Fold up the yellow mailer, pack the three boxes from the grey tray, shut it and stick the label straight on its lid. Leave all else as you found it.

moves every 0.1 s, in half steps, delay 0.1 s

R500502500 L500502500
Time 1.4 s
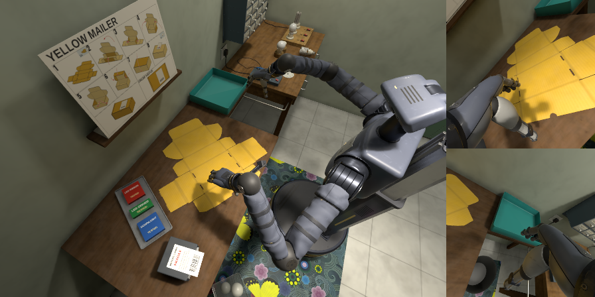C556 R544671454500600500427500568096t515488623i521606624m504606625r487607622l472604602e631653469 L504694335500600500573500432096t515512623i521394624m504394625r487393622l472396602e556698269

R500498500 L500498500
R500488500e500486500 L500488500e500486500
R500472500e500470500 L500472500e502470501
R502460501e500456500 L502460501e502458501
R503452499e500452500 L502452501e498452499
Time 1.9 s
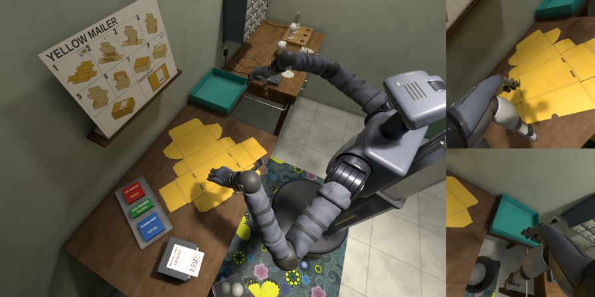C556 R544665454500600500427500568096t515488623i521606624m504606625r487607622l472604602e631647468 L504688335500600500573500432096t515512623i521394624m504394625r487393622l472396602e556692269

R500446500e499450497 L500446500e494448500
R500450500e499454497 L500450500e496452499
R500460500e500458500 L500458500e500458500
R500464500e502458501 L500462500e503460499
R502460501e500458500 L500460500e500458500
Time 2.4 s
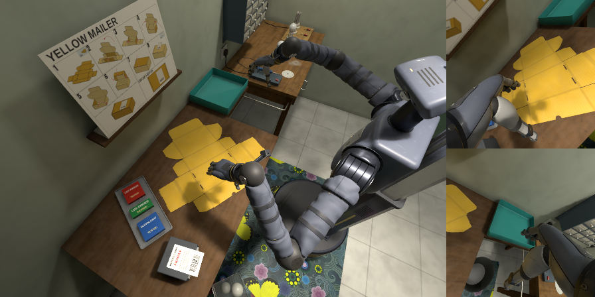C556 R544652454500600500427500568096t515488623i521606624m504606625r487607622l472604602e631634468 L504675335500600500573500432096t515512623i521394624m504394625r487393622l472396602e555680269

R502462501e500460500 L502462501e500460500
R500464500e500460500 L502462501e500460500
R500464500e500460500 L500464500e503460499
R500462500e500460500 L500464500e503460499
R500468500e501464503 L500470500e504466500
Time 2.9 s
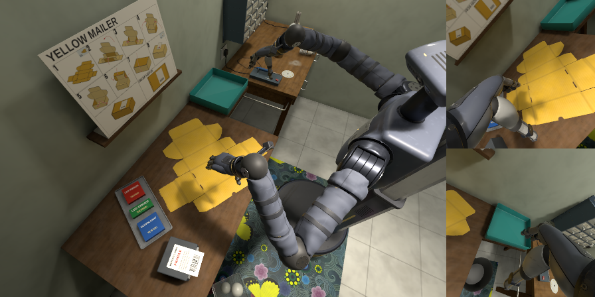C556 R544641454500600500427500568096t515488623i521606624m504606625r487607622l472604602e631623468 L504664335500600500573500432096t515512623i521394624m504394625r487393622l472396602e555669269

R500482500e501474503 L500480500e506478502
Le502488501
hold
hold
hold
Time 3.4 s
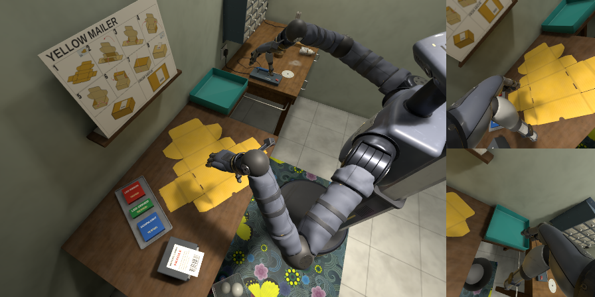C556 R544639454500600500427500568096t515488623i521606624m504606625r487607622l472604602e631620469 L504661335500600500573500432096t515512623i521394624m504394625r487393622l472396602e556666269

hold
B500500499
B499500493
B498500483
L502502501 B497500472
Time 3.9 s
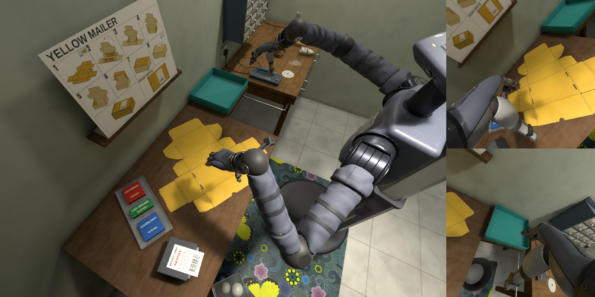C556 R546639456500600500429500570096t515488623i521606624m504606625r487607622l472604602e634620469 L504661338500600500571500430096t515512623i521394624m504394625r487393622l472396602e554666271

R505500504 B497500463
L503500503 B496500454
B495500446
R502502501 L501502503 B493500438
B493500432
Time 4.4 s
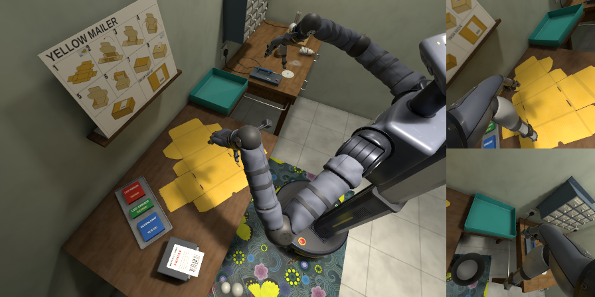C556 R565639471500600500440500580096t515488623i521606624m504606625r487607622l472604602e650620470 L505661360500600500560500420096t515512623i521394624m504394625r487393622l472396602e546666284

L502500501 B493500427
B492501423
B492501420
R503502499 B492501418
B492501418
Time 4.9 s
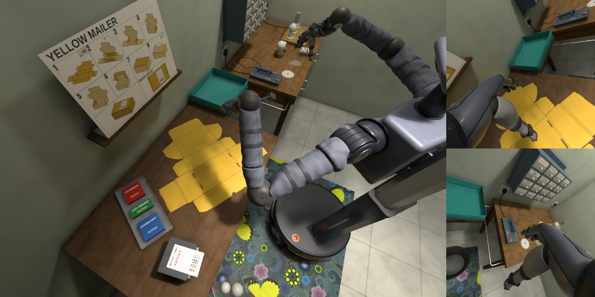C556 R609639491500600500468500595096t515488623i521606624m504606625r487607622l472604602e693620462 L518661404500600500532500405096t515512623i521394624m504394625r487393622l472396602e532665322

L502502501 B492501419
B492501421
L500502500 B492501424
B493501429
B494500435
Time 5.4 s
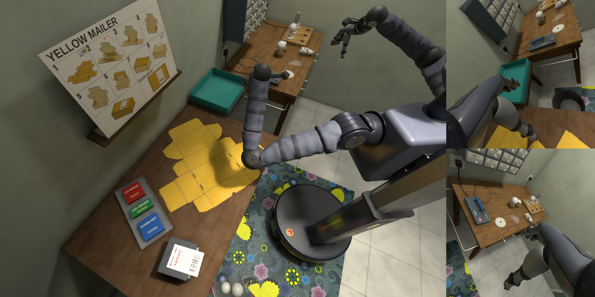C556 R653639496500600500496500600096t515488623i521606624m504606625r487607622l472604602e725620445 L541661439500600500504500400096t515512623i521394624m504394625r487393622l472396602e531665356

B494500442
L498502499 B495500449
R498502499 L497502497 B496500457
B497500467
R497502501 B497500477
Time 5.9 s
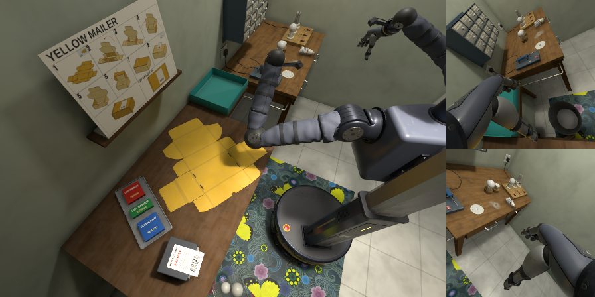C556 R680639492500600500514500599096t515488623i521606624m504606625r487607622l472604602e742620429 L559661457500600500486500401096t515512623i521394624m504394625r487393622l472396602e535665377

B498500486
R496500499 L497502497 B498500496
R496502499 B492500505
R498502499 B482500513
B471500520
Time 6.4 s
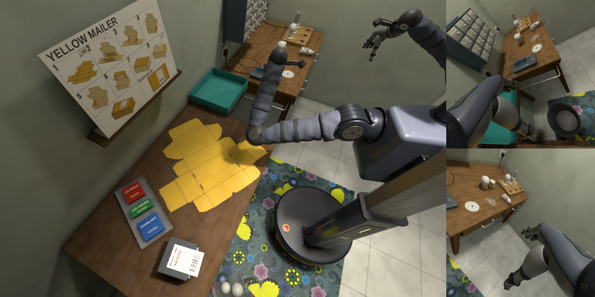C556 R681640490500600499515501599096t515488623i521606624m504606625r487607622l472604602e742620425 L560662454500600499485499401096t515512623i521394624m504394625r487393622l472396602e535666374

R497496490 B461499528
R496496492 B452498534
L498500495 B444498537
B438498539
B435498542
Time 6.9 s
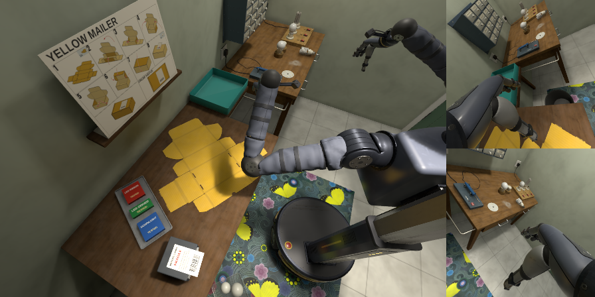C556 R659639464500600500503500600096t515488623i521606624m504606625r487607622l472604602e727620407 L543661414500600500497500400096t515512623i521394624m504394625r487393622l472396602e529666331

B433497545
R501502498 L501502498 B432497545
B434497543
B438498540
B443498537
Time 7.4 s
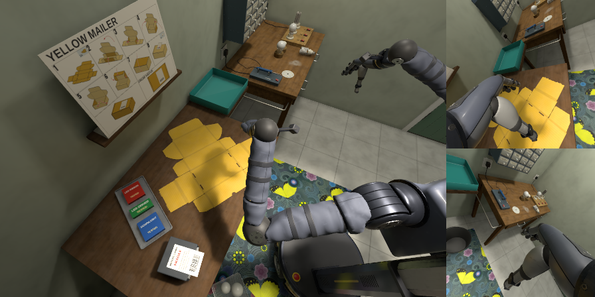C556 R636638425500600500486500599096t515488623i521606624m504606625r487607622l472604602e712620382 L530661357500600500514500401096t515512623i521394624m504394625r487393622l472396602e529666274

B449498532
B458499527
R501504503 B468499520
B478499514
R503506510 L501504509 B489500507
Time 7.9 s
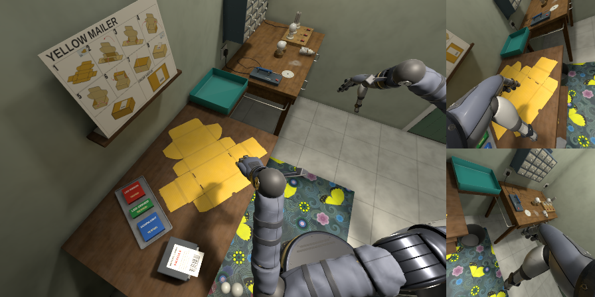C556 R626638401500600500477500597096t515488623i521606624m504606625r487607622l472604602e706620366 L527661324500600501523500403096t515512623i521394624m504394625r487393622l472396602e534666241

R502506507 B500500505
B507500512
R498506506 B513500525
R496502500 L496504499 B518500538
R493502497 B523501549
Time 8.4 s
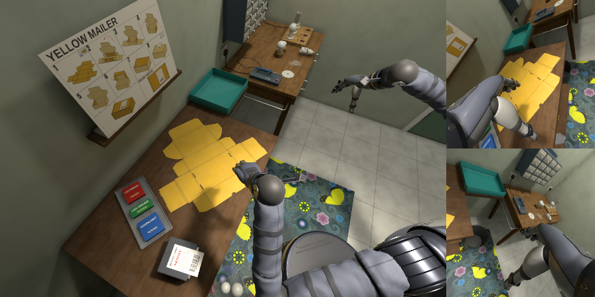C556 R619639403500600500473500596096t515488623i521606624m504606625r487607622l472604602e702620369 L523661321500600500528500404096t515512623i521394624m504394625r487393622l472396602e534666239

B528501558
L498504499 B532502565
B535502571
R498502499 B538502576
B539503579
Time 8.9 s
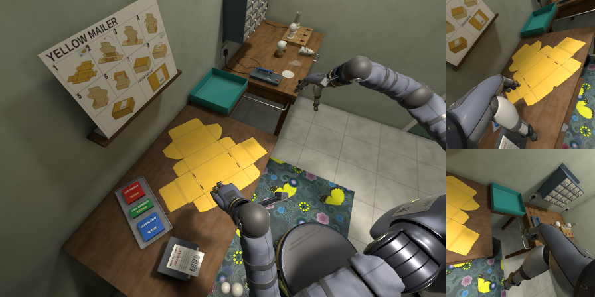C556 R575639403500600500449500586096t515488623i521606624m504606625r487607622l472604602e662620393 L504661299500600500551500414096t515512623i521394624m504394625r487393622l472396602e536666222

B540503582
B539503580
B538503576
B536503572
B533502565
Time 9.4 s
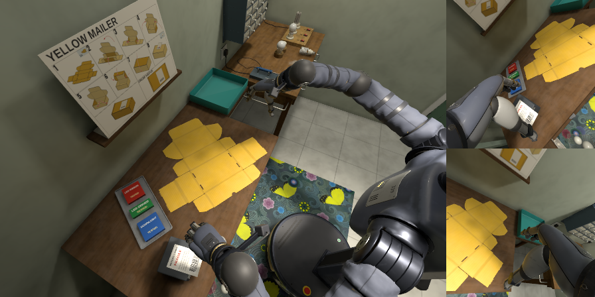C556 R528639390500600500426500567096t515488623i521606624m504606625r487607622l472604602e615620405 L491661269500600500574500433096t515512623i521394624m504394625r487393622l472396602e543666205

B529502557
B524501549
L502500501 B519501539
R504500501 B514501528
B508501516
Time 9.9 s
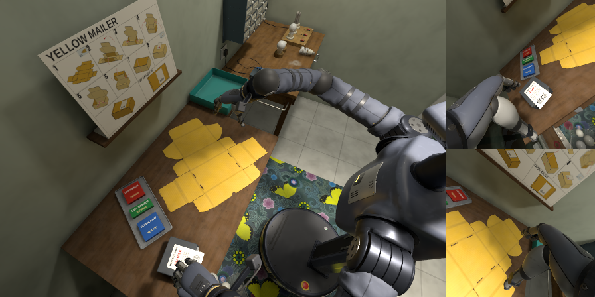C556 R504639376500600500416500555096t515488623i521606624m504606625r487607622l472604602e590620406 L487661252500600500584500445096t515512623i521394624m504394625r487393622l472396602e549666198

R505502504 L501502503
hold
hold
hold
hold
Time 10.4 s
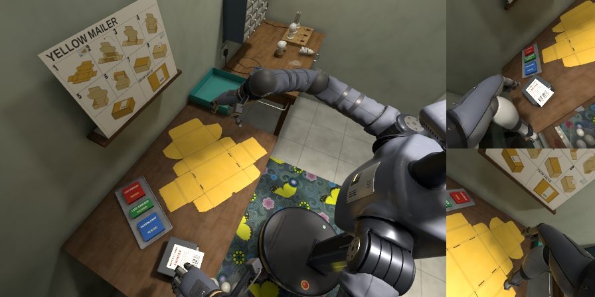C556 R503639376500600500415500553096t515488623i521606624m504606625r487607622l472604602e585620406 L487661250500600500585500447096t515512623i521394624m504394625r487393622l472396602e550666196

L500502500
hold
hold
hold
hold
R518534509500506500500 L487518529500504500500 B500500500
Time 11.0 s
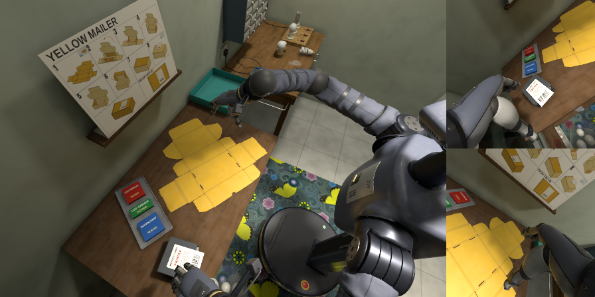C556 R503639376500600500415500553096t515488623i521606624m504606625r487607622l472604602e585620406 L487661250500600500585500447096t515512623i521394624m504394625r487393622l472396602e550666196

R538568519498512499500 L472536562498508499500
R548590527497514497500 L465544583498512499500
R550594527497516497500 L464546589498514499500
R545584521499514497500 L466544579500512500500
R540572517499512497500e531536526 L472540562500508500500e461464518
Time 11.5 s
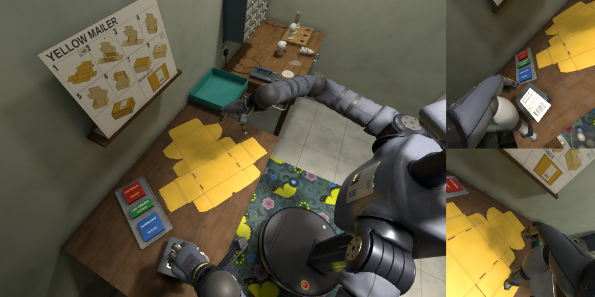C556 R512655380501600499421502561096t515488623i521606624m504606625r487607622l472604602e591631414 L480669266501600498580498440096t515512623i521394624m504394625r487393622l472396602e544656196

R539566517499512497500e529530524 L474536558502508501500e457526546
R544578521499514497500e534540523 L468542573503510499500e452568570
R548590525499516497500e541548526 L461548588501512498500
R551598528497516497500e545554523 L460550594498512499500
R552598526497516497500e545550521 L463550593497512501500
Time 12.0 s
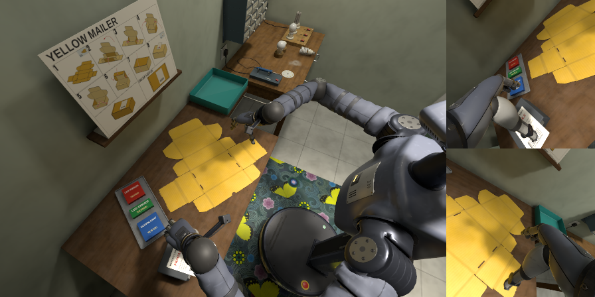C556 R525678386502600497431504572096t515488623i521606624m504606625r487607622l472604602e603645422 L470681287503600498573496432096t515512623i521394624m504394625r487393622l472396602e529664215

R555598525497516497500e547548518 L462550590499514502500
R553594524499516497500e548544516 L461550588500514500500
R547586522499516497500e543540512 L461550588498512499500
R540574519499514497500e534534506 L462552590498512499500
R524544511e522520504 L460550590500512500500
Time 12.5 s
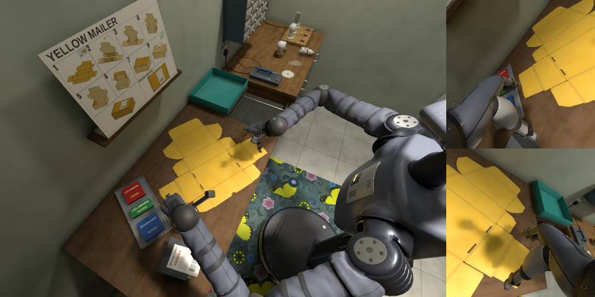C556 R538702392504600495442507581096t515488623i521606624m504606625r487607622l472604602e615657426 L460694312504600495564494424096t515512623i521394624m504394625r487393622l472396602e520671240

R509516504500502500500e507502503 L461550586500512500500
Re500498500 L465546577499512502500
L470540563499510502500
L482524536
L494510511
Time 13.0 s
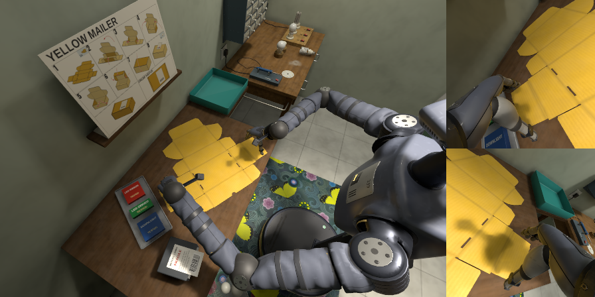C556 R540706393504600494444507583096t515488623i521606624m504606625r487607622l472604602e616657426 L451705332505600494556492417096t515512623i521394624m504394625r487393622l472396602e517670260

L499504497
hold
hold
hold
R499504502
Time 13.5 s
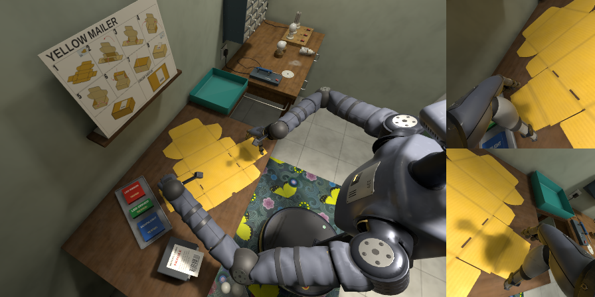C556 R540706393504600494444507583096t515488623i521606624m504606625r487607622l472604602e616657426 L451706333504600494556493417096t515512623i521394624m504394625r487393622l472396602e517670260

L499504497
hold
hold
hold
R487524517 L487524517
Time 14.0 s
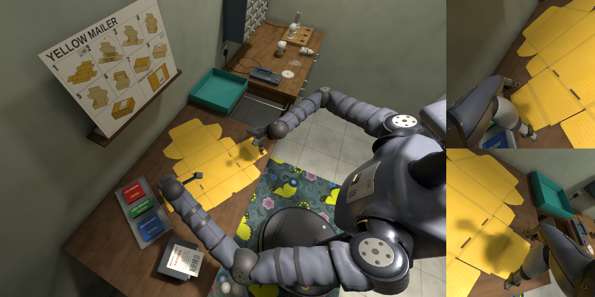C556 R540706393504600494444507583096t515488623i521606624m504606625r487607622l472604602e616657426 L451706332504600494556493418096t515512623i521394624m504394625r487393622l472396602e517670260

R475546531 L475546531
R472556534 L474556535
R476554529 L478550530
R487544517 L487544517
R496534505 L495534507
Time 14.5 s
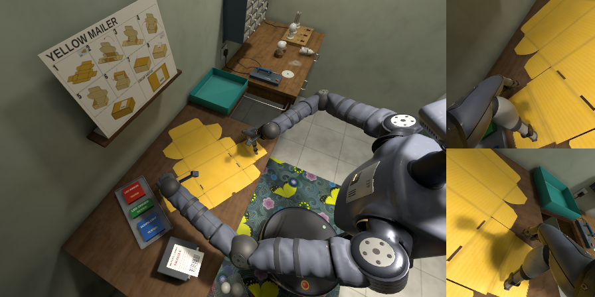C556 R535717400505600494444507583096t515488623i521606624m504606625r487607622l472604602e616662425 L446717339504600494556492417096t515512623i521394624m504394625r487393622l472396602e517669272

R500520500 L500522500
hold
R499516502
hold
R502514501 L501516498
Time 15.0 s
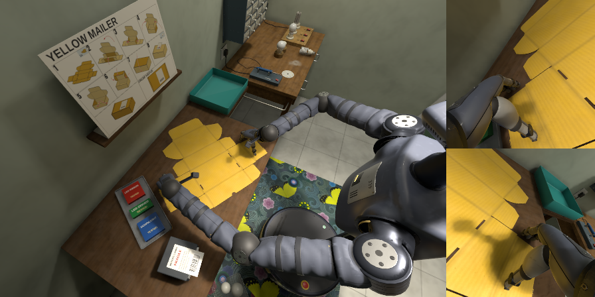C556 R534719400503600496444505583096t515488623i521606624m504606624r487607622l472604602e616662424 L445719340502600496556495417096t515512623i521394624m504394625r487393622l472396602e518670272

R507510498495496496500 L512510490497498497500m500499501
R513506499495494496500m501500502 L527506480497494497500
R519504501497490497500 L545506470497490497500
R525504503497488497500 L558506464497486497500
R528506506496486499500m498496501 L563506464498484495500m500504501
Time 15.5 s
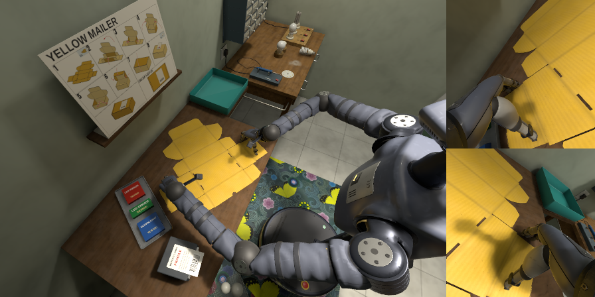C556 R537719400504600496439505579096t515488623i521606624m506610625r487607622l472604602e620662426 L452719335502600496561495421096t515512623i521393624m504390625r487393622l472396602e521677260

R527506508496486499500m498495501e532486518 L563506464498486495500m500505501
R525506507497486497500m498495501 L561506463497486497500
R525506507499486497500m498495501 L561508463497486497500m500505501
R526508505499486497500m498495501 L562508466499486497500i500501500
R526508505496486499500 L564508466499486497500
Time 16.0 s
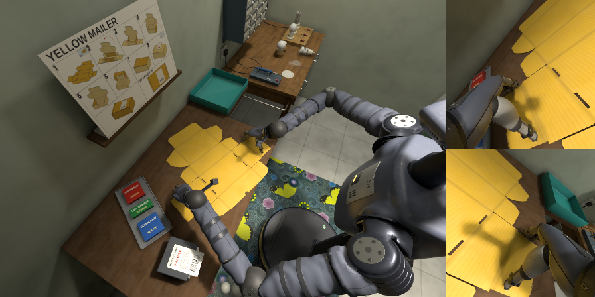C556 R542719402504600496430506571096t515488623i521606624m504608626r487607622l472604602e626659430 L466719327504600496570495429096t515512623i521394624m504392625r487393622l472396602e526682247

R524506505496486499500m499495500 L564508466497484497500m501504501
R523508502499486497500 L564508466497484497500m501504501
R521508501499486497500 L564508466497486497500e524504453
R520506499499486497500 L564508466497486497500
R520506499499486497500 L566508467498486495500i500501501
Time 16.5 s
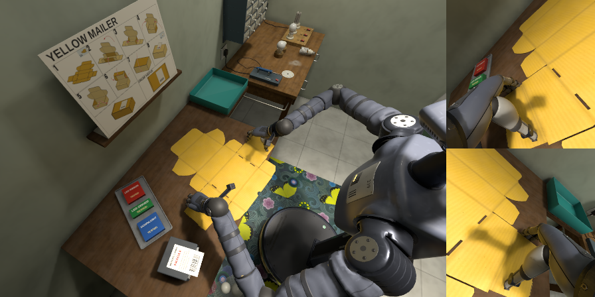C556 R548719403504600497420506560096t515488623i521606624m503606625r487607622l472604602e635657433 L483719318504600497580495440096t515512623i521394624m504393625r487393622l472396602e534686232

R520506499497486497500 L567508470498486495500m500505501
R522506500497486497500m501497501 L566508467497486497500i500500501
R522506500499486497500 L565508469497486497500
R520506497499486497500 L563508468498486495500
R523506496499488497500 L560508471500488496500
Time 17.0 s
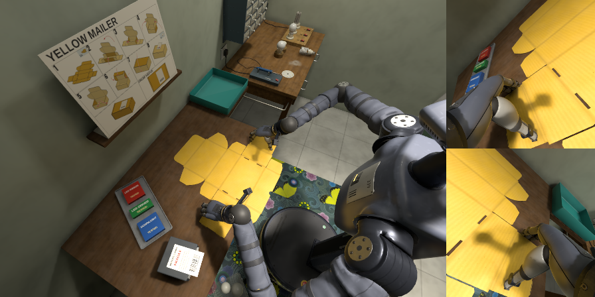C556 R553719403505600497413506549096t515488623i521606624m504606625r487607622l472604602e641655434 L500719310504600497587495451096t515512623i521395625m504394625r487393622l472396602e542687222

R527506491 L550508476i500498499
R526504488m500497502 L535504481497498497500
R510488495 L514488492
R495472502 L495474502
R490474505m500500499 L492476505m500499500
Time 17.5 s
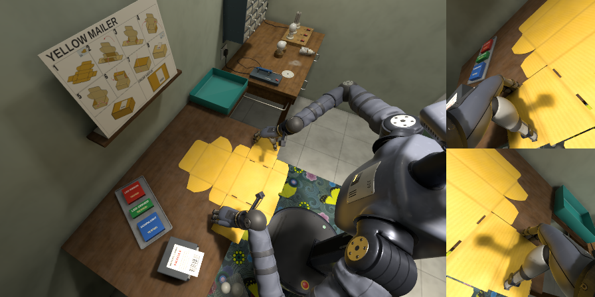C556 R557717402506600497411507546096t515488623i521606624m504604627r487607622l472604602e644653435 L508717306505600497589494454096t515512623i521397625m504397626r487393622l472396602e544687219

Rm500502499 Li500497499m500497499
Lm500496499
Rm500502499 L500502500
hold
R503504503 L499502504 B500500501
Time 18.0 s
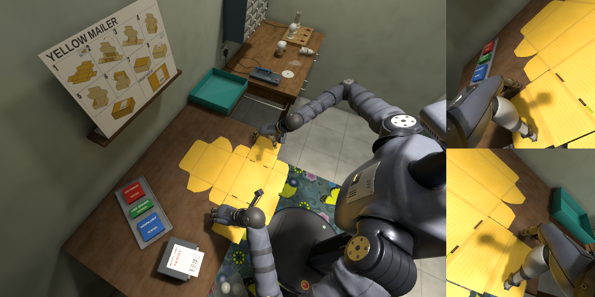C556 R556714402507600497411507546096t515488623i521606624m504606625r487607622l472604602e644653435 L507714306506600497589493454096t515512623i521396625m504394625r487393622l472396602e543687220

L500502504 B500500503
R505502504 L500502504 B500500506
R505502504 L500502504500502500500 B500500509
R507502505500502500500 L501502509 B500500511
R511502506500504500500 L501504513500502500500 B500500513
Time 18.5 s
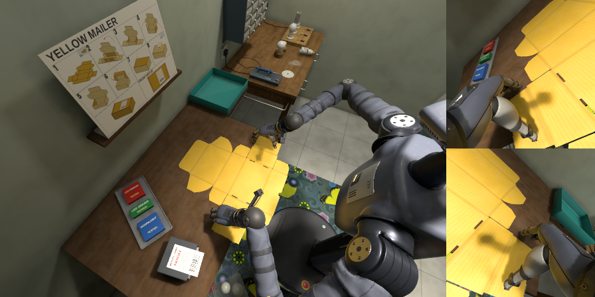C556 R556714402507600497411507544096t515488623i521606624m504606625r487607622l472604602e643653435 L507714305506600497589493455096t515512623i521396625m504394625r487393622l472396602e543687220

R514502509500504500500 L500504517500504500500 B500500515
R517502513500504500500 L500502522500506500500 B500500517
R520502516500506500500e521486506 L502502524500506500500 B499500518
R521502519500506500500 L502502529500506500500 B499500519
R525502520500508500500 L501502530500506500500 B500500521
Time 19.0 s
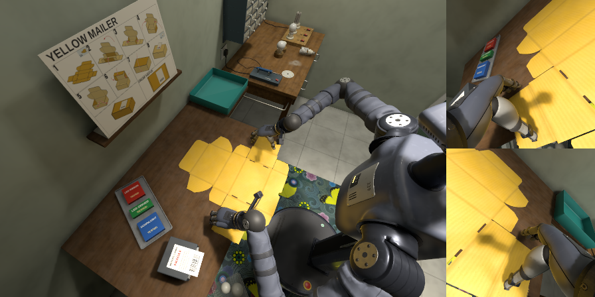C556 R553714400507600497410507543096t515488623i521606624m504606625r487607622l472604602e639650437 L507714303506600497590493457096t515512623i521396625m504394625r487393622l472396602e547689219

R526502521500508500500 L501502532500508500500 B500500522
R528504523500508500500 L499502536500508500500 B500500523
R529502524500508500500 L503502537500508500500 B499500523
R531502525500508500500 L502502539502508501500 B499500524
R533502525500510500500 L502502539502510501500 B500500524
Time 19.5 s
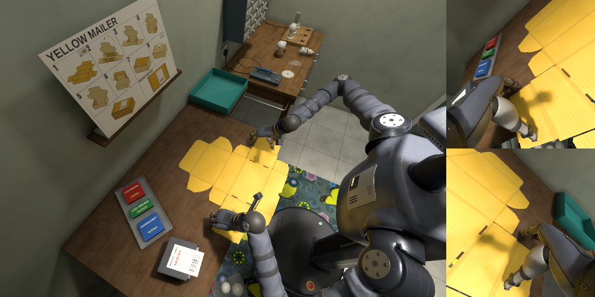C556 R552714400506600497410507542096t515488623i521606624m504606625r487607622l472604602e636648438 L507714302507600497591493458096t515512623i521396625m504394625r487393622l472396602e551692220

R533502525500510500500 L502502541500510500500 B500500524
R533504527500508500500 L499504542500510500500 B500500524
R533504527500508500500 L501502543500508500500 B499500523
R533502525500510500500 L502500541500508500500 B499500522
R533502525500510500500 L502500539500510500500 B500500521
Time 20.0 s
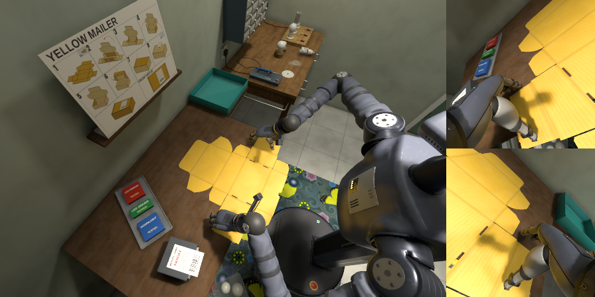C556 R552714399506600497409507542096t515488623i521606624m504606625r487607622l472604602e635645439 L507714301507600497591493458096t515512623i521396625m504394625r487393622l472396602e554693222

R531502525500508500500 L501502537500510500500 B500500520
R528502523500508500500 L501504537502508501500 B500500519
R526502523500508500500 L502504535502506501500 B500500517
R526502521501508498500 L503502533500508500500 B500500515
R525502518499506497500 L501502530500508500500 B499500513
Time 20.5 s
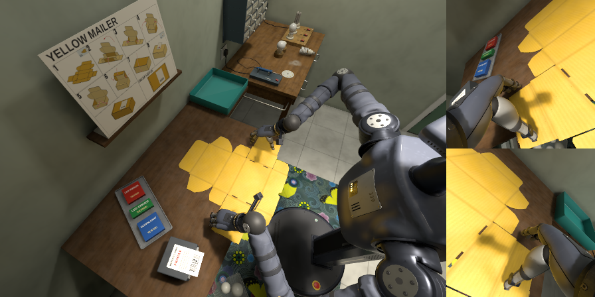C556 R553714400506600497410506543096t515488623i521606624m504606625r487607622l472604602e634641439 L507714302507600497590493458096t515512623i521396625m504394625r487393622l472396602e556694224

R522504517500506500500 L500502528500506500500 B499500511
R520502514500506500500 L502502524499504502500 B500500509
R517502513500504500500 L501502520500504500500 B500500506
R511502511500502500500 L501502515500504500500e492494505 B500500504
R510502508500502500500 L500502513
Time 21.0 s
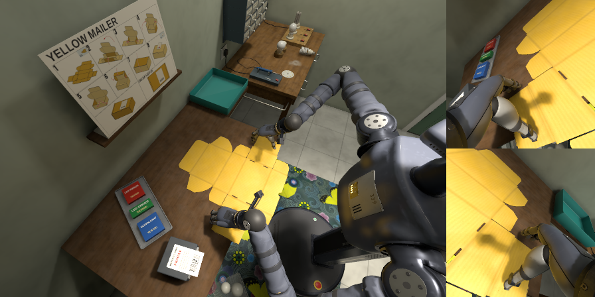C556 R555714401506600497410507544096t515488623i521606624m504606625r487607622l472604602e635638439 L507715304507600497589493456096t515512623i521396625m504394625r487393622l472396602e556694226

R509502505500502500500 L501502509500502500500
R507504505500502500500 L502502507
L500502504
R502502501
hold
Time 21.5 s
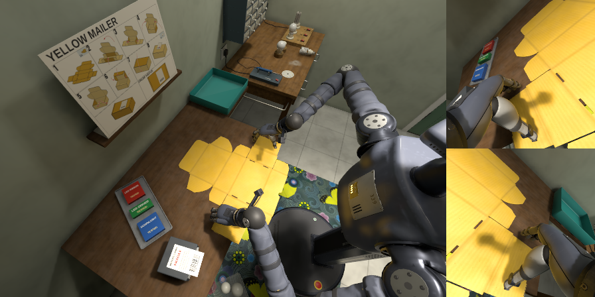C556 R556714403506600497411507545096t515488623i521606624m504606625r487607622l472604602e637637439 L507714306506600497589493455096t515512623i521396625m504394625r487393622l472396602e556694227

hold
hold
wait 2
Re504508500 Le500500500
hold
Re505510498
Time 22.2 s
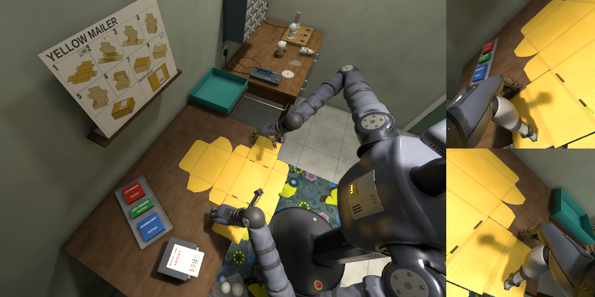C556 R556714403506600497411507545096t515488623i521606624m504606625r487607622l472604602e637638439 L507714306506600497589493455096t515512623i521396625m504394625r487393622l472396602e556694227

hold
Re505508498
hold
Re508514496
hold
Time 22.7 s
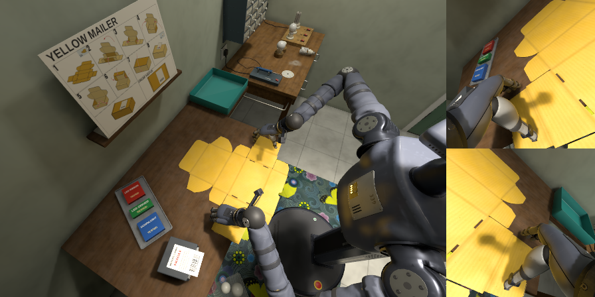C556 R556714403506600497411507545096t515488623i521606624m504606625r487607622l472604602e638640438 L507714306506600497589493455096t515512623i521396625m504394625r487393622l472396602e555694227

Re510516497
Re510518497
Re510518497
Re510522495
Re514532492
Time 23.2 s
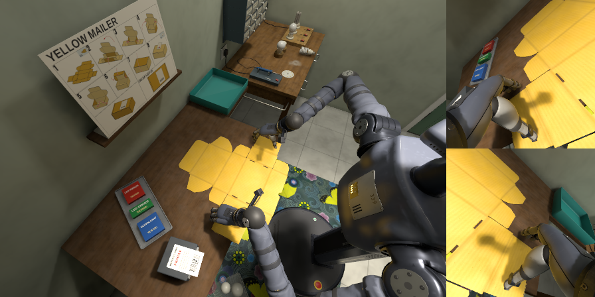C556 R556714403506600497411507545096t515488623i521606624m504606625r487607622l472604602e641645437 L507715306506600497589493455096t515512623i521396625m504394625r487393622l472396602e556694227

Re514536490
Re518542487
Re520554482
Re522564476
hold
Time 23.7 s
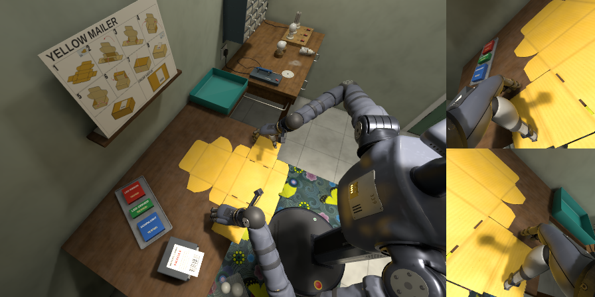C556 R556714403506600497411507545096t515488623i521606624m504606625r487607622l472604602e646658433 L507715306506600497589493455096t515512623i521396625m504394625r487393622l472396602e556694227

Re505516493
hold
hold
R471484502494502500500t500504501i500496501m500495500r500496500l500497502 L512494507505502504500
R441464503485504501500t500512501i500488501m500487500r500488500l500491505 L524488515508504507500
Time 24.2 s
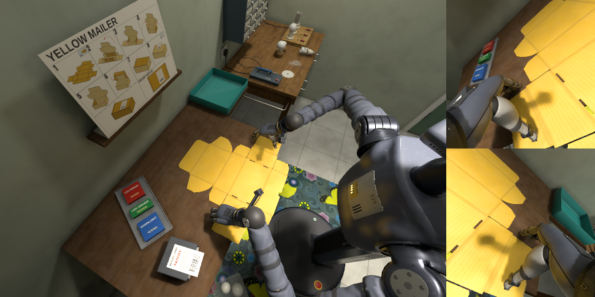C556 R554713403506600495411508545096t515489623i521605625m504605625r487606622l472604603e645661432 L508714307505600498589494454096t515512623i521396625m504394625r487393622l472396602e556694227

R419450510477504500500i500488501m500487500r500488500 L541484528512506509500
R411450516472504500500t500513500i500488500m500487500r500488500l501491504 L556482538515506510500
R408448519470504501500t500512500i500489500m500488500r500488500l501490503 L565482542517506513500
R408450519470504501500t500513500i500489500m500488500r500488500l501490502 L567484542517508513500
R404456517473504498500t500503500i500494500m500493500r500493500 L569486543517508513500
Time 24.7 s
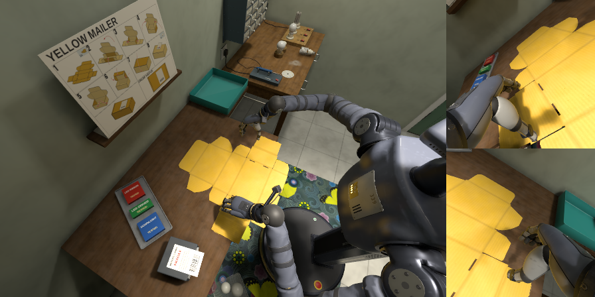C556 R531699406506595470413520545061t515509624i521585626m504584625r488585622l473587609e625670430 L522709317495599511586510450096t515512623i521396625m504394625r487393622l472396602e562699228

R397466517478504496500t500513499i500495500m500498500r500495500l500495500 L570492546517506513500
R394480516483502494500t500502500m500497500r500497500 L573504549517504513500
R393492517486502491500t500504500i500496500m500496500r500496500l500496500 L575512550517504513500
R396502516492502488500t501511499i500492499m500495500 L576516548516502515500
R403508515495502490500t502528494i500485498m500492499 L569520545514502514500e551524513
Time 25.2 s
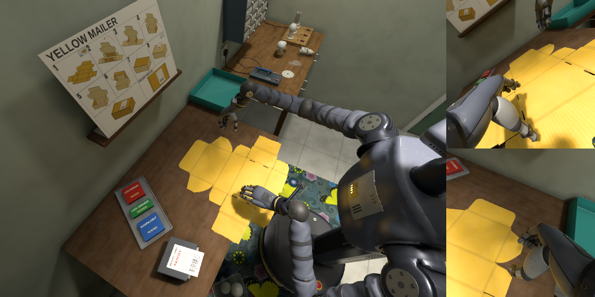C556 R503693410513588455416534542046t515517624i521578625m504578625r488579622l473581609e593670420 L541709330483595526581528449096t515512623i521396625m504394625r487393622l472396602e575707233

R430514510496500492500t500505500i500497500m500498500 L548530531510502508500e538514501
R463520507498500495500t499490502i500505501m500502501 L524538515506500502500e527508491
R485522507501502496500t499482503m500504501 L509540505502500501500
R494518504501502498500 L502536501
R497516503 L500536500
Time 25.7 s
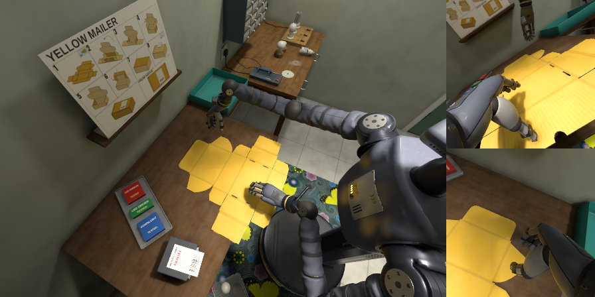C556 R493697411518586453418540541044t515518625i521577626m504577626r488579622l473581609e582666415 L548716335479593531580534450096t515512623i521396625m504394625r487393622l472396602e582709232

R497516503501500498500t500499500 L500534500
R497510501501500498500 L501522498
R500504500
hold
hold
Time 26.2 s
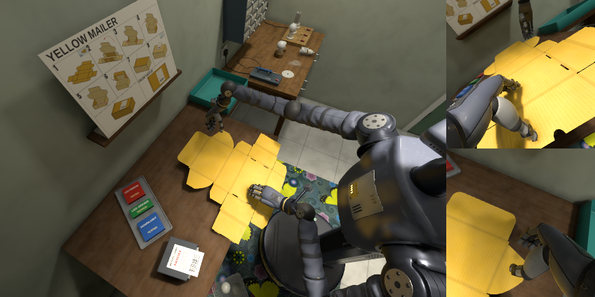C556 R492699411519586453418541541047t515516624i521577626m504578626r488579622l473581609e581666414 L548721335480593531580534450096t515512623i521396625m504394625r487393622l472396602e584709230

R500528500496500492500
R503550499492500486500
R512550490491500484500
R523532483494500487500
R529512481496500492500 L500504500500500500500
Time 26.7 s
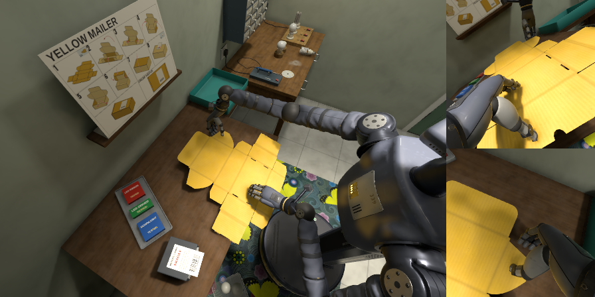C556 R495707409527581448423551539047t515516624i521577626m504578626r488579622l473581609e579668411 L548721335480593531580534450096t515512623i521396625m504394625r487393622l472396602e584709230

R523496483498500495500 L499504502497500497500
R512494490 L497508503493500489500
R504496495 L494510504490500481500
L492502504489500479500
R500500500 L491500501486500475500
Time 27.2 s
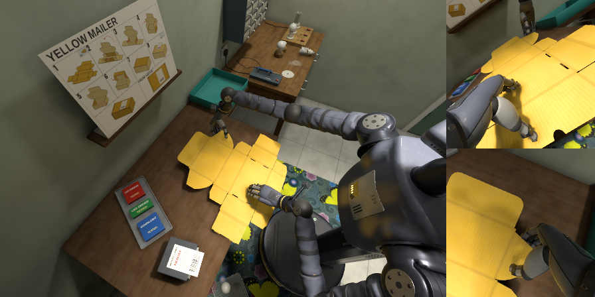C556 R499706407529580447424553538047t515516624i521578626m504578626r488579622l473581609e582669413 L547721335490596525583522449096t515513623i521396625m505394625r487393622l472396602e580709235

L491496501486500475500m499500501e465492532
R497500501 L491496501486500475500
L492498499488500476500m498499501
R500500500 L494502498489500479500
R501496498i500498499 L494512500489500479500
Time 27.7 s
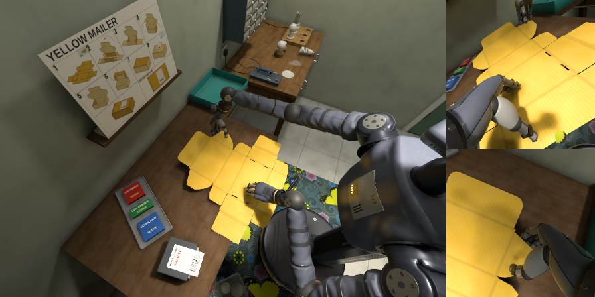C556 R499705407529580447424553538047t515516624i521579626m504578626r488579622l473581609e582669413 L547718335508598516585501447096t515512623i521396625m505395625r487393622l472396602e573707243

R501494498 L494522500489500477500m497498500
L494526498
hold
R497504501 Lm497497502
Lm497496502
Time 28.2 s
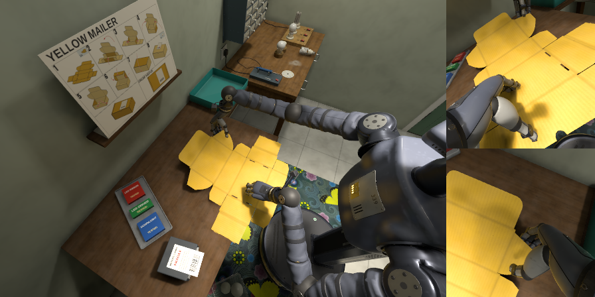C556 R499704407529580447424553538047t515516624i521578625m504578626r488579622l473581609e582669413 L546718336514598514585495447096t515512623i521396625m505395624r487393622l472396602e572706245

R500500500497502501500t500504500i500500501m500495500r500496500l500496500
R510482497490508505500t500505500r500495500l500495500 Lm496495502
R522464491480514507500t500505500m500494500r500495500l500495500
R535458487473518509500t500505500i500499500m500494500r500495500l500495500 Lm496494501
R540462485471520508500t500504500m500499500r500495500l500495500
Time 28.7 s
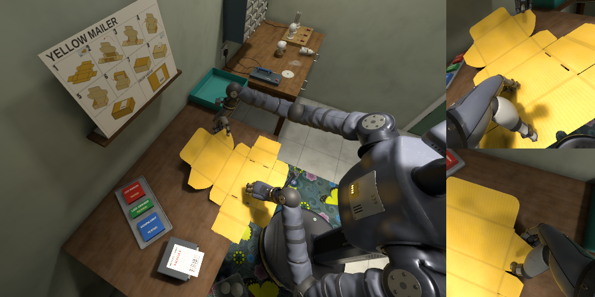C556 R504697404520574435425554539040t515521625i521580626m504573626r488573622l473575609e589672416 L546717336514598514585496447096t515512623i521396625m505396625r487393622l472396602e572706245

R541470483470520510500t500504500r500495500l500495500 Lm496493501
R541476483470520512500t500504500m500500499r500495500l500495500
R543484482471518515500t500504500r500499500l500495500 Lm495493501
R546490481472518517500t500505500l500495500
R547496477475518521500t500505500l500495500 Lm495492500
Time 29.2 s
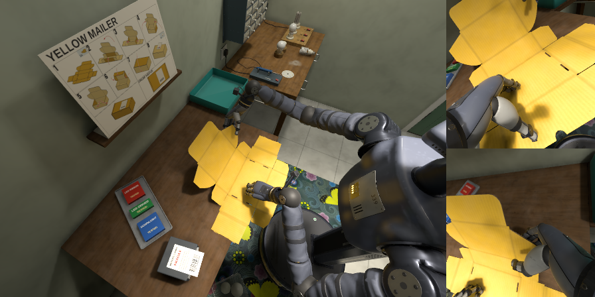C556 R515689399497556417425553538034t515527625i521579626m504574626r487570622l473567609e609682419 L546717336514598514584496447096t515512623i521396625m504395626r487393622l472396602e572706245

R550500476478518524500t500505500l500495500
R550502474485514529500t500504500m500499500l499500500
R551502472492508531500t499504500l500501500 Lm496491499
R547504471502504529500t499504500
R542508473507502526500t500504500
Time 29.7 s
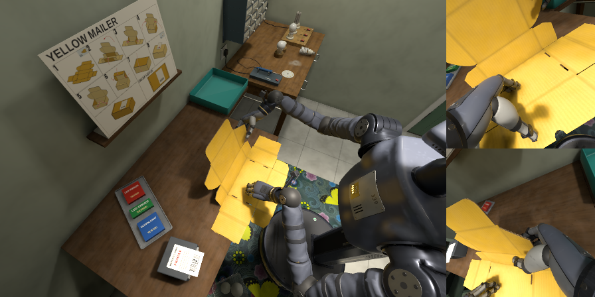C556 R529687392474544414417536543028t515534625i521579626m504574626r488571622l472565609e634693412 L546717336514598514584496447096t515512623i521396625m504394625r487393622l472396602e572706245

R542508473510500525500t500504500
R545510472512500526500t500504500
R547514471513500528500t500504500 L497528497m496491500
R550518470514498531500t500504500
R551522472516498532500t500505500
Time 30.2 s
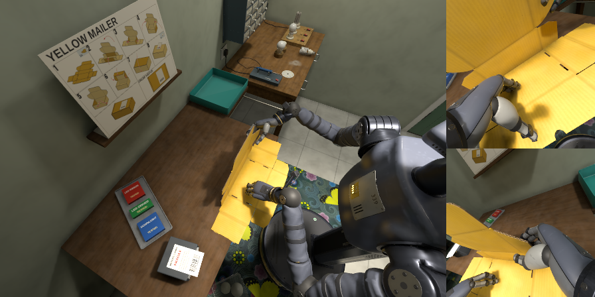C556 R542689384462545419411507546021t515540625i521579626m504573626r488571622l473565609e653699397 L546717336514598514584495447096t515512623i521396625m504394625r487393622l472396602e572706245

R546524475515500529500t500504499i500496500m500497500l500506500
R525520484508500518500t501511495i500491499m500495499r500497499
Rt502520491i500486498m500492498r500496499l500504500 Lm496491499
Rt503524488i500485497m500491498r500495499l500499500
Rt502518491m500492498
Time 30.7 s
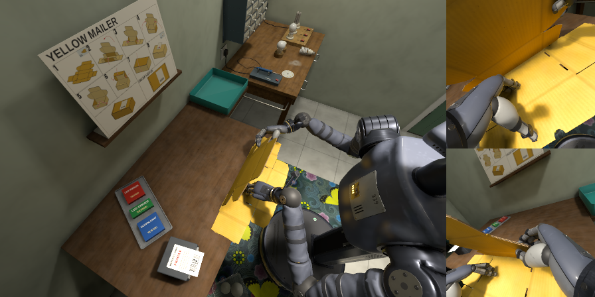C556 R548691381455545423411490545001t516552621i521567624m504569625r487570622l473570609e663701386 L547717336514598514584495447096t515512623i521396625m504394625r487393622l472396602e572706245

Rm500491497r500495499
R498508499t501516492i500492498m500490497l500498500 L496524494
R503512497 L492502486
R511514493i499493498 L487480472e468484488
R509514493t502517491l500499500 L479472443m497497500e456474453
R506512496 L472474415498500495500m502506501e471476423
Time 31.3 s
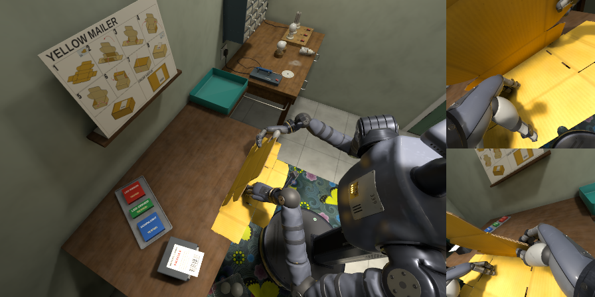C556 R549692380455545423411490545000t516552621i521566624m504569625r487570622l473567609e665701385 L546716333517598512584492447096t515512623i521396625m500385624r487393622l472396602e569705243

L469482401m504508501e493478412
L468482398e501478406
L465478401m502503500e502472409
L459472405
L454468408m500501500
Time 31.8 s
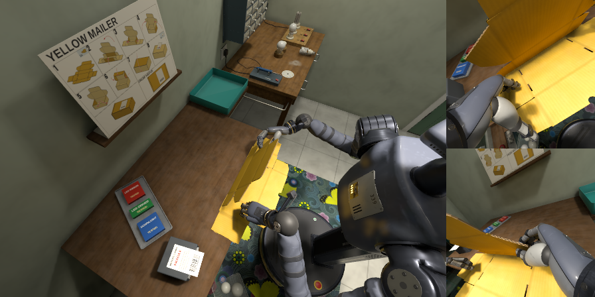C556 R550692380455545423411490545001t516552621i520566624m504569625r487570622l473567609e666700384 L537709307519598511584490447096t515512623i521396625m504393625r487393622l472396602e566699220

R501510498499500497500 L449468419
R506514496500500500500 L433466458499500502500
R511518493501500503500 L415464500500500504500
R514520492501500503500 L407466531500500506500
R514522492501500503500 L408470545499500508500
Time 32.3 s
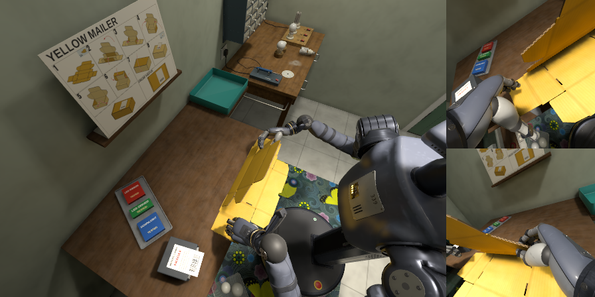C556 R552693379454545424412486545001t516551621i520565624m504569625r487570622l473567609e668700380 L518698293517598511584492447096t515512623i521396625m504394625r487393622l472396602e557689213

R514522492503500503500 L416474558499498508500
R514524492503500503500t502519490i500495499 L428480573499496508500
R514524492501498503500 L445492590498494512500
R514524492501498503500 L464500602499492515500
R512524492501500503500 L477506607499492515500
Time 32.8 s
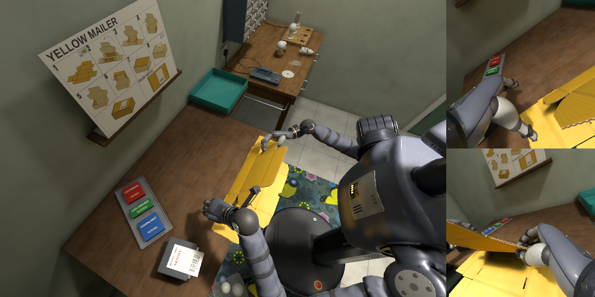C556 R555696377451545425413480545001t515551622i520565624m504569625r487571622l473567609e672700375 L500692309510599510586497449096t515512623i521396625m504394625r487393622l472396602e546685229

R512524492501500503500 L485512608500492513500
R511522493501500503500 L505522607500492511500
R508520495499498502500 L523532603
R507520494500498500500 L541538596500498504500
R506520496 L550542587
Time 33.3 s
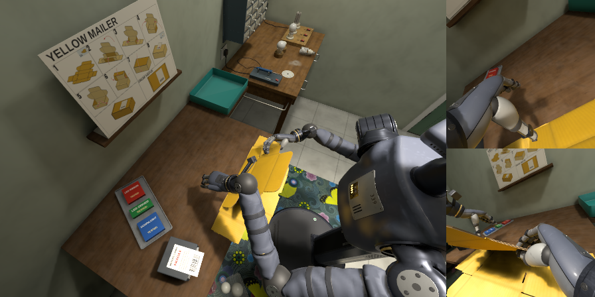C556 R558699376448543426414473544002t515551622i520565624m504570625r487572622l473567609e675699368 L500696340500600510589504454096t515512623i521396625m504394625r487393622l472396602e544685256

R506518496499498497500 L550540577
R504518495499498497500 L543534563
L525520537502500501500
L508510514e500500504
hold
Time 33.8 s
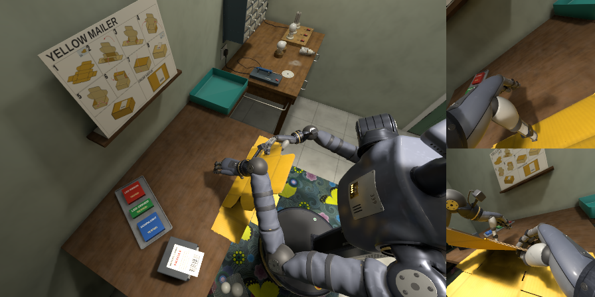C556 R559700375447543427415470544002t515551622i521565624m504571625r488573622l473567609e676699366 L510704355499599510589505455096t515512623i521396625m504394625r487393622l472396602e549687266

hold
L500502500
hold
hold
hold
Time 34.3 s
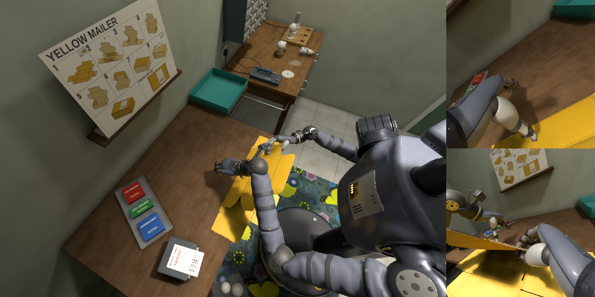C556 R559700375447543427415470544002t515551622i521565624m504570625r488573622l473567609e676699366 L510704355499599510589505455096t515512623i521396625m504394625r487393622l472396602e548687265

hold
R507522492501498498500e510494495 L511520493
R515528489503498503500t504519490i500496499m500488496r500493498e518488487 L522536487
R516530487501498503500e519488490 L522540487
R512528492502500501500e516490497 L512534492
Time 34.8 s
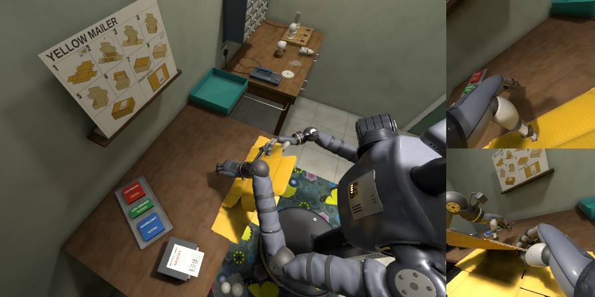C556 R561702374445542428417465543002t515551621i521566624m505572625r488574622l473567609e678698363 L513708354499599510589505455096t515512623i521396625m504394625r487393622l472396602e551690262

R508528496501500498500m500486496r500493498e513490505 L505532498
R506528496501498496500e512490509 L505534498
R505526498500498496500e513490516 L505534498
R503524497e513488522 L505534498
R501522498t504517491r499493499e512488524 L505532498
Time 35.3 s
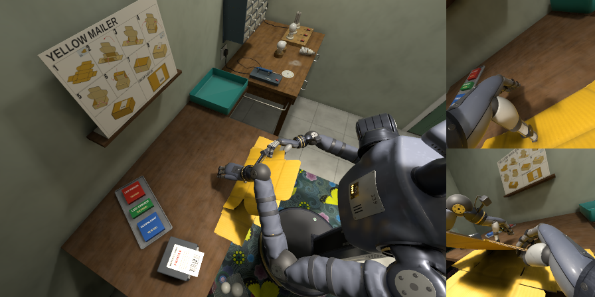C556 R563704373442540429419460543002t516552621i521566624m506573625r489576621l473567609e680696363 L514711353501599511589504454096t515513623i521396625m504394625r487393622l472396602e551691262

R501522498499498491500e512488524 L505532498
R501522498e509490521 Lt500498501
R501522498
R501522498499498491500e508492518 L505530498
R501522498e509490522 L506530496
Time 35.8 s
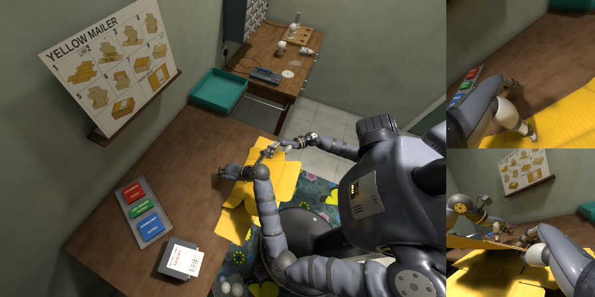C556 R563705373442540429419459543003t516552621i521566624m506573625r489576622l473567609e682695365 L514712353502599510589503454096t515513623i521396625m504394625r487393622l472396602e552691262

R501522498e507490520
R501522498e505492515
R501522498e504494512 L503530497
R501522498499498491500e505496510 L503530497
R501524498e505496510
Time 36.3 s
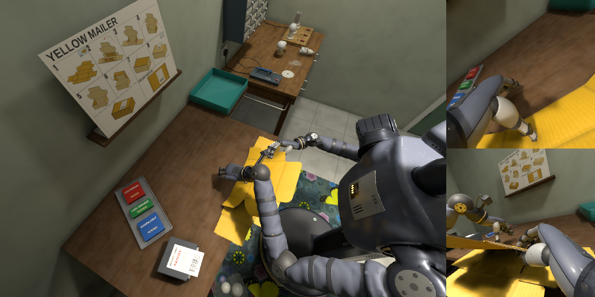C556 R564706373442540429419459543003t516552621i521566624m506573626r489576622l473567609e682694365 L514712353502599510589503454096t515512623i521396625m504394625r487393622l472396602e552691262

Rt505517491m498484495r499493499 L503530497
R501522498
R501524498t502519490i499493498m498487497r499496499 L503530497
hold
R501524498 L503530497t500498500
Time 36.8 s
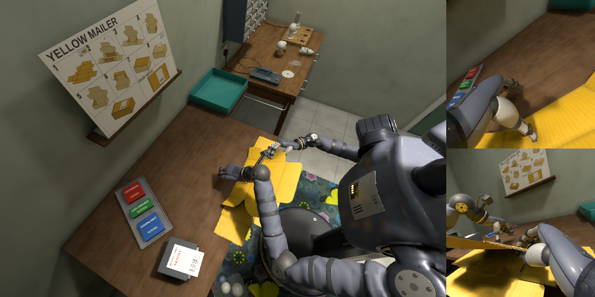C556 R564707373442540429420458542003t515552621i521566624m506573625r489577621l473567609e682695364 L514712353502599510589503454096t515513623i521396625m504394625r487393622l472396602e552692262

R500524500499500491500r499496500 L503530497
R498524499
R498524499r499497500 L503528497
Lt499500500
R498524499500498489500e507492520 L503528497t499503499
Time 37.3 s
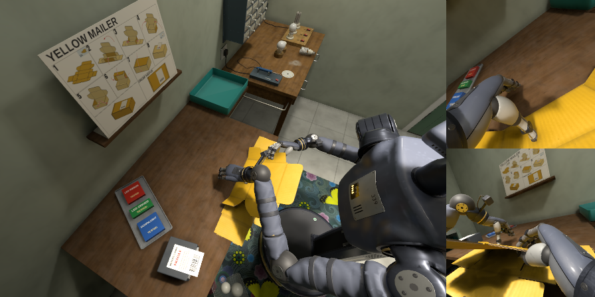C556 R564707372441539429420457543003t514552621i521566624m505574626r489579622l473567609e682695363 L515713353502599510589503454096t515512622i521396625m504394625r487393622l472396602e552692261

R498524499e510488525 Lt499505498
R498524499e509490522
R500524500e506494517 L506528496t499504499
R499524497499500491500e508492518
R499524497e509488522
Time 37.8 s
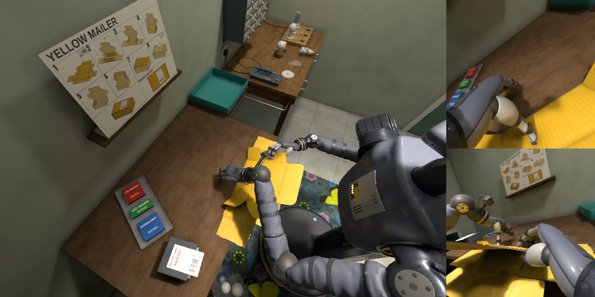C556 R565708372441540429420457542003t514553621i521566624m506575626r489580622l473567609e682694364 L515714352501599510589504455096t515515620i521396625m504394625r487393622l472396602e553692261

R499524497
R499524497 L503526497
R499524497
R499524497500498489500
R499524497 L503526497
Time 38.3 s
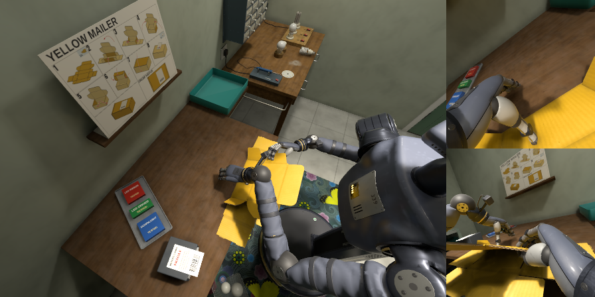C556 R565709372441539429421456542003t514553621i521566624m506575626r489580622l473567609e683694365 L515714352501599510589503454096t515516621i521396625m504394625r487393622l472396602e553692261

R499524497500500489500r499496500
R499524497500500489500
L503524497
R496520499
R496520499
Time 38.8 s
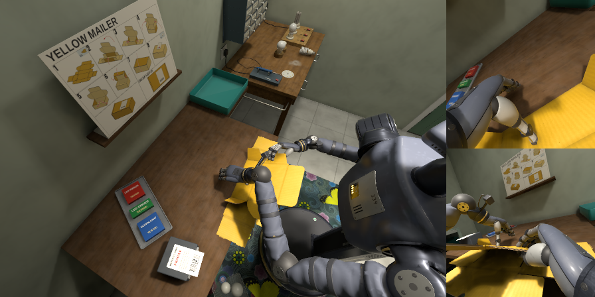C556 R565709372441539429421455542003t514553621i521566624m506575626r489581622l472567609e683694364 L515714352501599510589503454096t515516621i521396625m504394625r487393622l472396602e553693261

hold
hold
hold
hold
hold
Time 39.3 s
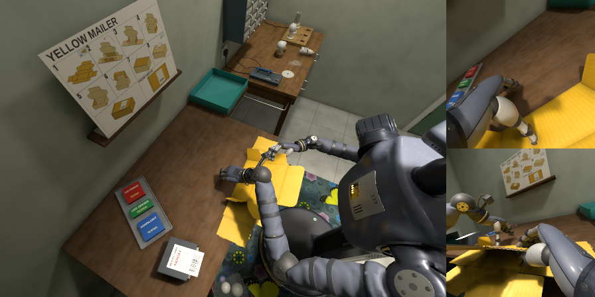C556 R566710372441540429420456542002t514552621i521566624m505574626r489580622l473567609e683694364 L515715352501599510589504454096t514516621i521396625m504394625r487393622l472396602e553693261

hold
hold
hold
Lt501500500
hold
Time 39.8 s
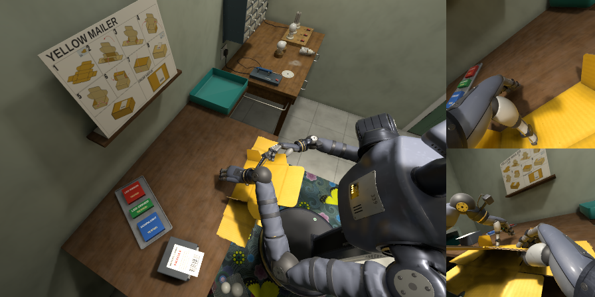C556 R566710372442540429420457542002t513552621i520565624m505574626r489580622l473567609e683694365 L516715352501599510589504455096t514516621i521396625m504394625r487393622l472396602e553693260

hold
hold
hold
hold
hold
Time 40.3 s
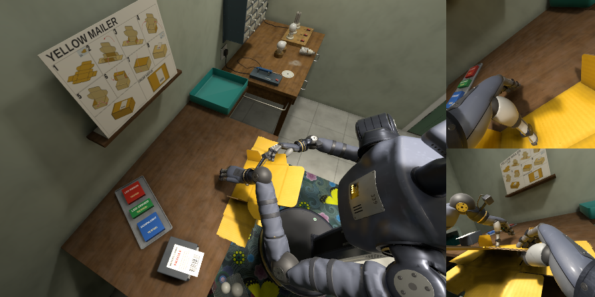C556 R566710372442540429420457542002t513552621i520565624m505574626r489580622l473567609e683693365 L516715352500599510589504455096t515516620i521396625m504394625r487393622l472396602e553693260

hold
hold
R493502502499496491500 L485484494499496502500t500490502i500504501m500504500r500504500l500503502
R488488504496492488500 L467454490499492502500t500481503i500512501m500512500r500512500l500509505
R485480507495492485500 L452432484501492503500t500482503m500512500r500512500
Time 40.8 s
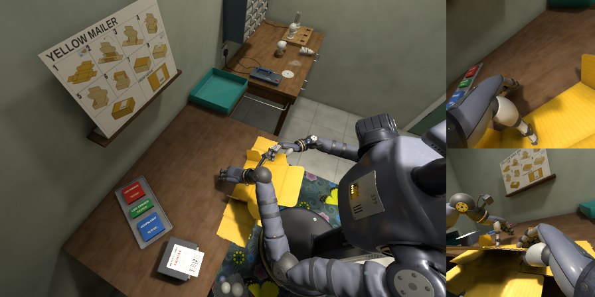C556 R565709372443540429419458541002t513552621i520565624m505574626r489580622l473567609e683693366 L515714351500600509589504455096t515515621i521397625m504394625r488394622l472396603e553693260

R482474508494492483500t506519489i500495498m500487496 L445428475501494503500i500507499m500512500r500512500l501509504
R479472509493494480500 L439436458500496500500t500491501i500507499m500512500r500512500l501510503
R475472510491498479500 L436450442t500492499i500510500m500512500r500512500l500510502
R470474510491500479500 L438462432501500498500t500499498i500511500m500512500r500512500l500512501e471476451
R468476511493500480500 L441470424501504496500t500493500i500511500m500510500r500506500l500505500
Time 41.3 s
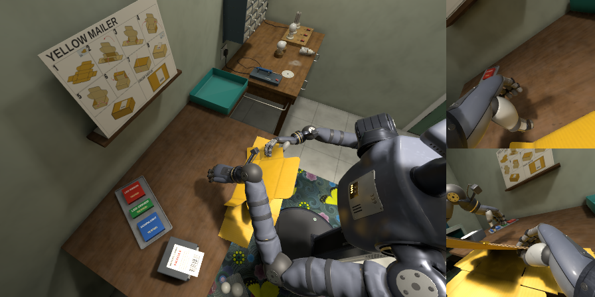C556 R560701375453543423412473539001t514553621i521565624m504573626r488578622l473567609e681686390 L498696341499600510591505460060t515491625i521415626m504416625r488416622l472414609e543684255

R467476513493500480500e470456596 L446478418501506492500t500490500i500504500m500505500r500505500l500505500
R465480514493500480500t504518490m500489497r499497499e464456591 L454486412502508490500t500496500m500501500r500504500l500504500
R462482516491500479500e456458584 L460492408502508488500t500491499i500507499m500504499
R461482518491500479500 L469496405502508490500t500498500i500503500m500502500
R459484519489500477500 L495504404502506494500t501488498i500507499m500504499
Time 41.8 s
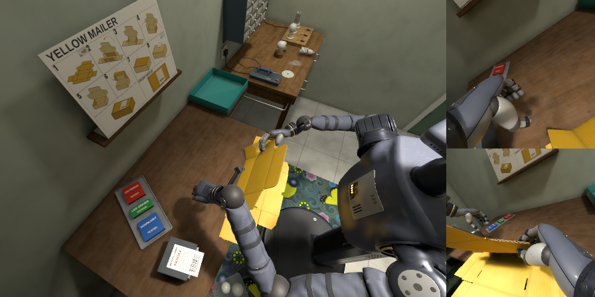C556 R552693378461545420409490539000t515553621i521566624m505571625r487577621l473567609e671676412 L486690318508599511589498454042t515482624i521425625m504425625r488424622l473422609e541680238

R454486521489500472500t502517490i500493498 L524514409503504499500t500501500i500498500m500499500
R453490523488502470500 L549522420504502506500t500502500
R453494523488502470500 L567528435504502512500
R453496523489500472500t501516491i499492498r501498500 L585536457507504520500
R455500522491500473500 L590538476510504525500
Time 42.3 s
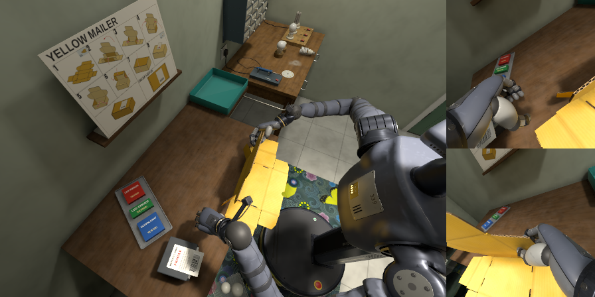C556 R540689383471544415409516539000t516555620i521567624m505571625r487576621l473567609e654665428 L497694296503599515587505451041t515481624i521425625m504425625r488424622l473422609e556689215

R464502521491502478500 L586536492509504527500
R472502517494502483500t500515492r500497500 L571530499506504524500
R483502511 L542520503504504512500
R494504504500500496500 L514510503
hold
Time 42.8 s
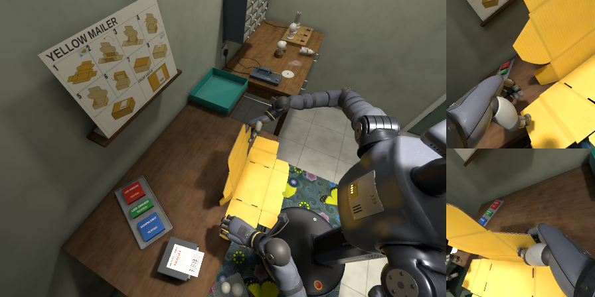C556 R533688386477543413413531538000t515555620i521567624m504569625r488573621l473567609e645662432 L514701295485596522583524449042t515481624i521425625m504425625r488424622l473422609e572694205

L498504499500500500500
R500502500
hold
Rt500511494i500493498m500494498
Rt500504498i500497499m500498499
Rt500499500i500501500m500501500r500501500l500501500
Rt500498500i500502500m500502500r500502500l500503500
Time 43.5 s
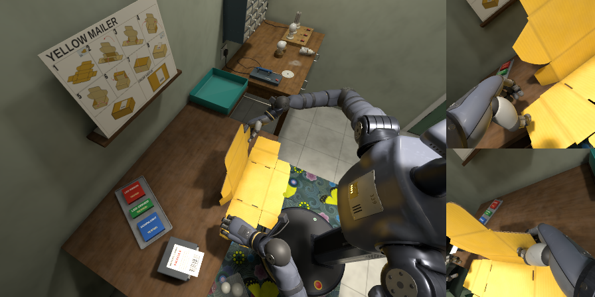C556 R533688387477543413413531538000t515554620i521568624m504570625r488573621l473567609e645662432 L513701295485596522583524449042t515481624i521425625m504425625r488424622l473422609e572694205

Rt500497500i500503500m500503500r500504500l500504500
Rt500496500i500504500m500504500r500505500l500505500
Rt500473503i500513501m500511500r500512500l500511500
Rt500468504i500514501m500511500r500512500l500510500
Rt500472503i500510501m500506500r500507500
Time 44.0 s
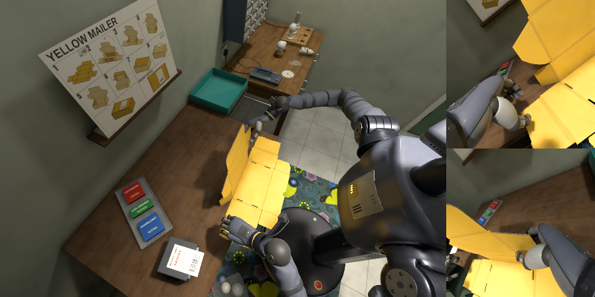C556 R533688387477543413413531538033t515532623i521580625m504581626r488585621l472578609e645662432 L513701295485596522583524449042t515481624i521425625m504425625r488424622l473422609e572694205

Rt500485501i500501500m500499500r500500501
Rt500493500i500496500m500495500r500496500
Ri500494500r500494500
Rr500493500
hold
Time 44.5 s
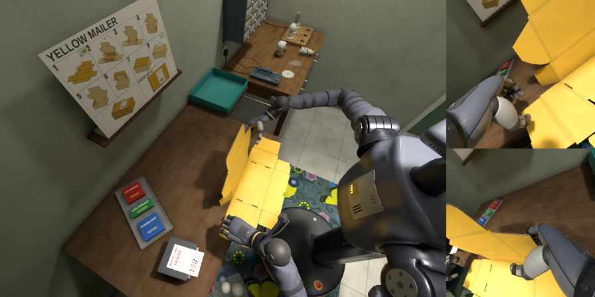C556 R533688387477543413413531538046t515517624i521578625m504578626r488581621l473580609e645662432 L513701295485596522583524449042t515481624i521425625m504425625r488424622l473422609e572694205

hold
hold
hold
R501504498
hold
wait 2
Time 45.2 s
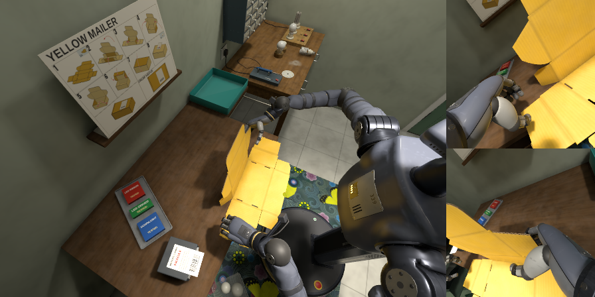C556 R533688386477543413413531538046t515516624i521578625m504578626r488578622l473580609e645662432 L513701295485596522583524449042t515481624i521425625m504425625r488424622l473422609e572694205

R511496523t500492500i500508500m500508500r500508500l500505500
R521488546
R531486559l501504500
R541488556l500502500
R566498535502498501500l500502500
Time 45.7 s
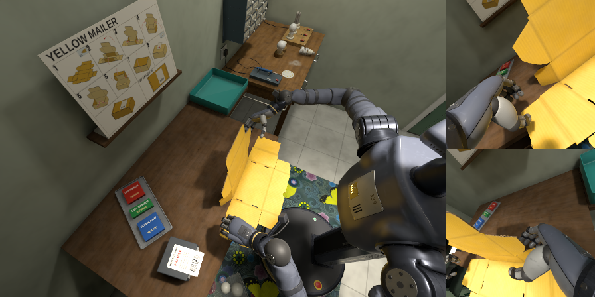C556 R539685397477543413413531538061t515509624i521585625m504586626r488586622l473586609e652661430 L513701295485596522583524449042t515481624i521425625m504425625r488424622l473422609e572694205

R585506513506494500500l500502500
R574510490515486501500
R550512474524478505500
R530514466528474504500
R521514467528474504500
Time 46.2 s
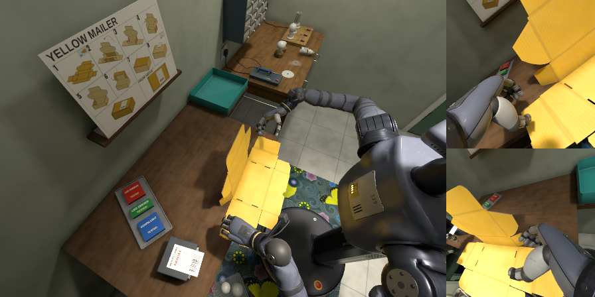C556 R556688395487556418408524531062t515508624i521585625m504586626r488586622l473588609e664666423 L513701295485596522583524449042t515481624i521425625m504425625r488424622l473422609e572694205

R519512467528472504500
R521510467528474504500
R520510469526478504500
R516510474522480504500
R508506484514488503500
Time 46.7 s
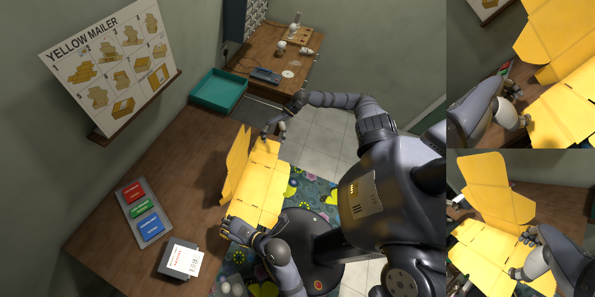C556 R561691388501575433402514514062t515508624i521585625m504586626r488586622l473588609e664663425 L513701295485596522583524449042t515481624i521425625m504425625r488424622l473422609e572694205

R502504494
Re499492504
hold
hold
B499500499
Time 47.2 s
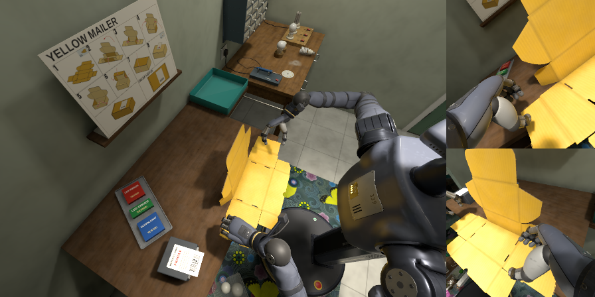C556 R562691387502576435402514513062t515508624i521585625m504586626r488586622l473588609e664661426 L513701295485596522583524449042t515481624i521425625m504425625r488424622l473422609e572694205

B493500490
B482500473
R506500500 B471501455
L510496502 B462502442
R508500501 B458502437
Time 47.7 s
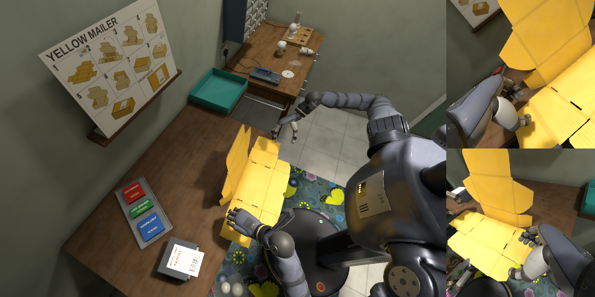C556 R583691392495576435404514524062t515508624i521585625m504586626r488586622l473588609e689662418 L524701307488596523576524440042t515481624i521425625m504425625r488424622l473422609e572694211

L502502501 B460502440
B467502449
B477501465
L496504500 B489500485
R492504499 L494504498
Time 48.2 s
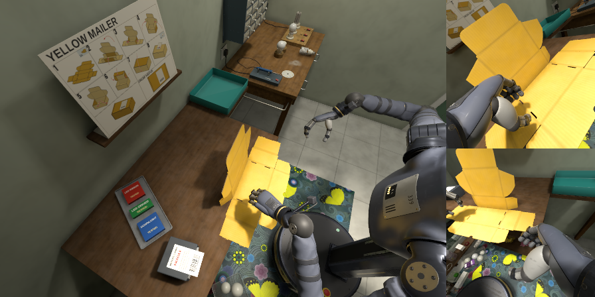C556 R614691395484576437409513539062t515508624i521585625m504586626r488586622l473588609e721662405 L542701320491596525566525429042t515481624i521425625m504425625r488424622l473422609e574694218

hold
hold
hold
hold
hold
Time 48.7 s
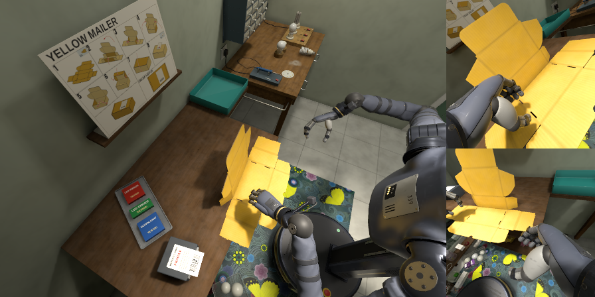C556 R613691395484576437409513539062t515508624i521585625m504586626r488586622l473588609e722662404 L542701319491596525566525429042t515481624i521425625m504425625r488424622l473422609e574694217

hold
R466504483509480505500 L527512495505492510500
R439506469517464511500 L554520493511486521500
R444506473516468508500 L553518494512488519500
R463506480511478506500 L536512496508492512500
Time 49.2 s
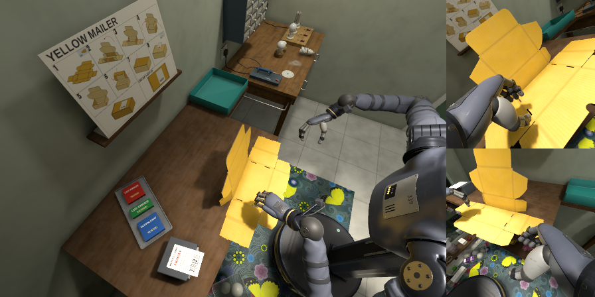C556 R605692391491580441403507524062t515508624i521585625m504586626r488586622l473588609e715656412 L548703318481594529568534435042t515482624i521425625m504425625r488424622l473422609e581698215

R471506485509482505500e459448536 L525510497505492508500
R476506489509486505500e466472523 L525510497505494510500
R476504491509488505500e467504513 L525510497505494510500
R474504488507486505500e468540505 L525510497505494508500
R470504484509482505500e464568499 L529512498505492508500
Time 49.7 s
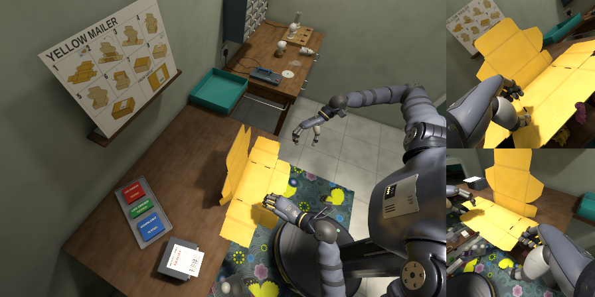C556 R597693387497585447400501508062t515508624i521585625m504586626r488586622l473588609e702649422 L555705318469589533568544442042t515482624i521425625m504425625r488424622l473422609e596703213

R452508475514470508500 L544518495509488516500e608522498
R430510465521458512500 L565526492514482525500e678518499
R420508457523452513500 L567532491515482527500e691498497
R423508456523454513500 L556536493515484527500e672480503
R422508458523454513500 L539546500515488527500
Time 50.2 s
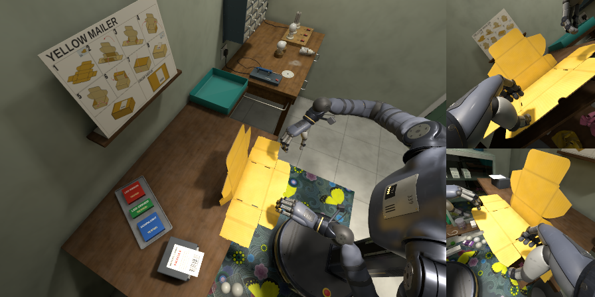C556 R581695379505593463405494471062t515508624i521585625m504586626r488586622l473588609e676673419 L569710316447577537564564458042t515482624i521425625m504425625r488424622l473422609e635704212

R418510456527450514500 L511562511514498526500
R413510452529446515500 L485566518513504522500
R408512450529444515500 L465544519508504512500
R409516451527444514500 L462518516
R416524451523448513500 L478504509
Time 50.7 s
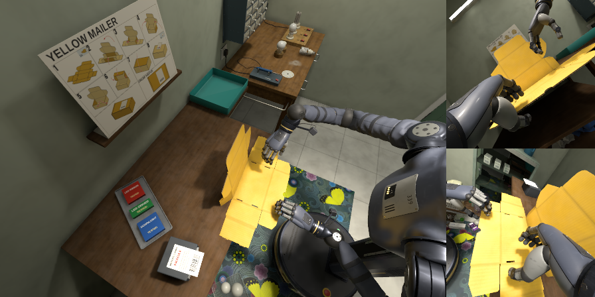C556 R557698367505599490432496427062t515508624i521585625m504586626r488586622l473588609e641676411 L565721320437564543553576464042t515482624i521425625m504425625r488424622l473422609e640705216

R421538453519452511500
R429558456512460509500 L500500500
R439572462507468505500
R456574475504478501500
R475566486501488503500
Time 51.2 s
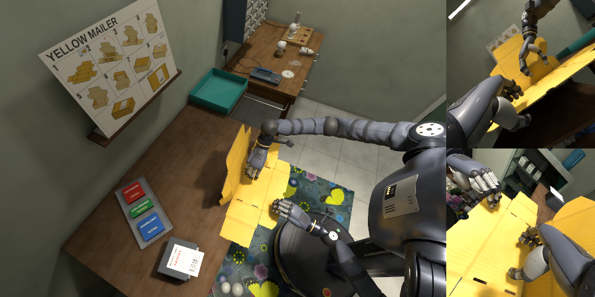C556 R539713357502600502461502408062t515508624i521585625m504586626r488586622l473588609e621676397 L564721320437565543554576464042t515482624i521425625m504425625r488424622l473422609e639705217

R491556495499496502500
R500544500
R502528501
R501528503
hold
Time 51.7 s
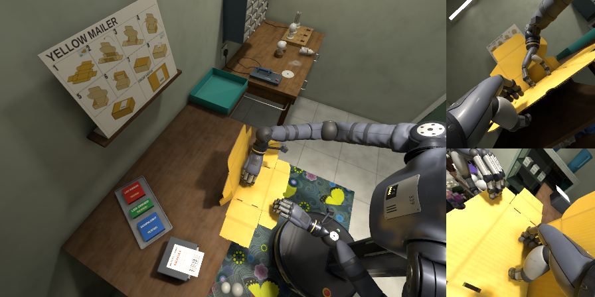C556 R538719356499600500462500407061t514508624i521584625m504584625r488586622l473588609e620678395 L564721320437564543553577464042t515482624i521425625m504425625r488424622l473422609e639705217

hold
Ri500502501m499503501
Rt501500500
L495504502
Ri500503500m499503501
Rm499504501
hold
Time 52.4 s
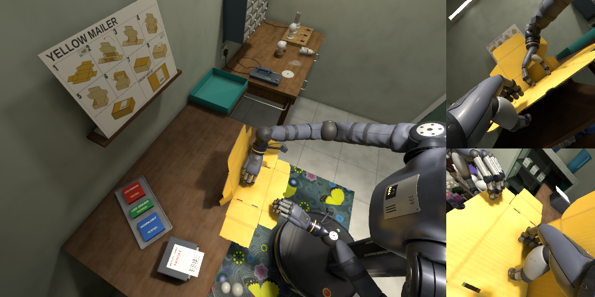C556 R538719356499600500463499407062t515508624i521584625m504585625r488586622l473588609e620678395 L564721320437564543553576464042t515482624i521425625m504425625r488424622l473422609e639705217

Rt500500501
Ri500504500
L490492505
L478474507499500497500
Rm499504501 L470456510495496492500
Rm499505501 L472446511490494486500
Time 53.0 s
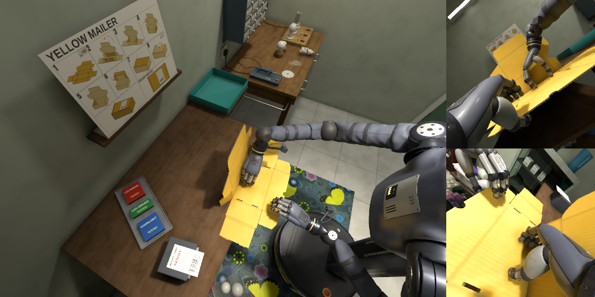C556 R538719356499600500463500407061t515508625i521585625m504585625r488586622l473588609e620678395 L561716321438567541556574464044t516484624i521425625m504425625r488424622l473422609e639707220

L467446513487494478500t499497500
Ri500504500m500505501 L459456519483494472500t499494500e408528546
L454466521481494471500t499493499e388526560
Rt501499499 L451474522481492471500t500491499e387518568
L447482523482492470500t500489499e388510575
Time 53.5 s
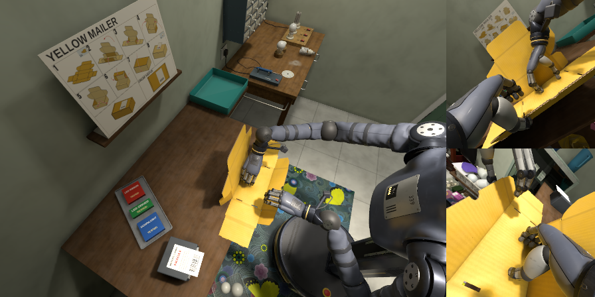C556 R538719356499600501462500407061t515509625i521585625m504585625r488586622l473588609e620678395 L554706325452583529572556459048t514488625i521425625m504425625r488424622l473422609e623712229

Ri500504501 L441488525483492470500t501489499e389498578
L434496527483492470500t501488499e388486571
Rm500504502 L430506527484492468500e384472559
Rt500499500i500504500 L431516525485492471500t503490499e390464542
L436524523488492476500e405462526
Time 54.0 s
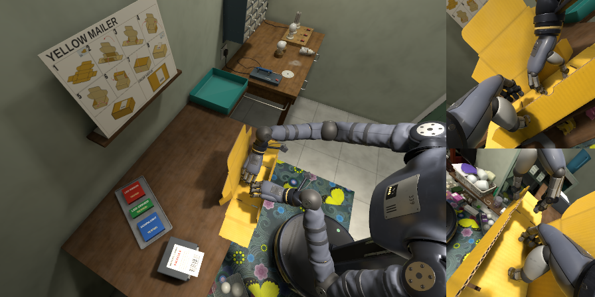C556 R538719356499600499462499407062t516508624i521585626m504586625r488586622l473588609e621678395 L539705331478597511587525457042t513482624i521425625m504425625r488424622l473422609e588708250

Rt500499501 L452520514493492485500e437472513
Rt499499501 L474512505
L489508500499498497500t502493500
Ri500505499 Lt501494500
Rt500506500i500499500m500499500 Lt501495500
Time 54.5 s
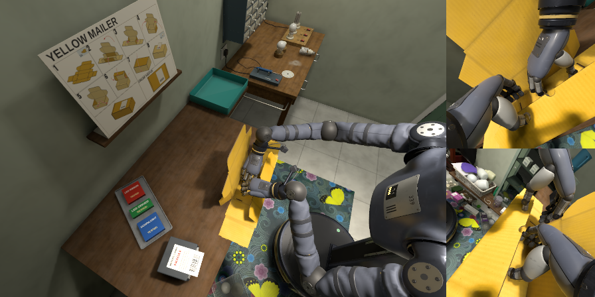C556 R538719356499600500462500407064t515508625i521589626m504585625r488586622l473588609e620678395 L534706333485599507589517458039t516478624i521425625m504425625r488424622l473422609e580705252

Rt500514499i500494500m500497500 Lt500496499
Rt501523497i500487500m500494499 Lt500498499r500499500l500499500
Rt501525497i500487500 L505502498504496500500t500508500i500491500m500491500r500491500l500491500
Rt501518498i500487500m500495500 L523496496510496497500t500519500i500483500m500483500r500483500l500486499e509504488
Rt500502500i500489500m500501500 L535496492509496493500t500531499i500476500m500476500r500481500l500482496e508504486
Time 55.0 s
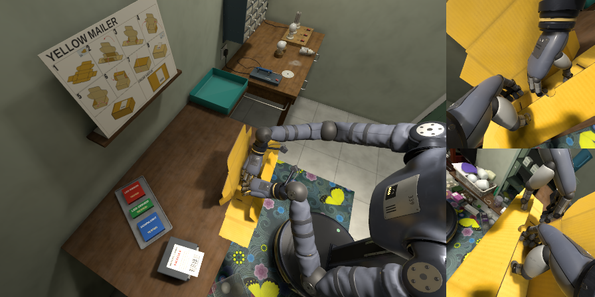C556 R537719355499600499462499407039t516529622i521587625m504580624r488586622l473588609e620678394 L536705332486598510590517460055t516486624i521416625m504416625r488416622l472414609e581705251

Rt499480502i500497500m500504501r500499500l500499500 L540500491505496491500t501531496i500480499m500478500r500481500l500484494e504502484
Rt499476502i500498500m500507501r499500500l499500500 L540506491502496488500t501526493i500489499m500485500l500488495e504502491
Rt499474501m500507501 L528508493499498491500t500510497i500494499r500491500l500493496
Rt499474501i500498501m500507501l500501500 L511506498498500495500t499499501r500495499
Rt499475500m500506501 L499504502t499493503
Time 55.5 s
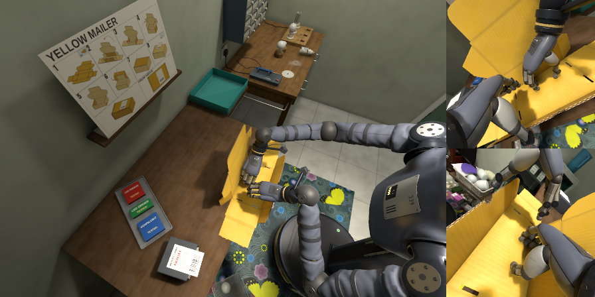C556 R537719355499600500462500407053t516516624i521586625m504583625r487586622l472588609e620678394 L545705330492599513592512463096t516519620i521395624m504394625r487395622l473398604e582706248

Rt499481499m500506501r501500500
Rt499495499 Lr500499500
Rt500508500i500495500 Lt500498501
R497504501500500500500t500512501i500494500
Rt500511501i500493500
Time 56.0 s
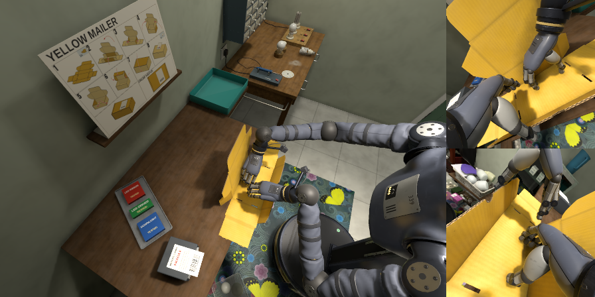C556 R538719356499600499462498407070t515501624i521586625m504588625r488586622l473588609e621678395 L545705330493599512592511462096t515513623i521394624m504394625r487393621l473399604e582706249

Rt500509501i500497500m500501501
R501506498i500501500m500497500 Lt500498501
Rt500507501i500503500m500496500
R501508498t500506500 L500504500
R504518500501500496500m500497500 L508506496499500497500t500498501
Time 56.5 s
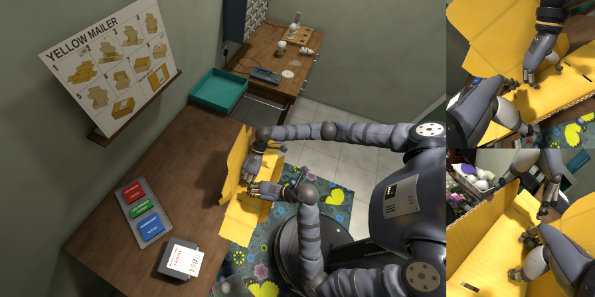C556 R537719356499600499462499407064t515507625i521585625m504586626r488586622l473588609e620678395 L545705330493599512592511462096t515513623i521394624m504394625r487393621l473399604e582706249

R508528501504500495500t500506500 L517508494498500493500
R508530501t501507500 L520516493500500487500
Rm501498500 L517524496501500479500t500501500
R507532503 L506528500503500475500
Ri501501500 L493528506506500479500
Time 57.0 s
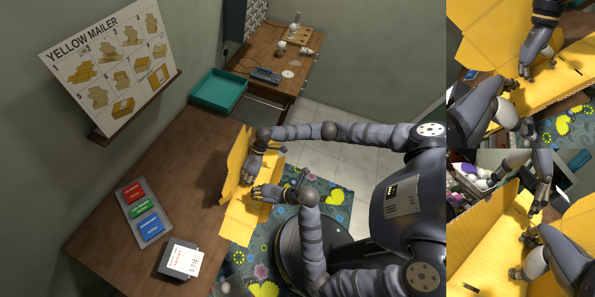C556 R537719356499600500462500407062t514508624i520585625m504586625r488586622l473588609e620678394 L550709329506599513593499463096t515512623i521394624m504394625r487393621l473399604e585707249

Rm501498500 L485528507506500485500
L482526508
Rm500498501 L480524507
Rt502504500m500498501 L479524509
Ri502500501 L480526507
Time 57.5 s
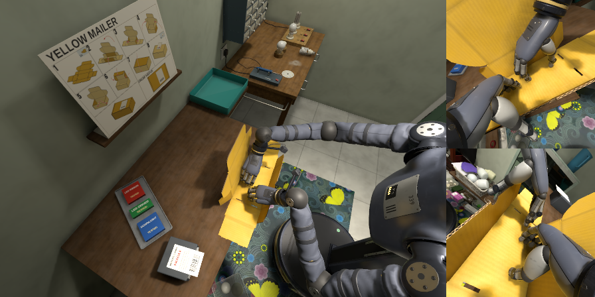C556 R537719356499600500462500407062t514509624i520586625m504586625r488586622l473588609e620678394 L547714330513598515592494462096t515513623i521394624m504394625r487393621l473399604e586707248

Rt503504500 L485532507499500497500
L490540505
Rm500498501 L495538502500500500500t499499500
L498538499
L498536499
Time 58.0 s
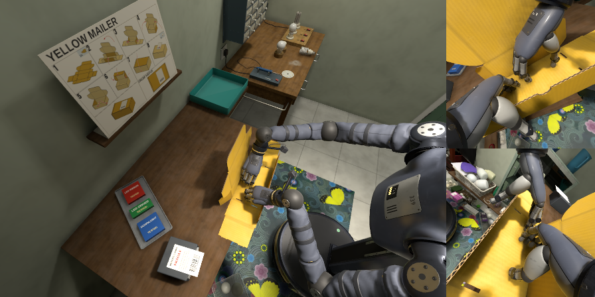C556 R538719356498600500462499407061t514509624i521585626m504585625r488586622l473588609e620678394 L544718331510598517593497462096t515513623i521394624m505395624r487393621l473399604e587708247

Lm499497502
Rt503503501
Rt504503501 Lt500499500m499496502
Lm498495502
Rt504502500i502500500 Lm498495503
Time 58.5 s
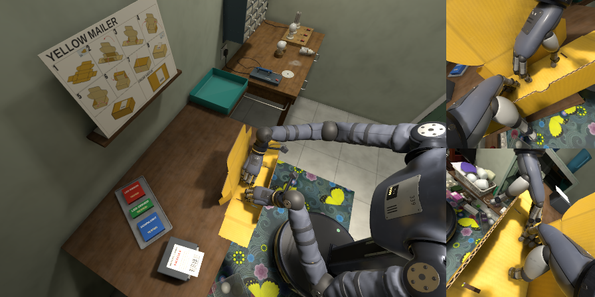C556 R538719356498600500462500407061t514509625i521585626m504585625r488586622l473588609e620678394 L544718331508598517593499463096t515512623i521394624m505396624r487393621l473399604e587708246

Lm498494503
Rm501499501 Lt500500499
R509522510t502507500i500494500m501493500r500493500l500494500 L497534501t500502499m498493501
R522502526t501512500i499488500m501488500r500488500l500489500 Lt500504498m498492501
R532478544502506494500t500512500r500488500l500489500
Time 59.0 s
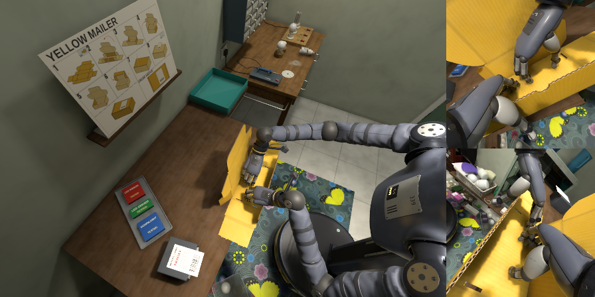C556 R539719356499600500463500407056t516513624i522583626m504583625r488582622l473584610e621678395 L544718331507598518593500463096t515513622i521394624m505396626r487393621l473399604e587708246

R533460559498514493500t499505500m500493500r500495500l500495500 Lt500503499m497491500l499497498
R530462567495526492500t500508498i500496499m500498499r500495500l500495500 Lt500501500m498490500
R525482576492542486500t500499500i500498500m500498500r500498500l499500500 Lm498490499
R521498581489552483500t500502500i500498500r500497500l500496500 Lm498489499
R520504582487556482500t501511498i500493499m500496499
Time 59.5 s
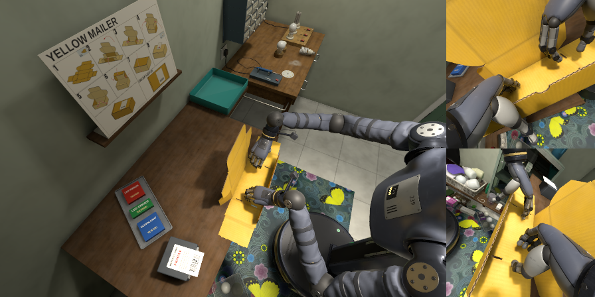C556 R550710375508600495437501422035t515522624i521572625m504572625r488572622l472575610e635677407 L544718332508598517593499462096t515516621i521394624m504396626r487393621l473399604e587708246

R521506581489558483500t500501500i500499500m499500500 Lm498489499
R523506575489558485500t500510498i500494499m500497499
R525506563487558489500t499495502i500502501m500500501 Lm498488499
R531508544484558492500t499496501e574502524
R535510526484558496500 Lm499488499
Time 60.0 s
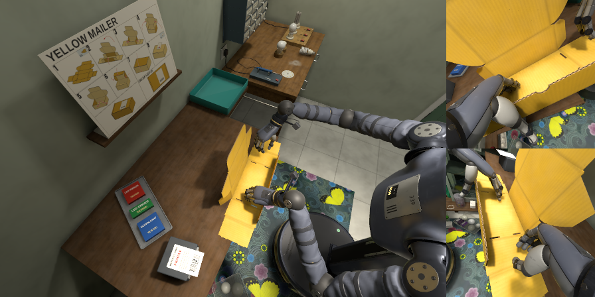C556 R558710392511597476406502466028t515527624i521569625m504570625r488571622l473572610e652677414 L545718332508598517593499462096t515516621i521394624m504395625r487393621l473399604e587708246

R538510512484558498500t500497500 Lm499487499
R542508503483558500500
R542508497484556503500 Lm499487499
R539510487487556501500
R536512473487554501500 Lm499486499
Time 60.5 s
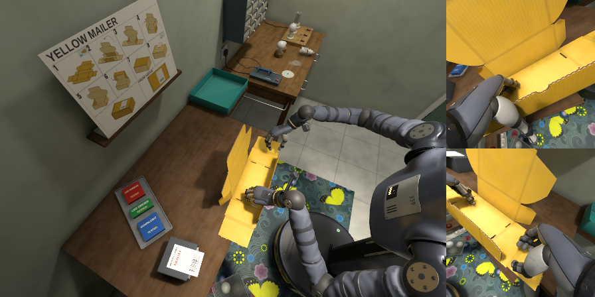C556 R570710391493592462402500518031t515524624i521570626m504570625r488571622l473572610e675678415 L545718332508598517593499463096t515516621i521394624m504395625r487393621l473399604e587708246

R521512456489544502500
R493510446494526500500
R475508452496510499500 Lm498492499
R478508474 Lm498499500
Lm497501501
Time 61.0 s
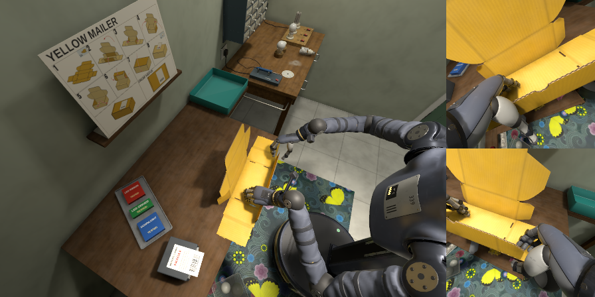C556 R570711380483590460408500539031t515524624i521570626m504570625r488571622l473572610e677685410 L544719332508598517593499462096t515516621i521394624m505383624r488393621l473399604e587708246

Lt499500500m497503501
Lm497505501
R496506500 Lm497508502
Lm497509502
Lm497511502
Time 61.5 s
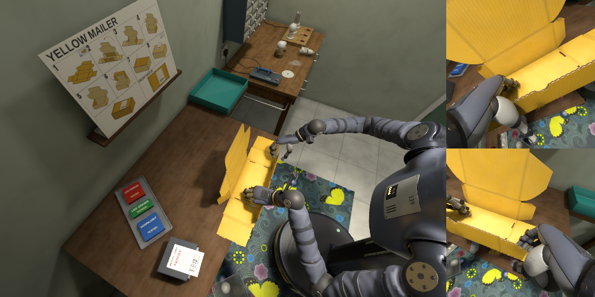C556 R570711380483590459408500539031t515524624i521570626m504570625r488571622l473572610e677685410 L544719332508598517593499462096t514516621i521394624m505385624r488394621l473398604e587708247

R493506502 Lm497512502r499498501
R473506509500500496500 Lm497513502
R446508518496502492500 Lt501500500m497514502
R429508514494502487500 Lm498513502r499497500
R423508501493500485500 Lm499513502
R426506481494500483500 Lr499496499
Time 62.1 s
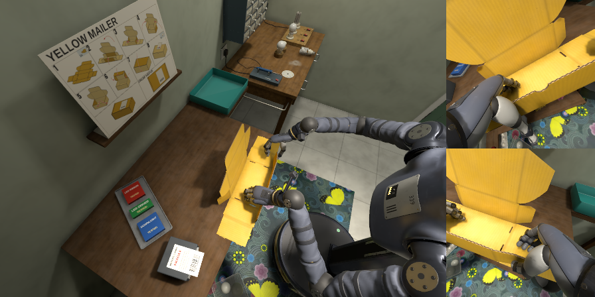C556 R560712382489590457408508539033t514522624i521570626m504570625r488571622l473572610e661686409 L544718332507598517593499463096t515516621i521394624m503391624r488395623l473398604e587708247

R434508460493500480500t502502500 Lm500512503r498495499
R451510443491500479500t502503500 Lm500512503
R471510436491502479500t503503500 Lr499498499
R494510436494502483500 Lm500511504r501501500
R511510442496500488500t503501500 Lt499499500r501502500
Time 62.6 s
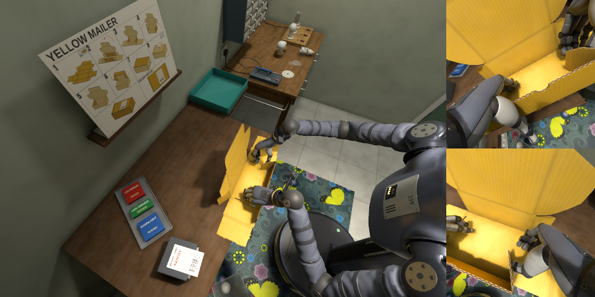C556 R548712369505586450412527538030t514525624i521570626m504570625r488571622l473572610e643688402 L543718332507598517593500463096t515517621i521394624m503393624r486391621l473398604e587708247

R514508463498500493500
R506508485499500497500t502499500 Lm500511504
Rt501497501
hold
R497506503t500495501
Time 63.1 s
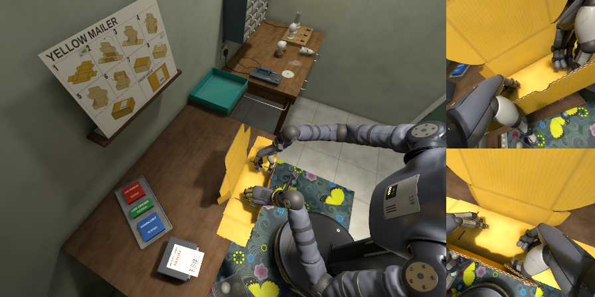C556 R551713362508585449413531538029t516526624i521570626m504570625r488571622l473572610e642689400 L543718332507598517593500463096t514516620i521394624m504393625r487393622l473398603e587708246

R491504529505498510500 Lm500512504
R485502563509494521500t500495500
R491498591510486525500
R502496603506476524500t499499500
R505498611501470520500t499501500
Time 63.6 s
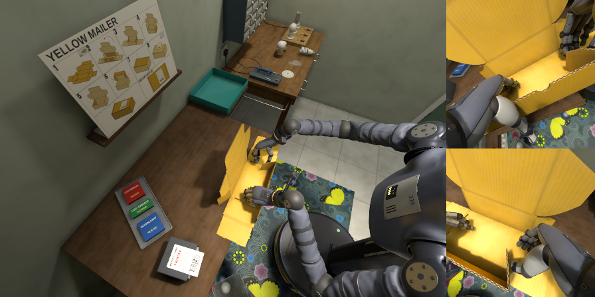C556 R550712379499589454405514529033t516522625i521570626m504570625r488571622l473572610e650686407 L543718332507598517593500463096t514516620i521394624m504394626r487393622l472397603e587708246

R500500613496468516500t499502500 Lt501500500
R482502611495468513500
R461504603494468511500
R436508574495472509500
R416510541495478507500
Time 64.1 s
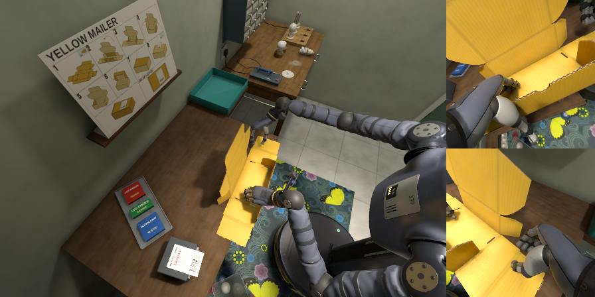C556 R543711405502587450400503501032t515523625i521570626m504570625r488571622l473572610e642678410 L543718332507598517593500463096t515516620i521394624m504394626r487393622l472397603e587708246

R413514504496486500500 Lm500511502
R422514475497494497500
R457514460499506497500
R501510453501518498500
R536508456500530500500
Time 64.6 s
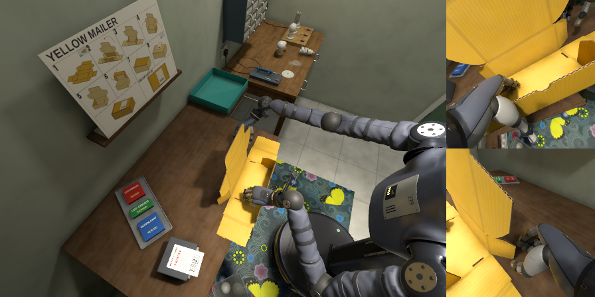C556 R529713400504585447400503497032t515523625i521570626m504570625r488571622l473572610e624672403 L543718332507598518593500463096t515516620i521394624m504395625r487393622l472397603e587708246

R554504465501540503500 Lt499500500
R563506468502544505500 Lt499500500
R567504459504542508500 Lm500510504
R561506446507534511500
R541508430511522517500
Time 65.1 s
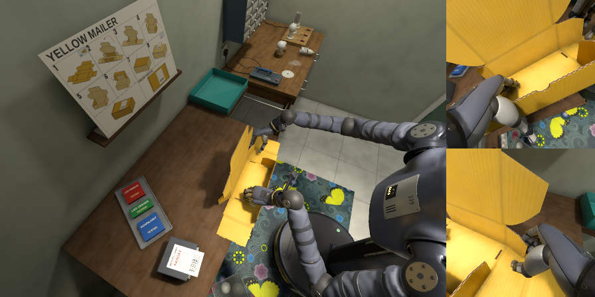C556 R546713388479587454407496536032t515523625i521571626m504570625r488571622l473572610e657687407 L543718332507598517593500463096t514516620i521394624m504394625r487393622l472397603e587708246

R514512422512510519500i500498500
R485512422512504519500i501497499
R460514429511504517500
R441516446510508514500i501498499
R440516467508510512500 Lm500510503
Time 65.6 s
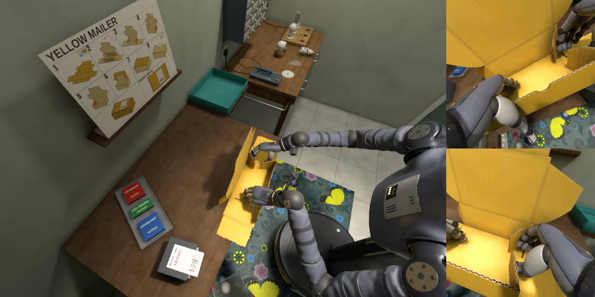C556 R541714371461586467412476542030t515524625i521568625m504570625r488571622l473572610e658699394 L543718332507598517593500463096t514516620i521394624m504393626r487393622l472397603e587708246

R461512485504506508500
R482508496501502503500i500501500
Ri500502501
Rm500503501
R502506507500498496500t501495499i500506500m500510500r500505500l500506500e503490516 Lm500511502
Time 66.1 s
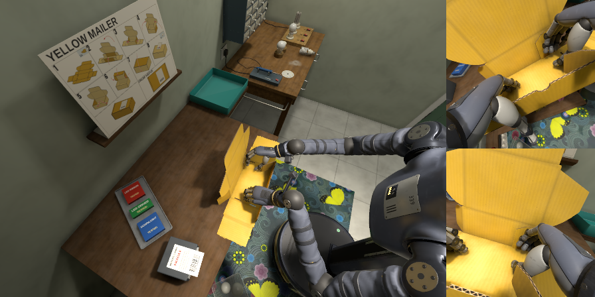C556 R537715369456585470415472544030t515523625i522570625m504567625r488571622l473572610e655701389 L543718332507598517593500463096t514516620i521394624m504393626r487393622l472397603e587708246

R525502518496492488500t501491499i499508500m500514500r500508500l500508500
R551498534496488483500t501490499m500514500
R564494552500490483500t500495500m500510500 Lt501499500
R568494564507496488500t500499500i500501500m500502500
R571496567515500499500m500496500
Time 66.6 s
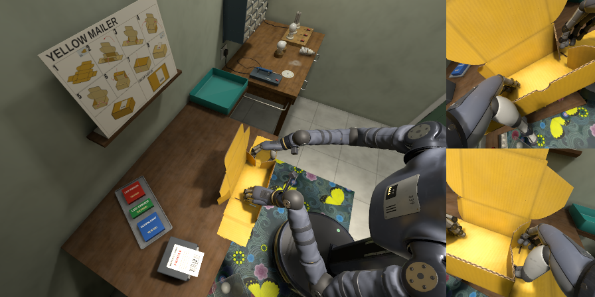C556 R551713378468589468410481539051t515514624i521578625m504583625r488578622l473580610e665693402 L543718332507598517593500463096t515516620i521394624m504393625r487393622l472397603e587708246

R577504563522502510500
R586516549529502526500t500501501m500496500 Lt500501500
R592524535533502536500e644488475
R588528520534500541500e640502440 Lm499511504
R582528514534500541500e628522399 Lt499500500
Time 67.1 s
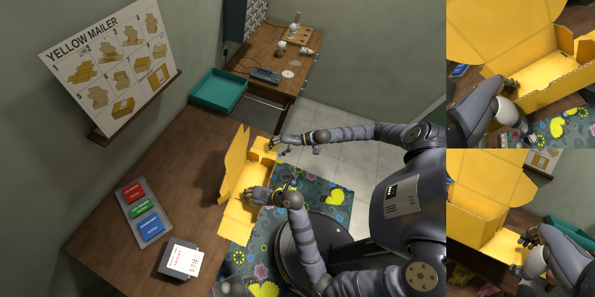C556 R571715390449585490417455533047t515516625i521578625m504578625r488578622l473580610e691689403 L543718332507598517593500463096t515517620i521394624m504393625r487393622l472397603e587708246

R575536516535502543500 Lt499499500
R570548518536504548500
R551566517532508551500
R523578513528510551500
R490582509523510552500
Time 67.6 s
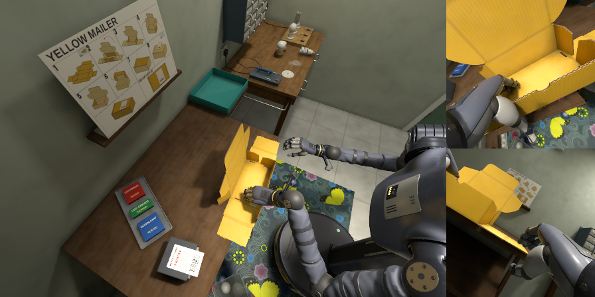C556 R588726396415551516451414513047t515516625i521578625m504578625r488579622l473580610e709704354 L543718332507598517593500463096t514516620i521394624m504393625r487393622l472397603e587708246

R465578508518510549500
R447558510512508543500e383540499
R437532515508504531500e407524538 Lm500512503
R449516515505502515500
R474508507500500504500 Lt501500500
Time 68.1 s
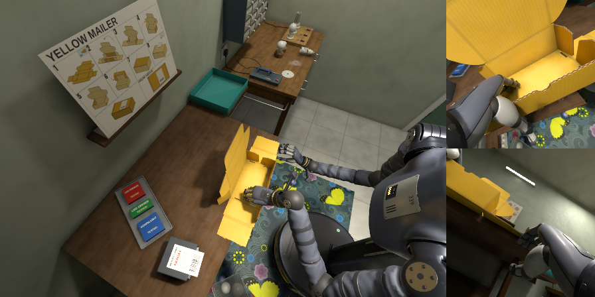C556 R577736399405518526483402504047t515516625i521578625m504578625r488579622l473580610e682713351 L543718332507598517593500463096t514516620i521394624m504394625r487393622l472397603e587708246

hold
hold
hold
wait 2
R496508505
Lt499500500
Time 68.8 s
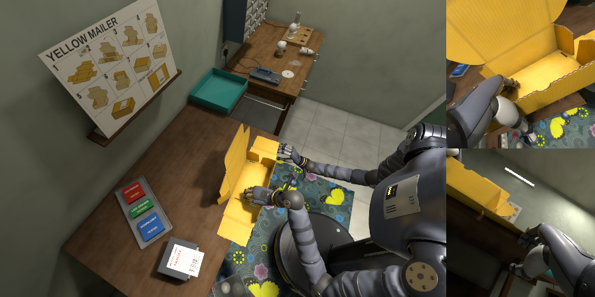C556 R576736399405518525483402505047t515516625i521578625m504578625r488579622l473580610e682713351 L543718332507598517593500463096t515516620i521394624m504393625r487393622l472397603e587708246

hold
R496506500
hold
R496504500 Lm499512502
R495480502501500503500e514496509
R493450502502500505500e528494517
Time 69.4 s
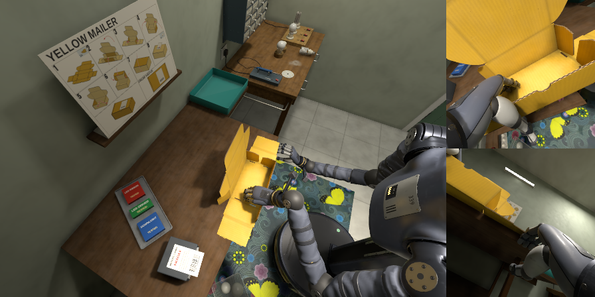C556 R576735399405517525484401504047t515516625i521578625m504578625r488579622l473580610e682713352 L543718332507598517593500463096t515516620i521394624m504394625r487393622l472397603e587708246

R491432496e538492508
R490426488499500497500 Lm499512503
R486426475498500493500
R485428467497502486500
R482434457492502476500 Lm500512504
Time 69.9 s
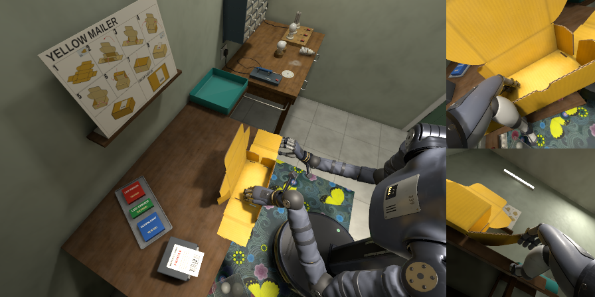C556 R573715394406521525480402505046t515516625i521577625m504578625r488579622l473580610e692711350 L543718332507598517593500463096t514516620i521394624m504394624r487393622l472397603e587708246

R482436452489502466500
R482444452486500456500i501502500
R483452455481496448500
R485462460478494445500
R483468466479494443500 Lt501500500
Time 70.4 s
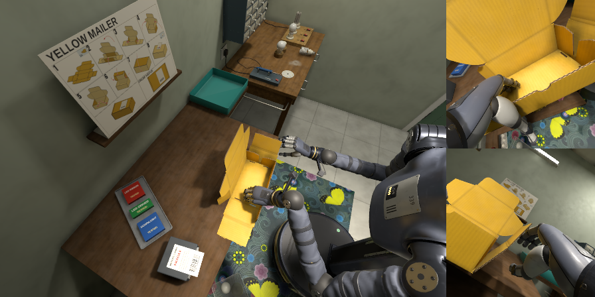C556 R570701381422560518442420518047t515516625i521578625m504578625r488579622l473580610e698708359 L543718332507598517593500463096t514516620i521394624m504393625r487393622l472397603e587708246

R482474468479492441500i500501500
R482476470478490440500
R479478475481480442500
R478480483488468446500e380464602
R479484494494456453500e395450593
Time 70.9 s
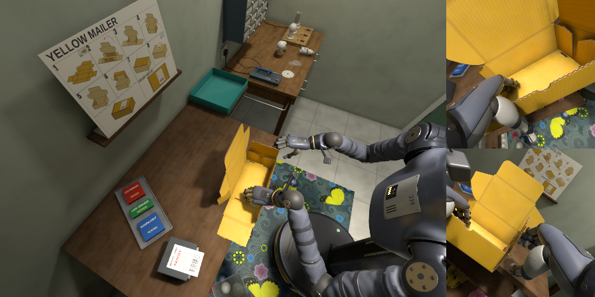C556 R567695373457590499411458518047t515516625i521578625m504578625r488579622l473580610e679706381 L543718332507598517593500463096t515516620i521394624m504393625r487393622l472397603e587708246

R477488498500448460500e410446579 Lt499499500
R475492497503444469500i500500501 Lm499512503
R474496496505442476500
R472504496507440481500i501501500 Lt500500501
R471510493508438486500i501503500
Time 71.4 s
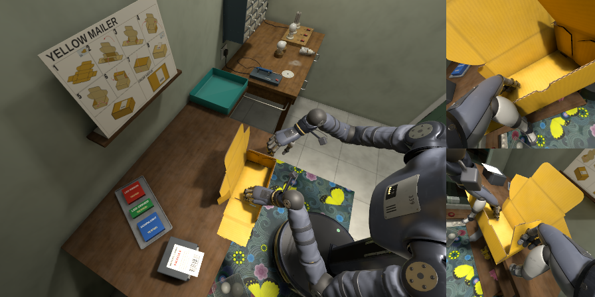C556 R563692372492599491407490465045t515516625i520575626m504578625r488579622l473580610e652690403 L543718332507598517593500463096t514516620i521394624m504393625r487393622l472397603e587708246

R467516490509436488500
R466520489511438489500i501506500
R465528491513438488500i501507500 Lm500512503
R463540495513440488500
R466552500512448490500i501508501
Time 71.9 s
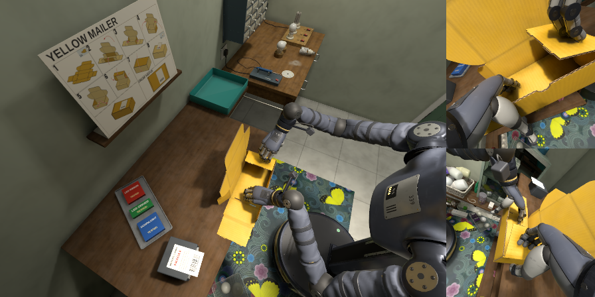C556 R556696370505600500437503423045t515516625i521575625m504577625r488579622l473580610e637683404 L543718332507598517593500463096t514516621i521394624m504393625r487393622l472397603e587708246

R473562505514460492500i501505501
R482552508510476497500i500499500
R491530507504490500500i499497500m500503502
Ri499496500
hold
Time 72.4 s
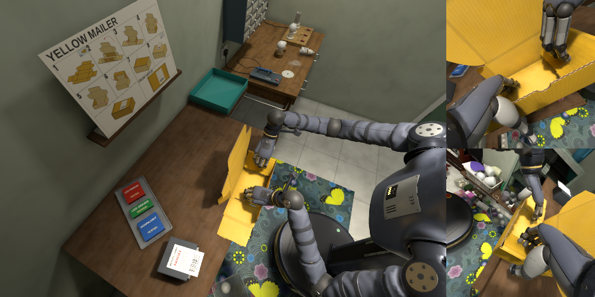C556 R552705371508599509459512409048t515516625i521579625m504579625r488579622l473580610e628679400 L543718332507598517593500463096t515517621i521394624m504394625r487393622l472397603e587708246

Rt500501500r500499500l500501500
R497514503t500505500i500495500m500499500r500495500l500497500
R500524506502500501500i500494500
R501530509501498503500t500506500i500494500r500495500
R503532510499496504500t500505500i500501500r500495500l500497500
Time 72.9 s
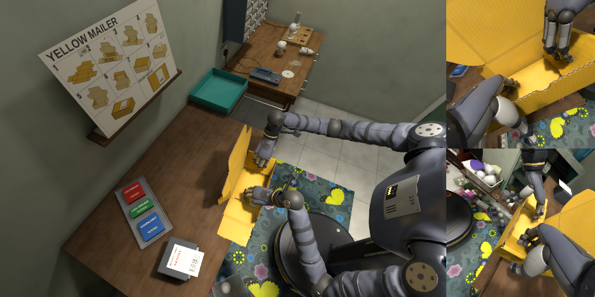C556 R552708372507599510459512409040t516521625i521573626m504579626r488574622l473577610e629680400 L543718332507598517593500463096t515517621i521394624m504393625r487393622l472397603e587708246

R502534511499496502500t499505500i500502500r500495500
R502534511501496503500t499505500r499500500l500497500
R502526507t500505500l500497500
R500514504t500506500l500497500
Rt500505500r500499500l500497500
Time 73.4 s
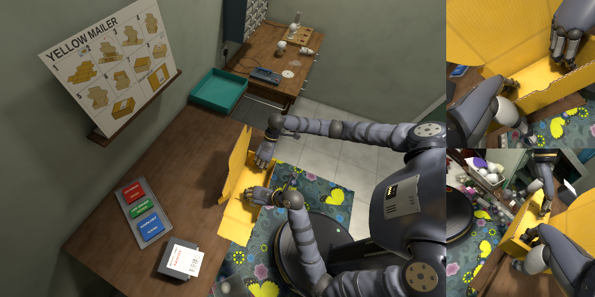C556 R554714373504599510462511408035t515527625i521575626m504579626r487573622l473573610e632682401 L543718332507598517593500463096t515517621i521394624m504394625r487393622l472397603e587708246

Rt500505500l500496500
Rt500505500l500496500
Rt500505500l500496500
Rt500505500l500495500
Rt500505500l500495500
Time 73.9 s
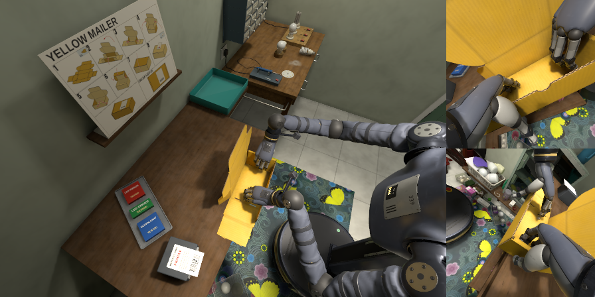C556 R554714373504599510462511408026t515536625i521576626m504579626r487573622l473568610e632682401 L543718332507598517593500463096t515517621i521394624m504394625r487393622l472397603e587708246

Rt500505500l500500499
Rt501509496i500494499m500496499r501498499l500506499
Rt503526488i499485497m500492498r501496499
Rt505539477i499477494m500488497r501494499 Lm499512503
Rt506540475i499476493m500489497r500493499l500501500
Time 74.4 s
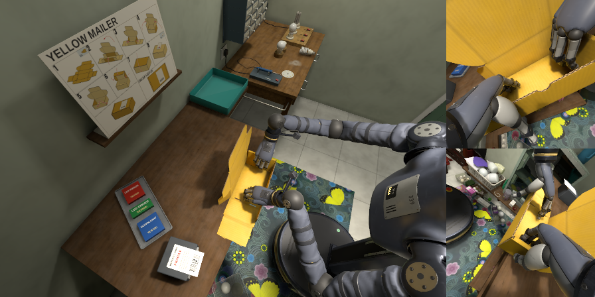C556 R554714374505599510462511408017t515541624i521572625m504574625r488572621l473572609e633682401 L543718332507598517593500463096t515517621i521394624m504394625r487393622l472397603e587708246

Rt506539476i500477493m500490497l500497500
Ri500481494r500494499
R492500493t504532480i500482494m500495499
Rl500498500 Lm501512503
R492498493t504533479m500496499l500498500 Lm501512503
hold
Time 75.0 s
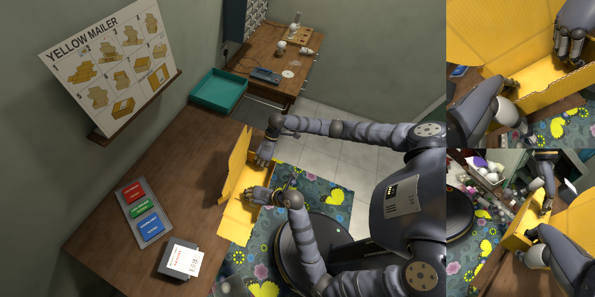C556 R554714374505599510461511409004t516547622i521565624m504567623r488566621l473569609e633682401 L543718332507598517593500463096t515517621i521394624m503394625r487393622l472397603e587708246

R492498493l500501500 Lm502512503
hold
Rt504532479l500501500
R491498495l500499500
Rm500495498
R492498493t503532480 Lt501499500
hold
Ri499483494l500501500
R493500495491504495500t502526486i499487496m500497499r500498499 Lt500499500
R493504497482510485500t501521489i499489497m500499499
R492508499476514478500t500517491i499491497
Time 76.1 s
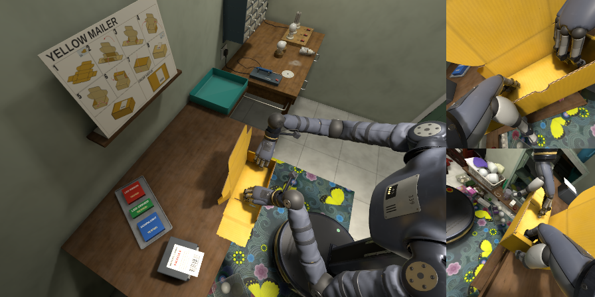C556 R554714374508599506460509409004t516547622i521566624m504567623r488567621l473569609e632682400 L543718332507598517593500463096t515516620i521394624m504394625r487393622l472397603e587708246

R491512501475516476500t500515493i500493498m500500499 Lt499500500
R491518501476516478500t500513494i500494498r501498500 Lt499500500
R494524500482512480500t500512495i500495499 Lt499500500
R496532500488508487500t500512495i500497499m500501500
R496540500t501512495i500499500m500502502
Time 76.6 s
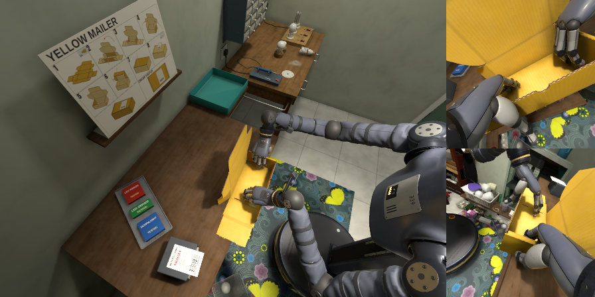C556 R554715374524596487451501413006t514544623i521564624m504567622r488567621l473570609e628681398 L543718331507598517593500463096t515516620i521394624m504393625r487393622l472397603e587708246

R497546503t503517492i500498499r499499500 Lt500498502
R499550504t503518492 Lt501497503
R501550503
R501548503t502517493 Lm500515503
hold
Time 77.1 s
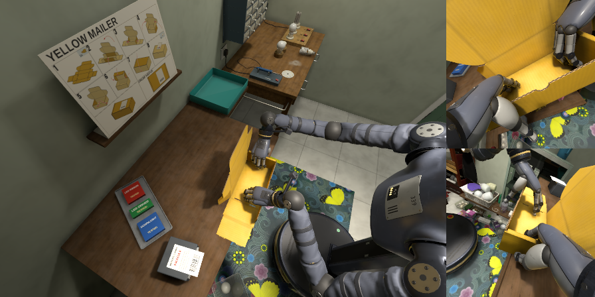C556 R553717374521597488451500413008t516542623i521562623m504569624r487566621l472570609e628682398 L544718331507598517593500463096t515513623i521394624m505392625r487393622l472397603e587708246

Ri500499500 Lm500516502
Rt501516493
R502538501t500508497
R503526499493508485500t499500500i500500499 Lm500517503
R501516496t500499500i500502500m500502500r500502500l500502500
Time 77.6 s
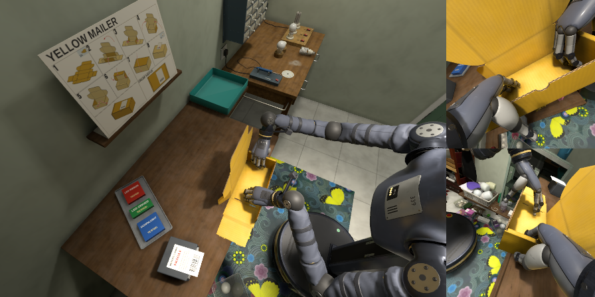C556 R553717374521597488451500413009t516541623i521562623m504569624r487566621l472570609e628682398 L543718331507598517593500463096t515513623i521394624m504392624r487393622l472397603e587708246

R502506494t501498500i500504500m500503500r500504500l500504500
R500496494t501498500i500505501m500505500r500505500l500505500
R498484493496502494500t501486500i500511502m500509501r500509500l499509500 Lm500515504
R498472495500500500500t500476499i500514502m500512501r500511501l500512500
R499462497502496505500t500475499m500507501r500507501l501507500
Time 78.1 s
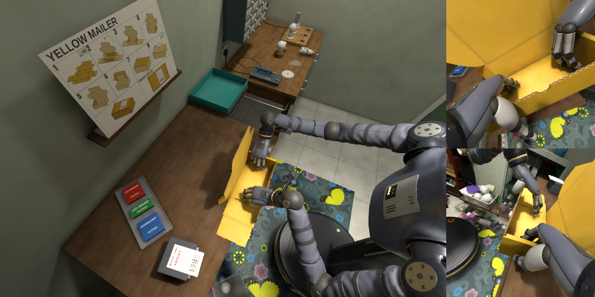C556 R554714372524596486449500414028t516531624i521571624m504577625r487574621l472577609e628682398 L543718332507598517593500463096t515513623i521394624m504395625r487393622l472397603e587708246

R498460499505494510500t499488500i500504501m500501500l501502500
R496460499506492513500t499498500i500499500m500496500l501497500
R496462500507492511500m500496500 Lm500514504
R497462501507492511500i500499500
R491466490506494513500
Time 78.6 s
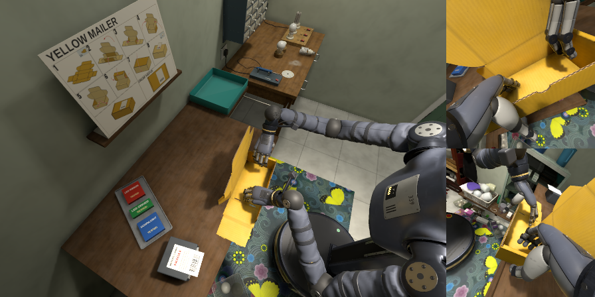C556 R553702372515599492454500411048t515515624i521577625m504578625r487579622l473580609e628679401 L543718332507598517593500463096t516513623i521394624m504394625r487393622l472397603e587708246

R477476476506494513500
R463488463507494511500
R453498455507496509500 Lm500514503
R453508450505496508500 Lm500513503
R452514452505496508500
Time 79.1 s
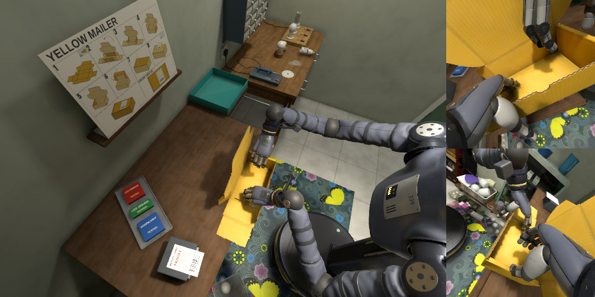C556 R547697364506600498458501409047t515515624i521577625m504578625r487579622l473580609e623677398 L543718332507598517593500463096t516513623i521394624m504394626r487393622l472397603e587708246

R464534465504498506500
R478556483
R492572499
R498574506
R500570506 Lm500512503
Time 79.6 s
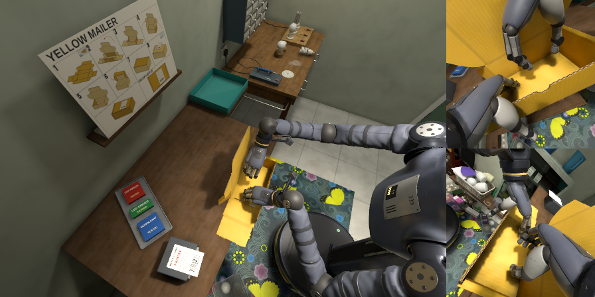C556 R539708357502600501460502408047t515515624i521577625m504578625r487579622l473580609e620681391 L543718332507598517593500463096t516513623i521394624m504394626r487393622l472397603e587708246

R500562504
R499554504
R497546503 Lm500512502
R497536501
R499536504503500499500i500502501
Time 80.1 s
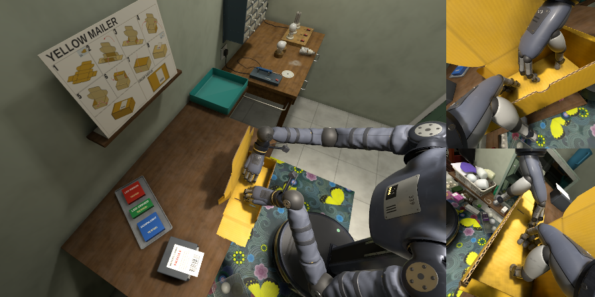C556 R540719357500600500460501408046t515515624i521576625m504576625r487579622l473580609e622684390 L543718332507598517593500463096t516513623i521394624m504393626r487393622l472397603e587708246

Rt500501501i499503501m500502501
Ri499504501m500503501
Rt500502501i499505501 Lt500497501i500501500r500501500l500501501
Rm500503501 L505524498t499486501i500509501m500514501r500510500l500508504
Ri499505501m500503501 L509512488t499483502i500514501r500512500l500509505
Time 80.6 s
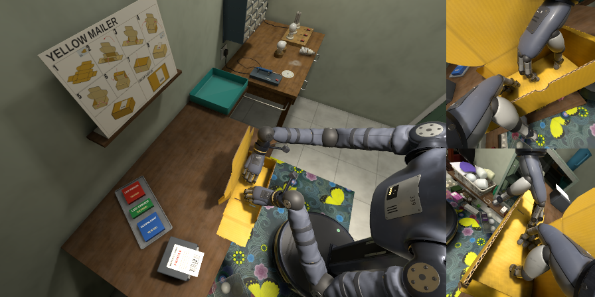C556 R540719357500600501460501408045t515515625i521575625m504576625r487579622l473580609e622684389 L544718331507598517593500463096t516511623i521396624m504392625r487394622l472398603e587708246

Ri499506501m500503501 L507502481497502486500i500514501m500515501r500511500l500508504
Rm500504501 L502496477500500489500t500489500i500512500m499514501r500512500l500509503
Rt500501500 L495494474503500493500t500490500i500512500m499513501r500512500l500512502
Ri499507501 L488494474507500494500t500490500i500511500m500512500r500512500l500512501
Ri498507501 L486496475508500496500t500490500i500512500m500512500r500512500l500512500
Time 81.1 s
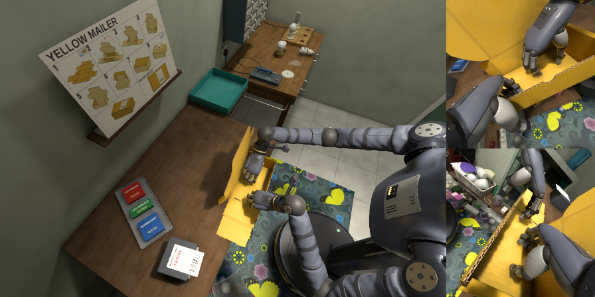C556 R540719357500600501460500408045t515516625i522576625m504577625r487579622l473580609e622684390 L545716325513597519592495462057t515488625i521419626m504413626r487416622l472418610e588708242

L486500475508500496500t500491500i500511500m500512500r500512500l500510500
Ri498507501 L486500475508502496500t500492500i500506500m500512500r500510500l500504500
L486500475507502498500t500501500i500501500m500501500l500503500
R499536504i498508501m499504501 L484500475507500498500t501488497i500508498m500504498r500503500
L485500477509500499500t500497500i500502500m500504500e503494465
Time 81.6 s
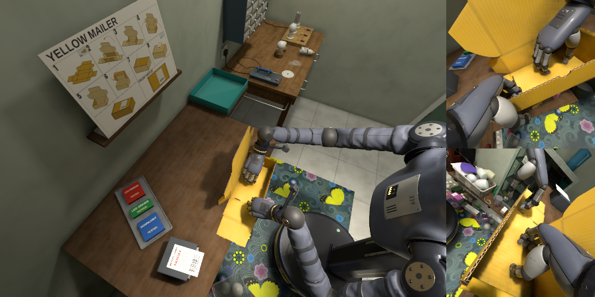C556 R540719357500600500461500408046t515516624i521576625m504578625r487579622l473580609e622684390 L543714319515596525592496461039t515480625i521428626m504425626r487429622l472426609e589708235

L486502475510500497500t501486497i500507499m500506499e504494465
Ri498508501 L484500475508500496500t502475492i500512497m500509498
Ri498509501 L484500475507500498500t500497500i500501500m500501500
L486500475507500498500t499511502i500493501
L485500477509500499500t499519504
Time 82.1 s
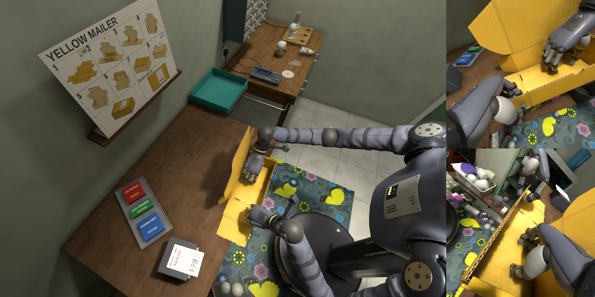C556 R540719357500600500461500408046t515517624i521577625m504578625r487579622l473580609e622684390 L540712311516593533592498461018t515466623i521435625m504431625r487429622l472427609e591706225

Rt500499500m500503502 L483502477509502499500t499511502
Ri498509501 L479500475508502496500t500503501
Ri498510500 L477500476508500496500
Rm500503501 L478502483507500498500
Rm500503501
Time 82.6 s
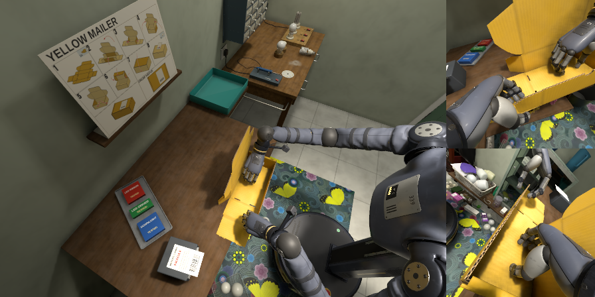C556 R539719357499600500461500408047t516516624i520579625m504578625r487579622l473580609e622684390 L536711305517590540592500460031t515476625i521430625m504430625r487429622l472427609e592704218

hold
Rt499500500
Ri500507501
Rt498499500
Ri500506501
L492508504
hold
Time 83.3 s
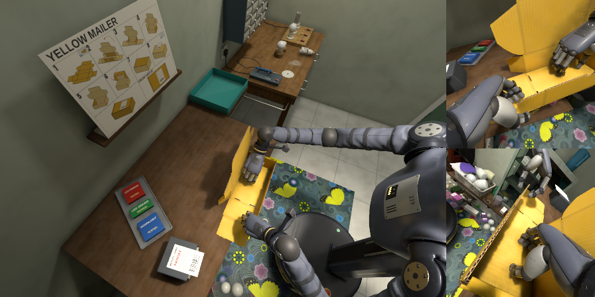C556 R539719357499600500460500408048t516516624i520579625m504578625r487579622l473580609e622684390 L536711305517590540592500460031t515476625i521430625m504430625r487429622l472427609e592704218

Ri501506501
Ri501505501
hold
Rt497500501 L490506505499500497500
L470508518498498495500
Rm499502501 L452510536495498490500
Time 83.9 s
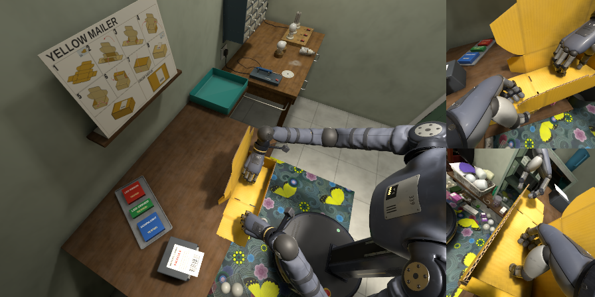C556 R539719357499600500460500408047t516516625i521579626m504578626r487579622l473580609e622684390 L533711307518590540592499460031t515476625i521430625m504430625r487429622l472427609e590704221

Rt496499500i501504500 L449510549493498485500
L458508561492500482500
L475508567492500482500
L495510571493500480500
L516510566493500480500t502498499
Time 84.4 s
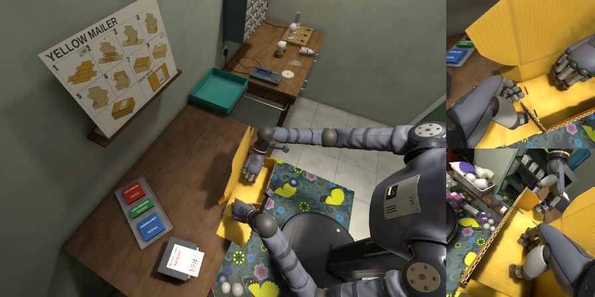C556 R539719357500600501460500408048t516515625i521578625m504578625r487579622l473580609e622684390 L527712322533588534590481461032t513478625i521430625m504430625r487429622l472427609e576702239

Ri501504501 L532510557492500482500t503498499
Rt495501499 L542510541492498486500
L544510525495498490500
L526508512
L507508505499500497500t502502501
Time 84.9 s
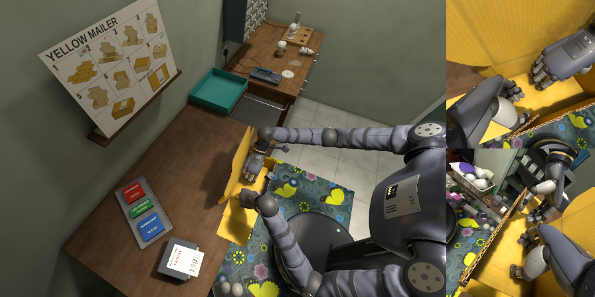C556 R539719357499600500460499408047t514516624i521578625m504578625r487579622l473580609e622684390 L537713331542586530588470463029t515474623i521430625m504430625r487429622l472427609e577703248

Lt501502501
Lt501503501
L491506496501502503500
Rt498501501i500503501 L465504480506504513500t500503501
L438500460511508523500
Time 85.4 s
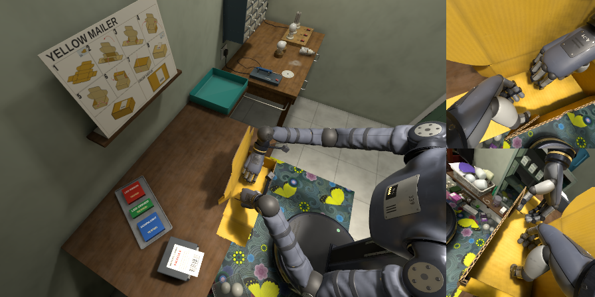C556 R539719357499600499460499408047t514516624i521579626m504578625r487579622l473580609e622684390 L534713329540587531588474461031t517476625i521430625m504430625r487429622l472427609e576703245

L427498438512518524500
Rt499500500 L426498425512528519500t499500500
L421498421512530513500
L416500428514532508500t499499499
L406502443514532503500
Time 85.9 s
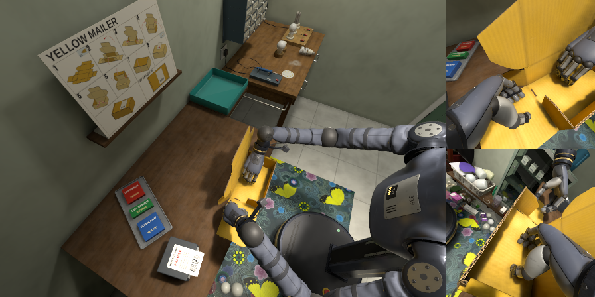C556 R539719357499600500460500408047t514516624i521578626m504578626r487579622l473580609e622684390 L515711310533588533579493439032t515477625i521430625m504430625r487429622l472427609e571697229

Rt500501500 L399504466514532503500
Ri500502500 L407506508512526502500
Rt500501500 L421508545508518501500
Rt501501500 L451510569505510498500
L482510570501502496500
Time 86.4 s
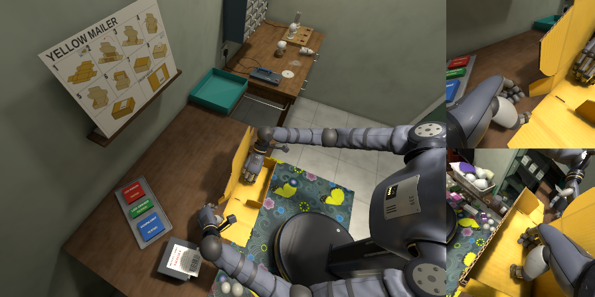C556 R539719357499600500460500408047t514516624i521578625m504578625r487579622l473580609e622684390 L495711312539585534565500424031t515476624i521430625m504430625r487429622l472427609e559688237

L522512549501486498500
L552512520499470502500
L569514492499458502500
L572512478502454505500e593564441
Rt501501501 L576512479504456508500e602558451
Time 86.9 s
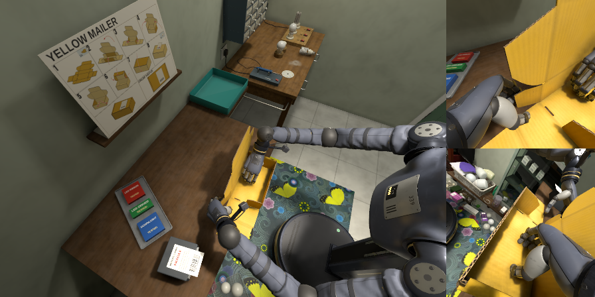C556 R539719357499600500460500408047t514516624i521578625m504578625r487579622l473580609e622684390 L507712318527585544583502444032t515476624i521429625m504430625r487429622l472427609e571698234

L580514492503464510500e599550469
Rt502501501 L575516516501478515500i501502500
Rt502501500i499501501 L564518541501490520500
L544516564501496520500
L524516578504496518500i500503500
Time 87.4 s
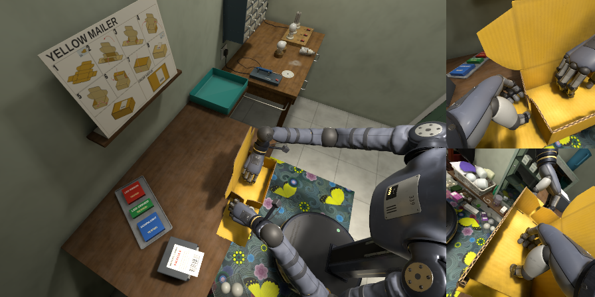C556 R539719357499600501460500408047t514516625i521578625m504578625r487579622l473580609e622684390 L524714321506586550591516462032t515477624i521429625m504430625r487429622l472427609e590707231

Rt503501500 L498514578504492517500e517514558
L484512566503490514500e498504544
Rt503501500 L483508540e492500522
Ri500501500 L489508517501498503500i500499500e495500507
Rm501503500 Lt500500501
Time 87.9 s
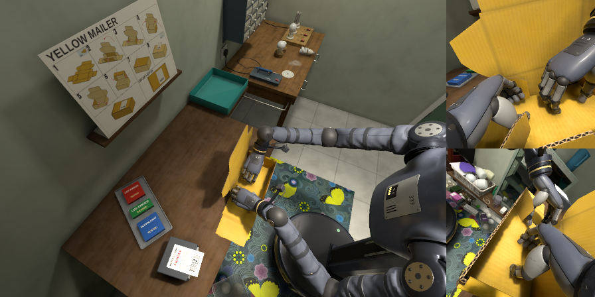C556 R539719357499600500460500408047t514515624i521578626m503577625r487579622l473580609e622684389 L524715336492585553591528469030t515476624i521432625m503432625r487429622l472427609e594710242

Li500499500m501498501
Rt503502500 L497506497497502497500t501505501i500494500m501492501r500495500l500495500
L503502469493508491500t501509500i500491500m501487500r500492500l500493500
L508496439489514485500t501510500m501487500
Rt503501500 L502492415487512489500t500505499m500490500
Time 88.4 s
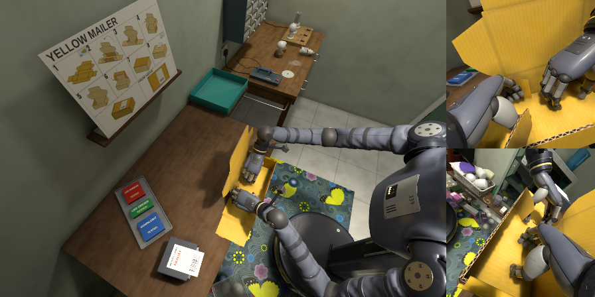C556 R539719357499600500460500408048t515516624i521579625m504579625r487579622l473580609e622684389 L525714329499587549590522464047t515484625i521423625m505421625r487423622l472421610e591709236

Ri500500501 L496492402486506497500t500501499i500499500m500498500
Ri500500501 L501498396489500513500m499503500
Rm499501501 L513508396494498528500t499499500m499505500
L531520401500498545500
Rt503502501 L544528405504498557500m500502500
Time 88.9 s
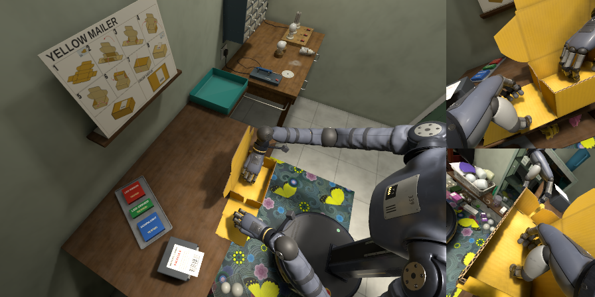C556 R539719357499600500460500408048t515515624i521578625m504579625r487579622l473580609e622684389 L528714302483588544585536461048t515485624i521422625m504422625r487422622l472420609e603704210

L553534409506498562500
Rm500501501 L553540415508498563500
Rm500500501 L541550432511496562500
Rt504503500 L525562450514494561500
L505576476520490561500
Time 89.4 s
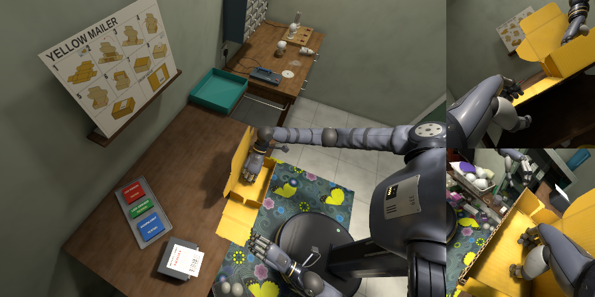C556 R539719357499600500460500408048t515515625i521578626m504578625r487579622l473580609e622684389 L538721283441564549556576468047t515484624i521422625m504422625r487422622l472420609e639698203

L487586500524488556500
L468574522523490547500e453556602
L451554533519494535500e415546566
L439532537514498525500e403532536
Rm500499500 L441518533510500514500e416520524
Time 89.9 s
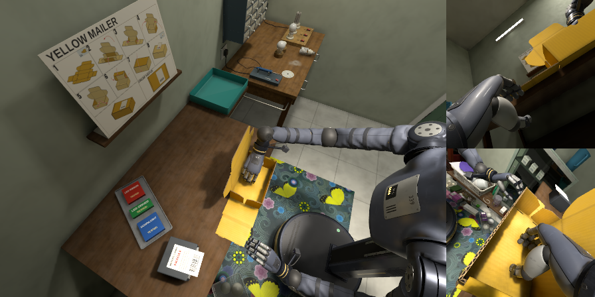C556 R539719357499600500460500408048t515515625i521578626m504578626r487579622l473580609e622684390 L529736286417520552517598489047t515484624i521422625m504422625r487422622l472420609e633711230

Ri499500500 L462510522504500506500e451510516
L484506509
Rm499499500
L497504501
Rt504504499
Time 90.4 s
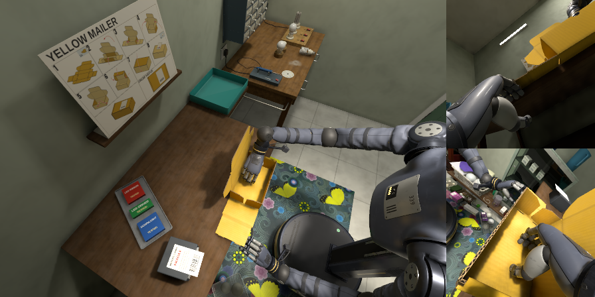C556 R539719357499600501461500408048t515515625i521578625m504578625r487579622l473580609e622684389 L525736288417517552514599491047t515484624i521422625m504422625r487422622l472420609e627712232

hold
hold
Ri500501501m500499501
Rt502503500 L499504502
Rm501499501
Rt501503501 L497506503
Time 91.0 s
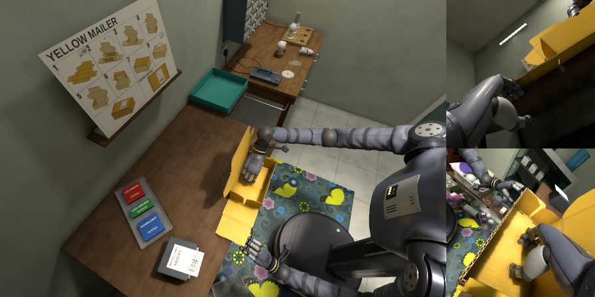C556 R539719357499600500460499408046t517517624i521577625m504578625r487579622l473580609e622684389 L525736288417517552514599491047t515484624i521422625m504422625r487422622l472420609e627712231

Rt501502501i500501501
Rt500502501 L495488502500500500500e502498490
L495458502503500503500e504494472
L500436506e508490456
Rt499501500i500502500 L508428512e515486450
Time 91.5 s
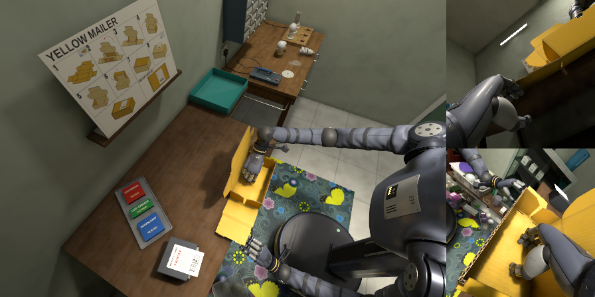C556 R539719357499600500460500408045t517517625i521577626m504578626r487579622l473580609e622684389 L525730289416515553513599492047t515484624i521422625m504423625r487422622l472420609e628711226

Rt499500500m500499500 L519428518497498497500m500499500e528484459
L527430525493498491500
Rt498500500 L527432536488498481500
L526436544485498473500
Rt498500500 L523442547479500464500i500498500
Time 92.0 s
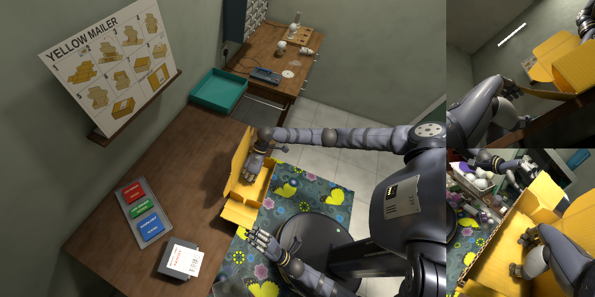C556 R539719357499600500460500408045t517517625i521577625m504578625r487579622l473580609e622684389 L531712294417524551521597488047t515484624i521423625m504422625r487422622l472420609e637708221

Rt497499500 L522452545476504455500
L519460539474506450500
L516466538475506448500e498514568
Rt497499500i501503501 L512472537475506448500e451524552
Rm501499500 L509476533473508447500e399532530
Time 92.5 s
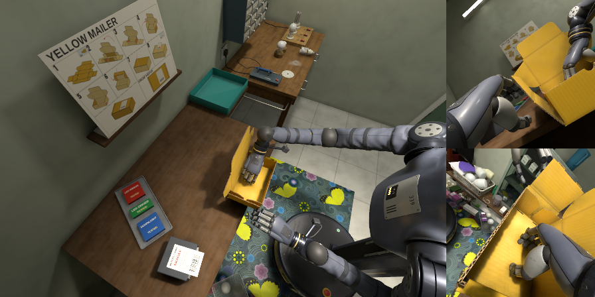C556 R539719357499600500460500408045t516517624i521577625m504578625r487579622l473580609e622684389 L538699305440568542559573466047t515484624i521422625m504422625r487422622l472420609e643710238

Rt496498500 L505480532473512447500e351530516
L500480528471524451500e306514493
L495482524471536457500e283486474
L490486520470546465500e308466481
Rt495497500 L485492518471552474500
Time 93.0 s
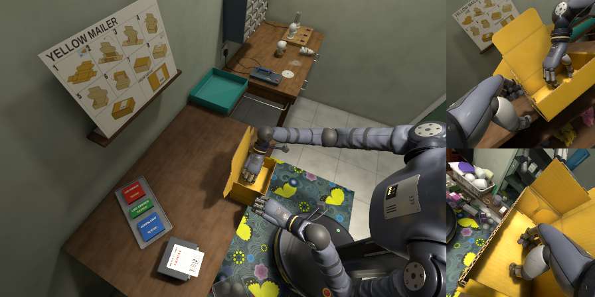C556 R539719357499600500460500409045t516517624i521577625m505577625r487579622l473580609e622684389 L541693312482594528571533438047t515484624i521422625m504422625r487422622l472420609e596710237

L484496520475558482500
Ri501504500m499501500 L483500522478560490500
L482506525481562495500
L483512528482562497500i502497501
Rt495497500i501504501 L482518532484562498500e444464530
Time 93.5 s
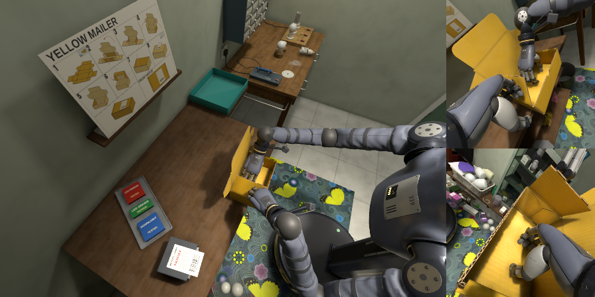C556 R539719357500600501459500409045t516517624i521577625m504577625r487579622l473580609e622684389 L539692316502599510530509405046t515484624i520425625m504422625r487422622l472420609e571699240

Rm500501501 L481522533485562501500e452466536
L481532533485562501500i501494500e454464536
L478542530482560502500e448454523
Ri501505501 L476556523482548502500i500493500e459460512
Rt495496500 L475562514487534506500i499496500
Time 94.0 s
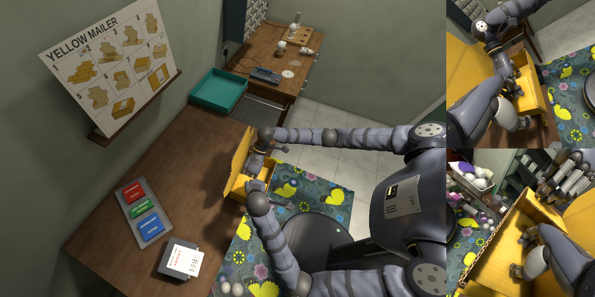C556 R539719357499600500459500409045t515517624i521577625m504577625r487579622l473580609e622684389 L534698323502600492474493404047t515484624i522421625m504423625r487422622l472420609e558688248

Rm500501501 L485546507494518504500i499501500
L490522503497506501500i499503500
Rt494496500
Rm499502501 Li500502500
Rt495496500 L496508500t500497500i500503500m500499501r500504500l500502500
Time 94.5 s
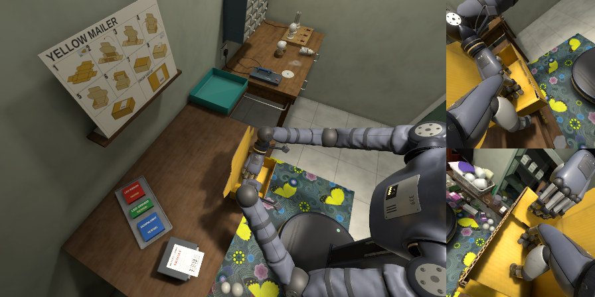C556 R539719357499600500459500409046t514516624i521578625m504577625r487579622l473580609e622684389 L532705324499599488462488408048t515484624i521421625m504422625r487422622l472420609e557687249

Ri502505501 L494518498499500502500t500495500i500505500r500505500l500504500
Rt496496501 L494528493501502503500i500505500r500505500
Rt497496501i502505502 L495532492t500495500i500501500r500505500l500504500
L495534492502502501500t500496500i500499500m500501499r500500499l500504500
Rm500501501 L495534492501502503500t500496500r500499500l500504500
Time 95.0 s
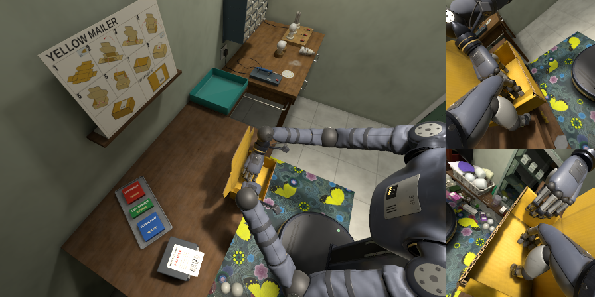C556 R539719357499600500459500409047t513515625i521577626m503578626r487579622l473580609e622684390 L532709322497599489460489409040t515478624i521425625m504421626r487427622l472426609e559689246

Rt498496500 L495532492501502503500t500496500l500505500
Rt499496500i501505500 L494524493t500496500l500505500
Lt500496500l500505500
Lt500496500i500501500l500503500
Rt500497500m501500500 Lt500496500r500501500l501500500
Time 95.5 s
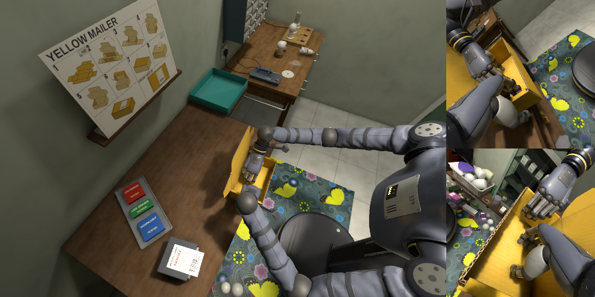C556 R539719357499600500460500409048t513515625i522578626m504579626r487579622l473580609e622684389 L532713321495599491459490409035t515472624i521423625m504422625r487425622l472431610e560690244

Lt500496500
Ri500505500 Lt500497500
Rt501497500 Lt500497500i500501500
Lt500496500
Rm500499500 Lr500501500
Rt502498500 Lt500496500i500501500
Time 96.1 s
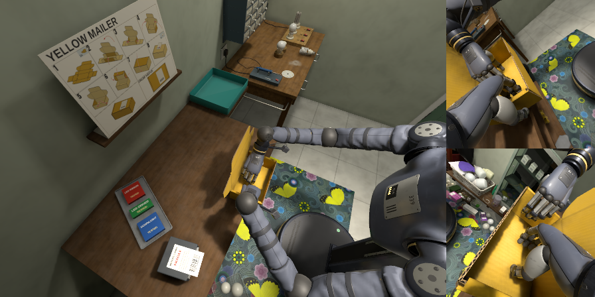C556 R539719357499600500460500408048t513515624i522578625m504579625r487579622l473580609e622684389 L532713321495599491459490409029t515466624i521422625m504422625r487425622l473430610e560690244

Ri500504501 Lt500497500
Lt500497500
Lt500497500
Rt503498501i499504501 Lt500497500
Rt503499501m501499501 Lt500496500
L496506500t501487495i500508499m500504500r500502499l500495500
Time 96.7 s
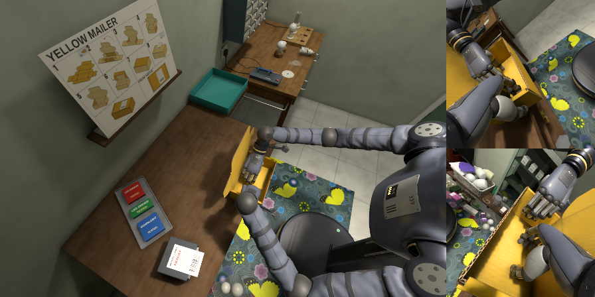C556 R539719357499600500460500408048t513515624i521578625m504578625r487579622l473580609e622684389 L532713321495599491459489409025t515462625i521422626m504421625r487424622l473430610e560690244

Rt504499501m500499501 L494504500t503472485i499518496m500508498r500505499
Lt506460474i499526493m500513497r501507499
Rm500499500 Lt506462476l500501500
Rt505500500 L497502503r501507499l500501500
L498500506t506464478m500508498r500506499
L500496511t505468480i499516495m500505499r500504499l500502500
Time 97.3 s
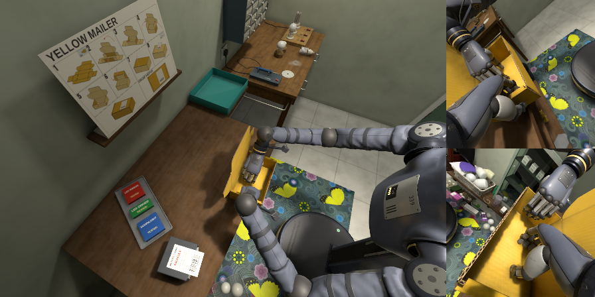C556 R539719357499600500461500408048t514514625i521576625m504577625r487579622l473580609e622684389 L531714320496599490460489409004t516452621i521433623m504432623r488431621l473427610e560690243

R506536507t505502500
Rm500501500 Li500517495m500505499r500503500
Ri499506500 Ll500502499
Rt504502500 Lm500506498r500504500
Ri499506501 L500498511503500499500t504470481i499516495m500505498r500504499l500502500
R504536501m500500501 L498502510503494486500t502476486i499512497m500503499r500503499
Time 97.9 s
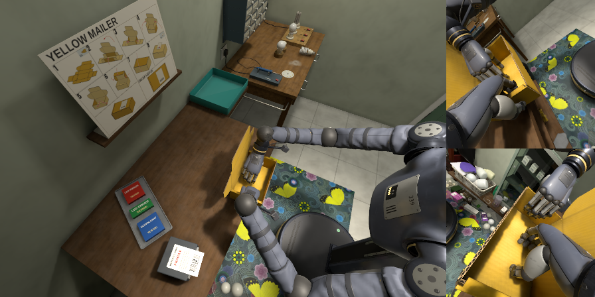C556 R539719357499600500461500408048t515515624i521578625m504578625r487579622l473580609e622684390 L531713320496599489460489409004t516452622i521433624m504432623r488433621l473430609e560690244

Rt505502501 L497506507502488473500t502480489i499510497m500501499r500501500l500500501
Rt504502501 L495510507500484466500t501483491i500508498l500499500
R505536504 L495514507498484465500t502485493i500506499m501500500r500502500
Rt504502500 L495520507499486470500t502486494i500505499r500503499
L496528505498488476500t502487494i500504499
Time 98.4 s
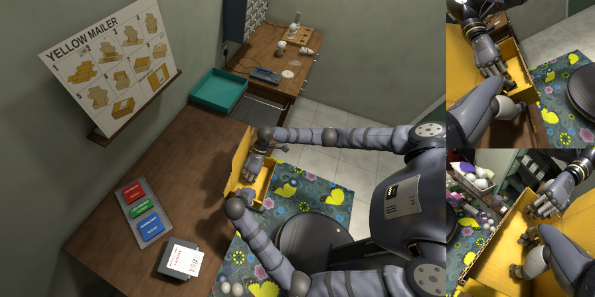C556 R539719357499600501460500408047t515516625i521578626m504578625r487579622l473580609e622684390 L531714320523597491469499405005t515453622i521434624m504431623r488431621l473429609e560690247

L499534504497492484500t502487494i500502499m499500500
Rt503502500 L497542503t503484493i500503499m499499501r500502500
Rt503501500 L497550501
Ri501505500 L498552499t502483493i500501500
Ri501504500 L498548499r500499500
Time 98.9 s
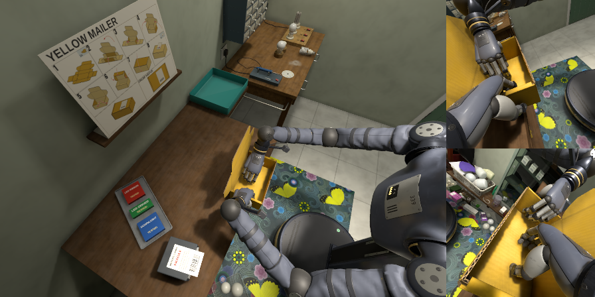C556 R539719357499600500460500408047t516517624i520578626m504579626r487579622l473580609e622684390 L531717321525597492469500405008t516457623i521437623m504431624r488433621l473429609e560690248

Rm501499500
hold
Rt503500501 Lr500501500
L499538497
R499530502i501503501m500498500 L499528497497498486500t501483493
R497524503t502500500 L496514499496502488500r500499500
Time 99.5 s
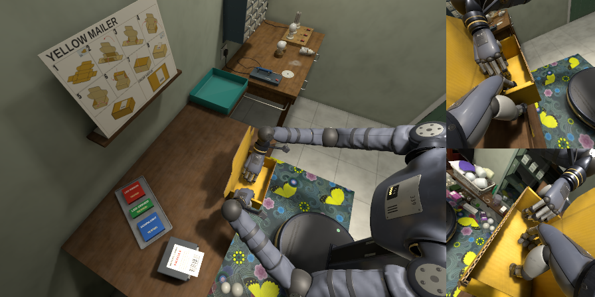C556 R539719357499600501460500408047t516517625i521579625m504578625r487579622l473580609e622684390 L531717321523597492469500405008t516457623i521437624m504431624r488433621l472429609e560690248

R496516505 L496500500497506490500
R496510505501502496500t501500500 L495488502498506493500t501483493i500504499m500502500r500502500
R497508503t499499500 L496486505500504494500i500506499l500501500
Lt502485494i499508498r500503499
Rt498500499i500502500m500501500 Lr500504499
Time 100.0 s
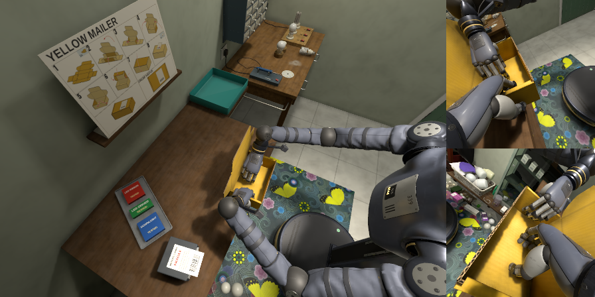C556 R538718358501600500459501409046t517516625i522579626m504576625r487579622l473580609e621683390 L530715320524596489463499407006t515453623i521434625m504432624r487432622l472430609e558688249

Lt503484494i499508498l500501500
Rt499500500i499502500 Lm500501499
Ll500501500 B507500500
Ll500501500 B521500500
Lt503484493i500509497 B537500502
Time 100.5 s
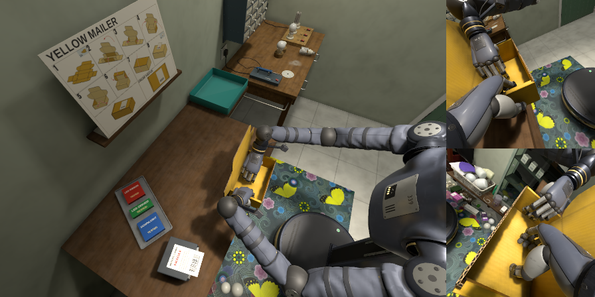C556 R537718359501600501459501409047t515516625i521578625m504577625r487579622l473580609e619683391 L529714322525596490462500407005t515453624i520434625m504432624r487433622l472431609e555688252

B548500505
Ri500502501 Lm500501500l499501500 B555501505
B556501505
B551501503
Lt504483492l500502500 B541500501
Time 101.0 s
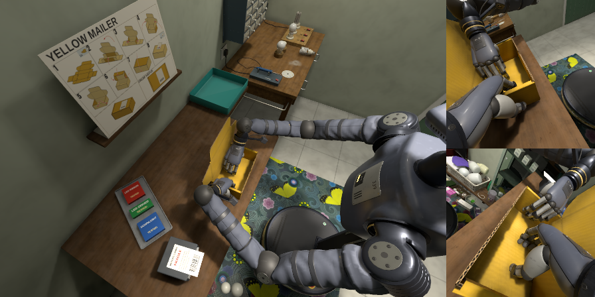C556 R515718369501600501460501408046t515516625i521577626m504577625r487579622l473580609e598683401 L507715332526596489463500407005t515454624i521434625m504432624r487433622l471431609e535688261

Ri499503500 B528500500
Ll500501500
hold
hold
Lt504484493
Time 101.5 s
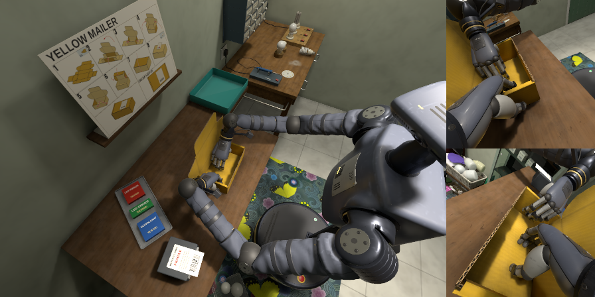C556 R504718374501600501460501408046t515516625i520577625m504577625r487579622l473580609e586683407 L496715337526596490464500407005t516453623i521434625m504432624r487433622l471432609e525688266

Lr501504499
Ri501503500
hold
Lr500503499
hold
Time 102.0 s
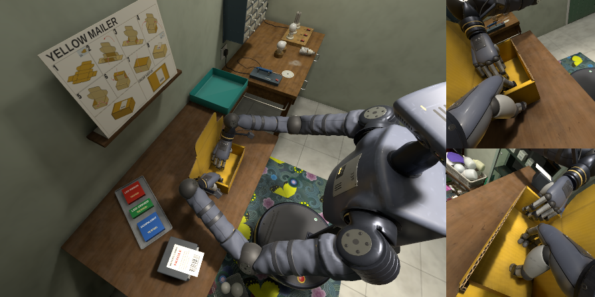C556 R504718375501600501460501408047t515516625i520578625m504578625r487579622l473580609e587683407 L496715337526596490464500407005t516453623i521434624m504432624r488433621l471432609e525688267

hold
R500502500500500500500m499500501 L500502500t502487495i500507498
L500502500t501496498i500502499m500501500r500501500
R500504500i501502501 Lt500501500i500499500m500499500r500499500l500499500
Ri500499500m500501500 Lt500502500i500498500m500498500r500498500l500497500
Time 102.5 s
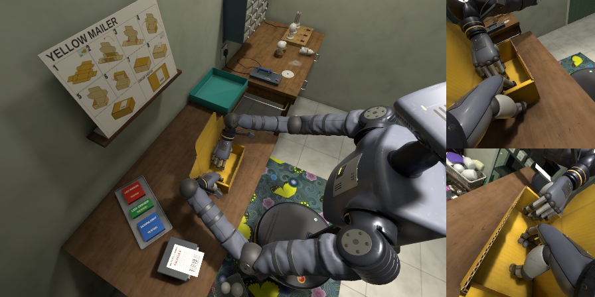C556 R504718375500600500460500408048t515516625i521580625m504577626r487579622l473580609e587683407 L496715338526596490464500407006t516454624i521433624m504432624r488433622l471432609e525688267

Ri500497500 Lt500503500i500497500m500496500r500496500l500496500
Lt500504500i500496500m500495500r500495500l500495500
Lt500522501i500488501m500487501r500489500l500489500
Lt500531501i500480501m500480501r500482500l500483500
Lt499535500i500474500m500476501r500479500l500482498
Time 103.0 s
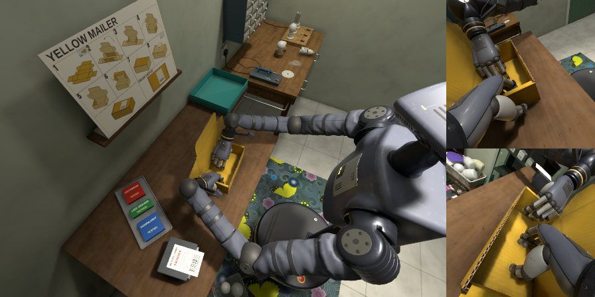C556 R504718375501600501460501408047t515516625i521578626m504578625r487579622l473580609e587683407 L496715338526596490464500407029t516467625i521424625m504422625r488424622l471422610e525688267

Lt499532499i500477499m500476500r500474500l501482495
Lt500525499i500486499l501486494
Lt500515499i500493499l501492497
Li500497499r500499499l500496498
Li500499500
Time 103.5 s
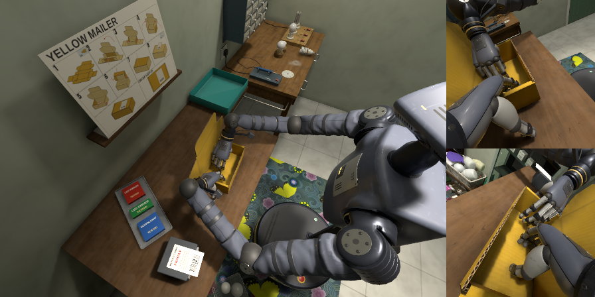C556 R504718375501600501460501408047t515516625i521578626m504578625r487579622l473580609e587683407 L496715338526596490464500407096t515509624i521396625m504395625r487395622l472399604e525688266

Li500501501m500502500
Ll500499500
hold
hold
R500496500 L500498500
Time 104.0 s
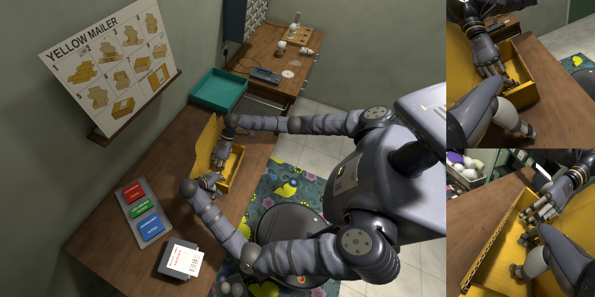C556 R504718375501600501460501408047t515516625i521578626m504578625r487579622l473580609e587683407 L496715337526596490464500407096t515509624i521398625m504396625r487396621l472398604e525688266

R503470499500498500500 L500476500
R503438497 L500452500
R503420497500498500500 L500440500e475472493
R508416496500498500500 L502438501e471466487
R517416500502502501500 L501436498499498502500e470462482
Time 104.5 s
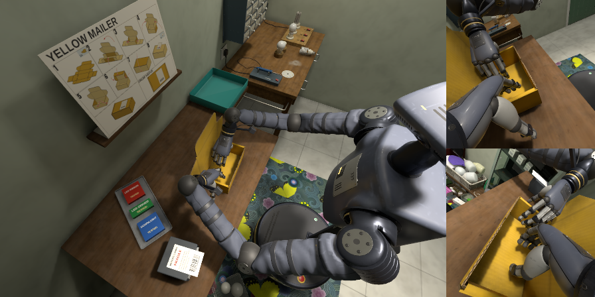C556 R504705374500600501461501408047t515516625i521578626m504578625r487579622l473580609e584678409 L496704338526596490464500407096t515509624i521398626m504396625r487396621l473399604e520683265

R533424508502510501500 L505436498500494504500e478470479
R561444521501524503500 L514448490500480511500e494490464
R584466532500538504500 L525466486502466518500
R588478533500540504500 L530478483502460522500
R573482527500534504500 L528484483502458522500
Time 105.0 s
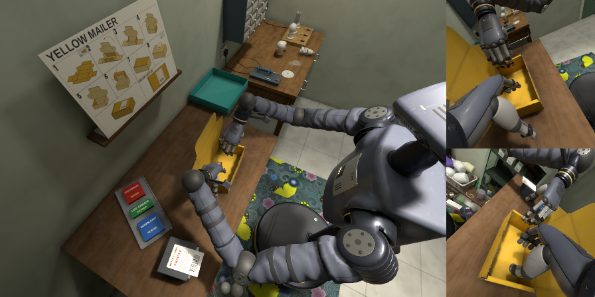C556 R519689379497600503443501418047t515516625i521578626m504578625r487579622l473580609e598681420 L499691336517598494481497402096t515509624i521398626m504396625r487396621l473399604e520682255

R541492515501520503500 L526488482502458522500
R513500505 L525490484502458522500
L523492485501464520500
L519494488501470515500
L511496493501482509500
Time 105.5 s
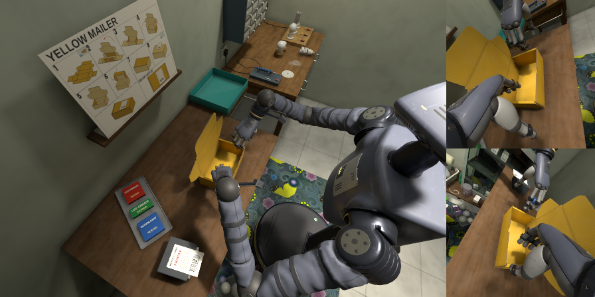C556 R526687382496600504433500426047t515516625i521578626m504578625r487579622l473580609e604682422 L505687332499600499515499401096t515509624i521398626m504396625r487396621l473399604e524684246

hold
hold
hold
hold
L502502501
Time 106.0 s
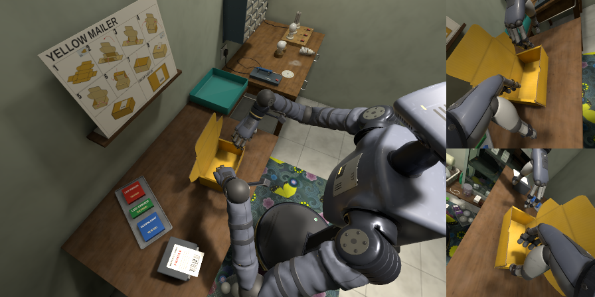C556 R526687382496600504433500425047t515516625i521578626m504578625r487579622l473580609e604682422 L506687331495600499523500403096t515509624i521398626m504396625r487396621l473399604e525685245

R503500499 L503500499
R503500497 L503500497
R503500499
hold
hold
hold
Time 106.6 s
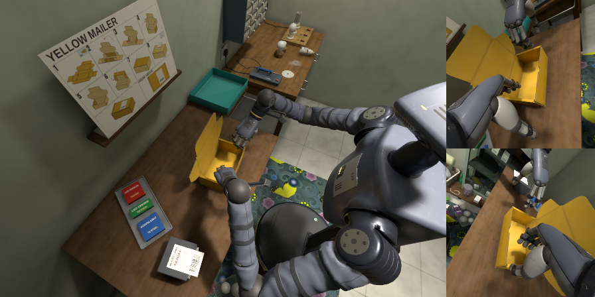C556 R527686382496600504433500425047t515516625i521578626m504578625r487579622l473580609e604682422 L506686331495600499523500403096t515509624i521398626m504396625r487396621l473399604e525685244

B501500496
B504500484
B509500466
R500504504 L500502504 B513499450
B516499439
L502502505 B518499434
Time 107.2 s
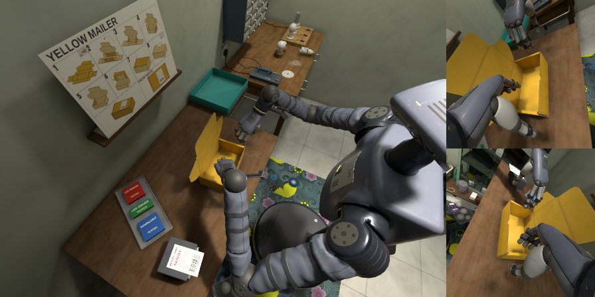C556 R531686392496600504427500432047t515516625i521578626m504578625r487579622l473580609e611682425 L506686342495600500514500401096t515509624i521398626m504396625r487396621l473399604e517685255

B518499435
L500502500 B516499440
B513499451
B509500466
B504500484
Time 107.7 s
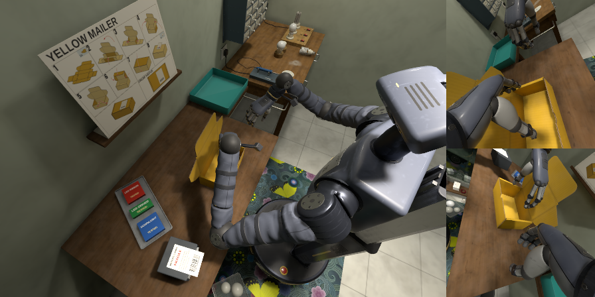C556 R546686418497600504413500451047t515516625i521578626m504578625r487579622l473580609e633682431 L511686376495600500491500400096t515509624i521398626m504396625r487396621l473399604e499685289

R498500495 L498500493
hold
hold
hold
L501504503
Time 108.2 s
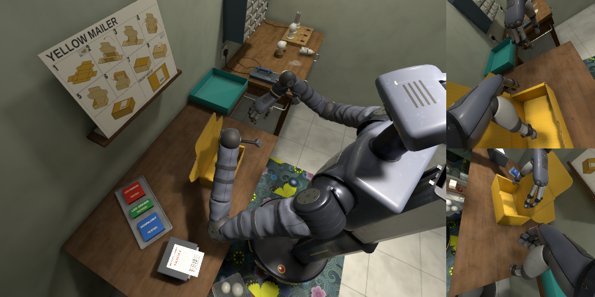C556 R547686418498600505412500452047t515516625i521578626m504578625r487579622l473580609e633682431 L511686377495600501489500401096t515509624i521398626m504396625r487396621l473399604e499685290

hold
hold
hold
hold
L489504466500494500500
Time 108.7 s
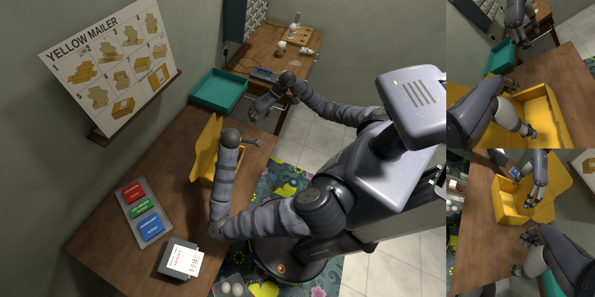C556 R547686418498600505412500452047t515516625i521578626m504578625r487579622l473580609e633682431 L511686377495600501489500401096t515509624i521398626m504396625r487396621l473399604e499685290

L479504430500486500500
L473504407500482500500
L470506399500480500500
L470508397500480500500e523476376
L470506397498480499500e533472378
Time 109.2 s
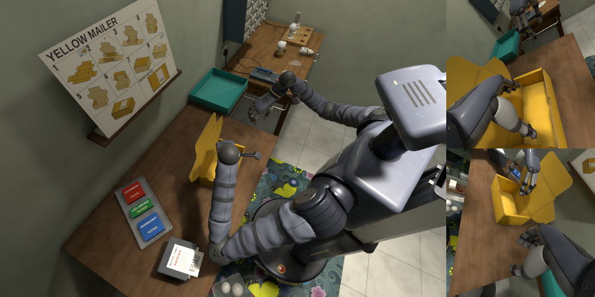C556 R547686418497600505412500452047t515516625i521578626m504578625r487579622l473580609e633682431 L505687359495600501501501400096t515509624i521398626m504396625r487396621l473399604e500682269

L470506397498480499500e544470382
L470506399497480501500e559480394
L470508399497480501500e577502416
L468506398498480499500e590522438
L466508397498480499500e592530454
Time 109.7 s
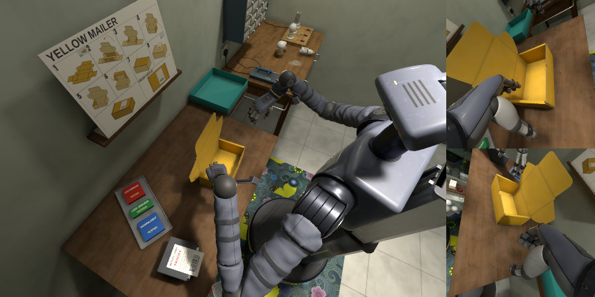C556 R547686418497600505412500452047t515516625i521578626m504578625r487579622l473580609e633682430 L497688329495600500521501402096t515509624i521398626m504396625r487396621l473399604e520679237

L463508400497480501500
L450508404497480501500
L436506414498480499500
L421508432498480499500
L408508448498482499500
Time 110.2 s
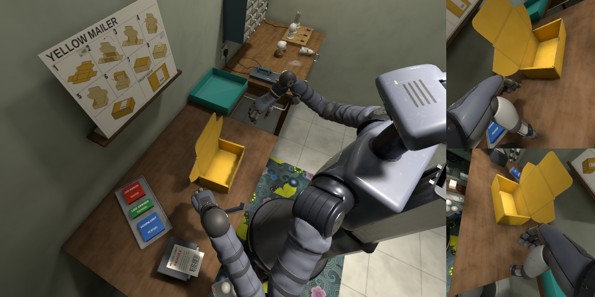C556 R547686418497600505412500452047t515516625i521578626m504578625r487579622l473580609e633682430 L483689304495600498539500408096t515509624i521398626m504396625r487396621l473399604e534683231

L399504466500484500500
L394502480500486500500
L394504488499488502500
L392504491499488502500
L392504491499486502500
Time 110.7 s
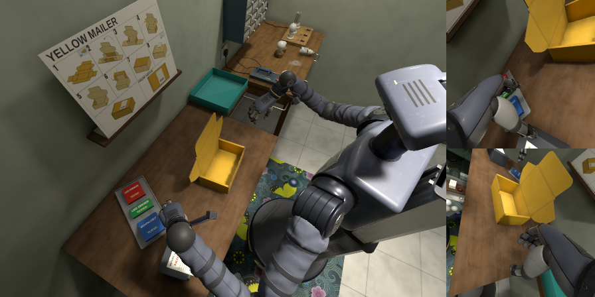C556 R547686418497600505412500452047t515516625i521578626m504578625r487579622l473580609e633682430 L456689297496600498551500414096t515509624i521398626m504396625r487396621l473399604e521676233

L394508492500486500500
L405530496500490500500
L419552499499492502500
L449570504
L478572509501498503500
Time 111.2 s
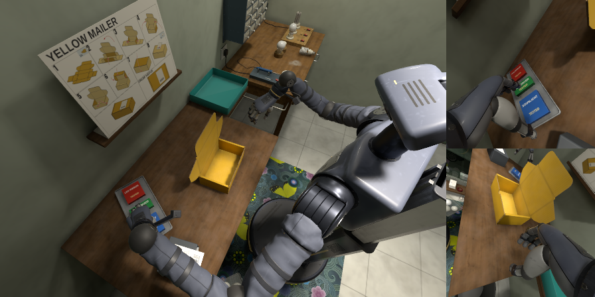C556 R547686418497600505412500452047t515516625i521578626m504578625r487579622l473580609e633682430 L431696296496600496559499419096t515509624i521398626m504396625r487396621l473399604e510670238

L496550509
L500520504
hold
L502504501
hold
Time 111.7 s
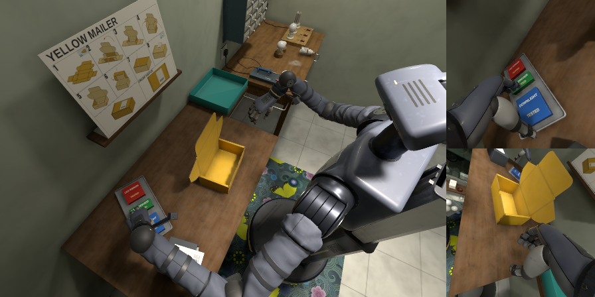C556 R547686418498600505412500452047t515516625i521578626m504578625r487579622l473580609e633682431 L430704297496600497559500419096t515509624i521398626m504396625r487396621l473399604e511673239

hold
L495522507500498500500
L491542512
L492548510
L493544506
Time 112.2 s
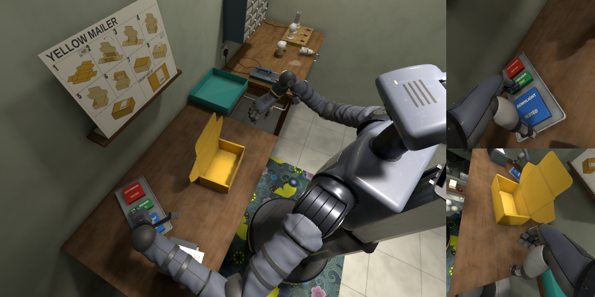C556 R547686418497600505412500452047t515516625i521578626m504578625r487579622l473580609e633682431 L429708298496600497560500420096t515509624i521398626m504396625r487396621l473399604e511674241

L496536505
L498530506
L495524509
L492518510
L495510507
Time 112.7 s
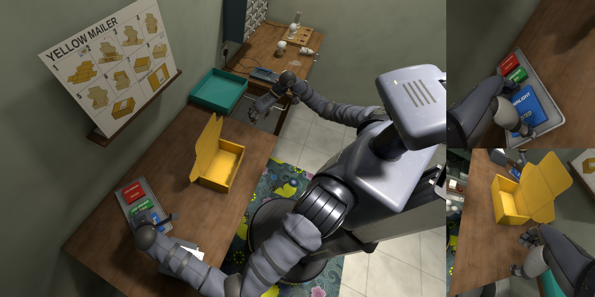C556 R547686418497600505412500452047t515516625i521578626m504578625r487579622l473580609e633682431 L427717301496600497560500420096t515510624i521398626m504396625r487396621l473399604e510677244

hold
hold
Lt500491502i500502500m501505500r500505500l500504502
Lt500490502r500506500
Lm500505500r500506500l500504502
Li500498499m500505500r500506500l500505502
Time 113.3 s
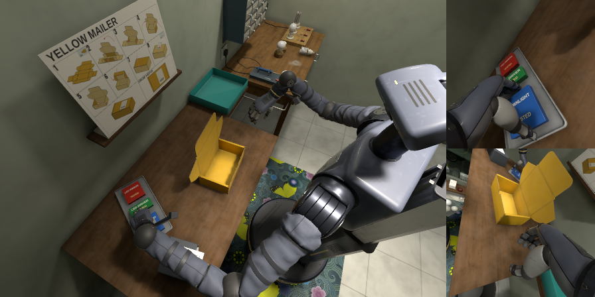C556 R547686418497600505412500452047t515516625i521578626m504578625r487579622l473580609e633682430 L427718301496600497560500420091t514508624i521404627m504401625r488401621l473403606e510677244

Lt501500500i500492498m500505500r500506500
L500504500m500505500r500506500
Lt500501500m500505500r500506500l499506502
Lm500505500r500501500l499509501
Lm500505500
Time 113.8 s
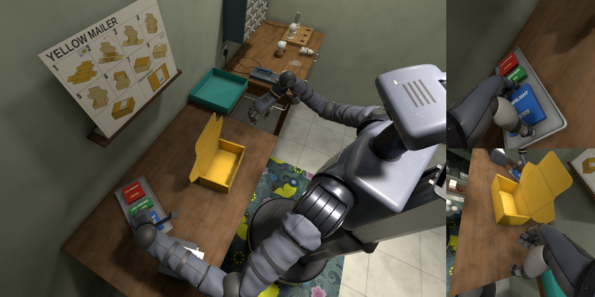C556 R547686418498600505412500452047t515516625i521578626m504578625r487579622l473580609e633682430 L427718301496600497560500420089t515507624i521397625m504408625r488409621l472410609e510678244

Lt500495501i500501500m500501500l500497499
L500502500t500488502i500504501m500501500l500490498
Lt500481502i500507502m500503500
Lt500481502i500505501m500506500
Lm500508500r500503501
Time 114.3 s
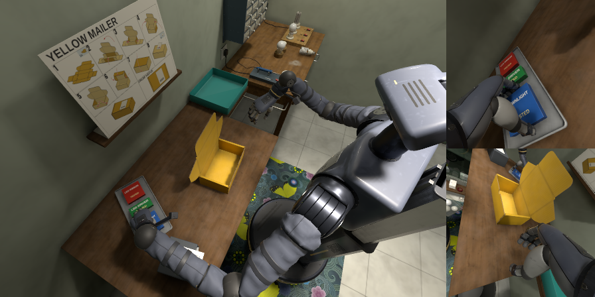C556 R547686418498600505412500452047t515516625i521578626m504578625r487579622l473580609e633682431 L427718301496600497560500420082t515502625i521403627m504407625r487407621l472407607e510678244

Lm500509500r500506501
Lt499486501m500510499
Lr500505500
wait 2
L500472500
L500440500
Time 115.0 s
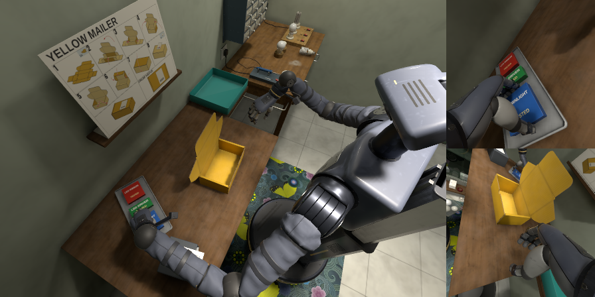C556 R547686418498600505412500452047t515516625i521578626m504578625r487579622l473580609e633682431 L427718301496600497560500420081t516502625i520404627m503407625r487408621l472406607e510677244

L502420501t497485501m501509500r501504500
L508420501
L526424504500506500500
L551436506500514500500
L579460511500522500500
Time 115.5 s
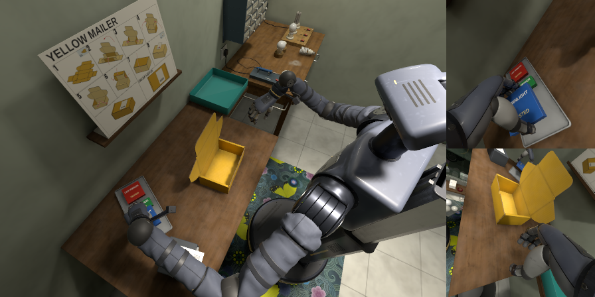C556 R547686418498600505412500452047t515516625i521578626m504578625r487579622l473580609e633682431 L430697302495600497557500418081t515502625i520404627m504407625r488407621l472406607e509670240

L598482511501528498500
L608494513499530497500
L608498513499530497500
L608498515501532498500
L608498519501532498500
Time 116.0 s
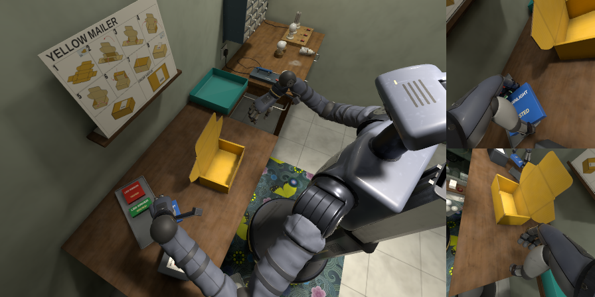C556 R547686418498600505412500452047t515516625i521578626m504578625r487579622l473580609e633682431 L454693305495600498538500407081t515502625i521404627m504407625r488407621l472406607e518675235

L604500531500532500500
L598502546501534498500
L587502565499534497500
L573504579499532497500
L558504590501530498500
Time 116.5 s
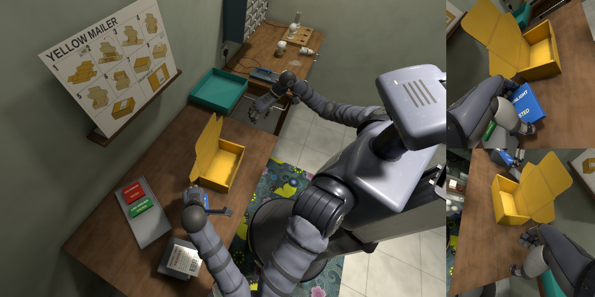C556 R547686418498600505412500452047t515516625i521578626m504578625r487579622l473580609e633682431 L480692315494600499508500400081t515502625i521404627m504407625r488407621l472406607e523679234

L546504599503528499500
L539504602503528499500
L537506601501526498500e432494573
L536506603502526501500e445522595
L535506605502526501500e459536609
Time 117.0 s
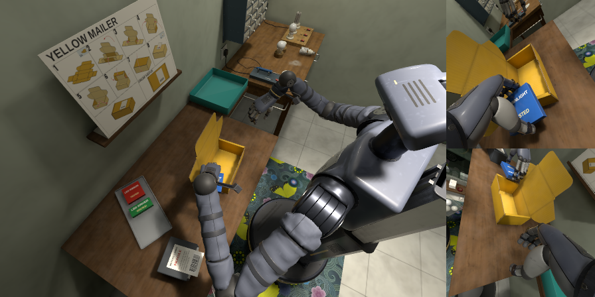C556 R547686418498600505412500452047t515516625i521578626m504578625r487579622l473580609e633682431 L494693343495600500480499402081t515502625i521404627m504407625r488407621l472406607e503675251

L533512600503524499500e474538608
L530524590503520499500e488536594
L522544566502512501500e502534563
L512556543502506501500e514530531
L504564523
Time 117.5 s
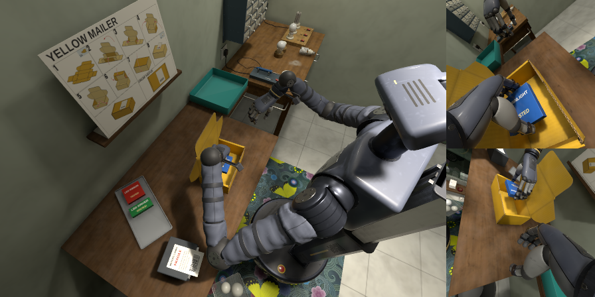C556 R547686419498600505412500452047t515516625i521578626m504578625r487579622l473580609e633682431 L501700365495600501463499407081t515502625i521404627m504407625r488407621l472406607e501684272

L501566513
L498562506
L499556502
L500546500
L498534499
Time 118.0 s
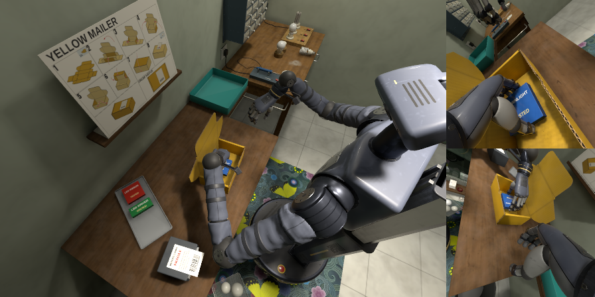C556 R547686418498600505412500452047t515516625i521578626m504578625r487579622l473580609e633682430 L501714367495600501463500407081t515502625i521404627m504407625r488407621l472406607e505688271

L500518500
L500506500
hold
L500502500
Lt498490501m501507500
Lt499497500i500501500m500502500r500501500
Lt500501500i500499500m500499500r500499500l500499500
Lt500502500i500497500m500498500r500498500
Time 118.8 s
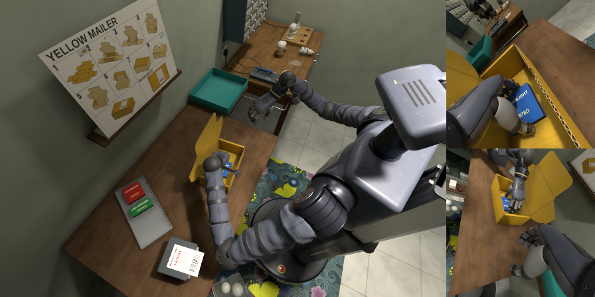C556 R547686418498600505412500452047t515516625i521578626m504578625r487579622l473580609e633682430 L501718367495600502463500407082t515502625i521405627m504407625r488407621l472406607e506689270

Lt500502500i500496499m500497500r500496500l500497499
Lt500503500m500496500r500496500l500496498
hold
Li500497499l500498499
Li500496499
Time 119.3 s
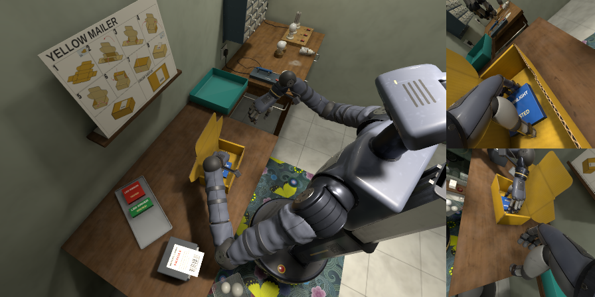C556 R547686418498600505412500452047t515516625i521578626m504578625r487579622l473580609e633682430 L501718368495600502463500407090t515508624i520403627m504402625r487402621l473403606e506689270

hold
hold
Lm500495500r500495500l500496498
Lt500501500r500494500l499493496
Ll499494497
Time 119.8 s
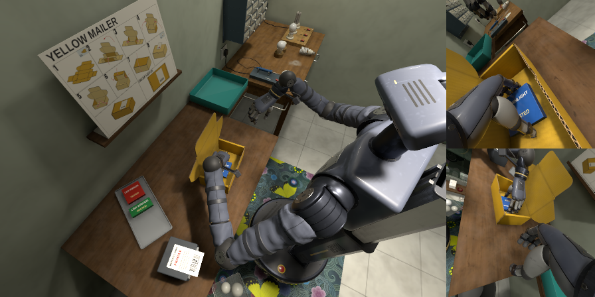C556 R547686418498600505412500452047t515516625i521578626m504578625r487579622l473580609e633682431 L501718367495600502463500407093t515507624i521399626m504399626r487400621l473401605e506689270

Lt500501500i500499500l499497498
L500498500t500499500i500501500m500502500r500502500l500501500
L503474499t500496501i501500500m500501500l500502501
L503444497t500499500m500502500l500500501
L504426495t500496501i500497499l500500501
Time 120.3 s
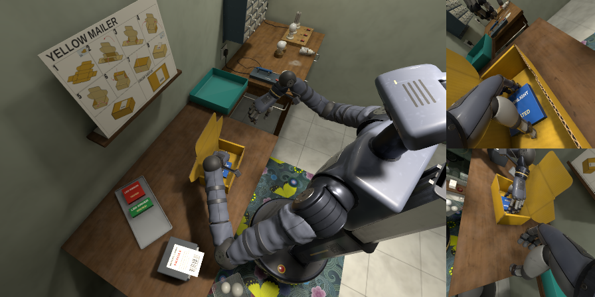C556 R547686418498600505412500452047t515516625i521578626m504578625r487579622l473580609e633682431 L501714367495600502463500407091t515506625i521402626m504398625r487398621l472399604e504687270

L502422488t500491502i500501500m500503500
L496422466500496500500t500499500i500496499m500501500
L486428441500492500500t500495501i500498500m500502500e486466456
L478454417501486498500t500491501i500501500m500503500
L473482402499480497500t500506499i500499499m500499500
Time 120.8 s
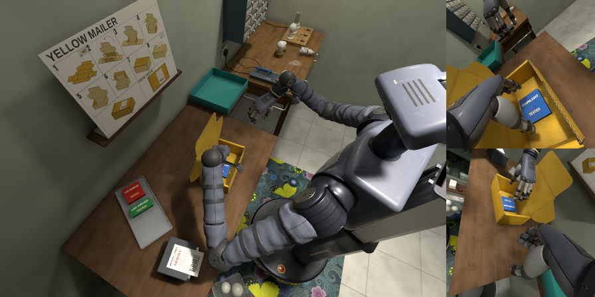C556 R547686419498600505412500452047t515516625i521578626m504578625r487579622l473580609e633682430 L500694358495600502467500406085t515501626i521400626m504401625r487399621l472399604e500679261

L470496397498476499500i500498499e533452384
L470498399500476500500e547460392
L470498399500476500500e564484411
L470500399498476499500e575512432
L464500397498476499500
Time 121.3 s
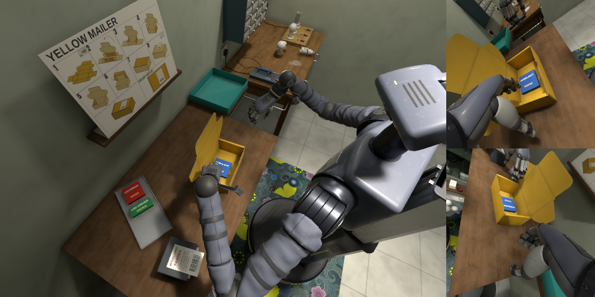C556 R547686418498600505412500452047t515516625i521578626m504578625r487579622l473580609e633682431 L492692331495600502488501401093t515507625i521399625m504399625r487399621l472399604e515673235

L458502396497474501500
L441506412497470501500
L423510432498470499500
L403514468498472499500
L395518501498474499500
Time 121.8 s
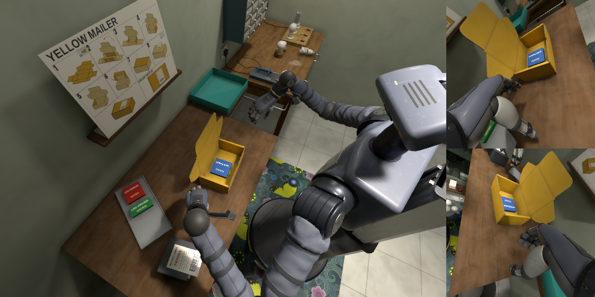C556 R547686418497600505412500452047t515516625i521578626m504578625r487579622l473580609e633682431 L476692309495600500513501401093t515507624i521399625m504399625r487399621l472399604e525677231

L395520524498476499500
L397520536499478502500
L397520540499480502500
L397520540499482502500
L397520540501480503500
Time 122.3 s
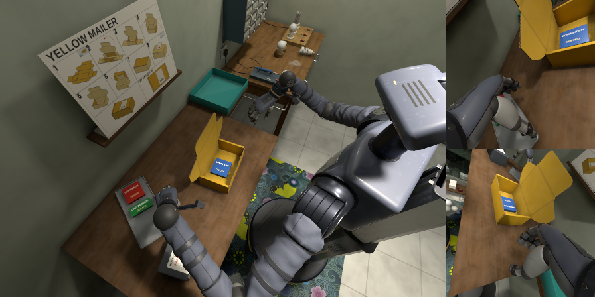C556 R547686418497600505412500452047t515516625i521578626m504578625r487579622l473580609e633682431 L451696315496600498531500405093t515507624i521399625m504399625r487399621l472399604e511669237

L396520542501480503500e447502572
L396520542501480503500
L398522543501480503500
L398522543499482502500
L400520546499482502500
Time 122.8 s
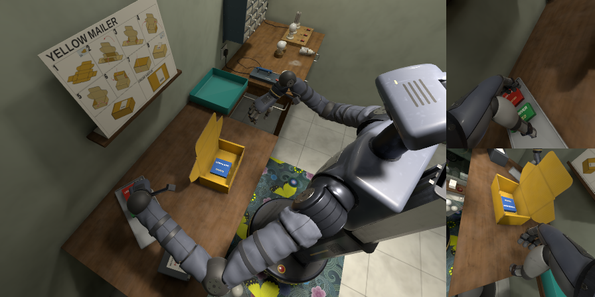C556 R547686418497600505412500452047t515516625i521578626m504578625r487579622l473580609e633682430 L424700325496600498548500412093t515507624i521399625m504399625r487399621l472399604e496668256

L409518543501482503500
L422516537501486503500
L453510523499492502500
L482504513
L499502504
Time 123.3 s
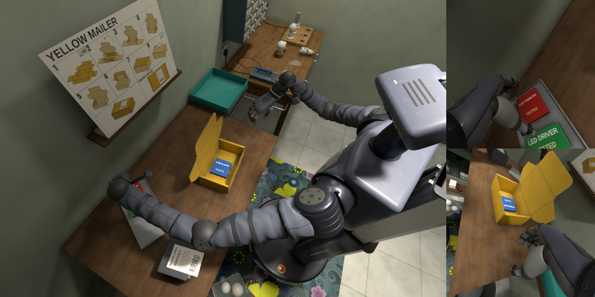C556 R547686419498600505412500452047t515516625i521578626m504578625r487579622l473580609e633682430 L402704334497600497560500420093t515507624i521399625m504399625r487399621l472399604e487665281

hold
L501504503499500502500
L495520507
L491538512
L491546512
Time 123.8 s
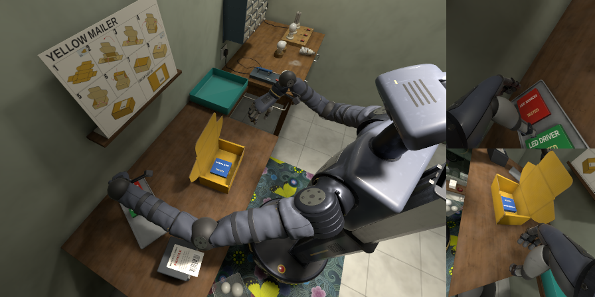C556 R547686418498600505412500452047t515516625i521578626m504578625r487579622l473580609e633682430 L402707335496600497560500420093t515507624i521399625m504399625r487399621l472399604e487665283

L495544509
L498536506
L500530500
L505526493
L507522492
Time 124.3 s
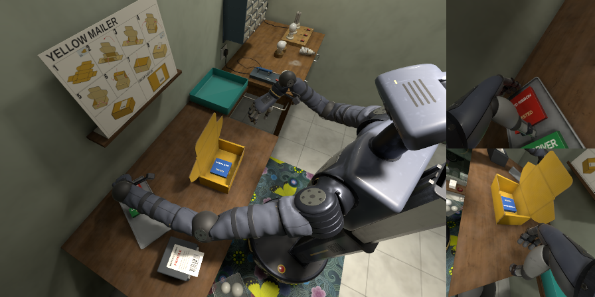C556 R547686418498600505412500452047t515516625i521578626m504578625r487579622l473580609e633682430 L401716336496600497560500420093t515507624i521399625m504399625r487399621l472399604e488667286

L505516491
hold
Lm500503501
Lm500504501
Lt500497500i500504500m500506501r500504500l500499500
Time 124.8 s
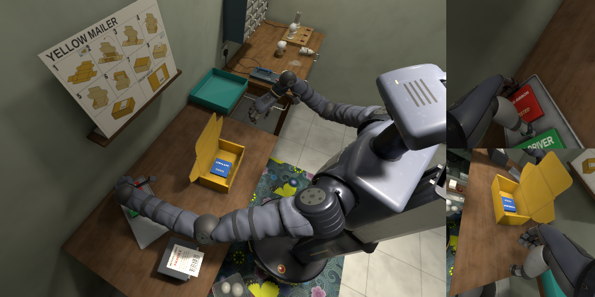C556 R547686418497600505412500452047t515516625i521578626m504578625r487579622l473580609e633682430 L401717335494600498560502420094t515507624i521399625m504397625r487399621l472399604e489668285

Lt500496500i500505500m500507501r500506500l500500501
Lt500496500i500505500r500506500l500501501
Lt500496500i500505500r500506500l500503501
L503512497t500496500i500505500m500507501r500506500l499500500
Lt500496500i500505500r500506500l499500500
Lt500496500i500505500m500502501r500506500l500502502
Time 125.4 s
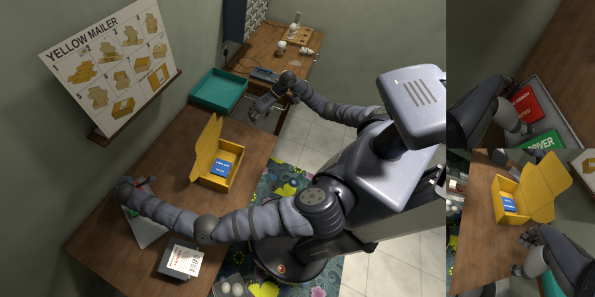C556 R547686418497600505412500452047t515516625i521578626m504578625r487579622l473580609e633682430 L401717336494600498560502420083t515501625i521408625m504398625r488409621l472401605e489669285

Lt500495500i500502500m500500501r500500501l501507503
Lt500488501i500505501m500501500
Lt500481501i500508501m500504500
Lt500483501r500502500
Lt500483500i500512500m500504500l499499500
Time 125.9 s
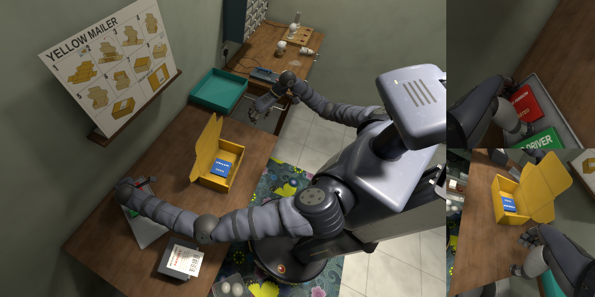C556 R547686418497600505412500452047t515516625i521578626m504578625r487579622l473580609e633682430 L402718335496600497560500420077t515498625i521408625m504404626r487407622l474411609e489668285

hold
hold
Lr500504500
hold
hold
L500472500
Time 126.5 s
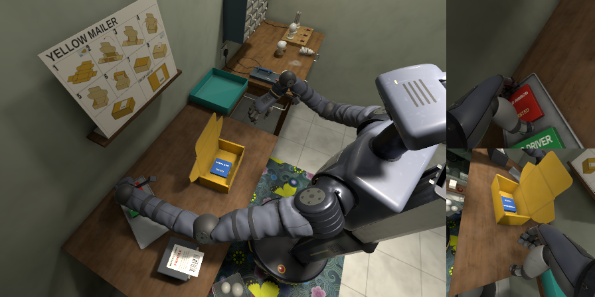C556 R547686418498600505412500452047t515516625i521578626m504578625r487579622l473580609e633682430 L402718335496600497560500420075t515498625i521408625m504407626r487408622l473409609e489668285

L500438500
L501418498
L508418496
L526426488500504500500
L550438480500510500500
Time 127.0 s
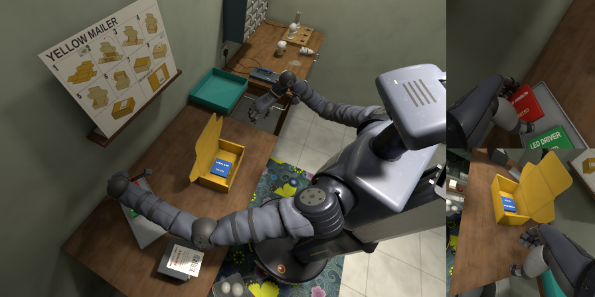C556 R547686419498600505412500452047t515516625i521578626m504578625r487579622l473580609e633682430 L404699334495600497559500419075t515498625i521408625m504407626r487408622l473409609e487664279

L574462468501516498500
L592484460501518498500
L602498457501518498500
L605500458501520498500
L605498460501520498500
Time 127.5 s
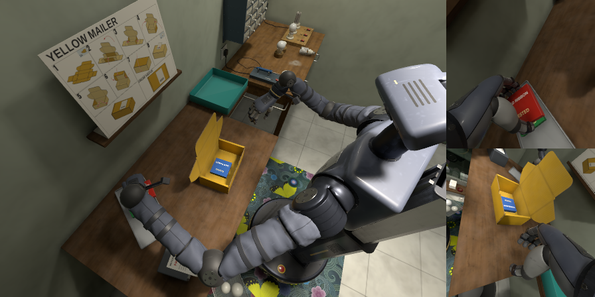C556 R547686418498600505412500452047t515516625i521578626m504578625r487579622l473580609e633682430 L428693324494600498546501411075t515498625i521408625m504407626r487408622l473409609e497666253

L605498460499520497500
L605500460499520497500
L603500460501520498500
L604500458501520498500
L602498457499520497500
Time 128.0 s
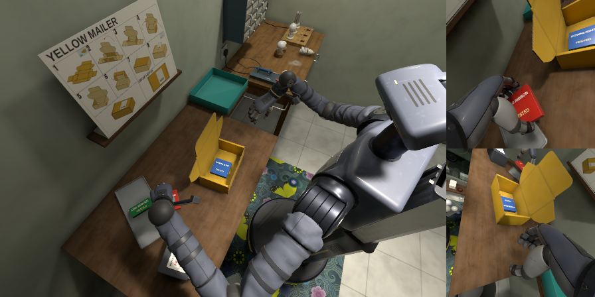C556 R547686418498600505412500452047t515516625i521578626m504578625r487579622l473580609e633682430 L452692315494600499531501405075t515498625i521408625m504407626r487408622l473409609e509667237

L604500462499520497500
L606500474499522497500
L602502502499526497500
L594502533499530497500
L575506567499530497500
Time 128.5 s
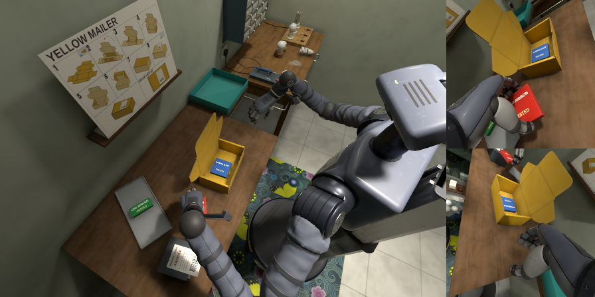C556 R547686418498600505412500452047t515516625i521578626m504578625r487579622l473580609e633682430 L482691311494600500507500400075t515498625i521408625m504407626r487408622l473409609e526676230

L553506591501528498500
L539506602501526498500
L531506604501526498500
L529506599502524501500e420470560
L526506595502520501500e437506577
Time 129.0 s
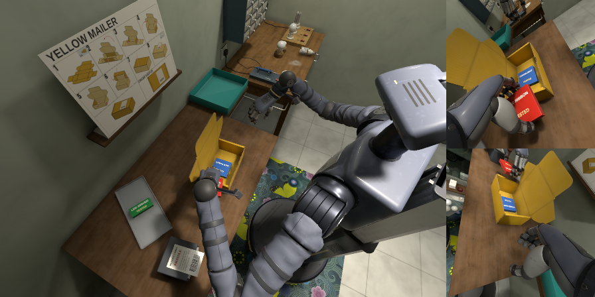C556 R547686418498600505412500452047t515516625i521578626m504578625r487579622l473580609e633682431 L494692337495600500482499402075t515498625i521408625m504407626r487408622l473409609e506667240

L525506597503520499500e453538598
L525506603503522499500e465554615
L527518598503522499500
L524532584502516501500
L516548559502510501500
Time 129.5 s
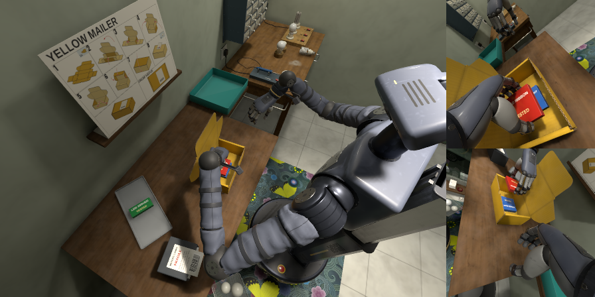C556 R547686419498600505412500452047t515516625i521578626m504578625r487579622l473580609e633682431 L500695360495600501466499406075t515498625i521408625m504407626r487408622l473409609e498676263

L509560538
L503564520
L498562510
L497550503
L498538499
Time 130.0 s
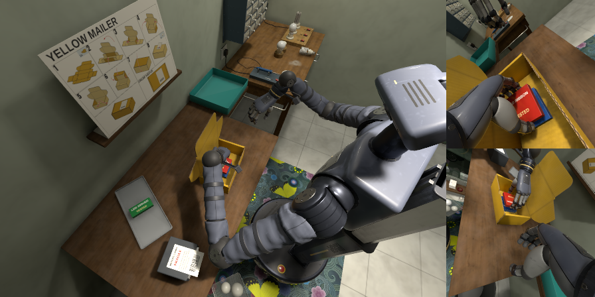C556 R547686418498600505412500452047t515516625i521578626m504578625r487579622l473580609e633682430 L501711368495600501463500407075t515498625i521408625m504407626r487408622l473409609e502684270

L501524498
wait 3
Lt500489500i499508500r501502500
Lt500497500i500502500r500501500
Lt500501500i500499500m500499500r500499500l500499500
Lt500502500i500498500m500497500r500497500l500498499
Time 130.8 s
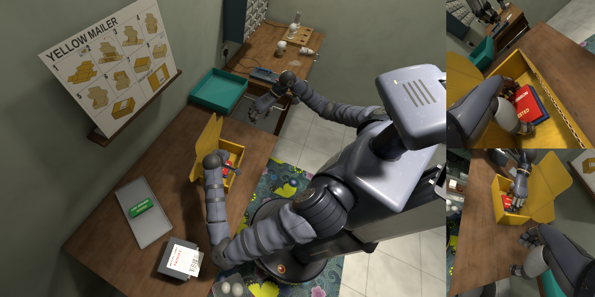C556 R547686418498600505412500452047t515516625i521578626m504578625r487579622l473580609e633682430 L501714367495600502463500407077t515499624i521407625m504407626r487407622l473409609e503685269

Lt500503500i500497500m500496500r500496500l500496499
Lt500505500i500493500m500494500r500494500l500493497
Lt500506500i500493500r500494500l500492497
Ll499493497
hold
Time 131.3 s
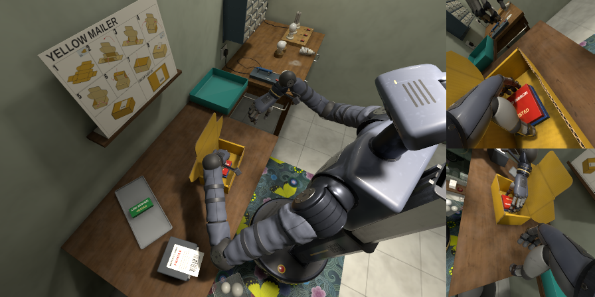C556 R547686418498600505412500452047t515516625i521578626m504578625r487579622l473580609e633682430 L501714367495600502463500407092t515506624i521399625m504400626r487400622l473401605e503685269

Lr500499500
hold
hold
L503472499t500494500i500507501m500505500r500506500l500505502
L504440495t500488500i500514501m500511500r500512500l500510504
L500418483t500489500i500513500m500511500r500511500
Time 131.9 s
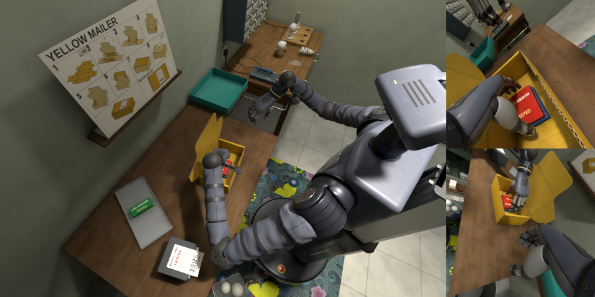C556 R547686418498600505412500452047t515516625i521578626m504578625r487579622l473580609e633682430 L501710367495600502463500407086t515503625i521403626m504402626r487402622l472402606e502684270

L496416464500498500500t500490500i500510500m500512500r500511500l500508503
L485436437500490500500t500499500i500498500m500501500r500505500
L477462412500482500500t500494500i500501500m500502500r500505500l500506501e507454408
L473484402501480498500t500498500i500503500m500504500e521446388
L474494405499480497500t500497500i500503500r500503500e529440389
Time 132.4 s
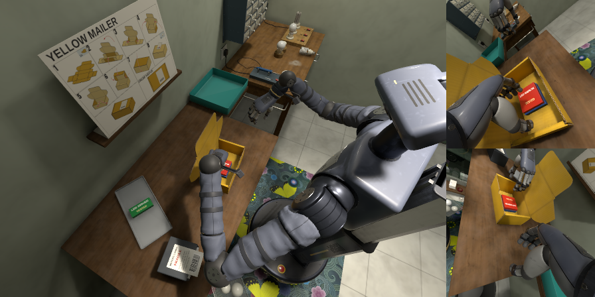C556 R547686418498600505412500452047t515516625i521578626m504578625r487579622l473580609e633682431 L497693349495600502473501404062t515491625i521414626m504414626r487416622l472415610e500671252

L474498411498480499500t500497500i500504500e543464407
L475500414500480500500t500498500i500500499m500501500e563504430
L474500411500478500500t500491499i500504499m500502499e574530445
L468500403497476501500t500500499i500501500m500501500e582538454
L461502398497474501500t500501500
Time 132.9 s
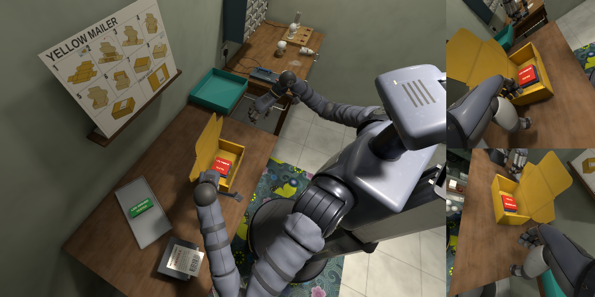C556 R547686418498600505412500452047t515516625i521578626m504578625r487579622l473580609e633682431 L490692325494600502493501400051t515485624i521418625m504419625r487417622l472415609e517672233

L451504403498472499500t500503500
L435508416496470499500i500501500
L413514442496470499500
L399520468498470499500
L393522494500472500500
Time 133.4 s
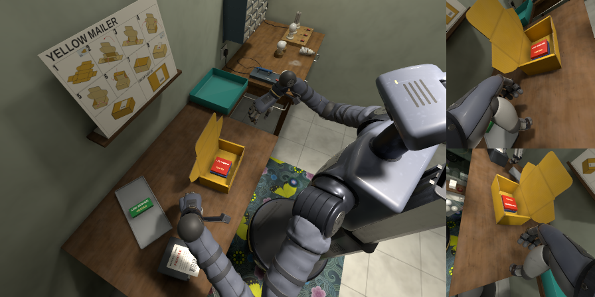C556 R547686418497600505412500452047t515516625i521578626m504578625r487579622l473580609e633682430 L473693306495600499517500401054t515488624i521418625m504419626r487418622l472415609e527676229

L393524511499474502500
L392524521499476502500
L393524524499476502500
L393526524499476502500
L393526524499476502500
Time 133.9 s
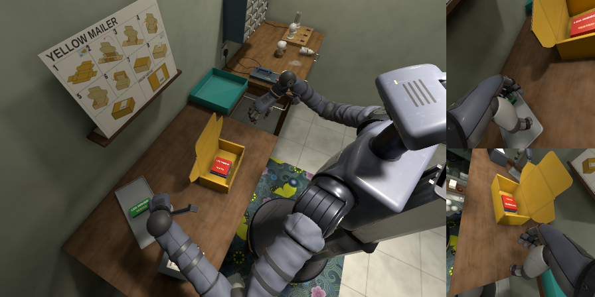C556 R547686418497600505412500452047t515516625i521578626m504578625r487579622l473580609e633682430 L445698310496600498539500408054t515488624i521419625m504419626r487418622l472415609e512669235

L393524524502474501500
L395522523501476503500
L406522522501480503500
L429518518499484502500
L465512513
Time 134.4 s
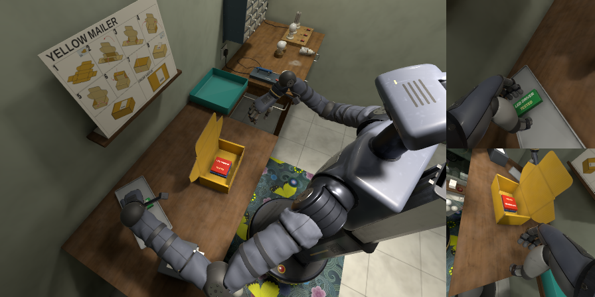C556 R547686418498600505412500452047t515516625i521578626m504578625r487579622l473580609e633682431 L417704315497600497558499419054t515488624i521419625m504419626r487418622l472415609e497667254

hold
L501502503
hold
L498512506
L491534514
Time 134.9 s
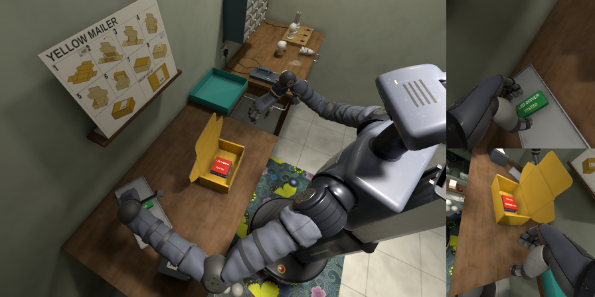C556 R547686418497600505412500452047t515516625i521578626m504578625r487579622l473580609e633682430 L416705316496600497559500419054t515488624i521419625m504419626r487418622l472415609e496668256

L487550517500498500500
L491552514
L495546507
L499538502
L502530501
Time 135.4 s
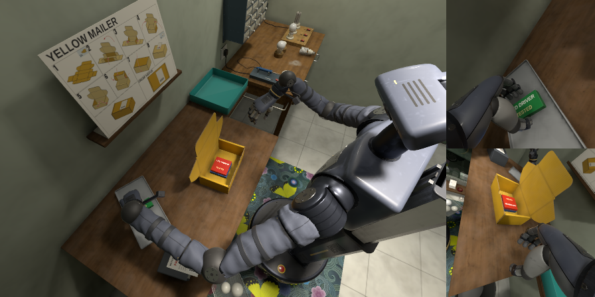C556 R547686418498600505412500452047t515516625i521578626m504578625r487579622l473580609e633682431 L414717319496600497559500419054t515488624i521419625m504419626r487418622l472415609e496672261

hold
L500506500
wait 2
Lt500495500i500505500m500505500r500505500l500504500
hold
Lt500495500m500506500r500505500l500504500
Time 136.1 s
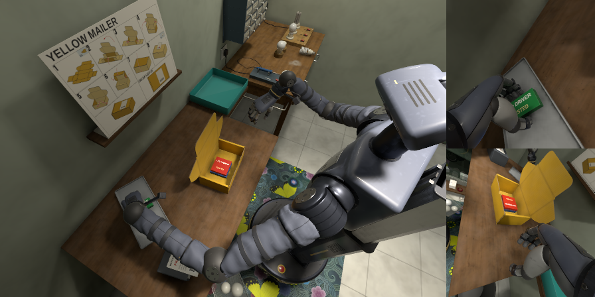C556 R547686418498600505412500452047t515516625i521578626m504578625r487579622l473580609e633682430 L414718319496600497559500420048t515485624i521421625m504422626r487421622l472419610e497673261

Lt500496500i500505500m500506500r500505500l500504500
Lt500496500i500505500m500506500r500505500l500504500
Li500505500m500506500r500505500l500504500
Lt500501500i500505500m500501499r500506500l500504500
Li500505500m500500499r500506500l500504500
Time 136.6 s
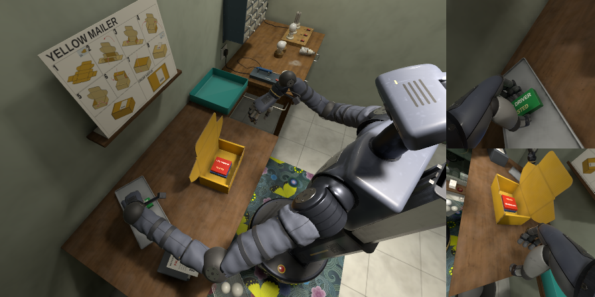C556 R547686418498600505412500452047t515516625i521578626m504578625r487579622l473580609e633682430 L414718319496600497559500420040t515482624i521427625m504428626r488427622l472424609e497673261

Li500505500r500501500l500504500
Li500506500l500505500
Lt500494500i500502500m500501500r500502499l500505500
Lt501487498i500505498m500503499
Lt501480497i500508498m500505499
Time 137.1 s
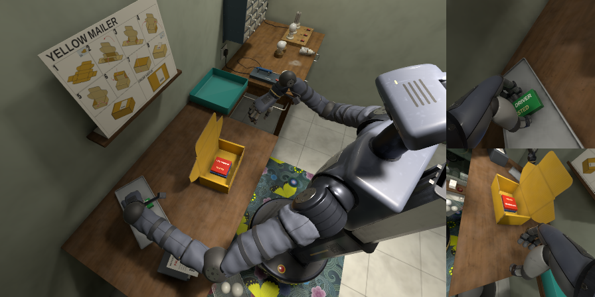C556 R547686418497600505412500452047t515516625i521578626m504578625r487579622l473580609e633682430 L414718319496600497559500420039t515483624i521430626m504429625r487430622l472431609e497673261

hold
Li500511498m500505500l500501500
Lm500505499
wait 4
L500472500
L500438500
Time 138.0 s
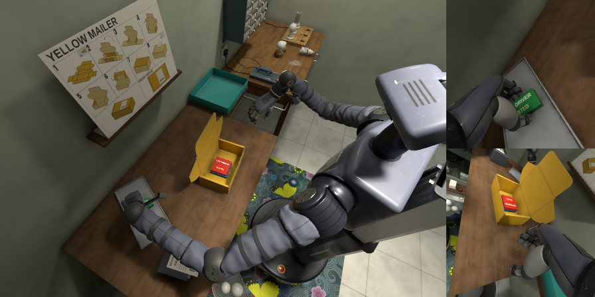C556 R547686418498600505412500452047t515516625i521578626m504578625r487579622l473580609e633682430 L414716319496600496559499419037t516482625i521430626m504430625r487430622l472433609e496672261

L501416498
L510418497500502500500
L531424492502506501500
L556438487500512500500
L582462480501518498500
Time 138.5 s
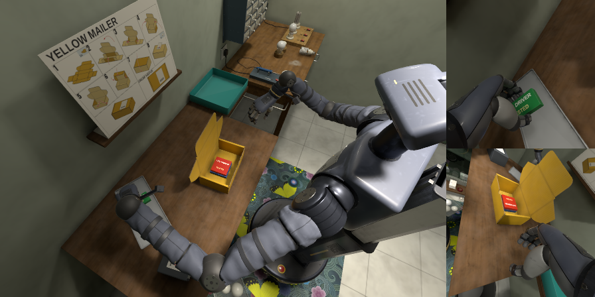C556 R547686418498600505412500452047t515516625i521578626m504578625r487579622l473580609e633682430 L420696317495600497556500417037t516482625i521430626m504430625r487430622l472433609e496665252

L599482475501522498500t499482496
L610496475501524498500e553500428
L612498476501524498500e559524445
L611500473499524497500
L609498473498524499500
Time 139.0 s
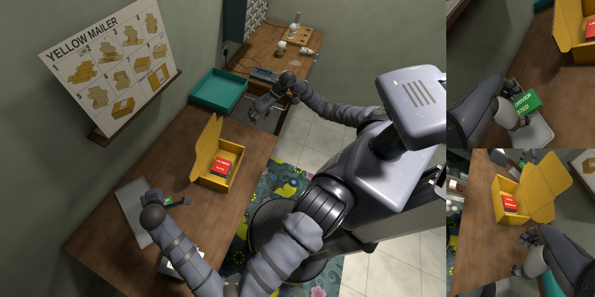C556 R547686418498600505412500452047t515516625i521578626m504578625r487579622l473580609e633682431 L448692311494600498537500407037t515482624i521430626m504430625r487430622l472433609e511667235

L609498473501524498500
L610498475499524497500
L610500490499528497500
L606500512499530497500
L593502542499530497500
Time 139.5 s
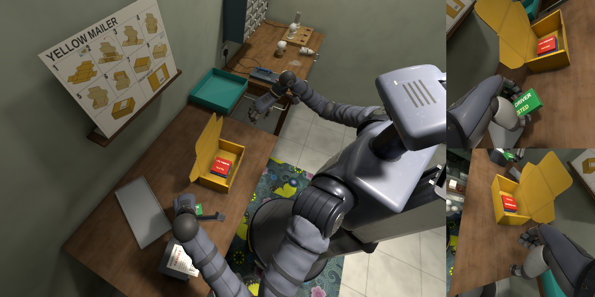C556 R547686418498600505412500452047t515516625i521578626m504578625r487579622l473580609e633682431 L477691308494600499514500401037t515482624i521430626m504430625r487430622l472433609e526676230

L578504570501532498500
L557506592500530500500
L540506603501526498500
L531506599501524498500
L527506593503522499500
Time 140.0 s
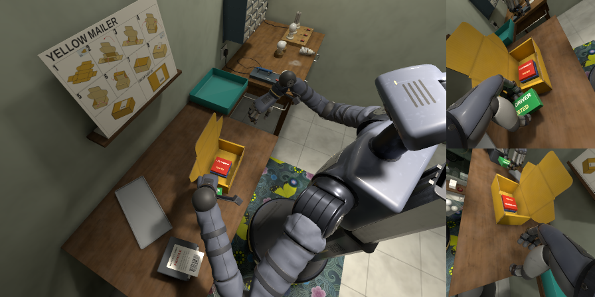C556 R547686418498600505412500452047t515516625i521578626m504578625r487579622l473580609e633682431 L492692331495600499488499401037t515482624i521430626m504430625r487430622l472433609e511668236

L524506588502520501500e437494564
L523506586502518501500e457538586
L524506590503520499500e468558601
L526510595503522499500e476556610
L526518595502520501500
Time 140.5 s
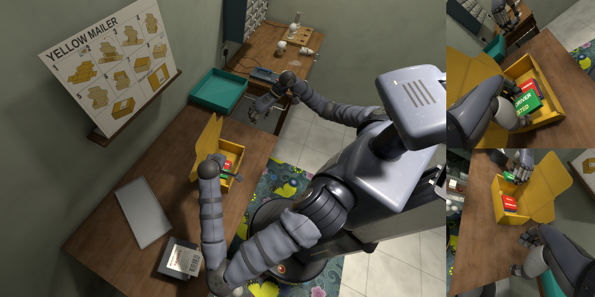C556 R547686418498600505412500452047t515516625i521578626m504578625r487579622l473580609e633682431 L498694354495600501469499405037t515482624i521430626m504430625r487430622l472433609e499675259

L521536576502512501500
L513554552502506501500
L505560527
L500558513
L498546506
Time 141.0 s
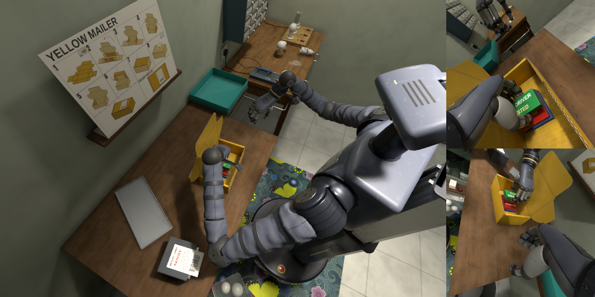C556 R547686418498600505412500452047t515516625i521578626m504578625r487579622l473580609e633682431 L501706367495600502463500407037t515482624i521430626m504430625r487430622l472433609e501683271

L499534502
hold
L501506498
hold
hold
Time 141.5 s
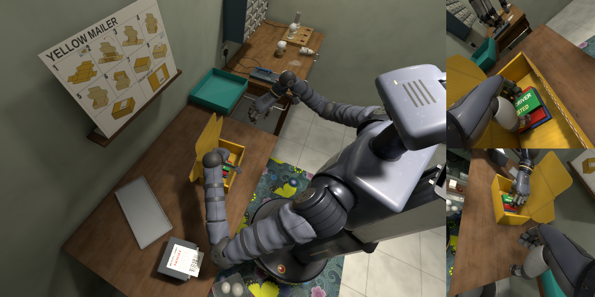C556 R547686418498600505412500452047t515516625i521578626m504578625r487579622l473580609e633682431 L501710367495600502463500407037t515482624i521430626m504430625r487430622l472433609e502684270

L500504500t501487498i500507498m501503499
Lt500496500i500502500m500501500r500501500
Lt500501500i500499500m500499500r500499500l500499500
Lt500502500i500498500m500498500r500497500l500497500
Lt500503500i500496500m500496500r500496500l500496500
Lt500504500i500494500m500495500r500494500l500494500
Lt500507500i500488500m500491500r500491500l501488500
Lt500503500i500487500
Li500489500l500491500
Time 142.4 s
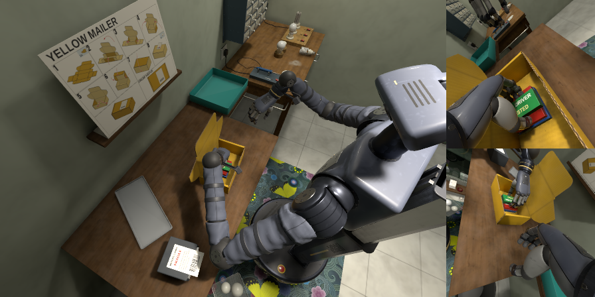C556 R547686418498600505412500452047t515516625i521578626m504578625r487579622l473580609e633682431 L501710367495600502463500407053t515489625i521421626m504421625r487421622l473422610e502684270

Li500494499
Lt500499500
Li500503500
Li500505501
hold
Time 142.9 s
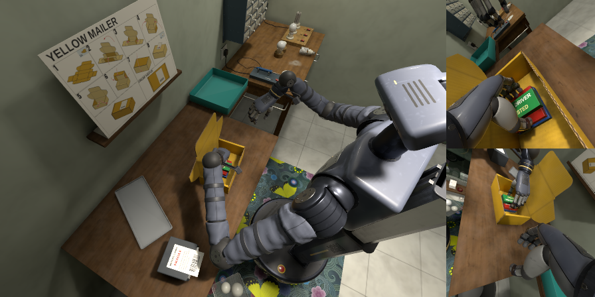C556 R547686418498600505412500452047t515516625i521578626m504578625r487579622l473580609e633682431 L501710367495600502463500407057t515489625i521415625m504418625r487418622l473416610e502684270

Lt500498500i500502500m500501500r500503500l500502500
L500496500t500492500i500504500m500502500r500504500l500505500
L501476498
L501468498t500502500i500501500m500499500r500497500l500498499
L502482501
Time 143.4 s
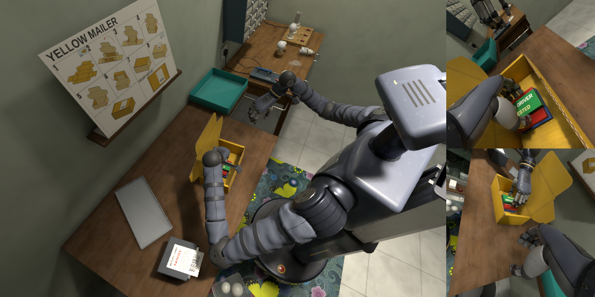C556 R547686418498600505412500452047t515516625i521578626m504578625r487579622l473580609e633682431 L501706367495600502463500407048t515483625i521419626m504420625r487421622l473420610e501683271

hold
hold
L502466488
L505430476
R501502498 L507426471
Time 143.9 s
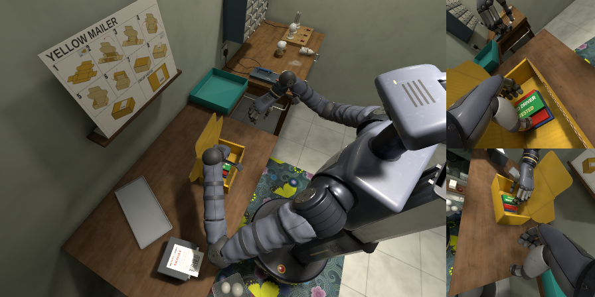C556 R547686418498600505412500452047t515516625i521578626m504578625r487579622l473580609e633682431 L502698365495600502463500407055t515488625i521418625m504418625r487418622l473416609e498680270

L507446475
L504472484
hold
hold
hold
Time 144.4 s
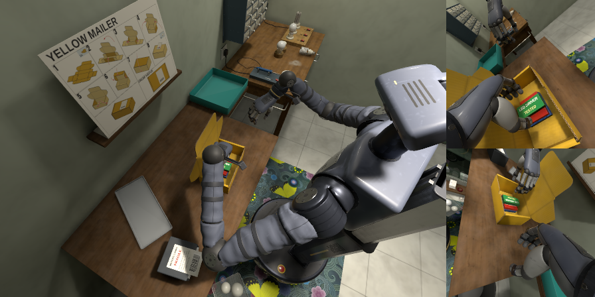C556 R547686418498600505412500452047t515516625i521578626m504578625r487579622l473580609e633682430 L503690361495600502463500407055t515488625i521418625m504418625r487418622l473416609e497677268

L500502500 B498500504
B494500515
B488500531
R500500496 L500502494 B481499548
B476499562
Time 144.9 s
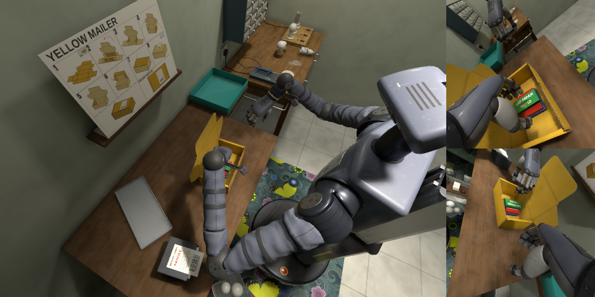C556 R544687412497600504415500447047t515516625i521578626m504578625r487579622l473580609e631682429 L503691353495600501468500405055t515488625i521418625m504418625r487418622l473416609e500677262

R500498494 B473498570
L501500498 B471498574
R500502500 B470498574
B472498569
B476498561
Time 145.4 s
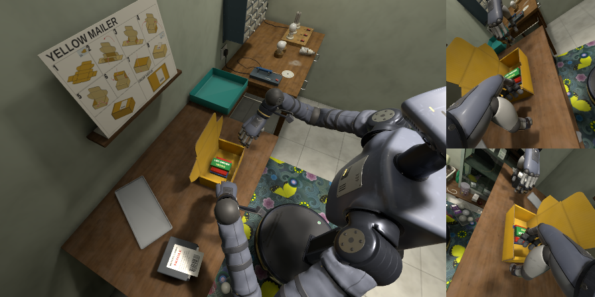C556 R533686378496600504433500426047t515516625i521578626m504578625r487579622l473580609e610682418 L509690310494600500496500400055t515488625i521418625m504418625r487418622l473416609e534677220

B481499548
R499504504 L499504504 B487499532
B494499515
R500504506 L500502506
hold
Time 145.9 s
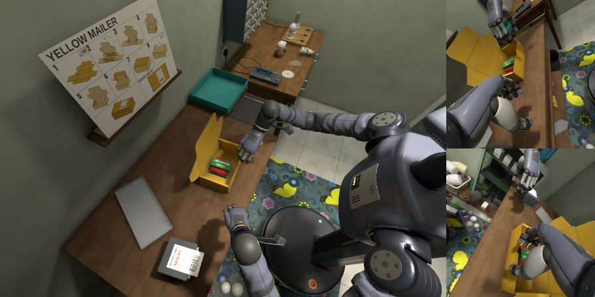C556 R531686365496600503441500419047t515516625i521578626m504578625r487579622l473580609e603682413 L515690294494600500506500400055t515488625i521418625m504418625r487418622l473416609e549677208

hold
hold
hold
hold
hold
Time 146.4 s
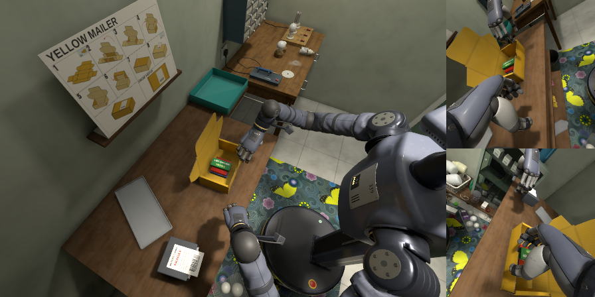C556 R531686365496600503441500420047t515516625i521578626m504578625r487579622l473580609e604682413 L515690295494600500506500400055t515488625i521418625m504418625r487418622l473416609e548677208

R493494529489518496500t500505500i500495500m500495500r500495500l500495500 L481492510508484490500t500493500i500507500m500507500r500507500l500507500 B500500500
R487484557475534493500 L461480519514470480500t500498500i500501500m500501500r500506500l500505500
R484480577467544492500t500505500i500494500m500495500r500495500l500495500 L447472527519460473500t500492499i500503500m500502500r500506500l500505500
R482480583465550491500i500498500m500499500r500496500l500497500 L444472530522456470500t500496500i500505500m500505500r500505500l499505500
R480478587466552489500t500509498i500495499m500497499 L442472529522454470500t500496500i500505500m500505500r500505500
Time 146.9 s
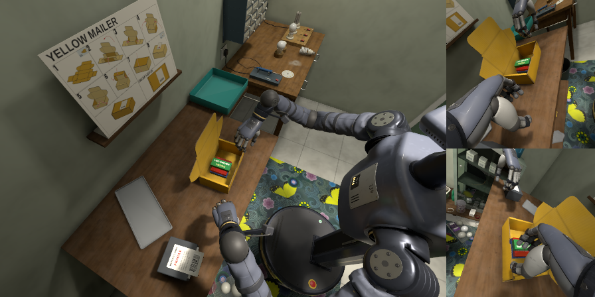C556 R527682379499598482419489443036t515521625i521572626m504573625r487573622l473574609e609682416 L505685301512598514533509406044t515481624i521423626m504422625r487425622l473423609e545679214

R482478583466550489500t500503499i500497499m500498499 L443470528522454470500t500497500i500505500m500505500
R484478584466550489500t500509498i500494499m500496499 L443470528522454470500i500502500m500501500
R484480584464552488500t500497501i500502501m500500501 L444472528522454470500t501491498i500505499m500502499
R485480584466552489500i500503501 L444472528521454472500t500498500i500502500m500501500
R484480582465552491500 L444472528521454472500t500493499i500505499m500503500
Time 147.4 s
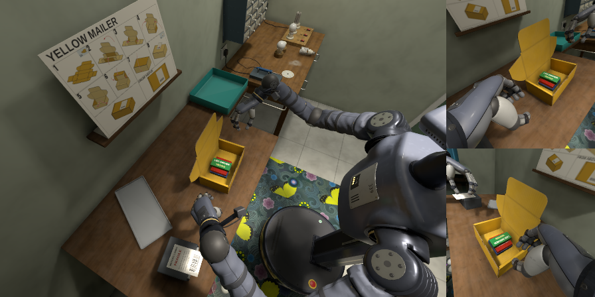C556 R523675399495589454402487486028t515527624i521569625m504570625r487571622l473574609e613682419 L492677309526588538569511428032t516475624i521429625m504427625r487429622l472426609e541680222

R482478581465550491500 L443472532522454470500t500501500i500501500m500500501
R479480580466548489500 L439474537521456472500t500503500i500499500m500501500
R456484567471544491500 L435480548517464478500t500504501
R432488549477536493500 L433488558512474485500
R419494523489520496500 L438496562507486492500
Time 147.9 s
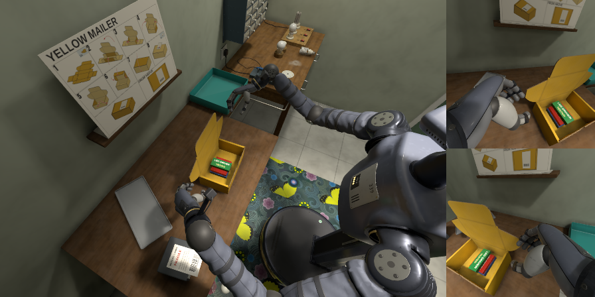C556 R512669419475571434406499534033t515523624i521571626m504571626r487571622l473573609e610678420 L474669322527572564592500461033t515477624i521430625m504429625r487429622l472426609e534679237

R423500501 L448500553
R452502492 L471502532
R483502494502500501500
R501500496
hold
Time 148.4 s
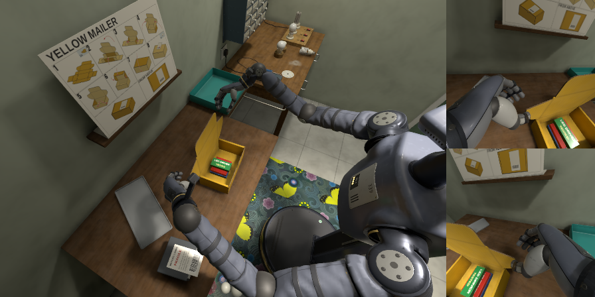C556 R501668419475571434407501537033t515523624i521571626m504571626r487571622l473573609e602674418 L467668330526570566593500463033t515477624i521429625m504429625r487429622l472426609e530676245

hold
hold
R498504499 L498504499
L498504499
hold
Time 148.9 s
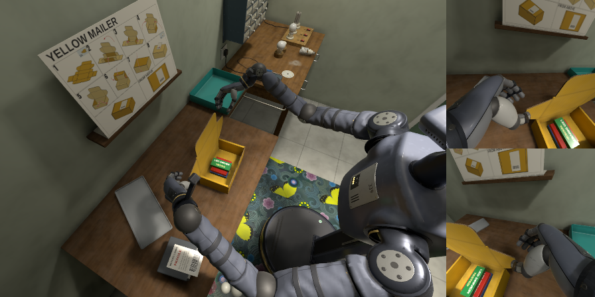C556 R501669419474571434407500537033t515523624i521571626m504571626r487571622l473573609e602675418 L466668329526571566593500463033t515477624i521429625m504429625r487429622l472426609e531676245

hold
R494514487t500505500i500495500m500495500r500495500l500496500 L506514513t500496500i500503500m500504500r500505500l500505500
R491526473i500494500m500494500r500494500l500495500 L512526526t500495500i500504500m500505500l500506500
R489532466t500505500i500494500m500494500r500494500l500495500 L514532531t500495500i500504500m500505500r500506500
R490532469t500505500i500494500m500494500r500494500l500495500 L512530530t500496500i500504500m500505500r500506500l500505500
R490530469t499504500i500494500m500494500r500494500l500495500 L512530530t500496500i500504500m500505500r500506500l500505500
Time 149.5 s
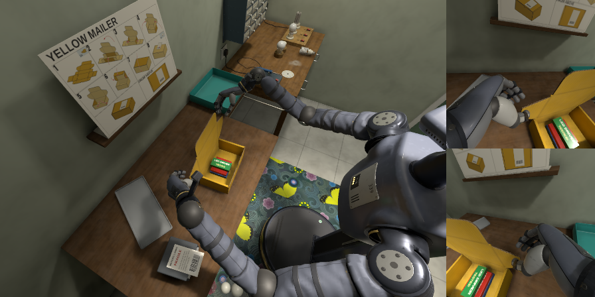C556 R499673414474571434407500537022t516528625i521565626m504565626r487565622l473568609e602678415 L468673335526571566593500463024t515472624i521433625m504434625r487434622l472432609e532679248

R492528469t499504500i500494500m500494500r500494500l500495500 L513530528t500496500i500504500m500505500r500506500l500505500
R494518481t500505500i500494500m500494500r500494500l500495500 L508520518t500496500i500504500m500505500r500506500l500505500
Rt500505500i500494500m500494500r500494500l500495500 Lt499496500i500504500m500505500r500506500l500504500
R500502500t500505500i500493500m500494500r500494499l500495500 Lt499496500i500504500m500505500r500506500l500505500
R500502500t500505500i500494500m500494500r500494499l500495500 Lt500495500i500504500m500505500r500506500l500504500
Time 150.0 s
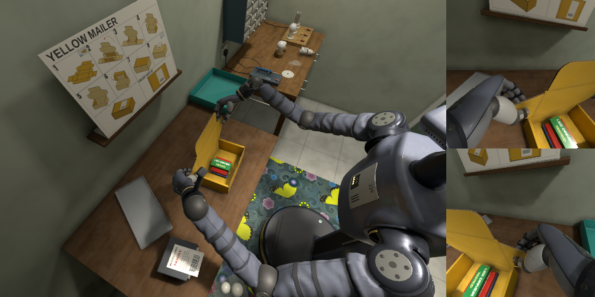C556 R498678409474571434407500537005t515535625i521556626m504556626r487556622l472560609e602681413 L470678339526571566593500463011t515466624i521439625m504442625r487444622l472439609e533681250

Rt500505500m500496499l500495500 Lt500495500i500504500m500505500l500504500
Rt500502499i500497499m500498499r500495500l500493500 Lt500495500i500505500m500505500l500505500
Rt501507497i499495498m500498498r500499500l500492500 Lt500499500i500505500m500504500
Rt501512495i499493497m501497498r501499499 Li500505500m500501500
Rt501515495i499493497r501498499 Lt500495499i500501500m500501499r501502499l500504500
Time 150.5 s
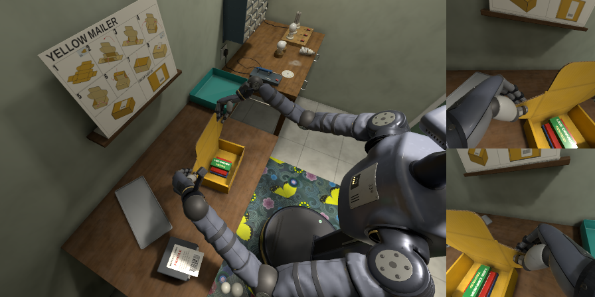C556 R498678409474571434407500537000t515537625i521552626m504552625r487550622l472552609e602681413 L470678339526571566593500463001t515463625i521445625m504447626r487448622l472446609e533681250

R502502501r501498499 L502500501t501490497i500502499m500502499
Rr500499500 Lt501485495i500504497m500504498r501502499
Ri500492497r500498499 Lt501485495i500506497
Rt501512496
Lm501505498
R506502496500510500500 L505502498500490500500
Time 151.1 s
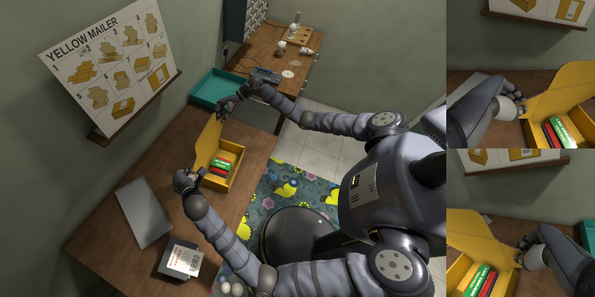C556 R498678409474571434407500537000t515538624i522552626m505552625r487551621l472549609e602681413 L471678339526571566593500463000t515460624i521447625m503447626r488448622l472450609e533681250

R514502492500526500500 L514502497500474500500
R519500488500538500500 L521502495500462500500
R520502486500542500500e529540479 L523500496500458500500
R519502484499542502500 L524502498500458500500
R515502482499542502500 L523502500500456500500
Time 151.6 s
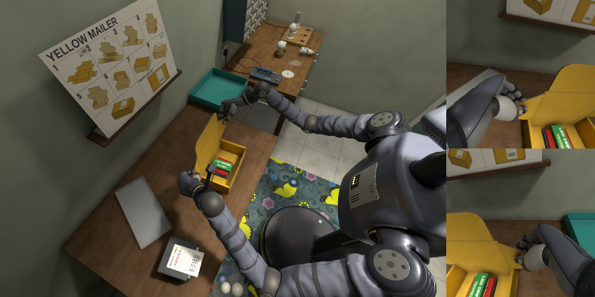C556 R501678407457571445421500561000t515538624i522551626m505552625r487552622l472549609e609689409 L474677338507571570600500490000t515461625i521447625m504447626r488447622l472450609e539688249

R516502480498544499500 L525502503500456500500
R515504476498544499500 L528504506501456498500
R514504473500542500500 L529504509501458498500
R511504470500542500500 L529504513500458500500
R507504464498542499500 L531504520500456500500e505500544
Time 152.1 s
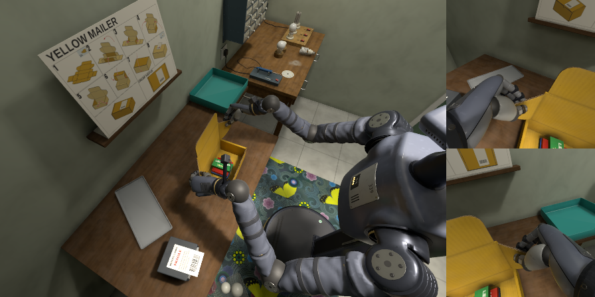C556 R505678403438571466451499587000t515538624i522552626m505552625r487552622l472549609e609696399 L479677339479571567596500529000t515460624i521447625m504447626r488447622l472450609e545694259

R504504455498542499500 L534504528501456498500e487482540
R506510449500536500500e477512453 L538510529500464500500e488484536
R513518447501526503500e495514468 L544520525501474503500e507502533
R525530456501514503500m500499500e519520477 L548530514501486503500
R532542465501504503500e542526484 L549540501501496503500
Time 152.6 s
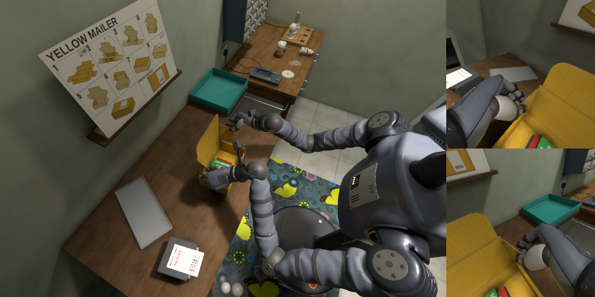C556 R509679394429569488482499598000t517538624i522554627m505551625r488549621l472549609e608701389 L488679343457569558581501559000t517460625i522443626m504448626r488450621l472450609e546694266

R533550474501498503500e557528490 L544550495500500504500
R531558480501496503500e563528492 L539556493500502504500
R525564484503496503500e564524494 L532562495501504503500t499488496i499510497
R519568488503498503500e562520495 L526566495501504503500
R514560490t495510496m500497498 L518558498t495490496m500505497
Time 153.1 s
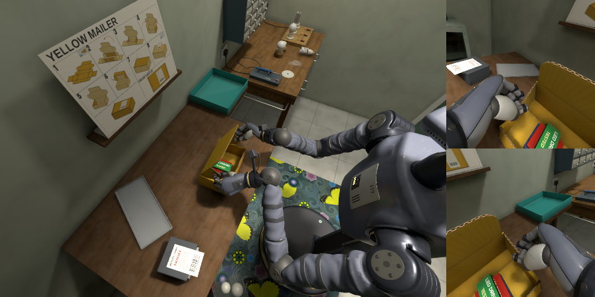C556 R517689389425565490483495598000t520539624i523557627m505551625r488549621l472549609e623707387 L498689340452565559580504560000t520458624i522441626m504447626r488450621l472450609e554701258

R504534495 L508532501500502500500
hold
hold
hold
Rt497512496i498487495m500499500
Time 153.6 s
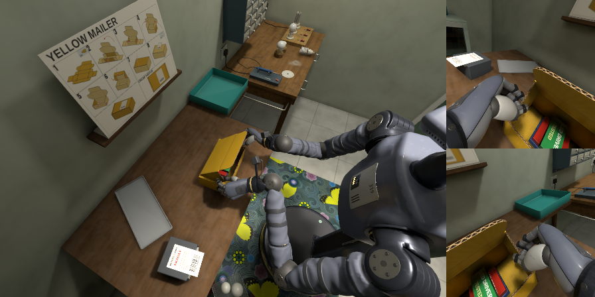C556 R519694388424565491484495598001t517538624i523556627m504550624r488549621l472549609e626708387 L499694340451564559580505560000t517460624i522442626m504448625r488450621l472450609e556702256

R499504502500500500500 L499502502500500500500
hold
Lt496489496i499511496
L501506503
R500502500500500500500t496513496 L500502500500500500500
hold
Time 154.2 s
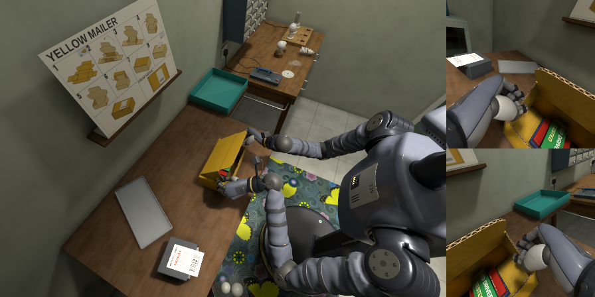C556 R519694389424564492484494599000t517537624i522556627m504550624r488549621l472549609e626708386 L499694339450564559579505561000t517460624i521443626m504448625r488450621l472450609e556702256

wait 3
Rt498506498i499493498 Lt498494498i499505498m500502499
Rt501500500i500499500m500499500 Lt499500500i500501500m500501500
Rt500498500i500501500m500502500r500502500l500502500 Lt500501500i500498500m500498500r500498500l500498500
Rt500497500i500503500m500503500r500503500l500503500 Lt500503500i500497500m500497500r500497500l500497500
Rt499497500i500504500m500505500r500505500l499505500 Lt500504500i500496500m500495500r500495500l500495500
Rt499493500i500512500m500511501r500512500l499512501 Lt499508499i500493499m500490500r500488500l500488500
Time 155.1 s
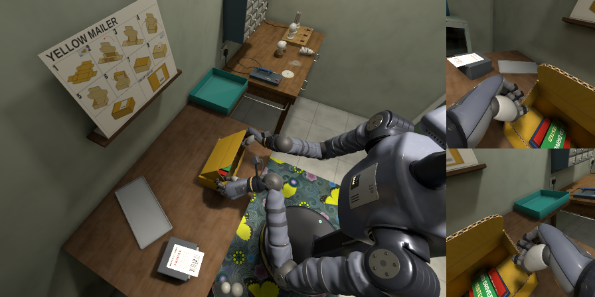C556 R519694389424564492485494599007t517534625i522560627m504553625r488552621l472551609e626708386 L499694339450564559579505561006t517464625i521439626m503446625r488447621l472447609e556702256

Rt499486500i500517499m500517501r500515500l500521500 Lt499514500i500485499m500486500r500485500l500482500
Rt499490499i499514497m500515500r500512501 Li500485498m500486500
Ri499504498r500511501l501510499 Li500490499r500490500l500490500
Rt499499500i499498499m500504500l501504500 Li500501500l500495500
Ri499495500 Li500505501
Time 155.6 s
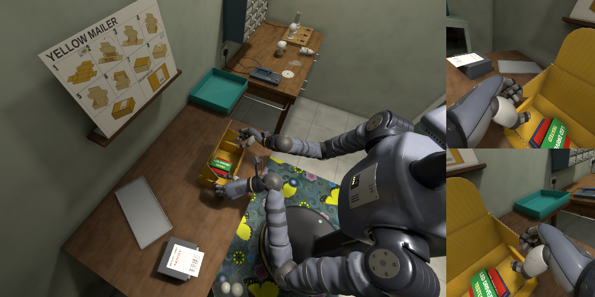C556 R519694389424564492485494599035t516522624i521575625m504570625r488570622l472572609e626708386 L499694339450564559579505561036t516477625i521424625m503429625r488430621l472428609e556702256

Ri499495500
Rl500501500 Li500505500
Ri500496500
hold
Ri500497500 Li499503500r499500500
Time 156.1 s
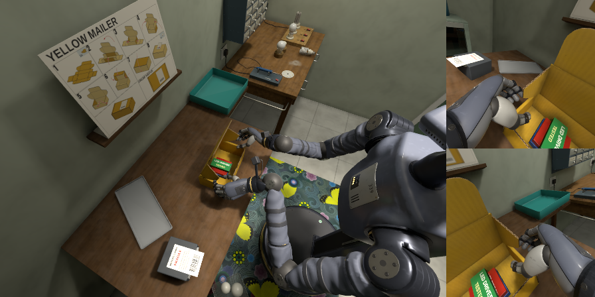C556 R519694389424564492485494599033t515522625i521571626m504571625r488572622l472574609e626708386 L499694339450564559579505561034t516478625i521428625m503429625r488428621l472426609e556702256

Li499503500
hold
R513504500499498497500t500493500i500506500m500508500r500507500l500507500 L509502493499502497500
R532504499499496497500t500486499i500516499m500515500r500514500l500514500 L523502479499504497500i500503499
R552496509499496497500t500487500i500518499r500513500 L530494456
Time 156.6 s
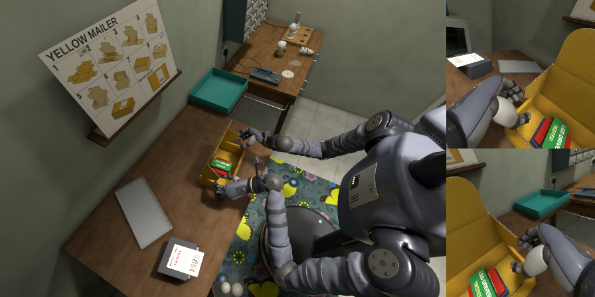C556 R521694389424565491484495599040t515519625i521574626m504575625r488575622l472578610e627708387 L500694338452565559580505560033t516478625i520429626m503429625r487429621l472426609e556702256

R566480529i500513499m500507500 L525478433i500501500e505500442
R557470547501490496500i500503500 L520458437492506504500i500498500e487488448
R533470555506472489500t500499500i500498500 L514438463478516509500e464474476
R508476552510454485500e530440607 L513428499465524513500e445464511
R488486544513444482500e517428607 L514428531460528515500e434456539
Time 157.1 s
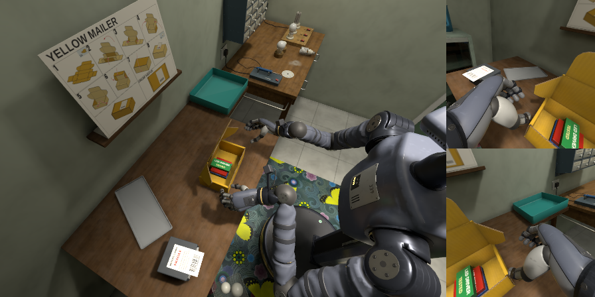C556 R533688398430569482469494595063t515508625i521587625m504585625r487586622l472588609e639704398 L507683325454569556584514552033t516478625i521430625m503429625r487429621l472426609e555700245

R476492536514442480500 L517430547458530514500e432450556
R472492530512442479500 L515430551458532516500e434444561
R472492530512440479500 L516432549458532516500e439438560
R471494532514440480500 L518432549458532516500e445432561
R471494532514440480500 L517434556459532517500e453430562
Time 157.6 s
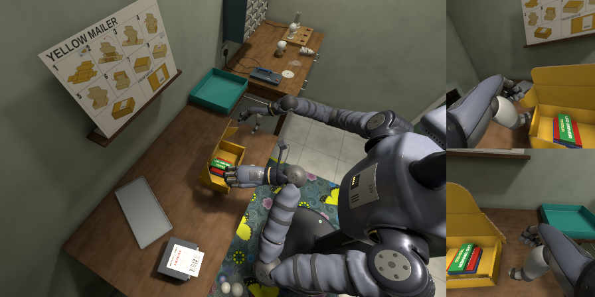C556 R528686407465585460420495559062t515508625i521586625m504585625r487586622l472588609e637681425 L512663338456582537590543512033t516478625i521430625m503429625r487429621l472426609e535683262

R470494529514440480500 L517438568461530519500e460428566
R467494524516442480500 L516452583466528523500
R462498516517442483500 L513470597474524524500
R453502506521440491500 L508484597481520523500
R445506494524440498500 L507490590486518520500e501466549
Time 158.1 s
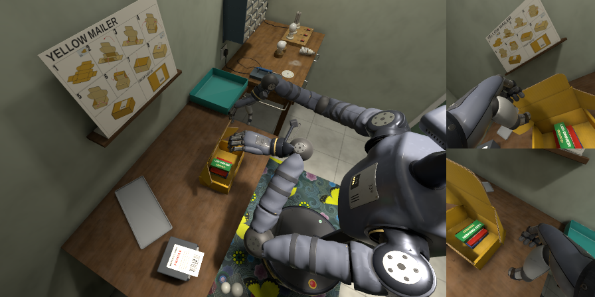C556 R519684413501594465400504508062t515508625i521586625m504585625r487586622l472588609e617670428 L515651361446581524578558476033t516478625i521430625m503429625r487429621l472426609e529667280

R437510485529442502500 L506494564492512516500e499474532
R435512480529444507500 L502500529
R434512475529444509500
R435514473529444509500
R437518468528442511500
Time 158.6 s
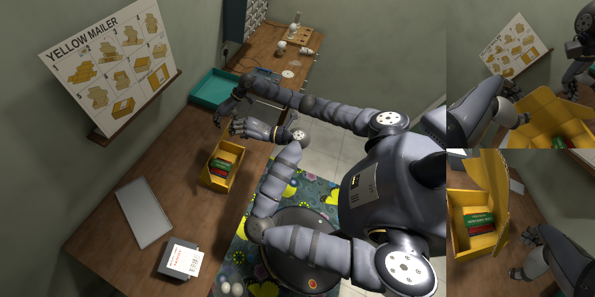C556 R503687409508599493410504457062t515508625i521586625m504585625r487586622l472588609e594663420 L515650369442578523572563470033t516478625i521430625m503429625r487429621l472426609e529664285

R442524457524442515500
R448532440518442520500
R451538426515442523500
R456540424511444521500
R462538430510450519500
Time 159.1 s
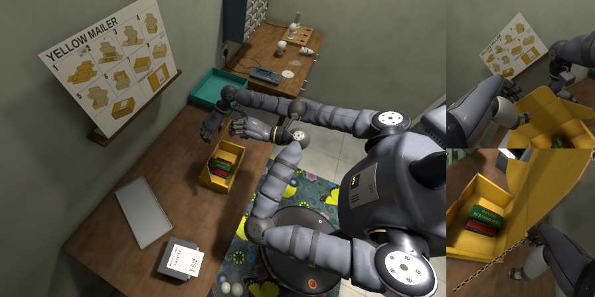C556 R489695395492599509440503420062t515508625i521586625m504585625r487586622l472588609e582661410 L515650369442578524572563470033t516478625i521430625m503429625r487429621l472426609e529664284

R473528452507464515500
R488514476
hold
R502502501500500500500
hold
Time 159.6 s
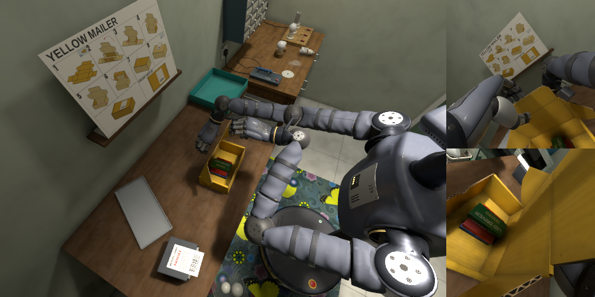C556 R484699387482598510457502410062t515508625i521586625m504585625r487586622l472588609e577662402 L515650369442578524572563470033t516478625i521430625m503429625r487429621l472426609e529664284

hold
R496492535498502499500t500508500i500490501m500492500r500492500l500492500 L497502463
R497482570497508497500t500511500i500487501m500488500r500488500l500489500 L495502423
R516474583493524489500t500511500i500488500m500488500r500488500l500490499 L489508400506498496500
R535474582489542483500t500501500i500499500m500499500r500494500l500495499 L484514394515492489500e494532408
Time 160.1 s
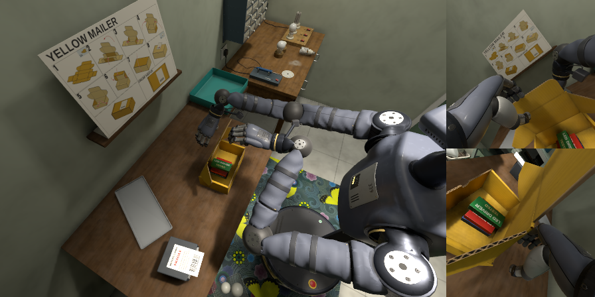C556 R484696396485598509453501412045t515516625i521576626m504576625r487577622l472578610e576658403 L514650359442578524572563471033t516478625i521430625m503429625r487429621l472426609e528666278

R549476585489552479500t500505499i500497499m500498499r500496500l500496500 L479528402527484478500e507544413
R556478583487554478500t500503500i500497500m500497500 L473538417537478469500e524558424
R559480576484554479500t500504500 L469546429544474463500e536564432
R561480566482556480500t500502500m500499500 L470548433546474462500
R565482548478556483500t500509498i500495499m500498499 L471550436546474462500
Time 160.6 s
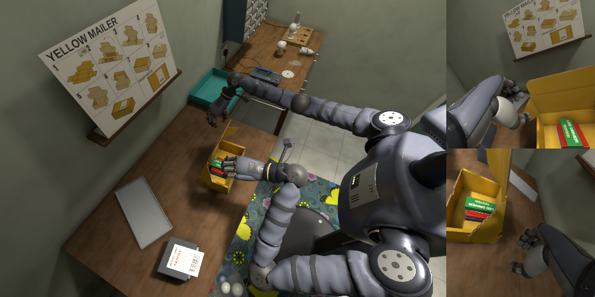C556 R499690417506600499418504443034t515522624i521571625m504571625r488571622l472573609e587658416 L508659336457580541589546502033t516478625i521430625m503429625r487428621l472426609e531679256

R569482532476554489500t500501500i501500500m499500500 L471550436545474461500
R572484519477554493500i500501500 L470550437544474463500
R573486510476556495500m500500501e600528542 L467552447542474467500e555542450
R574486507474556496500 L459554478530482477500
R573486504474556496500 L454550508516490487500
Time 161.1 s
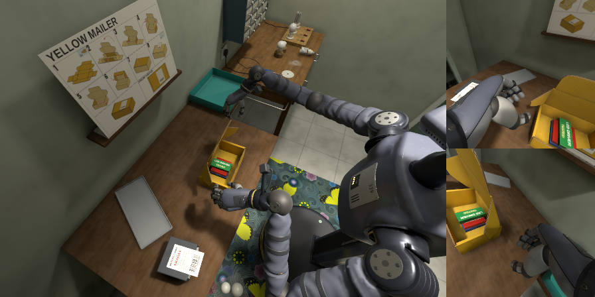C556 R518685423506596474401503490032t515523624i521571625m504571626r488571622l472573609e609665428 L500672322471571564593507535033t516478625i521430625m503429625r487428621l472426609e546693241

R566488501475556499500 L468532518
R556490493475556503500
R543490482477556511500
R530492471482556514500
R522494465483556517500
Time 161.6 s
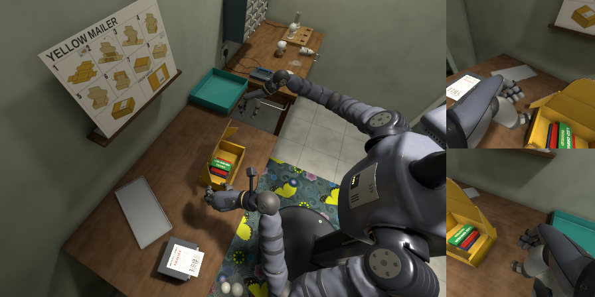C556 R532680420482588456409502540033t515523624i521571625m504571626r488571622l472573609e635668433 L495677324472569566593502537033t516478625i521430625m503429625r487429621l472426609e549696241

R516494463484556520500
R515494461484556520500
R514494458484556520500e508554467
R505496457485554518500e483570455
R493496457485550516500e456572447
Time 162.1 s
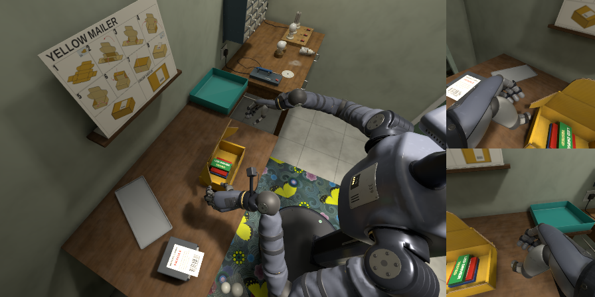C556 R535678410445575464441496581033t515523624i521571625m504571626r488571622l472573609e647676428 L495677324472569566593502537033t516478625i521430625m503429625r487428621l472426609e549696241

R466498459489534511500e431556455
R447500465496516505500
R458504480
hold
R500502500
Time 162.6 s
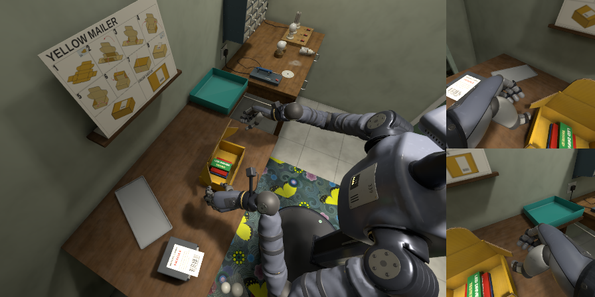C556 R526677402434569472459498591033t515523624i521571625m504571626r488571622l472573609e632688418 L495677324472569566593502537033t516478625i521430625m503429625r487428621l472426609e549696241

hold
R496504499t500505500i500496500m500495500r500496500l500496500 L499504502t499495499i500503500m501504500r500504500l500505500
R481510495i500495500m500494500r500495500l500495500 L488510515t499494499
R465514491t500505500i500495500m500494500r500495500l500495500 L480514531t500494500i500504501m500504501r500504500l500505500
R457516488500498500500t500505500i500495500m500494500r500495500l500495500 L477516538i501504500m500504500r500504500l500505500
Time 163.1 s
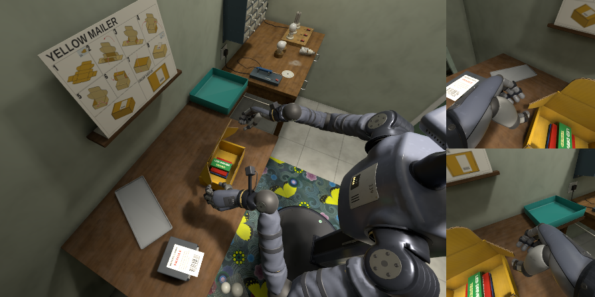C556 R523678401434569472459498591023t515528624i521566625m504565626r488567622l472569609e629689417 L493678327472569566593502537025t515473624i520433625m504433625r487432621l472431609e548696243

R457518488t500504500i500495500m500494500r500495500l500495500 L478518541t500497500i501505500m500505500r500504500l500505500
R459516489t500504500i500495500m500494500r500495500l500494500 L479518539t500496500i500506500m500506500r500504500l500505500
R461516490t500504500i500495500m500494499r500495500l500494500 L480514535t500496500m500505500r500504500l500505500
R475510493t500504500i500495500m500494499r500495500l500494500 L488510521t500496500i500505500m500505500r500504500l500505500
Rt500505500i500495500m500494500r500495500l500494500 Lt500496500i500506500m500505500r500504500l500505500
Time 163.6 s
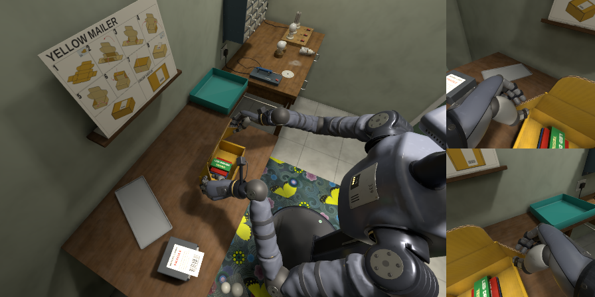C556 R513681399434570471458498591010t515533624i521560625m504557625r488560622l472561609e621691413 L488681336472569566593502537013t515468624i521439626m504440625r487438621l472438609e547696250

Rt500505500i500495500m500495500r500495500l500494500 Lt500496500i500506500m500505500r500504500l500505500
Rt500505500i500494500m499500500r500495500l501495500 Lt500496500i500506500m500505500r500504500l500505500
Rt499500500i500494500m500501500r500495500 L500502500t500496500i500506500m500506500r500504500l500505500
Rt500506498i500497499m500497499r500494500l500496500 Lt500495500r500505500
Rt501513495i500495497m501494498r500497499 Lt500498499i500502499m500501499r500507500l500505500
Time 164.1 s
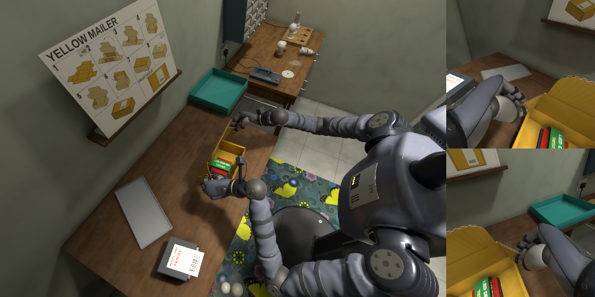C556 R512681399434569471458498591002t515536625i521553626m504554626r487553622l473553610e620691413 L487681336472569566593502537001t515463625i521447626m504447626r487444621l472446609e547696251

Rt502519493i499493496m501494498r501497499 Lt501491497i499505498m500501498r500508500l500505500
Rr501497498 Lt501485494i499507496m500503497
Rt502519493i499492496m500494497l501498500 Lt502481493i499507497m500504498r501502499
Ri500493497 Li500506497r501503499
Li500505497
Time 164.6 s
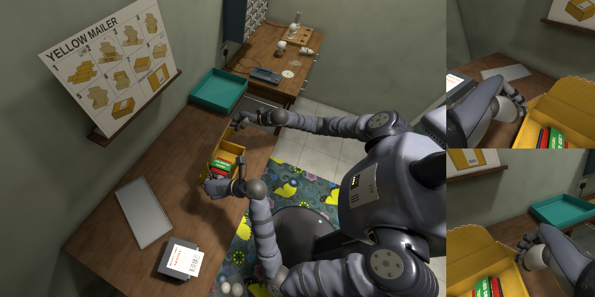C556 R512681398434570471458498591000t515538624i521551625m504552625r488551622l473549610e620691413 L487681336472569566593503537000t515463625i521450625m504449624r487450622l472451609e547696251

Rm500494498r500498499 Li500505497r501502499
Li499505497r501503499
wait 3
R495500490498516499500 L505498510501486498500e496498526
R492496476498532499500 L511496523501470498500e499498559
R489498462498536499500 L517498534501466498500e503500576
R492504454497530501500 L524504539501472498500e509502572
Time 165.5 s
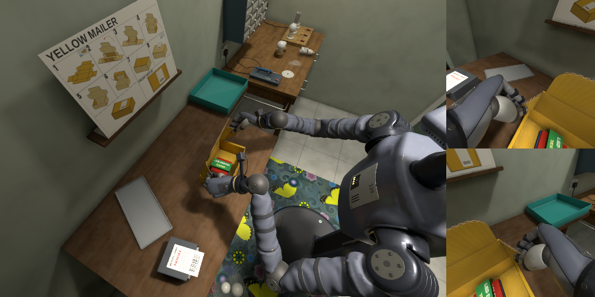C556 R512681397431570479469498595000t515539624i521553625m503552626r488551621l473549610e616693409 L488681338465569563588502547000t515463624i520450625m504450624r488451622l472451609e547695257

R508518460499516502500t501517494i499489496r500499500 L534518523501484503500t501482493i500508496m501500500r500501499e519510535
R525534469500504504500i499489496 L539534504502494505500t499483493i500509496m500501499e528522493
R533546476502500505500t498516494 L539548493502500505500e535528470
R529554481502498505500 L535554492502502505500e534528466
R523558485500496504500 L527558495502504505500e533524463
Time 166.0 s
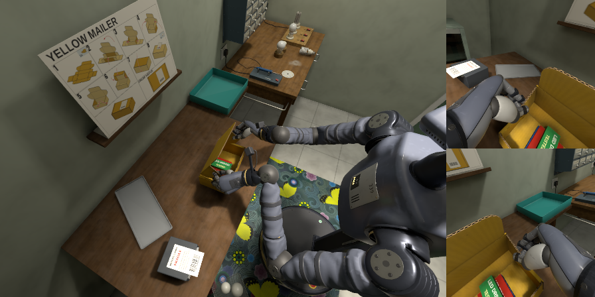C556 R516687389426567491484496599000t517540624i520557626m503551626r488549621l473549610e618699401 L496687340453567558580504560000t517463624i520447626m504451623r488454620l472451609e554700260

R518556487500496504500 L522556498501504503500e530520466
R510540491 L515540501
hold
hold
hold
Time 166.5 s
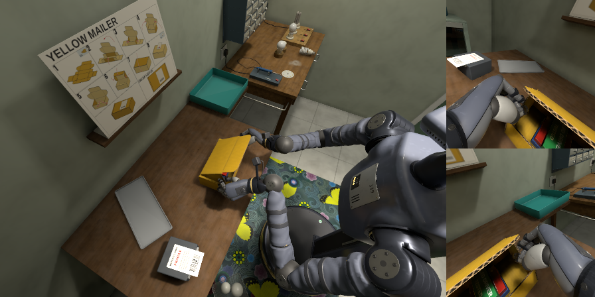C556 R520694388424565492484494599000t517539624i520557626m503551626r488549621l473549610e625701400 L500695339452565559580505560000t516464624i520447626m504451623r488454620l472451609e558703256

Rt499508497i500494498m501497498
Rt499500500i500499500m500499500
Rt500499500i500501500m500502500r500502500l500502500 Lt498482494i500509496
Rt500498500i500503500m500503500r500503500l500503500
Rt500497500i500503500m500505500r500505500l500505500
Rt499492500i500506499m500511500r499510501l500512500
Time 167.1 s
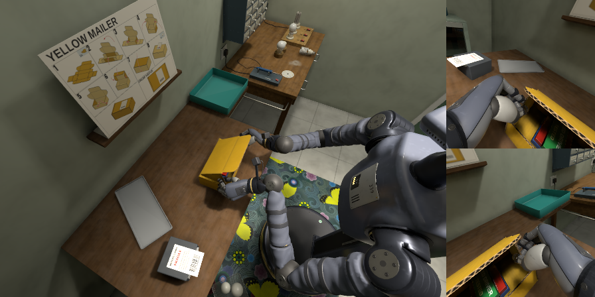C556 R520695388425565491483495598006t517537625i520561627m503554626r488551620l473552609e625701401 L500695339452565559580505560000t516464625i521447626m504451623r488454620l472451609e558703256

Rt499485500i500515499m500517500r500525502l499518500
Rt499488500i500515498r499524501l500514500
Ri501510498r501512500l500509500
Ri501500500r500501499l500507500
Ri500496501r500497500 L500506500500502500500
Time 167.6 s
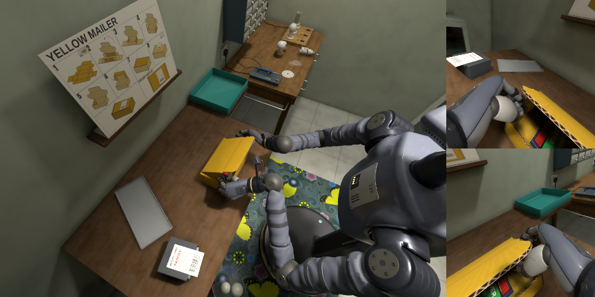C556 R519695387425565490483495598035t516523625i521575624m503571626r488574622l473570610e625701401 L500695339452565559580505559000t516463625i521448626m504451623r488453620l472451609e558703256

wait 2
Ri500499500
hold
Lt497482493i499508496
hold
R511502498t499493500i500507500m501508500r500507500l500507500
R532500495t499486500i500514500m501515500r500514500l500514500e524500511
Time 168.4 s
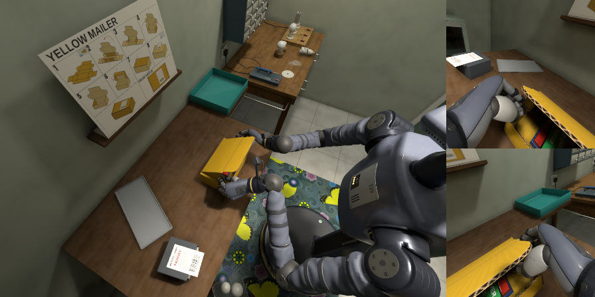C556 R520695387425565490483495598036t515521625i521573626m504572626r487573622l472575610e625701401 L500695340452565560580505559000t516463625i521448626m504451623r488453620l472451609e558703256

R551496506r500513500
R560488527
R556482549501494496500
R544480566505482493500e571444578
R522482566507466488500
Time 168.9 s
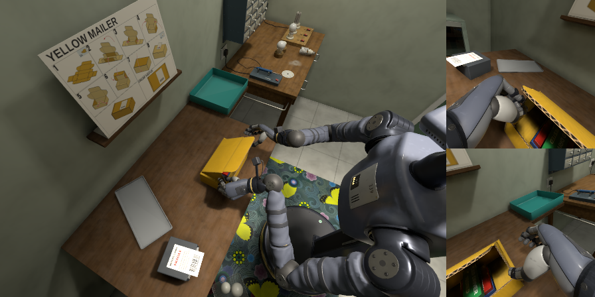C556 R534691396427567487477494597062t515508625i521585626m504586626r487586622l472588610e640695412 L500695339452564560580505559000t516463625i521448626m504451623r488453620l472451609e558703256

R495486552511452483500
R477490538513444482500
R472492534514442480500
R472492534512442479500
R471492536512442479500
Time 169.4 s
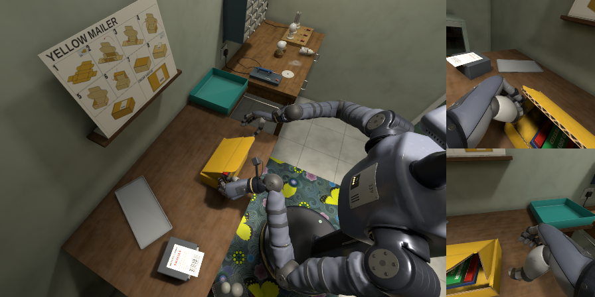C556 R531689406453581465433493573062t514508625i521585626m504586626r487586622l472588610e645673431 L500695340452564560580505559000t516463625i521448626m504451623r488453620l472451609e558703256

R470494534512442479500
R468494533514442480500
R467494530513442482500
R467494526513442482500
R465494514516440485500
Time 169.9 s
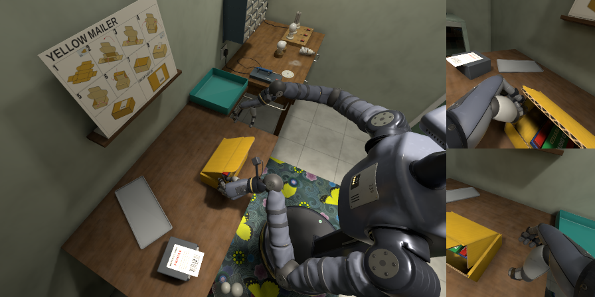C556 R524687415490591459404502528062t514508625i521585626m504586626r487586622l472588610e630663434 L500695340452565559580505559000t516463625i521448626m504451623r488453620l472451609e558703256

R458494499522440491500
R449494487526442499500
R443494476528444504500
R442494472528444506500
R441494469529444509500
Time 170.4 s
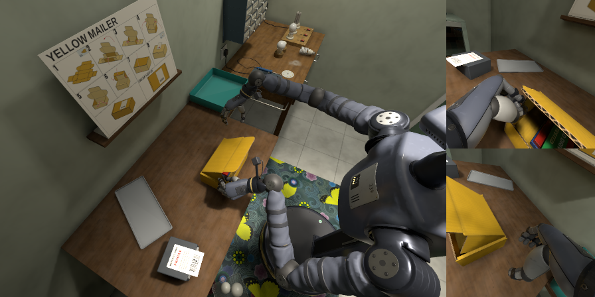C556 R512685412508598481403504476062t515508625i521585626m504586626r487586622l472588610e606660428 L500695340452565559580505559000t516463625i521448626m504451623r488453620l472451609e558703256

R444494466528444511500
R447498459526444510500
R454502446523444513500
R461508432519444518500
R470514420513444522500
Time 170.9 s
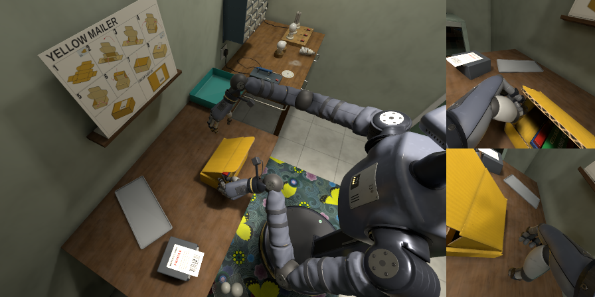C556 R498684400500600506428504431062t515508625i521585626m504586626r487586622l472588610e589656419 L500695339452565560580505559000t516463625i521448626m504451623r488454620l472451609e558703256

R474518415511442521500
R484520423510450519500 Lt496483493i499508496
R500524442506466513500
R511522466502482507500
hold
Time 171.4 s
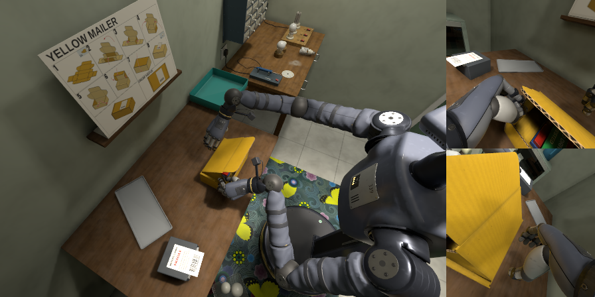C556 R495689383483598510458502409062t515508625i521585626m504586626r487586622l472588610e585661413 L500695340452564560580505559000t515463624i521448626m504451623r488454620l472451609e558703256

hold
hold
R510502502500506500500 Lt498487495i500506497
R521502501500512500500e524504522 Lt499495499i500502500
R526504504500516500500 Lt500501500i500499500m500499500r500499500l500499500
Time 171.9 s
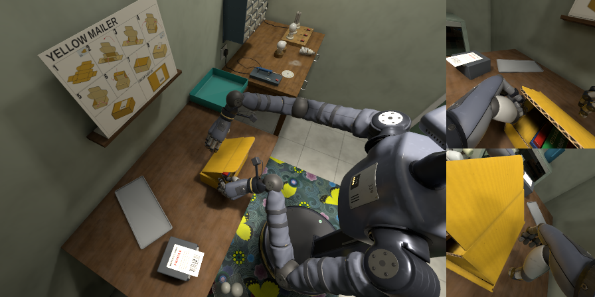C556 R497689383482598511455502411062t515508625i521585626m504586626r487586622l472588610e588661415 L500695339452564560580505559000t515464625i521448626m504451623r488454620l472451609e558703256

R523502502500514500500 Lt500502500i500497501m500497500r500497500l500497500
R515502499500508500500 Lt499503499i499495501m500496500r500496500l500496500
Lt499503499i500492501m500495500r500495500l499495500
Lt499511500i500483499m500487502r500483501l500481500
Lt500512500i500478497m500484502r500485501l500482500
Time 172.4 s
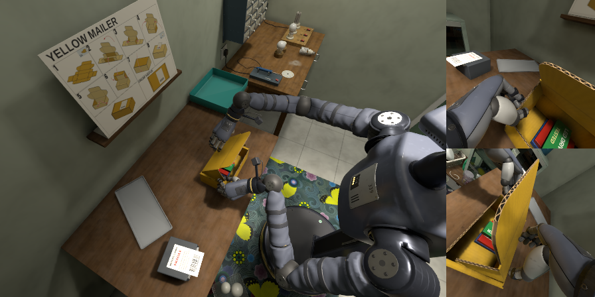C556 R500689383483598512449502414062t515508625i521585626m504586626r487586622l472588610e592663418 L500695339453565560581505559012t515470624i520441628m504444623r488446620l472443609e558703256

Lt500508500i500486497m500485502r500483501
Li501495499l501492500
Ri501500500 Li501502501l500496500
hold
L503502497
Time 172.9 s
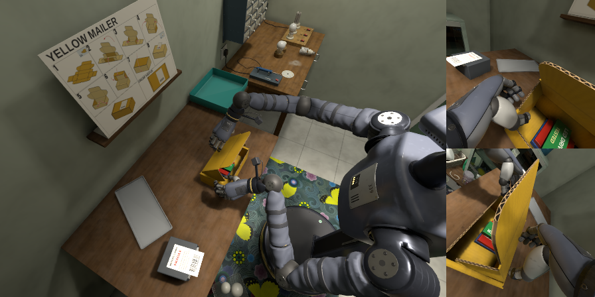C556 R500689383483598512449502414062t514508625i521585626m504586626r487586622l472588610e592662418 L500695340453565560581505559034t515478624i521428626m504429625r488429621l472427609e558703256

L513500483
L524496464
L524486443
L518476430e500496442
L512460434492508504500e485484443
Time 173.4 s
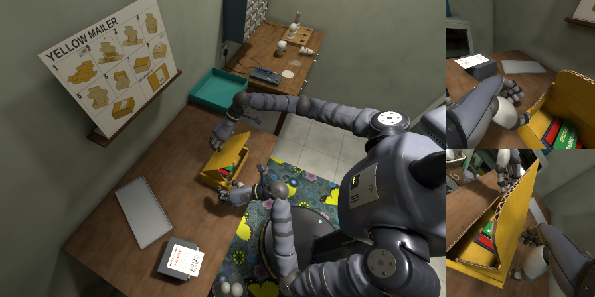C556 R500689383483598512449502414062t514508625i521585626m504586626r487586622l472588610e592663418 L505692329453565560581505559034t515478624i521429626m504429625r488429621l472426609e560704246

Ri501501500 L509448448483514506500e473476453
L516444485473524509500e458470486
Ri501501499 L526444523467530513500e446468518
L530448539464534516500
L529448543462534516500
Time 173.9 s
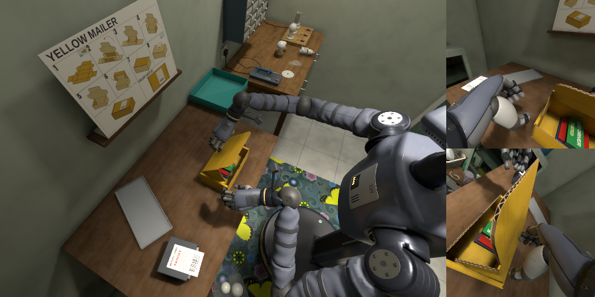C556 R500689383483598512449502414063t514508625i521586625m504586626r487586622l472588610e592662418 L510678326458574552590526536034t515478624i521429626m504429625r488429621l472426609e549696244

L529448541463534514500
L531448542465534514500
Ri500500501 L531448542465534514500
L530450545464532516500e451444556
L530454556466530521500e457442558
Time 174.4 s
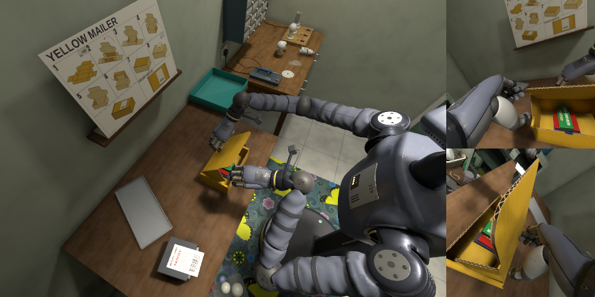C556 R500689383483598512449502414062t514508625i521586625m504586626r487586622l472588610e592662418 L518663337461584537590544495034t515478624i521429626m504429625r488429621l472426609e535684259

L532460570470530527500e466446562
L528472585479526533500e479456561
L522484594488520536500e490466556
L520492589495516537500e496474545
L517496573497514531500
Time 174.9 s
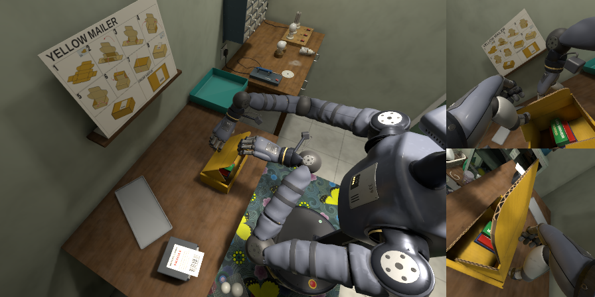C556 R500689383483598512449502414063t514508625i521586626m504586626r487586622l472588610e592662418 L525656359443576532569565468034t515478624i521429626m504429625r488429621l472426609e530672274

L510500542499508519500
Ri500499500
hold
hold
L490522505502500501500t500496500i500505499m500504500r500504500l500504500
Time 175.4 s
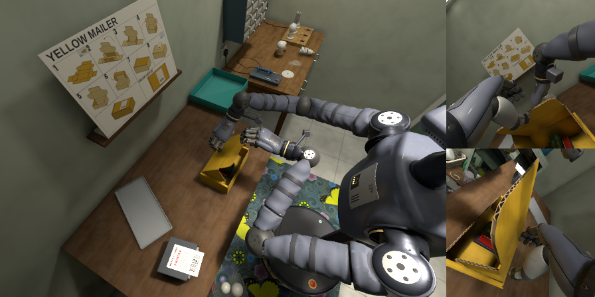C556 R500689383483598512449502414062t514508625i521586625m504586626r487586622l472588610e592662418 L526655364438571534562571466034t515478624i521429626m504429625r488429621l472426609e530671277

L481542510501500503500t500495500i500506499r500505500l500505500
L478550513501500503500t500495500i500506500m500505500l500505500
L479544511503500503500t500496500i500504500m500505500r500505500l500505500e504512484
L487530506t500496500i500504500m500505500r500505500l500505500
Li500505500m500505500r500505500l500505500
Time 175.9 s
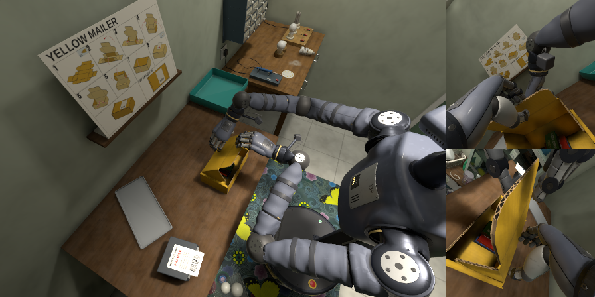C556 R500689383483598512449502414062t514508625i521585625m504586626r487586622l472588610e592662418 L521665367436569534561572467021t515472624i521436625m504436625r488435621l472433609e531675273

Lt500496500m500505500r500505500l500505500
Lt500496500i500504500m500505500r500505500l500505500
Lt500496500i500505500m500505500r500505500l500505500
Lt500496500i500505500m500505500r500505500l500506500
Lt500496500i500505500m500505500r500505500l500505500
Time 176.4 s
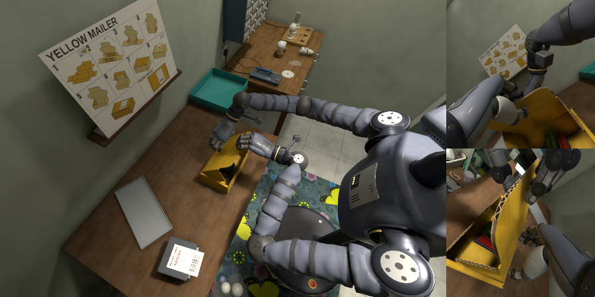C556 R500689383483598512449502414062t514508625i521585625m504586626r487586622l472588610e592662418 L521665367436569535560573467007t515466624i521444625m504444625r488444622l472442609e531675273

Lt500496500i500505500m500505500r500505500l500505500
Lt500496500i500505500m500504500
Lt500496500m500501500r500501500
Lt500495499i500503499m500501499r500501499l500505500
Lt501486495i499507497m500504498r500502499
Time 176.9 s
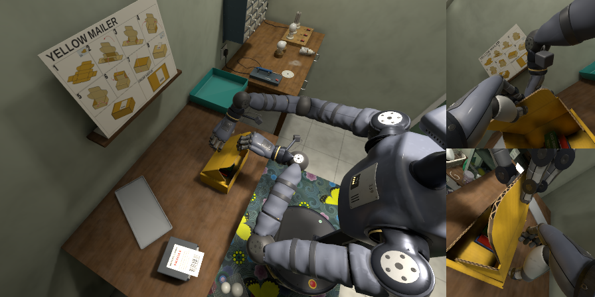C556 R500689383483598512449502414062t514508625i521585625m504586626r487586622l472588610e592662418 L521665367436569535560573467000t515463625i521448626m504447626r488447622l472447609e531675273

Lt502479491i499511495m501506497r500503499l501503499
Lt503477490i499511495m501506497r500503499l502503499
Lt503477490i499512495m501507497
Ll501502499
Lr501503499
Ll501502499
hold
L502504501501498503500
R497504501 L505510498508498514500
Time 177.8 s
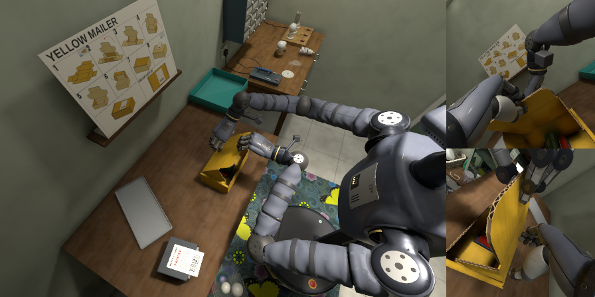C556 R500689383483598512449502414062t514508625i521585625m504586626r487586622l472588610e592662418 L521665367436569535560573467000t516462624i523450625m504449625r488449622l472449609e531675273

R494506504 L510518495515500527500
R492508504 L512522492520500533500
R492508504 L512524492520500533500e507516481
L511524493520500533500e505512487
L511524493520500533500e508514490
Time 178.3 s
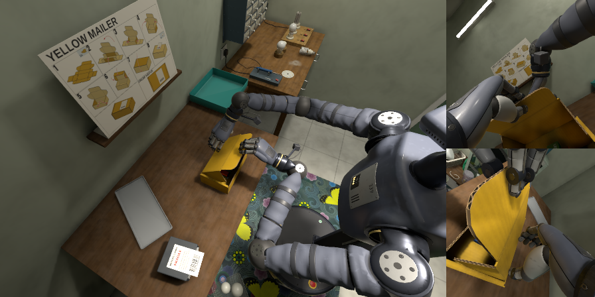C556 R499690384483598512449502414062t514508625i521585626m504586626r487586622l472588610e591663417 L523668366422545542539589478000t516462624i523449625m504449625r488449622l472448610e533679268

L510526495520500533500e511516493
L508526496520500533500e511514498
L506528496520500533500e509512504
L503530497520500531500m500505497l502504498
L501534498517500528500
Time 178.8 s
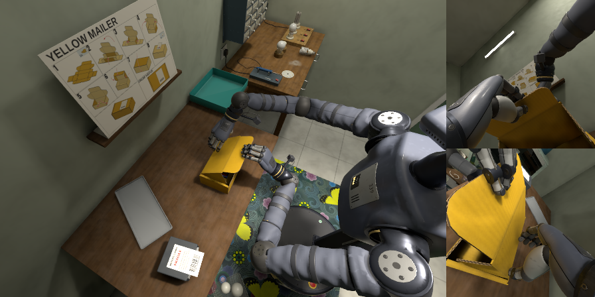C556 R499690384483598512449502414062t514508625i521585626m504586626r487586622l472588610e591663417 L525673365413512547510599493000t516462624i523449626m504450625r488449622l472447610e536683268

L498540499513500522500
L495544502508500512500
L489544507505500504500
L481542510504500501500
L479536511503502503500
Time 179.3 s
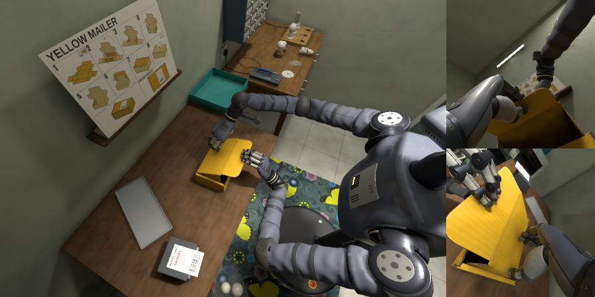C556 R499690384483598512449502414062t514508625i521585625m504586626r487586622l472588610e591663417 L524683366412496547496600501000t516462624i523449625m504449625r488449622l473447610e540687270

L485524507m500505498l501503499
hold
L500504500503500499500
R500502500i500501500
R496502500
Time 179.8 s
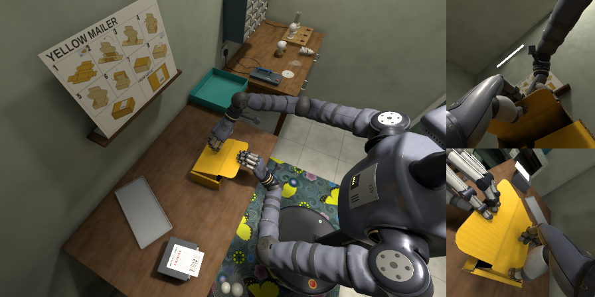C556 R499690384483598512449502414062t514508625i521585625m504586626r487586622l472588610e591663417 L521687367412495547495600502000t516462624i523449626m504449625r488449622l473447610e540687271

R478496509
R457492518
R445498520500498500500 Li497513494l500503499
R444512517500496500500
R447524516500494500500
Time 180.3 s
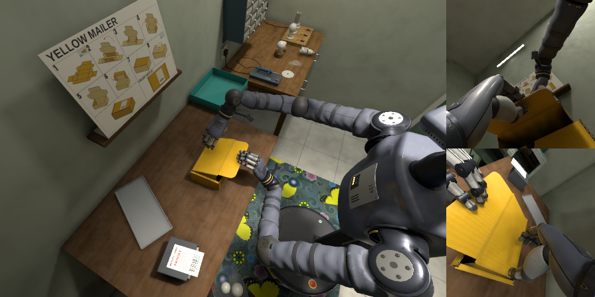C556 R491689387483598512449502414063t514508625i521586625m504586626r487586622l472588610e585659413 L521687367412495547495600502000t516462624i523449625m504449625r488449622l473447610e540687271

R449532515502492501500
R452534514501492503500
R455534511501492503500
R477534504500494500500
R500532496 L500500500501500498500
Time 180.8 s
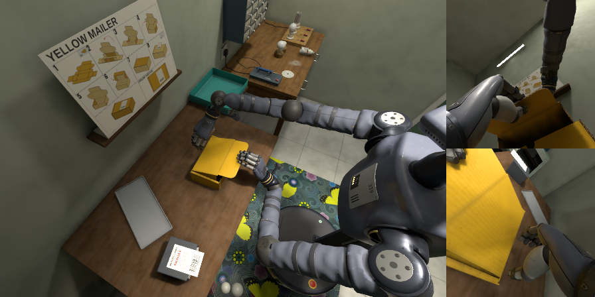C556 R477698391482598510456501410063t514508625i521586625m504586626r487586622l472588610e570651397 L521687367412495547495600502000t515462624i523449625m504449625r488449622l473447610e540687271

R514524497 L500486500496498488500e491490496
R517510496 L500470500489494477500
R517504494 L500462500487494472500
R519502490500502500500i500499500 L499462497488494470500
R518502492 L496462499488494470500
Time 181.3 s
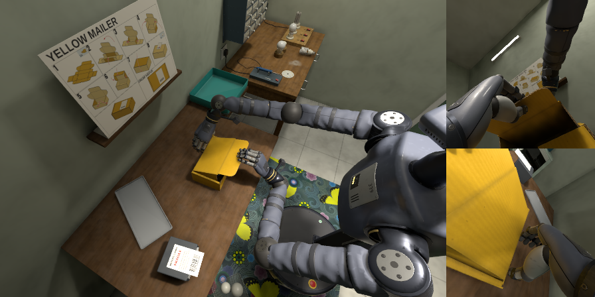C556 R481701389482598510456502410063t514508625i521586625m504586626r487586622l472588610e575657402 L521681367411514544513599493000t516462624i523449625m504449625r488448622l472447610e538685269

R517502494 L495462502485494471500
R517504494500502500500 L492464504487496472500e488484508
R515504493 L488466504488498474500
R515502493t501500500i501498500 L485466505488498476500
R514502492 L483468504489498477500
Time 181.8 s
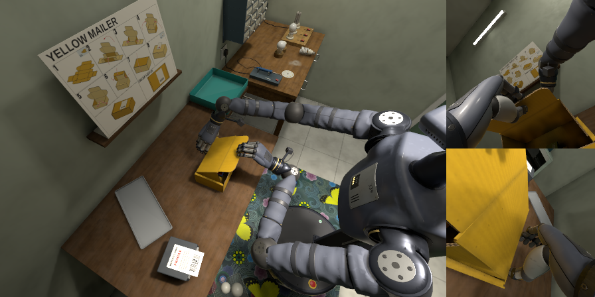C556 R484701388482598511454502411063t514508625i520586625m504586626r487586622l472588610e579661405 L520673367417540538536592483000t516462624i523450625m504449626r488448622l472447610e536682270

R513504494i502498500 L483470506489500477500
R513504494500500500500 L480470507489500477500
R515502493 L480468507489500477500e487474518
R515504495t502500500 L483470506491500478500e487474518
R510504497t502500499 L488482504495500485500
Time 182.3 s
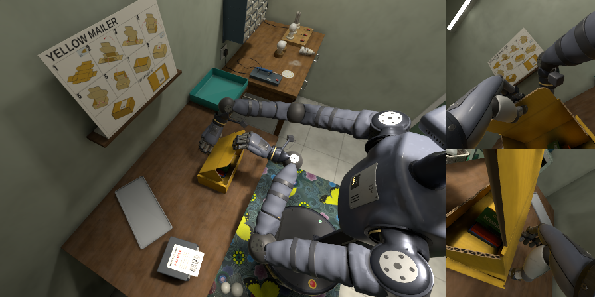C556 R488701386482598511454502411062t514508625i521585625m504586626r487586622l472588610e583664408 L515663369429563533557578473000t516462624i523450625m504449626r488449622l472447610e532675275

Ri501499500 L496494500
Rt500499500
R501502498500502500500
Re500494504
R500502500500500500500 Lt503477491i497513494m501506497r500504498l502503499
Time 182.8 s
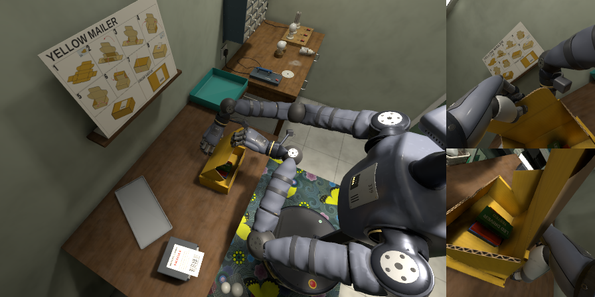C556 R489701386482598511453502412063t515508624i522585625m504586626r487586622l472588610e583663409 L514662369433567532560575472000t516462624i523450625m504449626r488449622l472447609e532675276

Rt500501500
Ri499500500 L503502499501498503500
R500500500500498500500 L508510496506496513500
R498500499500496500500i499501500 L512518496512496526500
R499500497500496500500 L517524496514496531500
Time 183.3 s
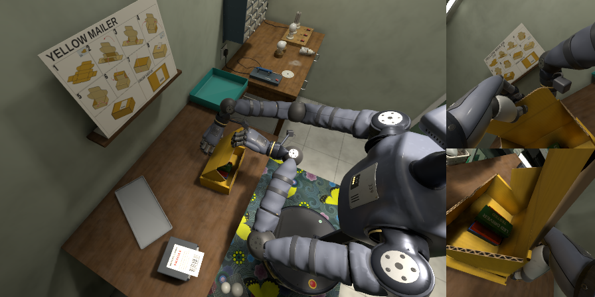C556 R489701386482598511454502411062t515508624i521585625m504586626r487586622l472588610e583663409 L515662369430563532558577473000t516462624i522449625m504449625r487449621l473448609e532675275

R499502497 L515526495515496533500
R498504499500498500500 L512526496515496533500e508516490
Rt502499500 L510528495515496533500e505512491
L508530495515498533500
L506532496515498533500
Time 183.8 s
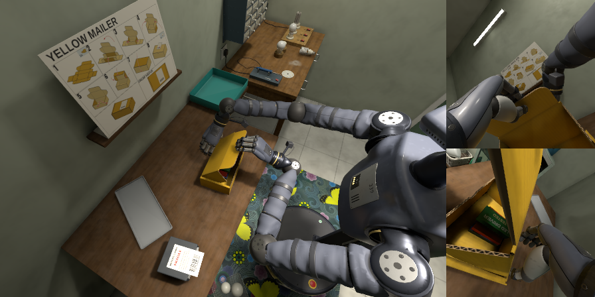C556 R488701386482598510456502410062t514508624i521585625m504586626r487586622l472588610e582662408 L518666368414535537532594486000t516462624i522449625m504449625r487449622l473446610e535680273

L504534495515498533500
Rt503499500 L501538496516500532500
L501544496513500528500
Rt504499500 L501552498511500521500e514512509
L496556499508500514500
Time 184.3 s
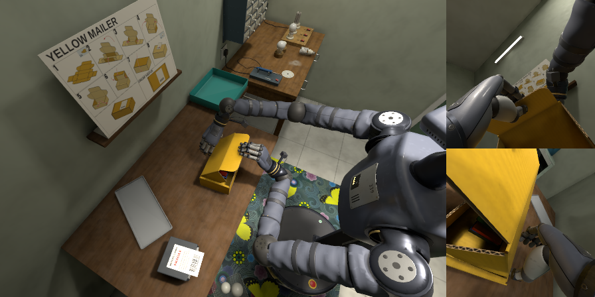C556 R488701386482598511456502410063t513508624i520585625m504586626r487586622l472588610e582662408 L522673366408502539501600498000t515461624i522449625m504449626r487448622l473447610e538684273

Rt505500500i501500500 L490556503504500508500e522524504
R501502498 L483552506503498503500r501504498l499501499e530530501
R503500499 L478548509501498503500e524524505
R508488496t505500501 L481536506500500500500
R515478493t506500501 L485524505
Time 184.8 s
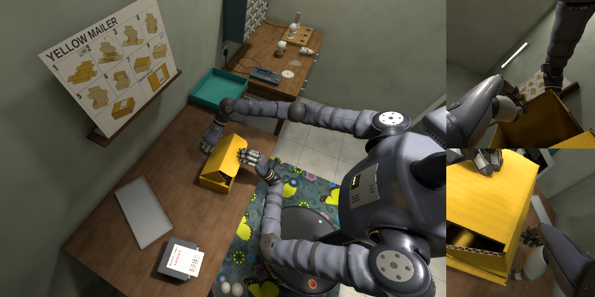C556 R489700385482598511456502410063t513508624i520585625m504586626r487586622l472588610e582662409 L520683367408492539493600503001t515463625i522448626m504446626r487448622l473450608e543689274

R521474491 Lt503476490i498514494r501504498l500499501
R524478492i503500500 Lm501511495
R524478492t506500500
R522478491
R515488493
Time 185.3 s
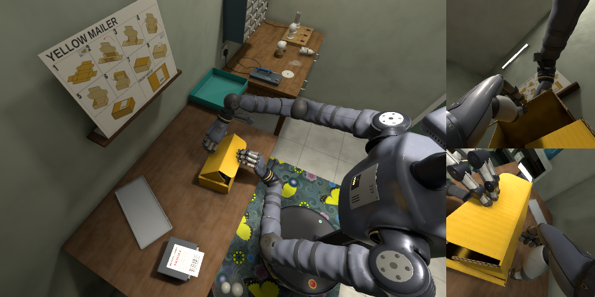C556 R494691383481598511456501410063t515508625i521586625m504586626r487586622l472588610e586661413 L520684367408492539492600503000t516462624i521448626m505446626r488448621l472449609e543689274

Ri502499501
Lr501503499l500501500
hold
R502510501 Lt501493497i500500499m499500499r499500500l499496500
Rt502503500i501500500m500499500 Lt499511501i500496501r499500500l499496500
Rt500508500i500497500m500497500 Lt498519502i500496501
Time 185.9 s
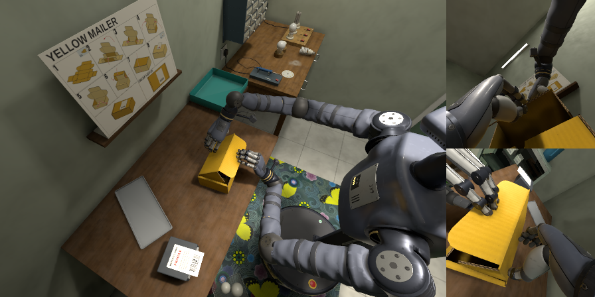C556 R495689383481598511456501410063t515508625i521586626m504586626r487586622l472588610e586661414 L520684367408492539493600503001t515462624i521447626m505446626r488448622l472449609e543689274

Rt500514499i500494499m500496499 Lt496523502i500496500r500502499l500497500
Rt499498500i500500499m500501500 Lt496524500i501496500r501502499
Lt496523498i500501499r501503499l501498500
Ri500504500 Lt497518498i500503499r502503499
Lr502503500
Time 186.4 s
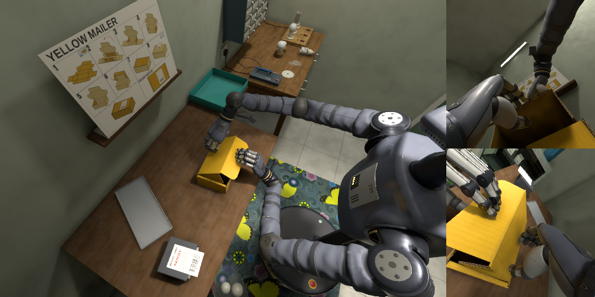C556 R495690383482598510456502410057t515512625i521584625m504585626r487586622l472588610e586661414 L519685368408494539495600502034t511493626i521442626m504445625r488448621l472444609e543689274

Ri501503501 Lt499507500i500502500r501502500
Lt499506499
Lt499507498r499501500
Ri501501500 Lt499507498r499500499
Lr498499499
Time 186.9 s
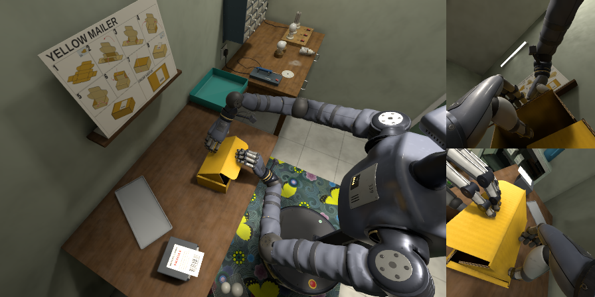C556 R495690383482598510456502410063t515508625i521586626m504586626r487586622l472588610e586661414 L519685368408495539495600502047t508508624i521445626m504446625r489449622l473443609e543689274

R498506499 Lt506495501i500491500m500489500r499500500l499490501
R483516504500498500500 L505500498t507484502i500485500m500484500r500499501l500484500
R466528511i500500499 L510498495499498497500t506484502
R456536514500498500500 L514496492t502487500
R456536514502496501500i500499500 L515496493499498497500t501488500r500501499
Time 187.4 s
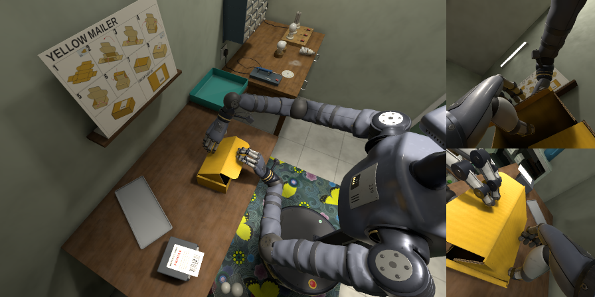C556 R491694384482598510457501410063t515508625i521586625m504586626r487586622l472588610e582661409 L520685367408496538496600501050t515497625i521432626m504431625r488445623l472428609e543690273

R468534511 L512498496501498498500t500486500
R483532506 Lt500494500m500501500r500493500
R492522504500500500500i500499500 Lt500489499i500504499m500503499r500484500
R497512501 Lt501483497i500508498m500505499
Lt502476495i499511497m500506498r500492499
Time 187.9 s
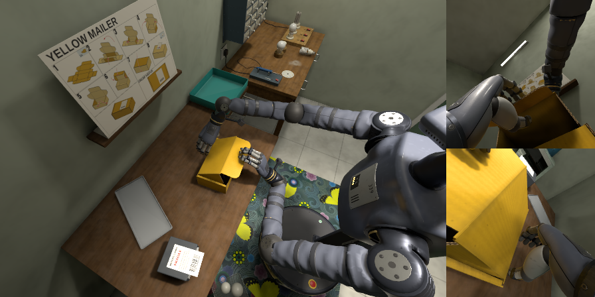C556 R484701386482598510459502409062t515508625i521586625m504586626r487586622l472588610e578660404 L522684366407497537497600501034t515481624i521433625m504432625r487435622l472427609e544690273

Lt501483496m500503499r500500499
Lt499507502i500492501m500496501r500499500
Li501489502
L502502501t499507503i501496502m500501501r500503500l500503500
R500502500500498500500 L509498499500498500500t500499501r500505500l500505500
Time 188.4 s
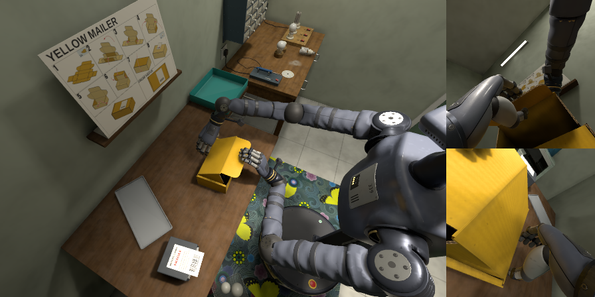C556 R484701386482598510459502409062t515508625i521585625m504586626r487586622l472588610e578660404 L522684366407497537497600501028t515474624i521431625m504431625r487430622l473427609e544690273

R498502499500496500500 L514496497500496500500t500496500r500505500l500505500
L511496498t500496500i500505500m500504500r500505500l500505500
Lt500496500i500505500m500504500r500505500l500505500
Li500506500m500504501r500505500l500505500
Ri500501500 Lt500497501i500506500m500504501r500505500l500505500
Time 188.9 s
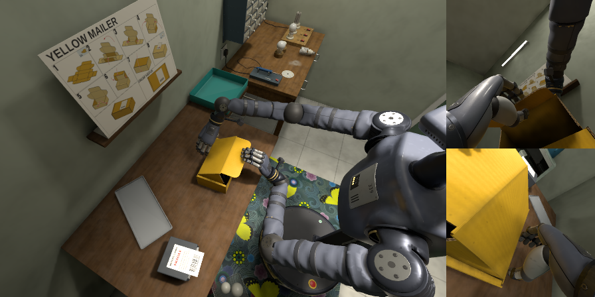C556 R484701386482598510460502408062t515508625i521585625m504586626r487586622l472588610e577660404 L524683366407497536497600501017t515469624i521437626m504438625r487438622l472434609e545691274

Lt500497500i500506500m500505500r500505500l500505500
Lt500496500i500506500m500506500r500505500l500505500
Lt500495500i500506500m500506500r500506500l500505500
Li500501500m500506500r500505500l500505500
Lt500495500l500505500
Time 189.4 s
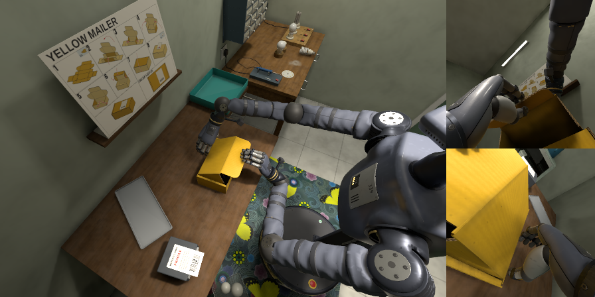C556 R484701386482598510460502408062t515508625i521586625m504586626r487586622l472588610e577660404 L524683366407497536497600501004t515464624i521445626m504445626r487445622l472442609e545691274

Lt500499499i500502499m500502499l500505500
Lt500492497i499507498m501503498r500502499l501506500
Lt501485494i499511497m501505497r501504498
Lt502479492i499512496m501506497
Lt502480492i499510496
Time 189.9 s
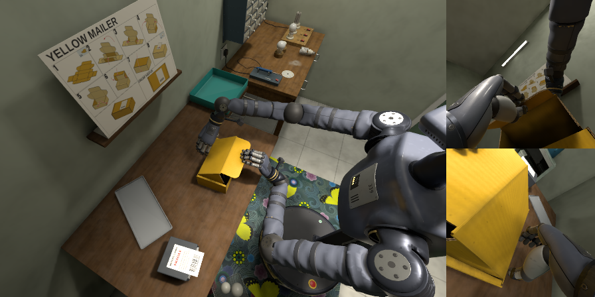C556 R484701386482598510460502408062t515508625i521586625m504586626r487586622l472588610e577660404 L524683366407497536497600501000t515462624i521448625m504448626r487448622l472450610e545691274

hold
Lt502480492r500502499
Li499510496
hold
L490492505
L477482511
L468490511
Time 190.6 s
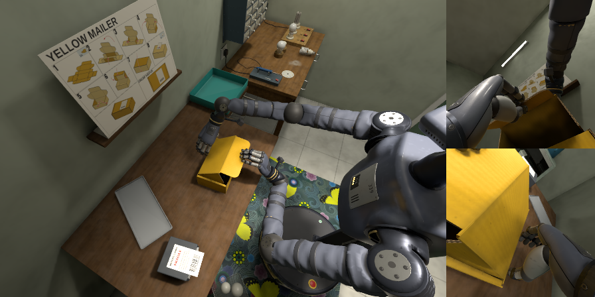C556 R484701386482598510460502408062t515508625i521586625m504586626r487586622l472588610e577660404 L523681367407496536497600501000t515462624i521449626m505448625r487448622l472450610e544690274

L463508512
Ri500499500 L466524511502500501500
Ri501499500 L469532510501500503500
L478528507
L486520503
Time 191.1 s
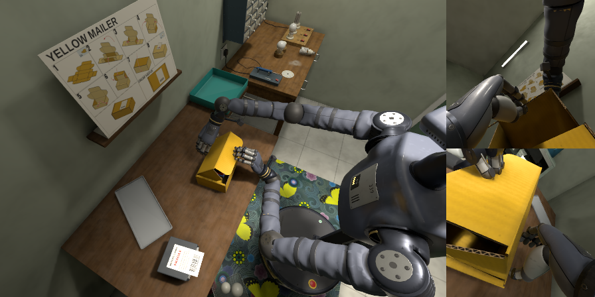C556 R484701386481598510460502409062t514509625i519586625m504586626r487586622l472588610e577659404 L516683369407493536494600503001t515462624i521447626m505446626r487448622l473451609e544689276

R501504498i503499500
hold
Rt503499499 Lt500495498i500498501m499500500r501497500l499497500
Ri503499500 Lt500510501r501496500
Rt503499500 Lt498517502i500499500r501496500l499497500
Lt497521503i500503499m500504499l499497500
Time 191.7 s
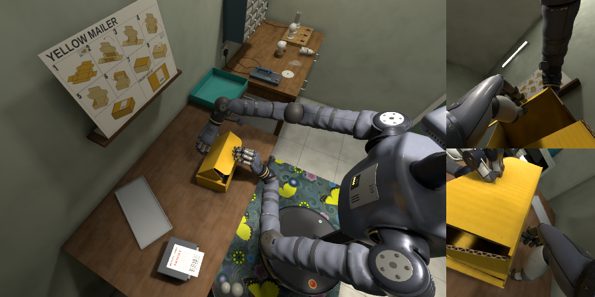C556 R484701386482598510460502409063t515508624i521585625m504586626r487586622l472588610e577659404 L515684370407494536494600502009t515467625i521443627m504443626r488444622l472449609e544689277

Lt496521501m501502499r499500500l499497500
Lt496521499r499502500l500497500
Lt497520498i499500500l500497500
Rt500501500 Lt497518497i500499500m500499500
Lt498514497l501498500
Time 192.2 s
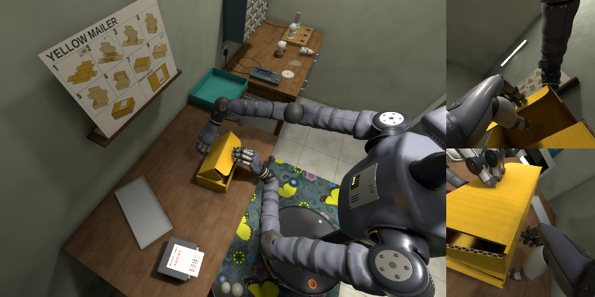C556 R484701386482598510460502408063t516507624i522585625m504586626r487586622l472588610e577659404 L515684370407495536495600502036t510497626i521445627m504445625r487445622l472445609e544689276

Lt498511497
hold
Rt499500500
Lm500500501
Ri500500501 Lm500499501
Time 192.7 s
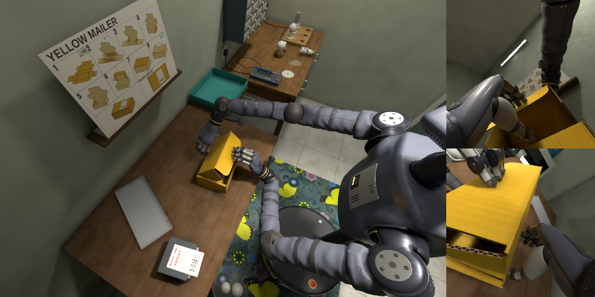C556 R484701386482598510460502408062t515508624i522585625m504586626r487586622l472588610e577659404 L515684370407495536495600502054t508513622i522444627m504444625r487445622l473443609e544689276

L497504501494500487500m500499500e494494493
L497502501489500472500
L497500501486500463500
L496502500484500462500
Ri500500499 L495502502484500462500
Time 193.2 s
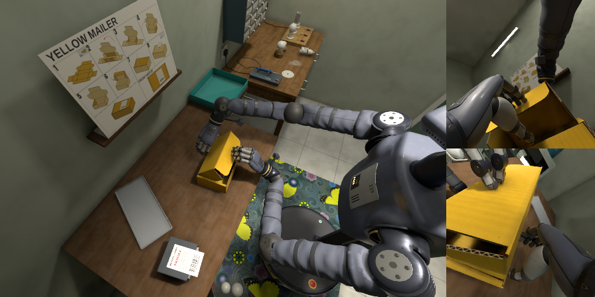C556 R484701386482598510460502408063t515508624i521585626m504586626r487586622l472588610e577659404 L515685370409520535518598493056t508513622i522444627m504441626r487445622l473443609e543689273

L495502502484500462500e495498492
L495504502484500462500m500501500
L492506504486500463500
L490510505486500463500i500498500
Ri501501500 L490514505487500467500e496494505
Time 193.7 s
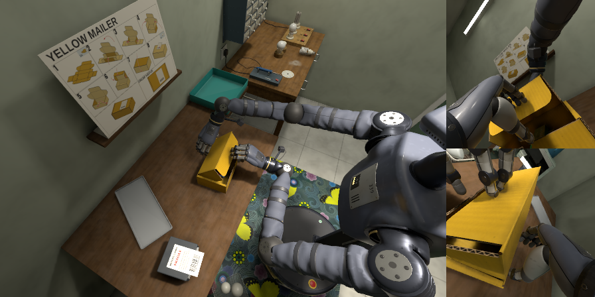C556 R484701386482598510460502408063t515508624i520585625m504586626r487586622l472588610e577659404 L514686370421553531550585481055t508513622i522444627m504442626r487445622l473443609e543689272

L495524502495500490500
Rt501500500 L501534498505500515500
Ri501500500 L503530497507500520500i500498500
hold
hold
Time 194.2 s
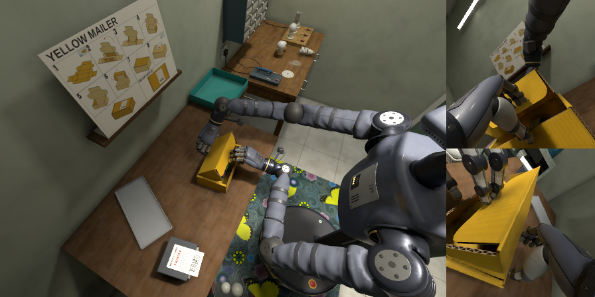C556 R484701386482598510460502408063t515508624i521586625m504586626r487586622l472588610e577659404 L514691370420551531548586481056t508513622i521442626m504442626r487445622l473443609e544690272

hold
R503494497500496500500
R508484495500494500500 Li500498500
R514476492
R520476493i502500501
R522478491
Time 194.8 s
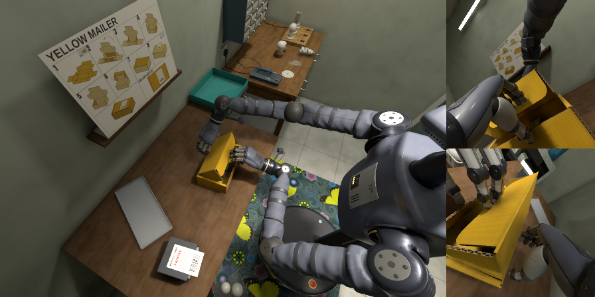C556 R485698385481598509462502408063t515508624i520586625m504586626r487586622l472588610e578659405 L514691370420551531547586482056t508513622i521442626m504442626r487445622l473443609e544690272

R522480491 L498504499
R522484491 L495508502500496504500
R522490491 L494510504502494507500
R517496496 L496508505502494505500
Lt501498501
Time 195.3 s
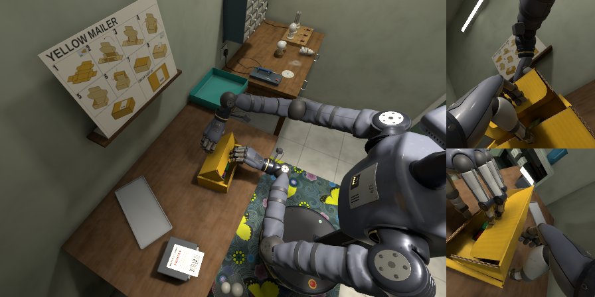C556 R491692383481598509462501408063t515508624i520586626m504586626r487586622l472588610e582660410 L513691371418548530545587483056t507514622i521442626m504442626r487445622l473443609e544691273

R503504499 Lt501496502
Ri503499499 Lt502493502
R503504497 Lt502492503
R510494495501496498500i503499499 Lt502492503
R518482492i503499500e508490514 L497504501501500503500t502493502
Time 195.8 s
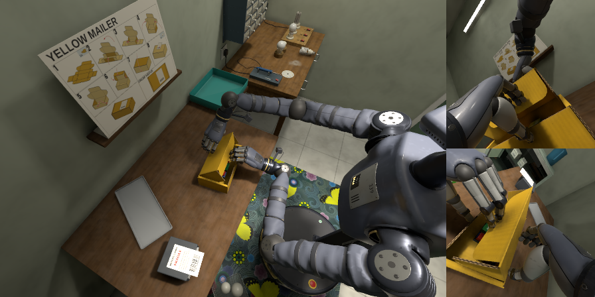C556 R492691383481598509462501408063t515508624i521586625m504586626r487586622l472588610e583660411 L513692371417548529545588484054t508512622i521442626m504442626r487445622l473443609e545691274

R522480491500494500500 L499504502
R523488489 L500506500502498507500
R521504491 L503510499505496510500
R517512494 L504512500506496513500
R512512496i502500501 L502510501
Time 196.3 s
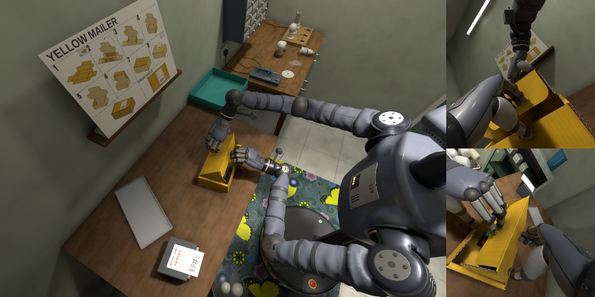C556 R497687381480598509464501407062t515508624i521585625m504586626r487586622l472588610e586660414 L515693371415543528541590486049t508507624i521443625m504443626r487445622l473443609e547692275

hold
hold
hold
R505516498 L502512501502500505500
R510522497 L507524498504500512500
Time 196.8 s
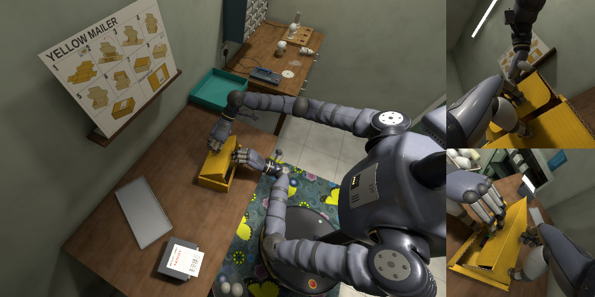C556 R498688381480598509464501407062t515508624i521585626m504586626r487586622l472588610e587661414 L515694370413540529538592487047t509506624i521444625m504443626r487445622l473443609e547692275

R511528498 L510532497506500517500t500508498
R510528497i503501500 L510530497507500520500t499508498i500497501e509506510
R507522498 L504520500t499508498
R503516499 L500506500502500505500
Ri502501500 Lt500501500
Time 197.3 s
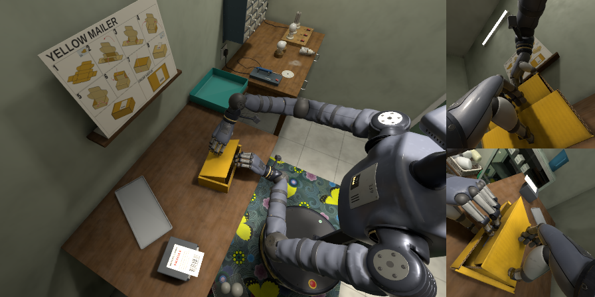C556 R499691380480598508464500407062t515508624i522585626m504586626r487586622l472588610e589663415 L517699370409529530527596491055t508514622i521444625m504443625r487445622l473443609e549694276

Li500497500
Lt500499500
R500502500500500500500 L500502500
Lm500499500
Ri501501500 Lt500499501i500498501
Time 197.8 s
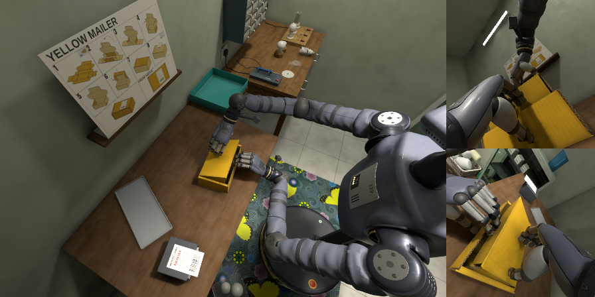C556 R499691380480598508464500407063t515508624i522586625m504586626r487586622l472588610e589663415 L518699370409529530527596491055t508513622i521443624m504444625r487445622l473443609e549694276

hold
hold
R501510498503498499500i500500499 L496500500t500501500i500498500
R503516499503498497500i499500500
R503516499503498497500 L495500502
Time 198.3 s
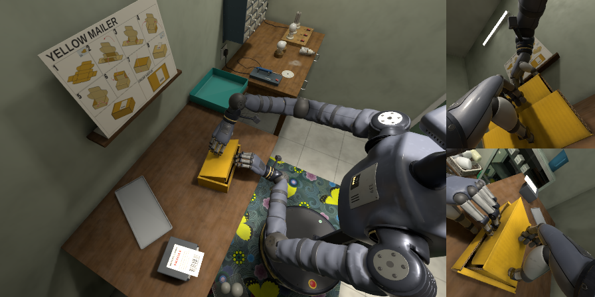C556 R499691380480598508464501407063t515508624i521586625m504586626r487586622l472588610e589663415 L518699370409529530527596491054t508513622i521444624m504444625r487445622l473443609e549694276

Li500497501
hold
Ri502500500
L501498498t507490503i500482502m500484502r500486500l499487501
L520494486t507483502i500480502m500480501r500479500l500479500
Ri502500501 L539488470t505484502
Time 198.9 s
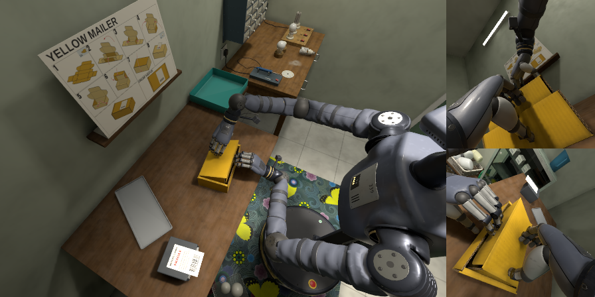C556 R500692380481598508465501406063t515508624i521586625m504586626r487586622l472588610e589663415 L518699369409529530527596491056t512509624i521438624m504438625r487438622l472436610e549694276

L535478441501500498500t502488500
R500508500 L517474415500500496500t500489500e477498425
R501516498 L491480398498498493500t500487500e470488410
R503526497503498499500 L475488397497498490500t500495500i500502500m500501500e473484402
R505532498 L468494398495498490500t501492499i500505499m500502499e479480398
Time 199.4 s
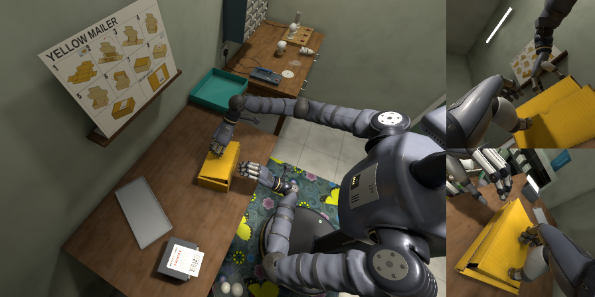C556 R500694380481598509465502406062t515508624i522585626m504586626r487586622l472588610e589664415 L522693347410534529532594490046t515486625i521425626m504425625r487424622l473422609e544693255

R509532499 L468496398497498490500t500498500i500501500m499500500e483472397
R510530497i500501500 L466496397498498489500t500490499i500503500m500501500e488466395
R507530498 L466496397498498489500t500498500i500497500m500499500e495460395
R504522500 L468494398495496490500m500499500e498454397
L467494400495496490500e505446397
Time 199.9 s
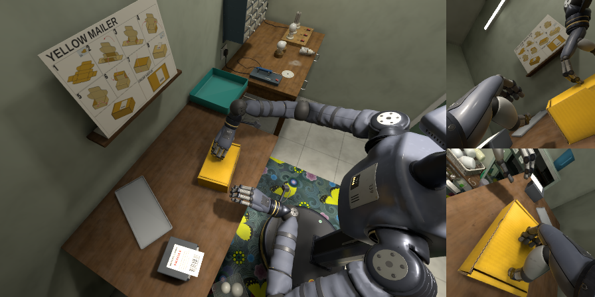C556 R502699379481598508466501406063t515508624i520585625m504586626r487586622l472588610e591667415 L513692319414544526542590487039t515480624i521426625m504426625r487424622l473422609e542684226

L465496401496498488500e511438397
L465498399498498489500e517430397
L466496397498498489500e526424403
L465496399496498488500e533416408
L465496399496498488500e539410414
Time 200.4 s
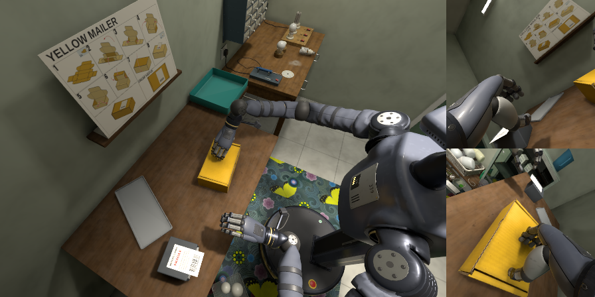C556 R502699379480598508465501406063t515508624i520585625m504586626r487586622l472588610e591667415 L504690292419554523552584485041t515481624i521425625m504425625r487424622l473422609e547664199

L465496399496498488500
L467496400496498488500
Ri502501500 L466494402497498490500
L470496410497498490500
L475498424497498490500
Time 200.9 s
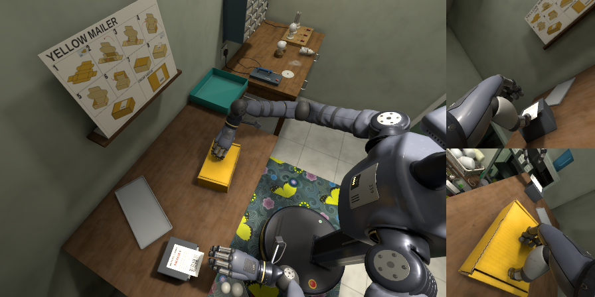C556 R502699379480598508465501406063t515508624i520585625m504586626r487586622l472588610e591667415 L496689265425562520560578484041t515481624i521425625m504425625r487424622l473422609e561640182

Ri503501500 L485500456
hold
hold
Ri503500501
hold
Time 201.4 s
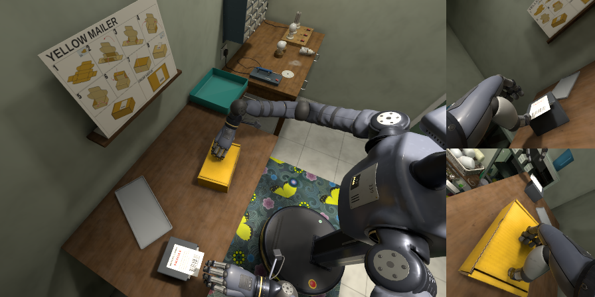C556 R502699379480598508465501406063t515508624i521586625m504586626r487586622l472588610e591667415 L494688259426564520562577484041t515481624i521425625m504425625r487424622l473422609e565636180

hold
L497504501
hold
hold
L499502502
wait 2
R505484515504500495500t500509500i500492500m500491499r500492500l500493500 L494522500503500514500t500498500r500503500l500503500
R511456534504504489500t500513500i500488500m500488499r500488500l500490500 L492540499508500531500t500492499i500503500m500502500
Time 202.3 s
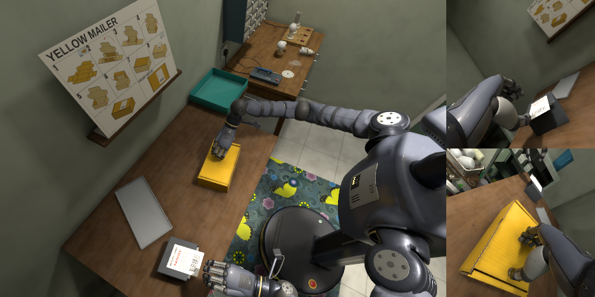C556 R502698379481598508465501406063t515508624i522586626m504586626r487586622l472587610e591667415 L494689260425563520561577484041t515481624i521425625m504425625r487424622l473422609e565636180

R507444554503510482500m500488500r500488500l500491499 L493550502510500536500t500498500i500501500m500500501
R510458566504514474500t500502500i499499500m499500500r500494500l500494499 L493548502510500536500t500491499i500505500m500503500
R510468566504516472500t500504500i500497500m500499500r500495500l500494500 L488546504509500533500t500499500i500501500m500501500
R507476554505514476500t500501500i500496500m500496500l500497500 L479542505508500531500t500503501
R503488531504508484500t500504500m500495500l500498500 L471530508505500521500e475544531
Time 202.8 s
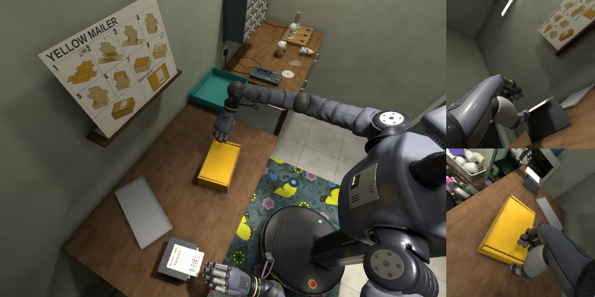C556 R506686396504599512456513411038t515520624i521573626m504574625r487571622l472573609e587655417 L490700260409532524531595492032t515475624i521429625m504427625r487427622l473425609e556656189

Rt500501500i500499500m499500500 L467518509502500511500e477526526
Rt500509498i500495499m500499499 L464512510502500507500
R502502501t500502500i500499500m500498500 L467510509502500507500
Rt500505499i500497499 L479506505
Rt499498501i500501501 L493504502
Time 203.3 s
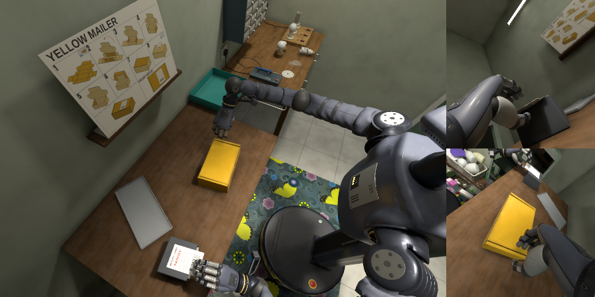C556 R506686397507599513455515412029t515526624i521569625m504571625r487570622l472573609e586654417 L482703263406524525523597494036t515479625i521428625m504427625r487427622l473425609e552661194

Ri500501500
hold
Rt500499500
hold
hold
hold
L501502498
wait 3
Lt500494499i500504500m500505500r500506500l500505500
hold
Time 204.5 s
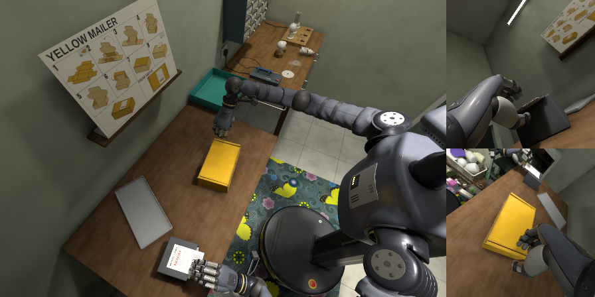C556 R506686397507599513455515412031t515524624i521570625m504570625r487570622l472573609e586654417 L481703262406524525524597493034t515478625i521429625m504428625r487428622l473426609e551661194

Lt500495500m500505500r500506500l500505500
Lt500497500i500504500m500505500r500506500l500505500
Lt500497500m500505500r500506500l500505500
Lt500496500i500504500m500505500r500506500l500505500
Li500504500m500505500r500506500l500505500
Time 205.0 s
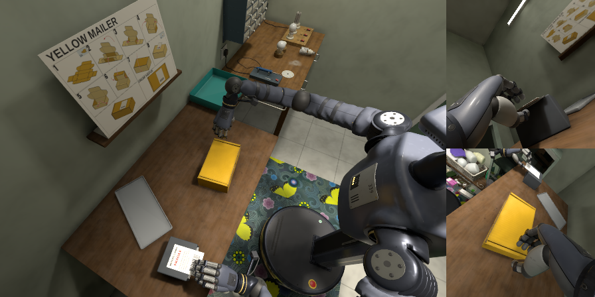C556 R506686397507599513455515412031t515524624i521570625m504570625r487570622l472573609e586654417 L481703262406524525524597493021t515472624i521435625m504436625r487438622l473434609e551661194

Lt500497500i500504500m500505500r500506500l500505500
Lt500496500i500504500m500505500r500506500l500505500
Li500504500m500505500r500506500l500505500
Lt500496500i500504500m500505500r500505500l500505500
Lt499496500i500504500m500505500l500505500
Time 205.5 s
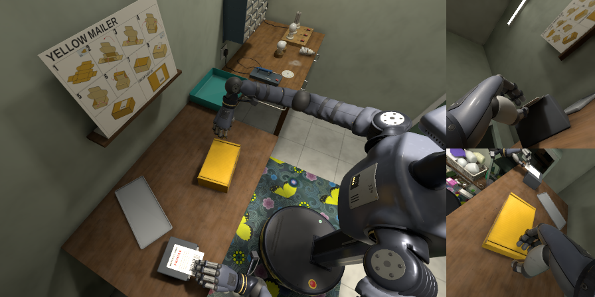C556 R506686397507599513455515412031t515524624i521570625m504570625r487570622l472573609e586654417 L481703262406524525524597493008t516466624i521441625m504444625r487447622l473442609e551661194

Lt499496500i500504500m500505500l500505500
Lt500496500i500504500m500504500
Lt500495500i500505500
Lt501500500i500505500m500501500
Lt500496499i500501500m500502499r500504499l500503500
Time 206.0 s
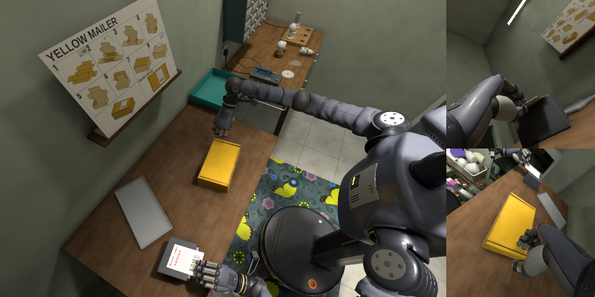C556 R506686397507599513455515412031t515524624i521570625m504570625r487570622l472573609e586654417 L481703262406524525524597493000t515462625i521447626m504448626r487449622l473447609e551661194

Lt501490496i500503498m500504498
Lt502483493i500505496m501505497
Lt502483493i500506497r501503499
Lt502483494m501506498r501504498l500501500
Lm500506497
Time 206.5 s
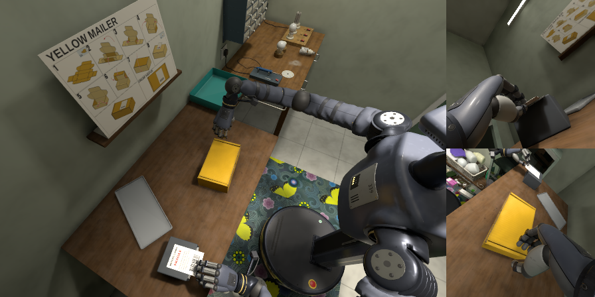C556 R506686397507599513455515412031t515524624i521570625m504570625r487570622l472573609e586654417 L481703262406524525523597493000t515460624i521449624m504449626r487450622l473450609e551661194

Lt501484494
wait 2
L510490497
L518474496
L524454494
R503500499 L518436496
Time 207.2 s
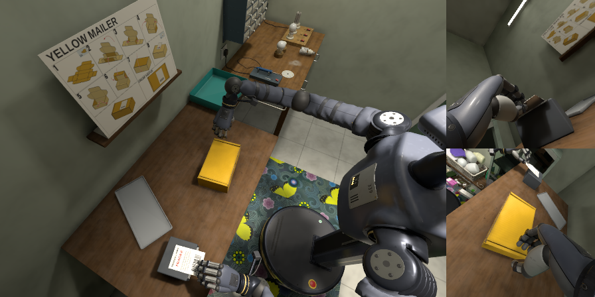C556 R506686397507599513455515412031t515524624i521570625m504570625r487570622l472573609e586654417 L484697262406525525524597493000t515459624i521448625m504449625r488454620l473451609e553657191

L515428501
L514430509
L517446541
L521466574
L523484598e460544543
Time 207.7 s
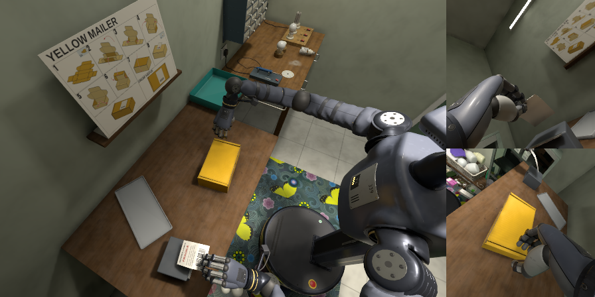C556 R506686397507599513455515412031t515524624i521570625m504570625r487570622l472573609e586654417 L489681270406525525524597493000t515459624i521448625m504449625r488454620l473451609e554653189

L522496607
L520500610500502500500
L521500608
L521500608e463562582
L521502608500502500500e464556589
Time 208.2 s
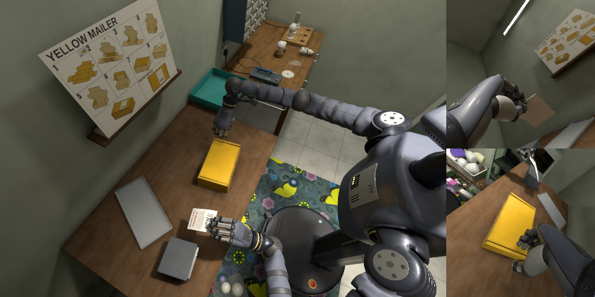C556 R506686397507599513455515412031t515524624i521570625m504570625r487570622l472573609e586654417 L494680296407525525524597493000t515459624i521448625m504449625r488454620l473451609e545666203

L521502608e469550593
L521500608500502500500e477548596
L524500607e482544600
L524500607500502500500e487538602
L521500608e493532604
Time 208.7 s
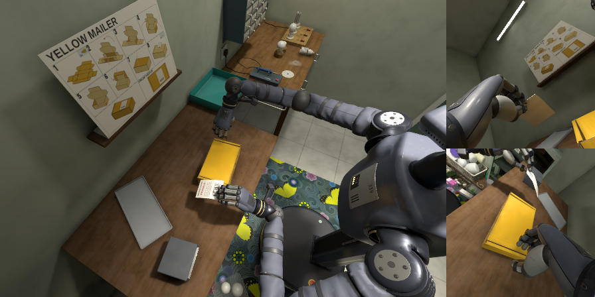C556 R506686397507599513455515412031t515524624i521570625m504570625r487570622l472573609e586654417 L500680325407525526524597493000t515459624i521448625m504449625r488454620l473451609e538680228

L521500608500502500500e499526604
L521500608e504520604
L522500607500502500500e508514603
L522500607e514510604
L521504604500502500500e518506599
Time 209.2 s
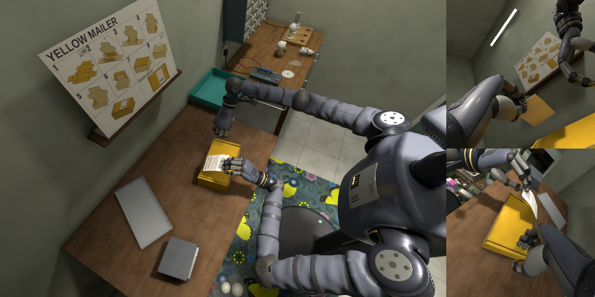C556 R506686397507599513455515412031t515524624i521570625m504570625r487570622l472573609e586654417 L506680357407524527523597493000t515459624i521448625m504449625r488454620l473451609e539687263

L511516585e520504578
L502530558e518504554
L496524528
hold
L501502498
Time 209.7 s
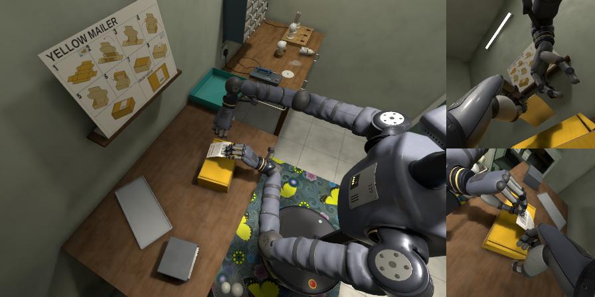C556 R506686397507599513455515412031t515524624i521570625m504570625r487570622l472573609e586654417 L507683371407524528523597493000t515459624i521448625m504449625r488454620l473451609e542688276

L501502498500502500500
hold
hold
R496502492498502499500 L504516491501506498500
R494502483497502497500 L506528483500510496500t501486495i499507497m501506497
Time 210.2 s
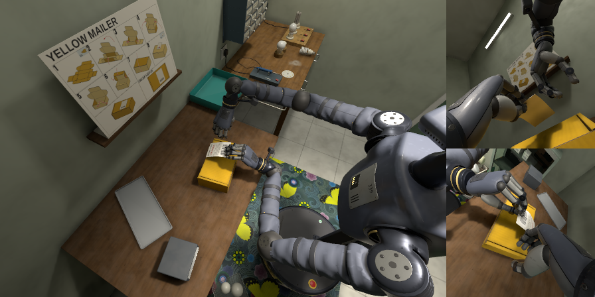C556 R506686397507599513455514412031t515524624i521570625m504570625r487570622l472573609e586654417 L507684370408525530523597492000t515459624i521448625m504449625r488454620l473451609e542688274

R490504470498502495500 L508532484498508493500
R486506463498502493500 L509530493496502492500
R487510461496502494500 L510530497496500492500
R488512463496504494500 L511528498497500490500
R490518464 L510524497496500492500
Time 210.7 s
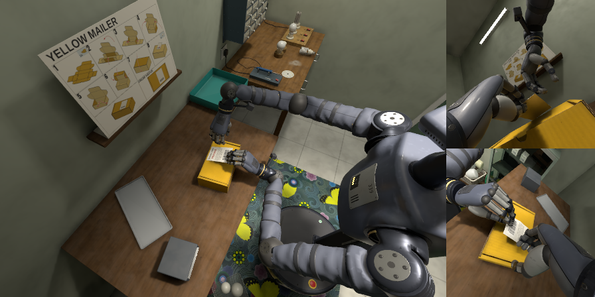C556 R503687388512599510454514412031t515524624i521570625m504570625r487570622l472573609e582654412 L509692368411531532529595489000t515459624i521448625m505449625r488454620l473451609e543691271

R490520464499502497500 L508520496498500493500
R490522464 L505518498498500495500
R489524466500504500500 L505516498498500495500
R492528476 L504514500
R495534485 L503510499499500497500
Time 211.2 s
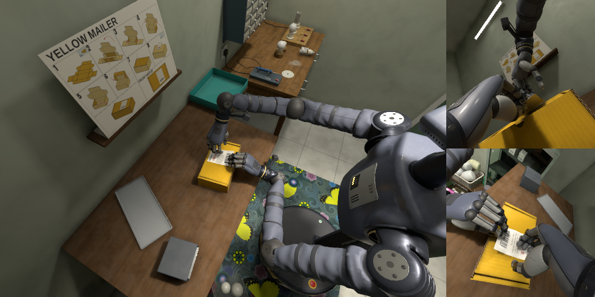C556 R500693379514599509452515414031t515524624i521570625m504570625r487570622l472573609e578657407 L511697367413537532535593487000t515459624i521448625m505449625r488454620l473451609e545693270

R498536493498500499500e501508496
R501538498
R500538500
R501544503
R502542505m500503501
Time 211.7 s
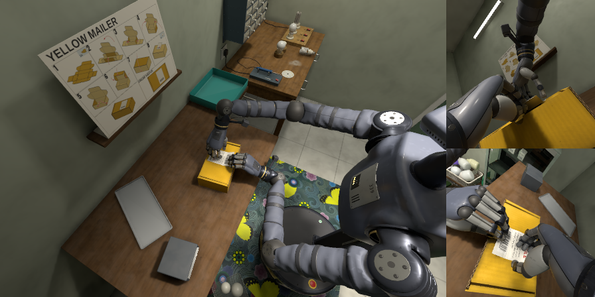C556 R500698377513599507452512413027t515524624i521566624m504566624r487568621l472573609e579659406 L511697367413538531535593487000t516460624i521449624m505449625r487452621l473451609e546693270

Ri500505502m500506502r500503501 Lt500485494i500505498r501504498
Ri499507503m500507503r500505501
Rm500508504
Ri499509503m500509504r500506502 Lt500489496i500504499m500505498r501503499
Ri499510503m500510504r500505502 L499500502t500496499i500501500m500502500r500501500
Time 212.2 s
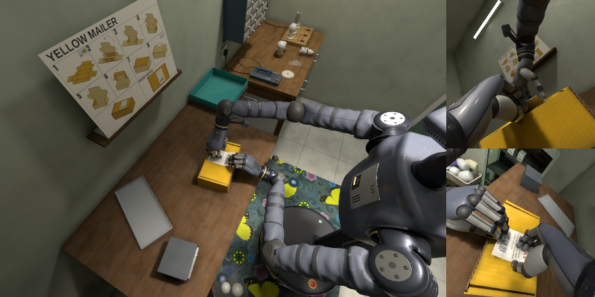C556 R499699377512599506452511413026t515524624i521565624m504566623r488569621l472573609e579660406 L511697367413537531535593487000t516460624i521449624m505449625r487452621l473451609e546693270

Ri499511503m500511504r500505502 L499496502t500501500i500499500m500499500r500499500l500499500
Ri499512503m500511504 L499496502t500502500i500498500m500497500r500498500l500497500
Ri499512503m500512504r500505501 L499496502t500502500i500496500m500496500r500496500l500496500
Ri499513503 L499496502t500502499i500495500m500495500r500495500l500495500
Rm500512504 Lt500510499i500487501m500486500r500483501l499483500
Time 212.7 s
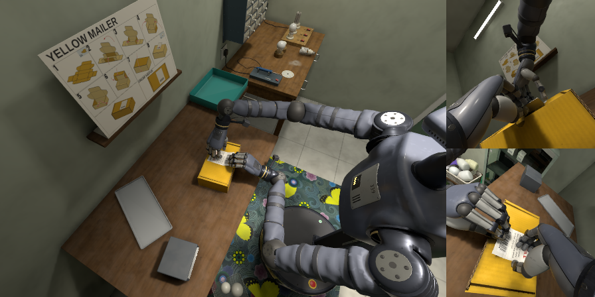C556 R500698377512599506452511413028t515524624i521567625m504568624r488572622l472573609e579660406 L512696367413537531535593487006t515467625i521445624m505445626r487448621l473447609e545692270

Ri499514502m500512504 L497498501t500510498r500486500l499488500
Rm500513504r500502501 L499496502t500509498i500491501r500488500l500492500e494494500
Ri499515502r500501501 L502498501m499497500l500494500
L504500500t499503499
Ri499516502m499513504 L511502498
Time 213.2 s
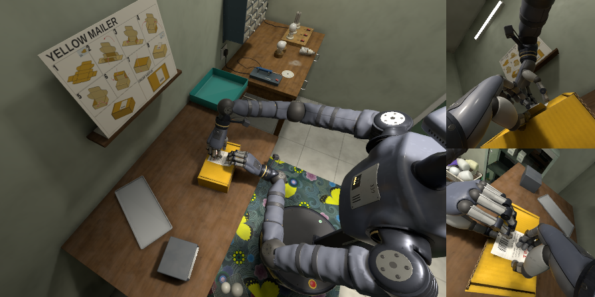C556 R500698377512599506452511413029t515524624i521567626m504568625r488573622l472573609e579660406 L512694367412537531535593487029t516477624i521433626m504433626r487432622l472431609e544691270

Rm499514504r499500500 L517502496t499500500
Ri500516501 L521502495
Ri500517501r499499500 L524502494t498499500
Rm499514504r500499500 L522502493t499497500
R501544503r500498500 L510506495
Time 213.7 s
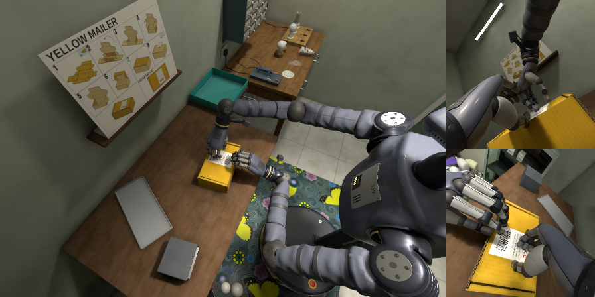C556 R500698377511599506451511413031t515524624i520569625m504570625r487572622l472573609e579660406 L517693366413537532535593487028t515477624i521433626m504433626r487432622l472430609e546693269

Ri501516501 L506508496
L506506496
Rm499513505 L503506499
Ri501516502
hold
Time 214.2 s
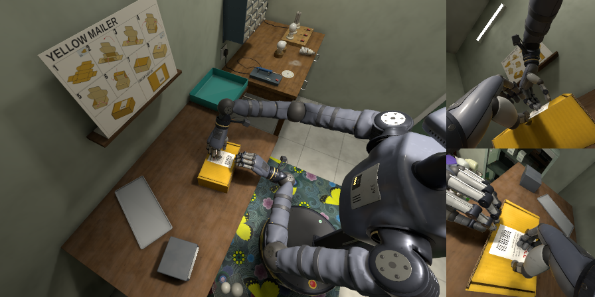C556 R500698377511599506451511413031t515524624i521570625m504570625r487571622l472573609e579660406 L520694365413537532535593487026t515474624i521433626m504433626r487432622l472430609e547694268

hold
L493506502
Ri502515502
L489508502
Rm499513505 L486510503
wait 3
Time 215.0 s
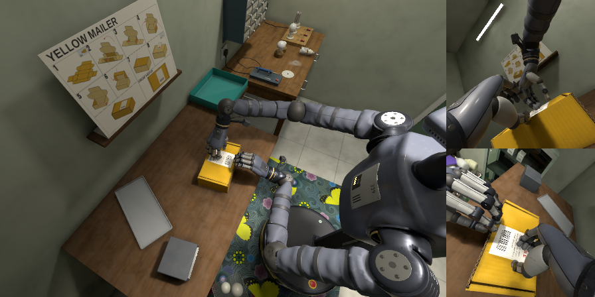C556 R500698378511599506451511413031t515524624i521570626m504570625r487571622l472573609e579660406 L519694365413537532535593487026t515474624i521433626m504433626r487432622l472430609e547694268

R499528502 L501494481498498493500t500508501i500491500m500491500r501491500l500491500e493498485
R495510502505498491500 L504484456497496486500t500516501i500482500m500483500r501483500l500483500e487498465
R485498494505498493500 L487482433495496485500t500516500i500483500m500483500r500484500l501487500e480492439
R473492486i501505499 L465484416495498485500e477484419
R473502481i499490499 L455484408497498486500r500496500l500497499e475476407
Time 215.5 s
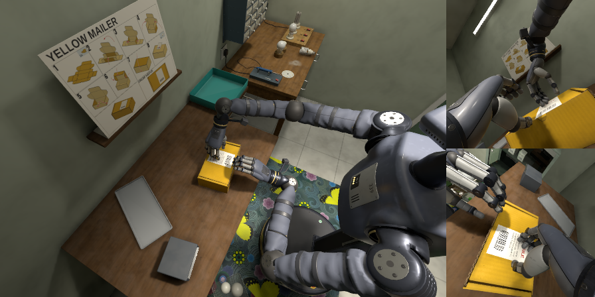C556 R498697377514599507452513413042t515524624i522585627m504577629r487571622l472573609e577658405 L518691354416545529543589485057t515489625i521416626m504417626r487416622l473415610e544693261

R475516480i499487498m499505501 L455484408497498486500e480472407
R485532488i499488499m500503501 L455484408494496487500e483468408
R494538498i499494499m500504501 L455484410494496487500l500499500e488462408
R499520504m500505501 L452486411495496485500e490456407
R502498511m499506502 L451488413497498486500e497452407
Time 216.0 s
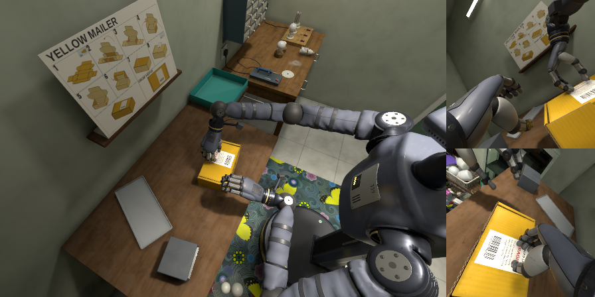C556 R494697373513599508453513413032t515524624i521570625m504571626r487571622l472573609e573656399 L505685326422558524556581483062t515492624i521415626m504415626r488414622l473412609e538682231

R507492533 L457488422496498488500e502452415
R513494550m499503501 L467488434497498490500e504456433
R516504549m500498499 L482494461498498495500
R514516537m501495498
R506530519m501494498
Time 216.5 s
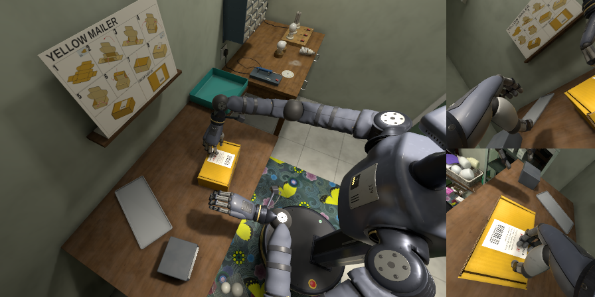C556 R497697383514599508453514413033t515524624i521570625m504574627r487571622l472573609e576655404 L498683313427564522562577482062t515492624i521415626m504415626r488414622l473412609e539674217

R504534508
R507512505m500497500
R518488504
R538486495m500500501r501500500
R560494482m500501500
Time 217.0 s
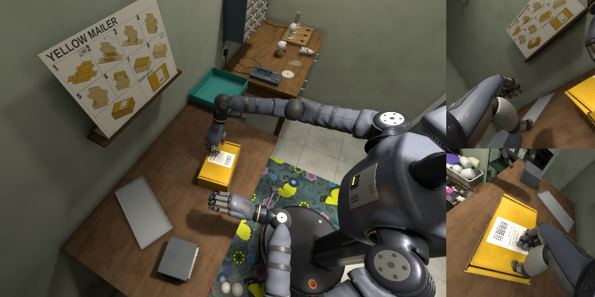C556 R500696383514599508453514413030t515524624i521570625m504569625r487570622l472573609e579657408 L498683313427564522562577482062t515492624i521415626m504415626r488414622l473412609e539674217

R570508479
R560516482
R534530489e530518518 L500502500
R510536497
R502512501m500501501
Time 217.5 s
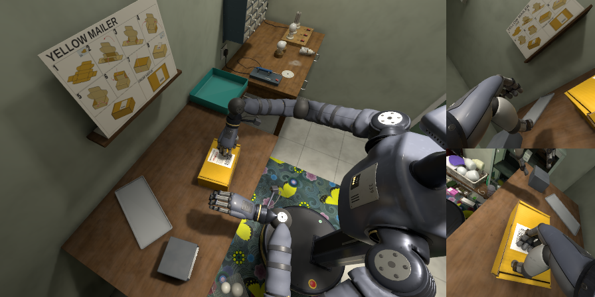C556 R512699379513599508452513413029t515524624i521569625m504567624r488569621l472573609e589664415 L498683313426564522561577482062t515492624i521415626m504415626r488414622l473412609e539673217

R501492498m500503502r499502500
R491486478m500503502r499502500
R485488454
R487504450
R489518462
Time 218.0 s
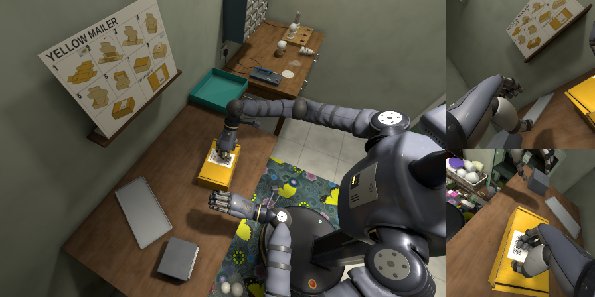C556 R510697372515599508453514413031t515524624i521570625m504570626r487571621l472573609e585663411 L498683313426564522562577482062t515492624i521415626m504415626r488414622l473412609e539674217

R494530481
R500534496
R501532503
R503532503r501502501
Rm500506502
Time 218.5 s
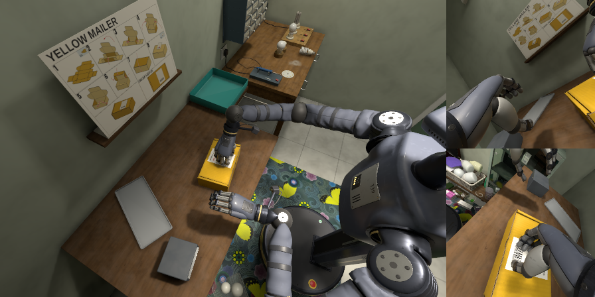C556 R509699369512599507452512413027t515524624i521567624m504565623r487568621l472573609e585665410 L499683313426564522561577482062t515492624i521415626m504415626r488414622l473412609e539673217

Ri501504502m500508503
Rm500509503r500504502
Ri500505502m499510504
Rm499510504r500504502 L497504501
Ri500506502m499511504r500505501
Ri501506502r500505501 L497504501
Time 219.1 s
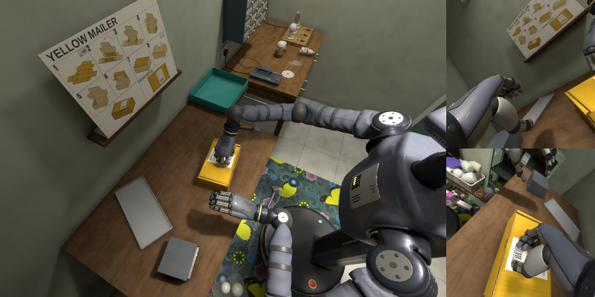C556 R509699369512599507452512413028t515524624i521567625m504566624r488569621l472573609e585665410 L499683313426564522561577482062t515492624i521415626m504415626r488414622l473412609e539674217

Ri501507502m500512504
Rm500512504
Rm500513504r499504501
R504516508t500492500i501516501m499522503r499512501l500508500
R506488513t500484500i501527499m500528502r499521500l501513500
R507464528501504496500i501527498m500531500r500521499
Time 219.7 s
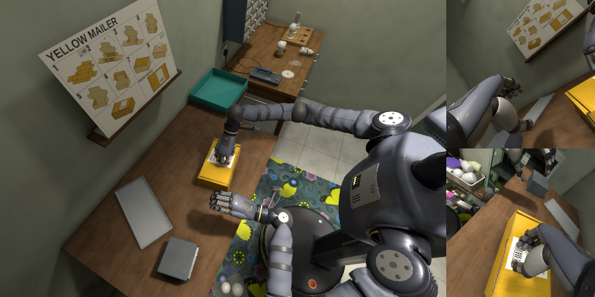C556 R509698370513599507452513413033t515523624i521571626m504570625r488574622l472574609e585664410 L499683313426564522561577482062t515492624i521415626m504415626r488414622l473412609e539674217

R511448549498514499500i500510498m500521498r500508499
R520450572494524500500i499495500m500497499r500498500l500502500
R525466586491530501500i499491501m500488500r500494500l499502500 L504500501
R524478595491534501500m500487500l499502500e558490552
R524482595490534503500i500497500m500493500
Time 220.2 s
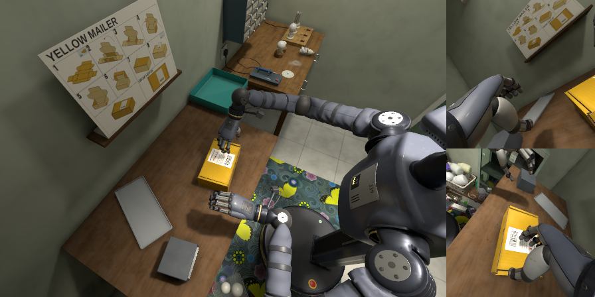C556 R513687384514599502439510421067t515508624i521588625m504592625r487588622l473587609e592661419 L498683313426564522561577482062t515492624i521415626m504415626r488414622l473412609e539674217

R524480595490534503500
R525480593490536503500
R523482588491534501500
R522486579491530501500
R516490555493520502500
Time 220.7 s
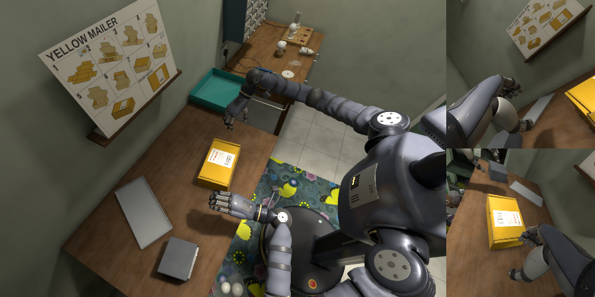C556 R520681410510599488416502446063t515508624i521585625m504585625r487586622l472588609e610659431 L498683313426564522561577482062t515492624i521415626m504415626r488414622l473412609e539674217

R508496524497510501500
hold
hold
hold
hold
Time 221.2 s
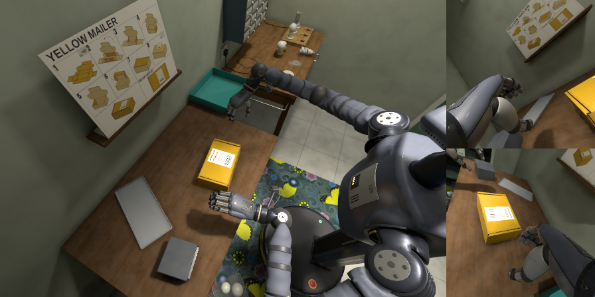C556 R521680416508599485412500453063t515508624i521585625m504585625r487586622l472588609e612659432 L498683313427564522562577482062t515492624i521415626m504415626r488414622l473412609e539674217

hold
hold
hold
hold
hold
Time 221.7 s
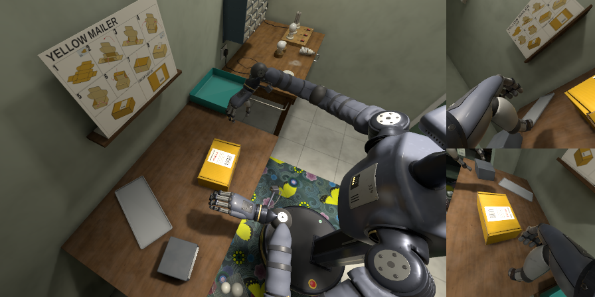C556 R521680415508599485412500452063t515508624i521585625m504585625r487586622l472588609e612659432 L498683313427564522562577482062t515492624i521415626m504415626r488414622l473412609e539674217

hold
hold
hold
hold
hold
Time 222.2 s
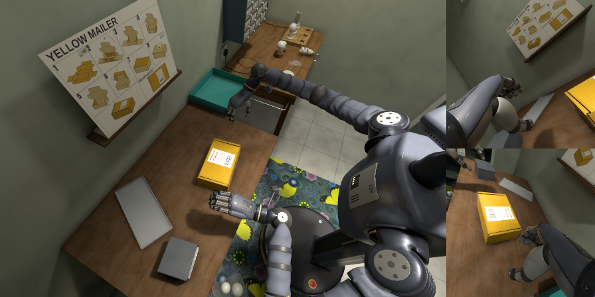C556 R521680416508599485412500452063t515508624i521585625m504585625r487586622l472588609e612659432 L498683313427564522562577482062t515492624i521415626m504415626r488414622l473412609e539674217

done
